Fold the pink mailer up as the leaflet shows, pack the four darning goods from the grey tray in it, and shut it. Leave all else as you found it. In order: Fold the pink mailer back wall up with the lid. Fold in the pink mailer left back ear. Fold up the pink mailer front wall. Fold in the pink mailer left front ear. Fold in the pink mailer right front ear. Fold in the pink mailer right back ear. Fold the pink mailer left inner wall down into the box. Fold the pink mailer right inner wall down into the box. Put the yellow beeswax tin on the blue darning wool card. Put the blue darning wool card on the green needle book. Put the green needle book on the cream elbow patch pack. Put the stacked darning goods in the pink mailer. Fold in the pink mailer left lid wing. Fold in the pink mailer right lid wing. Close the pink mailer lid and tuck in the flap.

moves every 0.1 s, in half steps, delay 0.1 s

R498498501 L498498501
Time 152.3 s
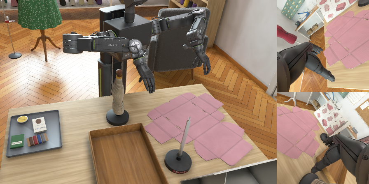C536 R526675503500600500565500424081t513490603i518589604m503590605r489590602l476588586e434632519 L608686569500600500435500576080t513510603i518411604m503410605r489410602l476412586e614637660

R498494501 L498494501
R498482501e502482499 L498482501e500484497
R500464503e502464499 L500464503e502466499
R500446503e503448500 L500446503e500448500
R498436504e503444500 L498436504e499444498
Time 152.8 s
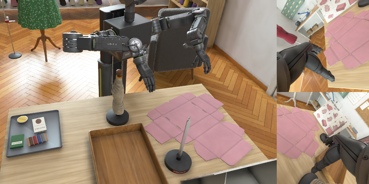C536 R526672503500600500565500424081t513490603i518589604m503590605r489590602l476588586e434629519 L608683568500600500435500576080t513510603i518411604m503410605r489410602l476412586e614634660

R497438503e503446500 L498438501e499444498
R498442501e503446500 L498442501e500448497
R498448501e502448499 L498448501e500450497
R498448501e502448499 L498448501e500448497
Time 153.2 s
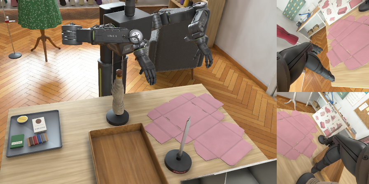C536 R526662503500600500565500424081t513490603i518589604m503590605r489590602l476588586e434620519 L608673569500600500435500576080t513510603i518411604m503410605r489410602l476412586e614625660

R498450501e502448499 L498450501e500448497
R498460501e503452497 L498460501e500452497
R498476501e503468497 L497476503
hold
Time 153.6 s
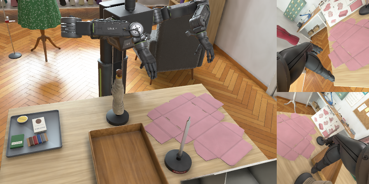C536 R526653503500600500565500424081t513490603i518589604m503590605r489590602l476588586e434611519 L608664568500600500435500576080t513510603i518411604m503410605r489410602l476412586e614616660

hold
hold
hold
hold
L500498503 B501503499
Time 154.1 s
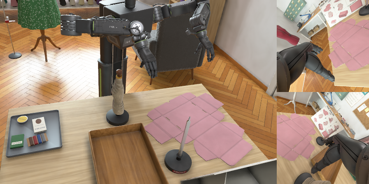C536 R526652503500600500565500424081t513490603i518589604m503590605r489590602l476588586e434609519 L608663569500600500435500576080t513510603i518411604m503410605r489410602l476412586e614614660

B502511497
B505523493
B508535490
B510546487
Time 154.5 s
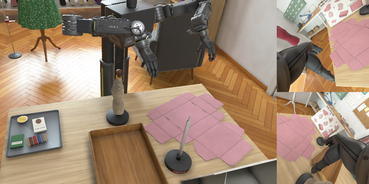C536 R528652504500600500564500423081t513490603i518589604m503590605r489590602l476588586e437609521 L612663569500600500436500577080t513510603i518411604m503410605r489410602l476412586e618614661

B512554484
B514561482
B515564481
B515565480
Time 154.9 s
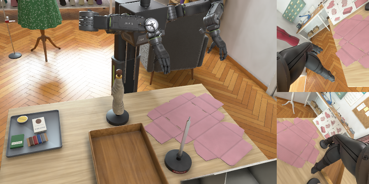C536 R544652514500600500561500421081t513490603i518589604m503590605r489590602l476588586e452609534 L631663575500600500439500579080t513510603i518411604m503410605r489410602l476412586e639614665

B514563481
B513560482
B512553484
B510544487
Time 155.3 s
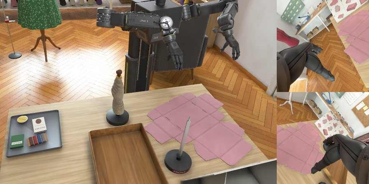C536 R561652524500600500556500417081t513490603i518589604m503590605r489590602l476588586e470609549 L651663580500600500444500583080t513510603i518411604m503410605r489410602l476412586e664614669

B507534491
R490500498 B505522494
B502510497
hold
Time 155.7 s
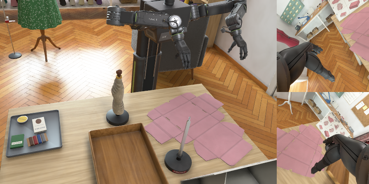C536 R570652528499600500554500416081t513490603i518589604m503590605r489590602l476588586e480609556 L661663582500600500446500584080t513510603i518411604m503410605r489410602l476412586e679614671

hold
hold
hold
hold
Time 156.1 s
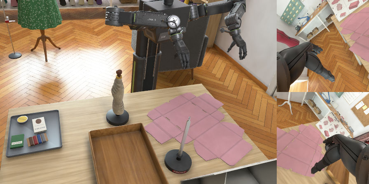C536 R569652528500600500554500416081t513490603i518589604m503590605r489590602l476588586e481609557 L660663582500600500446500584080t513510603i518411604m503410605r489410602l476412586e679614671

R485528476501498502500 L486528478501498502500
R464556449501494502500 L468556454501496502500
R449580425503492500500 L453580433504494502500
R445586418503490500500 L450584424504494502500
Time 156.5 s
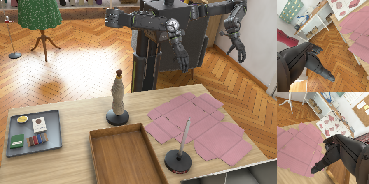C536 R567658523499600501556501417081t513490603i518589604m503590605r489590602l476588586e479612556 L658669578499600501445499583080t513510603i518411604m503410605r489410602l476412586e679614667

R447586419501492502500 L450586424503494503500e474524390
R450584424501492502500 L452586428503494503500e470528394
R455584426501492502500 L454586431501494504500e464536397
R458586423501492502500 L453586430503494503500
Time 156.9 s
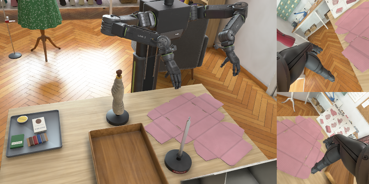C536 R558673509498600503560504420081t513490603i518589604m503590605r489590602l476588586e475621556 L650684564497600504442495581080t513510603i518411604m503410605r489410602l476412586e675618648

R463590421503494503500 L454586428503494503500
R472592418501494504500 L453586427503494503500
R485592418 L453586427500494503500
R498592420500496503500 L453586430500494503500e435560416
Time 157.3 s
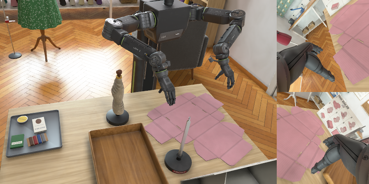C536 R552689495496600505564507423081t513490603i518589604m503590605r489590602l476588586e478625554 L642699552495600507439492579080t513510603i518411604m503410605r489410602l476412586e668626632

R510592423501498502500 L453586430501494502500
R521594424503498503500 L457580434501494502500
R529594423503500503500 L468556454501494502500
R532588427 L483528477
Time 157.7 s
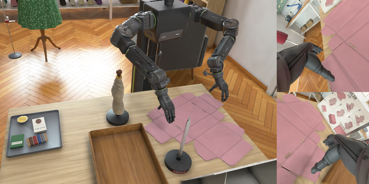C536 R553705481494600507565509424081t513490603i518589604m503590605r489590602l476588586e490631547 L634713540494599509436489576080t513510603i518411604m503410605r489410602l476412586e656637618

R525562452
R514530480498500501500
R506506498
hold
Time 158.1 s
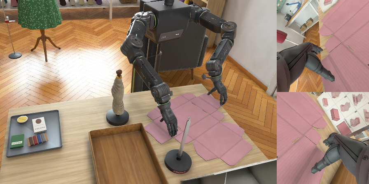C536 R556715473493599508565511425081t513490603i518589604m503590605r489590602l476588586e503641543 L633715538493599508435489576080t513510603i518411604m503410605r489410602l476412586e653640615

hold
hold
hold
R502496506 L503498503
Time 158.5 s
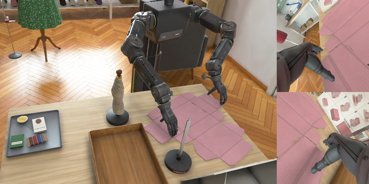C536 R556715472493599508565511424081t513490603i518589604m503590605r489590602l476588586e504641543 L633715538493599508435489576080t513510603i518411604m503410605r489410602l476412586e653640615

R502494509
hold
L501498504
hold
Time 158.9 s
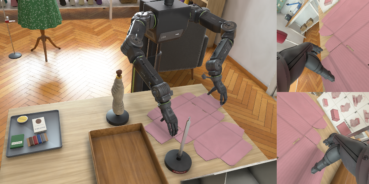C536 R557715473493599508565511424081t513490603i518589604m503590605r489590602l476588586e504641543 L633715538493599508435489576080t513510603i518411604m503410605r489410602l476412586e653640615

hold
R501498504
L500498503e505524509
Le509552513
Le511574522
Le505584522
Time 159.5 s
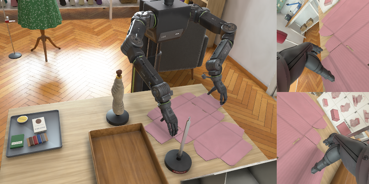C536 R557715473493599508565511424081t513490603i518589604m503590605r489590602l476588586e504641543 L633715538493599508435489576080t513510603i518411604m503410605r489410602l476412586e654643616

Le498588523
Le491584521
Le484580519
hold
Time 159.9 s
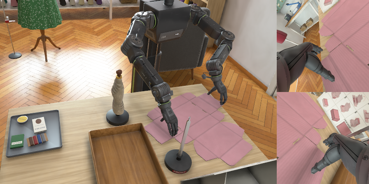C536 R557715473493599508565511424081t513490603i518589604m503590605r489590602l476588586e504641543 L633715538493599508435489576080t513510603i518411604m503410605r489410602l476412586e654657620

hold
hold
hold
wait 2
Re500520500
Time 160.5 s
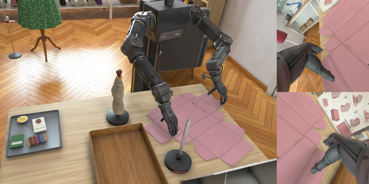C536 R557715473493599508565511424081t513490603i518589604m503590605r489590602l476588586e504641543 L633715538493599508435489576080t513510603i518411604m503410605r489410602l476412586e653663622

Re494536502
Re491546505
Re494546505
Re497546508
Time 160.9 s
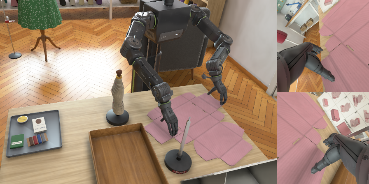C536 R557715473493599508565511424081t513490603i518589604m503590605r489590602l476588586e502645544 L633715538493599508435489576080t513510603i518411604m503410605r489410602l476412586e653663622

Re499548508
Re500550513
Re506550510
Re509548511
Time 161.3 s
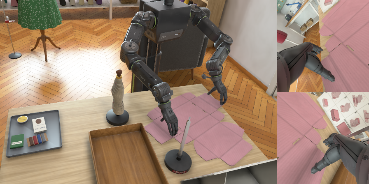C536 R557715473493599508565511424081t513490603i518589604m503590605r489590602l476588586e501653546 L633715538493599508435489576080t513510603i518411604m503410605r489410602l476412586e653663622

hold
Re510524505
hold
hold
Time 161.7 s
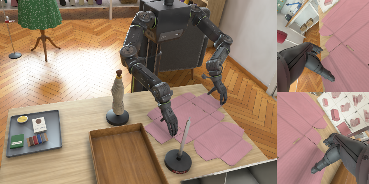C536 R557715473493599508565511424081t513490603i518589604m503590605r489590602l476588586e501659547 L633715538493599508435489576080t513510603i518411604m503410605r489410602l476412586e653663622

hold
hold
R500522503 L500524503e496500498
R500546503 L500546503498502501500e496498495
R500558503 L501558504e493496492
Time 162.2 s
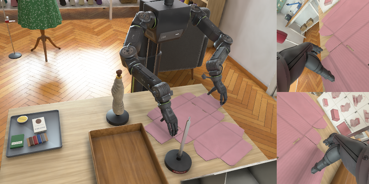C536 R557716473493599508565511424081t513490603i518589604m503590605r489590602l476588586e501660547 L633716538493599508435490576080t513510603i518411604m503410605r489410602l476412586e653663622

R500552506499502498500 L500550506e493500495
R493532516 L497530518500504500500
R486514533499504498500 L492514536500510500500
R478502548500508500500 L493502556500522500500
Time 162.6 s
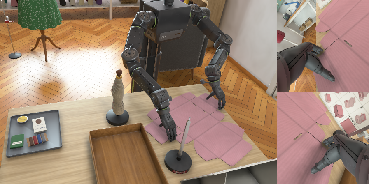C536 R556725473494599508564510424081t513490603i518589604m503590605r489590602l476588586e503663548 L633725538493599508436489576080t513510603i518411604m503410605r489410602l476412586e652663621

R471500562500510500500 L499502569500532500500
R469500574501514502500 L501502575501540502500m500502501
R468500586501516502500 L503502577501542502500
R466500592503518500500m500498501 L499502572501540502500m500503501
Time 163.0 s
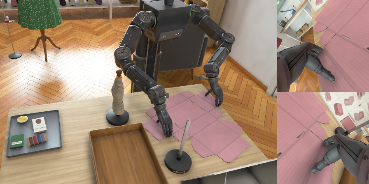C536 R552725482494600507560509421081t513490603i518590604m503591605r489590602l476588586e491663552 L632725548495600508449491586080t513510603i518410604m504409605r489410602l476412586e660663629

R466500595503520500500 L498502562501534502500
R464500597503520500500m500497501 L497502542501522502500i500502501
R467500597503520500500i500499500 Lm500504501
R467500597503520500500m500497500 L499502508503504500500
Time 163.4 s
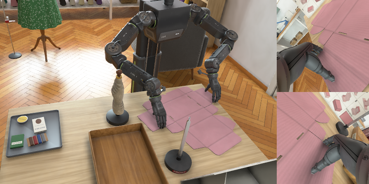C536 R547725498495600508551509414081t513490603i518590604m503591605r489590602l476588586e478660557 L632725558497600508468491594080t513510603i518410604m503409605r489410602l476412586e667663639

R470500597503520500500m500497500 Lm500504500
R472500593503518500500 Lm500505500
R474500586503516500500
R477502575503514500500m501497501 Lm500504501
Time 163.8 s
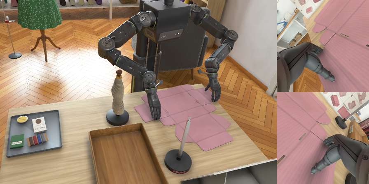C536 R541725513496600508540509409081t513490603i517589604m503590605r489590602l476588586e468656563 L632725559497600509470491595080t513510603i517412604m503410605r489410602l476412586e668663639

R481502564503512500500 L500502503501500502500
R486502554504510502500 Li500499500m500504501
R488502547504510502500
R492502533m501495501 Li501498499
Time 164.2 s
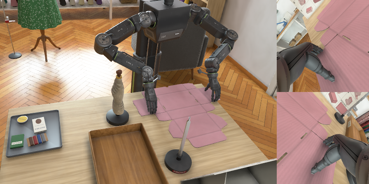C536 R538725525497600508533509406081t513490603i518589604m503591605r489590602l476588586e463653566 L632725559497600509470491595080t513510603i517413605m503410605r489410602l476412586e668663639

hold
Li501497499
Rm501495501 Li501496498
Li501495498m501504501
L501502504
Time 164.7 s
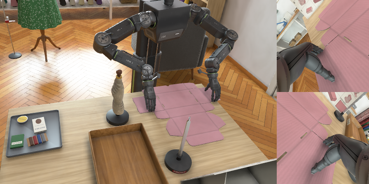C536 R537725528497600509530510405081t513490603i518589604m503591605r489590602l476588586e462652567 L632725559497600509470491595080t513511603i517413605m503410605r489410602l476412586e668663639

R504504502m501494501 L505502503i501494498 B499500499
R511504498501498502500 L510502502 B497500497
R520504496m501494502 L517502501503498500500i501494498 B495499494
R528502492501496502500 L524502503503496500500i501498499 B494499491
R535502486503494500500 L530502504501494502500i500502501 B492498489
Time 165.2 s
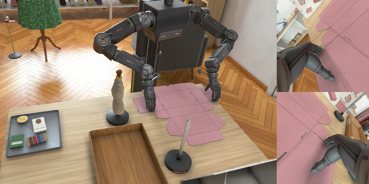C536 R537725528497600509530509405081t513490603i518589604m504591605r489590602l476588586e462653568 L632725559497600509470491595080t513511603i518408603m503411605r489410602l476412586e667662639

R542504482503494500500m500493502 L537502503501494502500i499503501 B490498487
R550504478503492500500e540530473 L542502503501494502500 B488498485
R554504477503492500500m499493501 L547502502503492500500m502503501 B487498483
R562504473503492500500 L552502503503492500500 B486498482
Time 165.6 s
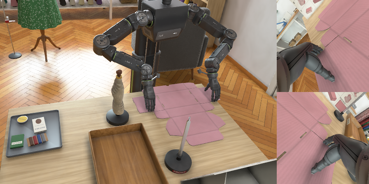C536 R536725529497600509530510405081t513490603i518589604m505591605r489590602l476588586e461658571 L631725559497600509470490595080t513510603i518411604m503411605r489410602l476412586e665662640

R567504471501492502500m498492501 L557502501501490502500 B485498481
R572504470501492502500 L559502502501490502500 B484498480
R575504470500490500500m498495502 L562502502500490500500m502502501 B483498479
R575504467502490499500 L562502502502490499500 B483498478
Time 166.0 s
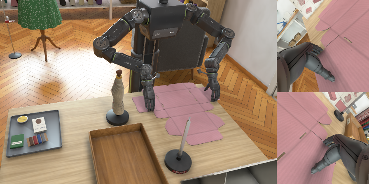C536 R536725529497600509530510405081t513490603i518589604m504588605r489590602l476588586e461663575 L631725559496600509470490595080t513510603i517411604m503411605r489410602l476412586e662661642

R575504467503490500500 L564502501502490499500 B483497478
R575504467503490500500 L564502501501490502500m501502501 B483497478
R572504467501490502500m498496501 L564502501501490502500 B484497479
R570504468501490502500 L559502502501492502500m501501501 B485498480
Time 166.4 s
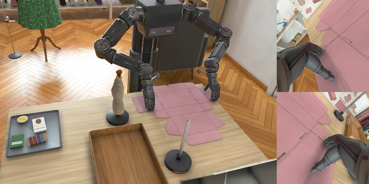C536 R535725529497600509530510405081t513490603i518589604m504588606r489590602l476588586e462668581 L631725559497600509470491595080t513511603i517411604m504412606r489410602l476412586e658660643

R566504470501492502500 L558502500503492500500e508490506 B485498481
R562504471501492502500 L555504500503492500500 B486498482
R557504475500494500500m499498500e559504476 L548504501501492502500m501500500 B487498484
R549506477500494500500 L544504502500492500500 B489498486
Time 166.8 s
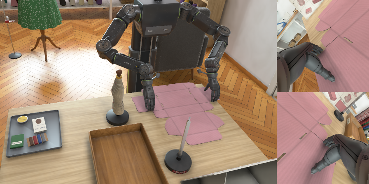C536 R535725529497600509530510405081t513489603i518589604m503588606r489590602l476588586e464671585 L631725559497600509471490595080t513511603i517411604m504412606r489410602l476412586e655659644

R543504479502494499500m499499500 L538504501m500499500 B491499488
R535504483 L533502501503496500500 B493499490
R528504487501496502500m499500501 L524502500503496500500m499498500 B494499493
R520504493501498502500m500502501 L518502500 B496499495
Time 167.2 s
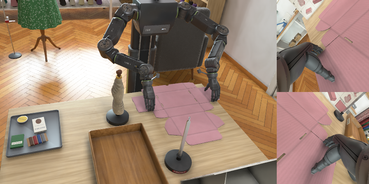C536 R536725529498600509530510405081t513489603i518589604m503586605r489590602l476588586e466671588 L631725559497600509471491595080t513511603i517411604m504412606r489410602l476412586e653658645

R510504497 Lm499497500
R506504498m501503500
Rm501504500
Rm502505500 Lm499497500
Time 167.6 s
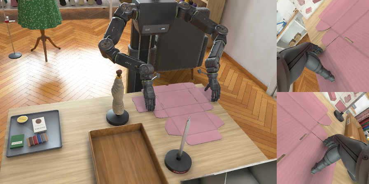C536 R536725528497600509530509405081t513489603i518589604m502585606r489590602l476588586e468671589 L631725559497600509470490595080t513511603i517411604m504411606r489410602l476412586e652658645

Rm502507500 Lm498497499
hold
Ri500501500
Rm501503499 Lm499498500
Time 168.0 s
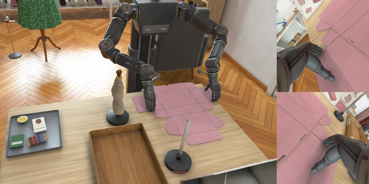C536 R537725528497600509530509405081t513489603i518589604m503590606r489590602l476588586e468671589 L631725558497600509470490595080t513511603i517411604m503410605r489410602l476412586e652658645

hold
L501502502
Lm499499500
hold
Rm501500500
R498500507500500500500m500499500 L498500507500500500500
R493500522 L494500521m500499501
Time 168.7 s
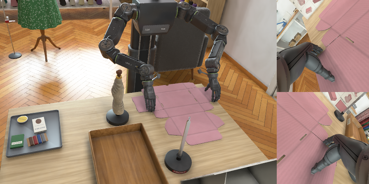C536 R537725528497600509530510405081t513489603i517590604m504592605r489590602l476588586e468671589 L631725558497600509470490595080t513511603i517411604m503410605r489410602l476412586e652658645

R486498541i501499500m500498500 L487500540m500500501
R480498562 L481498561
R476498573m500498501 L476498573m500504501
R477500575 L477498575m500504501
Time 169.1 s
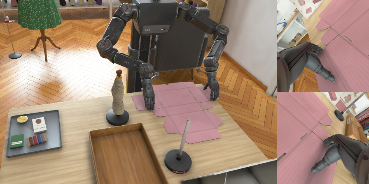C536 R535725533497600509530509405081t513490603i518590604m504591605r489590602l476588586e463672591 L630725563497600509470491595080t513511603i517410604m503407605r489410602l476412586e654658649

R479500568m499498501 L478500566m500504500
R483502557i499500500 L482500555
R485500544 L486500541
Rm500498500 L492500528m501500500
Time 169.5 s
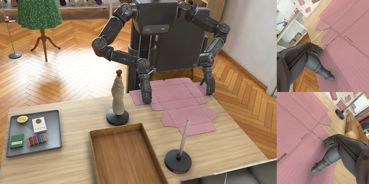C536 R531725545497600509530509405081t513490603i518589604m503591605r489590602l476588586e456673595 L626725575497600509470491595080t513510603i517411604m503411605r489410602l476412586e658658656

hold
R498500504m500498500
Rm500498500
hold
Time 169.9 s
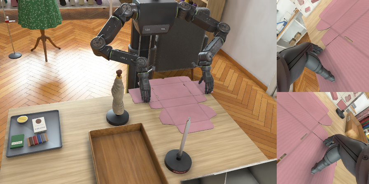C536 R530725548497600509530509405081t513490603i517589604m503590605r489590602l476588586e454673596 L625725578497600509470490595080t513510603i517411604m504411605r489410602l476412586e659658659

R501492502497498500500 L499490496497502500500
R506464498489492496500 L502462477487506498500e503484495
R514444501482482494500 L507442459478514495500
R531450521484470493500m500501500e490482495 L522448452476526497500m500499500
R546474542490460495500 L535472454480538499500
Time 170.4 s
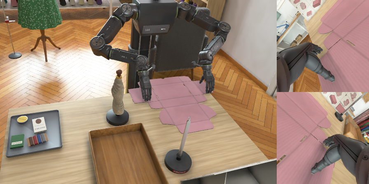C536 R531721548498600504534504406081t513489603i517589604m503588605r489590602l476588586e453671596 L626720574498600503473496596080t513510603i517411604m504411605r489410602l476412586e659656658

R558494558497454497500 L546492458484544500500
R561500561500452500500 L551502461486546502500
R562502563500452500500 L552506463486548502500
R560500564500452500500 L552506463486548502500
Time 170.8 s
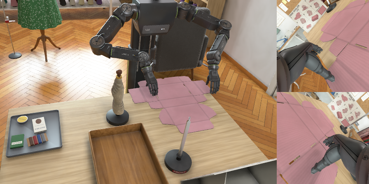C536 R540718556500600500556500417081t513489603i517589604m503589605r489590602l476588586e453671595 L632717566498600494497506600080t513511603i517411604m504410605r489410602l476412586e661654659

R558502564502454499500 L554506462486546502500
R558502564502452499500 L554504459486544502500
R559502563502452499500 L554504459486544502500
R556508560500454500500 L553504460486546502500
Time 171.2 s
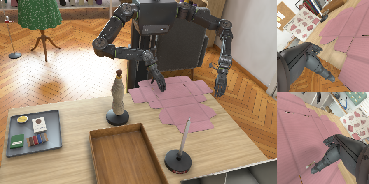C536 R550718566500600500577500436081t513489603i517589604m503589605r489590602l476588586e458672594 L641719559494599488524513596080t513511603i517411604m504410605r489410602l476412586e659653656

R547520549500464500500 L551504461486548502500
R534534537500474500500e527510495 L544504465486544502500
R515542521502486499500 L527504479490528501500
R503540510
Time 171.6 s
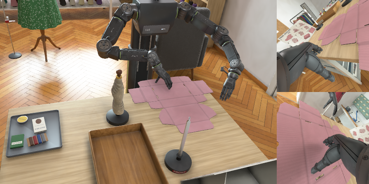C536 R559721575499600500590500456081t513489603i517589604m503589605r489590602l476588586e463674592 L651720552488598483549520585080t513511603i517411604m504410605r489410602l476412586e652662647

R498526504
hold
hold
hold
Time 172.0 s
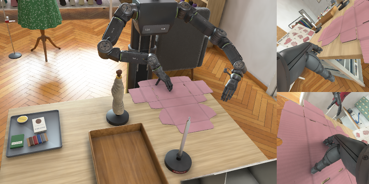C536 R560726576501600500591499459081t513489603i517589604m503590605r489590602l476588586e464675593 L652720551487597481554523581080t513511603i517411604m504410605r489410602l476412586e649663644

R498504501
Rm501501501
L497498503
L496496501
hold
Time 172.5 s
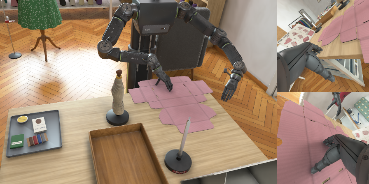C536 R560726576501600499591499458081t513489603i517589604m503589605r489590602l476588586e464675593 L652720551488597481553522582080t513511603i517411604m504410605r489410602l476412586e649663644

hold
hold
hold
Lt508496502i501497499m500499500
Rm501502501 Lt533475500i502489495m500492498r500496499l500499500
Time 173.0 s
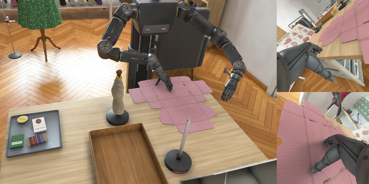C536 R560726576501600499591499458081t513489603i517589604m503589605r489590602l476588586e464675593 L652720551488597481553522582080t513510603i517411604m504410605r489410602l476412586e649662644

Lt549450488i503477486m500481495r498486494l498496498
Lt540430471i504473480m500472489r497481490l494492494
Rm502502500 Lt505427460m500472484r497479487l491486488
Lt486449470i502492491m500484489r498487491l492487488
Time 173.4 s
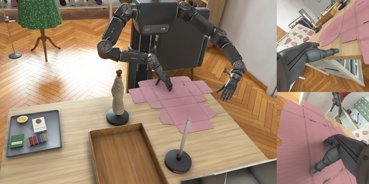C536 R560726576501600499591499458081t513489603i517589604m503589606r489590602l476588586e464675593 L652720551488597481553522582054t567452586i521385588m504385598r487394595l473408583e649662644

Lt483474484i501497496m500491492r499490491
Lt490491494i500497497m500496495r499493493
L498500504t494497499l499499498
R498506504492500499500 L493512501
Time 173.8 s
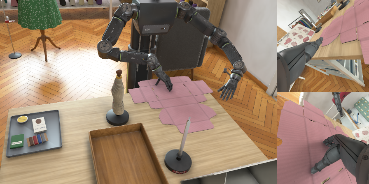C536 R560726576501600499591499458081t513489603i517589604m504589606r489590602l476588586e464675593 L652720551488597481553522582024t549414563i522381584m504372587r486380583l467397573e649662644

R498506507476500494500 L486532499l500500499
R498508510464500492500m501502500 L479546494t500499500i501499498l500500499
R496506511458500488500 L476552494
R494508511454500487500 L474554494l500499499
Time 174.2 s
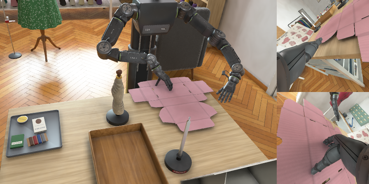C536 R560726576505599485591490459081t512488603i517589604m505591606r489590602l476588586e462678595 L650725550487597482553522582024t547413563i522380583m504372585r485379582l467400575e648665643

R495508510456500485500m499500499 L474554494l500498498
R495506507464500489500t501502501m499499500 L458542488499502498500l500498497
Rm499498500 L438522480499506498500l500500499
L421506473500508500500
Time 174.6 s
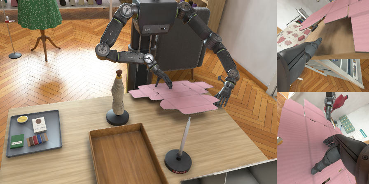C536 R560727577512592463589474464081t512489603i517589604m504592605r489590602l476588586e459684602 L644734548487597481554523581024t547413563i523381584m504372585r485379582l467399574e642670639

R497502500m499497500 L413500469500510500500l499498497e472498471
L412498468500510500500
Rt502502501m500497501 L412496468500510500500
R499502498510500502500 L431472478502512499500
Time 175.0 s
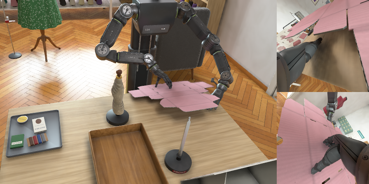C536 R560727577512591461589473464081t512489603i517589604m503590605r489590602l476588586e459685603 L630735543486597482559522578024t547413563i523381584m504372585r485379582l467399575e637670635

R500500494525500508500 L458440494502516499500
R501498492539500511500 L477412507505520496500
R502498490543500513500 L483404517506524495500
R501500492546500516500t500501500m501496501e525458455 L476400518508528491500i500498498e530440498
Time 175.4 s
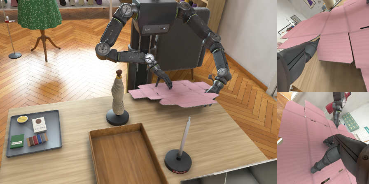C536 R560726577509596474590481461081t514490604i517589604m502591604r489590602l476588586e460682600 L622725541487598485566520572024t547413563i523381584m504372585r485379582l467399575e638666633

R501506492547500518500t499499500 L466402519509532489500e521438487
R499512493540500516500m503496503 L455406518509538489500i500498497e508442482
R500518497 L445414519509540492500i500498497e499450480
Rm504495504 L437420522507542496500t500498497
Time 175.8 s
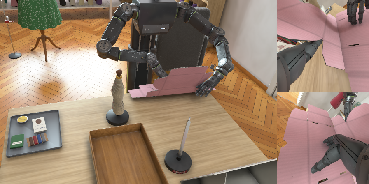C536 R560723575504600494591494459081t513490603i517589604m499591603r488590602l476588586e462675594 L617710545492599492580512559027t547416567i523380582m504372585r485379582l467399574e642657633

Rm505495504 L430428532504542499500i500499499
Rm505496503r503500501 L431442549504538499500t501497494l500498497
R498510501m503497502r501500500 L440460568503530500500t502498495i500499498
L451474584503518500500t503499496i500498498e542488543
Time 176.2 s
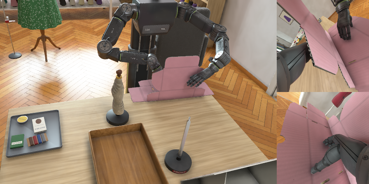C536 R560726576502600498591497459081t513489603i517589604m505588606r490590602l476588586e464675593 L606699551492600496592509539024t544412563i522380582m504372585r485379582l467399574e643651631

Rm501498501 L460488595501510502500e550490555
L467504600t504501499i500499498
Rm500498500 L470516597i500499498
L477518575t504502500
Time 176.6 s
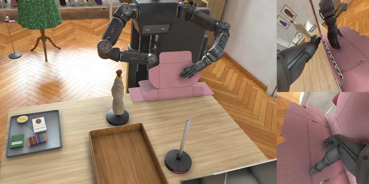C536 R560726576501600499591498459081t513490603i517589604m505589606r490590602l476588586e464675593 L599697566492600497594508533022t545411560i522380582m504372585r485379582l467399574e651649640

Rm500498500 L487512543t504502500i500499499
Li500498498
Lt503501501i500499498
Rm500498500 Lt504502502i500498498
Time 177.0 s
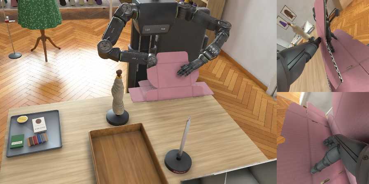C536 R560726576501600499591499459081t513490603i517589604m504589605r490590602l476588586e464675593 L597699573492600497594509533023t545411559i522379582m504372585r485379582l467398574e655650646

Lt503502502l500501500
Rm499498501 Lt505503502i500499498l500498498
Lt505504503i500499498
Lt506504503
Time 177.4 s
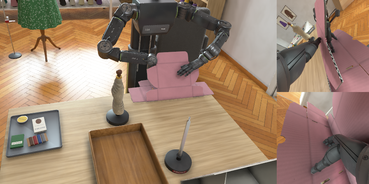C536 R560726576501600499591499459081t513490603i517589604m504590605r490590602l476588586e464675593 L597699573491600498594509533023t545411560i522380582m504372585r485379582l467399574e655650646

Lt506504503i500499499l500500499
Lt505504504i500498498l500500499
Lt506504503
L500504503t506504503i501498498
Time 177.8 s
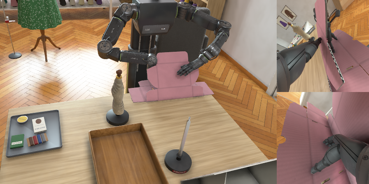C536 R560726576501600499591499459081t513490603i517589604m504590605r490590602l476588586e464675593 L596699573491600498594509534024t546412562i522379582m504372585r485379582l467397572e655650646

Lt506505504
Lt506504503
Li500499499
hold
Rm499496501
Lt507505503
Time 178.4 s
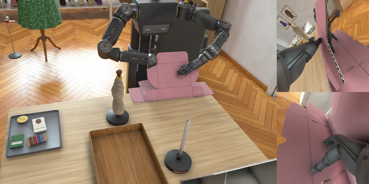C536 R560726576501600499591499459081t513490603i517589604m504590605r490590602l476588586e464675593 L596699573491600498594510534025t546412562i523378580m504372585r485379582l467397571e655650646

hold
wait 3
Lt507504502
Rm500495501
hold
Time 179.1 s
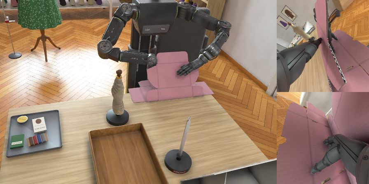C536 R560726576501600499591499459081t513490603i517589604m503591605r490590602l476588586e464675593 L596699573491600498594509534025t546413563i523378580m504372585r485379582l467397571e655650646

Lt507505502
hold
Rm499494501
Lt507504502
hold
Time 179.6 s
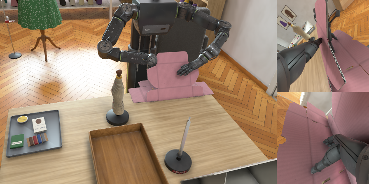C536 R560726576501600499591499459081t513489603i517589604m503591605r490590602l476588586e464675593 L596699573491600498594509534026t546413563i523378580m504372585r485379582l467397571e655650646

Lt511505501
Rm500493502 Lt509505501
Lt507504501
Lt506504501
hold
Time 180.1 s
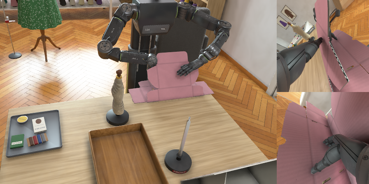C536 R560726576501600499591499459081t513489603i517589604m503591605r490590602l476588586e464675593 L596699573491600498594509534026t548414562i523378580m504372585r485379582l467397571e655650646

Lt505503502
Rm500492502 Lt504502502
hold
hold
Lt503503501
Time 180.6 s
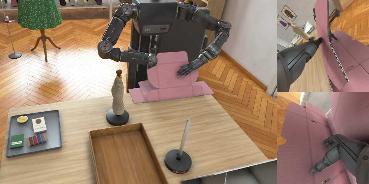C536 R560726576501600499591499459081t513489603i517589604m503590605r490590602l476588586e464675593 L596699574491600498594509534026t547413563i523378580m504372585r485379582l467397571e655650646

Rm500492501
Lt502502501
L506502489499500498500t501501501
L524504451t499500502
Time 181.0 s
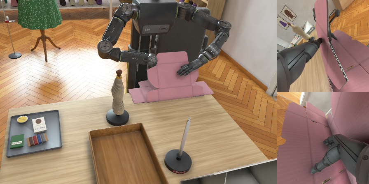C536 R560726576501600499591499459081t513489603i517589604m503590605r490590602l476588586e464675593 L597699574491600498594509533027t547414563i523378580m504372585r485379582l467397571e655650646

Rm500492501 L543508413498496501500t499500501
L558514390498492501500t497499501e444512429
L568526392497484503500t501500500e443514433
L579540411497472500500t500499500
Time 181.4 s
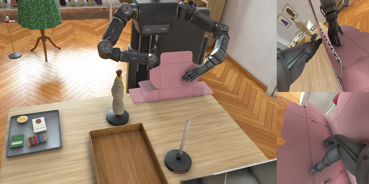C536 R561726576501600499591499459081t513489603i517589604m503589605r490590602l476588586e464675593 L604701559490599498593510536026t545414564i523378580m504372585r485379582l467397571e650652639

L590558436496462498500t499499499
L597570459497456497500t496498499
L601576482497456497500t498499499
L603576512497464497500
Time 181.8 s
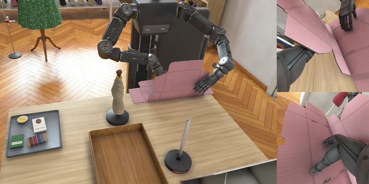C536 R561726576501600499591499459081t513489603i517589604m503589605r490590602l476588586e464675593 L619711548490599495583511554025t543412563i523378580m504372585r485379582l467397571e643655633

Rm500493502 L600574543497472497500t502500499
L592572571499482498500t503500500e541528563
L574564586499488498500t503501500
L537544595
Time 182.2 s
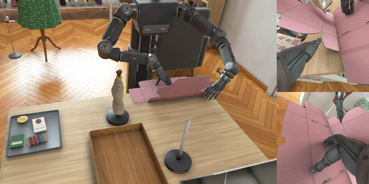C536 R561726576501600499591499459081t513489603i517589604m503589605r490590602l476588586e464675593 L636724555492599493574511567025t546412562i523378580m504372585r485379582l467397571e647661641

L498522596500496500500t499500500
Rm500494501 L468496588500496500500
L450478574501496502500t501500500i500501501
L442466561e533464554
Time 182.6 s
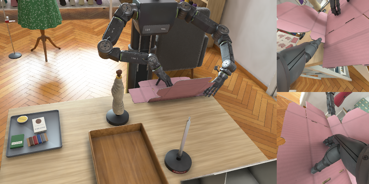C536 R561726576501600499591499459081t513489603i517589604m503589606r490590602l476588586e464675593 L636727571493599492572511569025t545412563i522378580m504372585r485379582l467397571e657662656

L435462548501498502500
Rm501495501 L428464533
L422470517i502500500
Rm501496501 L418478497
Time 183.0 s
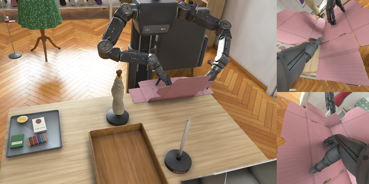C536 R561726576501600499591499459081t513489603i517589604m503588605r490590602l476588586e464675593 L626722578493599492570510570024t547413563i521380582m504372585r485379582l467397571e662656664

L418490481i502500499
L423506466
L432520455m501501501
Rm500496501 L447538451i499499500
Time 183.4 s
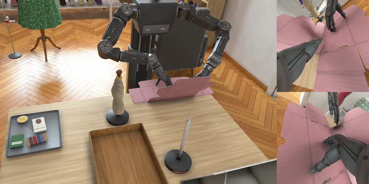C536 R561726576501600499591499459081t513489603i517589604m503589605r490590602l476588586e464675593 L612721575492599493570510570024t547413563i523380581m503372586r485379582l467397571e660655659

L462544453
Rm500497501 L477534470m500499500
Li500500499
Lm500499499
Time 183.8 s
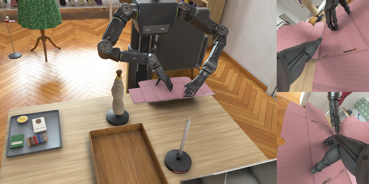C536 R560726576501600499591499459081t513489603i517589604m503589605r490590602l476588586e464675593 L606727568492599493571511570025t547413563i522379581m504372586r485378582l467397571e654660650

hold
Li500499499
Li500498498
Li500499498
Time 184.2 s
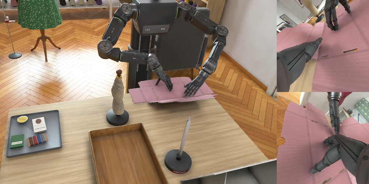C536 R560726576501600499591499459081t513489603i517589604m503589605r490590602l476588586e464675593 L606727568492599492571511570024t547413563i522380583m504372586r485378582l467397571e654661650

Li500498498
Rm500497500 Li500500499
Rm500498500 Li500501500
Li500501501
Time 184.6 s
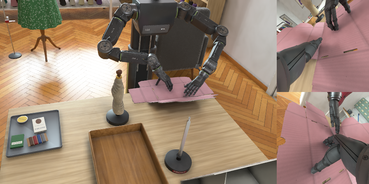C536 R560726576501600499591499459081t513489603i517589604m503589605r490590602l476588586e464675593 L606727568492599492571511570025t547413563i522379581m504372586r485378582l467397571e654661650

hold
hold
Rm500498501
hold
Rm500498502
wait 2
L500500500
L505490509r499501500
L515472529500496500500e522474526
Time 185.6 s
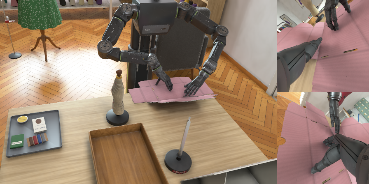C536 R560726576501600499591499459081t513489603i517589604m503589606r490590602l476588586e464675593 L606727568492599492571511570024t547413563i522380581m504372586r485378582l467397571e654661650

L532458549
L546456560500496500500
Rm500498500 L560468564r501500501
L571482568
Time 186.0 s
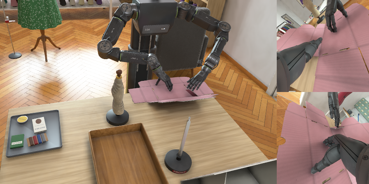C536 R560726576501600499591499459081t513489603i517589604m503589606r490590602l476588586e464675593 L612721575493599492569511572025t547413563i522380581m504372586r484379582l467397571e659656657

L569494580503502500500r501499500
L553502599503506500500
R500494494501496502500m500499501 L525508615502508499500
R506472482503484503500 L491512621500510500500
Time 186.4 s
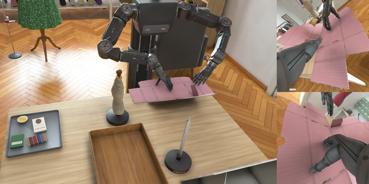C536 R560726576501600499591499459081t513489603i517589604m503589605r490590602l476588586e464675593 L623720589493599492570511570025t547413563i522380581m504372586r485378582l467397571e664653671

R513458473501472504500 L461514618500512500500
R522460470500462503500m500501500 L435518611501514502500
R527476477500458503500 L420520606503514500500e503486537
R528490481501456502500 L411522602501512502500e501492528
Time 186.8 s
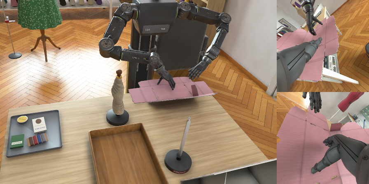C536 R563720572499600500597501475081t513489603i517589604m504589606r490590602l476588586e466670589 L616723609493599492575511565025t547413563i522380581m504372586r485378582l467397571e666650686

R530496482501456502500 L409520599501512502500e500500524
R528500481500456500500 L409520599501512502500
R530506482498456501500 L415528591
R527516485498458501500 L424546574498498504500
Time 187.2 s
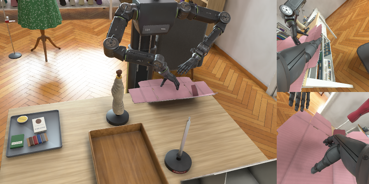C536 R568720568498600500600502501081t513489603i517589604m504589606r490590602l476588586e474667585 L602727626492599493579510560025t547413563i522380581m504372586r485378582l467397571e666649691

R521526487500466500500 L432566550495486507500
R509538492500480500500 L441580532492478509500
R502536496 L445586513492472509500
R497524500 L447582493491470508500
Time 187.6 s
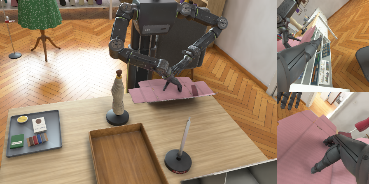C536 R572725566497600500598503519081t513489603i517589604m504589606r490590602l476588586e481669584 L591738634489599490574515566025t547413563i522380581m504372586r486378582l467397571e664658692

Rm499501500 L447572469492468507500
L448556442494470505500
L458536436496476501500
L474518454497486500500
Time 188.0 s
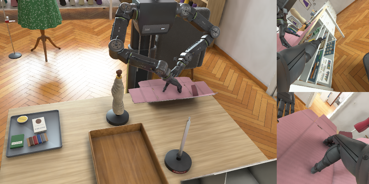C536 R572726566499600500598501520081t513489603i517589604m503590605r490590602l476588586e482670585 L581750628487598485560520577025t547413563i522380581m504372586r486378582l467397571e655677695

L489506478
hold
hold
hold
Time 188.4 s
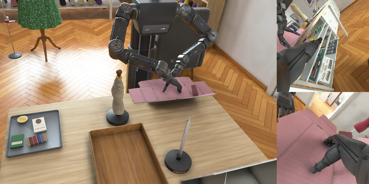C536 R572726566500600500598500520081t513489603i517589604m504590604r490590602l476588586e482670585 L579751624488598484557520580025t547413563i522380581m504372586r486378582l467397571e651683693

Rm499501502
hold
L502500499
hold
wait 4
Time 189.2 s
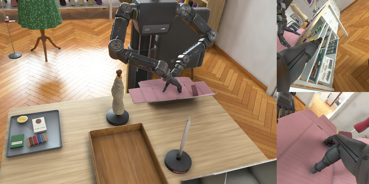C536 R572726566500600500598500520081t513489603i517589604m503590605r490590602l476588586e482670585 L579751624488598483557520580025t547413563i522380581m504372586r486378582l467397571e651683693

hold
hold
hold
hold
hold
hold
Rm499502500
hold
hold
L500500500
hold
hold
hold
Rm499501501
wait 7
Rm499502502
hold
hold
hold
hold
Rm499502500
hold
Rm498502500
hold
hold
hold
hold
Rm499502500
hold
hold
hold
hold
Rm499501501
hold
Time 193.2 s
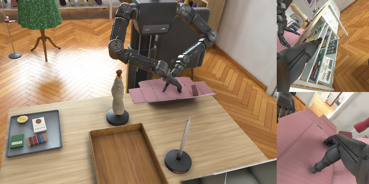C536 R572726566500600500598500520081t513489603i517589604m503590605r490590602l476588586e482670585 L579751624488598483557520580025t547413563i522380581m504372586r486378582l467397571e651683692

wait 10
Rm499500501
hold
hold
hold
hold
Rm499500502
hold
hold
hold
hold
hold
Rm499501500
hold
hold
L500496500
Rm499500501 L502476496
L503452492
L505434490
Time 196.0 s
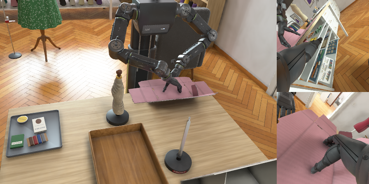C536 R572726566500600500598500520081t513489603i517589604m503590605r490590602l476588586e482670585 L579750624488598483557520580025t547413563i522380581m504372586r486378582l467397571e652683692

L502428493502500499500
L503426495503500497500l500501501
L503424492505500496500
L505424485506502495500l499500500
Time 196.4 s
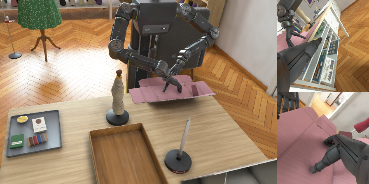C536 R572726566500600500598500520081t513489603i517589604m503590605r490590602l476588586e482670585 L580739622489598484557519580025t547413563i522380581m504372586r486378582l467398573e655677691

L506428474508502493500
Rm500499502 L512438458508500493500
L515448447508500493500l499497497
L517462438509500492500
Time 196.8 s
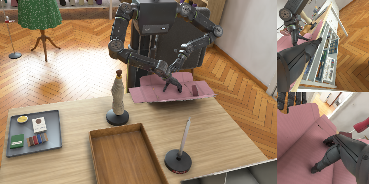C536 R572725566501600500598500520081t513489603i517589604m503591605r490590602l476588586e481670585 L581727619492599489558514580025t547413563i522380581m504372586r486378582l467400575e658673685

Rm501498502 L519474431512500492500l498496496e501486433
L521492426512500492500r499501500l498496495
L521504429509500492500r499501500l497495494
Rm503497501 L515510450508500493500r498499499l497495494
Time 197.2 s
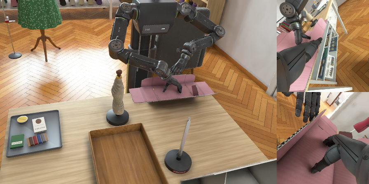C536 R572726566500600499598500519081t513489603i517589604m501591605r490590602l476588586e482670585 L585723608496600496558506581025t547413563i522380581m504372586r487379583l468399575e658671675

L508508472r497499499l497496495
Rm503496501 Lr496498498l500500501
Lr495498497
Rm503495501 Lr495497496l502502503
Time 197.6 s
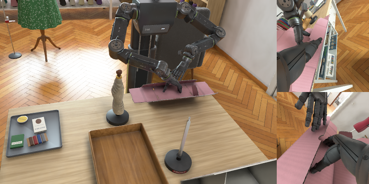C536 R572726566500600499598500519081t513489603i517589604m502591605r490590602l476588586e482670585 L587723602499600499559502581025t547413563i522380581m504372586r489380584l465394568e657671670

Rm504495502 Lr494497496l501501501
Lr494498497
Rm504494502 Lr493499498l500501500
Rm504494502 L501500504500498500500
L498494528495500504500r493500499
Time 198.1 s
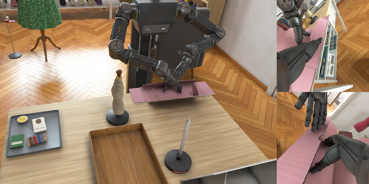C536 R572726566500600499598500519081t513489603i517589604m502592605r490590602l476588586e482670585 L587723602499600498559502581025t547413563i522380581m504372586r487378581l467397571e657671670

Rm504493502 L494492555491502508500r494500499
L489500573488502510500r495501502l500500501
R493502504500502506500m504492502 L491514579488504510500r497501502
R477468498501512504500e477474491 L518522577494508505500
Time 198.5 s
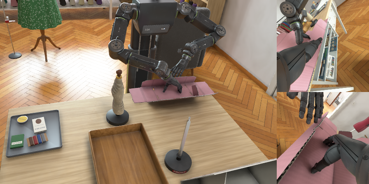C536 R572726565500600499598500519081t513489603i517589604m503591605r490590602l476588586e482670585 L586722609495600494560508580025t547413563i522380581m504372586r482377580l467397571e659669677

R459428493500524503500 L554520572498514501500r498500499
R450394488500534500500m500497500 L589510561r503500500
R447390493502538499500m499504499 L611500550503504497500r505500500l500500499
R453412506502540499500m498505499 L625494541502496499500
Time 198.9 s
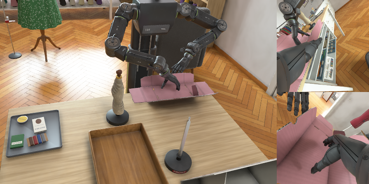C536 R567717564499600499600501508081t513489603i518589604m506584607r490590602l476588586e474664584 L593726621493599491565512575025t547413563i522380581m504372586r481378581l467397572e663661690

R459442520502544499500m497504499 L629490537503490500500
R466470534500544500500 L630486528502486499500
R468484543500546500500 L620476513502480499500l500500501
R471490549500544500500 L589464484503470497500
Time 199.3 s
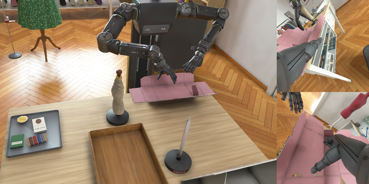C536 R560705566500600500598500482081t513489603i517589604m503589605r490590602l476588586e464659585 L614724628493599492562511578025t547413563i522380581m504372586r485378582l467397571e665644702

R471492549500546500500 L555456463503464497500l500500501
R472494548500546500500 L525464465503472497500
R472496548502546499500 L509480479
R474498546502544499500e492512509 Ll500499498
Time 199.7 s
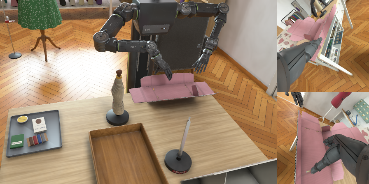C536 R555703574500600499590500457081t513489603i517589604m503589605r490590602l476588586e459661588 L627718624496600492547509588025t547413563i522380581m504372586r485378582l467397572e665638706

R477506546500544500500
R483528538500542500500e510522505
R491552529500540500500e521526503 Ll500499499
R499572514501532502500e524530503 L498500501
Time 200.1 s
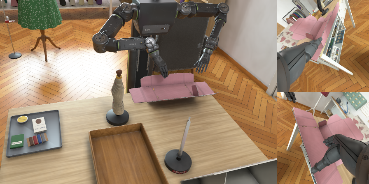C536 R551704582500600500575499434081t513489603i517589604m503589605r490590602l476588586e458664589 L627717623496600493545508589025t547413563i522380581m504372586r485378582l467397573e665638706

R505580503501524502500e524536506
R506580495500514500500e518536511 Ll499499498
R504572489
R501562489
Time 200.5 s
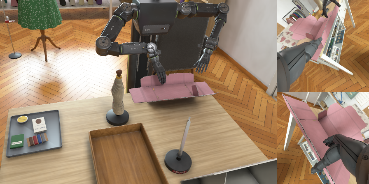C536 R552717583500600500564500423081t513489603i517589604m503589605r490590602l476588586e461669590 L627717623496600493545508589025t547413563i522380581m504372586r485378582l467396571e665638705

R498550491500498500500 Ll500499499
R492530491504486505500
R491512489507474508500 Ll500499499
R485504489510466512500e488478492 Ll500499498
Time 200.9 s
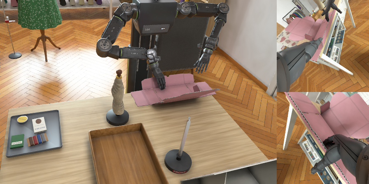C536 R552726581500600500565500424081t513489603i517589604m503589605r490590602l476588586e462672592 L627717623496600493545508589025t547413563i522380581m504372586r485378582l466397572e665638705

R485504489512462514500e491474489
R484502487515462514500
R485502489513464512500m501500502 Ll500499499
R488504492511476509500
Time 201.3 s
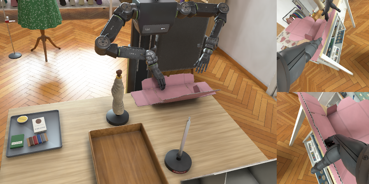C536 R550725580493600504579508439081t513489603i517589604m503590604r490590602l476588586e460668590 L627717623496600492545508589025t547413563i522380581m504372586r485378582l467397572e665639705

Rt499500500
Ll500499498
Rm500498502
hold
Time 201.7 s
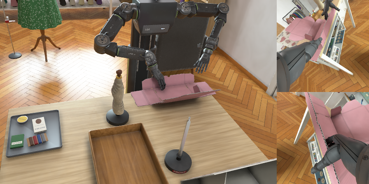C536 R549724578490599506585511448081t513489603i517589604m504591604r490590602l476588586e459665589 L627717623496600493545508589025t547413563i522380581m504372586r485378582l467396571e665639705

Ll499499499
Rm500497502 Ll499500499
Ll500499499
L496498501
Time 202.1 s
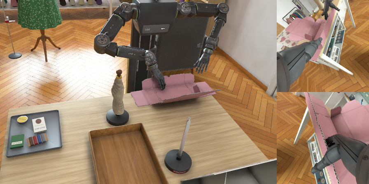C536 R549724578490599505585511448081t513489603i517589604m503591605r490590602l476588586e459665589 L627717623496600493545508589025t547413563i522380581m504372586r485378582l466397572e665639705

Rm500497502
hold
Ll500501500
hold
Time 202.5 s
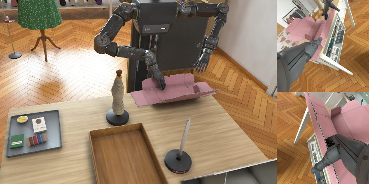C536 R549724578490599505585511448081t513489603i517589604m503591605r490590602l476588586e459665589 L627717623496600492545508589025t547413563i522380581m504372586r485378582l467396571e665638705

Rm500496502
Lt503502501i500502502l499499499
Lt516518511i498509509m500506506r500502503l500500501
Rt500501500 Lt517543527i497519517m500519514r502508508l502503504
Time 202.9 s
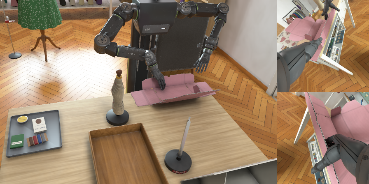C536 R549724578491599505585511448081t513489603i517589604m503590605r490590602l476588586e459665589 L627717623496600493545508589025t549414563i522381583m504372586r485378582l466396571e665638705

Lt497566537i496526519m500524515r503518515l505508509
Rm500496502 Lt460576532i497519513m500530513r504526516l507510510
Rt500499500 Lt451559516i498514507l507511509
Lm500513503r501514506l505506505
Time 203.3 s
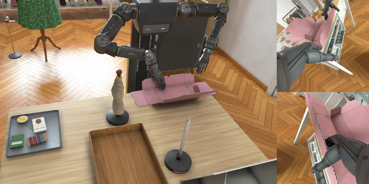C536 R549724578491599505585511448081t513490603i517589604m503590605r490590602l476588586e459665589 L627717623496600493545508589071t540488605i518407603m504402604r489401599l473405580e665638705

Lt484514497l502503502
Rm500495501 Lt494505498r500503501l501502502
R496494501 L503498476502490499500
R497466503 L510494438504476499500l501502501
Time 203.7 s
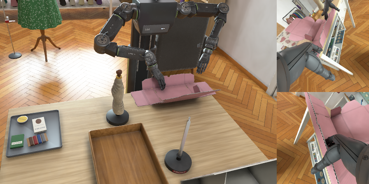C536 R549724578491599506585511448081t513489603i517589604m503591605r490590602l476588586e459665589 L627717623496600493545508589080t514510603i517411604m504410605r489410602l476410585e665638705

R498430501 L516490405509464498500
R498400501m500501500 L518486389509456498500
R492392494501504502500m500503499 L515488389510454497500
R482398482501514502500m500503499e488446489 L511490390507454496500e497556402
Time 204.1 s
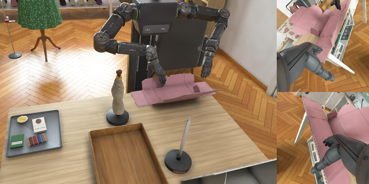C536 R549713578489599507584513448081t513489603i517589604m503587606r490590602l476588586e459661588 L630716607498600497527503596080t513510603i517411604m504410605r489410602l476412585e666646697

R470424462500526500500m500502499 L502492395509454498500
R462456446499536498500 L493496400509454498500
R455482438499540498500 L486500404509454498500
R452496435499542498500 L480502406509454498500
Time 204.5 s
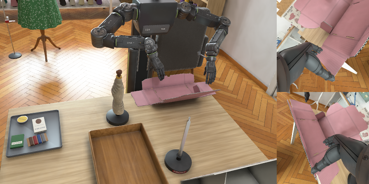C536 R544701572490599509575513436081t513489603i517589604m503589605r490590602l476588586e456654587 L631715590498600503500497600080t513510603i517411604m504410605r489410602l476412585e665655680

R454500434497544500500 L477504409510456499500
R454502434497544500500 L477504412510456499500
R454502434497544500500 L481502432507464499500
R454502434497544500500 L489500459504478499500
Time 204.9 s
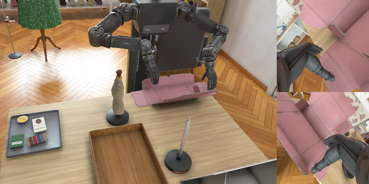C536 R537701560493599510556512418081t513489603i517589604m503589605r490590602l476588586e452653589 L627716574497600509474490596080t513510603i517411604m504410605r489410602l476412585e659663662

R460516432497542500500
R471536427497536500500
R489564425497524500500e528522489
R506584427e541530486
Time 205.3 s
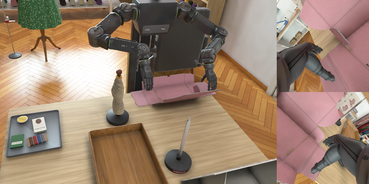C536 R530705548496599511536511407081t513489603i517589604m503589605r490590602l476588586e451654590 L626716571496599510468489594080t513510603i517411604m504410605r489410602l476412585e655665656

R511576446497504500500
R511548470
hold
hold
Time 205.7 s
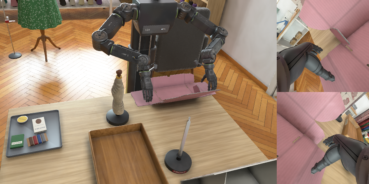C536 R532716538496599510532511406081t513489603i517589604m503589605r490590602l476588586e457658588 L626716571496599510468489594080t513510603i517411604m504410605r489410602l476412585e655665656

hold
hold
hold
hold
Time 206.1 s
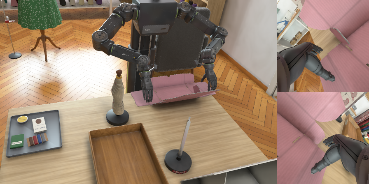C536 R532716539496599510532510406081t513489603i517589604m503589605r490590602l476588586e457659588 L626716571496599510468489594080t513510603i517411604m504410605r489410602l476412585e655665656

R497500500 L501500502
hold
hold
hold
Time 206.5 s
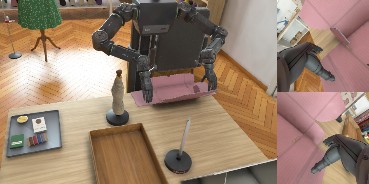C536 R532717538496599510532510406081t513489603i517589604m503589605r490590602l476588586e457659588 L626717571496599510468489594080t513510603i517411604m504410605r489410602l476412585e655665656

hold
R500498503
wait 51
R500520503 L500520503
R500540503 L500540503
R500550503 L500552503
R500544506 L500546503
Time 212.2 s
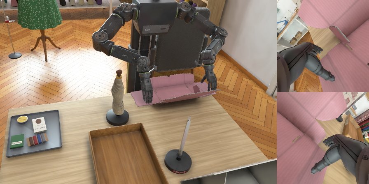C536 R532719538496599510532510406081t513489603i517589604m503589605r490590602l476588586e458660588 L626719571496599510468489594080t513510603i517411604m504410605r489410602l476412585e655666656

R496528514500502500500 L496528511
R492514525 L492512525499502498500
R489502530 L487504535
R489500533 L486502539
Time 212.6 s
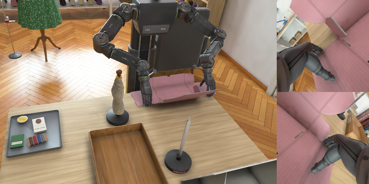C536 R531725540496599510532510406081t513489603i517589604m504591605r490590602l476588586e458663589 L626725572497599510468490594080t513510603i517411604m504408605r489410602l476412585e654668657

R487500535502502499500 L486502539501502502500e511492519
R487500535m500498501 L489502536m499503501
R489500533 L492502528m499504501
R490500532501502502500i501500500 Li501501500
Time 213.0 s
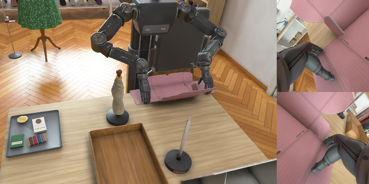C536 R530725545497600510531510405081t513489603i517589604m503591605r490590602l476588586e454663591 L624725578497600509469491595080t513510603i517410604m504408605r489410602l476412585e656667661

R493502522 Lm500505501
R496502514 Lm500506501
Rm500497501
Ri500500501
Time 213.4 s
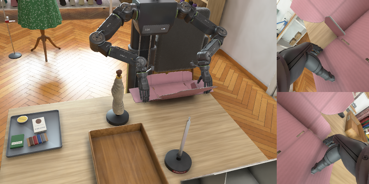C536 R528725549497600509530510405081t513489603i518589604m503592605r490590602l476588586e452663592 L623725580497600509469491595080t513510603i518411604m503408605r489410602l476412585e657667662

Rm500495501 Lm501506501
hold
Ri499499500 Li500501500m501506501
Rm500495501 Lm500505502
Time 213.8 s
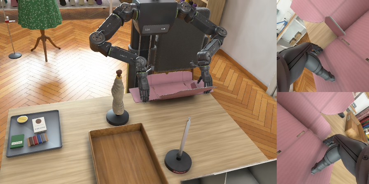C536 R528725549497600509530510405081t513490603i518589604m503591605r490590602l476588586e452663592 L624725580497600509469491595080t513510603i518411604m503410605r489410602l476412585e657667662

Li499501500m500505502
Li499500500
Ri500503499
hold
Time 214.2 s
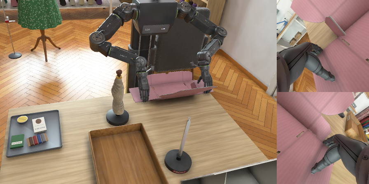C536 R528725549497600509530510405081t513490603i517587605m503589605r490590602l476588586e452663592 L624725580497600509469491595080t513510603i518412604m503411605r489410602l476412585e657667662

Ri500503499 Li500499500
Ri500502499
Ri500501500
hold
Ri500501500m500497500
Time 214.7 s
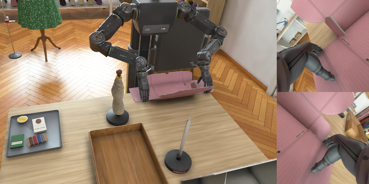C536 R528725549497600509530510405081t513489603i517589604m503589605r490590602l476588586e452663592 L624725580497600509469491595080t513510603i517411604m503411605r489410602l476412585e657667662

hold
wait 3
Rm500498501 L495466504501510502500m501504501
R498496501 L491434505500520500500
R498478501i501501500 L485420507497532500500m500501500
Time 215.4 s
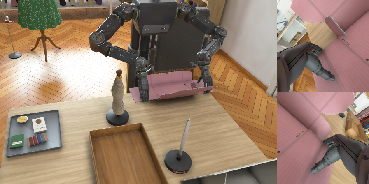C536 R528725549497599510530510405081t513489603i517589604m503589605r490590602l476588586e452663592 L623725580497600509470490595080t513510603i517411604m503412606r489410602l476412585e657667663

R500456500500498500500e496476493 L481436511496540501500m499497499
R505438506499496498500m500501500 L479456515496546501500
R510434515496492498500 L479466515494548502500m500497499
R516440528495486497500m500502499 L479470515493548501500
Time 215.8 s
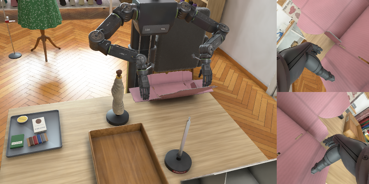C536 R528720549497600509531510405081t513489603i518589604m503587606r490590602l476588586e451660592 L621713581499600507492493599080t513510603i517411604m503412606r489410602l476412585e660661665

R522444534492480497500 L479470515493548501500
R524448540490478495500m500501500 L476472515493548501500
R527450543490478495500 L475472514494548502500
R528458547492480497500 L469476510496548501500
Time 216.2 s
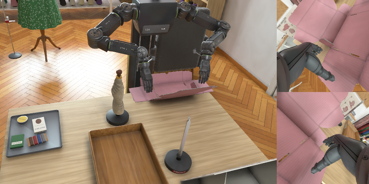C536 R532710554498600505540505409081t513489603i518590604m503589605r490590602l476588586e449657592 L617708583500600503520497598080t513510603i517411604m504410605r489410602l476412585e662658668

R529466552495482497500 L466478506496548501500
R533480556496486498500 L457484500496548501500
R534490558499490498500 L449488493498548501500
R534496561500492500500e525506486 L440494488498548501500
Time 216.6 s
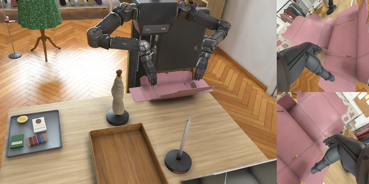C536 R537703562500600500550500413081t513489603i518590604m503590605r490590602l476588586e449656591 L611704584500600500547499588080t513510603i517411604m504410605r489410602l476412585e662656667

R534498561500494500500e527500482 L433496484500548500500
R533498564502494499500e531490478 L428498480500548500500
R534498561502494499500e537486476 L426500479500548500500e468508430
R534500561502492499500e542480475 L425506477500548500500
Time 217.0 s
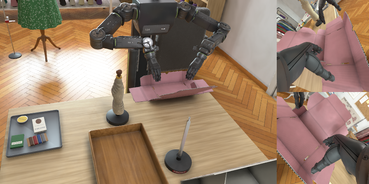C536 R543703573500600500553500416081t513489603i518590604m503590605r490590602l476588586e454657589 L601704581500600500571500571080t513510603i517411604m504410605r489410602l476412585e659658659

R534502561500492500500e544482475 L427520476500546500500
R531508558e544484475 L435552474502542499500
R529518552500494500500e546490479 L447582475500534497500
R520532536e537492484 L463596482500524497500
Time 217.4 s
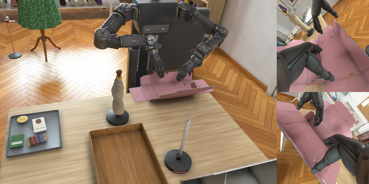C536 R549703583500600500557499418081t513489603i518590604m503590605r490590602l476588586e461654585 L588707577501600501587499549080t513510603i517411604m504410605r489410602l476412585e652661647

R511544519e526490488 L477588488500514497500
R504550507e519492492 L490574495
R501550502 L497558500
R504534486 L501536502
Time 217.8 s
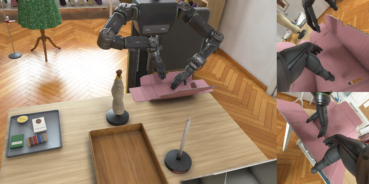C536 R552710587500600500558500419081t513489603i518590604m503590605r490590602l476588586e467652582 L583723574502600502592497538080t513510603i517411604m504410605r489410602l476412585e645668641

R508516475
R511500464 L501512504
R512492458
R513492457 Lm500501502
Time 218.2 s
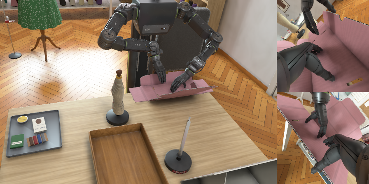C536 R553715584500600500558500419081t513489603i518590604m503590605r490590602l476588586e468653582 L584726574501600500592499538080t513510603i517411604m503410604r489410602l476412585e644670642

R513494457
R512500458e509488495
R512504458t499503501 Lm500501502
R512508458t499504501
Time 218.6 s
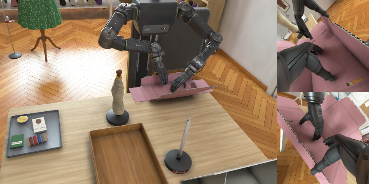C536 R555713577500600500558500419081t513487602i518590604m503590605r490590602l476588586e469651581 L584726574501600500592500538080t513510603i517411604m503410604r489410602l476412585e644670642

R512514458t499505502e508512501 Lm500501502
R510522462
R510526468t500505502 Lm500501502
R506520479
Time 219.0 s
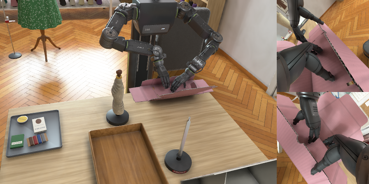C536 R557715570500600501558501419081t513487603i518590604m503590605r490590602l476588586e470651581 L584726574500600500592500538080t513510603i517411604m503410605r489410602l476412585e644670642

R501512489t500506502 Lm500501502
Lm500501502
Rt500507502
hold
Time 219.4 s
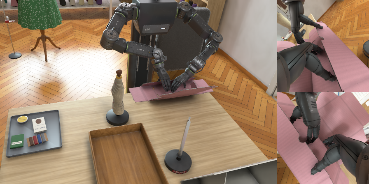C536 R558717567500600500558500419081t513488603i518590604m503590605r490590602l476588586e471653581 L584726574500600500592500538080t513510603i517411604m503410605r489410602l476412585e644670642

hold
hold
hold
Rt500506502
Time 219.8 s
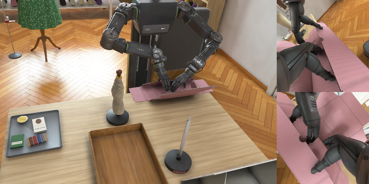C536 R558717567500600500558500419081t513489603i518590604m503590605r490590602l476588586e471653581 L584726574500600500592500538080t513510603i517411604m503410605r489410602l476412585e644670642

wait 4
Lm500500501
hold
hold
Rt500505501
hold
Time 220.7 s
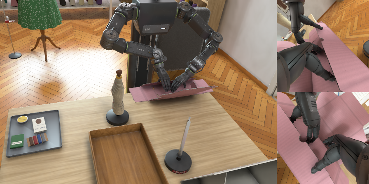C536 R558717567500600500558500419081t513490603i518590604m503590605r490590602l476588586e471653581 L584726574500600500592500538080t513510603i517411604m503410605r489410602l476412585e644670642

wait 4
Rt501504501
hold
Rt501505501
hold
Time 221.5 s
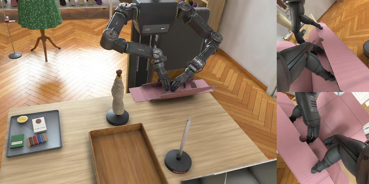C536 R558718567500600500558500419081t513490603i518590604m503590605r490590602l476588586e471653581 L584726574500600500592500538080t513510603i517411604m503410605r489410602l476412585e644670642

hold
Rt500505501
Rt500505501
hold
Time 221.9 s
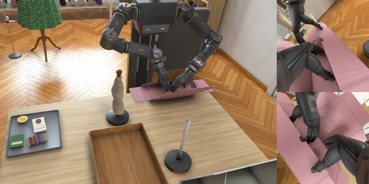C536 R558718567500600500558500419081t513491603i518590604m503590605r490590602l476588586e471653581 L584726574500600500592500538080t513510603i517411604m503410605r489410602l476412585e644670642

Rt500503500
Rt500502500
hold
hold
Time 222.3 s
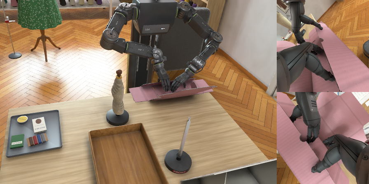C536 R558718567500600500558500419081t513491603i518590604m503590605r490590602l476588586e471653581 L584726574500600500592500538080t513510603i517411604m503410605r489410602l476412585e644670642

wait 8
Lm501500500
hold
hold
Lm500501501
hold
Lm500501502
hold
hold
hold
Lm500501502
hold
hold
hold
hold
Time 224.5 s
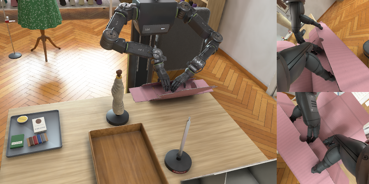C536 R558718567500600500558500419081t513490603i518590604m503590605r490590602l476588586e471653581 L584726574500600500592500538080t513510603i517411604m503410605r489410602l476412585e644670642

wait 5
R489506518503486503500
R477512535505472506500
R466516550509462508500
R463518553509460508500
R465520548509462508500
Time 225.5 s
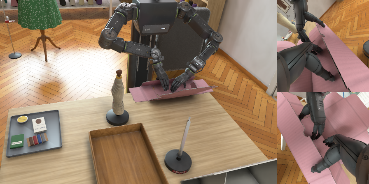C536 R555719572497600502568504427081t514492603i518590604m503590605r490590602l476588586e468652582 L584726574500600500592500538080t513510603i517411604m504410605r489410602l476412585e644670642

R471522543508466509500
R476526536508472509500t499502500
R480528525507480508500 L500508503
R486522515505488506500 L500484503
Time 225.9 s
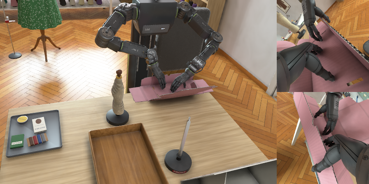C536 R550723579491599506581511442081t513493603i518590604m503590605r490590602l476588586e464651583 L584726574500600500592500538080t513510603i517411604m503410605r489410602l476412585e644670642

L501456504503498495500
L508422509500492497500
L516400515500484500500m500500499
Rm500497501 L529394528498478504500
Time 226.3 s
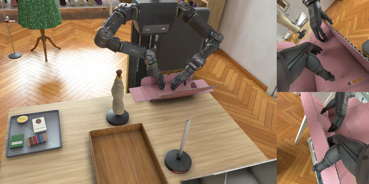C536 R548724581489599506584512447081t513494603i518590604m503592604r490590602l476588586e463651583 L584720574502600500592498540080t513510603i517411604m503411607r489410602l476412585e646667642

L541404541498472504500m500499499
Rt500500501m501496502 L558436561497468505500
Rm501495502 L571470579497464505500
Rt501500500 L580494593497460505500
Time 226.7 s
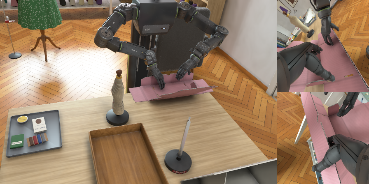C536 R548724581490599506584512447081t513494603i518590604m503592604r490590602l476588586e463651583 L590704580500600499585501553080t513510603i517411604m503410605r489410602l476412585e655660651

Rm501494503 L582502596497460505500
Rt501500499 L583504597497460505500
L582506596497460505500
Rt500499500m501494502 L581508597497460505500
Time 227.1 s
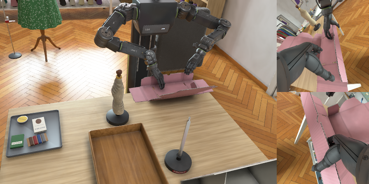C536 R548724581490599506584512447081t514494603i518590604m503591605r490590602l476588586e463651583 L604703596497600495570505571080t513510603i517411604m503410605r489410602l476412585e664655674

L575514596497462505500
Rm502493502 L555534595495464504500
L534556595495466504500
L511572593495468504500
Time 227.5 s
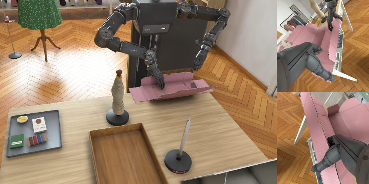C536 R549724581490599506584512447081t514493603i518590604m503591605r490590602l476588586e463651583 L617705612496600491551510585080t513510603i517411604m503410605r489410602l476412585e666644698

L500574589495472504500
Rt499500500m502492502 L495554565495482504500
L494528536
hold
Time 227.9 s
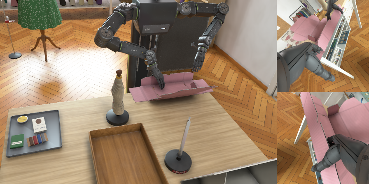C536 R548724581490599506584512446081t514493603i518590604m503591605r490590602l476588586e463651583 L619717627495599487535514593080t513510603i517411604m503410605r489410602l476412585e664638706

hold
Rt500501500m502492502
Rm502491502
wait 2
L497500500
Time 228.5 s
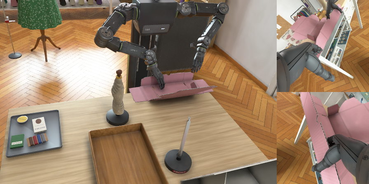C536 R549724581490599506584512446081t513494603i518590604m503591605r490590602l476588586e463651583 L618718628495599487534514593080t513510603i517411604m503410605r489410602l476412585e664638707

hold
hold
Rm502490501
hold
hold
Rm502491502
hold
hold
hold
hold
Rm501491503
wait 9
Rm501492501
hold
hold
hold
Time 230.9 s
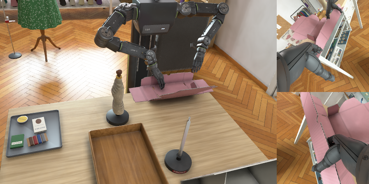C536 R549724581490599506584512447081t513494603i518590604m503590605r490590602l476588586e463651583 L618719628495599487534514593080t513510603i517411604m503410605r489410602l476412585e664638707

Rm501492502
hold
hold
hold
hold
hold
hold
hold
hold
hold
hold
hold
hold
hold
hold
Rm501492503
hold
hold
Rm501492502
hold
hold
hold
Rm501493501
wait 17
Rm501493502
hold
hold
hold
hold
hold
hold
hold
hold
L484518500492494494500
L470538496481486490500
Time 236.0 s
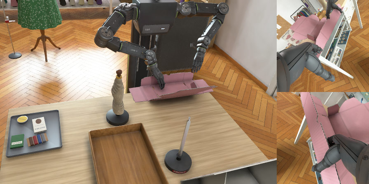C536 R549724581490599506584512447081t513494603i518590604m503590605r490590602l476588586e463651583 L618719628495599487534514593080t513510603i517411604m503410605r489410602l476412585e664638707

L455548491471480488500
L446546480467478492500
L440536470466474495500e493598443
L441528459470472499500e485602436
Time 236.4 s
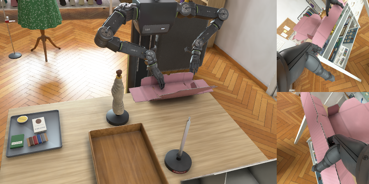C536 R549724581490599506584512447081t513494603i518590604m503590605r490590602l476588586e463651583 L613726626502597474527524593080t513510603i517411604m503410605r489410602l476412585e665648702

L456514446477474501500e485584436
Re509496495 L477504433491480502500
L494488426507488502500
L497474423522498505500
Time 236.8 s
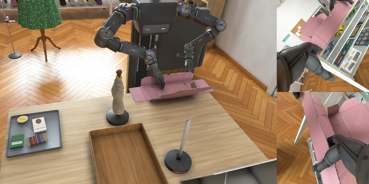C536 R549724581490599506584512447081t513494603i518590604m503590605r490590602l476588586e463651583 L605729617507592462512537592080t513510603i517411604m503410605r489410602l476412585e662663691

L490462427532504507500
L478454432538508510500
L460456442535508510500
L442464455529506509500i501496499
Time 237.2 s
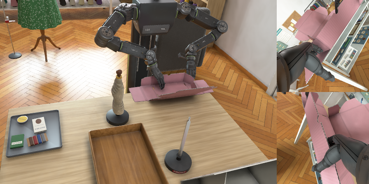C536 R549724581490599506584512447081t513494603i518590604m503590605r490590602l476588586e463650583 L604725605504597477511522597080t513510603i517415605m503410605r489410602l476412585e663662680

Rt501500500 L428478472521504506500i502496499
L421488491i502497499
L434494504i502498499e475524450
L458498507e485514471
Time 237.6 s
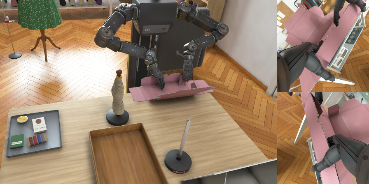C536 R549724581490599506584512447081t514494603i518590604m503590605r490590602l476588586e463650583 L594720599499600491513509599080t513510603i518410604m503410605r489410602l476412585e660664667

Rt499500500m502493501
Li500501500
Li500503501
Rt499500500 Li500504501
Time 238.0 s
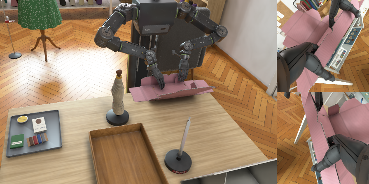C536 R548724581490599506584512447081t514493603i518590604m503590605r490590602l476588586e463650583 L589720600499600491513509599080t513510603i519409603m503410605r489410602l476412585e658666663

Li500505501
Rm502492502 Li499505502
Li499505502
Li499505502
Rt499500500m501492503 Li500505501
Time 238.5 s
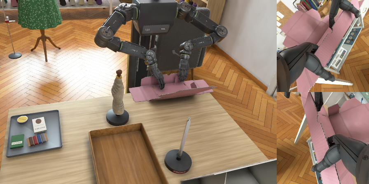C536 R548724581490599506584512446081t514493603i518590604m504590605r490590602l476588586e463650583 L589720600499600491513509599080t513510603i518415605m503410605r489410602l476412585e658666663

Li500504501
Li500503501
Li500503501
Li500501500
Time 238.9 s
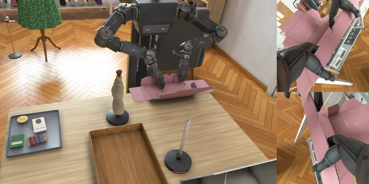C536 R548724581490599506584512446081t513493603i518590604m503590605r490590602l476588586e463650583 L589720600499600491513509599080t513510603i517419606m503410605r489410602l476412585e658666663

hold
Li500499499
Li500499500
hold
Li500501501
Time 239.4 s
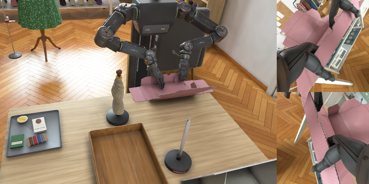C536 R548724581490599506584511446081t513493603i518590604m503590606r490590602l476588586e463650583 L589720600499600491513509599080t513510603i517419606m503410605r489410602l476412585e658666663

Li500500499
Rm501492501 Li500499499
Rt499501500 Li500499499
Li500496498
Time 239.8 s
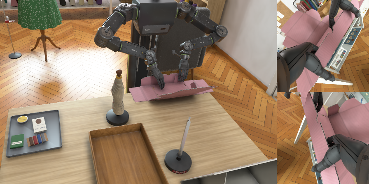C536 R548724581490599506584511447081t513493603i518590604m504590605r490590602l476588586e463650583 L589720600499600492513509599080t513510603i517419607m503410605r489410602l476412585e658666663

Li501494498
Rm501492502 Li501493497
Li501492497
Li500492497
Li500493497
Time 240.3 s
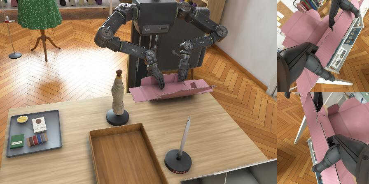C536 R548724581490599506584512447081t513493603i518590604m504590605r490590602l476588586e463650583 L589720600499600491513509599080t513510603i518414605m503410605r489410602l476412585e658666663

Li500494497
hold
Li501495498
Rt501500500
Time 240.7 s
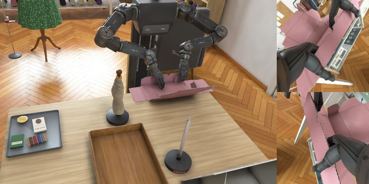C536 R548724581490599506584512447081t513493603i518590604m504590605r490590602l476588586e463650583 L589720600499600491513509599080t513510603i517411604m503410605r489410602l476412585e658666663

hold
hold
hold
Li500499499
hold
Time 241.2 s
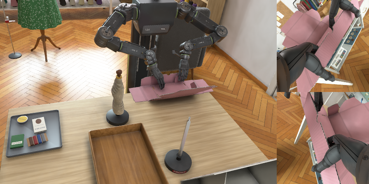C536 R548724581490599506584512447081t514493603i518590604m504590605r490590602l476588586e463650583 L589720600499600491513509599080t513510603i518409603m503410605r489410602l476412585e658666663

hold
Rt499500500m500492503 Li500498499
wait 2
L487500485503506500500
L473504468507512499500
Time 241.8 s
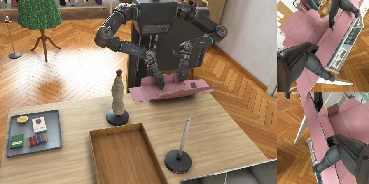C536 R549724581490599506584511447081t513493603i518590604m503590606r490590602l476588586e463650583 L589720600499600491513509599080t513510603i518411604m503410605r489410602l476412585e658666663

L465510459511518498500
L465520462516522497500
Rm501492501 L472528474516522497500
R498506504 L480534486517522496500i501498499
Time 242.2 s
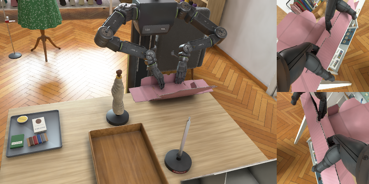C536 R549724581490599506584511447081t513493603i518590604m503589606r490590602l476588586e463650583 L584722594500600497522503598080t513510603i518411604m503410605r489410602l476412585e655666656

R495480504503500503500m500493501 L492522491520526493500i500499500
R494448502503498500500 L503506495522528492500
R493410495498494494500t500499501m500499500 L507502499518524493500
R485392489494492487500t500497501m500505499
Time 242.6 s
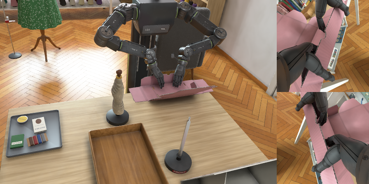C536 R548721581490599506584512447081t513493603i518590604m504583607r490590602l476588586e462649583 L582725592503600508536492593080t513510603i518411604m502411604r489410602l476412585e652664649

R462398493490492482500t500497500m500506499e425446533 Lm502499501
R435418501489494481500m500505499 Lm503499501
R403452512491498484500 L498508504t499500500
R382484522494500487500 Lm503498502
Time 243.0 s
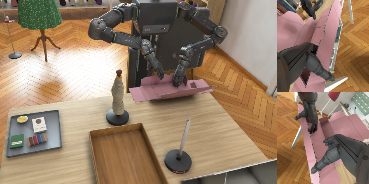C536 R543704580498600501587502450081t513490603i518590604m504589606r490590602l476588586e450640588 L583724592505599510541488590080t513510603i518410604m502411604r489410602l476412585e652662648

R370504527495502491500
R370514530496504493500
R378530533496506493500 Lt500500499
R389550537495508491500 Lm504497500
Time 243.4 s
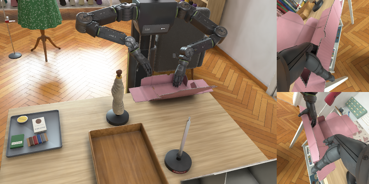C536 R523703583505600497586494450081t513490603i518590604m504590605r490590602l476588586e429640607 L583724592505599510541489591080t513510603i518410604m502411606r489410602l476412585e653662649

R410576543495512491500
R431590546495514491500 Lt500499500
R459570535 Lt500498501
R481538521 Lt500496501
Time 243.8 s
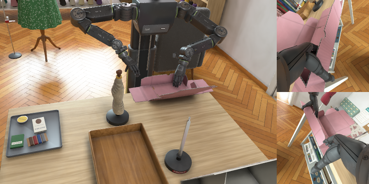C536 R506713590511599493582487445081t513490603i518590604m504590605r490590602l476588586e418640626 L583724592506599510541489591080t513510602i518410604m503411605r489410602l476412585e652662649

Lt500496501
R500502503 Lt500496501m504497500
Lt500498500
Lt499500500
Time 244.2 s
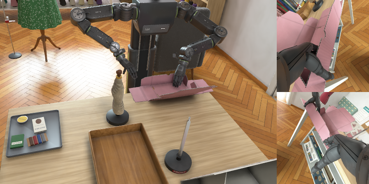C536 R504718592512599492581486443081t513490603i518590604m504590605r490590602l476588586e418641627 L583724592506599510541489591080t513505603i518410604m504411605r489410602l476412585e652662648

hold
hold
hold
hold
Lt501500500m503496501
hold
hold
hold
hold
hold
Lt499500500
hold
Lm503495499
hold
hold
hold
Lm502495500
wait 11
Lt501500500m503495501
hold
hold
hold
hold
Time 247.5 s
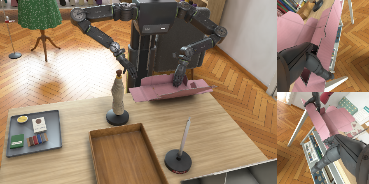C536 R504718592512599492581486443081t513490603i518590604m504590605r490590602l476588586e418641627 L583724592505599510541489591080t514506603i518410604m503411606r489410602l476412585e652662648

Lt499500500m503495499
hold
hold
hold
Lm503495500
hold
hold
hold
hold
hold
hold
Lm503494499
hold
hold
Lm502495500
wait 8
Lm502496501
hold
hold
hold
Lm502496500
hold
hold
Lm502496499
hold
hold
hold
hold
hold
Lm501497500
hold
Lm501497501
hold
hold
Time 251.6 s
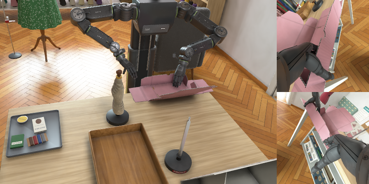C536 R504718592512599492581486443081t513490603i518590604m504590605r490590602l476588586e418641627 L583724592505599510541489590080t513507603i518410604m503410605r489410602l476412585e652662648

hold
hold
Lm502497500
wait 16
Lm502498501
hold
hold
hold
hold
hold
hold
hold
hold
hold
hold
hold
hold
Lm502497500
hold
hold
hold
hold
hold
Lm502498500
hold
hold
R510520505490506501500
R522538510479510497500
R537550513471516494500
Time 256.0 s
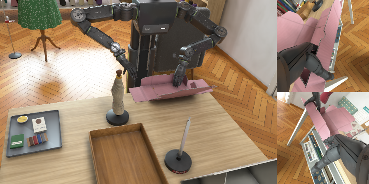C536 R505720592511599490580485442081t513490603i518590604m504590605r490590602l476588586e418641627 L583724592506599510541488590080t513507603i518410604m503410605r489410602l476412585e652662648

R553548513468520488500i499500500e547568426 Lm502498501
R565538508470524484500e560582422
R572528498474526482500
R568514481484526485500
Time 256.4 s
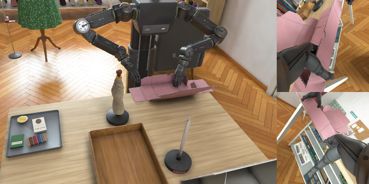C536 R513728593515595471571469437081t513490603i517590604m504590605r490590602l476588586e426651614 L583724592505599510541489590080t513507603i518410604m503410605r489410602l476412585e652662648

R557504459493520492500
R548490445506512500500 Lm502498501
R544476438518504508500
R548462445529498512500r499501500
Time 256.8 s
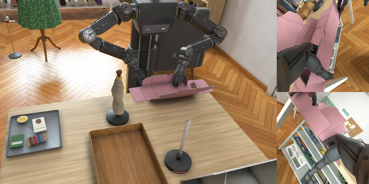C536 R523728586515593467563465430081t513490603i517590604m504589605r490590602l476588586e436660605 L583724592505599510541489590080t513507603i518410604m503410605r489410602l476412585e652662648

R554454456536494514500e544448441 Lt500502500
R564456474536492514500i501503499 Lt500503500
R573464493530494511500i501505498 Lt500503500m502500501
R574476516521496509500i502505498 Lt500502500
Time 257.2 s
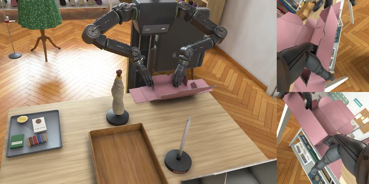C536 R533722580508599487567485427081t513490603i517587605m504590605r489591602l476588586e443653596 L583724592505599510541489591080t513509603i518410604m503409605r489410602l476412585e652662648

R568486536511498504500 Lm502501501
R554494541i502505498
R529498531 Lt499500500
Lm502502501
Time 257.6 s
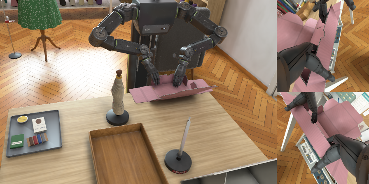C536 R543720585506600494568492427081t513490603i518588605m504590605r489591602l476588586e454653588 L583724592505599510541489590080t513511603i518410604m503408605r489410602l476412585e653662649

R501500504
Lt499499500m502503501
hold
R500484494500500500500 Lm502503501
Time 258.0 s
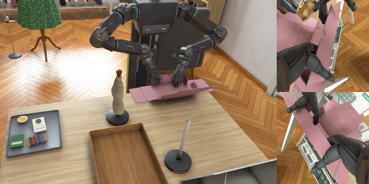C536 R544720586506600494568491427081t513490603i518589604m504590605r489591602l476588586e456654587 L583724592505599510541489591080t513511603i518410604m503409605r489410602l476412585e653662649

R503456479500502500500e499466493 Lm502504501
R497424466i500503499e488442495 Lt500499500
R486400459e473424502 Lt500498500
R468410451503492503500i500501500e450428519
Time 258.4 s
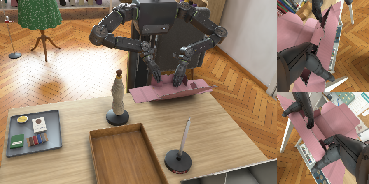C536 R544712582506600494567492426081t513490603i518590604m504590605r489591602l476588586e455650587 L583724592505599510541489590080t513510603i518410604m503409605r489410602l476412585e652662648

R452442438504476505500i499498501e439440534 Lt500498500m502504501
R442474423505462506500e438448538 Lt500498501m502505502
R435492416505454506500 Lt500497501
R436496413504454505500
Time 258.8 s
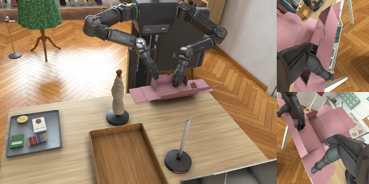C536 R536703571503600497577496437081t513490603i517589604m504590605r489591602l476588586e445638591 L583724592506599510541489590080t513508603i518410604m503409605r489410602l476412585e652662648

R437498412504454505500 Lm502506502
R435508409501456502500 Lt500499500
R431526404499462498500 Lt500500499
R425546404498468494500 Lm502506502
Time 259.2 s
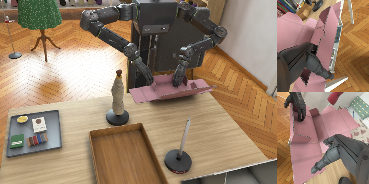C536 R525703556501600500592499460081t513490603i517589604m504590605r489591602l476588586e441632595 L583724592505599510541489590080t513506604i518410604m504409605r489410602l476412585e652662648

R425560406495474491500 Lt499500500
R426568408495476488500 Lt500500501m502507502
R426572408495478488500
R440560425495482491500 Lt500499500
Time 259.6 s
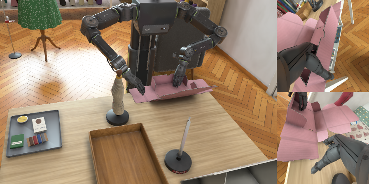C536 R512713539507600499597493475081t513490603i517589604m504590605r489591602l476588586e441640594 L583724592505599510541489591080t513506604i518410604m503409605r489410602l476412585e652662648

R465536456
R487514485497496497500
hold
hold
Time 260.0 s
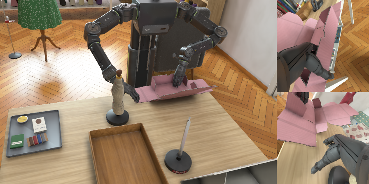C536 R506720531511599499598489481081t513490603i517589604m504590605r489591602l476588586e445649593 L583724591505599510541489591080t513505604i518410604m504410605r489410602l476412585e652662648

hold
Rt500499500
Rt508504502i501504499m500501500 Lm502507502
Rt534524500i502510496m500509498r500503499l500501500
Rt549551488i503522487m500520495r499513494l497504498 Lt501500500
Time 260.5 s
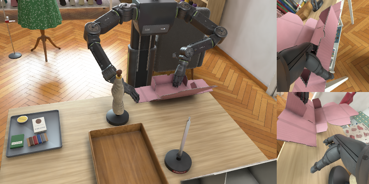C536 R506720531511599498598489481081t518492604i518591604m504590605r489591602l476588586e445649593 L583724591505599510541489590080t513506603i518410604m503410605r489410602l476412585e652662648

Rt539571470i504526481m500531486r498519490l494508494
Rt504574460i503518485m500528484r497520488l492514488
Rm500514490r497519485l493512488 Lm501508502
Rt483525485i501504496m500507493
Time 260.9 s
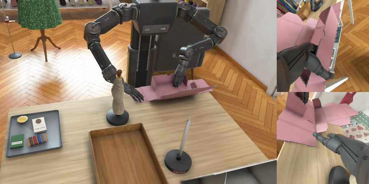C536 R506720531511599498598489481037t562571572i522617586m503625591r487612591l470598578e445649593 L583724591505599510541489590080t514506603i518410604m503410605r489410602l476412585e652662648

Rt491509494i501503496m500503496 Lt499500500
Rt494504498i500502497
Rt496502500 Lm502508502
Rt497501500i500499500
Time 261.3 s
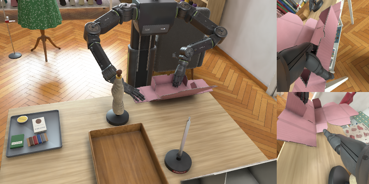C536 R506720531511599498598489481024t548587562i522619584m503628586r485621582l467601575e445649593 L583724591505599510541489590080t513506603i518410604m503410605r489410602l476412585e652662648

hold
Ri500503496
hold
hold
hold
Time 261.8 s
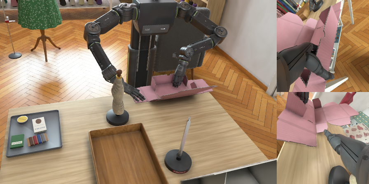C536 R506720531511599498598489481023t546588562i522618585m503629586r485621582l467601575e445649593 L583724591505599510541489590080t513506603i518410604m503410605r489410602l476412585e652662648

Ri500499500
Ri501502497
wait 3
Rl499502498
Lm502509501
Ri500499500l500502498
Ri500502497l500502498
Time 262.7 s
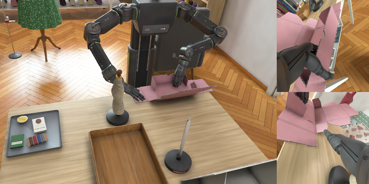C536 R506720531511599498598489481023t546587562i522618585m503629586r485621582l466603572e445649593 L583724591505599510541489590080t513506603i518410604m503410605r489410602l476412585e652662648

R501498502l500502498
Lm502508502
hold
hold
hold
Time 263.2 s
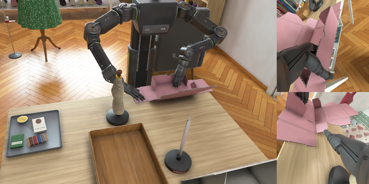C536 R506720531511599498598489481023t546588562i522618585m503629586r485621582l466605570e445649593 L583724591505599510541489590080t513506603i518410604m504411605r489410602l476412585e652662648

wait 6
Lm502508503
Ri500499500
Ri500502497
hold
hold
hold
hold
L501510507507500499500m502507501
hold
hold
hold
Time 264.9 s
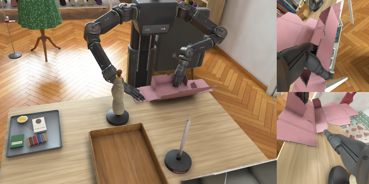C536 R506720531511599498598489481023t546587562i522618585m503629586r485621582l466605570e445649593 L583724591505599510541488590080t513506603i518410604m504411605r489410602l476412585e652662648

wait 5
R531528497498498501500
R560554496498496501500i500499500 Lm501506501
R574558513i500502497e552528471
R566540533500496500500 Lm502507502
R543510556500500500500
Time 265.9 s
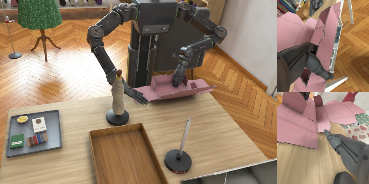C536 R513727531510599499598490483022t546587562i522617586m503629586r485621582l466605570e451653589 L583724591505599511541488590080t513506603i518410604m503411605r489410602l476412585e652662648

R522488568500502500500 Lm501506502
R514474575500504500500i503504495 Lm501504502
R516468574i504504495 Lm501502501
R526466570i502503496 Lm502501501
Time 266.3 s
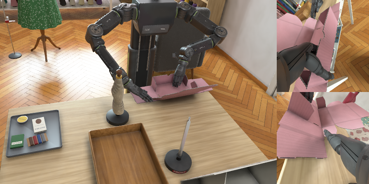C536 R519727541510599498598490481023t546587562i521618585m502628586r485621582l466605570e447649591 L583724592505599510541488590080t513506603i518410604m503414606r489410602l476412585e652662648

R536466564i502503496m503501499e490456501
R551472554i500501498m504501499 Lm502500501e498496494
R563478543i500502497 Lm502499501
R573488530i499502497m504502498
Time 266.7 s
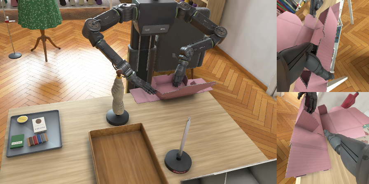C536 R524721551510599498598489481023t546587562i524619583m502627587r485621582l466605570e445642592 L583724592505599511541488590080t513506603i518410604m503413605r489410602l476412585e652662648

R578502517i497502497m505503497 Lm502498501
R578516504i497501498m506504496
R573528493i497502497m505504496 Lm502497501
R559536486i499501498m503503496
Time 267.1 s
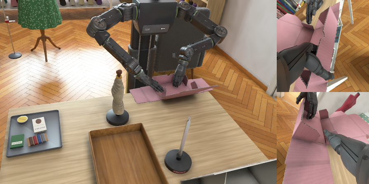C536 R536721555510599498598490481024t546587562i523620583m504628587r485621582l466605570e454638586 L583724592505599511541488590080t513506603i518410604m503413605r489410602l476412585e652661648

R545540485 Lm501496501
R526530488i500501498m500501498
R509512495m498502498 Lm501495500
R484484506m497501498
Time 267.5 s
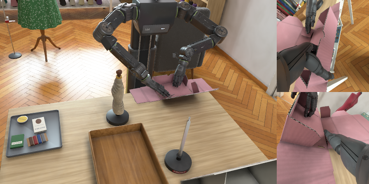C536 R545727553510599499598490481024t546587562i522619584m507629586r485622581l466605570e463643582 L583724592505599511541488590080t513506603i518410604m504413606r489410602l476412585e652661648

R462462517 Lm501494500
R439456518m498499501
R422460514e423478537 Lm501494500
R408472503500498497500e414508550 Lm501493500
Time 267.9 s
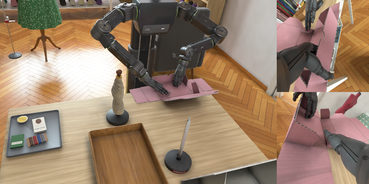C536 R540722554510599498598489481024t546587562i522619584m504630584r485622582l466605570e457640584 L583724592505599511541488590080t513506603i518410604m504412606r489410602l476412585e652661648

R402476490500494494500m500499501e415526557
R426468472500486484500e434542552
R462456456499478474500l500499501e466546531 Lm501492499
R511456448500470469500e511548498
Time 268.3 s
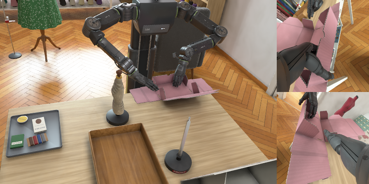C536 R525717553514599498598486484024t546587562i522619584m504629586r485622582l466605570e443642593 L583724592505599511541488590080t513506603i518410604m503412606r489410602l476412585e652661648

R546464450502468469500e547546472
R576488472513468484500e579536453 Lm502491499
R592508497523470499500e601524445
R601524519529470515500e616520445
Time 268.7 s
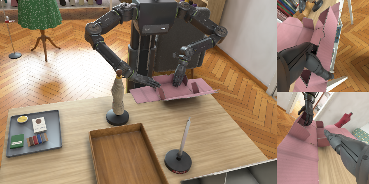C536 R531711546530595504595470501024t546587562i522619583m504629586r485622582l466604571e448650591 L583724592505599511541488590080t513506603i518410604m503412606r489410602l476412585e653661648

R602528526531472521500e629524450
R601532529531472524500 Lm501490498
R594530527531474524500
R568522521520482517500 Lm501490498
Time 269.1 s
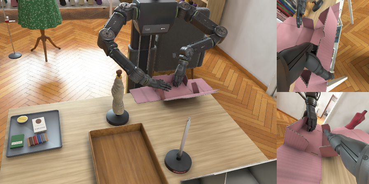C536 R547716550518595526597478514024t546587562i522619583m504629586r485622582l466604571e469654582 L583724592505599511541488590080t513506603i518410604m504412606r489410602l476412585e652661648

Lm501489498
hold
R498500501500500500500
hold
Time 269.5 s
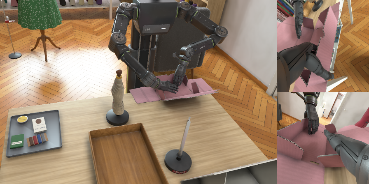C536 R556718553508593535597484520024t546587562i522619583m504629586r485622582l466604571e483656580 L583724592505599511541488590080t513506603i518410604m504411605r489410602l476412585e652661648

Lm501491499
Ri501502497
Rt504493503i499492508m500489510r502489510 Lm500494500
Rt502493503i497489511m500486513r503486512
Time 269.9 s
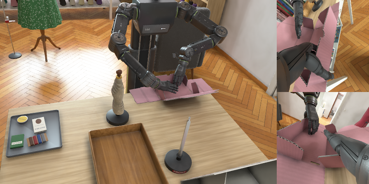C536 R556718553508593535597484520024t546587562i522619583m504629586r485622582l466604571e483656580 L583724592505599511541488590080t513506603i518410604m504408604r489410602l476412585e652661648

Rt502493501i497487511m499485512r503486511 Lm500495500
Rt503492498i498485510m499484510r501485509 Lm500495500
Rt506491498i500485509m499483509r499484508 Lm500496500
Rt509491499i501484507m499483507r498483507
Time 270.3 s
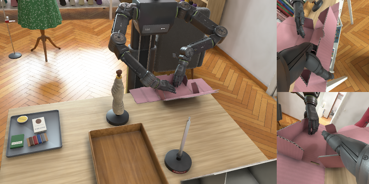C536 R556718553508593535597484520015t548579564i519604597m503611601r488604596l466604571e483656580 L583724592505599511541488590080t513506603i518410604m504408605r489410602l476412585e652661648

Rt507494500i500483506m499482506r499483505 Lm500497500
Ri499483505m500482504r501483504
Ri499483503m501482503r502483502 Lm500497501
Ri499483502m501482501r502483501 Lm500498501
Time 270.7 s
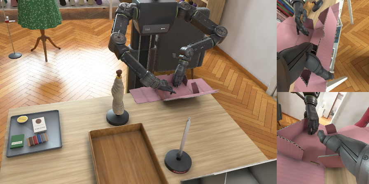C536 R556718553508593535597484520002t557571563i519583606m502588609r487582604l466604571e483656580 L583724592505599511541488590080t513506603i518410604m504408605r489410602l476412585e652661648

Ri499483500m501482499r501483499
Ri499485499m500483498r501484498
Ri499489498m500487497r501489498 Lm499499500
Ri500493498m500491497
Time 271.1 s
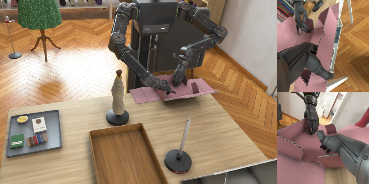C536 R556718553508593535597484520000t557570563i518561607m503565610r489561604l466604571e483656580 L583724592505599510541488590080t513506603i518410604m504409605r489410602l476412585e652661648

Ri500497499m500494497
hold
Lm500500501
hold
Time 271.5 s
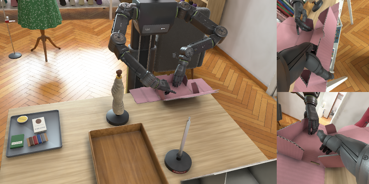C536 R556718553508593535597484520000t557570563i518555605m503555606r490555603l466604571e483656580 L583724592505599511541488590080t513506603i518410604m503409605r489410602l476412585e652661648

Lm500501501
hold
hold
hold
Lm499502501
Lm499502502
hold
Lm500503502
hold
hold
hold
Lm500503501
hold
hold
Lm500504501
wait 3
Lm499504502
Lm499505502
hold
hold
Lm500505502
hold
hold
Lm500506502
hold
hold
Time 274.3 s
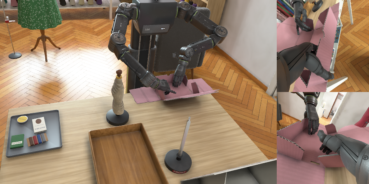C536 R556719552508593535597484520000t557570563i518555605m503555606r490555603l466604571e483656580 L583724592505599510542488590080t513506603i518410604m503410605r489410602l476412585e652661648

hold
hold
hold
Lm500506502
hold
hold
hold
Lm500507502
Lt501500500
hold
hold
hold
Lt499500500
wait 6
Lm500508501
hold
hold
hold
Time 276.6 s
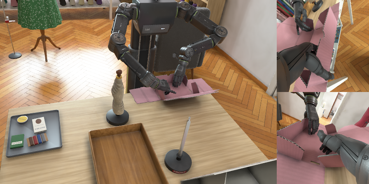C536 R556719552508593535597484520000t557570563i518555605m503555606r490555603l466604571e483656580 L583724592505599511542488590080t513506603i518410604m503410605r489410602l476412585e652661648

hold
Lt499499500m500508502
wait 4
Lm500508502
Lm500508503
hold
Lt500500501
hold
hold
Lt501499500
Lt501500499
hold
hold
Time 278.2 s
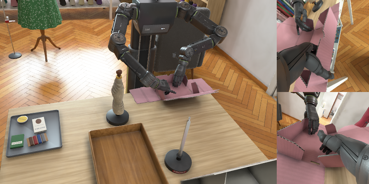C536 R556719552508593535597484520000t557570563i518555605m503555606r490555603l466604571e483656580 L583724592505599510542489590080t514506604i518410604m503410606r489410602l476412585e652661648

Lt500500501
Lm500508501
hold
Lt499499500
L502510506t499500499
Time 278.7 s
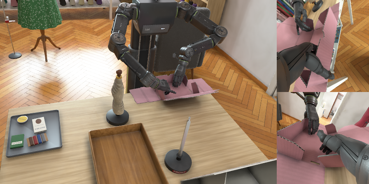C536 R556719552508593535597484520000t557570563i518555605m503555606r490555603l466604571e483656580 L583724592505599510542488590080t514506604i518410604m503410605r489410602l476412585e652661648

Lt499500499
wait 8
Lm500508502
hold
hold
hold
hold
hold
hold
hold
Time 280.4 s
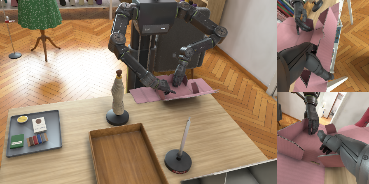C536 R556719552508593535597484520000t557570563i518555605m503555606r490555603l466604571e482656580 L583724592505599511542488590080t513506603i518410604m503410605r489410602l476412585e652661648

hold
hold
Lt501500500
hold
Lm500507503
hold
hold
Lt499500500
hold
Lm500507501
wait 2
R500504503500498500500
R502512506500496500500
R502518509
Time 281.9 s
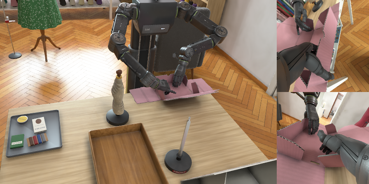C536 R556719552508593535597484520000t557570563i518555605m503555606r490555603l466604571e483656580 L583724592505599510542488590080t513507603i518410604m503410605r489410602l476412585e652661648

R503522510500496500500
R500518518500494500500
R495510531500490500500
R486504541500490497500
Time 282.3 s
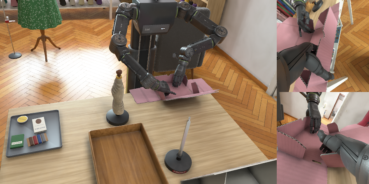C536 R556722554508593536596484522000t557570563i518555605m503555606r490555603l466604571e484659580 L583724592505599510542488590080t513507603i518410604m503410605r489410602l476412585e652661648

R481504548502490496500e463496503
R478506548503490497500
R478508548504492499500 Lt499500500
R481512548504494499500
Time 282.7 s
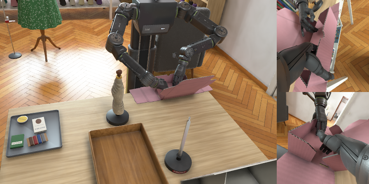C536 R553722561507593535594482528000t557570563i518555605m503555606r490555603l466604571e478657581 L583724592505599510542488590080t513507603i518410604m503410605r489410602l476412585e652661648

R482516547
R486520536497498497500
R491522521490498495500
R498518507490500495500
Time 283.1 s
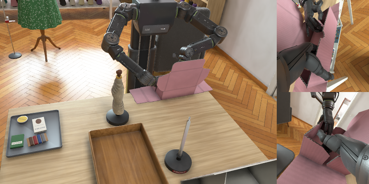C536 R550724568507593535593482531000t557570563i518555605m503555606r490555603l466604571e472658582 L583724592505599510542488590080t513507603i518410604m503410605r489410602l476412585e652662648

R501510502495500497500
Lm500508501
Rm501501500r499501500
Rr498502500 Lm500509502
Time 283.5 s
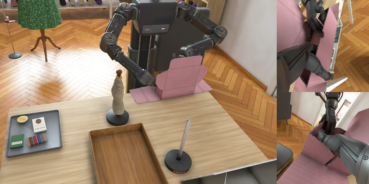C536 R550726569509595531593480532000t557570563i518555605m503554605r490554602l466604571e470659583 L583724592505599511541488590080t513507603i518410604m503410605r489410602l476412585e652662648

Rm501502500 Lt501500500
R498508501m500502501r498503501
Rm499502501r499503502
hold
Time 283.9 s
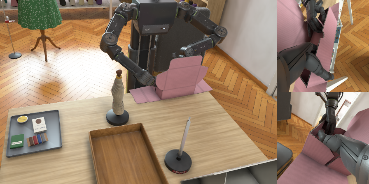C536 R550726569509595531593480532000t557571563i518555605m504555605r489555601l466604571e470659583 L582724592505599511542488590080t513507603i518410604m503410605r489410602l476412585e652662648

Rm499499500r501500501
Rm499498500r502499501
Rm499497500
R500508503t499500500m500497500r502499502
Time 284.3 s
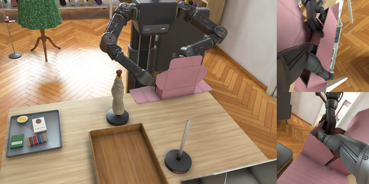C536 R550726569510595531593480532000t557570563i518555605m503555605r490555602l466604571e470659583 L583724592505599511542488590080t514507603i518410604m503410605r489410602l476412585e652662648

Rt497501499r501500502 Lt499500500
Rt496501499r499501501
hold
Rt502500501m500503500r497502499
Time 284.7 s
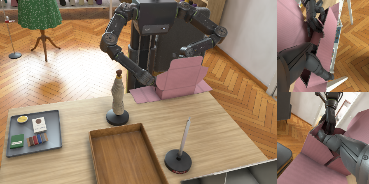C536 R550726569510595530593480532000t554571562i518555605m503553605r491554603l466604571e470659583 L583724592505599511542488590080t513507603i518410604m503410605r489410602l476412585e652662648

Rm501505500r496503498 Lm501509502
Rt505499501m501506500r496503498
Rt504498501m501506501r497503500
Rt502498500m500505502r500502502
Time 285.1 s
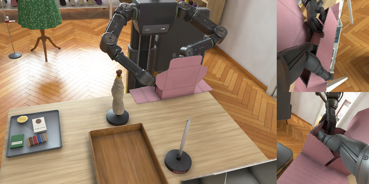C536 R550726569509595531593480532000t558571563i518555605m504556604r487556600l466604571e470659583 L583724592505599511541488590080t513507603i518410604m503410605r489410602l476412585e652662648

Rt499498500m499502503r503498502
hold
Rt496502500m499493499r504498502
Rt496504500m499490498r503498502 Lt500499500
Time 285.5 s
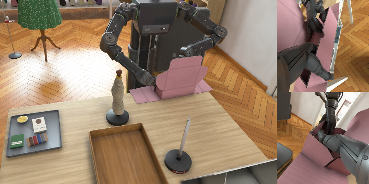C536 R550726569510595531593480532000t558569563i518555605m504558606r489555602l466604571e470659583 L583724592505599511541488590080t513507603i518410604m503410605r489410602l476412585e652662648

Rt499502500m499488497
Rm500489496r500501501 Lm500510502
Rt502499500m500495497r498502500
Rm500504501r496504499 Lm500510503
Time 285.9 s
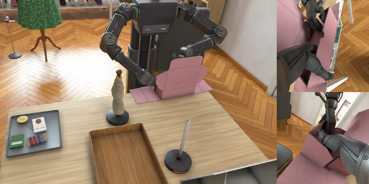C536 R550726569510595530593480532000t556571563i518555605m503546603r491554603l466604571e470659583 L583724592505599510541488590080t513506603i518410604m504410605r489410602l476412585e652662648

Rm500508503r495504499
Rm500508503r495504500
Rm501509503
Rt499500499m501513503r499501502 Lt501500500
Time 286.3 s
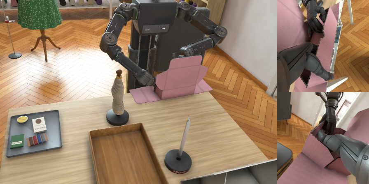C536 R550726569510595531593480532000t557571563i518555605m503550604r487557601l466604571e470659583 L582724592505599510541489590080t513506603i518410604m503410606r489410602l476412585e652661648

Rm501515504r503498502
Rm500514503r505494502 Lm501509501
Rt501500500m499505502r505493501
Rm499494499r504494501
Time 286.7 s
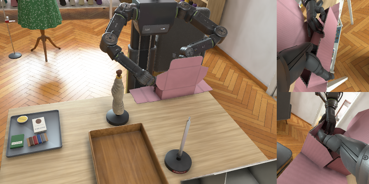C536 R551726568510595530593480532000t556571562i518555605m504566608r490554603l466604571e470659583 L583724592505599510542489590080t514506603i518410604m504411606r489410602l476412585e652661648

Rm499489498r502496500 Lt499500500
Rm500489497r499499499 Lm500509502
Rm500491497r496502498
Rm501490496r495505498
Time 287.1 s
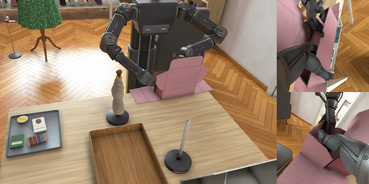C536 R551726569510595530593480532000t557571563i518555605m503556606r492552602l466604571e470659583 L583724592505599510541488590080t514506603i518410604m504410605r489410602l476412585e652662648

Rm501491497r495506498
Rr495506500 Lm500510502
Rt500500501m500499501r497505502
Rm498506504r501499503
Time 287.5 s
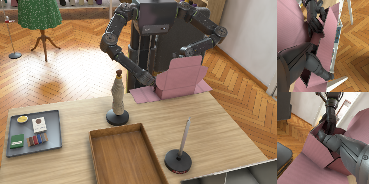C536 R550726569509595530593480532000t557571563i518555605m504548602r486558600l466604571e470659583 L583724592505599510541488590080t513506603i518410604m503410605r489410602l476412585e652662648

hold
Rm499509502r505496502
Rm500512502r505493501 Lt499500500
Rm501512502r504491500
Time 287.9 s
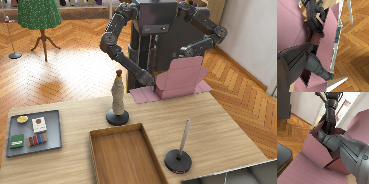C536 R550726568510595530593480532000t557571564i518555605m503554605r489557603l466604571e470659583 L583724592505599510542488590080t513506603i518410604m503410605r489410602l476412585e652661648

Rm501506501r503491499
Rm500496499r501493498
Rm500493499r498495497
Rm500493499r496500498
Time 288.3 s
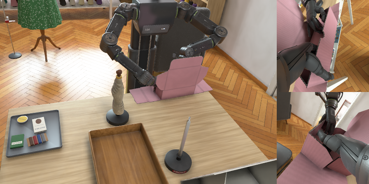C536 R551726569510595530593480532000t557571564i518555605m503560606r493552602l466604571e470659583 L583724592505599510542488590080t513506603i518410604m503410605r489410602l476412585e652662648

Rr496503498
Rm500493499r495506500
Rm500490498r499504501
Rm500488497r501501502
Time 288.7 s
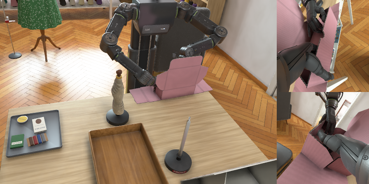C536 R551726569510595531593480532000t557571564i518555605m504558606r487555601l466604571e470659583 L583724592505599510542488590080t513506603i518410604m503410605r489410602l476412585e652662648

Rm500488497 Lt501500500
Rm500490497r502499501
Rm500499500r502498501
Rm500506502r502496501
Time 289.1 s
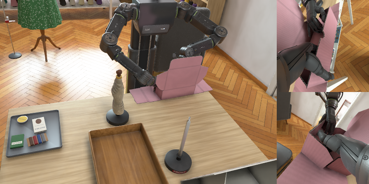C536 R550726569510595530593480532000t557571564i518555605m504545603r489557602l466604571e470659583 L583724592505599510542488590080t514507603i518410604m503410605r489410602l476412585e652662648

Rm500509502r502495501
Rm500507502r501494500 Lt499500500
Rr500494499
Rr498495498
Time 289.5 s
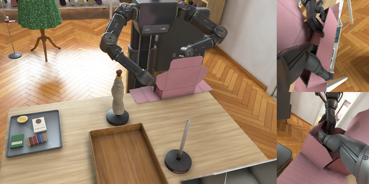C536 R551726568510595530593480532000t557571564i518555605m503554605r491555603l466604571e470659583 L583724592505599510542488590080t514507603i518410604m503410605r489410602l476412585e652662648

Rr497495498
Rr497496497
Rm500501500
Rr499499499
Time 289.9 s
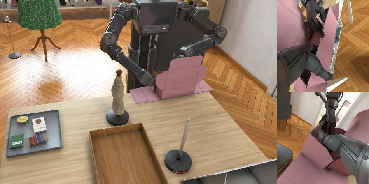C536 R550726569510595530593480532000t557571564i518555605m504555605r488552600l466604571e470659583 L583724592505599510542488590080t513507603i518410604m503410605r489410602l476412585e652662648

Rr501503501
Rm499500501r503506503
Rm499499501r504507503
Rm499498501r504507503
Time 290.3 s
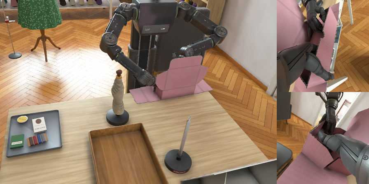C536 R550726569510595530593480532000t557571564i518555605m503555605r490553601l466604571e470659583 L583724592505599510542488590080t513507603i518410604m503410605r489410602l476412585e652662648

Rm499497501r504506503
Rm499496501r501504502
Rr497500501
hold
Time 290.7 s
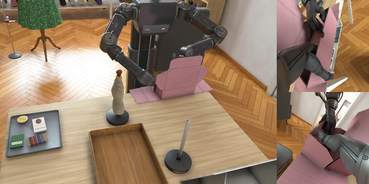C536 R550726569510595531593480532000t557571564i518555605m503555606r492559604l466604571e470659583 L583724592505599510542488590080t513507603i518410604m503410605r489410602l476412585e652662648

hold
Rm501501499
Rm502502498
Rm503503498
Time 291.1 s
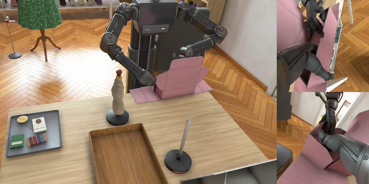C536 R550725569510595531592480532000t557571564i518555605m503554606r490559604l466604571e470659583 L583724592505599510542488590080t513507603i518410604m503410605r489410602l476412585e652662648

Rm501501499
Rm499499501
hold
hold
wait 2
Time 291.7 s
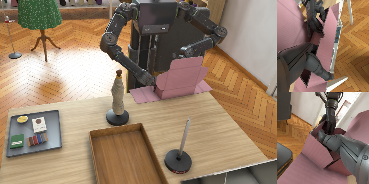C536 R550726569510595531592480532000t557571564i518555605m504555605r490559604l466604571e470659583 L583724592505599510542488590080t513507603i518410604m503410605r489410602l476412585e652662648

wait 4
Lm501511501
hold
hold
hold
Lm500509502
Lm500508502
hold
hold
Lm500507502
Lt501500500
hold
hold
Lm500506502
Lt499500500
hold
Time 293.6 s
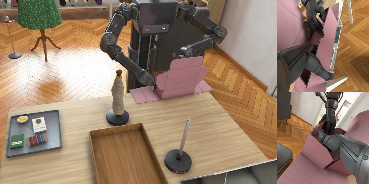C536 R550726569510595530592480532000t557571564i518555605m503554605r491559604l466604571e470659583 L583724592505599511542488590080t514507603i518410604m503412605r489410602l476412585e652662648

hold
Lm501505502
hold
hold
hold
Lm500504502
hold
hold
hold
Lm500503501
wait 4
Lm500502501
hold
hold
hold
Lm500502501
hold
Lm500501501
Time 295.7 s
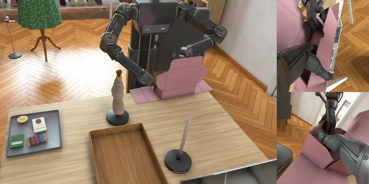C536 R550726569510595530592480532000t557571564i518555605m503554605r491559604l466604571e470659583 L583724592505599511541488590080t513506603i518410604m503411605r489410602l476412585e652661648

hold
hold
hold
hold
hold
Lm500501501
Lt499499500
hold
Lm500500501
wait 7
Lt501500500
hold
Lm500499501
hold
hold
hold
hold
Lm499499501
hold
Lt499500500
hold
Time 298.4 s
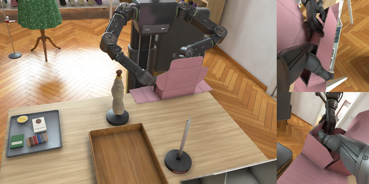C536 R550726569510595530593480532000t557571564i518555605m503554605r490559604l466604571e470659583 L583724592505599511541488590080t513506603i518410604m503411605r489410602l476412585e652661648

Lm500499501
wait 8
Lm500498501
hold
hold
L501514504497494503500
L500516506488490505500
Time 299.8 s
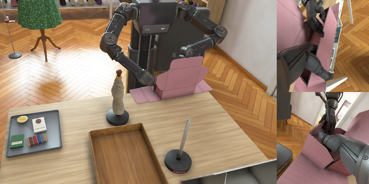C536 R550726569510595530593480532000t557571564i518555605m503554605r490559604l466604571e470659583 L583724592505599511541488590080t513506603i518410604m503411606r489410602l476412585e652661648

L498518507482488507500t501500500
L497518505482488507500
L498514504488492505500
L500512503495494504500m499498499
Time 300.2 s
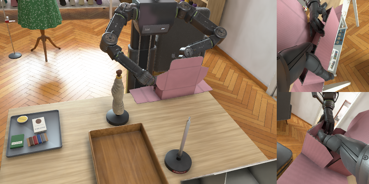C536 R550726569510595530593480532000t557571564i518555605m503554605r490559604l466604571e470659583 L582725593501600500537499593080t514506603i518410604m504411606r489410602l476412585e653665653

hold
Lt499500500m499498499
L500506500
hold
hold
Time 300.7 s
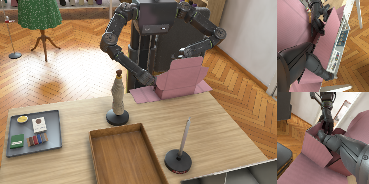C536 R550726569510595530593480532000t557571564i518555605m503554605r490559604l466604571e470659583 L582726593499600497534503594080t513506603i518410604m503410605r489410602l476412585e654667654

Lm499498501
hold
hold
hold
Lt500503500
Lt500504500m500498500
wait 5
Lt500499500
hold
Lt500498500
hold
Lt500498500
Lt500498501
Lt500498501
Lt500498501m499499501
hold
Lt500500499
hold
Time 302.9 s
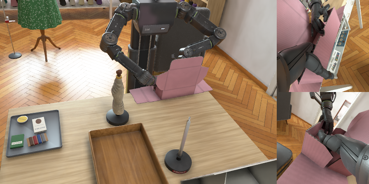C536 R550726569510595530593480532000t557571564i518555605m503554605r490559604l466604571e470659583 L582726593499600497534503594080t513506604i518410604m503410606r489410602l476412585e654667654

hold
hold
Lm500498500
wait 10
Lm499499499
hold
hold
hold
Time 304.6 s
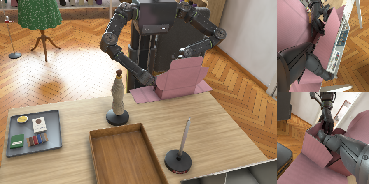C536 R550726569510595530592480532000t557571564i518555605m503554605r490559604l466604571e470659583 L582726593499600497534503594080t513506603i518410604m503410604r489410602l476412585e654667654

Lm499499501
hold
hold
Lm500499501
hold
Lm500499501
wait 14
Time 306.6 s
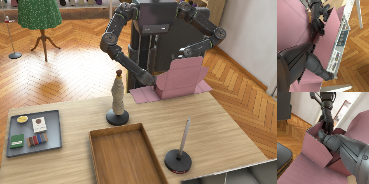C536 R550726569510595530593480532000t557571564i518555605m503554605r490559604l466604571e470659583 L582726593499600497534503594080t513506603i518410604m503410605r489410602l476412585e654667654

hold
hold
Lm500499501
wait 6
Lt501500500
hold
Lm499498500
hold
hold
Lt499503501
Lt499504500
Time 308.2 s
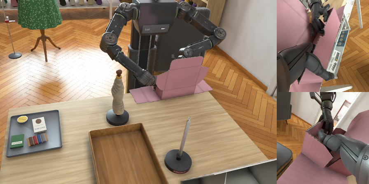C536 R550726569510595530593480532000t557571564i518555605m503554605r490559604l466604571e470659583 L582726593499600497534503594080t514506603i518410604m503410605r489410602l476412585e654667654

hold
Lt499502499
hold
hold
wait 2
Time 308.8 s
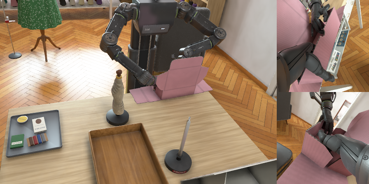C536 R550726569510595530593480532000t557571564i518555605m503554605r490559604l466604571e470659583 L582726593499600497534503594080t512511603i518410604m503410605r489410602l476412585e654667654

Lt500499500
Lm500499500
Lt500500501
Lt500500501
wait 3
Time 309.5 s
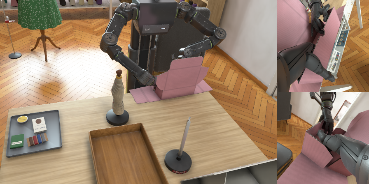C536 R550726569510595530593480532000t557571564i518555605m503554605r490559604l466604571e470659583 L582726593499600497534503594080t512511603i518410604m503410605r489410602l476412585e654667654

R497502503505502506500 L502502499512504495500
R497494505511504506500 L503500497519508492500t501500500
R497488508520506514500 L505498496525512489500
R495484510526506518500 L505500496526512491500
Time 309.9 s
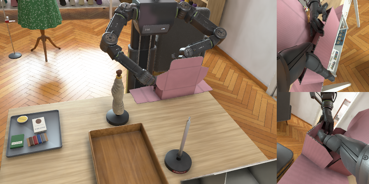C536 R550725569508594533593481530000t557571564i518555605m503554605r489559604l466604571e470659583 L582725592501600502537498593080t513510603i518410604m503410605r489410602l476412585e653665653

R495486507519502516500 L504502499520508493500
R493492504511494509500
R487498500502486506500e518490493
R483502499498478504500 L501508504506500498500t499500499
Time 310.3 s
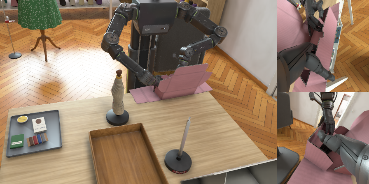C536 R549723571501590543595486529000t557571564i518555605m503554605r489558604l466604571e472658582 L583724592505599510541489590080t514510603i518410604m504410604r489410602l476412585e653662648

R482502497497476505500 Lm499499501
R483500496497478503500 Lt499500500m499499502
R490500498497484503500 Lt499500500
R494500500498492501500 L503510503t500498501m500500502
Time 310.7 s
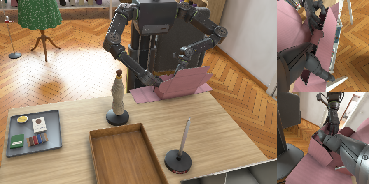C536 R546723570493591541590488541000t557571564i518555605m503554605r489558604l466604571e475656581 L583724592505599511541488590080t513511603i518410604m503410605r489410602l476412585e652662648

hold
R500500500 Lt500498500
Lt500498500
hold
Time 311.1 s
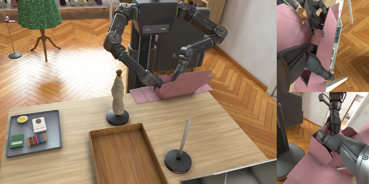C536 R545723570492591540589489543000t557571564i518555605m503554605r489558604l466604571e476656581 L583724592505599510542489590080t513508603i518410604m503410606r489410602l476412585e653662648

Lt500498501
hold
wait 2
Lt500499499
Lt500500499m500500501
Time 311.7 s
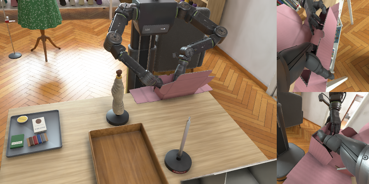C536 R545723570492591540589489543000t557571564i518555605m503554605r489558604l466604571e476656581 L583724592505599510542489590080t513507604i518410604m503410606r489410602l476412585e653662648

Lm499500500
Lt499500500
Lt500499500
Lt500499500m500500501
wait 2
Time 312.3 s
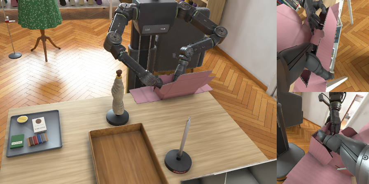C536 R545723570492591540589489543000t557571564i518555605m503554605r489558604l466604571e476656581 L583724592505599510542488590080t513505603i518410604m503410605r489410602l476412585e653662648

hold
hold
hold
hold
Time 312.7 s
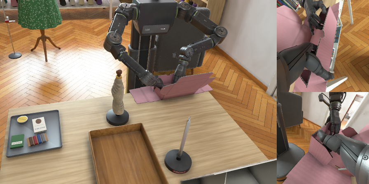C536 R545723570492591540589489543000t557571564i518555605m503554605r489558604l466604571e476656581 L583724592505599510541488590080t513505603i518410604m504410605r489410602l476412585e653662648

hold
hold
hold
hold
Lm499501501
Lm499501502
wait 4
Lt501500500
Lm500501501
hold
hold
hold
Lt499500500
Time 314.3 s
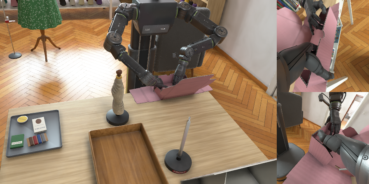C536 R545723570492591540589489543000t557571564i518555605m503554605r489558604l466604571e476656581 L583724592505599510542489590080t514506603i518410604m503410605r489410602l476412585e653662648

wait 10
Lm499501500
Lt499500500
hold
hold
hold
Lm500501502
hold
hold
hold
hold
hold
hold
Lt501500500
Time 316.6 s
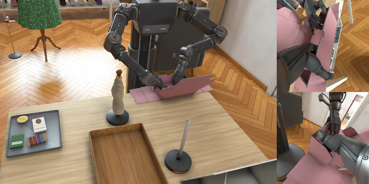C536 R545723570492591540589489543000t557571564i518555605m503554605r489558604l466604571e476656581 L583724592505599510542488590080t514506603i518410604m503410605r489410602l476412585e653662648

hold
hold
hold
hold
Lt499500500
Lm499502502
hold
hold
hold
hold
Lm500501501
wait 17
Lm500501500
hold
hold
Lm499501501
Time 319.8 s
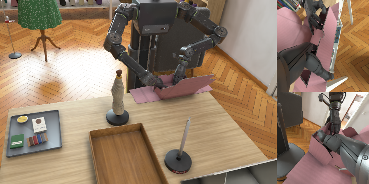C536 R545723570492591540589489543000t557571564i518555605m503554605r489558604l466604571e476656581 L583724592505599511541488590080t513506603i518410604m504410604r489410602l476412585e653662648

hold
Lm499501502
hold
Lm500502502
hold
hold
Lt501500500
hold
hold
hold
Lt499500500
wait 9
Lm499502502
Lt499499500
hold
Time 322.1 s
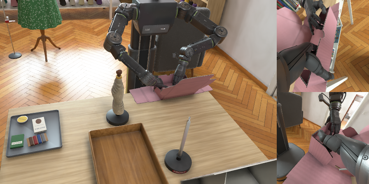C536 R545723570492591540589489543000t557571564i518555605m503554605r489558604l466604571e476656581 L583724592505599510542488590080t513506603i518410604m503410605r489410602l476412585e653662648

hold
hold
hold
Lm500501501
hold
hold
Lt501500500
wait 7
Lt499500500
R498494501
R498468501
R498436501
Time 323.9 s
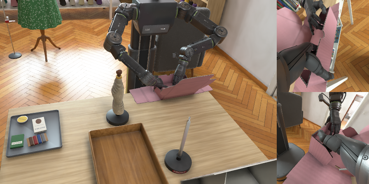C536 R545723570492591540589489543000t557571564i518555605m503554605r489558604l466604571e476656581 L583724592505599510542489590080t513506603i518410604m503410605r489410602l476412585e653662648

R492408497497506500500e465446496
R484400493496512501500
R467422483493524501500
R451456476489536502500
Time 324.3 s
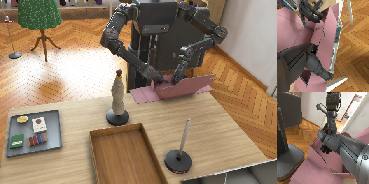C536 R544710569493592539591490541000t557571564i518555605m503554605r489558604l466604571e470649580 L583724592505599510542489590080t513506603i518410604m503410605r489410602l476412585e653662648

R441486471487542503500 Lm499501500
R437502470486544502500
R438520471486542502500
R444542474486540502500e442498531
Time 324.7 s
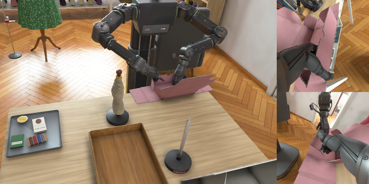C536 R535705565500594533598493520000t557571564i518555605m503554605r489558604l466604571e457644585 L583724592505599510542488590080t513506603i518410604m503410605r489410602l476412585e653662648

R467572486491526502500
R495590497496514501500 Lm500501502
R529574509
R554546520 Lt501500500
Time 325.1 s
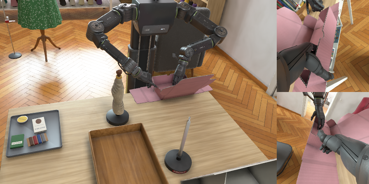C536 R529715561505596527600495503000t557571564i518555605m503554605r489558604l467604570e451646588 L583724592505599511541488590080t513506603i518410604m503410604r489410602l476412585e653662648

R567516526
R570506529e543498479
R570502529
R563500525
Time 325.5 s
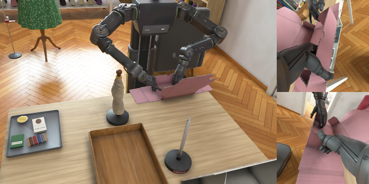C536 R538721565504596527600495502000t557571564i518554605m503554605r489558604l466604571e457649585 L583724592505599510542488590080t514506603i518410604m503410605r489410602l476412585e653662648

R516496507
R465488487 Lt499500500m500501502
R435464477
R438438477500498500500
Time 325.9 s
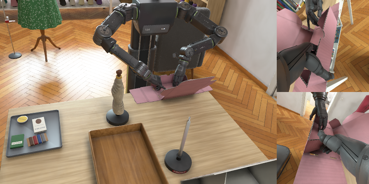C536 R543721566504596527600495502000t557571564i518554605m503554605r489558604l466604571e460649584 L583724592505599510542489590080t514506603i518410604m504410605r489410602l476412585e652662648

R479420484502492496500e484468503
R522420489505484493500e516476488 Lm500501501
R566446491508474488500e562500471
R586476492511468485500e585520467
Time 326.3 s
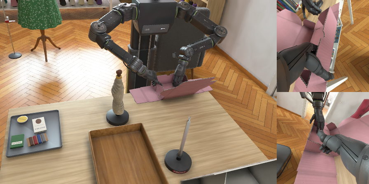C536 R537709563505596527600493506000t557571564i518554605m503554605r489558604l466604571e455644586 L583724592505599510541488590080t513506603i518410604m503410606r489410602l476412585e652661648

R570496495510476487500
hold
Lm500501501
hold
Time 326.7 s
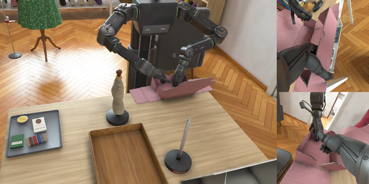C536 R549706562508594534597485520000t557571564i518554605m503554605r489558604l466604571e466647581 L583724592505599510542489590080t513506603i518410604m504411606r489410602l476412585e653662648

hold
hold
hold
hold
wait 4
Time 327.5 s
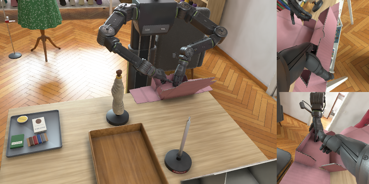C536 R549706562508594533597485520000t557571564i518554605m503554605r489558604l466604571e466647581 L583724592505599510541489590080t513506603i518410604m504410605r489410602l476412585e653662648

Lm500501500
hold
hold
hold
hold
Lm499501502
hold
hold
hold
Lm500502502
hold
hold
hold
hold
hold
Lm500501501
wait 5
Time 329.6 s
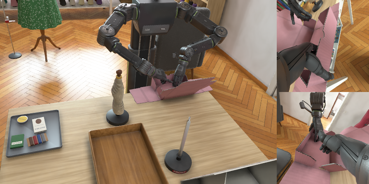C536 R549706562508594533597485519000t557571564i518554605m503554605r489558604l466604571e466647581 L583724592505599510541489590080t513506603i518410604m503410605r489410602l476412585e653662648

hold
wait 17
Lm500501500
hold
hold
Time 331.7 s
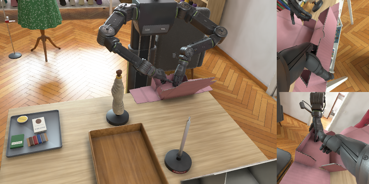C536 R549706562508594533597485519000t557571564i518554605m503554605r489558604l466604571e466647581 L583724592505599510541488590080t513506603i518410604m503410605r489410602l476412585e653662648

hold
hold
Lm499502502
hold
hold
Lm500502502
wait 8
Lt501500500
hold
hold
hold
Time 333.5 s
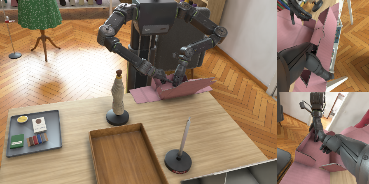C536 R549706562508594533597485519000t557571564i518554605m503554605r489558604l466604571e466647581 L583724592505599510542488590080t514506603i518410604m503410605r489410602l476412585e653662648

Lt499500500
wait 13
Lt499499500
hold
hold
hold
hold
hold
hold
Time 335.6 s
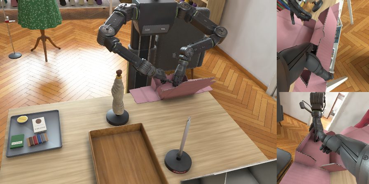C536 R549706562508594533597485519000t557571564i518554605m503554605r489558604l466604571e466647581 L583724592505599510542488590080t513506603i518410604m503410605r489410602l476412585e653662648

Ri500497500m500497500r500498498
Rt513492501i500492500m500492500r500492498
Rm500493500
hold
Lt500500501
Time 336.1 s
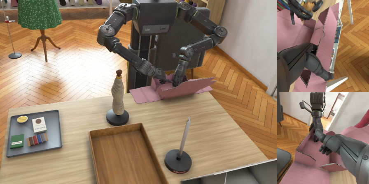C536 R549706562508594533597485519000t568564565i518547605m503548605r489551602l466604571e466647581 L583724592505599510541488590080t513506603i518410604m503410605r489410602l476412585e653662648

hold
Lt501500500
hold
hold
hold
hold
hold
hold
hold
Lt499500500
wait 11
R512528490502494499500
R521556479504488499500
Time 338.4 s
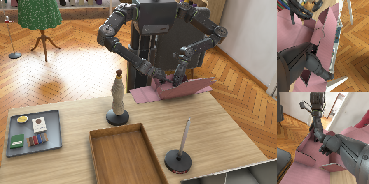C536 R549706562508594533597485519000t570563565i518546605m503547605r489550602l466604571e466647581 L583724592505599510542488590080t513506603i518410604m503410605r489410602l476412585e653662648

R526570478504488499500
R521564482503492497500
R512552492
R503540500499498498500
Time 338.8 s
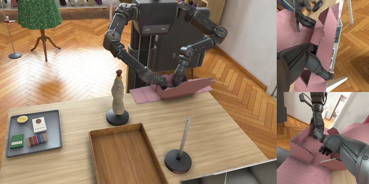C536 R553716559507593536595483525000t570563565i518546605m503547605r489550602l466604571e476655580 L583724592505599510542489590080t513506603i518410604m504410605r489410602l476412585e653662648

R495526515
R488518532e477498504
R482516544497500500500 Lt501500500
R482520547494500500500
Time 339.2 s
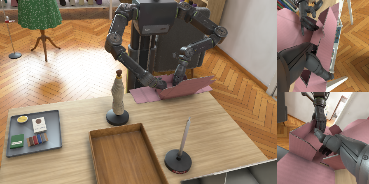C536 R552722560507593536595483526000t570563565i518546605m503547605r489550602l466604571e476658581 L583724592505599510542489590080t513506603i518410604m503410605r489410602l476412585e653662648

R486524536493500498500
R491524521493498498500
R495518510 Lt499500500
hold
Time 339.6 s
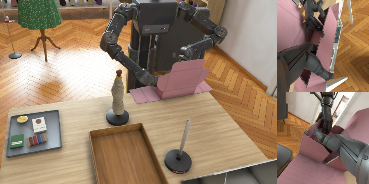C536 R550725567508595531595483527000t570563565i518546605m503547605r489550602l466604571e470657582 L583724592505599510541488590080t514506603i518410604m503410605r489410602l476412585e653662648

hold
Rr500501500
hold
hold
Rm499499500r500501500 Lm500503501
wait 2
R500508500m500498501
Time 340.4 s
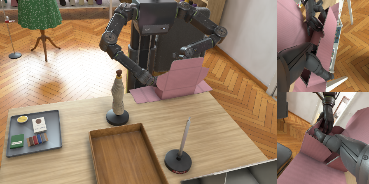C536 R550725567509595530595483527000t570563565i518546605m503547605r489551602l466604571e470658583 L583724592505599510541488590080t513506603i518410604m503410605r489410602l476412585e652662648

Rm501498501r500499500
hold
Rm501500501
Rm501502501
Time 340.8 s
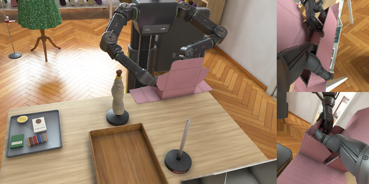C536 R550725567509595530595483528000t570563565i518546605m504545605r489551602l466604571e470658582 L583724592505599510541488590080t513506603i518410604m503410605r489410602l476412585e652662648

Rm501503501
Rm500504501 Lm500504502
Rm498505501
Rm497505501
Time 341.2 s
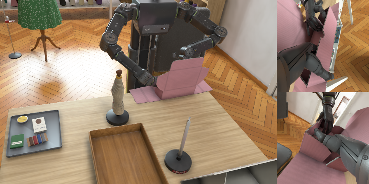C536 R550725567509595530595483527000t570563565i518546605m504546605r489551602l466604571e470658582 L583724592505599510541488590080t513506603i518410604m503410605r489410602l476412585e652662648

Rm497504501
Rm497502501
Rm499500502r500499500
Rm501498502
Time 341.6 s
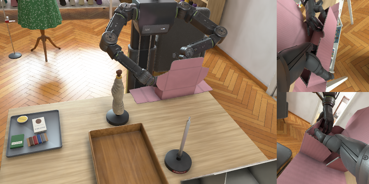C536 R550725567509595530595483527000t570563565i518546605m502549605r489551602l466604571e470658582 L583724592505599510541488590080t513506603i518410604m503410605r489410602l476412585e652662648

Rm502498500
Rm503497500r500501500
Rm503497499
hold
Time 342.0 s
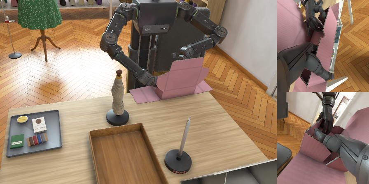C536 R550725567509595530595483527000t570563565i518546605m503547605r489550602l466604571e470658582 L583724592505599510541489590080t513506603i518410604m504410605r489410602l476412585e652662648

hold
Rm499501500
Rm497503500r500500501
Rm497504501
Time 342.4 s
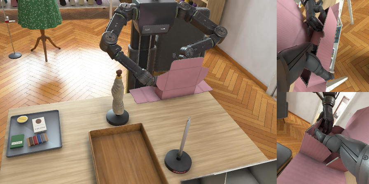C536 R550725567509595530595483527000t570563565i518546605m505545605r489551602l466604571e470658582 L583724592505599510541489590080t513506603i518410604m503410605r489410602l476412585e652662648

Rm497505501r501499501
Rm499502501r501499501
Rm500500501
Rm502498501
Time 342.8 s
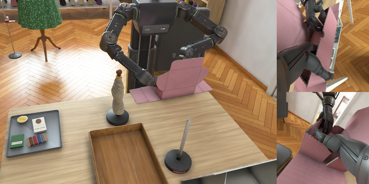C536 R550725567509595530595483527000t570563565i518546605m502549605r490550603l466604571e470658583 L583724592505599510541489590080t513506603i518410604m503410605r489410602l476412585e652662648

Rm503496501r499500500 Lm500504501
Rm503495500
Rr498501499
hold
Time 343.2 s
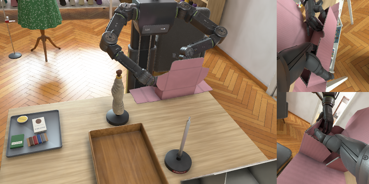C536 R550725567509595530595483527000t570563565i518546605m505545606r489550602l466604571e470658582 L583724592505599510541488590080t513506603i518410604m503410605r489410602l476412585e652662648

Rm498503500r501501500 Lm500505502
Rm497505499r501500500
Rm497507499
Rm496507500
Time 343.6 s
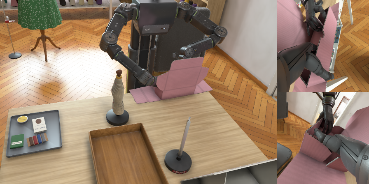C536 R550725567509595530595483527000t570563565i518546605m503547605r489551602l466604571e470658582 L583724592505599510541488590080t513506603i518410604m503410605r489410602l476412585e652662648

Rm499501501r500498501
Rm501497501
Rm502495500 Lm500505502
Rm502494500
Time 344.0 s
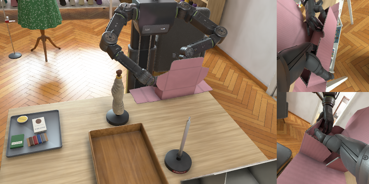C536 R550725567509595530595483528000t570563565i518546605m502549605r490550602l466604571e470658583 L583724592505599510541488590080t513506603i518410604m503410605r489410602l476412585e652662648

Rm502494500
Rm501498500
Rm500501500r500499499
Rm498503500r500500499
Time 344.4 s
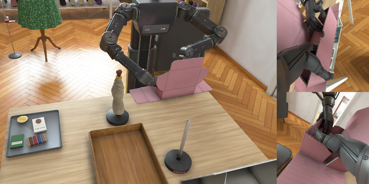C536 R550725567509595530595482528000t570563565i518546605m504545605r490550603l466604571e470658582 L583724592505599510541489590080t513506603i518410604m503410605r489410602l476412585e652662648

Rm497505500 Lt499500500
Rm497506500r500500499
hold
hold
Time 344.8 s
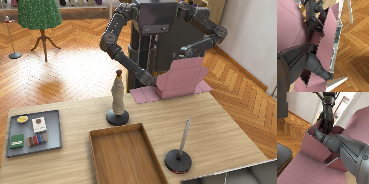C536 R550725567509595530595483528000t570563565i518546605m502549604r489551601l466604571e470658582 L583724592505599510541489590080t513506603i518410604m503410605r489410602l476412585e652662648

Lm500505502
hold
hold
hold
hold
hold
Lt500499500
hold
hold
hold
hold
Lt501500500m500505501
hold
hold
hold
hold
hold
hold
Lt499500500
hold
Lm500506502
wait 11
L503482503504498499500
L504452505504494499500m501506502e509470495
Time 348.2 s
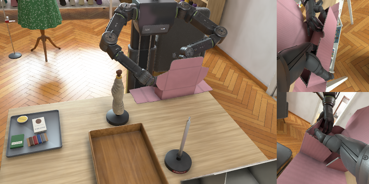C536 R550725567509595530595483528000t570563565i518546605m501550604r489551601l466604571e470658583 L583724592505599510541488590080t513506603i518410604m503410605r489410602l476412585e652662648

L508414506500486500500m501504501
L513394510497476503500t500502501m500497499
Rt499500500m503495501r500499502 L524400516495468507500t500503501m499495499
Rm503492500r500498502 L538418523496464511500t500503500m499496499
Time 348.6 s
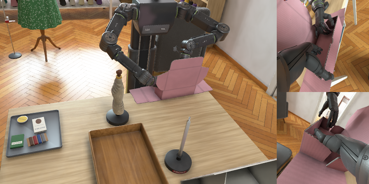C536 R550725567509595530595483527000t570563565i518546605m501550604r489551601l466604571e470658583 L584710593503599510533489594080t513507604i518410604m504414606r489410602l476412585e655656649

Rm503492500r500497502 L554456530500462516500t500502499
Rm501493500r500499502 L570490535503462521500
Rm500501501r500500501 L576514540505462525500
Rm499504501r500502500 L581522542504462526500t500501500
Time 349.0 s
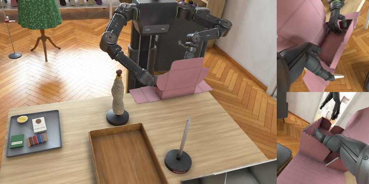C536 R550725567509595530595482528000t569563564i518546605m505541605r490549603l466604571e470658582 L593703598491599509512492599080t513510603i518410604m503411606r489410602l476412585e661652659

Rm499505500r499504499 L579524543504464526500
Rt501500500m499505500r499505498 L581524542504464526500
Rm498507500r499505499 L579524540504464526500
Rt501500500m497509501 L581524542505462527500
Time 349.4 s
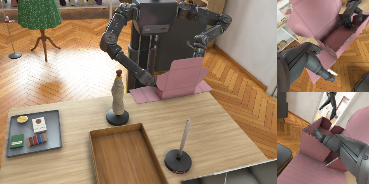C536 R550725567508595530595483527000t570563564i518546605m504545604r489552601l466604571e470658583 L607707605474596508492490599080t513511603i518410604m503411606r489410602l476412585e666650678

Rm497509502r500499501 L579524543507462526500
Rm499505503r501497501 L579524543507464526500
Rt499501501m502498502 L579524543504464526500
L578526541504464526500
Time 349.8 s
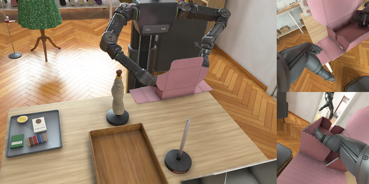C536 R550725567508595530595483527000t571563564i518546605m502551605r489553602l466604571e470658582 L620711612457590503473484595080t513511603i518410604m503411606r489410602l476412585e666645694

Rm502493500r500497500 L577532544504462526500
Rt498500500m501491499r500499500 L572540541504464523500
Rt498499500m501490498 L553566531503474519500
Rt498498499m500491497 L523592515502484511500
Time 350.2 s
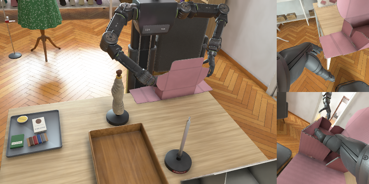C536 R551725567509595530595483527000t569563565i518546605m504546606r490550602l466604571e470658582 L633717619444583494456477587080t513511603i518410604m503411606r489410602l476412585e665640705

Rt500498499m500494497 L476598494
Rt501498499m499500498 L441584480
Rt503499500m499507501 L442552479
Rt504501501r499499500 L465524487
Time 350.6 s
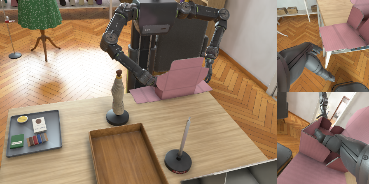C536 R550725567508595530595483528000t569561563i518546605m504540603r490551602l466604571e470658582 L629733618441581492453474585080t513511603i518410604m503411606r489410602l476412585e666646699

Rt499505502m500505502r499498500
Rt495507503r499497500
hold
hold
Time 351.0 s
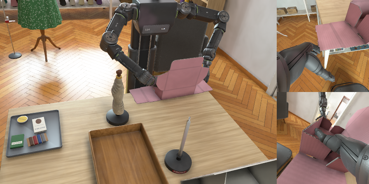C536 R550725567508595530595483528000t569566566i518546605m503547605r489551602l466604571e470658582 L627734617442581492453474584080t513511603i518410604m503411606r489410602l476412585e665650696

hold
hold
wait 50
Lt500498501l500503502
Lt503481501l499506504
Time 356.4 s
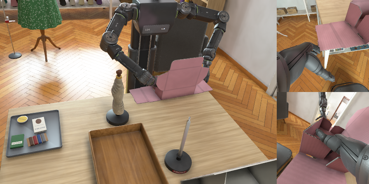C536 R550725567509595530594483528000t567568566i518546605m503547605r489551602l466604571e470658582 L627734617442581492453474584080t513511603i518410604m503411606r489410602l476412585e665650696

Lt504472502l498515506
Lt503474500l496515506
Lt502484499l497516504
Ll499516502
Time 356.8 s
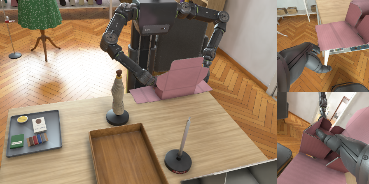C536 R550725567509595530594483528000t567568566i518546605m503547605r489551602l466604571e470658582 L627734617442581492453474584060t516483605i518410604m503411606r489410602l473427592e665650696

Ll502515501
Lt500499500l504514499
Ll505513498
Ll506513497
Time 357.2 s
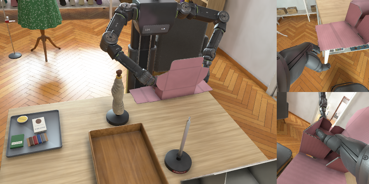C536 R550725567509595530594483528000t567568566i518546605m503547605r489551602l466604571e470658582 L627734617442581492453474584055t517479604i518410604m503411606r489410602l475447593e665650696

Ll505513496
Ll505512494
Ll505512493
Ll505511492
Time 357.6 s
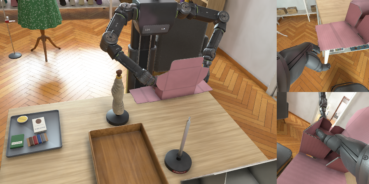C536 R550725567509595530594483528000t567568566i518546605m503547605r489551602l466604571e470658582 L627734617442581492453474584055t517479604i518410604m503411606r489410602l482463587e665650696

L496494498l504509492
L486476496l502506493
L479454494500502497500l501504495
L479432494498506494500l501503495
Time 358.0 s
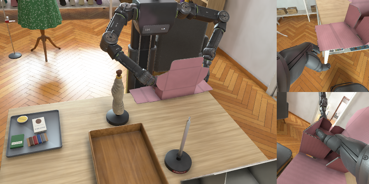C536 R551725567509595530594483528000t567568566i518546605m503547605r489550602l466604571e470658582 L626732617442581492453474584056t517479604i517410604m503411606r489410602l486474578e666649696

Rt504494498r501501500 L483418496497514490500l501502495
Rt505491496m500501501r501504501 L487418498493524485500
Rt505491496r501505501 L487424498490532479500l500501496
Rt507490496m500500502r501506502 L489436496486538478500i501501500l500500496
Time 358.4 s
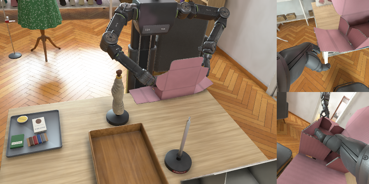C536 R550725567508595530595483528000t570562564i518546605m503547605r490550602l466604571e470658582 L624720616447584495459480589055t517479604i517410604m503411606r489410602l487477572e666644700

Rt504493497r500505502 L489448494486540478500l500500496
Rt498500500m499500502r499502501 L492456491486542480500l500500496
Rt495506503r498497500 L492462488487542482500l500500496
Rr498493498 L493466485487542482500l500500496
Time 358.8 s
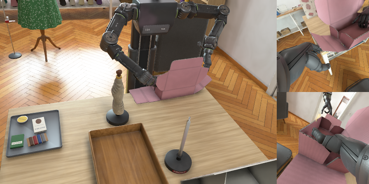C536 R551725567509595531595483527000t573556561i518546605m503546606r490555603l466604571e470658582 L623711615457590499479491597055t517479604i517412604m503411606r489410602l487477567e666641702

Rt496508504m500502501r499490497 L491470484486542483500l500500496
Rt495508504r501489496 L491474484486542483500l499500496
Rt494508504m501503500r501497499 L492474481484542485500l499500496
Rt496505502m501503500r501504501 L492476478484542485500l499499496
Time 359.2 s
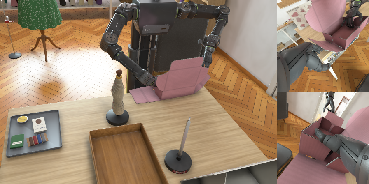C536 R550725567508595531595483528000t568566566i518546605m503547605r489544600l466604571e470658582 L623706612467594501503500600055t517479604i517412604m503411606r489410602l487477561e666641701

L490478477485542486500l500499496
Rt505493497m499499501r500506502 L491478474484544487500l500499496e505506472
Rt505492495m499498501r500509503 L487480472485544489500i500499500l500499496e505504466
Rt505492494m499497501r500512503 L487482466484544490500l499498497
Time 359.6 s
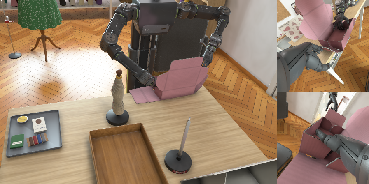C536 R550725567508595530595483527000t568566566i518546605m503548605r490549601l466604571e470658582 L621702608474597500529508595055t517479604i518412604m503411606r489410602l486476556e666642698

Rt507490495m499497501r500511503 L483482465484544490500l499498497
Rt506491497r500507502 L482484463485544492500l499498497
Rt499497500m500499501r500498500 L477486461484544493500l499498497
L475488458485544495500l499498497
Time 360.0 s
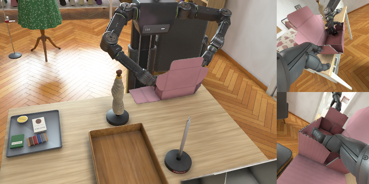C536 R551725567508595531595483528000t575555560i518546605m503545606r490560605l466604571e470658582 L619700602479598497553514584054t517479604i517412605m503411606r489410602l485473552e667643691

L470490459486544496500l499498497
L466492461486544496500l499498497
L462494459486544499500l499498497
L458498457486546499500l499497497
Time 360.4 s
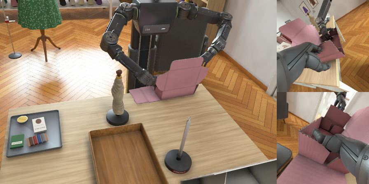C536 R551725567509595531595483528000t571557561i518546605m503545606r490556604l466604571e470658582 L615698595480598494573519565054t517479604i517412605m503411606r489410602l483471548e666647681

L454502455489544496500
L445512452494538490500e478518413
L440522451499530480500
L441530459508518469500
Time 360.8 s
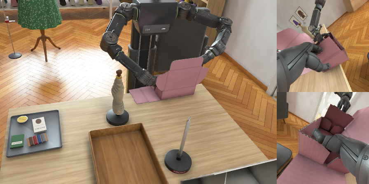C536 R551725567509595531595483528000t571557561i518546605m503545606r490556604l466604571e470658582 L607699588481598493588520544054t517479604i518412605m503411606r489410602l483468545e664651668

L447532469511508464500m500498500
L464524483509502471500m500497500
hold
hold
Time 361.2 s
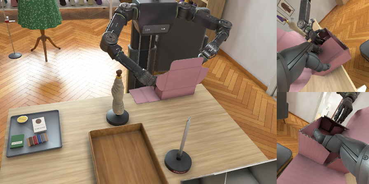C536 R551725567509595531594482528000t571557561i518546605m503546606r490556604l466604571e470658582 L600704583498600499592502539054t517479604i518411604m504413606r489410602l483468545e659651654

L497500500500500497500
Rt497508505m501502499
Rt497508506m501503499 L497500500
Rt495508506m501504499
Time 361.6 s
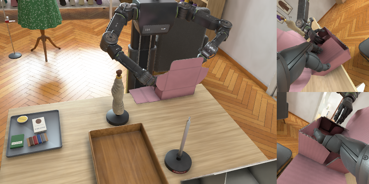C536 R550725567509595531595483528000t571560563i518546605m504546605r490556604l466604571e470658582 L600704583500600500592500539054t517479604i518411604m504412606r489410602l483468545e658651653

Rt491509504m500501500
Rt494506502
Rt498502499m499498501
Rt505495496
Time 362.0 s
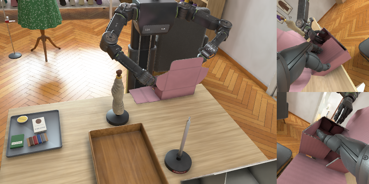C536 R550725567509595531595483528000t564569568i518546605m504548605r490557604l466604571e470658582 L600704583500600500592500539054t517479604i518411604m504412606r489410602l483468545e658651653

hold
Rt506494498
Rt504495499m500499500
Rt501498500
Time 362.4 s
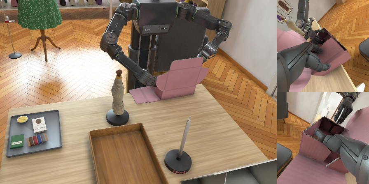C536 R550725567509595531595482528000t570563564i518546605m503547605r490557604l466604571e470658583 L600704583500600500592500539055t517479604i518411604m504412606r489410602l483468545e658651653

Rm501498500
Rt499501501
Rt499502502
hold
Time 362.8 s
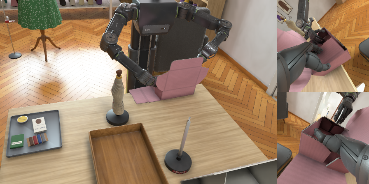C536 R550725567509595530595482528000t570562564i518546605m504546605r490556604l466604571e470658583 L600704583500600500592500539055t517479604i518411604m504412606r489410602l483468545e658651653

L497504500499500498500
L496522501495500497500
L496540501489500494500
L497552503488498486500
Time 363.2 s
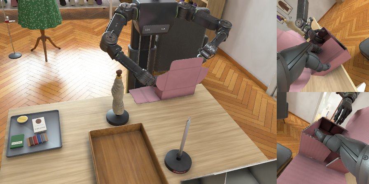C536 R550725567509595530595482528000t570564565i518546605m504546605r490556604l466604571e470658583 L599706583501600498592500539055t517479604i518411604m504411606r489410602l483468545e658651653

L500556503492498481500
L494556500498498476500
L489552496503498473500e480506464
L488536495506498479500e483502467
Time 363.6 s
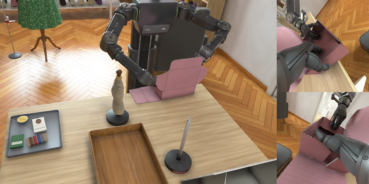C536 R550725567509595530595482528000t570564565i518546605m504546605r490556604l466604571e470658583 L599715583511599494591492540056t517479604i517410604m504410605r489410602l483468545e658654653

Le489496478
Lm500501500
hold
hold
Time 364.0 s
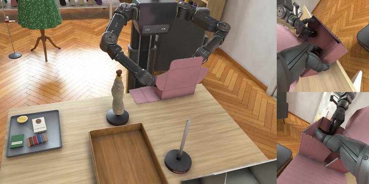C536 R550725567509595531594482528000t570564565i518546605m504546605r490557604l466604571e470658583 L598718582518598496590485540056t517479604i517410604m504410605r489410602l483468545e655654649

Lt500501500m500499500r500506500
Lt501489500i500502501m500501500r500514502
Li501505501m500513500r499517502
Lr496517501
Lt500486498r495518500
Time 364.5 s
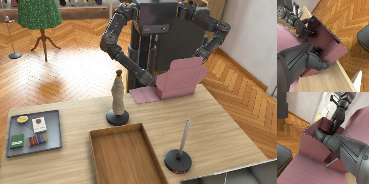C536 R550725567509595531594482528000t570564565i518546605m504546605r490557604l466604571e470658583 L599718582518598496590485540049t517474605i518412605m504413605r489419603l483468545e655654649

Lt500479494m500505500r497518499
Lt500473490r499517498
Lt498475490r501514498
Rt500499499m499502500 Lt498477490
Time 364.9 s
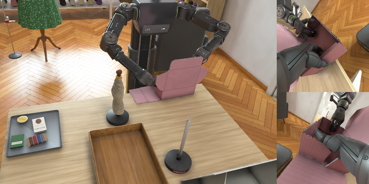C536 R550725567509595531595482527000t570564565i518546605m504545605r490555603l466604571e470658583 L599718582519598496590485540037t517469605i518415605m504423605r483434603l483468545e655654649

Rt501497498m498506501 Lt497481491
Rt501496497m497508502
Rt501497497m497507502
Rt500500499m498505502
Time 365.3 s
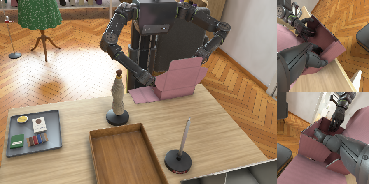C536 R550725567509595530595483527000t570562564i518546605m503548605r490553603l466604571e470658583 L599719583519598496590484540034t515466604i518415605m504424605r482435603l483468545e655654649

Rt500502501m500503503
Rt500502502m502501503 Lt499508502i499508501m500511500r507510499
R497508503501500502500m503499502 Lt498513503i500517502m499511502r507512499
Rm503498502 Lt497516503i501514502m499508503
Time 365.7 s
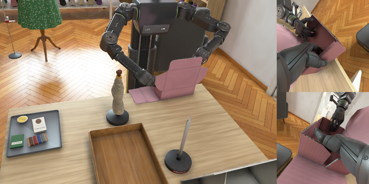C536 R550725567509595530595482527000t571562563i518546605m502548606r490554603l466604571e470658583 L599719582518598496591485540033t515467605i518417605m504426605r484436603l483468545e655654649

Rm502497501 Lt498509501i501513501m499508502r503509499
Rm501495500 Lt500497499i500512500m500511500r503508498
Rm499495498 Lt501491499i500512500m500512499r503508498
Rm498495497 Li499512499m501512498r502509498
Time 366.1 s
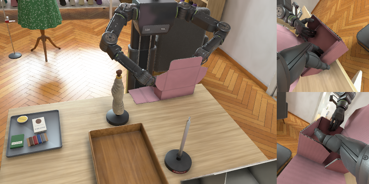C536 R550725566509595531595482527000t571563564i518546605m506547607r490555604l466604571e470657582 L598719582518598496590485540030t512479607i519436607m502438608r490442603l483468545e655654648

Rm498496496 Lt501495499i499512499m501513498r502509498
Rm498496496 Lt501495498i499513497m501512497
Rm499501499 Lt502490496i499515496r501508498
Rm500503502 Lt503485495i499514496r501507498
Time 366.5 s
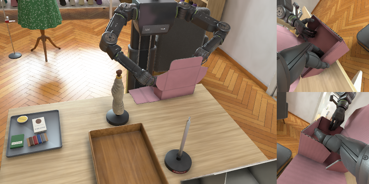C536 R550725567509595531595482527000t571563564i518546605m503543603r490558604l466604571e470658583 L598719582518598496591485540020t513476607i518444607m503444609r492447603l483468545e655654648

Rm500504503 Lt503480494r501507498
Lt504475493m500507498r500507498
Lt504473493r500508498
Rm501502501
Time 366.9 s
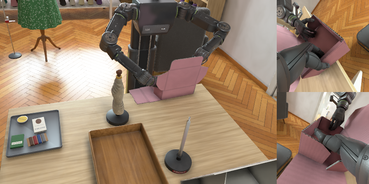C536 R550725567509595531594482527000t571563564i518546605m503546605r490559604l466604571e470658583 L598719582518598496591485540018t514476606i519446607m504445608r494449602l483468545e655654648

Rm501503502 L503500503500498497500
Rm502503502 L501502502502498496500
Rm501504502
Rm500504502
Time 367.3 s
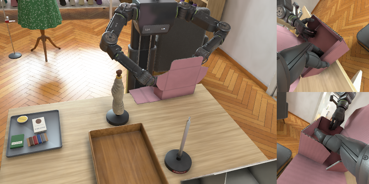C536 R550725567509595530595482527000t571563564i518546605m504546605r490558604l466604571e470658583 L599719582519598496590485540016t515474607i519446607m504445608r494448603l483468545e655654649

hold
Lt500498499
Lt500497498m500507498
Lt500495497i499509497m500508497
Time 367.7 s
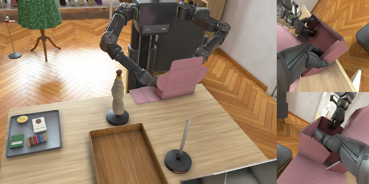C536 R550725567509595531595482527000t571563564i518546605m504547605r490558604l466604571e470658583 L599719582519598496590484540012t515473606i518449606m504448608r494451602l483468545e655654648

L501502502t501491497m500507498r500506498
Lt501486497i499506498
Lt502482497m500507498
hold
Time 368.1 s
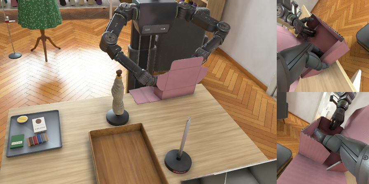C536 R550725567509595531595482527000t571563564i518546605m504548606r490559604l466604571e470658583 L598719582520598497590483540012t514476606i518451606m504451607r494453602l483468545e655654648

hold
Lt500493499
Lt501491497
Lt501490497
Lt501487497i500507498
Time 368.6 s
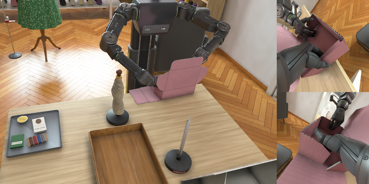C536 R550725567509595531595482527000t571563564i518546605m504547606r490559604l466604571e470658583 L598719582519598496590484540011t514475606i518451606m504451608r494453602l483468545e655654648

L501504502t501485497i500509497
Lt502483497
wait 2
Lt500495498m500507497
Lt500494497m500508497
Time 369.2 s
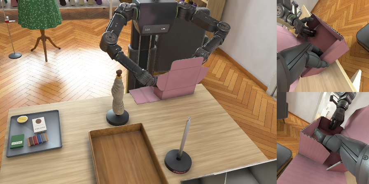C536 R550725567509595531595482527000t571563564i518546605m504547605r490559604l466604571e470658583 L599719582519598496590484540009t514473607i518453605m504452607r494454602l483468545e655654648

Lm500508497
L501502502497500500500t501492497
L501502504489502502500t501489497m500507497
L502506506477502507500t502486498i499507497m500508497
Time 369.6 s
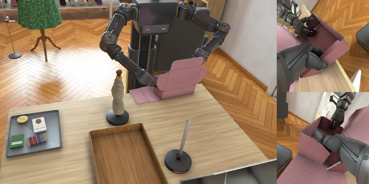C536 R550725567509595531595482527000t571563564i518546605m504547606r490559604l466604571e470658583 L598719582520598496590483540007t514475606i518456605m504455606r493456601l483468545e655654648

L502512506471502509500
L502520506471502509500
L501524504481502506500t500496499
L503526503t501492498
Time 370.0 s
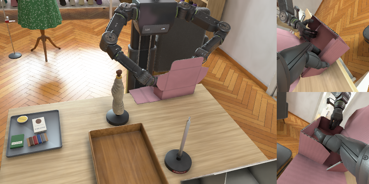C536 R550725567509595530595482527000t571563564i518546605m504547606r490559604l466604571e470658583 L598720582515597482591493541006t514475607i518457604m505457606r493457601l483468545e657656654

Lt501490498l500501501
R500504503 L505520503500500500500t502486497l501501503
R500486503 L505512503t503483497l501501505
R500460503 L505504503t503480496l501501506
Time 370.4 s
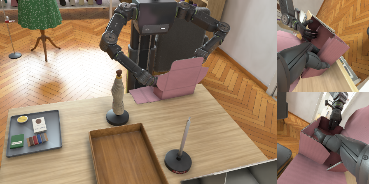C536 R550725567509595530595482527000t571563564i518546605m504548606r490559604l466604571e470658583 L598721582515596477591495540006t514477607i517459603m505458605r493458600l481468544e658657655

R501424502m499497498
R498400501m499496498e476446494 L503504503
R490394498497508503500m500497499e465436499 L503506503
R478404495493516504500e453436506
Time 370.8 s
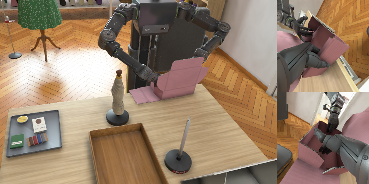C536 R550715567508595531595483527000t571563564i518546605m503547605r490556604l466604571e467652582 L598720582515596477592495540006t515475607i518457604m505457606r493457601l482469546e658656655

R467432492487526503500e441446517
R457460490483534504500
R453480488483538504500
R450490488481540506500
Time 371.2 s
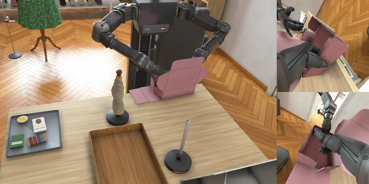C536 R545702565510597523598487516000t571563564i518546605m504546605r490556604l466604571e457642584 L598720582515596477592495540006t515475607i518457604m505457606r493457601l482469546e658656656

R450492488481538506500
R450492488481538506500
R450494488481540506500
R448496489483540504500e456468535
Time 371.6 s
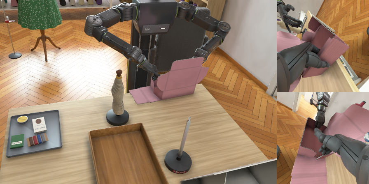C536 R536701562510599509599491493000t571563564i518546605m504546605r490556604l466604571e446637590 L598720582515596477592495540006t515475607i518457604m505457606r493457601l482469546e658656656

R445504494487542503500
R442514500491542502500
R440522504496544501500
R437528507498544501500
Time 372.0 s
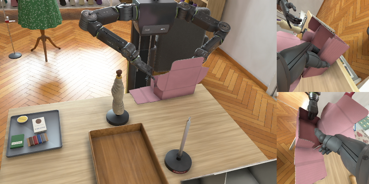C536 R526701560509600498595491470000t571563564i518546605m504546605r490556604l466604571e438633597 L598720582515596477592495540006t515475607i518457604m505457606r493457601l482469546e658657656

R436532508500544500500
R436532508501544502500
R437534509501544502500
R441530508498542501500
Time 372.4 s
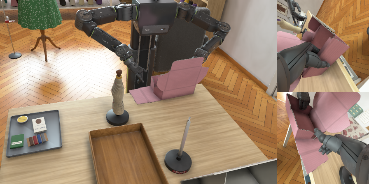C536 R515707561508600496584491446000t571563564i518546605m504546605r490556604l466604571e430636605 L598720582515596477592495540006t515475607i518457604m505457606r493457601l482469546e658657656

R457522505498530501500
hold
hold
R501500502
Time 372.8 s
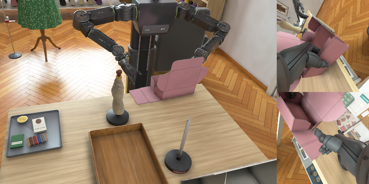C536 R507711562507600494572491431000t571563564i518546605m504546605r490556604l466604571e426639611 L598720582515596477592495540006t515475607i518457604m505457606r493457601l482469546e658657656

hold
Ri500501500
Rt502493507i500507502m499503501
Rt498472522i501520503m499514502r500506501l501499501
Rt481452535i500533501m499526503r500515502l503495506
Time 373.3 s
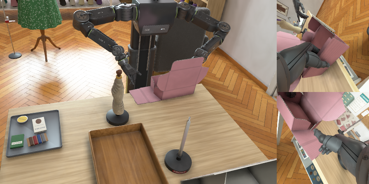C536 R507711562506600494572491431000t572559568i518551607m503548606r490556604l466604571e426639611 L598720582515596477592495540006t515475607i518457604m505457606r493457601l482469546e658657656

Rt453442532i500534497m500534500r500528500l506490511
Rt443453517m501530498l508488512
Rm501518497r500515498l506492507
Rt481488498r500509497
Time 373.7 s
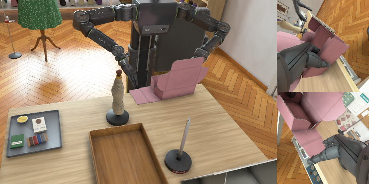C536 R507711562506600494572491431077t523497605i518587605m503585607r490583605l474593582e426639611 L598720582515596477592495540006t515475607i518457604m505457606r493457601l482469546e658657656

Rr500506498l502497502
R506500500501502502500
R532506494504514502500
R562514486507526505500
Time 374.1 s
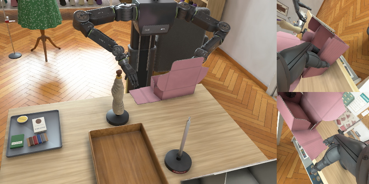C536 R507711562506600494571492430081t513490603i518589604m504589606r490590602l476587586e426639611 L598720582515596477592495540006t515475607i518457604m505457606r493457601l482469546e658657656

R587520481508536506500
R597520480509540508500e595512402
R598520482509540508500e603514409
R596518483508540506500e611516418
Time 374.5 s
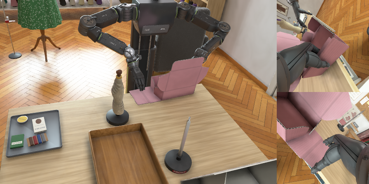C536 R521714559502600499556498417081t513489603i518589604m504589606r490590602l477587586e437641598 L598720582515596477592495540006t515475607i518457604m505457606r493457601l482469546e658656656

R591516493507532505500
R584512502504522505500
R573508514501512502500
R562506520
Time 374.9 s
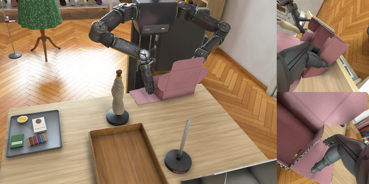C536 R536717558499600504540504409081t513489603i518589604m504589606r490590602l477587586e455644586 L598720582515596477592496540006t515475607i518457604m505457606r493457601l482469546e658656656

R556504523
R545506522e547508484
R507502505
R460500484i500501500
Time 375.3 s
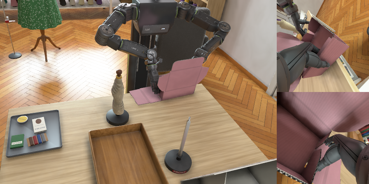C536 R545718561499600503539503408081t513489603i518589604m504589606r490590602l477587586e464647582 L598720582515596477592496540006t515475607i518457604m505457606r493457601l482469546e658656656

R423496463501500502500
R416494448504500502500
R436490426508500503500e466474513
R466488411512500505500e500474497
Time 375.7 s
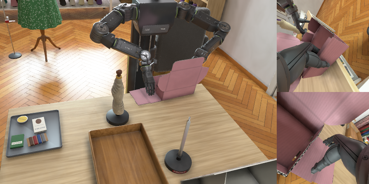C536 R534718555498600505539505408081t513489603i518588604m504589606r490590602l477587586e457645585 L598720582515596477592495540006t515475607i518457604m505457606r493457601l482469546e658656656

R487488430e519478489
R499492462
R499496490
hold
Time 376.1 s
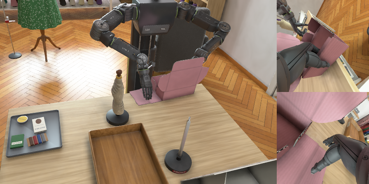C536 R531716544496599510539511409081t513489603i518588605m504589606r490590602l477587586e457641584 L599720582515596477592496540006t515475607i518456604m505457607r493457601l482469546e658656656

hold
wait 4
R501502502
hold
hold
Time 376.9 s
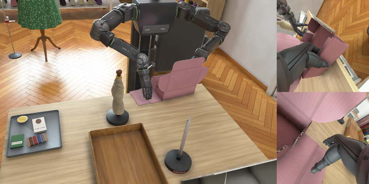C536 R531716544496599509539510408081t513489603i518588605m504589606r490590602l477587586e457641584 L598720582515596477591496540006t515475607i518456604m505457606r493457601l482469546e658656656

hold
R505516493500496500500
R508534488500494500500
R508548488
R503546495
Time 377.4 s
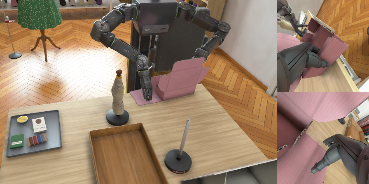C536 R531719543496599510540510409081t513489603i518588605m504589606r490590602l477587586e458642584 L598720582515596477591496540006t515475607i518456604m505457606r493457601l482469546e658656656

R498532507 L501504502
R493516516 L501500502
R490504522500504500500 L502500499501502502500
R488500523500508500500 L503500495501504502500
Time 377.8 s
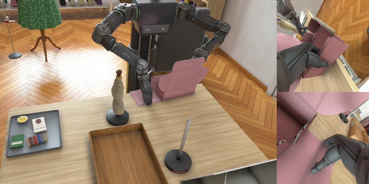C536 R532725543496599509541510410081t513489603i518588605m504590605r490590602l477587586e459646584 L599720582515596477591496540006t515475607i518456604m505456607r493457601l482469547e658656656

R488500523500512500500 L505500493501506502500
R489500520500514500500 L505500490501506502500
R487502519501514502500 L505500490501506502500
R487496519501512502500m499498500 L503502492501506502500
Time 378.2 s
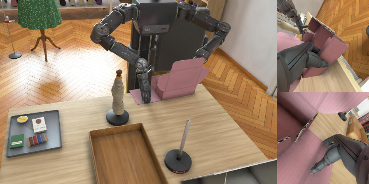C536 R530725546497600509536510407081t513489603i518589604m504591605r490590602l477587586e457647585 L599720581514596476593496537006t515475607i518456604m505456607r493457601l482469547e658656655

R486466517500502500500e478480508 L502506493
R480436517496492498500m499497500e463466516 L500510497
R467434529492478494500m500499500e438462532 L500510500
R453458546488468492500
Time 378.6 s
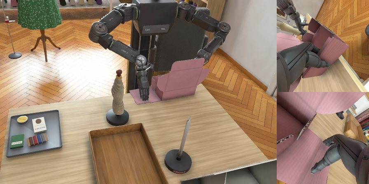C536 R527721549497600509533509406081t513489603i518588604m503589605r490590602l477587586e453644587 L600720580513596476594496534006t515475607i518456604m505456607r493457601l482469547e658656654

R443480560487460490500m500501500
R441488566484456490500
R440490568484456490500
R443490565485458492500
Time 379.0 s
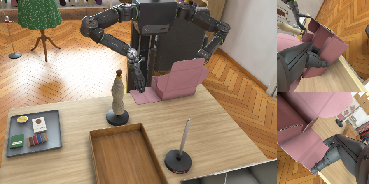C536 R519715558501600500552499415081t513489603i518588604m503589605r490590602l477587586e439641597 L600720580513596476594496535006t515475607i518456604m505456607r493457601l482469547e658656654

R458494546489472494500
R480498525
hold
hold
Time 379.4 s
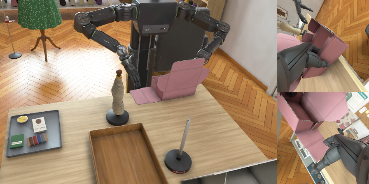C536 R511713566506600493567491426081t513489603i518588604m503589605r490590602l477587586e428641609 L600720580513596476594496535006t515475607i518456604m505457607r493457601l482469547e658656654

hold
R490500501513510494500 L501508504503502500500
R477502501522520486500 L500506506503504500500
R467504502530528482500 L500506506503506500500
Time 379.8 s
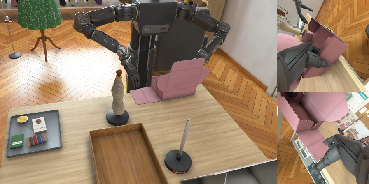C536 R511714566507600495566491426081t513489603i518588604m503589605r490590602l477587586e427641609 L600720580513596476594496534006t515475607i518456604m505456607r493457601l482469547e658656654

R466506503531530481500 L499506508503508500500
R464506504533530480500 L498506510503508500500
R466506503533530480500 L498508510
R467506505531530481500 L499508508501504502500
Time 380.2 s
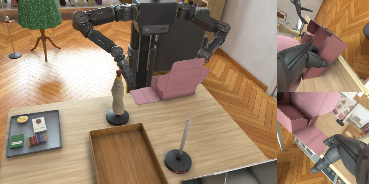C536 R505715567518598511552500415081t513489603i518588604m503589605r490590602l477587586e424641614 L600720580512596475595495530005t515474607i518456604m505456607r493457601l482469547e658656654

R466506503531530481500
R466506506531530481500
R464506504533530480500 L500510506
R466506506533530480500
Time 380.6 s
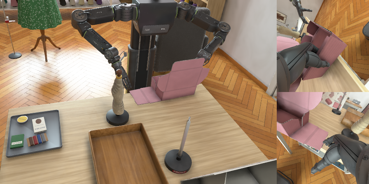C536 R500716568533591524537511408081t513489603i518588604m503589605r490590602l477587586e422640618 L599720580512596475596496529005t515474607i518456604m505457607r493457600l481470547e658656655

R467506505530530482500
R477504504521522487500
hold
hold
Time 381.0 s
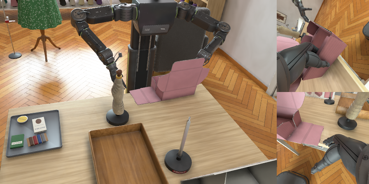C536 R494717569547582533523525406081t513489603i518588604m503589605r490590602l477587586e420640622 L599720580512596475596496529005t515474607i518456604m505457607r493457600l481470547e658656654

hold
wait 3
R503496503
hold
hold
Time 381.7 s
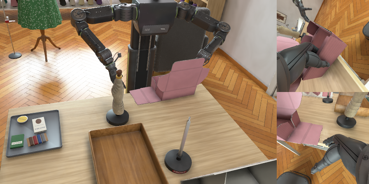C536 R494717569548581533522526406081t513489603i518588604m503589605r490590602l477587586e420640622 L599720580512596475596496529005t515474607i518456604m505457607r493457600l481470547e658656654

hold
R534498478492494512500
R567496458484488524500e545496417
R594492440479482534500
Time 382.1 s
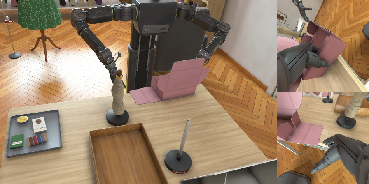C536 R495716568547582533522525406081t513489603i518588604m503589605r490590602l477587586e420640621 L599720581512596475596496529005t515474607i518456604m505457607r493457600l481470547e658656654

R601492437476482536500
R601492437476482536500
R601492437474482538500
R601492437476482536500e612490401
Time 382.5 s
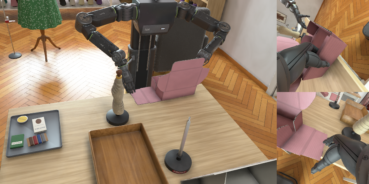C536 R510716557526593526528519406081t513489603i518588604m503589605r490590602l477587586e433640602 L599720581512596475596496529005t515474607i518456604m505457607r493457600l482470547e658656654

R600496438476482536500e620486410
R588512446478484532500
R571530457482486526500
R543550476487492516500
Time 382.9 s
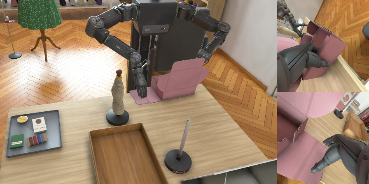C536 R526716546504599515534513407081t513489603i518588604m503589605r490590602l477587586e452638587 L599720581512596475596496529005t515474607i518456604m505457607r493457600l482470547e658656655

R519556492
R501544507
R492522518
R490506525
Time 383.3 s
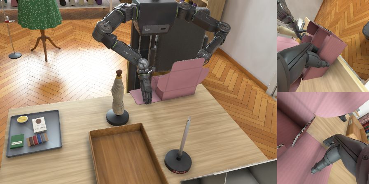C536 R531724543496599510537511408081t513489603i518588604m503589605r490590602l477587586e461643583 L599720581512596475596496529005t515474607i518456604m505457607r493457600l482470547e658656655

R489500528
R489500528
R491500526
R493500519m501499500
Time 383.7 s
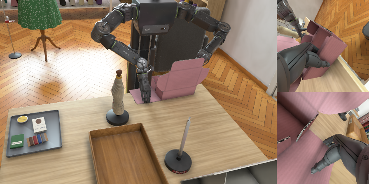C536 R530725547496599509537510408081t513489603i518589604m503590605r490590602l477587586e458643584 L599720581512596475596496529005t515474607i518456604m505457607r493457600l482470547e658656655

Rm501498501
hold
hold
R500502506m501496501
R496498511502500499500
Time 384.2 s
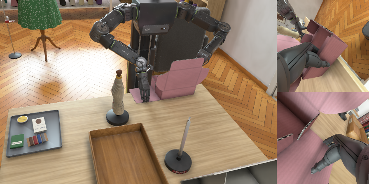C536 R529725549496600509537510408081t513489603i518589604m503592605r490590602l477587586e457644585 L600720581512596475596496529005t515474607i518456604m505457606r493457600l482470547e658656655

R486480517505502496500
R471460522508506491500m500495501e457474521
R449456530514510480500
R430468542518516472500m499499500
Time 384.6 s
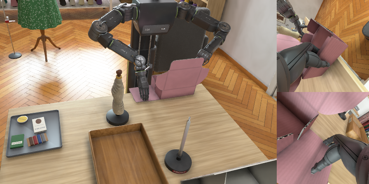C536 R527722551498599511536511407081t513490603i518588604m504589606r490590602l477587586e453642586 L600720581512596475596496528005t515474607i518456604m505457606r493457600l482469547e658656655

R415484549521518466500m500502500
R411492550523520465500
R410494551524520464500
R410496551524520464500
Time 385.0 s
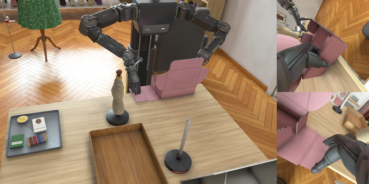C536 R514718559518596521529515406081t513489603i518588604m504589606r490590602l477587586e436640599 L599720581512596475596496528005t515475607i518456604m505457606r493457600l482469547e658656655

R410498551524520464500
R415506549523520465500
R436540539518516472500
R464578528511510482500
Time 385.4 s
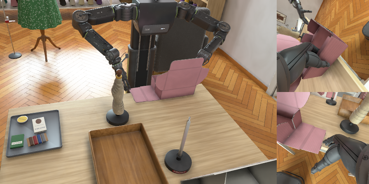C536 R500717568541586530522523405081t513489603i518588604m504589606r490590602l477587586e423640617 L599720581512596475596496529005t515475607i518456604m505457606r493457600l482469547e658656654

R509596529
R546588535
R551556532
hold
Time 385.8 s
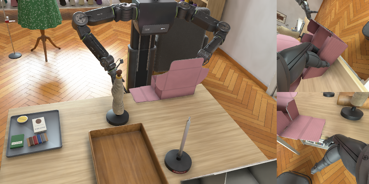C536 R498731573549581532520526405081t513489603i518588604m504589606r490590602l477587586e424644615 L599720581512596475596496529005t515475607i518456604m505457606r493457600l482469547e658656654

R512506508500502500500
hold
hold
R500498500
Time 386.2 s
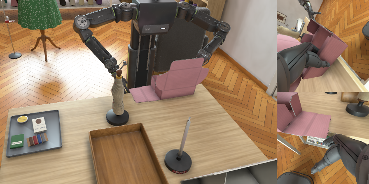C536 R502734576549581532519526405081t513489603i518588604m504589606r490590602l477587586e426646613 L599720581512596475596496529005t515474607i518456604m505457606r493457600l482469547e658656654

hold
hold
Rl500496502
Rl499491504
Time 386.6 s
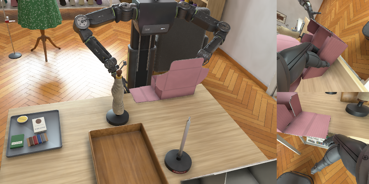C536 R502734576549581532519526405081t513489603i518588604m504589606r490590602l477587586e426646613 L599720581512596475596496529005t515474607i518456604m505457606r493457600l482469547e658656654

Rl496486506
Rl497484505
Rl498484503
Rl501484502
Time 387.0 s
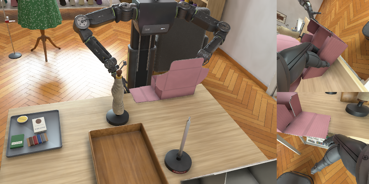C536 R502734576549581532519526405081t513489603i518588604m504589606r490590602l474569594e426646613 L599720581512596475596496529005t515474607i518456604m505457606r493457600l482469547e658656654

Rl503485500
Rl505486499
Rl505486498
Rl505487496
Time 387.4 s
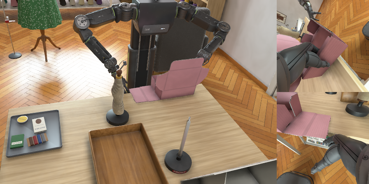C536 R502734576549581532519526405081t513489603i518588604m504589606r490590602l477549594e426646613 L599720581512596475596496529005t515474607i518456604m505457606r493457600l482469547e658656654

Rl505488495
Rl504492496
Rl503493495
R504496502l502494496
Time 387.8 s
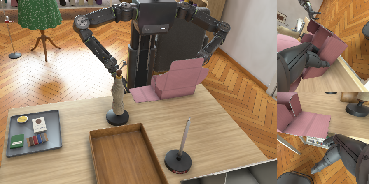C536 R502734576549581532519526405081t513489603i518588604m504589606r490590602l483535589e426646613 L599720581512596475596496529005t515474607i518456604m505457606r493457600l482469547e658656654

R514478501l502495496
R526456499l501496496
R526434499496496501500
R518420500490488503500l501498497
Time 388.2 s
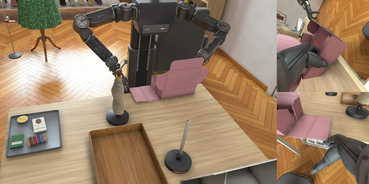C536 R504730575549581532519526405081t513489603i516588604m504589606r490590602l485528583e425645613 L599720581512596475596496529005t515475607i518456604m505457606r493457600l482469547e658656654

R516418500484476506500l501498496
R514424498478468508500
R514436498477462510500l501498496
R515446495475460508500l501498496
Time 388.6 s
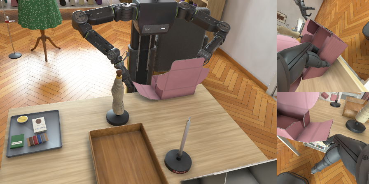C536 R506717575542586530530517406081t513489603i517588605m504589606r490590602l486526579e423642617 L600720581512596475596496529005t515474607i518456604m505457606r493457600l482470546e658656655

R513456494477458507500l501498496
R515462493478458505500l500499496 Lt500496498l501498499
R516468491478458505500l500499496 Lt499495497l502498498
R518470490477458504500l500499496 Ll502497496
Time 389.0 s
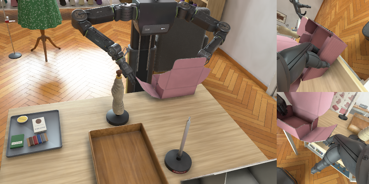C536 R508709573531591526552507415081t513489603i517588605m504589606r490590602l487524573e422640618 L599721581512596475596496529006t515477607i517458604m505459605r493458600l482468547e658656655

R518472490477458504500l500499496 Lt500489497l500500499
R518474490479456503500l500500496 Lt501483497m500502499
R521476490480456501500l500500496 Lt501480496
R522478486480456501500l500500496
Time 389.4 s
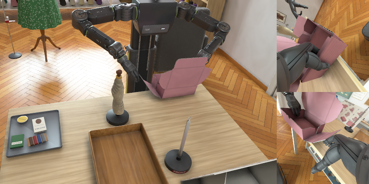C536 R510705571523595521571498430081t513489603i517588605m504589606r490590602l487523568e423639616 L599721581512596476596496529005t514477606i517459603m505460605r493459600l483468545e658656654

R527480485479456500500l500500496
R528480484480458499500l500500496
R531482484482456497500l500500496 Lt500492499l500500501
R534482484483456496500l500501496e529496460 Lt500490498
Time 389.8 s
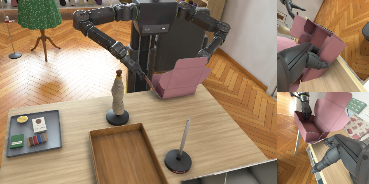C536 R515702568519597515587490451081t513489603i518588605m504589606r490590602l487523563e426639611 L600721581512596476596496529005t514476607i517458604m505459605r493458600l482468545e658656654

R538484483483456496500l500501496 Lt500487498
R541486483483456496500l499501496 Lt500484497
R544488486485456495500l499501496 Lt501481496
R546490489486456493500l499501496 Lt501479495
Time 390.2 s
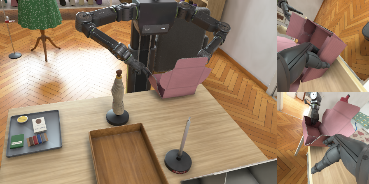C536 R521699565518598511596485477081t513489603i517587605m504589606r490590602l486524557e431639605 L600721581512596476596496529005t514476607i517458603m505459605r493458600l482468546e658656654

R550492491487454490500l499502496
R554494493488454492500l499502497
R559498495488454492500l499502497
R563502496488456495500l499502497e566514448 Lt499493498l500501500
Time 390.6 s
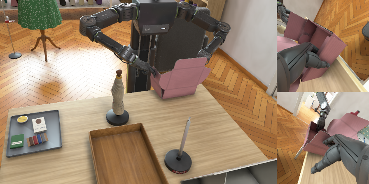C536 R530698563520598509598480505081t513489603i518587605m504589606r490590602l485526553e438641597 L600721581512596476596496529005t514475607i517457604m505458605r493458600l482468546e658656654

R571512500488462505500l499502497e577504445 Lt499492497
R576520503486470515500l499502497e582494445 Lt499491497l501501499
R572530510487482527500l499502497 L500504503t500487496l501501499
R559532513485492534500i500502499m499504499l499503497 Lt500483496
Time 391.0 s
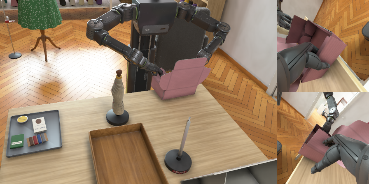C536 R541700562515599506595484528081t513489603i518587605m504586606r490590602l484529549e450642588 L599721581512596476596495529006t514478606i517459603m505460605r493458600l483469545e658656654

R536524511488498529500i500502499m499504499 Lt501479495
R516512507
Ri500503499
hold
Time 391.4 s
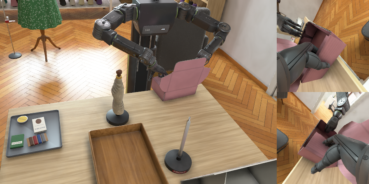C536 R547704564501600500595499530081t513489603i518586605m503588605r490590602l483531546e460639583 L600721581512596476596495529005t515477607i517458603m505459605r493458600l483469545e658656654

hold
hold
R505514496496494498500
R508526491490488498500
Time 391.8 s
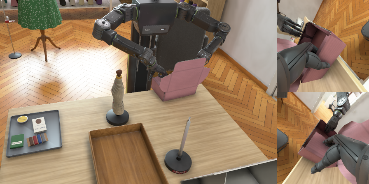C536 R547704564501600500595499530081t513489603i518588605m503588605r490590602l483532546e460639583 L600721581512596476596495529005t515477607i517458603m505459605r493458600l483469545e658656654

R508538488487486498500
R505540488486488502500
R502542493485492505500m500501500
R500544497485498510500
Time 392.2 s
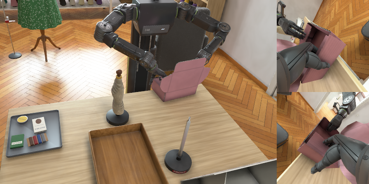C536 R548710561502600493593501537081t513489603i518588605m503590605r490590602l483532546e462642582 L600721581512596476596495529005t515477607i517458603m505459605r493458600l483469545e658656654

R504546502486500517500e531494490
R510542505487502522500e547484484
R510528505490502516500
hold
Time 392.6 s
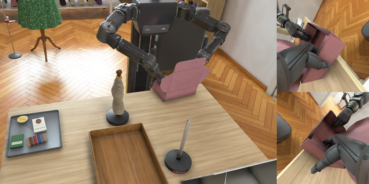C536 R549717561493599486592512537081t513489603i518589604m503590605r490590602l483532546e467642581 L600721581512596476596495529005t515477607i517458603m505459605r493458600l483469545e658656654

hold
R498502501
hold
Rt501509501i500501499m500501500r500495500
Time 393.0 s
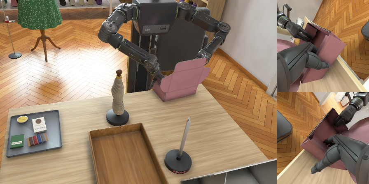C536 R549718561491598484592514537081t513489603i518589604m503590605r490590602l483532546e469641580 L600721581512596476596495529005t515476607i517458604m505459605r493458600l483469545e658656654

Rt503520502r500488502
Rt504532502r499483502
Rt503530501i501500500m500488501r496482501
Rt502524499i501499500m500483501r495482500
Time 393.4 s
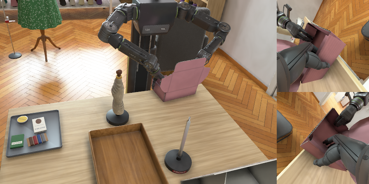C536 R549718561491598484592514537062t516514606i517587605m503591605r489580604l483532546e469641580 L600721581512596476596495529005t515476607i517458604m505459605r493458600l483469545e658656654

Ri501487503m499484501r496482499 Lt498493499l499499501
Rt501515497i502483503m499490502r499483498 Lt499490498
Rt501522493i501482502m499491502r502485498 Lt499487498l499498501
Rt500525492i500482500m500490502 Lt499484497l499499501
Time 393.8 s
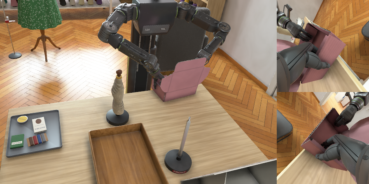C536 R549719561491598484592515537032t517526606i519569609m502572607r483564603l483532546e469641580 L600721581512596476596495529006t514477607i517458603m505459605r493458600l482468546e658656654

Rt498526490i499483498m500488500 Lt499481497
Rt497526489i499483497m501488499r502492498 Lt499479496l500501500
Rt496525489i499484497m501487498r502491497
Rt496525489m501488498r501491497
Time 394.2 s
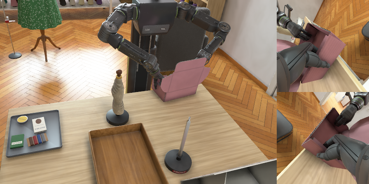C536 R548719561490598484592515537014t516530606i519555608m503558608r485556602l483532546e469641580 L600721581512596476596495529005t514476608i517458604m505459605r493458600l482468546e658656655

R504498505500500500500 Lt498492496l501501499
Rt495504499i499492498m500494499r500496499 Lt497493496l502501498
Rt496505498m500492497r501494498l500500499 Ll503501498
Rt496508497m500492497r502492497 Lt498491497i500502499l501500499
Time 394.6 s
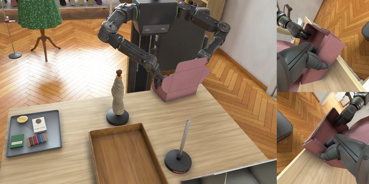C536 R549719561490598484592515536006t511529606i518547607m503549607r486549600l483532546e469641580 L600721581512596476596495529006t514478606i517459603m505460605r493458600l483469545e658656655

R501498502t498514494i499492497r502493497 Lt498491496l500500501
Rt499518492i499491497r502495497 Ll498500502
R499502498495498494500t500522491i499490496l500500501
R499508498490496485500
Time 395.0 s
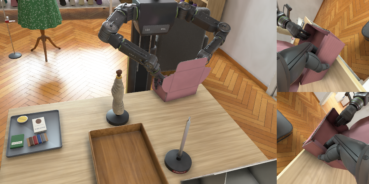C536 R549719561490598484592515537005t510527605i517544606m503546606r486546599l483532545e469641580 L600722581512596476596496529006t513478604i517459603m505461604r493458600l482469545e658656655

R499514498486494478500
R497520500485494473500t499509499
R496522501487496479500t500514498
R496524501t502520496 Lt498491496l501500499
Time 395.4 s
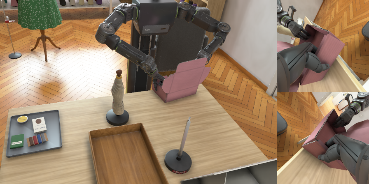C536 R550720561503597476592506539005t509526606i517543605m503545605r486545598l482532546e465644581 L600722581512596476596496529006t513479604i517459603m505461604r493458600l482469546e658657655

R496524501t505526493 Lt499492495l502499499
Rt507533488l501500500 Ll503499498
R496516501t508534486 Lt499493495
R496506501 Lt499493495l501501499
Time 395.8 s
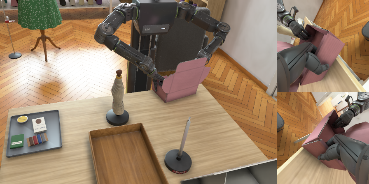C536 R550721560507596473592505539004t509526606i517542605m503544605r487545598l482532545e463645582 L600722581512596476596496529006t513479602i517459603m505461604r493458600l483467545e657657654

R496504501 Lt499493494l500502499
R498504501t503509497
Rt504512494l500499500
Rt505513493l500498500 Lt499491494l498500502
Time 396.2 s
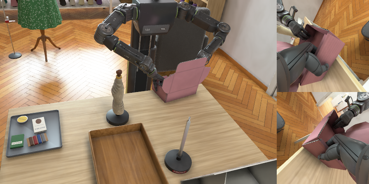C536 R549720560506596474592505540005t509527606i517543606m503545605r486546598l482532545e463645582 L600722581512596476596495528006t514479600i517460603m505461604r493458600l484468545e658657654

Rt507519491 Lt500490493l497500503
Rt508526489l500499502 Lt500489492l497500504
Rt509530488l501501503 Lt500489491i500503498
Lt500489491i500504498m500502499l500501501
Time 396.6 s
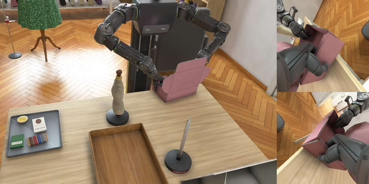C536 R550721560507596474592504539005t510526604i517542605m503544605r487545598l482530545e463645582 L600722581512596476596495528005t514477599i518458603m505460605r493458600l481468547e658657654

Lt500489491l503502498
R498504501503502500500 L499498496
R502500499503506500500l500501500 L503498485501498502500l502500497
R505500493501510502500 L509496471501496502500l501500496
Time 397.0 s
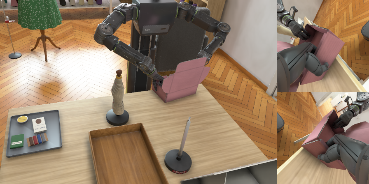C536 R549720560507596474592504539004t511527605i517543606m503545605r486546598l483531546e462645582 L600722581512596476596495528004t515476598i518458603m505460605r493458600l483468547e658657654

R508502491500512500500l499501500 L513496460500492503500l500500495
R509500489500514500500 L516496454498492501500l499501495
R508500491500514500500 L518496453497492503500i500503499l498502495e486500475
R508498491501514502500l500499501 L516494454497492503500
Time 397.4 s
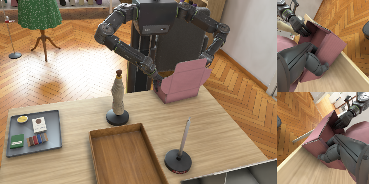C536 R550720558505596474594504533004t511527605i517543606m503545605r486545598l482532545e464645582 L602722574513597478595494531004t515477598i518459603m505460604r493458600l483467546e656657651

R506500492501512502500 L514494459495492504500
R505500493502510499500 L511494470495492504500
Ll501502501
R500500500500504500500 Ll502502503
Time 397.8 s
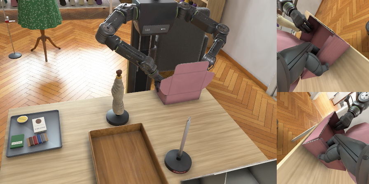C536 R552720556504596474596504527004t511528605i517544606m503545605r486545598l482532546e465644581 L605722567515596478594493533005t516478599i519460603m505460605r493458600l482467543e653657646

Ll502501504
R500500503
Ll501502503
Lm500503498l500503502
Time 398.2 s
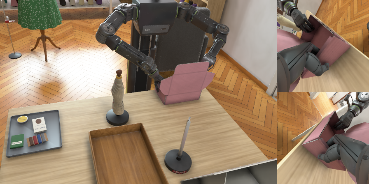C536 R552720556503596474596504526004t511528605i517544606m503545605r486546598l482532546e465644581 L605721567514596476594494534005t516478599i519460603m505460605r493458600l484467545e653657646

hold
hold
L500500503
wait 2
Lt499506503i501491502m501490502r497490501l499502501
Lt498511504i501491501m502491501r497490502
Lt498514504i500488503m501491500r498487503l499503501
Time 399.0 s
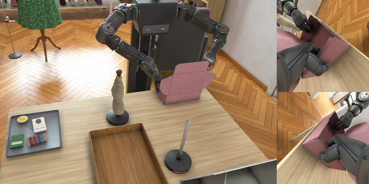C536 R552720556503596474596504526004t511528605i517544606m503545605r486546598l482532546e466644581 L605721567515596476594494534012t515481601i519456604m506455605r492453601l483468546e653657647

Lt498514503i500486503m500490501r499486503
Lt499505501i500486502m500488501r499487501l500501500
L503502503t500498500i501488501m500487502r499488500l501498500
Lt501495499i501488500m501487501r499488499l501497499
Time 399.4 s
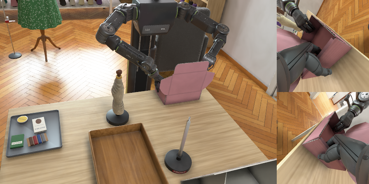C536 R552720556503596474596504526004t511528605i517545606m503546605r486546598l482532546e466644581 L605721567513596477594495535041t513494604i519439607m506442607r490437603l482470546e653657647

Li501488499m501487500r500488499l501496499
Li501491499m501489500r500492499
Ll500499500
Lm500497500l499502502
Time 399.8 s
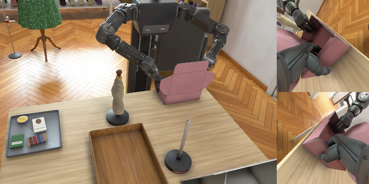C536 R552720556503596474596504526004t511528605i517545606m503546605r486546598l482532546e466644581 L605721567513596477594496535050t514490603i521426606m507427607r490424602l483466545e653657647

Li500499500l499504502
Ll499504502
Rt503510496i500503500m500507500r499506500l501500500 Ll498504501
Rt497479500i499508501m500508499r499508499 Ll499504501
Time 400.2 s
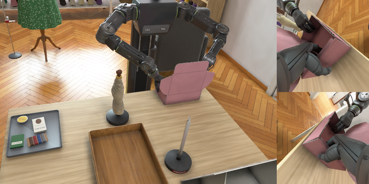C536 R552720556503596474596504526005t511528605i517545606m503546606r486546598l482532546e466644581 L605721567513596477594495535052t514490603i521425606m507425607r490423602l482469546e654657647

Rt496469499i499510501m500509500r499511501l502500499 Ll500502500
Ri498512501m500511500r500513502 Ll502499499
Ri499514501m500512501r499514502 Ll502496499
Rt499496499i501515500m500513501r498512500l499500500 Ll501495500
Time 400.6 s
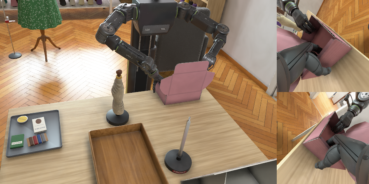C536 R552720556503596474597504526045t508501604i516558607m503559605r485560600l484532545e466644581 L605721567513596477594495535052t514490603i521425606m507425607r490423602l482470546e653657647

Rt500502501i501514500m500514501r497512499l498500501 Ll501495501
Rt500503501i501509500m499511500l497500502 Ll500496501
Rt500503501 Ll500499501
Rt500502500 Lt500501501l500502500
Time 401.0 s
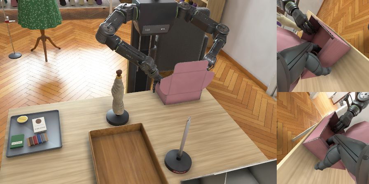C536 R552720556503596474597504526061t508501604i517574608m502574606r482574599l481532546e465644581 L605722567513596477594496535052t514490603i521425606m507425607r490423602l483464546e654657647

Rl500500501 Lt499505501i498499500m498499499l500504500
Rl502500500 Lt499506501m497499499
Rl503500500 Ll498504499
Rl503500499 Ll498504498
Rl503500498 L501498504l498503498
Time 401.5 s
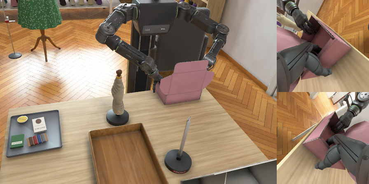C536 R552720556503596474597504526060t508502604i517574608m502576606r482574599l482532546e465644581 L605721567513596477594496535058t513495604i519424606m505424606r490423602l483468546e653657647

R502498493500498500500l502500498 L502494514500496500500l500501498
R505498485500496500500l500500498e515502495 L502490524l501498499
R507506486l497500500 L501498523501496502500l502496501
R505514493l496501501 L500510513
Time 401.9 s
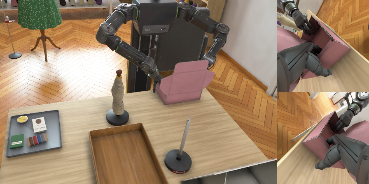C536 R552720555503596474596504527060t508502604i517574608m502576606r482574599l485532544e466644581 L605721569514596477593495536059t513496604i519424606m504424606r490423602l482470544e655656648

R500520500l497501503 L500520506t500501500i499500499m499499499l501499502
R497524500l497501505 L500522503l500501502
R497524500l500500507 L498522501l500502504
Rl501500507 Ll501501505
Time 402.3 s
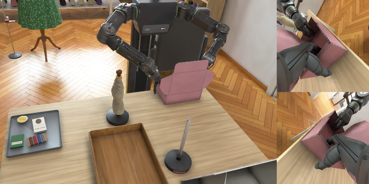C536 R553721554504596472596504528060t508502604i517574608m502576606r482574599l480532544e467644581 L605721570514596477593496537060t513497604i518424605m504424605r490423602l481468544e655657649

Rl504501506 L503520500l501500507
Rl504500505 Ll502500507
Rl504500504 Ll503499508
Rl504499503
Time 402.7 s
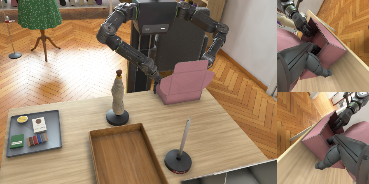C536 R553721554505596471596503527060t508502604i517574608m502576606r482574599l482532547e467645581 L605722570514596476593496537061t513497604i518424605m504423605r490423602l480469544e655657649

R500508497l503499501 L502506499l504498507
R499480498508500503500l501500499 L502480499l503499507
R499446496514500504500l498500498 L502448499510498505500
R499410496524502503500l497502498 L500416500518498511500l500501502
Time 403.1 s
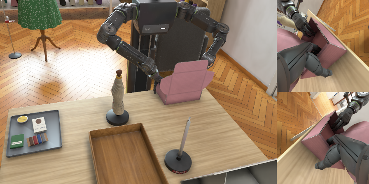C536 R553721554504596473596504528060t508502604i517574608m502576606r482574599l485531547e467645581 L606721571514596476593496537061t513497604i518424605m504423605r490423602l483468548e655657650

R494394502532504504500i501504499m501500500r503502502l498501499e496462498 L498396510527496516500l499501496e505456490
R489396509539510503500t501500500i501506498r505502502 L499396520534492521500l499500495e502458487
R485416513537518503500i501506498r505501502 L501414528531484521500t500501500l499500496e508460501
R473446521525530502500i500502499r504500501l501500501 L504442544521472516500e520472530
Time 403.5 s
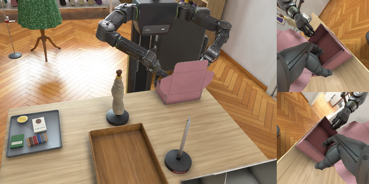C536 R552705554502599488597501526061t508502604i518577607m503576606r485576601l482532545e465639581 L606706571507599489592498539061t513497604i518424605m504423605r490423602l483469548e657650649

R464472531514540501500i500498499m500501499 L507468560512462508500l500500499
R456486541506548500500i500497500 L507484573505456503500
R454490545503550500500i500498500r501500501 L506490577501454502500
R454492545500548500500i500499500 L506492577501454502500
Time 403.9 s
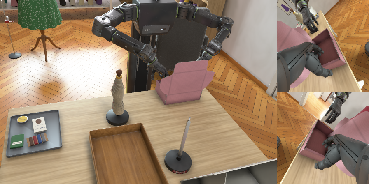C536 R547698558500600500600500505062t508503604i518577606m503576605r489576602l483532546e458633584 L607698580501600500583500556061t513498604i518424605m504423605r490423602l483468546e661646657

R454494542500548500500 L506494574501454502500
R456496541500548500500 L507496573501452502500
R457496542503548500500 L507496573500452500500
R456494543503548500500 L507494576500452500500
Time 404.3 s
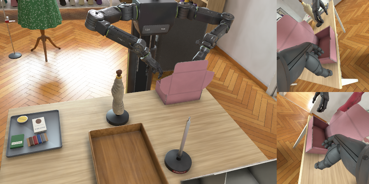C536 R539697565500600499597500476061t509503604i518576606m503577605r489577602l483532546e448628590 L608697593500600500564500577061t513498604i518424605m504423605r490423602l483468546e665644671

R456492543502550499500 L507494576500454500500
R456492541500550500500 L507494576501454502500
R463494534500542500500 L507494563501460502500
R477496522500526500500 L504496539501474502500
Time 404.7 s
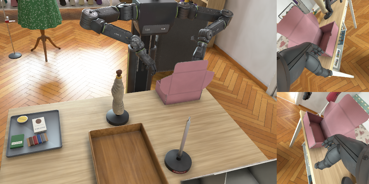C536 R531696573500600500586500449061t509503604i518576606m503577605r490577602l483532546e440631596 L609696606500600499540501592061t513498604i518424605m504423605r490423602l483468546e667642684

R491500511
L500500503
hold
hold
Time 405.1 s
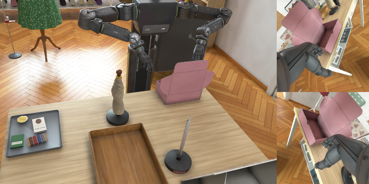C536 R528696575501600500580500439061t509503604i518576606m503577605r490577602l483532546e437632598 L610696610500600500529500596061t513498604i518424605m504423605r490423602l483468546e667642688

hold
hold
R495500504 L500498503
hold
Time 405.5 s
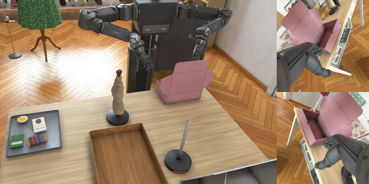C536 R528696575500600500580500440061t509503604i518576606m503577605r490577602l483532546e437632598 L610696611500600500530500596061t513498604i518424605m504423605r490423602l483468546e667642688

L500500503
hold
hold
hold
Lt500501500i500498500
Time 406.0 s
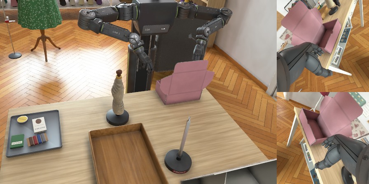C536 R528696575500600500580500440061t509503604i518576606m503577605r490577602l483532546e437632598 L610696611500600500530500596061t513498604i518424605m504423605r490423602l483468546e667642688

Lt500508500i500490498m500495499r500498500
Lt500519496i500479493m500484496r500489498l500502512
Lt499526490i500472487m500475491r500481495l498487536
Lt499524486m500475489r500473489l493450539
Li500486491r500479490l490427512
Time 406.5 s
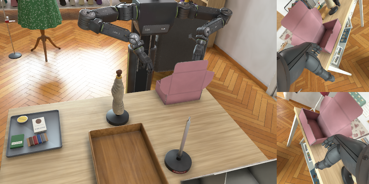C536 R528696575500600500580500440061t509503604i518576606m503577605r490577602l483532546e437632598 L610696611500600500530500596080t513515601i518404598m503408601r490413600l483470561e667642688

Lt501507494m500490494l492443491
Lt501503497m500495496r500493495l499475485
Ll501492492
Ri500502500 Ll501495494
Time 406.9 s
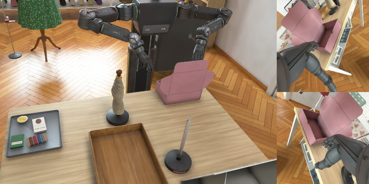C536 R528696575500600500580500440061t509503604i518576606m503577605r490577602l483532546e437632598 L610696611500600500530500595080t513531590i518390590m503390592r490392590l474400576e667642688

Rt500492499i500510497m500505499r500502499 Lr500499499
Rt502480495i500522492m500516496r500511497l500498512
Rt502473490i500528487m500523493r500522493l497513536
Rt503475486i500522488m500527487r500524491l493549539
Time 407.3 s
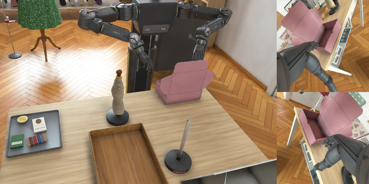C536 R528696575500600500580500440078t509494603i518587603m503583604r489580601l483531549e437632598 L610696611500600500530500595080t513531589i518390590m503389591r489389588l475396571e667642688

Ri500513491r500522489l490571513
Rt502493493m501511493r500514492l494557491
Rr500508495
Rm500501499l501508492
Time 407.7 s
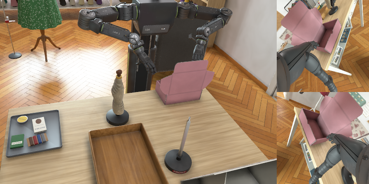C536 R528696575500600500580500440081t512469590i518610590m503609591r489608590l474595580e437632598 L610696611500600500530500596080t513531589i518390590m503389591r489389588l474396571e667642688

Rl500505494 B500499500
B501495500
B502488500
Rl500501499 B503481500
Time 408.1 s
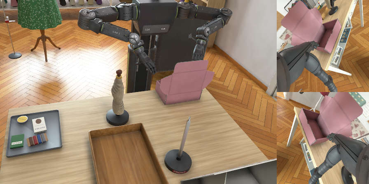C536 R528696575500600500580500440081t513469589i518610590m503610591r489611588l474605570e436632598 L610696611499600500530500595080t513531589i518390590m503389591r489389588l474396571e666642688

B503474500
B504468500
B505462500
B506456500
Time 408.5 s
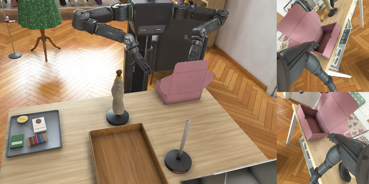C536 R518696571500600500580500440081t513469589i518610590m503610591r489611588l474606569e427632594 L600696606500600500530500595080t513531589i518390590m503389591r489389588l474396571e657642684

L498498501 B507450500
B508445501
B508441501
B508437500
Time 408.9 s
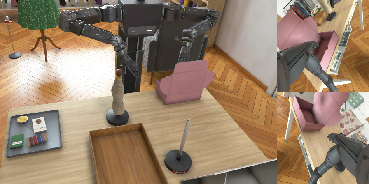C536 R501696562500600500580500440081t513469589i518610590m503610591r489611588l474605569e409632585 L582696598499600500530500596080t513531589i518390590m503389591r489389588l474396571e639642675

B509433500
B510430500
B510428500
B510427500
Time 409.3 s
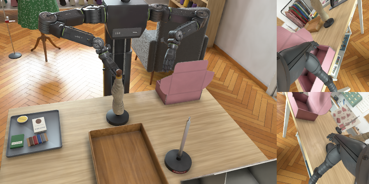C536 R476696550500600500580500440081t513469589i518610590m503610591r489611588l474605569e384632573 L558696586500600500529500596080t513531589i518390590m503389591r489389588l474396571e614642664

B510426500
B510425500
B510425500
B510426501
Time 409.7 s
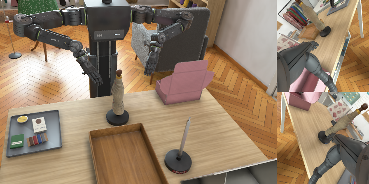C536 R448696537500600500580500440081t513469589i518610590m503610591r489611588l474605569e356632560 L530696572500600500530500596080t513531589i518390590m503389591r489389588l474396571e587642650

B510428501
B510430500
B510433500
B509437500
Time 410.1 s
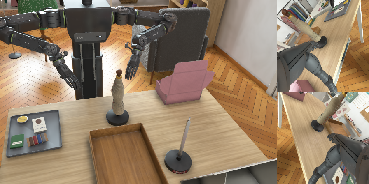C536 R420696523500600500580500440081t513469589i518610590m503610591r489611588l474605569e329632546 L502696559500600500529500596080t513531589i518390590m503389591r489389588l474395571e559642637

B508441500
B507445500
B507449500
B506455500
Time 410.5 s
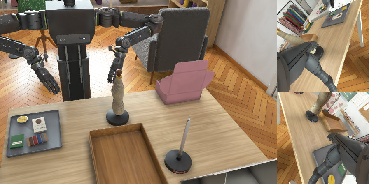C536 R398696512500600500580500440081t513469589i518610590m503610591r489611588l474605569e307632535 L479696548500600500529500596080t513531589i518390590m503389591r489389588l474396571e537642626

B505461500
B504467500
B504473500
B503480500
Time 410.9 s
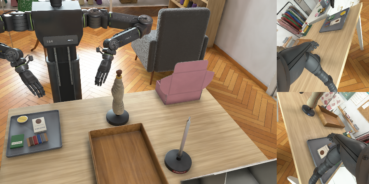C536 R382696505501600500580500440081t513469589i518610590m503610591r489611588l474605569e291632528 L464696541500600500529500596080t513531589i518390590m503389591r489389588l474396571e521642619

B502487500
hold
hold
hold
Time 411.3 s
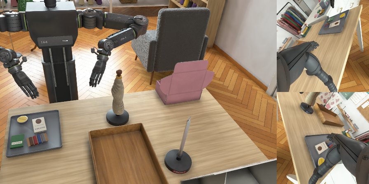C536 R377696502501600500580500440081t513469589i518610590m503610591r489611588l474605569e286632525 L458696538500600500529500596080t513531589i518390590m503389591r489389588l474396571e516642616

R492518475500488500500t500504504i500495504m500496504r500495504l501496505
R480538449500476500500t500509508i500490508m500490508r500489508l502492509
R470554425500466500500t500511509i500488509m500489509r500487509l502490510
R469556421500464500500t500509506i500488508m500488508r500487508l501489510
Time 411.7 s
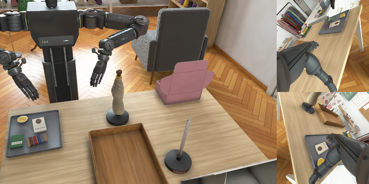C536 R376699499500600501583500445081t513473593i518606593m503606594r489606592l475602574e286632526 L459696539500600500529500596080t513531589i518390590m503389591r489389588l474395571e516642616

R471554420497466500500i500488507m500488507r500488507l501489508e523512480
R475550424497468500500t500504501i500489506m500488505r500489505l500490507e520522480
R481536448497476500500t500505502i500489504m500488503r500489502l500490506e517520486
Rt500506503i500489502m500489501r500489501l500493504
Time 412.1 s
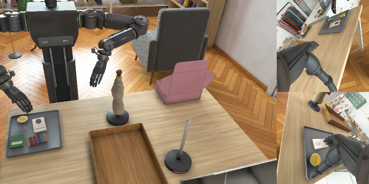C536 R371708485500600501593501463081t513482599i518591603m503591604r489590602l476588586e289634523 L459696538500600500529500596080t513531589i518390590m503389591r489389588l474395571e516642616

Rt500507504m500494501r500495500l501497501
R498498501t500506503i500495500m500495500r500495500l501497501
Rt500510502i500497500m500496500l500498501
Rt500511501
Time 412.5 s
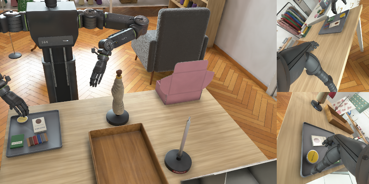C536 R370711482500600500595500469078t513489603i518580605m503581606r489581602l477580590e290635522 L459696538500600500529500596080t513531589i518390590m503389591r489389588l474396571e516642616

Rt500507500m500499500
R500500500t500501500i500499500m500499500
R499498498t500502500i500500501m501500500 L499500498
Ri500501500m501500500
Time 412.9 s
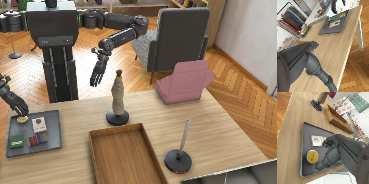C536 R370711482500600500595500469066t513499604i518578605m503578605r490578602l477579590e290635522 L459696538500600500529500596080t513531589i518390590m503389591r489389588l474395571e516642616

Ri500500499m500501500
Ri500500499m499500500
L500498503
hold
R501510504500502500500i500499500m500499500r500499500
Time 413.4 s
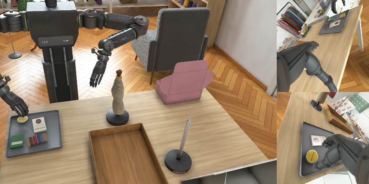C536 R370711481500600500595500469064t513501604i518578605m503578605r490578602l477579590e290635522 L459696538500600500529500596080t513531589i518390590m503389591r489389588l474395571e516642616

R502530506500506500500
R504550507500508500500
R505560509500510500500
R504560507499508498500
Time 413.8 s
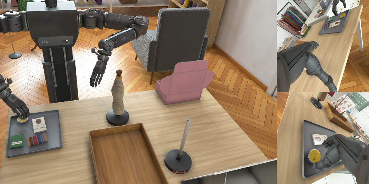C536 R370716482500600500594500465063t513501604i518577605m503577605r490578602l477579590e291637521 L459696538500600500529500596080t513531589i518390590m503389591r489389588l474395571e516642616

R502556506
R500542503l500499500
R500524503
hold
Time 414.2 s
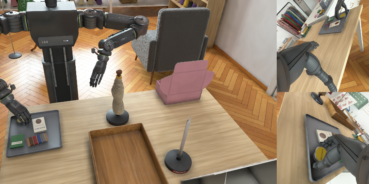C536 R371725482500600500593500463063t513501604i518577605m503577605r490578602l477578590e293641519 L459696538500600500529500596080t513531589i518390590m503389591r489389588l474395571e516642616

Rl500499500
Rl501499501
hold
Rt500506500i500493500m500495500r500495500l500491501
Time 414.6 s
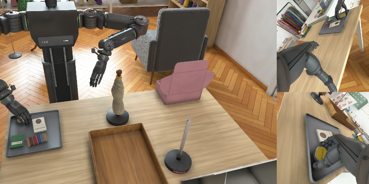C536 R371725482501600499593499463063t513501604i518577605m503577605r490578602l477578591e294641519 L459696538500600500529500596080t513531589i518390590m503389591r489389588l474395571e516642616

Rl500493501
Rt500506500i500493500r500495500l500495500
Rt500506500i500494500m500495500r500495500l500496500
Rt500506500i500494500m500495500r500495500l500495500
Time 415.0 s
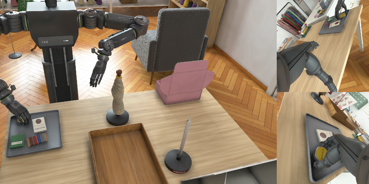C536 R371725483500600500593499463054t513505604i518569605m503573605r490572602l477570592e294641519 L459696538500600500529500596080t513531589i518390590m503389591r489389588l474395571e516642616

Rt500506500i500495500m500495500r500495500l500495500
Rt500501500i500500501m500495500r500495500l500495500
Rm500495500r500495500l500495500
Ri500501500m500495500r500495500l500495500
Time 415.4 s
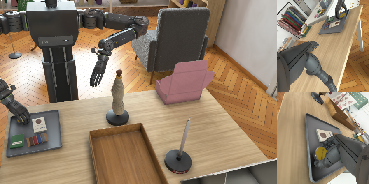C536 R371725483500600500593499463048t513506604i518566605m503567605r490566602l477563592e294641519 L459696538500600500529500596080t513531589i518390590m503389591r489389588l474395571e516642616

R498502501t500503500i500499500m500501500l500501500
Rt500509500i500497500m500501500
Rt500515500i500494500m500499500
Rt501516499i500492499m501496500
Rt501514499r500499500
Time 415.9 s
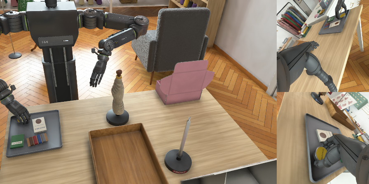C536 R371725482501600500593499463046t513508605i518566606m503568605r490562602l477563592e294641519 L459696538500600500529500596080t513531589i518390590m503389591r489389588l474395571e516642616

Rt501515498i499490498m500494499r500498500l500498500
hold
Ri499491499r500498499
hold
hold
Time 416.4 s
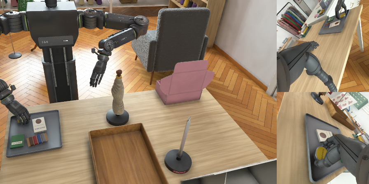C536 R371725482500600500593499463045t513508604i518565605m503566605r489561602l477561592e294641519 L459696538500600500529500596080t513531589i518390590m503389591r489389588l474396571e516642616

hold
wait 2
R498494501
R498482501501504502500
R503456497500514500500
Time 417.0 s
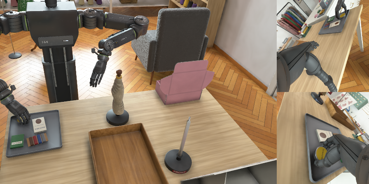C536 R371725482501600500593499463045t513508604i518565605m503566605r489561602l477561592e294641519 L459696538500600500529500596080t513531589i518390590m503389591r489389588l474395571e516642616

R509436492498528501500
R526442475498536501500e509484492
R543462455500540500500e537494473
R557482438500540500500t499515498m501495499r500499500
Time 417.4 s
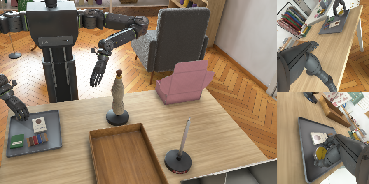C536 R372717481500600500587500451045t513508604i518565605m503566605r489561602l477561592e292639520 L459696538500600500529500596080t513531589i518390590m503389591r489389588l474395571e516642616

R562492431500540500500
R562496428500540500500
R562496431499538498500
R562494431497538500500
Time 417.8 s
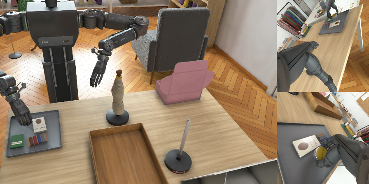C536 R382715469499600501574501432045t512508604i518565605m503567605r489561602l477561592e303640513 L459696538500600500529500596080t513531589i518390590m503389591r489389588l474395571e516642616

R562496431497538500500e588514467
R563496430497540500500e592512471
R560498435499536498500e594512475
R543498455499526498500
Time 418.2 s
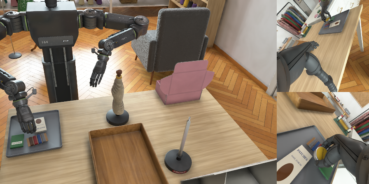C536 R393715457500600500556500417045t512508604i518565605m503567605r489561602l477561592e317643508 L459696538500600500529500596080t513531589i518390590m503389591r489389588l474395571e516642616

hold
hold
hold
R497498503498500501500
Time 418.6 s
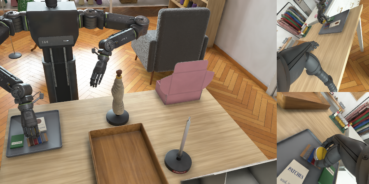C536 R399714451500600500546500411045t512508604i518565605m503567605r489561602l477561592e325644506 L459696538500600500529500596080t513531589i518390590m503389591r489389588l474396571e516642616

R498500501t501515499
hold
R497502500
R490518495500498500500
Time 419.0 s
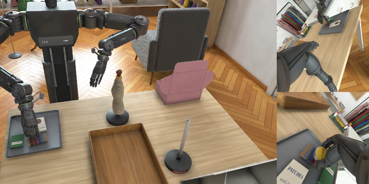C536 R399715451500600500546500411045t512508604i518565605m503567605r489561602l477561592e325644506 L459696538500600500529500596080t513531589i518390590m503389591r489389588l474395571e516642616

R484536490
R484544490500498500500
R489540496
R494524500
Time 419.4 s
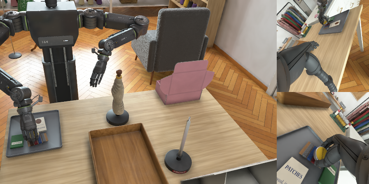C536 R397719450500600500547500412045t512508604i518565605m503567605r489561602l477561592e326646506 L459696538500600500529500596080t513531589i518390590m503389591r489389588l474395571e516642616

hold
hold
hold
Rt501512499i500494499m500496499r500499500
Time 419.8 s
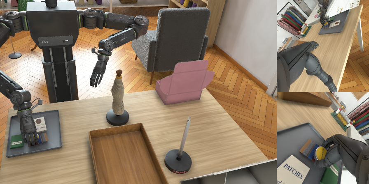C536 R397723449500600500547500412045t512508604i518565605m503567605r489561602l477561592e326648506 L459696538500600500529500596080t513531589i518390590m503389591r489389588l474395571e516642616

Rt500504500i500498500m500499500r500499500
Rt500499500i500501500m500501500r500501500l500501500
Rt500499500i500501500m500501500r500502500l500502500
Rt500498500i500502500m500502500r500503500l500503500
Rt500498500i500502500m500503500r500503500l500503500
Rt500495500i500507500m500506500r500507500l500507500
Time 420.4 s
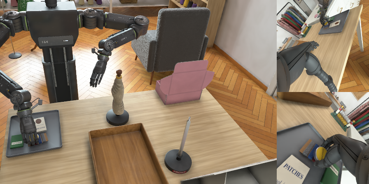C536 R397723449500600500547500412049t513506604i518567606m503568605r489563602l477563592e326648506 L459696538500600500529500596080t513531589i518390590m503389591r489389588l474396571e516642616

Rt500491500i500512500m500510500r500515500l500514499
Rt500494500i500511500m500509500r500515500l500514498
hold
R498500501l500504498
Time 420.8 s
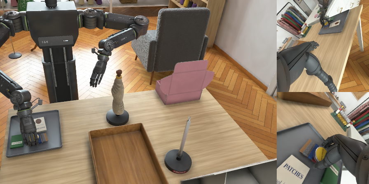C536 R397722449500600500547500412067t512498605i518578606m503578605r489577602l477577591e326648506 L459696538500600500529500596080t513531589i518390590m503389591r489389588l474396571e516642616

R498506501
R498512501
R498516501
R500516503
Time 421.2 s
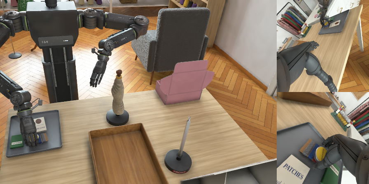C536 R397723449500600500547500412069t512498604i518580606m503580605r489581602l477578590e326649506 L459696538500600500529500596080t513531589i518390590m503389591r489389588l474395571e516642616

hold
R500504500
R498502501
Rm501501500
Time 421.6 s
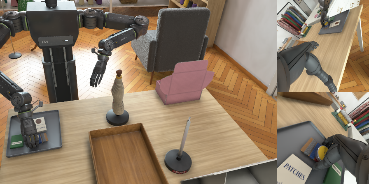C536 R397725449500600500547500412069t512498604i518580606m503580605r489581602l477578590e327650506 L459696538500600500529500596080t513531589i518390590m503389591r489389588l474395571e516642616

hold
Rt500503500i500499500m500497501r500497500l500497501
Rt500505500i500496500m500495501r500495500l500495501
Rt500505500r500495500l500495501
Rt500505500i500497500m500495500r500495500l499497500
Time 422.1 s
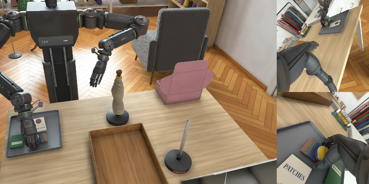C536 R397725449500600499547499412064t513502605i518578606m503579605r489577602l478572592e327650506 L459696538500600500529500596080t513531589i518390590m503389591r489389588l474395571e516642616

Rt500505500i500497500m500495500r500495500l499500499
Rt500505500i500497500m500495500r500495500l499501499
Rt500505500i500496500m500495500r500495500l499502498
Rt500500501m500495500r500499500
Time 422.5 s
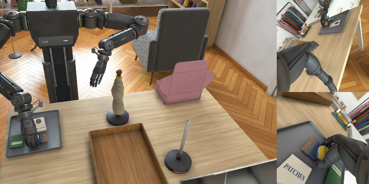C536 R397725449500600499547500412057t513505604i518574606m503575605r489572602l478568593e327650506 L459696538500600500529500596080t513531589i518390590m503389591r489389588l474395571e516642616

Rt500499500i500496500m500495500l500503498
Ri500501500m500495500l500506499
Rt500503500i499500500m501500500l500499500
Rt500511500i500497500m500499500r500499500l500499500
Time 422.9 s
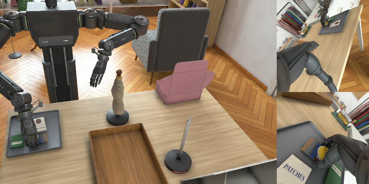C536 R397725449500600499547500412056t513504605i518573606m503571605r489572602l477573591e327650506 L459696538500600500529500596080t513531589i518390590m503389591r489389588l474395571e516642616

Rt501516499i500494500m500498500r500498500
Rt501516499i500493500m500497500l500499500
Rt500515499i500492500m500494500
Rt500515499i500491500r501497500
R498500501l500499500
hold
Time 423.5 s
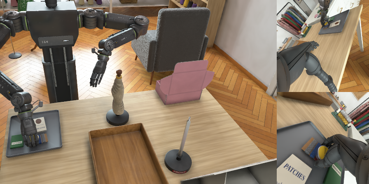C536 R397725449500600499547500412052t513507605i518572606m503572605r490571602l477570592e327650506 L459696538500600500529500596080t513531589i518390590m503389591r489389588l474395571e516642616

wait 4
R497492503
R496482501
R490456501500506500500
R480436501500514500500e476462500
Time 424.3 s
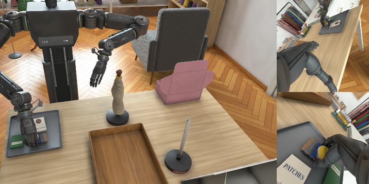C536 R397724449500600500547500412052t513507605i518572606m503571606r490571602l477569592e327650506 L459696538500600500529500596080t513531589i518390590m503389591r489389588l474395571e516642616

R456440501500520500500e463462503
R429460500500522500500
R409482499502522499500
R407492499502520499500
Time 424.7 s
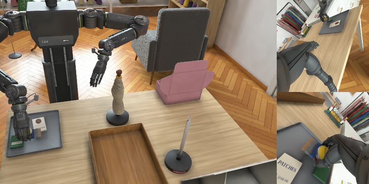C536 R389715449500600499537499407052t513507605i518572606m503571606r490571602l477569592e320644507 L459696538500600500529500596080t513531589i518390590m503389591r489389588l474395571e516642616

R432496498
R465498499500506500500
R490498501
hold
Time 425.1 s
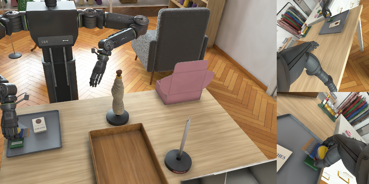C536 R378715448500600500530500405052t513507605i518572606m503571606r490571602l477569592e311644510 L459696538500600500529500596080t513531589i518390590m503389591r489389588l474395571e516641616

hold
R500518497
R501536492
R501546492
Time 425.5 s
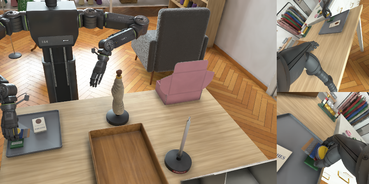C536 R378716448500600500530500405052t513507605i518572606m503571606r490571602l477569592e312644509 L459696538500600500529500596080t513531589i518390590m503389591r489389588l474395571e516641616

R500538494
R500524500
Re506500498
hold
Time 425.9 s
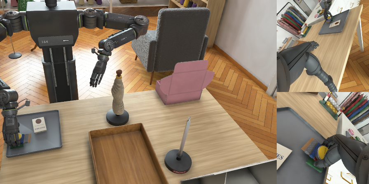C536 R379723447500600500530500405052t513507605i518572606m503571606r490571602l477569592e314648509 L459696538500600500529500596080t513531589i518390590m503389591r489389588l474395571e516641616

hold
hold
Rt500512499i500494499m500496499r499498500l500499500
Rt500504500i500498500m500499500r500499500
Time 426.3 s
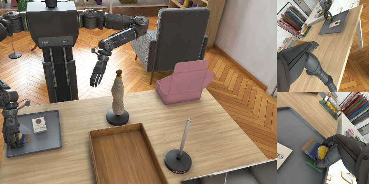C536 R379723447500600500530500405052t513507605i518572606m503571606r490571602l477569592e314647509 L459696538500600500529500596080t513531589i518390590m503389591r489389588l474395571e516642616

R498498501t500499500i500501500m500501500r500501500l500501500
Rt500499500i500501500m500502500r501502500l500502500
Rt500499500i500502500m500502500r500502500l500503500
Rt500498500i500503500m500503500r500503500l500503500
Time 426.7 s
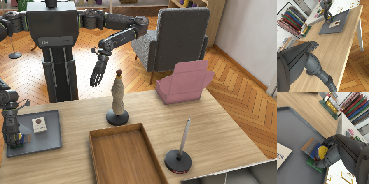C536 R379723447500600500530500405056t513505605i518573605m503573605r490572602l477570592e314647509 L459696538500600500529500596080t513531589i518390590m503389591r489389588l474395571e516642616

Rt500495500i500506500m500506500r500507500l501504500
Rt500489500i500511500m500511500r500512500l500511497
Rt500486498i500514498m500515499r500515499l500514494
Rt500487497i500512497m500514498r500514498l500513493
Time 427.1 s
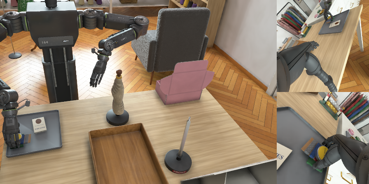C536 R379723447500600500530500405074t513496605i518584606m503582606r490583602l477579590e314647509 L459696538500600500529500596080t513531589i518390590m503389591r489389588l474395571e516642616

Rt500492497l500508495
hold
hold
Rl499504497
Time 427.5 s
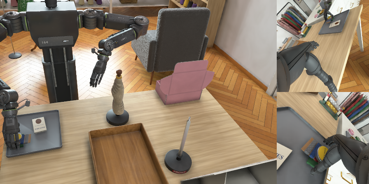C536 R379723447500600500530500405081t513486602i518593603m503593604r490594600l477587586e314647509 L459696538500600500529500596080t513531589i518390590m503389591r489389588l474395571e516642616

hold
R498504501
R498512501
R498516501l499502499
R500516503
R500510503
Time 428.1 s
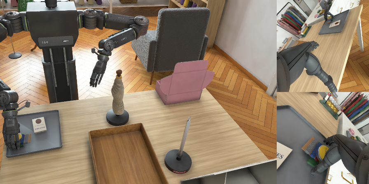C536 R378724447500600500530500405081t513486602i518593603m503593604r490594600l477589585e315648509 L459696538500600500529500596080t513531589i518390590m503389591r489389588l474395571e516642616

Rl500502498
hold
R498500501l500502498
Rl499503498
Rt500503501i500494502m500496501r500496502l499497502
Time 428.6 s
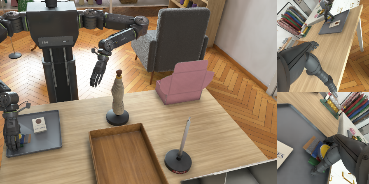C536 R379726447500600500530500405081t513486602i518593603m503593604r490594600l477589585e315649509 L459696538500600500529500596080t513531589i518390590m503389591r489389588l474395571e516642616

Rt500505502i500492502m500494501r500494502l500495503
Ri500494502r500494501l500495503
Rm500496501r500495500l500496502
Rt500502501i500494500r500495500l500496502
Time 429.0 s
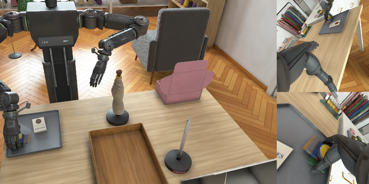C536 R379726447500600500530499405081t513490603i518586605m503589604r490587602l477584588e315649509 L459696538500600500529500596080t513531589i518390590m503389591r489389588l474395571e516642616

Rm500494501r500495500l500495502
Rt500502501i500495500m500493501r500495500l500495502
Rt500498499i500502500r500495500
Rm500494500r500495500l500495501
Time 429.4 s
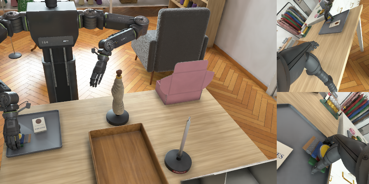C536 R379726446500600499530499405081t513490603i518581605m503586605r490582602l477578591e315649509 L459696538500600500529500596080t513531589i518390590m503389591r489389588l474395571e516642616

Rm500494500r500500501l500493501
Rm500494500r500501500l500494500
Rm500494500l500495500
Rm500494501l500495500
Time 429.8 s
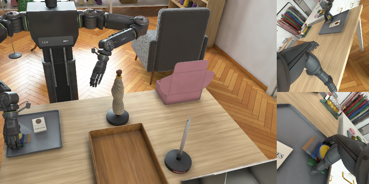C536 R379726447500600499530499405081t513488603i518584605m503582604r490581602l477570592e315649509 L459696538500600500529500596080t513531589i518390590m503389591r489389588l474395571e516642616

Rm500494501l500494500
Rm500494501l500495500
Rl500495500
Rt500511503i500497501m500499501r500499500l500507501
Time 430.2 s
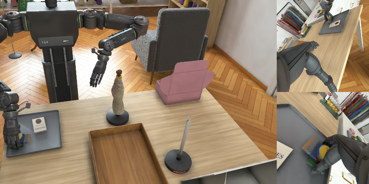C536 R379726446500600499530499405081t513488602i518584605m503579605r490581602l477563592e315649509 L459696538500600500529500596080t513531589i518390590m503389591r489389588l474395571e516642616

Rt500518504i499493501m500498500r500498500l500514499
Rt500523503i499490501m500495500r500497500
Rt499522503m500492500r500496501
Rt499520502i500492501l500502500
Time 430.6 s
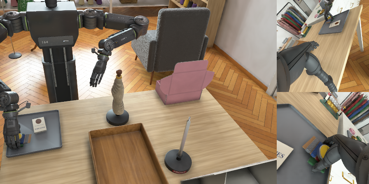C536 R379725447500600499530499405076t513493604i517581605m503581605r489581602l477576591e315649509 L459696538500600500529500596080t513531589i518390590m503389591r489389588l474395571e516642616

hold
Rr500497500
R498500501
hold
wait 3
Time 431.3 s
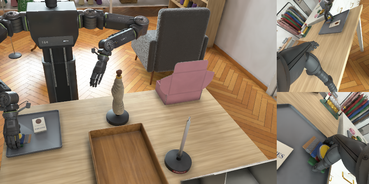C536 R379725447500600500530499405075t513493604i518581606m503580605r489580602l477577591e315649509 L459696538500600500529500596080t513531589i518390590m503389591r489389588l474395571e516642616

R498492501
R500482503
R502458509500498500500
R507440518500494500500
R517444541500492500500t498519502m501491500r501496500
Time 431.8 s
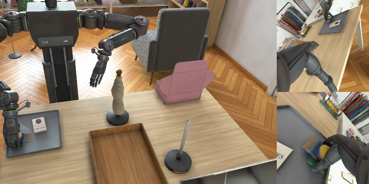C536 R379723447500600500530500405075t513493604i518581606m503580605r489580602l477577591e314648509 L459696538500600500529500596080t513531589i518390590m503389591r489389588l474395571e516642616

R527466562500490500500
R534486576500490500500e490492503
R538494581500490500500e496492501
R539496582500492500500
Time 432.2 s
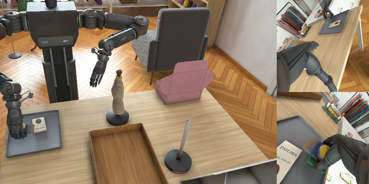C536 R383716455500600499535499406075t513493604i518581606m503580605r490580602l477577591e311644510 L459696538500600500529500596080t513531589i518390590m503389591r489389588l474395571e516642616

R538498584503492500500
R538498584503492500500
R534498579503490500500
R524498556
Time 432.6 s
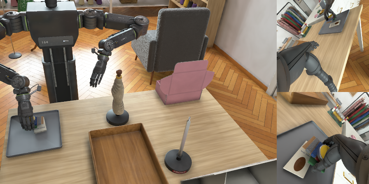C536 R389716469500600499540500408075t513493604i518581606m503580605r490580602l477577591e311644510 L459696538500600500529500596080t513531589i518390590m503389591r489389588l474395571e516642616

R512498529500496500500
hold
hold
hold
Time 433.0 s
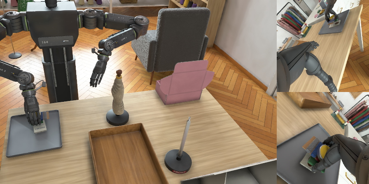C536 R393715476500600500543500410075t513493604i518581606m503580605r490580602l477577591e312645509 L459696538500600500529500596080t513531589i518390590m503389591r489389588l474396571e516642616

R507516502500502500500
R514532501500504500500t499518502r499496501
R515542503500504500500
R507538502
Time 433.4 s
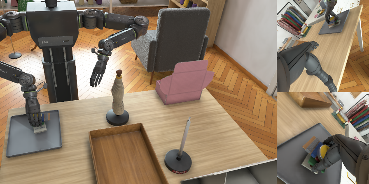C536 R394719476500600500542500409075t513492604i518580606m503580605r489580602l477577591e313647509 L459696538500600500529500596080t513531589i518390590m503389591r489389588l474395571e516642616

R503524503
hold
hold
hold
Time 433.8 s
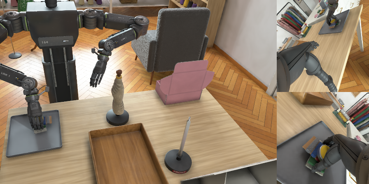C536 R395723476500600500541500409075t513492604i518580606m503580605r489580602l477577591e316650509 L459696538500600500529500596080t513531589i518390590m503389591r489389588l474395571e516642616

R498500501t499514502i500494501m500494500r500498500
Rt500504501i500498500m500498500r500499500
Rt500499500i500501500m500501500r500501500
Rt500499500i500502500r500501500l500501499
Rt500499500i500502500m500502500r500502500l500502499
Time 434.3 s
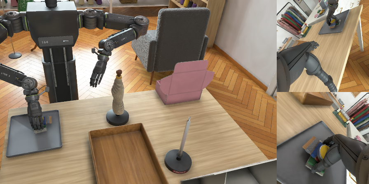C536 R395723476500600500541500409078t513490603i518581605m503581605r489581602l477577591e316650509 L459696538500600500529500596080t513531589i518390590m503389591r489389588l474395571e516642616

Rt500499500i500502500m500503500r500503500l500503499
Rt500496499i500505499m500508500r500508500l499508497
Rt500493496i500511496m500515497r500512497l500514493
Rt500489494i500515493m501519493r500515494l500515491
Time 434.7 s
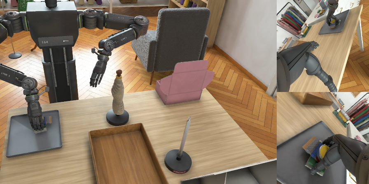C536 R395723476500600500541500409081t513488603i518585605m503585605r489585602l477579590e316650509 L459696538500600500529500596080t513531589i518390590m503389591r489389588l474395571e516642616

Rt499489493i500514492m501514492r501510495l500515489
Rt500493495i500509494m500507494r501509494
Rt498497498
Rt500500499l499503497
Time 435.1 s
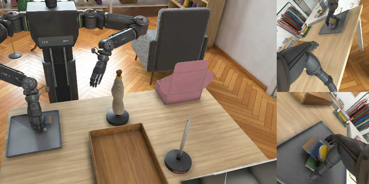C536 R395723476500600500541500409081t512476596i518601597m504603598r490600596l477596579e316650509 L459696538500600500529500596080t513531589i518390590m503389591r489389588l474395571e516642616

R498506501
R498512501e509502498
R498518501
R498518501
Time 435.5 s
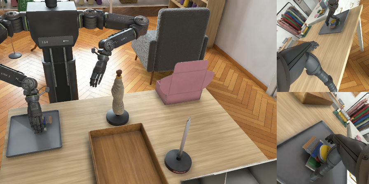C536 R395724476500600500541500409081t512477596i518602596m503603596r490603594l476598578e316650509 L459696538500600500529500596080t513531589i518390590m503389591r489389588l474395571e516642616

R498514501
hold
hold
hold
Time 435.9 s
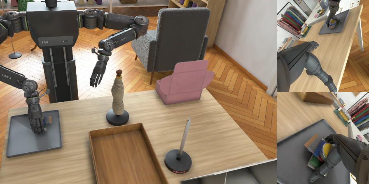C536 R395727476500600500541500409081t511477595i518602596m503603596r490603594l476598578e317651509 L459696538500600500529500596080t513531589i518390590m503389591r489389588l474395571e516642616

Rt501502502i500498502m500498502r500498502l500497502
Rt501504503i500496503m500496503r500496503l500495504
Rt501504503i500495503m500495503r500496503l500495504
Rt501503502i500494504m500495503r500495503l500494504
Ri500495503m500495503r500495503l500493504
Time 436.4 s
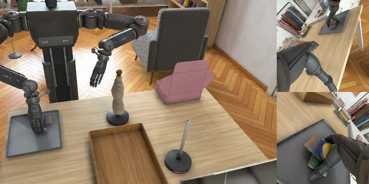C536 R395727476500600500541500409081t512480598i518599599m503600599r490600596l477591583e317651509 L459696538500600500529500596080t513531589i518390590m503389591r489389588l474395571e516642616

Rt500503501i500495503m500496503r500495503
Rt500503501i500499500m500495503r500496503l499495503
R497500503t500503502m500494503r500496503l499495502
Rt500499499m500493503r500495502l500495502
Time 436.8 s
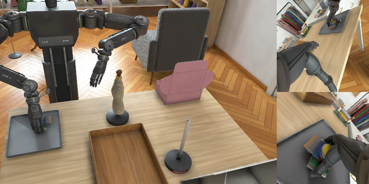C536 R395726476500600499541499409081t513483599i518594601m503598602r490594600l477581589e317651509 L459696538500600500529500596080t513531589i518390590m503389591r489389588l474395571e516642616

Rm500493503r500499500l500497501
Ri500501500m500492503l500494501
Rt499499500l500492501
Rm500491502
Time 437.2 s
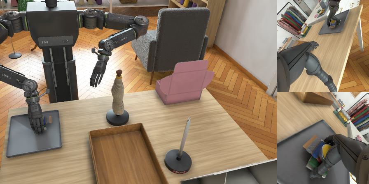C536 R395726476500600499541499409081t513481598i518595601m503596603r490593601l477576591e316651509 L459696538500600500529500596080t513531589i518390590m503389591r489389588l474395571e516642616

Rl500495500
Rl500501500
hold
hold
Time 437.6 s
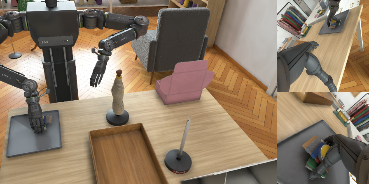C536 R395726476500600499541499409081t513480598i518596601m503594604r490593601l476570592e316651509 L459696538500600500529500596080t513531589i518390590m503389591r489389588l474395571e516642616

hold
Rt500503501i500498501m500498500l500505499
Rt500510503i500494502m500496500r500499500l500515495
Rt500516505i500491503m500494501r500498501
Rt500518505i500490503m500492502r500497501
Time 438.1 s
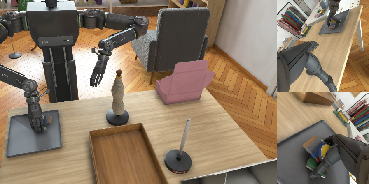C536 R395726476500600499541499409081t512483600i518594602m503594603r490593601l476578590e316651509 L459696538500600500529500596080t513531589i518390590m503389591r489389588l474395571e516642616

Rr500496501
Rr500495501
Rt500514503i499490503m500492502
Rr500496501l500499500
hold
Rl500502499
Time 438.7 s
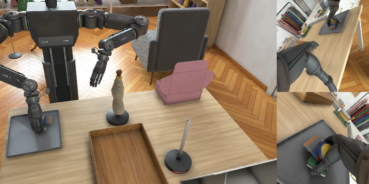C536 R395726476500600499541499409081t513486601i517594602m503594603r490593600l477586587e316651509 L459696538500600500529500596080t513531589i518390590m503389591r489389588l474395571e516642616

R498502501t499513503i500489504l500505497
hold
Rl500499501
Rl500498501
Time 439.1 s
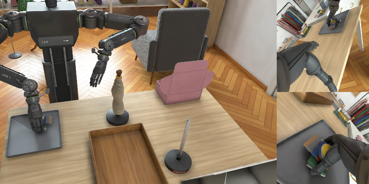C536 R395726476500600499541500409081t513486601i518593602m503593603r490593600l477588586e316651509 L459696538500600500529500596080t513531589i518390590m503389591r489389588l474395571e516642616

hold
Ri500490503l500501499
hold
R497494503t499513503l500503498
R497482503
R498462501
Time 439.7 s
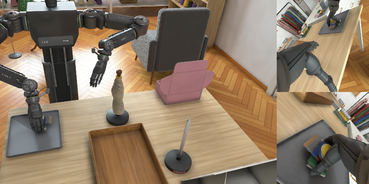C536 R395726476500600500541500409081t513486601i518593602m503593604r490593600l477588585e316651509 L459696538500600500529500596080t513531589i518390590m503389591r489389588l474395571e516642616

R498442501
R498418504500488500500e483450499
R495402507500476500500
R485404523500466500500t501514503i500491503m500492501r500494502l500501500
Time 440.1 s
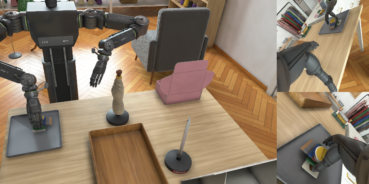C536 R395715476500600499544500410077t512496604i517585605m503587605r490590601l477589584e314647509 L459696538500600500529500596080t513531589i518390590m503389591r489389588l474395571e516642616

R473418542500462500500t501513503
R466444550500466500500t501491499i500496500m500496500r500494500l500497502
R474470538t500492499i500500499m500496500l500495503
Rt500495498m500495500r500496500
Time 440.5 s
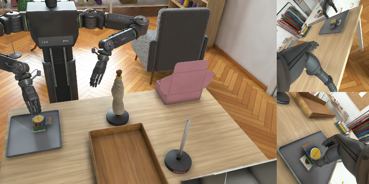C536 R391702482500600499561499421067t513500606i517578607m503581605r490583602l477588585e305638512 L459696538500600500529500596080t513531589i518390590m503389591r489389588l474395571e516642616

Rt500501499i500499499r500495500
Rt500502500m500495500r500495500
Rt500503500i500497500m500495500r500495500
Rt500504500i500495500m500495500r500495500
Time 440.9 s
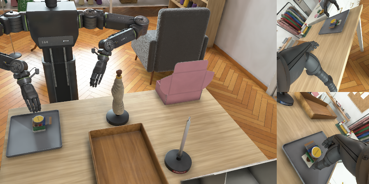C536 R390702484500600499563499422064t513499605i517577605m503575606r490578602l476585587e303637513 L459696538500600500529500596080t513531589i518390590m503389591r489389588l474395571e516642616

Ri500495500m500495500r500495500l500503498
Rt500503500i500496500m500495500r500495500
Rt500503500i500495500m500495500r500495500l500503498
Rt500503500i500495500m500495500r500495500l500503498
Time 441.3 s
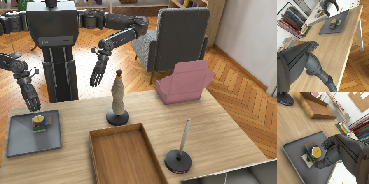C536 R390702484500600499563499422054t513503605i517572605m503568606r490572602l476588585e303637513 L459696538500600500529500596080t513531589i518390590m503389591r489389588l474395571e516642616

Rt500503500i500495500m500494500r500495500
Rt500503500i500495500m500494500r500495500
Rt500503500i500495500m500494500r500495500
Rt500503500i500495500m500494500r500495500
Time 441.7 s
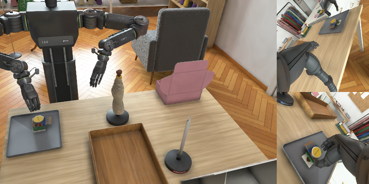C536 R390702484500600499563500422044t513507605i517565605m503561606r490565602l476590584e303637513 L459696538500600500529500596080t513531589i518390590m503389591r489389588l474395571e516642616

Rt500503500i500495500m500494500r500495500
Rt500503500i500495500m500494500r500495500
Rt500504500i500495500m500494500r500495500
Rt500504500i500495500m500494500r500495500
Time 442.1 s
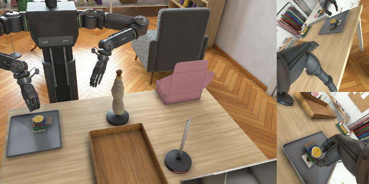C536 R390702484500600499563500422033t513510605i517559605m503554606r490559602l476590584e303637513 L459696538500600500529500596080t513531589i518390590m503389591r489389588l474395571e516642616

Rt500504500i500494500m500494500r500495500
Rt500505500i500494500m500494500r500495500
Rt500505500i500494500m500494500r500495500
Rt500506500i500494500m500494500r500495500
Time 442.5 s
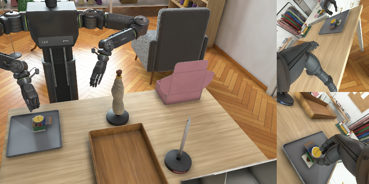C536 R390702484500600499563500422021t513516605i517552606m503546606r490553602l476590584e303637513 L459696538500600500529500596080t513531589i518390590m503389591r489389588l474395571e516642616

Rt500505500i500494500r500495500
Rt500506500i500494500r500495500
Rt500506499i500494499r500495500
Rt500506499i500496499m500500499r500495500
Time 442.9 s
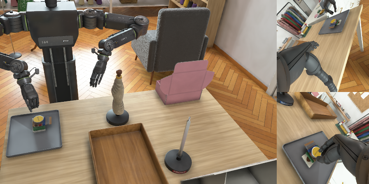C536 R390702484500600499563500422009t513522605i517545606m503541606r490547602l476590584e303637513 L459696538500600500529500596080t513531589i518390590m503389591r489389588l474395571e516642616

Rt500505500
R502500499500504500500t499500500i500511500m500511499r500510500l500471508
R506506492500514500500t500493500i500514500m500513500r500517500l500476508
R512512487500524500500t500487500i500518500m500521500r500519500l500487504
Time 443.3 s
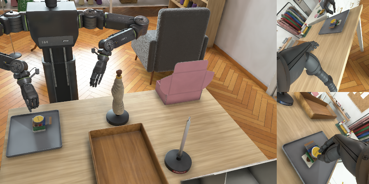C536 R390702483500600499562500421008t513526604i517547605m503547605r490548602l476575590e303637513 L459696538500600500529500596080t513531589i518390590m503389591r489389588l474395571e516642616

R516516481500530500500t500484500i500520500m500521500r500518500l501503500
R517518483500532500500t500482500i500521500m500521500r500518500l501509499
R517518483500530500500t500482500i500520500m500519500r500518500l501512497
R517518483500530500500t500484500i500516500m500516500r500516499l500511496
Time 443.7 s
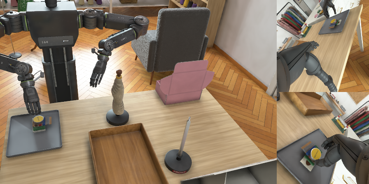C536 R393705480500600500547500412053t513507605i517572605m503572605r490573603l477575591e308640510 L459696538500600500529500596080t513531589i518390590m503389591r489389588l474395571e516642616

R516518481500530500500
R513514484499526498500
R508508491499518498500
hold
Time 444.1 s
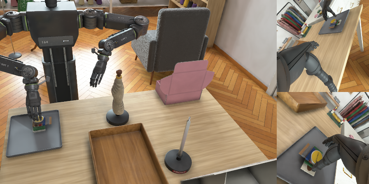C536 R396708477500600500532500405078t512494605i518585605m503585605r490585602l476584587e315643508 L459696538500600500529500596080t513531589i518390590m503389591r489389588l474395571e516642616

hold
hold
R499528498e511512498
R500554494500502500500e519522497
R500562494
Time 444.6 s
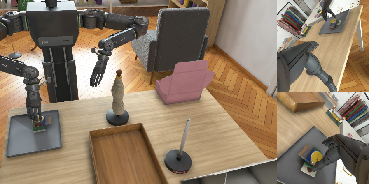C536 R396709477500600500530500405079t512494605i518585605m503585605r490585602l476584587e316643508 L459696538500600500529500596080t513531589i518390590m503389591r489389588l474395571e516642616

R500548497500502500500
R498534501
R498526501
R498516501
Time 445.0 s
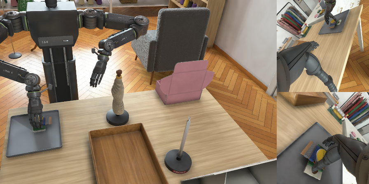C536 R397718476500600500529500404079t512494605i518585605m503585605r490585602l476584587e318648508 L459696538500600500529500596080t513531589i518390590m503389591r489389588l474395571e516642616

R498508501
hold
hold
hold
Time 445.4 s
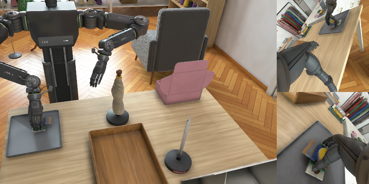C536 R397721476500600500529500404079t512494605i518585605m503585605r490585602l476584587e319649508 L459696538500600500529500596080t513531589i518390590m503389591r489389588l474395571e516642616

Rt500504500i500495500m500494500r500494500l500503499
hold
Rt500504500i500496500m500495500r500494500l500501500
Rt500503500i500496500m500495500r500494500l500498501
Rt500504500i500495500m500495500r500494500l500497502
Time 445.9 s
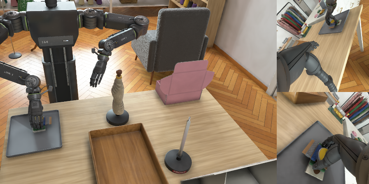C536 R396721476500600500529500404069t513498605i517579605m503580605r490579602l476586587e319649508 L459696538500600500529500596080t513531589i518390590m503389591r489389588l474395571e516642616

Rm500495500r500494500
Rt500503500i500496500m500495500r500494500l501500500
Rt500503500i500496500m500495500r500494500l500497502
Rt500504500i500495500m500495500r500495500l500496502
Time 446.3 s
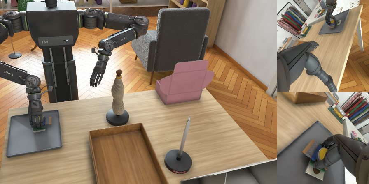C536 R396721476500600500529500404059t513502605i517574605m503573605r490571602l477584588e319649508 L459696538500600500529500596080t513531589i518390590m503389591r489389588l474395571e516642616

Rt500499500i500495500m500495500r500498500
Ri500495500m500495500r500500501l500497501
Ri500495500m501500500r500501500l501496502
Rt500499500i500495500m500501500
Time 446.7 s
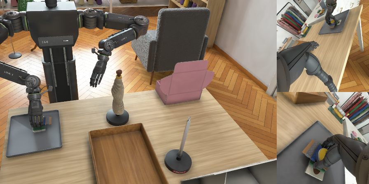C536 R397721476500600500529500404055t513501605i517569605m503568605r490569602l476579590e319649508 L459696538500600500529500596080t513531589i518390590m503389591r489389588l474395571e516642616

Rt500503500i500499500m500499500r500499500l500494501
Rt500510501i500497500m500497500l500489501
Rt501516500i500494499m500495499r500498500l500489500
Rt501516500i500493499r500498500
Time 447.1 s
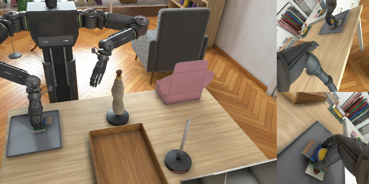C536 R396721476500600500529500404054t513502605i517568606m503568605r490569602l477569592e319649508 L459696538500600500529500596080t513531589i518390590m503389591r489389588l474395571e516642616

Ri500492499m500495499
Ri500491499r500498500
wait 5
R498492501
R498484501500498500500
R498474501500488500500
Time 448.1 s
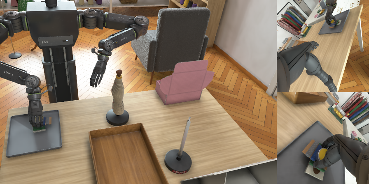C536 R396720476500600500529500404052t513503605i518568605m503568605r490568602l477564591e319649508 L459696538500600500529500596080t513531589i518390590m503389591r489389588l474395571e516642616

R497472503500476500500
R496478501500464500500t499515499r500498500
R496486501500458500500
R496494501499456498500e480480504
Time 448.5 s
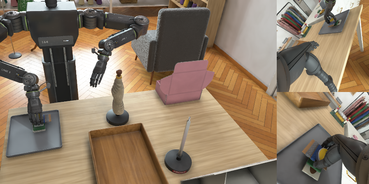C536 R396716476500600500539500408052t513503605i518568605m503568605r490568602l477564591e316646508 L459696538500600500529500596080t513531589i518390590m503389591r489389588l474395571e516642616

R496498501499454498500
R496498501500454500500
R496500501500454500500
R496498501500456500500
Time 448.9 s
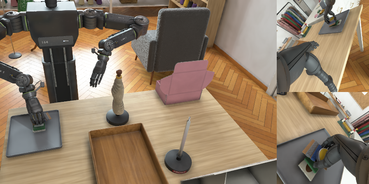C536 R396716476500600500563500422052t513503604i518568605m503568605r490568602l477564591e313643509 L459696538500600500529500596080t513531589i518390590m503389591r489389588l474395571e516642616

R494500502500456500500
R496498501500456500500
R497498503502454499500
R496498501502454499500
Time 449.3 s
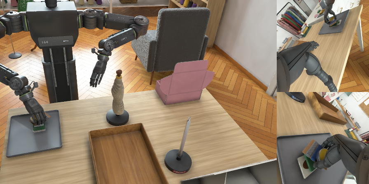C536 R395716476500600500581500441052t513503604i518568605m503568605r490568602l477564591e311640509 L459696538500600500529500596080t513531589i518390590m503389591r489389588l474395571e516642616

R496498501500454500500
R497498500500456500500e509492495
R497498500500456500500
R496498501500454500500
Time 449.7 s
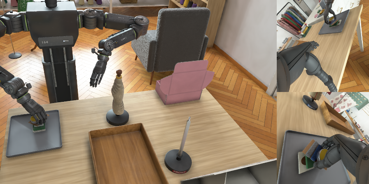C536 R395716476500600500594500465052t513503604i518568605m503568605r490568602l477564591e313636509 L459696538500600500529500596080t513531589i518390590m503389591r489389588l474395571e516642616

R495498504500454500500
R495498504500454500500
R497498503499454498500
R497498503499454498500
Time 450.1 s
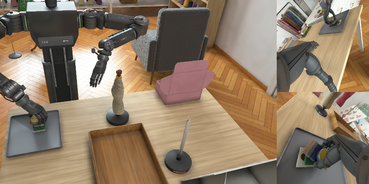C536 R394716475499600500600501491052t513503604i518568605m503568605r490568602l477564591e312642509 L459696538500600500529500596080t513531589i518390590m503389591r489389588l474395571e516642616

R497498503499454498500
R497498503500454500500e526518493
R497498503500456500500
R498498501500470500500
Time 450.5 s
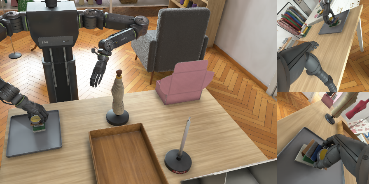C536 R394716475500600500598500519052t513503604i518568605m503568605r490568602l477564591e315647509 L459696538500600500529500596080t513531589i518390590m503389591r489389588l474395571e516642616

R498500501500484500500
hold
hold
hold
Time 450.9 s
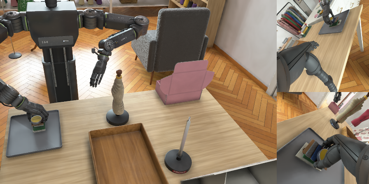C536 R394716475500600500595500532052t513503604i518568605m503568605r490568602l477564591e317648508 L459696538500600500529500596080t513531589i518390590m503389591r489389588l474395571e516642616

R500506503
R500516503500498500500
R500524503
R500524503
R498516501500498500500
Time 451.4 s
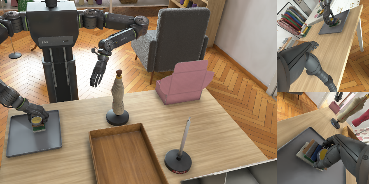C536 R394718476500600500595500533052t513503604i518568605m503568605r490568602l477564591e318649508 L459696538500600500529500596080t513531589i518390590m503389591r489389588l474395571e516642616

hold
hold
hold
Rt500511501i499494500m500496500
Rt500504500i500498500m500499500r500499500
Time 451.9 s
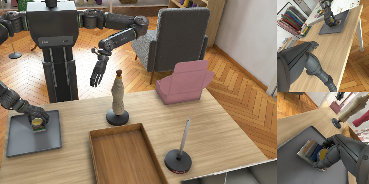C536 R394721476500600500594500533052t513503604i518568605m503568605r490568602l477564591e319651508 L459696538500600500529500596080t513531589i518390590m503389591r489389588l474395571e516642616

Rt500499500i500501500m500501500r500501500
Rt500499500i500501500m500502500r500502500l500502500
Rt500499500i500502500m500502500r500503500l500503500
Rt500498500i500503500m500503500r500503500l500504500
Rt500495500i500507500m500507500r500507500l500507500
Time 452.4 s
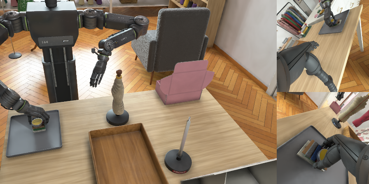C536 R394721476500600500594500534057t513500604i517570605m503570605r489570602l477566591e319651508 L459696538500600500529500596080t513531589i518390590m503389591r489389588l474395571e516642616

Rt500491499i500514500m500514500r500514500l500513498
Rt500494500i500511500r500512500l500513497
Rt500498500i500507500
Rt500501501
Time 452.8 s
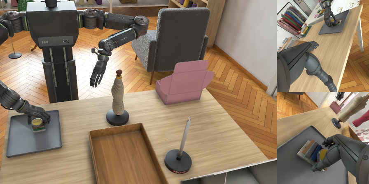C536 R394720476500600500594500533077t513493604i517583606m503582605r489583603l477579590e319651508 L459696538500600500529500596080t513531589i518390590m503389591r489389588l474395571e516642616

Rl500503499
R498500501
R497506503t500501500
R497514503
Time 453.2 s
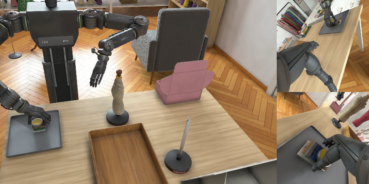C536 R394721475500600500594500533078t513494604i517585606m503584605r489584602l477584588e319651508 L459696538500600500529500596080t513531589i518390590m503389591r489389588l474395571e516642616

R495518504
R494520502
R494520502500498500500
R494518502
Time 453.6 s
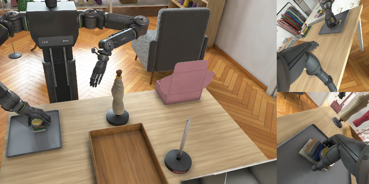C536 R393724476500600500594500534077t513494604i517585606m503584605r489584602l477585588e319652508 L459696538500600500529500596080t513531589i518390590m503389591r489389588l474395571e516642616

R497512503
hold
hold
Rt500503500m500496500r500498500l500498501
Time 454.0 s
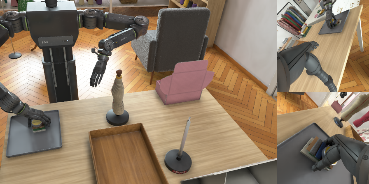C536 R393726476500600500594499534078t513494604i517585606m503584605r489584602l477585588e319654509 L459696538500600500529500596080t513531589i518390590m503389591r489389588l474395571e516642616

R498502501498500501500t500505500i500498499m500494500r500496500l500496502
Rt500505500i500498500r500496500
Rt500505500i500497500m500494501r500496500l500497502
Rt500505500i500496500m500494501r500496500l500496502
Rt500505500m500494501r500496500
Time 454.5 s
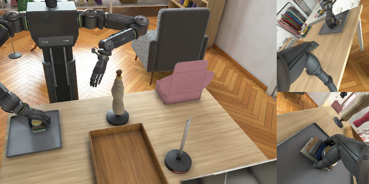C536 R393726476500600500594500535068t513501604i517582606m503581605r489579602l477580590e319654509 L459696538500600500529500596080t513531589i518390590m503389591r489389588l474395571e516642616

Rt500505500i500497499r500496500l500497501
Rt500505500i500496500m500495500r500496500l500496501
Rt500505500i500495500m500495500r500496500l500495501
Rt499500500i500494500m500495500r500495500l500494500
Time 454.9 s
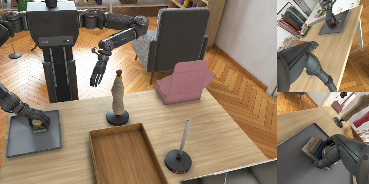C536 R393725476500600500594500534060t513505604i517576605m503578605r490575602l477575592e319654509 L459696538500600500529500596080t513531589i518390590m503389591r489389588l474395571e516642616

Rm500495500r500501500l500495500
Ri500495500m500495500r500501500l500496500
Ri501500500m500495500l500495500
Rt500501500m500495500l500495500
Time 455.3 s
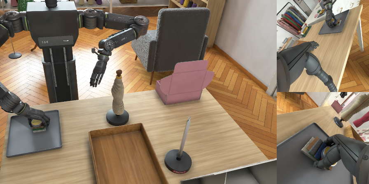C536 R393725476500600500594500534057t513504604i517573605m503574605r489574602l477569592e319654509 L459696538500600500529500596080t513531589i518390590m503389591r489389588l474395571e516642616

Rt500501500m500495500l500495500
Rt500504500i500497500m500500501l501503500
Rt500512500i500493500m500499500r500499500
Rt500520499i499490500m500497500r500498500
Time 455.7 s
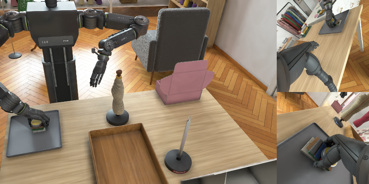C536 R393725476500600500594500534056t513504604i518573605m503572605r489574602l477567592e319654509 L459696538500600500529500596080t513531589i518390590m503389591r489389588l474395571e516642616

Rt501521498i499489500m501495500
Rt501521498i499488500m501493500r500498500l500499500
R500502503i500487499m501492499r500497500
hold
Rm500493499
hold
R497500503
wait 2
R498494501
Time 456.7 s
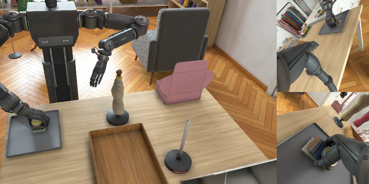C536 R393725476500600500594500534052t513507605i518572605m503572605r489572602l477568592e319654509 L459696538500600500529500596080t513531589i518390590m503389591r489389588l474395571e516642616

R498486501
R498470501e499482496
R500458503e496472495
R500448503
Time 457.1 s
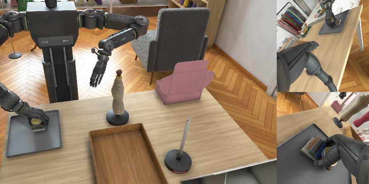C536 R393723476500600500594500534052t513507605i518571605m503572605r489572602l477568592e319652508 L459696538500600500529500596080t513531589i518390590m503389591r489389588l474395571e516642616

R497446503
R498458501
hold
hold
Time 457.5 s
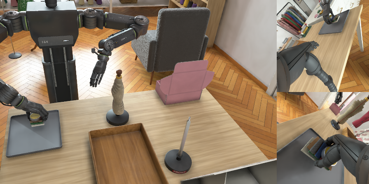C536 R393715476500600500594500534052t513507605i518571605m503572605r489572602l477568592e317647508 L459696538500600500529500596080t513531589i518390590m503389591r489389588l474395571e516642616

hold
hold
R484482527500508500500
R471462552500516500500
R459448572500524500500e413452530
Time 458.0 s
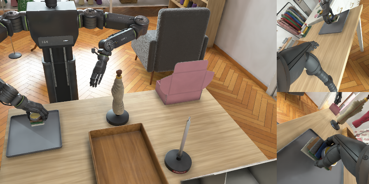C536 R393714476500600500594500534052t513507605i518571605m503572605r489572602l477568592e316647508 L459696538500600500529500596080t513531589i518390590m503389591r489389588l474395571e516642616

R457442579502524499500e418452534
R456444580502526499500e420456539
R457444579502524499500e422462544
R456444577502524499500e427464550 Le500500497
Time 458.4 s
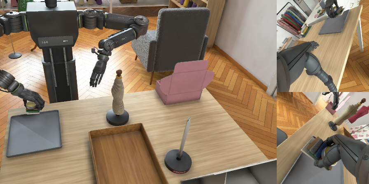C536 R386705489500600499598500520052t513507605i518571605m503572605r489572602l477568592e301639514 L459696538500600500529500596080t513531589i518390590m503389591r489389588l474395571e516642616

R460446574503522500500
R472462553503516500500
R486480530
hold
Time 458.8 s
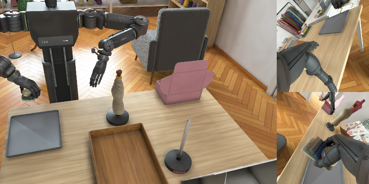C536 R379696501500600499600500507052t513507605i518571605m503572605r489572602l477568592e289633522 L459696538500600500529500596080t513531589i518390590m503389591r489389588l474395571e516642616

hold
hold
hold
hold
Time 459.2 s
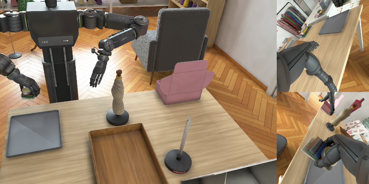C536 R379696502500600500600500506052t513507605i518571605m503572605r489572602l477568592e289633523 L459696538500600500529500596080t513531589i518390590m503389591r489389588l474395571e516642616

B500501500
R498498501 B500503500
Rt500521497r501498500l500499500 B500505500
B500506500
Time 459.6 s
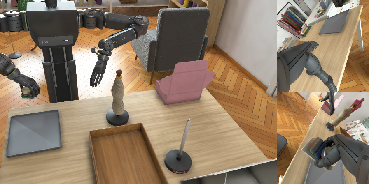C536 R379696502500600500600500506052t513507605i518571605m503572605r489572602l477568592e289633523 L459696538500600500529500596080t513531589i518390590m503389591r489389588l474395571e516642616

B499508500
B499509500
B500510500
B500510500
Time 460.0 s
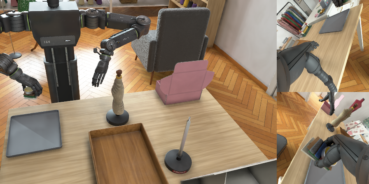C536 R382696503500600500600500506052t513507605i518571605m503572605r490572602l477568592e292633524 L462696539500600500529500596080t513531589i518390590m503389591r489389588l474395571e519642617

B499510500
B499510500
B500511500
B500511500
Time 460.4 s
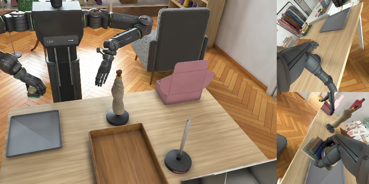C536 R386696504500600500600500506052t513507604i518571605m503572605r490572602l477568592e296633526 L466696541500600500529500596080t513531589i518390590m503389591r489389588l474395571e523642619

B500510500
B499508500
B499507500
B500506500
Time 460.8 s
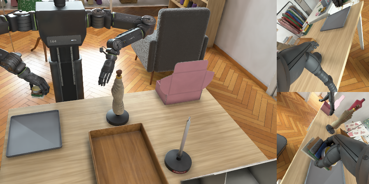C536 R390696506500600500600500506052t513507604i518571605m503572605r490572602l477568592e300633527 L470696542500600500529500596080t513531589i518390590m503389591r489389588l474395571e527642620

B500505500
hold
B500502500
hold
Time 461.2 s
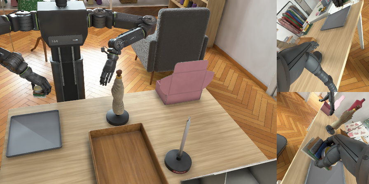C536 R392696506500600500600500506052t513507604i518571605m503572605r490572602l477568592e301633528 L472696543500600500529500596080t513531589i518390590m503389591r489389588l474395571e529642621

B500502500
B500503500
B500506500
B499507500
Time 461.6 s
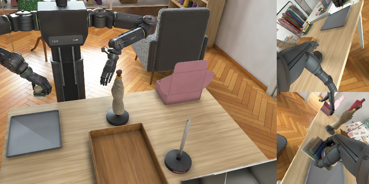C536 R392696507500600500600500506052t513507604i518571605m503572605r490572602l477568592e302633528 L472696543500600500529500596080t513531589i518390590m503389591r489389588l474395571e530642621

B499508500
B500509500
B500510500
B499511500
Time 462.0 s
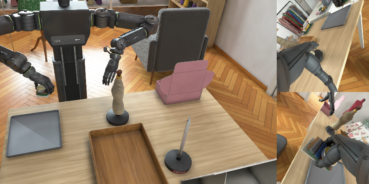C536 R395696508500600500600500506052t513507604i518571605m503572605r490572602l477568592e305633529 L476696544500600500529500596080t513531589i518390590m503389591r489389588l474395571e533642622

B499511500
B500511500
B500510500
B499510500
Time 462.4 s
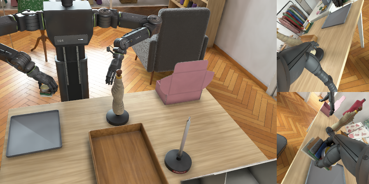C536 R400696510500600500600500506052t513507604i518571605m503572605r490572602l477568592e309633531 L480696546500600500529500596080t513531589i518390590m503389591r489389588l474395571e537642624

B499509500
B500507500
B500506500
Rr499498500l501499500 B500505500
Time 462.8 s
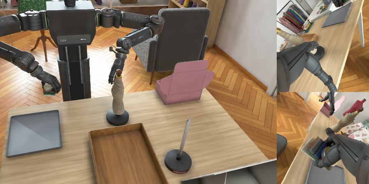C536 R403696511500600500600500506052t513507604i518571605m503572605r490572602l477568592e313633532 L483696547500600500529500596080t513531589i518390590m503389591r489389588l474395571e540642625

hold
hold
B500501500
B500503500
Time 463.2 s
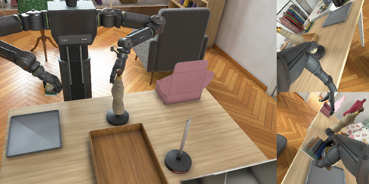C536 R405696511500600500600500506052t513507604i518571605m503572605r489572602l478567592e314633533 L485696548500600500529500596080t513531589i518390590m503389591r489389588l474395571e542642626

B500504500
B499505500
B499507500
B500509500
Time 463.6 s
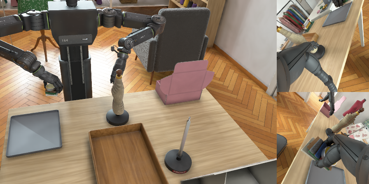C536 R406696512500600500600500506052t513507604i518571605m503572605r489572602l478567592e315633533 L486696548500600500529500596080t513531589i518390590m503389591r489389588l474395571e543642626

B500510500
B500510500
B499510500
B499510500
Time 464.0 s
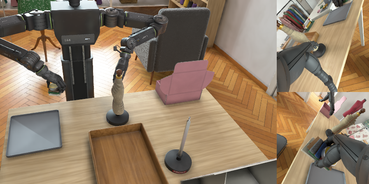C536 R409696513500600500600500506052t513507604i518571605m503572605r489572602l478567592e319633534 L490696549500600500529500596080t513531589i518390590m503389591r489389588l474395571e547642627

B499511499
B500511499
B500510500
B500508501
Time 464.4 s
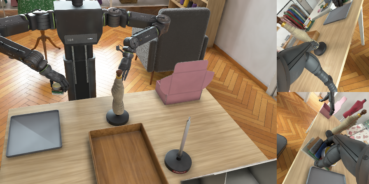C536 R413696515500600500600500506052t513507604i518571605m503572605r489572602l478567592e323633536 L493696551500600500530500596080t513531589i518390590m503389591r489389588l474395571e551642629

B500507500
B500506500
B499505500
hold
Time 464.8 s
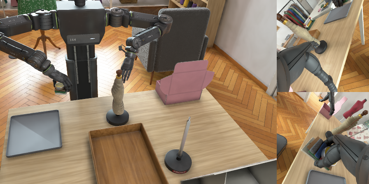C536 R416696516500600500600500506052t513507604i518571605m503572605r489572602l478567592e326633537 L497696552500600500529500596080t513531589i518390590m503389591r489389588l474395571e554642630

hold
Ri499488499m501493499r501498500l499499500 B500501500
B500503500
B500504500
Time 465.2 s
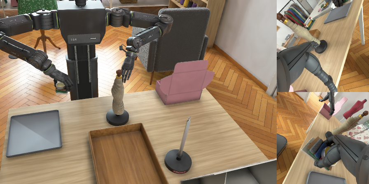C536 R417696516500600500600500506052t513507604i518571605m503572605r489572602l478567592e327633538 L497696552500600500529500596080t513531589i518390590m503389591r489389588l474395571e554642630

B500506500
B500507500
B500508500
B500509500
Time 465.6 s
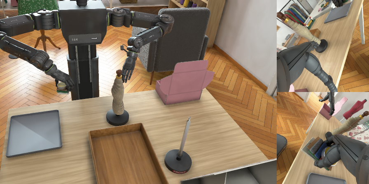C536 R419696517500600500600500506052t513507604i517571605m504572605r490572602l477567592e329633538 L499696553500600500529500596080t513531589i518390590m503389591r489389588l474395571e556642631

B499510500
B499511500
Rt499521497r500498500l501500500 B499511500
B500511500
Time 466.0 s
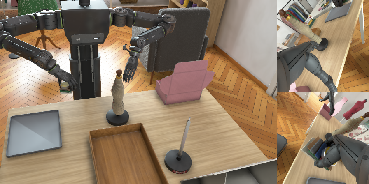C536 R423696518500600500600500506052t513507604i517571605m504572605r490572602l477567592e333633540 L503696554500600500529500596080t513531589i518390590m503389591r489389588l474395571e560642633

B500510500
B500509500
B499508500
B499508500
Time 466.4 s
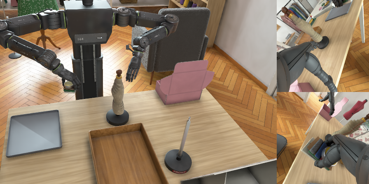C536 R427696520500600500600500506052t512507604i517571605m504572605r490572602l477568592e337633541 L507696556500600500529500596080t513531589i518390590m503389591r489389588l474395571e564642634

B500506500
Rt501521497i500489499 B500504500
B500502500
hold
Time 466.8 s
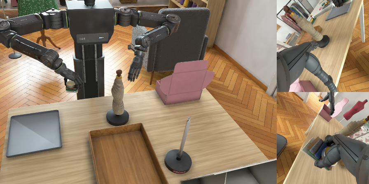C536 R429696521500600500600500506052t512507604i517571605m504572605r490572602l477568592e339633542 L510696557500600500529500596080t513531589i518390590m503389591r489389588l474395571e566642635

B500502500
B500503500
B500504499
B500506500
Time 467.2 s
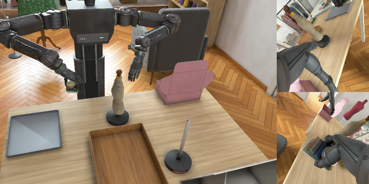C536 R430696521500600500600500506052t512507604i518571605m504572605r490572602l477568592e340633542 L510696557500600500529500596080t513531589i518390590m503389591r489389588l474395571e567642635

B500508500
B499509500
Rt502521498m500493499 B499509500
B499510500
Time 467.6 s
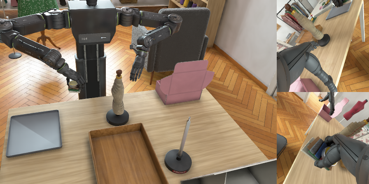C536 R433696522500600500600500506052t512507604i518571605m504572605r490572602l477568592e342633543 L513696558500600500530500596080t513531589i518390590m503389591r489389588l474395571e570642636

B500510500
B500511500
B500511500
B499510500
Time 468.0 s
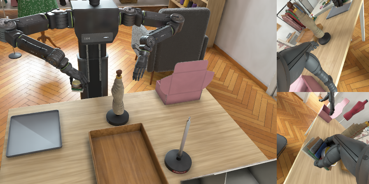C536 R436696523500600500600500506052t513507605i518572605m504572605r490572602l477567592e346633545 L517696560500600500529500596080t513531589i518390590m503389591r489389588l474395571e574642637

B499509500
B500508500
B500507500
B500506500
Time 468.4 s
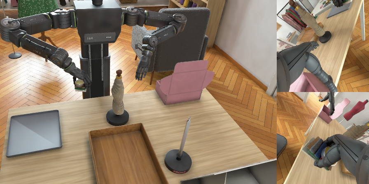C536 R440696525500600500600500506052t513507605i518572605m504572605r490572602l477567592e350633546 L520696561500600500530500596080t513531589i518390590m503389591r489389588l474395571e578642639

B500504500
B500502500
hold
B500502500
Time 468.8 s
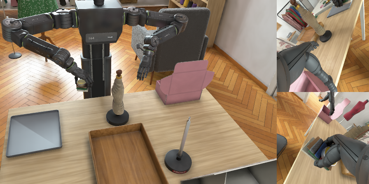C536 R442696525500600500600500506052t513507605i518572605m504572605r490572602l477567592e352633547 L522696561500600500530500596080t513531589i518390590m503389591r489389588l474395571e579642639

B500503500
B500505500
B499506500
B499508500
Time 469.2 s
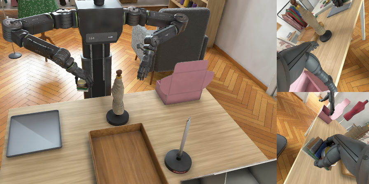C536 R443696526500600500600500506052t513507605i518572605m504572605r490572602l477567592e353633547 L523696562500600500529500596080t513531589i518390590m503389591r489389588l474395571e580642640

Rt500521497l500499500 B499509500
B500509500
B500510500
B500511500
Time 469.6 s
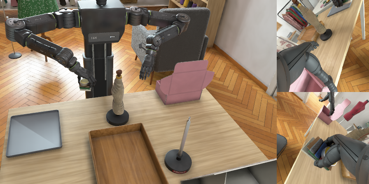C536 R446696527500600500600500506052t513507604i518572605m504572605r490572602l477567592e356633549 L526696563500600500529500596080t513531589i518390590m503389591r489389588l474395571e584642641

B499511499
B499510500
B500510500
B500509500
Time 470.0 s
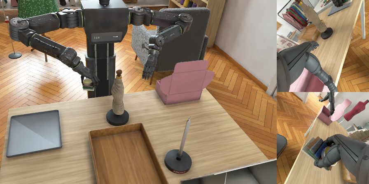C536 R450696529500600500600500506052t513507604i518572605m504572605r490572602l477567592e360633550 L531696565500600500530500596080t513531589i518390590m503389591r489389588l474395571e588642643

B500508500
B499507500
Rt499521497 B500506500
B500504500
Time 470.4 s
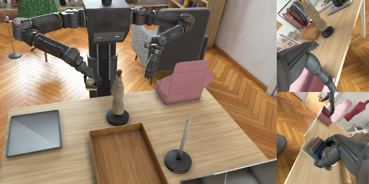C536 R454696530500600500600500506052t513507604i518572605m504572605r490572602l477567592e363633551 L534696566500600500530500596080t513531589i518390590m503389591r489389588l474395571e591642644

hold
hold
B500502500
B500503500
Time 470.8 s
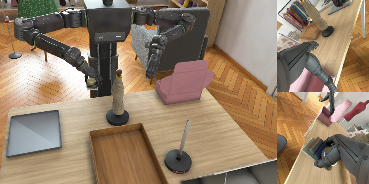C536 R455696530500600500600500506052t513507604i518571605m504572605r490572602l477567592e364633552 L535696566500600500530500596080t513531589i518390590m503389591r489389588l474395571e592642644

B500505500
B499506500
B499508500
B499509500
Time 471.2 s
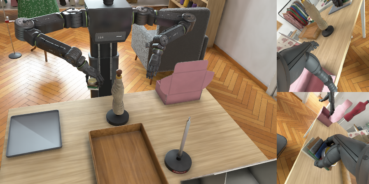C536 R456696531500600500600500506052t513507604i518571605m504572605r490572602l477567592e366633552 L536696567500600500530500596080t513531589i518390590m503389591r489389588l474395571e594642645

B500510500
B500510500
B500511500
B499511500
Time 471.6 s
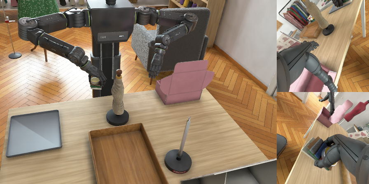C536 R460696532500600500600500506052t513507604i518571605m504572605r490572602l477567592e370633554 L540696568500600500530500596080t513531589i518390590m503389591r489389588l474395571e597642646

B499511500
B500510500
B500509500
Rm500493499l501500500 B500508500
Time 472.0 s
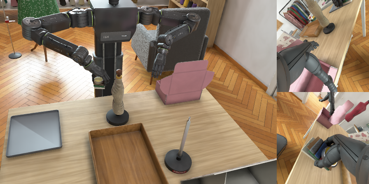C536 R464696534500600500600500506052t513507604i518571605m504572605r490572602l477567592e374633555 L544696570500600500530500596080t513531589i518390590m503389591r489389588l474395571e601642648

B499507500
B500505499
B500503500
hold
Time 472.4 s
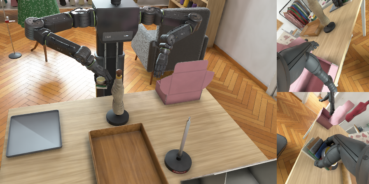C536 R467696535500600500600500506052t512507604i518571605m503572605r490572602l478568592e376633556 L547696571500600500530500596080t513531589i518390590m503389591r489389588l474395571e604642649

B500501500
B500502499
B500504500
B499505500
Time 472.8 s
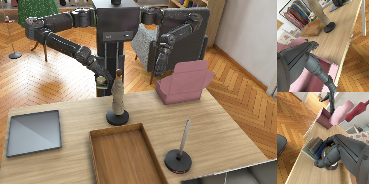C536 R467696535500600500600500506052t512507604i518571605m503572605r490572602l478568592e377633556 L547696571500600500530500595080t513531589i518390590m503389591r489389588l474395571e605642649

B499506500
Rt501521497r499498500l500499500 B500508500
B500509500
B500510500
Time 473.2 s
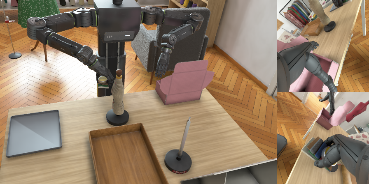C536 R469696536500600500600500506052t512507604i518572605m503572605r490572603l478568592e379633557 L550696572500600500530500596080t513531589i518390590m503389591r489389588l474395571e607642650

B499510500
B499511500
B499511500
B500510500
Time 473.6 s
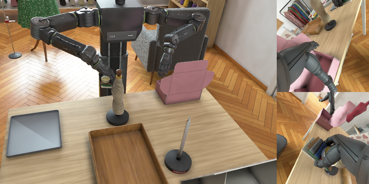C536 R474696537500600500600500506052t513507604i518572605m503572605r489572603l478567591e383633559 L554696573500600500530500595080t513531589i518390590m503389591r489389588l474395571e611642651

B500509500
B500509500
B499508500
B499507500
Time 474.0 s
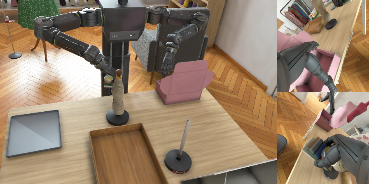C536 R477696538500600500600500506052t513507604i518572605m503572605r489572603l478567591e387633560 L558696575500600500530500595080t513531589i518390590m503389591r489389588l474395571e615642652

B500505500
B500504500
hold
hold
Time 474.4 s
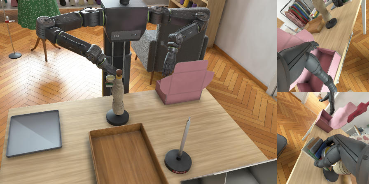C536 R480696540500600500600500506052t513507604i518572605m503572605r489572603l478567591e389633561 L560696576500600500530500596080t513531589i518390590m503389591r489389588l474395571e617642653

B500501500
B500502500
B500504500
B500505500
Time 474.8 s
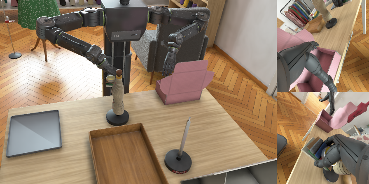C536 R480696540500600500600500506052t513507604i518572605m503572605r489572603l478567591e390633561 L560696576500600500530500595080t513531589i518390590m503389591r489389588l474395571e618642654

B500506500
B500507500
Rt500521498r501498500l499500500 B500508500
B499509500
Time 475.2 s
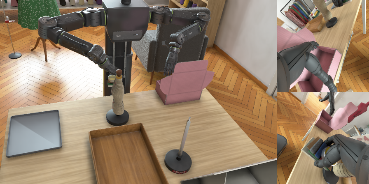C536 R482696540500600500600500506052t513507604i518572605m503572605r489572603l478567591e392633562 L563696576500600500530500596080t513531589i518390590m503389591r489389588l474395571e620642654

B499510500
B499511500
B500512500
B500513500
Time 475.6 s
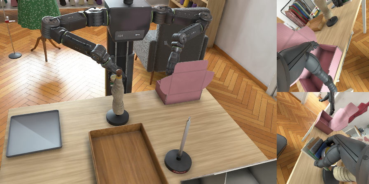C536 R486696542500600500600500506052t513507605i518571605m503572605r490572603l477568591e396633564 L566696578500600500530500595080t513531589i518390590m503389591r489389588l474395571e624642656

B500514500
B499514500
B499515500
B499516500
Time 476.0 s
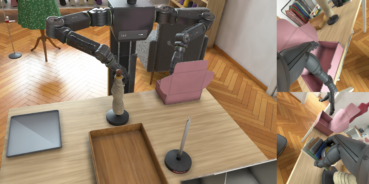C536 R491696544500600500600500506052t513507605i518572605m503572605r490572603l477568591e401633565 L572696580500600500530500595080t513531589i518390590m503389591r489389588l474395571e629642658

B499517500
B499517500
B499517500
B499517499
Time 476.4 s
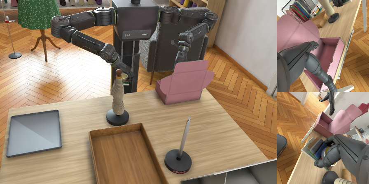C536 R498696546500600500600500506052t513507605i518572605m503572605r490572603l477568591e407633568 L578696582500600500530500595080t513531589i518390590m503389591r489389588l474395571e635642660

B499518499
B500518500
B500519500
B499519500
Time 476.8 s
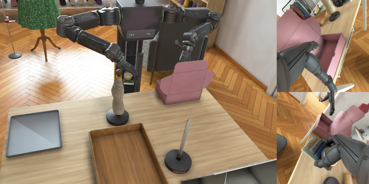C536 R504696549500600500600500505052t513507605i518571605m503572605r490572603l477568591e414633571 L584696585500600500530500595080t513531589i518390590m503389591r489389588l474395571e642642663

B499519500
B499518500
B499518500
B499518500
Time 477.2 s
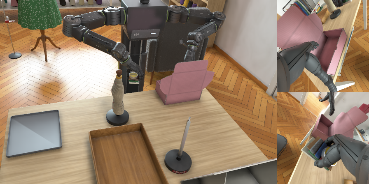C536 R512696551500600500600500505052t513507605i518571605m503572605r490572603l477568591e421633573 L592696587500600500530500595080t513531589i518390590m503389591r489389588l474395571e649642665

B499518500
B499517500
B499517500
B500516500
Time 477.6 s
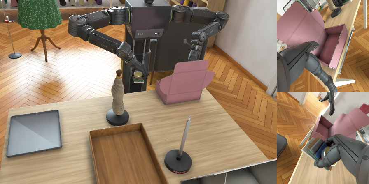C536 R519696554500600500600500505052t513507605i518572605m503572605r490572603l477568591e428633576 L599696590500600500530500595080t513531589i518390590m503389591r489389588l474395571e656642668

B500516500
B499515500
B499515500
B499513500
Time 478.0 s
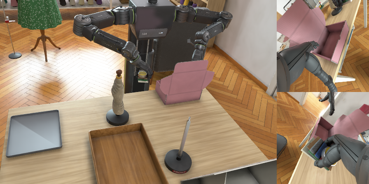C536 R525696556500600500600500505052t513507605i518571605m503572605r490572603l477568591e435633578 L605696592500600500530500595080t513531589i518390590m503389591r489389588l474395571e662642670

B499513500
B499512500
B500511500
B500510500
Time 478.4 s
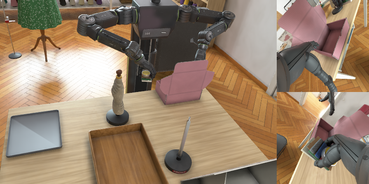C536 R530696558500600500600500505052t513507605i518571605m503572605r490572603l477568591e440633580 L610696594500600500530500595080t513531589i518390590m503389591r489389588l474395571e667642672

B500509500
B500508500
B500507500
B499506500
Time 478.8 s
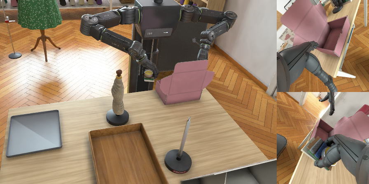C536 R533696559500600500600500505052t513507605i518572605m503572605r490572603l477568591e443633581 L614696595500600500530500595080t513531589i518390590m503389591r489389588l474395571e671642673

B499505500
hold
B500502500
hold
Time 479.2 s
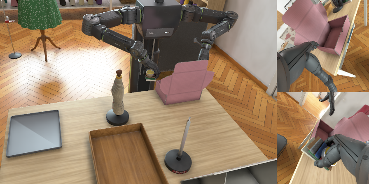C536 R535696560500600500600500505052t513507605i518572605m503572605r490572603l477568591e445633582 L616696596500600500530500595080t513531589i518390590m503389591r489389588l474395571e673642674

hold
hold
R537502500500494500500
R575506496500488500500
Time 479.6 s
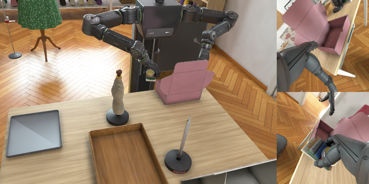C536 R535696560500600500600500505052t513507605i518572605m503572605r490572603l477568591e445633582 L616696596500600500530500595080t513531589i518390590m503389591r489389588l474395571e673642674

R607510492500484500500
R617512492500484500500e606502436
R617512492499484498500e614506442
R611516494497484500500e611510452
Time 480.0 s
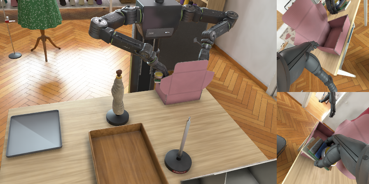C536 R550698559500600501599500513052t513507605i518571605m503572605r490572603l477568591e459633572 L616696596500600500530500595080t513531589i518390590m503389591r489389588l474395571e673642674

R592538497497486500500e599522462
R572564498497490497500
R543590500
R518600500499498498500
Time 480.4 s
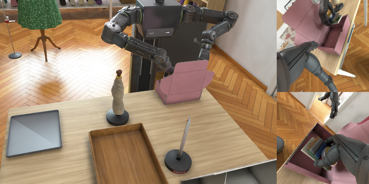C536 R567704558499600501598501522052t513507605i518572605m503572605r490572603l477568591e476637565 L616696596500600500530500595080t513531589i518390590m503389591r489389588l474395571e673642674

R503594500
R497580500e515546503
R497560503e513532502
R497544503e510524502
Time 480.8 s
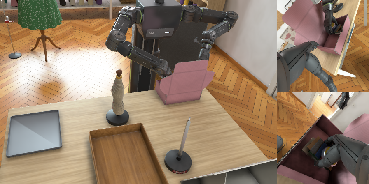C536 R570720558499600501597500523052t513507605i518571605m503572605r490572603l477568591e482646565 L616696596500600500530500595080t513531589i518390590m503389591r489389588l474395571e673642674

R497526503e504514502
R498510501499500498500e501510502
R498502501e504500499
Re504500499
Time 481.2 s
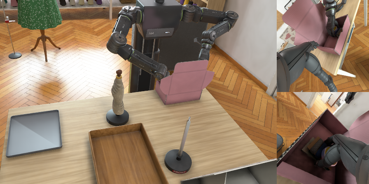C536 R570726558500600500597500522052t513507605i518571605m503572605r490572603l477568591e483649565 L616696596500600500530500595080t513531589i518390590m503389591r489389588l474395571e673642674

hold
Rt500516499i500491500m500495500r500499500 L505500496
Rt500505500i500497500m500498500 L530502474491500502500
Rt500499500i500501500m500501500r500501500l500501500 L562504447481498506500
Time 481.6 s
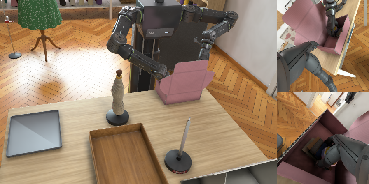C536 R570726558500600500597500523052t513506605i518571605m503572605r490572603l477568591e483649565 L616696596500600500530500595080t513531589i518390590m503389591r489389588l474395571e673642674

R498498501t500499500i500501500r500502500l500502500 L588508427474498507500
Rt500499500i500502500m500502500r500503500l500503500 L598508421472496508500
R498492501t500499500i500502500m500503500r500503500l500503500 L600508420470496508500
R498486501t500495500i500506500m500506500r500506500l500506500 L595508424471496506500
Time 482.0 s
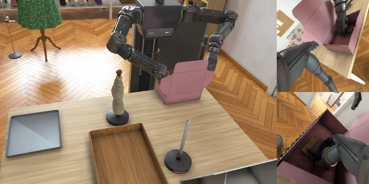C536 R570726558500600500597500523057t513504605i518573605m503573605r490574603l477569592e483649565 L628697585496599488529512595080t513532589i518390590m503389591r489389588l474395571e673642676

R497466503t500493500i500508500m500507500r500507500l500512497 L568504447
R497446503i500506500l500509497 L536502474489498502500
R498428501t500498500m500503500l500506498
R497422503l500501500 L498498501
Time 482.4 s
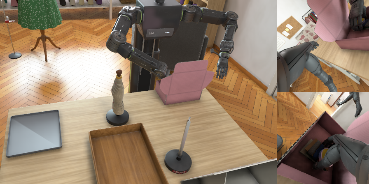C536 R570721557500600500597500523071t513497605i518581605m503580605r490581603l477580589e482646565 L641698574493597476527525593080t513532589i518390590m503389591r489389588l474395571e673643675

R497442503l500501500
hold
hold
hold
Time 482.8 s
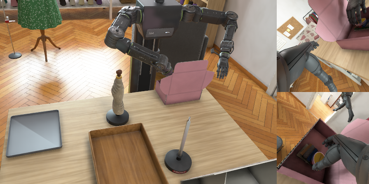C536 R570711558500600500597500522072t513497605i518582605m503581605r490582603l476582589e479641565 L641698574493597475526526593080t513532589i518390590m503389591r489389588l474395571e673643675

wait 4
R498498501 L497498503
hold
hold
hold
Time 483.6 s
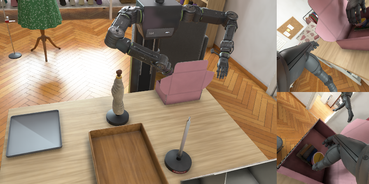C536 R570711558500600500597500523072t513497605i518582605m503581605r490582603l477582589e479641565 L641698574493597475526526593080t513532589i518390590m503389591r489389588l474395571e673643676

R510496512t500505500i500494500m500494500r500496500l500495502 L498502476
R521494521t500511500i500489500m500488500r500490500l500490503 L495508449500502500500
R530492529t500511500i500488500m500488500r500489500l500490502e529486494 L476508436
R533492532t500509500i500495500m500495500r500491500l500493501e532486494 L459506446
R533490532500498500500t500503500i500496500m500497500e534486494 L461500467499500498500
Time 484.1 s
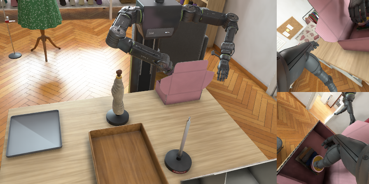C536 R573710560500600500597500522052t513506605i518571605m503571605r490573603l477573592e482640564 L640700568492597476527526593080t513532589i518390590m503389591r489389588l474395571e673645669

R533490535t500501500i500498500m500499500e537488494 L474498488
R533488535t501511499i500492500m500496500
R533490535t500502500i500499500m500499500
R533490532t500499500i500501500
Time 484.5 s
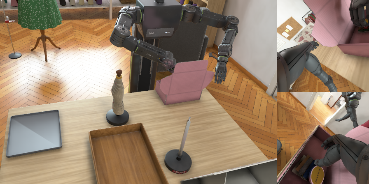C536 R579709566500600500597500523043t513512605i518567605m503568605r490568603l477570592e488638563 L635700564493597475527526593080t513532589i518390590m503389591r489389588l474395571e672647664

R529498531
R520534523
R509572513
R500590506e518554503
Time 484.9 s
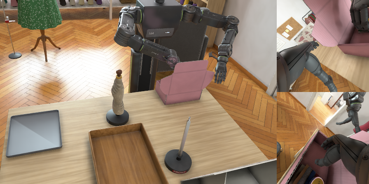C536 R584709570500600500597500523044t513511605i518567605m503568605r490568603l477570592e493637563 L636700564493597475527526593080t513532589i518390590m503389591r489389588l474395571e672647664

R496582501e514548504
R494566500e514538504
R496554501
R496534501 L498498501
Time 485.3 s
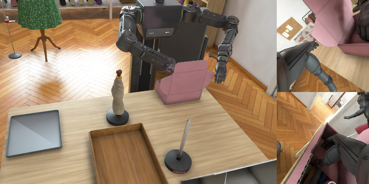C536 R585723571500600500597500523044t513511605i518567605m503568605r490568603l477570592e496645563 L636700564493597475527526593080t513532589i518390590m503389591r489389588l474395571e672647664

hold
hold
Ri500501500
hold
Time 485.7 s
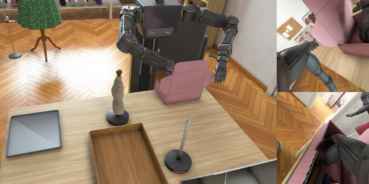C536 R585726571500600500597500523044t513511604i518567605m503568605r490568603l477570592e497647564 L636700564493597475527526593080t513532589i518390590m503389591r489389588l474395571e672647664

hold
hold
Rt500501500m500501501
Ri500502501 L499498498
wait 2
L499500498
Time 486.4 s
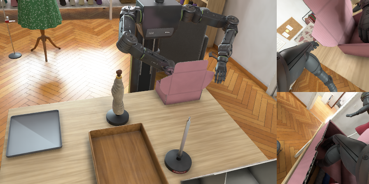C536 R585726571500600500597500523044t513511604i518567605m503568605r490568603l477570592e497647564 L636700564493597475527526593080t513532589i518390590m503389591r489389588l474395571e672647663

hold
hold
Rm501501501 L484498524
L471498549
Ri499503500 L457500566
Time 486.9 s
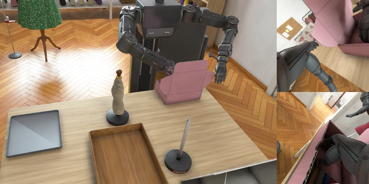C536 R585726571501600500597499523044t513511604i518567606m503568605r490568603l477570592e497647564 L635700564493597475527526593080t513532589i518390590m503389591r489389588l474395571e672647664

L451506566
Rm500501501 L440514556500498500500
Rt499501501 L430518544e500510506
L422516525502492499500i503500500
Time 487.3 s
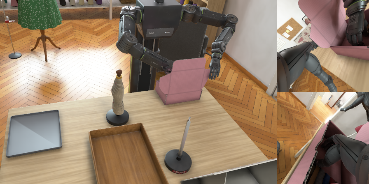C536 R585726571501600500597499523044t513510604i518567605m503567605r490568603l477570592e497647564 L628700575493596475527526593080t513532589i516390590m503389591r489389588l474395571e673647671

L416508504502486499500
Rt499502500m500502501 L419500480502480499500
L425494462500478500500i503500500
L436492444500478500500i504500500
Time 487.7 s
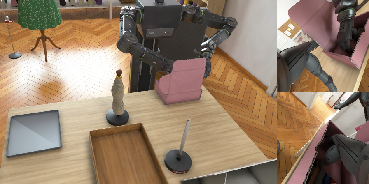C536 R585726571500600500597500523045t513511605i517568605m503567605r490568603l477570592e497647564 L615702578495597474520526595080t513532589i516390590m503389591r490389588l474395571e672652665

Ri500502500 L447494432500480500500i504499500
L458498423502482499500i504498500
Ri501501500 L466502424502484499500
L479504444
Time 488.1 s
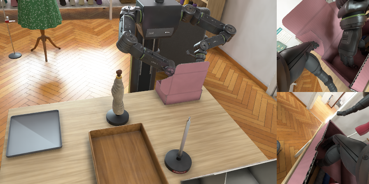C536 R585726571500600500597500523045t513511605i517569605m503568605r490568603l477570592e497647564 L606701567498596474507526596080t513532589i518392591m503389591r490389588l474395571e666659650

L488502471500494500500i501499499
Li499500499
Li498500499r502497498
Ri501500500 L499502496i498500500r502496497
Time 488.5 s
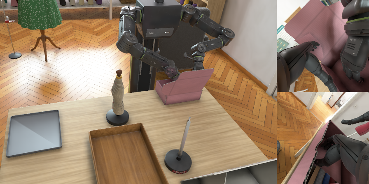C536 R585726571500600500597500523045t513511605i518569605m503568605r490568603l477570592e497647564 L603702561499597474502526597080t513532589i520390590m503390591r488392590l474395571e663662643

Lr503495497e502492496
Ri500499500 Lr503495496
Rm501502501 Lr503495496
Lr502494496
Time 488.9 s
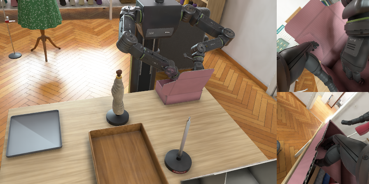C536 R585726571500600500597500523045t513511605i518569605m503568605r490568603l477570592e497647564 L603702560499596474501526596080t513532589i518389590m503390591r489391589l474395571e663662642

L500500503502504499500t500497502i500504503m500503502r500500501l501503504
Ri500498500 L510498523502508499500t500492507i500510508m500508507r500507506l502508508
L522496550502514499500t500489509i500513510m500511509r499511509l502511510
Rt499501500 L536498567502520499500t500490507i500513509m500511509r499512509l501510509
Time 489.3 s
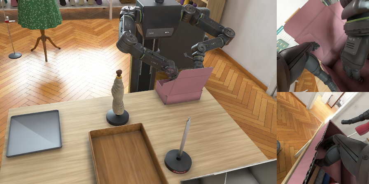C536 R585726571500600500597500523045t513511605i518569605m504568605r490568603l477570592e497647564 L604701562499596473504527596080t513527594i518396595m503394595r491394592l476401577e664661643

Ri499498500 L546498572501522502500i500514508m500512508r499512508l500510508
L559500560501524502500t500496502i499514506m500513506r500513505l500510507
R495508504i499498500m500502501 L567502548503528500500t500496502i500514503m500513503r500514503l500510506
R497468503 L557500536506534498500t500494503i500511501m500512501r500512501l501508504
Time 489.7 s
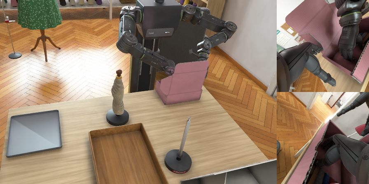C536 R585726571500600500597500523045t513511605i518568605m504568605r490568603l477570592e497647564 L612701573496596474516526595080t513518599i518413605m503410605r490411602l476414587e670655658

R497422503 L538494528507540496500t500492504i500504500m500505500r500505500l500504502
R498378501e482428494 L512486526507544496500t500491504i500502500m500505500r500504500l500502501
R491366502t500499500i500501500m500499499e473420497 L494482529509546495500t500488502e503474510
R464386494500510497500m500498499 L482482528509546495500t500489501i500501500m500503500e502470493
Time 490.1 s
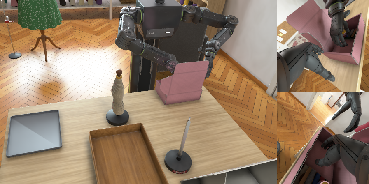C536 R585713570500600500597500523044t512512605i517567605m504570606r490568603l477570592e495641563 L618700578492598479539522590076t513509604i518421605m503419605r490420602l476420590e673648668

R429418482500522494500 L476484524510548494500t500491502i500505500m500504500e501478483
R396452471499532490500 L465488514512548492500t500501500i500499500m500501500
R375474465501538489500 L453494504512548492500t500500499i500499500
R364488464500542487500t501500500 L438500490511548491500t500500499
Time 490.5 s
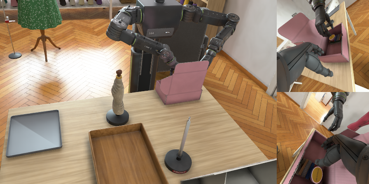C536 R573699567504600499599496511044t512511605i517568605m504568605r490568603l477570592e482630564 L614698582491599488563515576065t513501605i518423606m503423605r490421602l476420590e673644667

R361492464501544489500 L428504478509548489500m500499500
R361494464501544489500 L420508468509546489500
R362494463501542489500 L416510461506546489500
R364496461500542487500e379516596 L415512460506546489500e455510383
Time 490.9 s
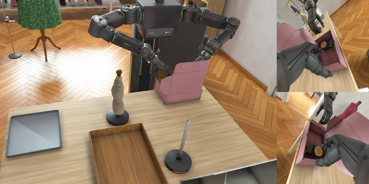C536 R550698560511599497598489485044t513511605i517568605m504568605r490568603l477570592e456631574 L602699578495600496582507556065t513500605i518422605m503422605r490421602l476420590e670645652

R372496455498544489500 L419510461506544489500e449506388
R398500430497546487500 L444506474505532493500
R431502404495546488500 L470502489502516496500
R461508381494544490500 L493500498
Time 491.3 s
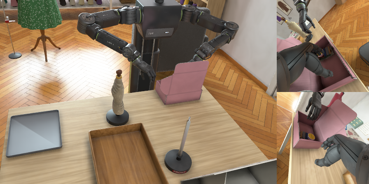C536 R530697551518598492590481461044t513511605i517568605m504568605r490568603l477570592e438634590 L590701572500600500593500536065t513500605i518422605m503422605r490421602l476420590e663647634

R487510377494540490500
R527514400493528492500
R560516432496516495500
R561510466
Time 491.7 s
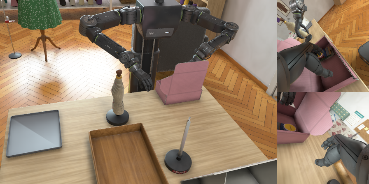C536 R529700531521597486579475444044t513511605i517568605m504568605r490568603l477570592e440637587 L590701572500600500594500535065t513500605i518422605m503422605r490421602l476420590e662647632

hold
R514498498
R503498503
hold
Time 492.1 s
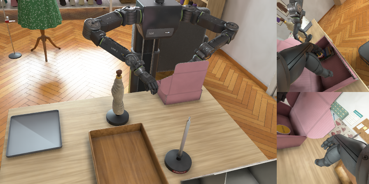C536 R536701528521597485578474442044t513511605i517568605m504568605r490568603l477570592e446639581 L590701572500600500594500535065t513500605i518422605m503422605r490421602l476420590e662647632

hold
hold
R503500503 L503500503
hold
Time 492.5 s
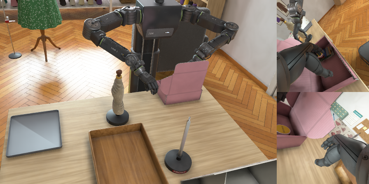C536 R536701528521597485578474443044t513511605i517568605m504568605r490568603l477570592e446639581 L590701572500600500594500535065t513500605i518422605m503422605r490421602l476420590e662647632

L503500503
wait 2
L500500503
hold
R501498504t500494500i500506500m500505500r500505500l500505500 L498520504
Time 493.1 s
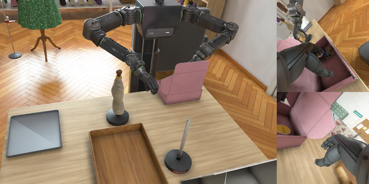C536 R536701528521597485578474443044t513511605i517568605m504568605r490568603l477570592e446639581 L590701572500600500594500535065t513500605i518422605m503422605r490421602l476420590e662647633

R499496508t500489500i500511500m500511500r500511500l501507499 L497558503
R498494510t500484500i500515500m500516500r500516499l501510497 L494588502
Rt500483499i501516499m500517500r500517499l500513494 L494600500
Rt500483495i501516495m500517497r500516496l500513493 L496590501e484538490
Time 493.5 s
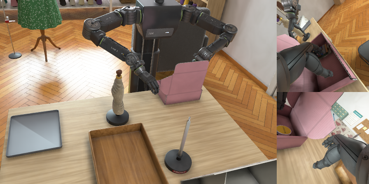C536 R536700529521597485578474443071t513497605i517582606m504581605r490582602l477579590e446639582 L590711572500600500594500535065t513500605i518422605m503422605r490421602l476420590e661651632

Rt500484493i500516492m500515494r500515494l500513491 L497576503
Rt501484490i500517489m500518489r500518489l498516486 L500560503
Rt497485489i500516489m500516489r500516489l497516485 L500550503
Ri500511492m500511491l497512488 L503536503
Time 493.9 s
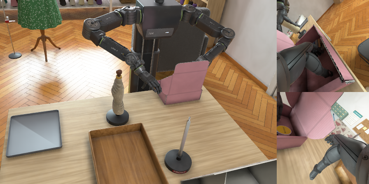C536 R536700529521597485578474443081t513477596i518602596m504603597r490603594l477596579e446639582 L589724572500600500594500535065t513500605i518422605m503422605r490421602l476420590e658657631

Rt498494495r500505496 L501522504
Rl499503496
Rt502499499
Rt501500499 Lm500499501
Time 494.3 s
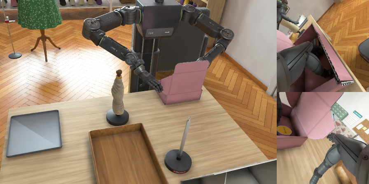C536 R535700529521597485578474443081t511469590i518610590m504610591r489611588l474605571e446639582 L589726572500600499594501535065t512500604i517422605m503422604r490421602l476420590e658659631

Li500499500
R500498516t501500499
R495496544
R493498569 Lt500499500m500499502
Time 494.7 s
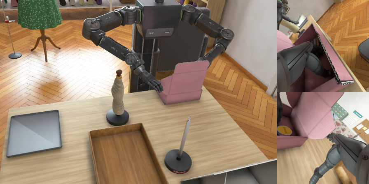C536 R535700530521597485578474443081t512469589i518610590m504610590r489611588l475604571e446639582 L589726572500600499594501535065t513500604i518422605m503422605r490421602l476420590e658659631

R495502580
R505508583
R518514582e494516511 Lm500498502
R537516577501504502500i503500499
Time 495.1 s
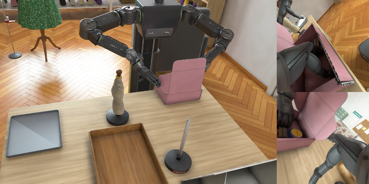C536 R534701543521596484577474442081t513469588i515610590m504610590r489611588l475604571e440642587 L589726572499600499594501535066t513501604i517422605m503423605r490421602l476420590e658659631

R556514565501510502500i504500499
R572506547501516502500i504499500 Lt500498501m500497502
R582498525500520500500
R586492505498522501500 Lt500497501
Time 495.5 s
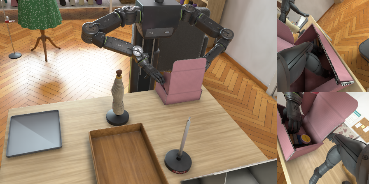C536 R543702553520597483573474437081t513469588i516609589m504610590r489611588l474604571e443646585 L589726572499600499594501535066t513501604i518421605m503423605r490421602l476420590e658659631

R587492488498522501500i504501500e591520437 Lm501496502
R584496472498520501500
R580500461500518500500 Lt500499500m500498501
R564504464500514500500i502503499 L503516503t500495500i500503500m500501500
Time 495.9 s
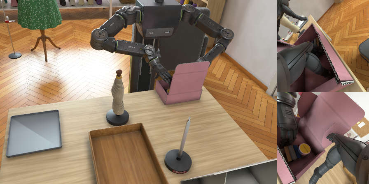C536 R557702551517597481564474428081t513469588i519609590m503610591r489611588l474605571e458651575 L589726572499600499594501535065t513500605i518421605m503422605r490421602l476420590e658659631

R539502477m500501500 Lt500491501i500506501m500502500
R518502490i498500500 Lt500488500i500507500m500503500
Rr502502498 Lt500491501i500504501m501502501
Ri498499500r502504497 Lt500492500
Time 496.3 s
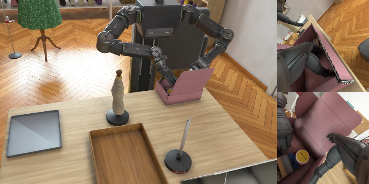C536 R563702547517596480560474424081t513469588i519611590m503611591r488608589l474605571e467653571 L589726572500600499593500536064t513500605i517423605m503422605r490421602l476420590e658659631

Rr502504497 Lt500494500i500502500m501501500
R490500506501496502500t500505506i499494505m500495505r501496504l502495506 Lt500496500m501501500
R466496519501490502500t500510509i500489509m500489509r501490508l502490510 Lt500497501i500501500
R444496530501484502500t500511509i500489509m500488509r500489509l502489510 Lm501500501
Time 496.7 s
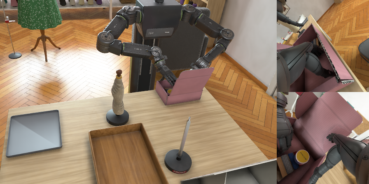C536 R562702547517596479561473425081t513471592i518607592m503608594r490607590l475602574e466653571 L589726572500600499593501535065t513500604i517423605m503422604r490421602l476420590e658659631

R430496532501480502500i500487508m500487508r500488508l501489509 Lt500497500i500501500
R423498524500478500500t500505503i500487507m500487506r500488506l500490507 Lt500498500
R420502508500476500500t500504502i500488506m500488505r500487504l500490506 Lt500496500m501501501
R425492493498478501500t500505502i500489503m500489502r500489502l500491505
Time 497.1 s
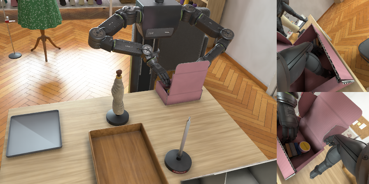C536 R551701552519596481569473432081t513482599i518591603m503591604r490591601l477588586e454650577 L589726572500600499594500535065t513500604i517423605m503422604r490421602l476420590e658659631

R436470478498482504500t500507504i500490502m500490501r500490501l500495503 Lt500497500
R455436473492490507500t500508504i500490500m500489500r500494500e464446526 Lt500498500m501500500
R474406475489500509500t500510503i500496500m500495500r500495500
R488384484486506512500t500512502i500497500m500495500r500495500l500496502 Li500500501m501500501
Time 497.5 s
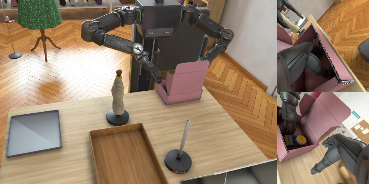C536 R540695549518596480576473440075t513490603i518577606m503578605r490580602l477581589e443644585 L589726572500600499594501535065t513500604i517423605m503423604r490421602l476420590e658659631

R498374489486510512500t500512501i500498500
R518378487488512510500t500509500r500497500l500496502
R547388484491510505500t500506501i500495500m500497500 Lt499499501m500500501
R571400478496510501500t500498500i500499500m500500499e575450443
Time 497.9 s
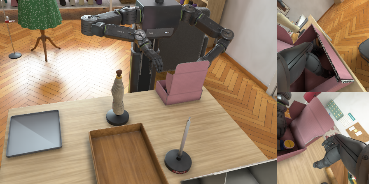C536 R540674546511595472574473438059t513503605i518575606m503574605r490575602l477577591e443635584 L589726572499600499594501535065t513500604i517423606m503422605r490421602l476420590e658659631

R588408477499508498500t500499500m500499500e588448440 Lt500499500i501499499
R595412479500510497500t500515499i500494500m500496500e596448443 Lt500497500i501500499
R597414480500508497500t502531496i500485499m500492499e599448452 Lt500492500i500503500m500501500
R597418478500508497500t500495499i500502500m500502500 Lt500493501i500502501
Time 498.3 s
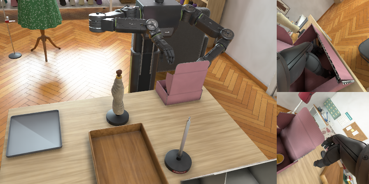C536 R555658542510595471570473434047t513511606i518570606m503571605r490575602l477576591e456626575 L589726572500600499594501535065t513500604i518423605m503423605r490421602l476420590e658659631

R597422469500508497500t500490500i500506500m500504501 Lt500494501
R598442455500508497500t499488500i500505500m500501501r500495500l500496500 Lt500496501i500501501m501500501
R596472436t499494499i500504499m500502500r499500500l501500500 Lt500497500i500501500
R593500420497506497500i500503500r500501500l500501500
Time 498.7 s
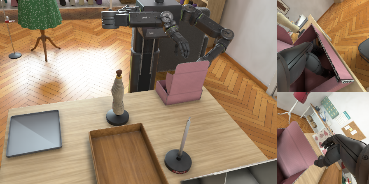C536 R572646536510595472567473431050t513508605i518571606m503572606r490572602l477574592e474618568 L589726572500600499594501535064t513499605i517422606m503422605r490421602l476420590e658659631

R590516412497506497500t500496500l500502500e601510482 Lt500494500i500503500m500502500
R577538421e590520486 Lt500495501i500502500m500501501
R555570442e563536488 Lt500496501
R531578465e536542490 Lt500497501i500501500
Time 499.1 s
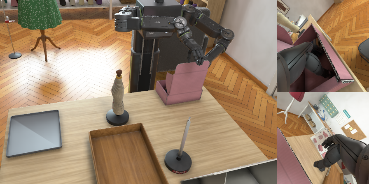C536 R587649522509595472564473429058t512504605i518575606m503574605r490575602l477576591e491619565 L589726572500600499594501535064t513499605i517422605m503422605r490421602l476420590e658659631

R513558484 Lt500498500
Lm500500501
R500508500499500498500
Lt500498500
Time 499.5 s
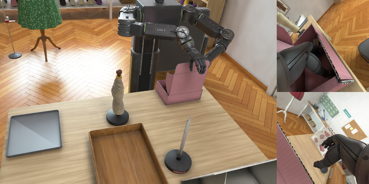C536 R589658519510595471564471429058t513504605i518574606m503574605r490575602l477576591e496624564 L589726572500600499594501535065t513500604i517423605m503422605r490421602l476420590e658658631

Li501500500
R495498512 Lt500499500
R489494533497500500500
R482490553496498498500
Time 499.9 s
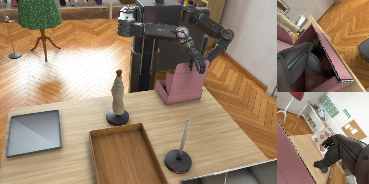C536 R589658520510595471564471429058t513504605i518574606m503574605r490575602l477576591e495624564 L589726572500600499594501535065t513500604i518422605m503422605r490421602l476420590e658659631

R478488564496498498500
R478490569495498497500
R478494569493498498500e471494504
R478502569492498497500e471496504
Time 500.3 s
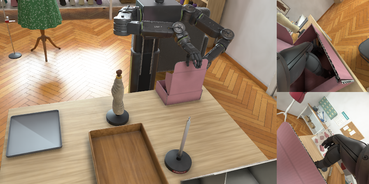C536 R586656531512594467564468430058t513504605i518574606m503574605r490575602l477576591e490624564 L589726572500600499594501535065t513500604i518422605m503422605r490421602l476420590e658659631

R476512568490498498500e476502502
R477526562493500498500e480508501
R479538558
R484552546504500502500t502495500
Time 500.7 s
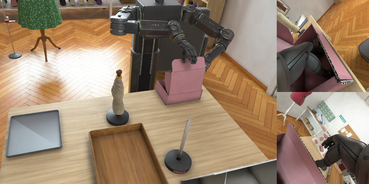C536 R582658542514592462564463433054t511508605i518574606m503574605r490575602l477576591e485624565 L589726572500600499594501535065t512500604i518422605m502422605r490421602l476420590e658659631

R489562530515500505500t502494499
R495566510526500509500t503492499
R501564492536500514500t504490499
R511550470539500514500t504487500
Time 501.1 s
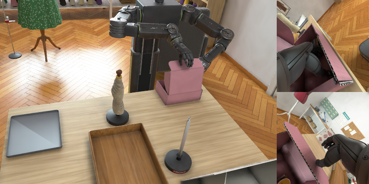C536 R580667547511595471565471430051t511511604i518574606m503574605r490575602l477576591e485627564 L589726572500600498593501536065t512500604i518423605m502422605r490421602l476420590e658659631

R518528450540500516500t503488500
R519510449532500510500t502490500
R511502464520500504500e520494499
Re506492500
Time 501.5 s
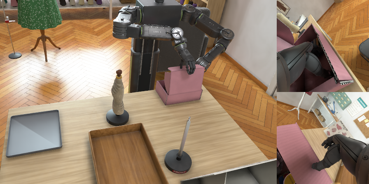C536 R583671541502600492567492426064t515497604i518574606m503574605r490575602l477576591e489628564 L589726572500600499593501536065t512500604i518422605m503422605r490421602l476420590e658659631

Rt498502501
Rt497504501
Rt497506501
R497506503t496507500
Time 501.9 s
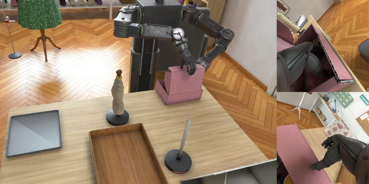C536 R583671540502600494567494426065t516497604i518574606m503574605r490575602l477576591e490626564 L589726572500600499594501535065t512500604i518422605m503422605r490421602l476420590e658659631

R494506511497500500500t496508500
R490508519496500498500t496508500
R488510523t497507500
R488514526496500498500t498504500
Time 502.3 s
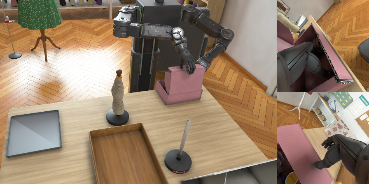C536 R582671542503600493567493426057t512505604i518574606m503574605r490575602l477576591e489626564 L589726572500600499594501535065t512500604i518422605m503422605r490421602l476420590e658659631

R490520525496500498500
R491520521496500498500t499499501
Rt501496501
Rt502495501
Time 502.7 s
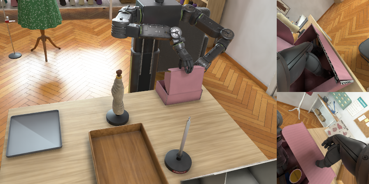C536 R580673546503600491566491426053t509509604i518574606m503574605r490575602l477576591e487627564 L589726572500600499594501535065t512500604i518422605m503422605r490421602l476420590e658659631

Rt503496500
Rt503496500
Rt503497500
Rt503497500 L499494508497500497500t500500501i499499501m501499501
Rt503498500 L495458515485498492500t500503501i499496501m501496501r500497500l500498499
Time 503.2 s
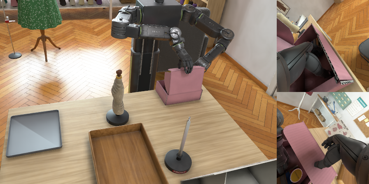C536 R580673547503599491566491426057t511504604i518574606m503574605r490575602l477576591e487628564 L589726572500600499594501535065t512500604i518422605m503422605r490421602l476420590e658659631

Rt503499500 L493422522475496490500t501507500i500493500m501493500r500494500l500495498
R498502501 L491392523471498491500t500507499i500494499m500494500r500493500l500495497
Rt502503501 L506394529476498497500m500496500l500496498
L529412531482500507500t500502500
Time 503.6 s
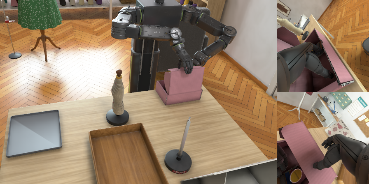C536 R580674546503600491566491426061t513501604i518574606m503574605r490575602l477576591e487628564 L589716574505599487593500537077t513505604i518416606m503416605r489415602l477417588e662653635

Rt502504501 L561440534487500519500
Rt501504500 L586470539489500530500
L605494539494500539500
Rt501505500 L614510534498500544500
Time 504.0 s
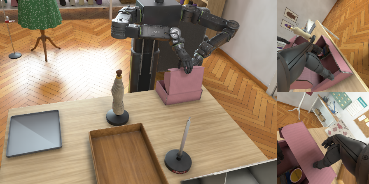C536 R580674546503600491566491426060t513502605i518574606m503574605r490575602l477576591e487628564 L596703579497597478592511536080t512507604i517414605m503414605r490413602l476415587e669648649

L606524519504500544500
L582540503511500538500
Rt502504500 L552548493515500529500
L525548489517500520500
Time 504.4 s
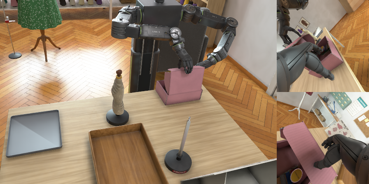C536 R580674547503600491566491426058t512503604i518574606m503574605r490575602l477576591e487628564 L613706584473594479587533537080t513507604i517414605m503414605r490413602l476415587e672651665

Rt503504500 L509536492513500510500e492518472
Rt503504500 L500520497
hold
hold
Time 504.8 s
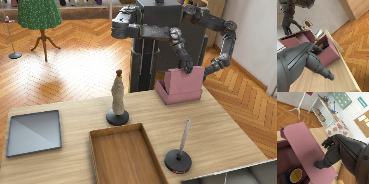C536 R580674546503600491566491426057t512505604i518574606m503574605r490575602l477576591e487628564 L616712583464592487584538539080t513507604i518414605m504412605r490413602l476415587e670655662

Lm500503501
Lm500504501
R497510508 L497506500i500502501
R491524526t503502501 Lm499505501
R484536543 Lm499505502
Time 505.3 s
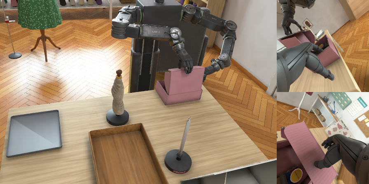C536 R580674547503600491566491426057t512505604i518574606m503574605r490575602l477576591e487628564 L616713583464592487584539539080t513507604i517413605m504412604r490413602l476415587e670655662

R481546551496500498500 Lm499506502
R479550552492500497500
R481554551488500495500t501501500 Lm499507502
R481556548485500495500e496528498
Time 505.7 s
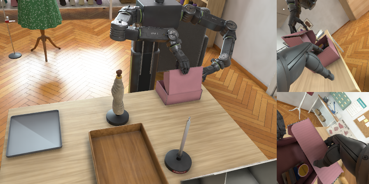C536 R578680555504599488566489426056t514506605i518575606m503574605r490575602l477576591e485632564 L616713583464592486584539539080t513507604i517414605m503412605r490413602l476415587e670655662

R482560547484500493500t499500500e510518499
R486550536485500495500e509512498 Li501502500m500508501
R490532522i500498500e507506499
R494514508496500498500t498501500
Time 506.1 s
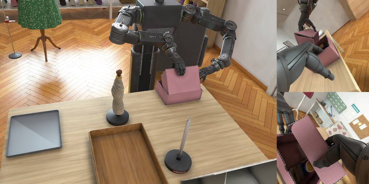C536 R575689562508598479566479427058t515504605i517576605m503574605r490575602l477576591e486635564 L616712583463592486584539539080t513507604i518414605m503412605r490413602l476415587e670655661

Lm499508501
R499504498t497502500i500496500 Lm499509501
Li500501501
R498510501497502500500t496502500e510502499
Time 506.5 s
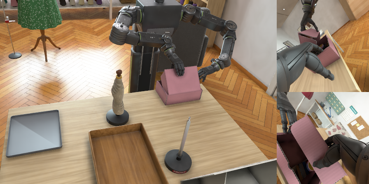C536 R575690563509597477565477428059t515503605i517576605m503574605r490575602l477576591e486635564 L616712583463592486584539539080t513507604i518415605m504412605r490413602l476415587e670655661

R499522508490504498500i501496500e520502496
R499532514485506495500t496503500i501496500e530506495 Li499501500m499510502
R499538517482506492500i501496500e536510496
R499540520484504493500t497505500e544496496
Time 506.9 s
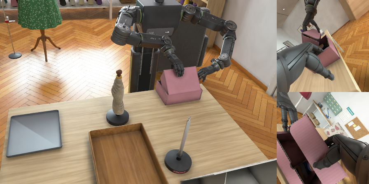C536 R575693565510595471563472428060t513502604i518575605m503574605r490575602l477576591e488636563 L616712583463592486584539539080t513507604i518416606m503413605r490413602l476415587e670655661

R497542518488502495500e557470499
R496540514497500500500t498506500i501496501e557454501 Li500498499m500510501
R496538514512500505500t499507500 Li501497499
R495532512525500510500t499507500 Li501496499
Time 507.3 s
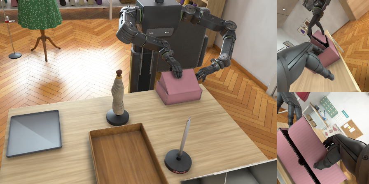C536 R574700568513593466561465429059t511502604i518573605m503574605r490575602l477576591e497633563 L616712583463592486584539539079t513507604i517417606m503414605r490413602l476415587e670655661

R492524515536500514500t499507500i501498501 Li501496498m500510501
R492520518543500516500t500505500
R491516521546500516500 Li500497498
R493518522543500516500t501498500i500498500 Li500497498
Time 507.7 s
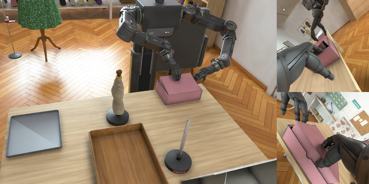C536 R573704571505599485563485423053t511508604i518574606m503574605r490575602l477576591e496630563 L616712582463592486584539539080t513507604i518416606m504413605r490413602l476415587e670655661

R493524519536500514500t502496500 Li500496498
R493524514526498509500 Li500496497
Li500495497m499511502
R497506503i500501500 Li500495497
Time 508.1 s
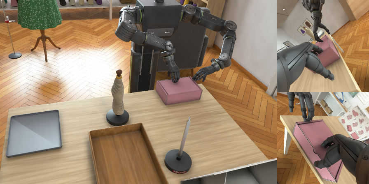C536 R572708575498600505563505423056t513505604i518572606m503575605r490575602l477576591e495630563 L616712583463592486584539539080t513507604i518414605m504413605r490413602l476415587e670655662

Rt500499500 Li500499500m499512501
Ri499502500 Li500503502m499512501
hold
Rt500498500i500503500m501499501r500502500l500502499 L500506500t500503499i500500501m499509502r500497500l500498499
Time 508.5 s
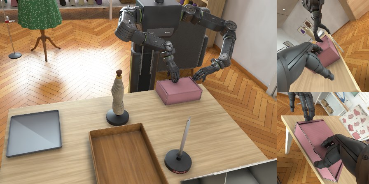C536 R572708575498600506563506423058t513505604i518574606m503576605r490575602l477576591e494630563 L616712583463592486584539539080t513507604i518412604m503414605r490413602l476415587e670655662

Rt500492500i500508499m501506501r500508500l500506497 L511476504503498495500t500509496i500493497m499501500r500491497l500494496
R498502501t500487500i500513499m501512501r500512500l500507497 L526436509505494490500t500513494i500487493m499494497r500489495l500490493
R493474498500500500500t500484497i500516496m501520498r500516498l500512494 L534404515508484485500t501516491i500487492m500487493r500484490l499487490
R485440492499498498500t500483494i500516494m501526496r500517495l499515492 L533396527511474480500t498516488i500484488m501477487r500485489l498487488
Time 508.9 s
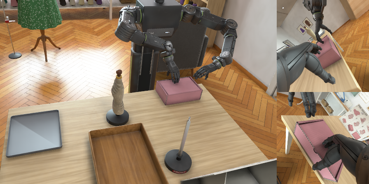C536 R572708575498600506563506423075t513494604i518585605m503578605r490585602l477580590e494630563 L619707583466593487584536541080t513517600i518404600m502411604r489404599l477408583e671653663

R462422477495490494500t501483492i500515492m500525489r500516492l499516489 L530404532513468475500t500511491i500488491m501482489
R436426463489484491500t498484490i500515490m500517487r500517488l497518485 L526410536515466474500m501488492r500494495
R414440450485478486500t499488491i500513490e361468535 L524414534515466474500t501502498l499497496
R405452442484476485500t500493493r500508494 L522416531515466474500t500501499r500498499l499497496
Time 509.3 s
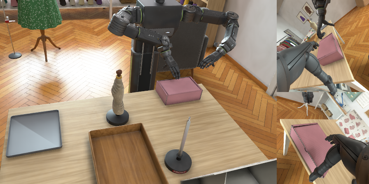C536 R565696571501600502568501427081t512474595i518604595m504609594r490606592l476600576e484623565 L625691589482598490579521558080t513531590i518390590m503390591r489390589l475399574e673642674

R404458440484476485500t501496495l499504495 L517438523511474480500
R405460442484476485500m499500500 L509466513
R405458442484476485500e363524583 Ll499497496
R408458442484476485500e377540587
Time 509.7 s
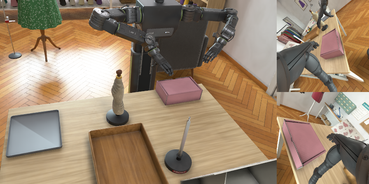C536 R549688560511599494578487438081t513469589i518610590m503611591r490611588l474605570e458621575 L628681592494600494571509570080t512531589i518390590m504389591r489389588l475398573e673638680

R430470455488482489500e413538567 L498500501500500500500
R459482474
R485494492
hold
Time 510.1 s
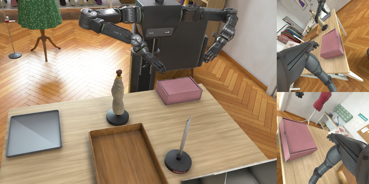C536 R539683553518598489582479447081t513469589i518610590m503611591r490611588l474605570e441627587 L628681592494600494571509570080t512531589i518390590m504389591r489389588l475397572e673638680

hold
R500500503
hold
L497498503
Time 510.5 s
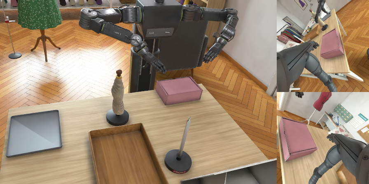C536 R539683553518598489582479447081t513469589i518610590m503611591r490611588l474605570e441627587 L629681592494600494571509570080t512531589i518390590m504389591r489389588l474396572e673638680

L495498504
L495498504
hold
hold
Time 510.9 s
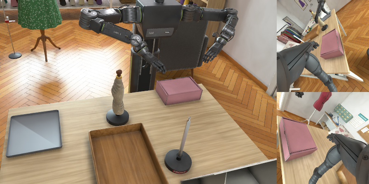C536 R539684553518598489582479447081t513469589i518610590m503611591r490611588l474605570e441627587 L628681592494600494571509570080t512531589i518390590m504389591r489389588l474396572e673638680

L498498501
hold
hold
hold
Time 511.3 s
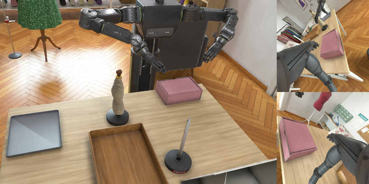C536 R539684553518598489582479447081t513469589i518610590m503611591r490611588l474605570e441627587 L628681592494600494571509570080t512531589i518390590m504389591r489389588l474396571e673638680

hold
hold
hold
hold
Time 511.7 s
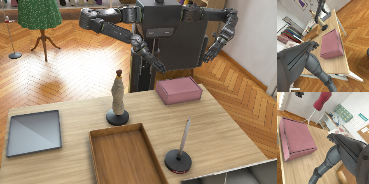C536 R539684553518598489582479447081t513469589i518610590m503611591r490611588l474605570e441627587 L628681592494600494571509570080t512531589i518390590m504389591r489389588l474396571e673638680

done
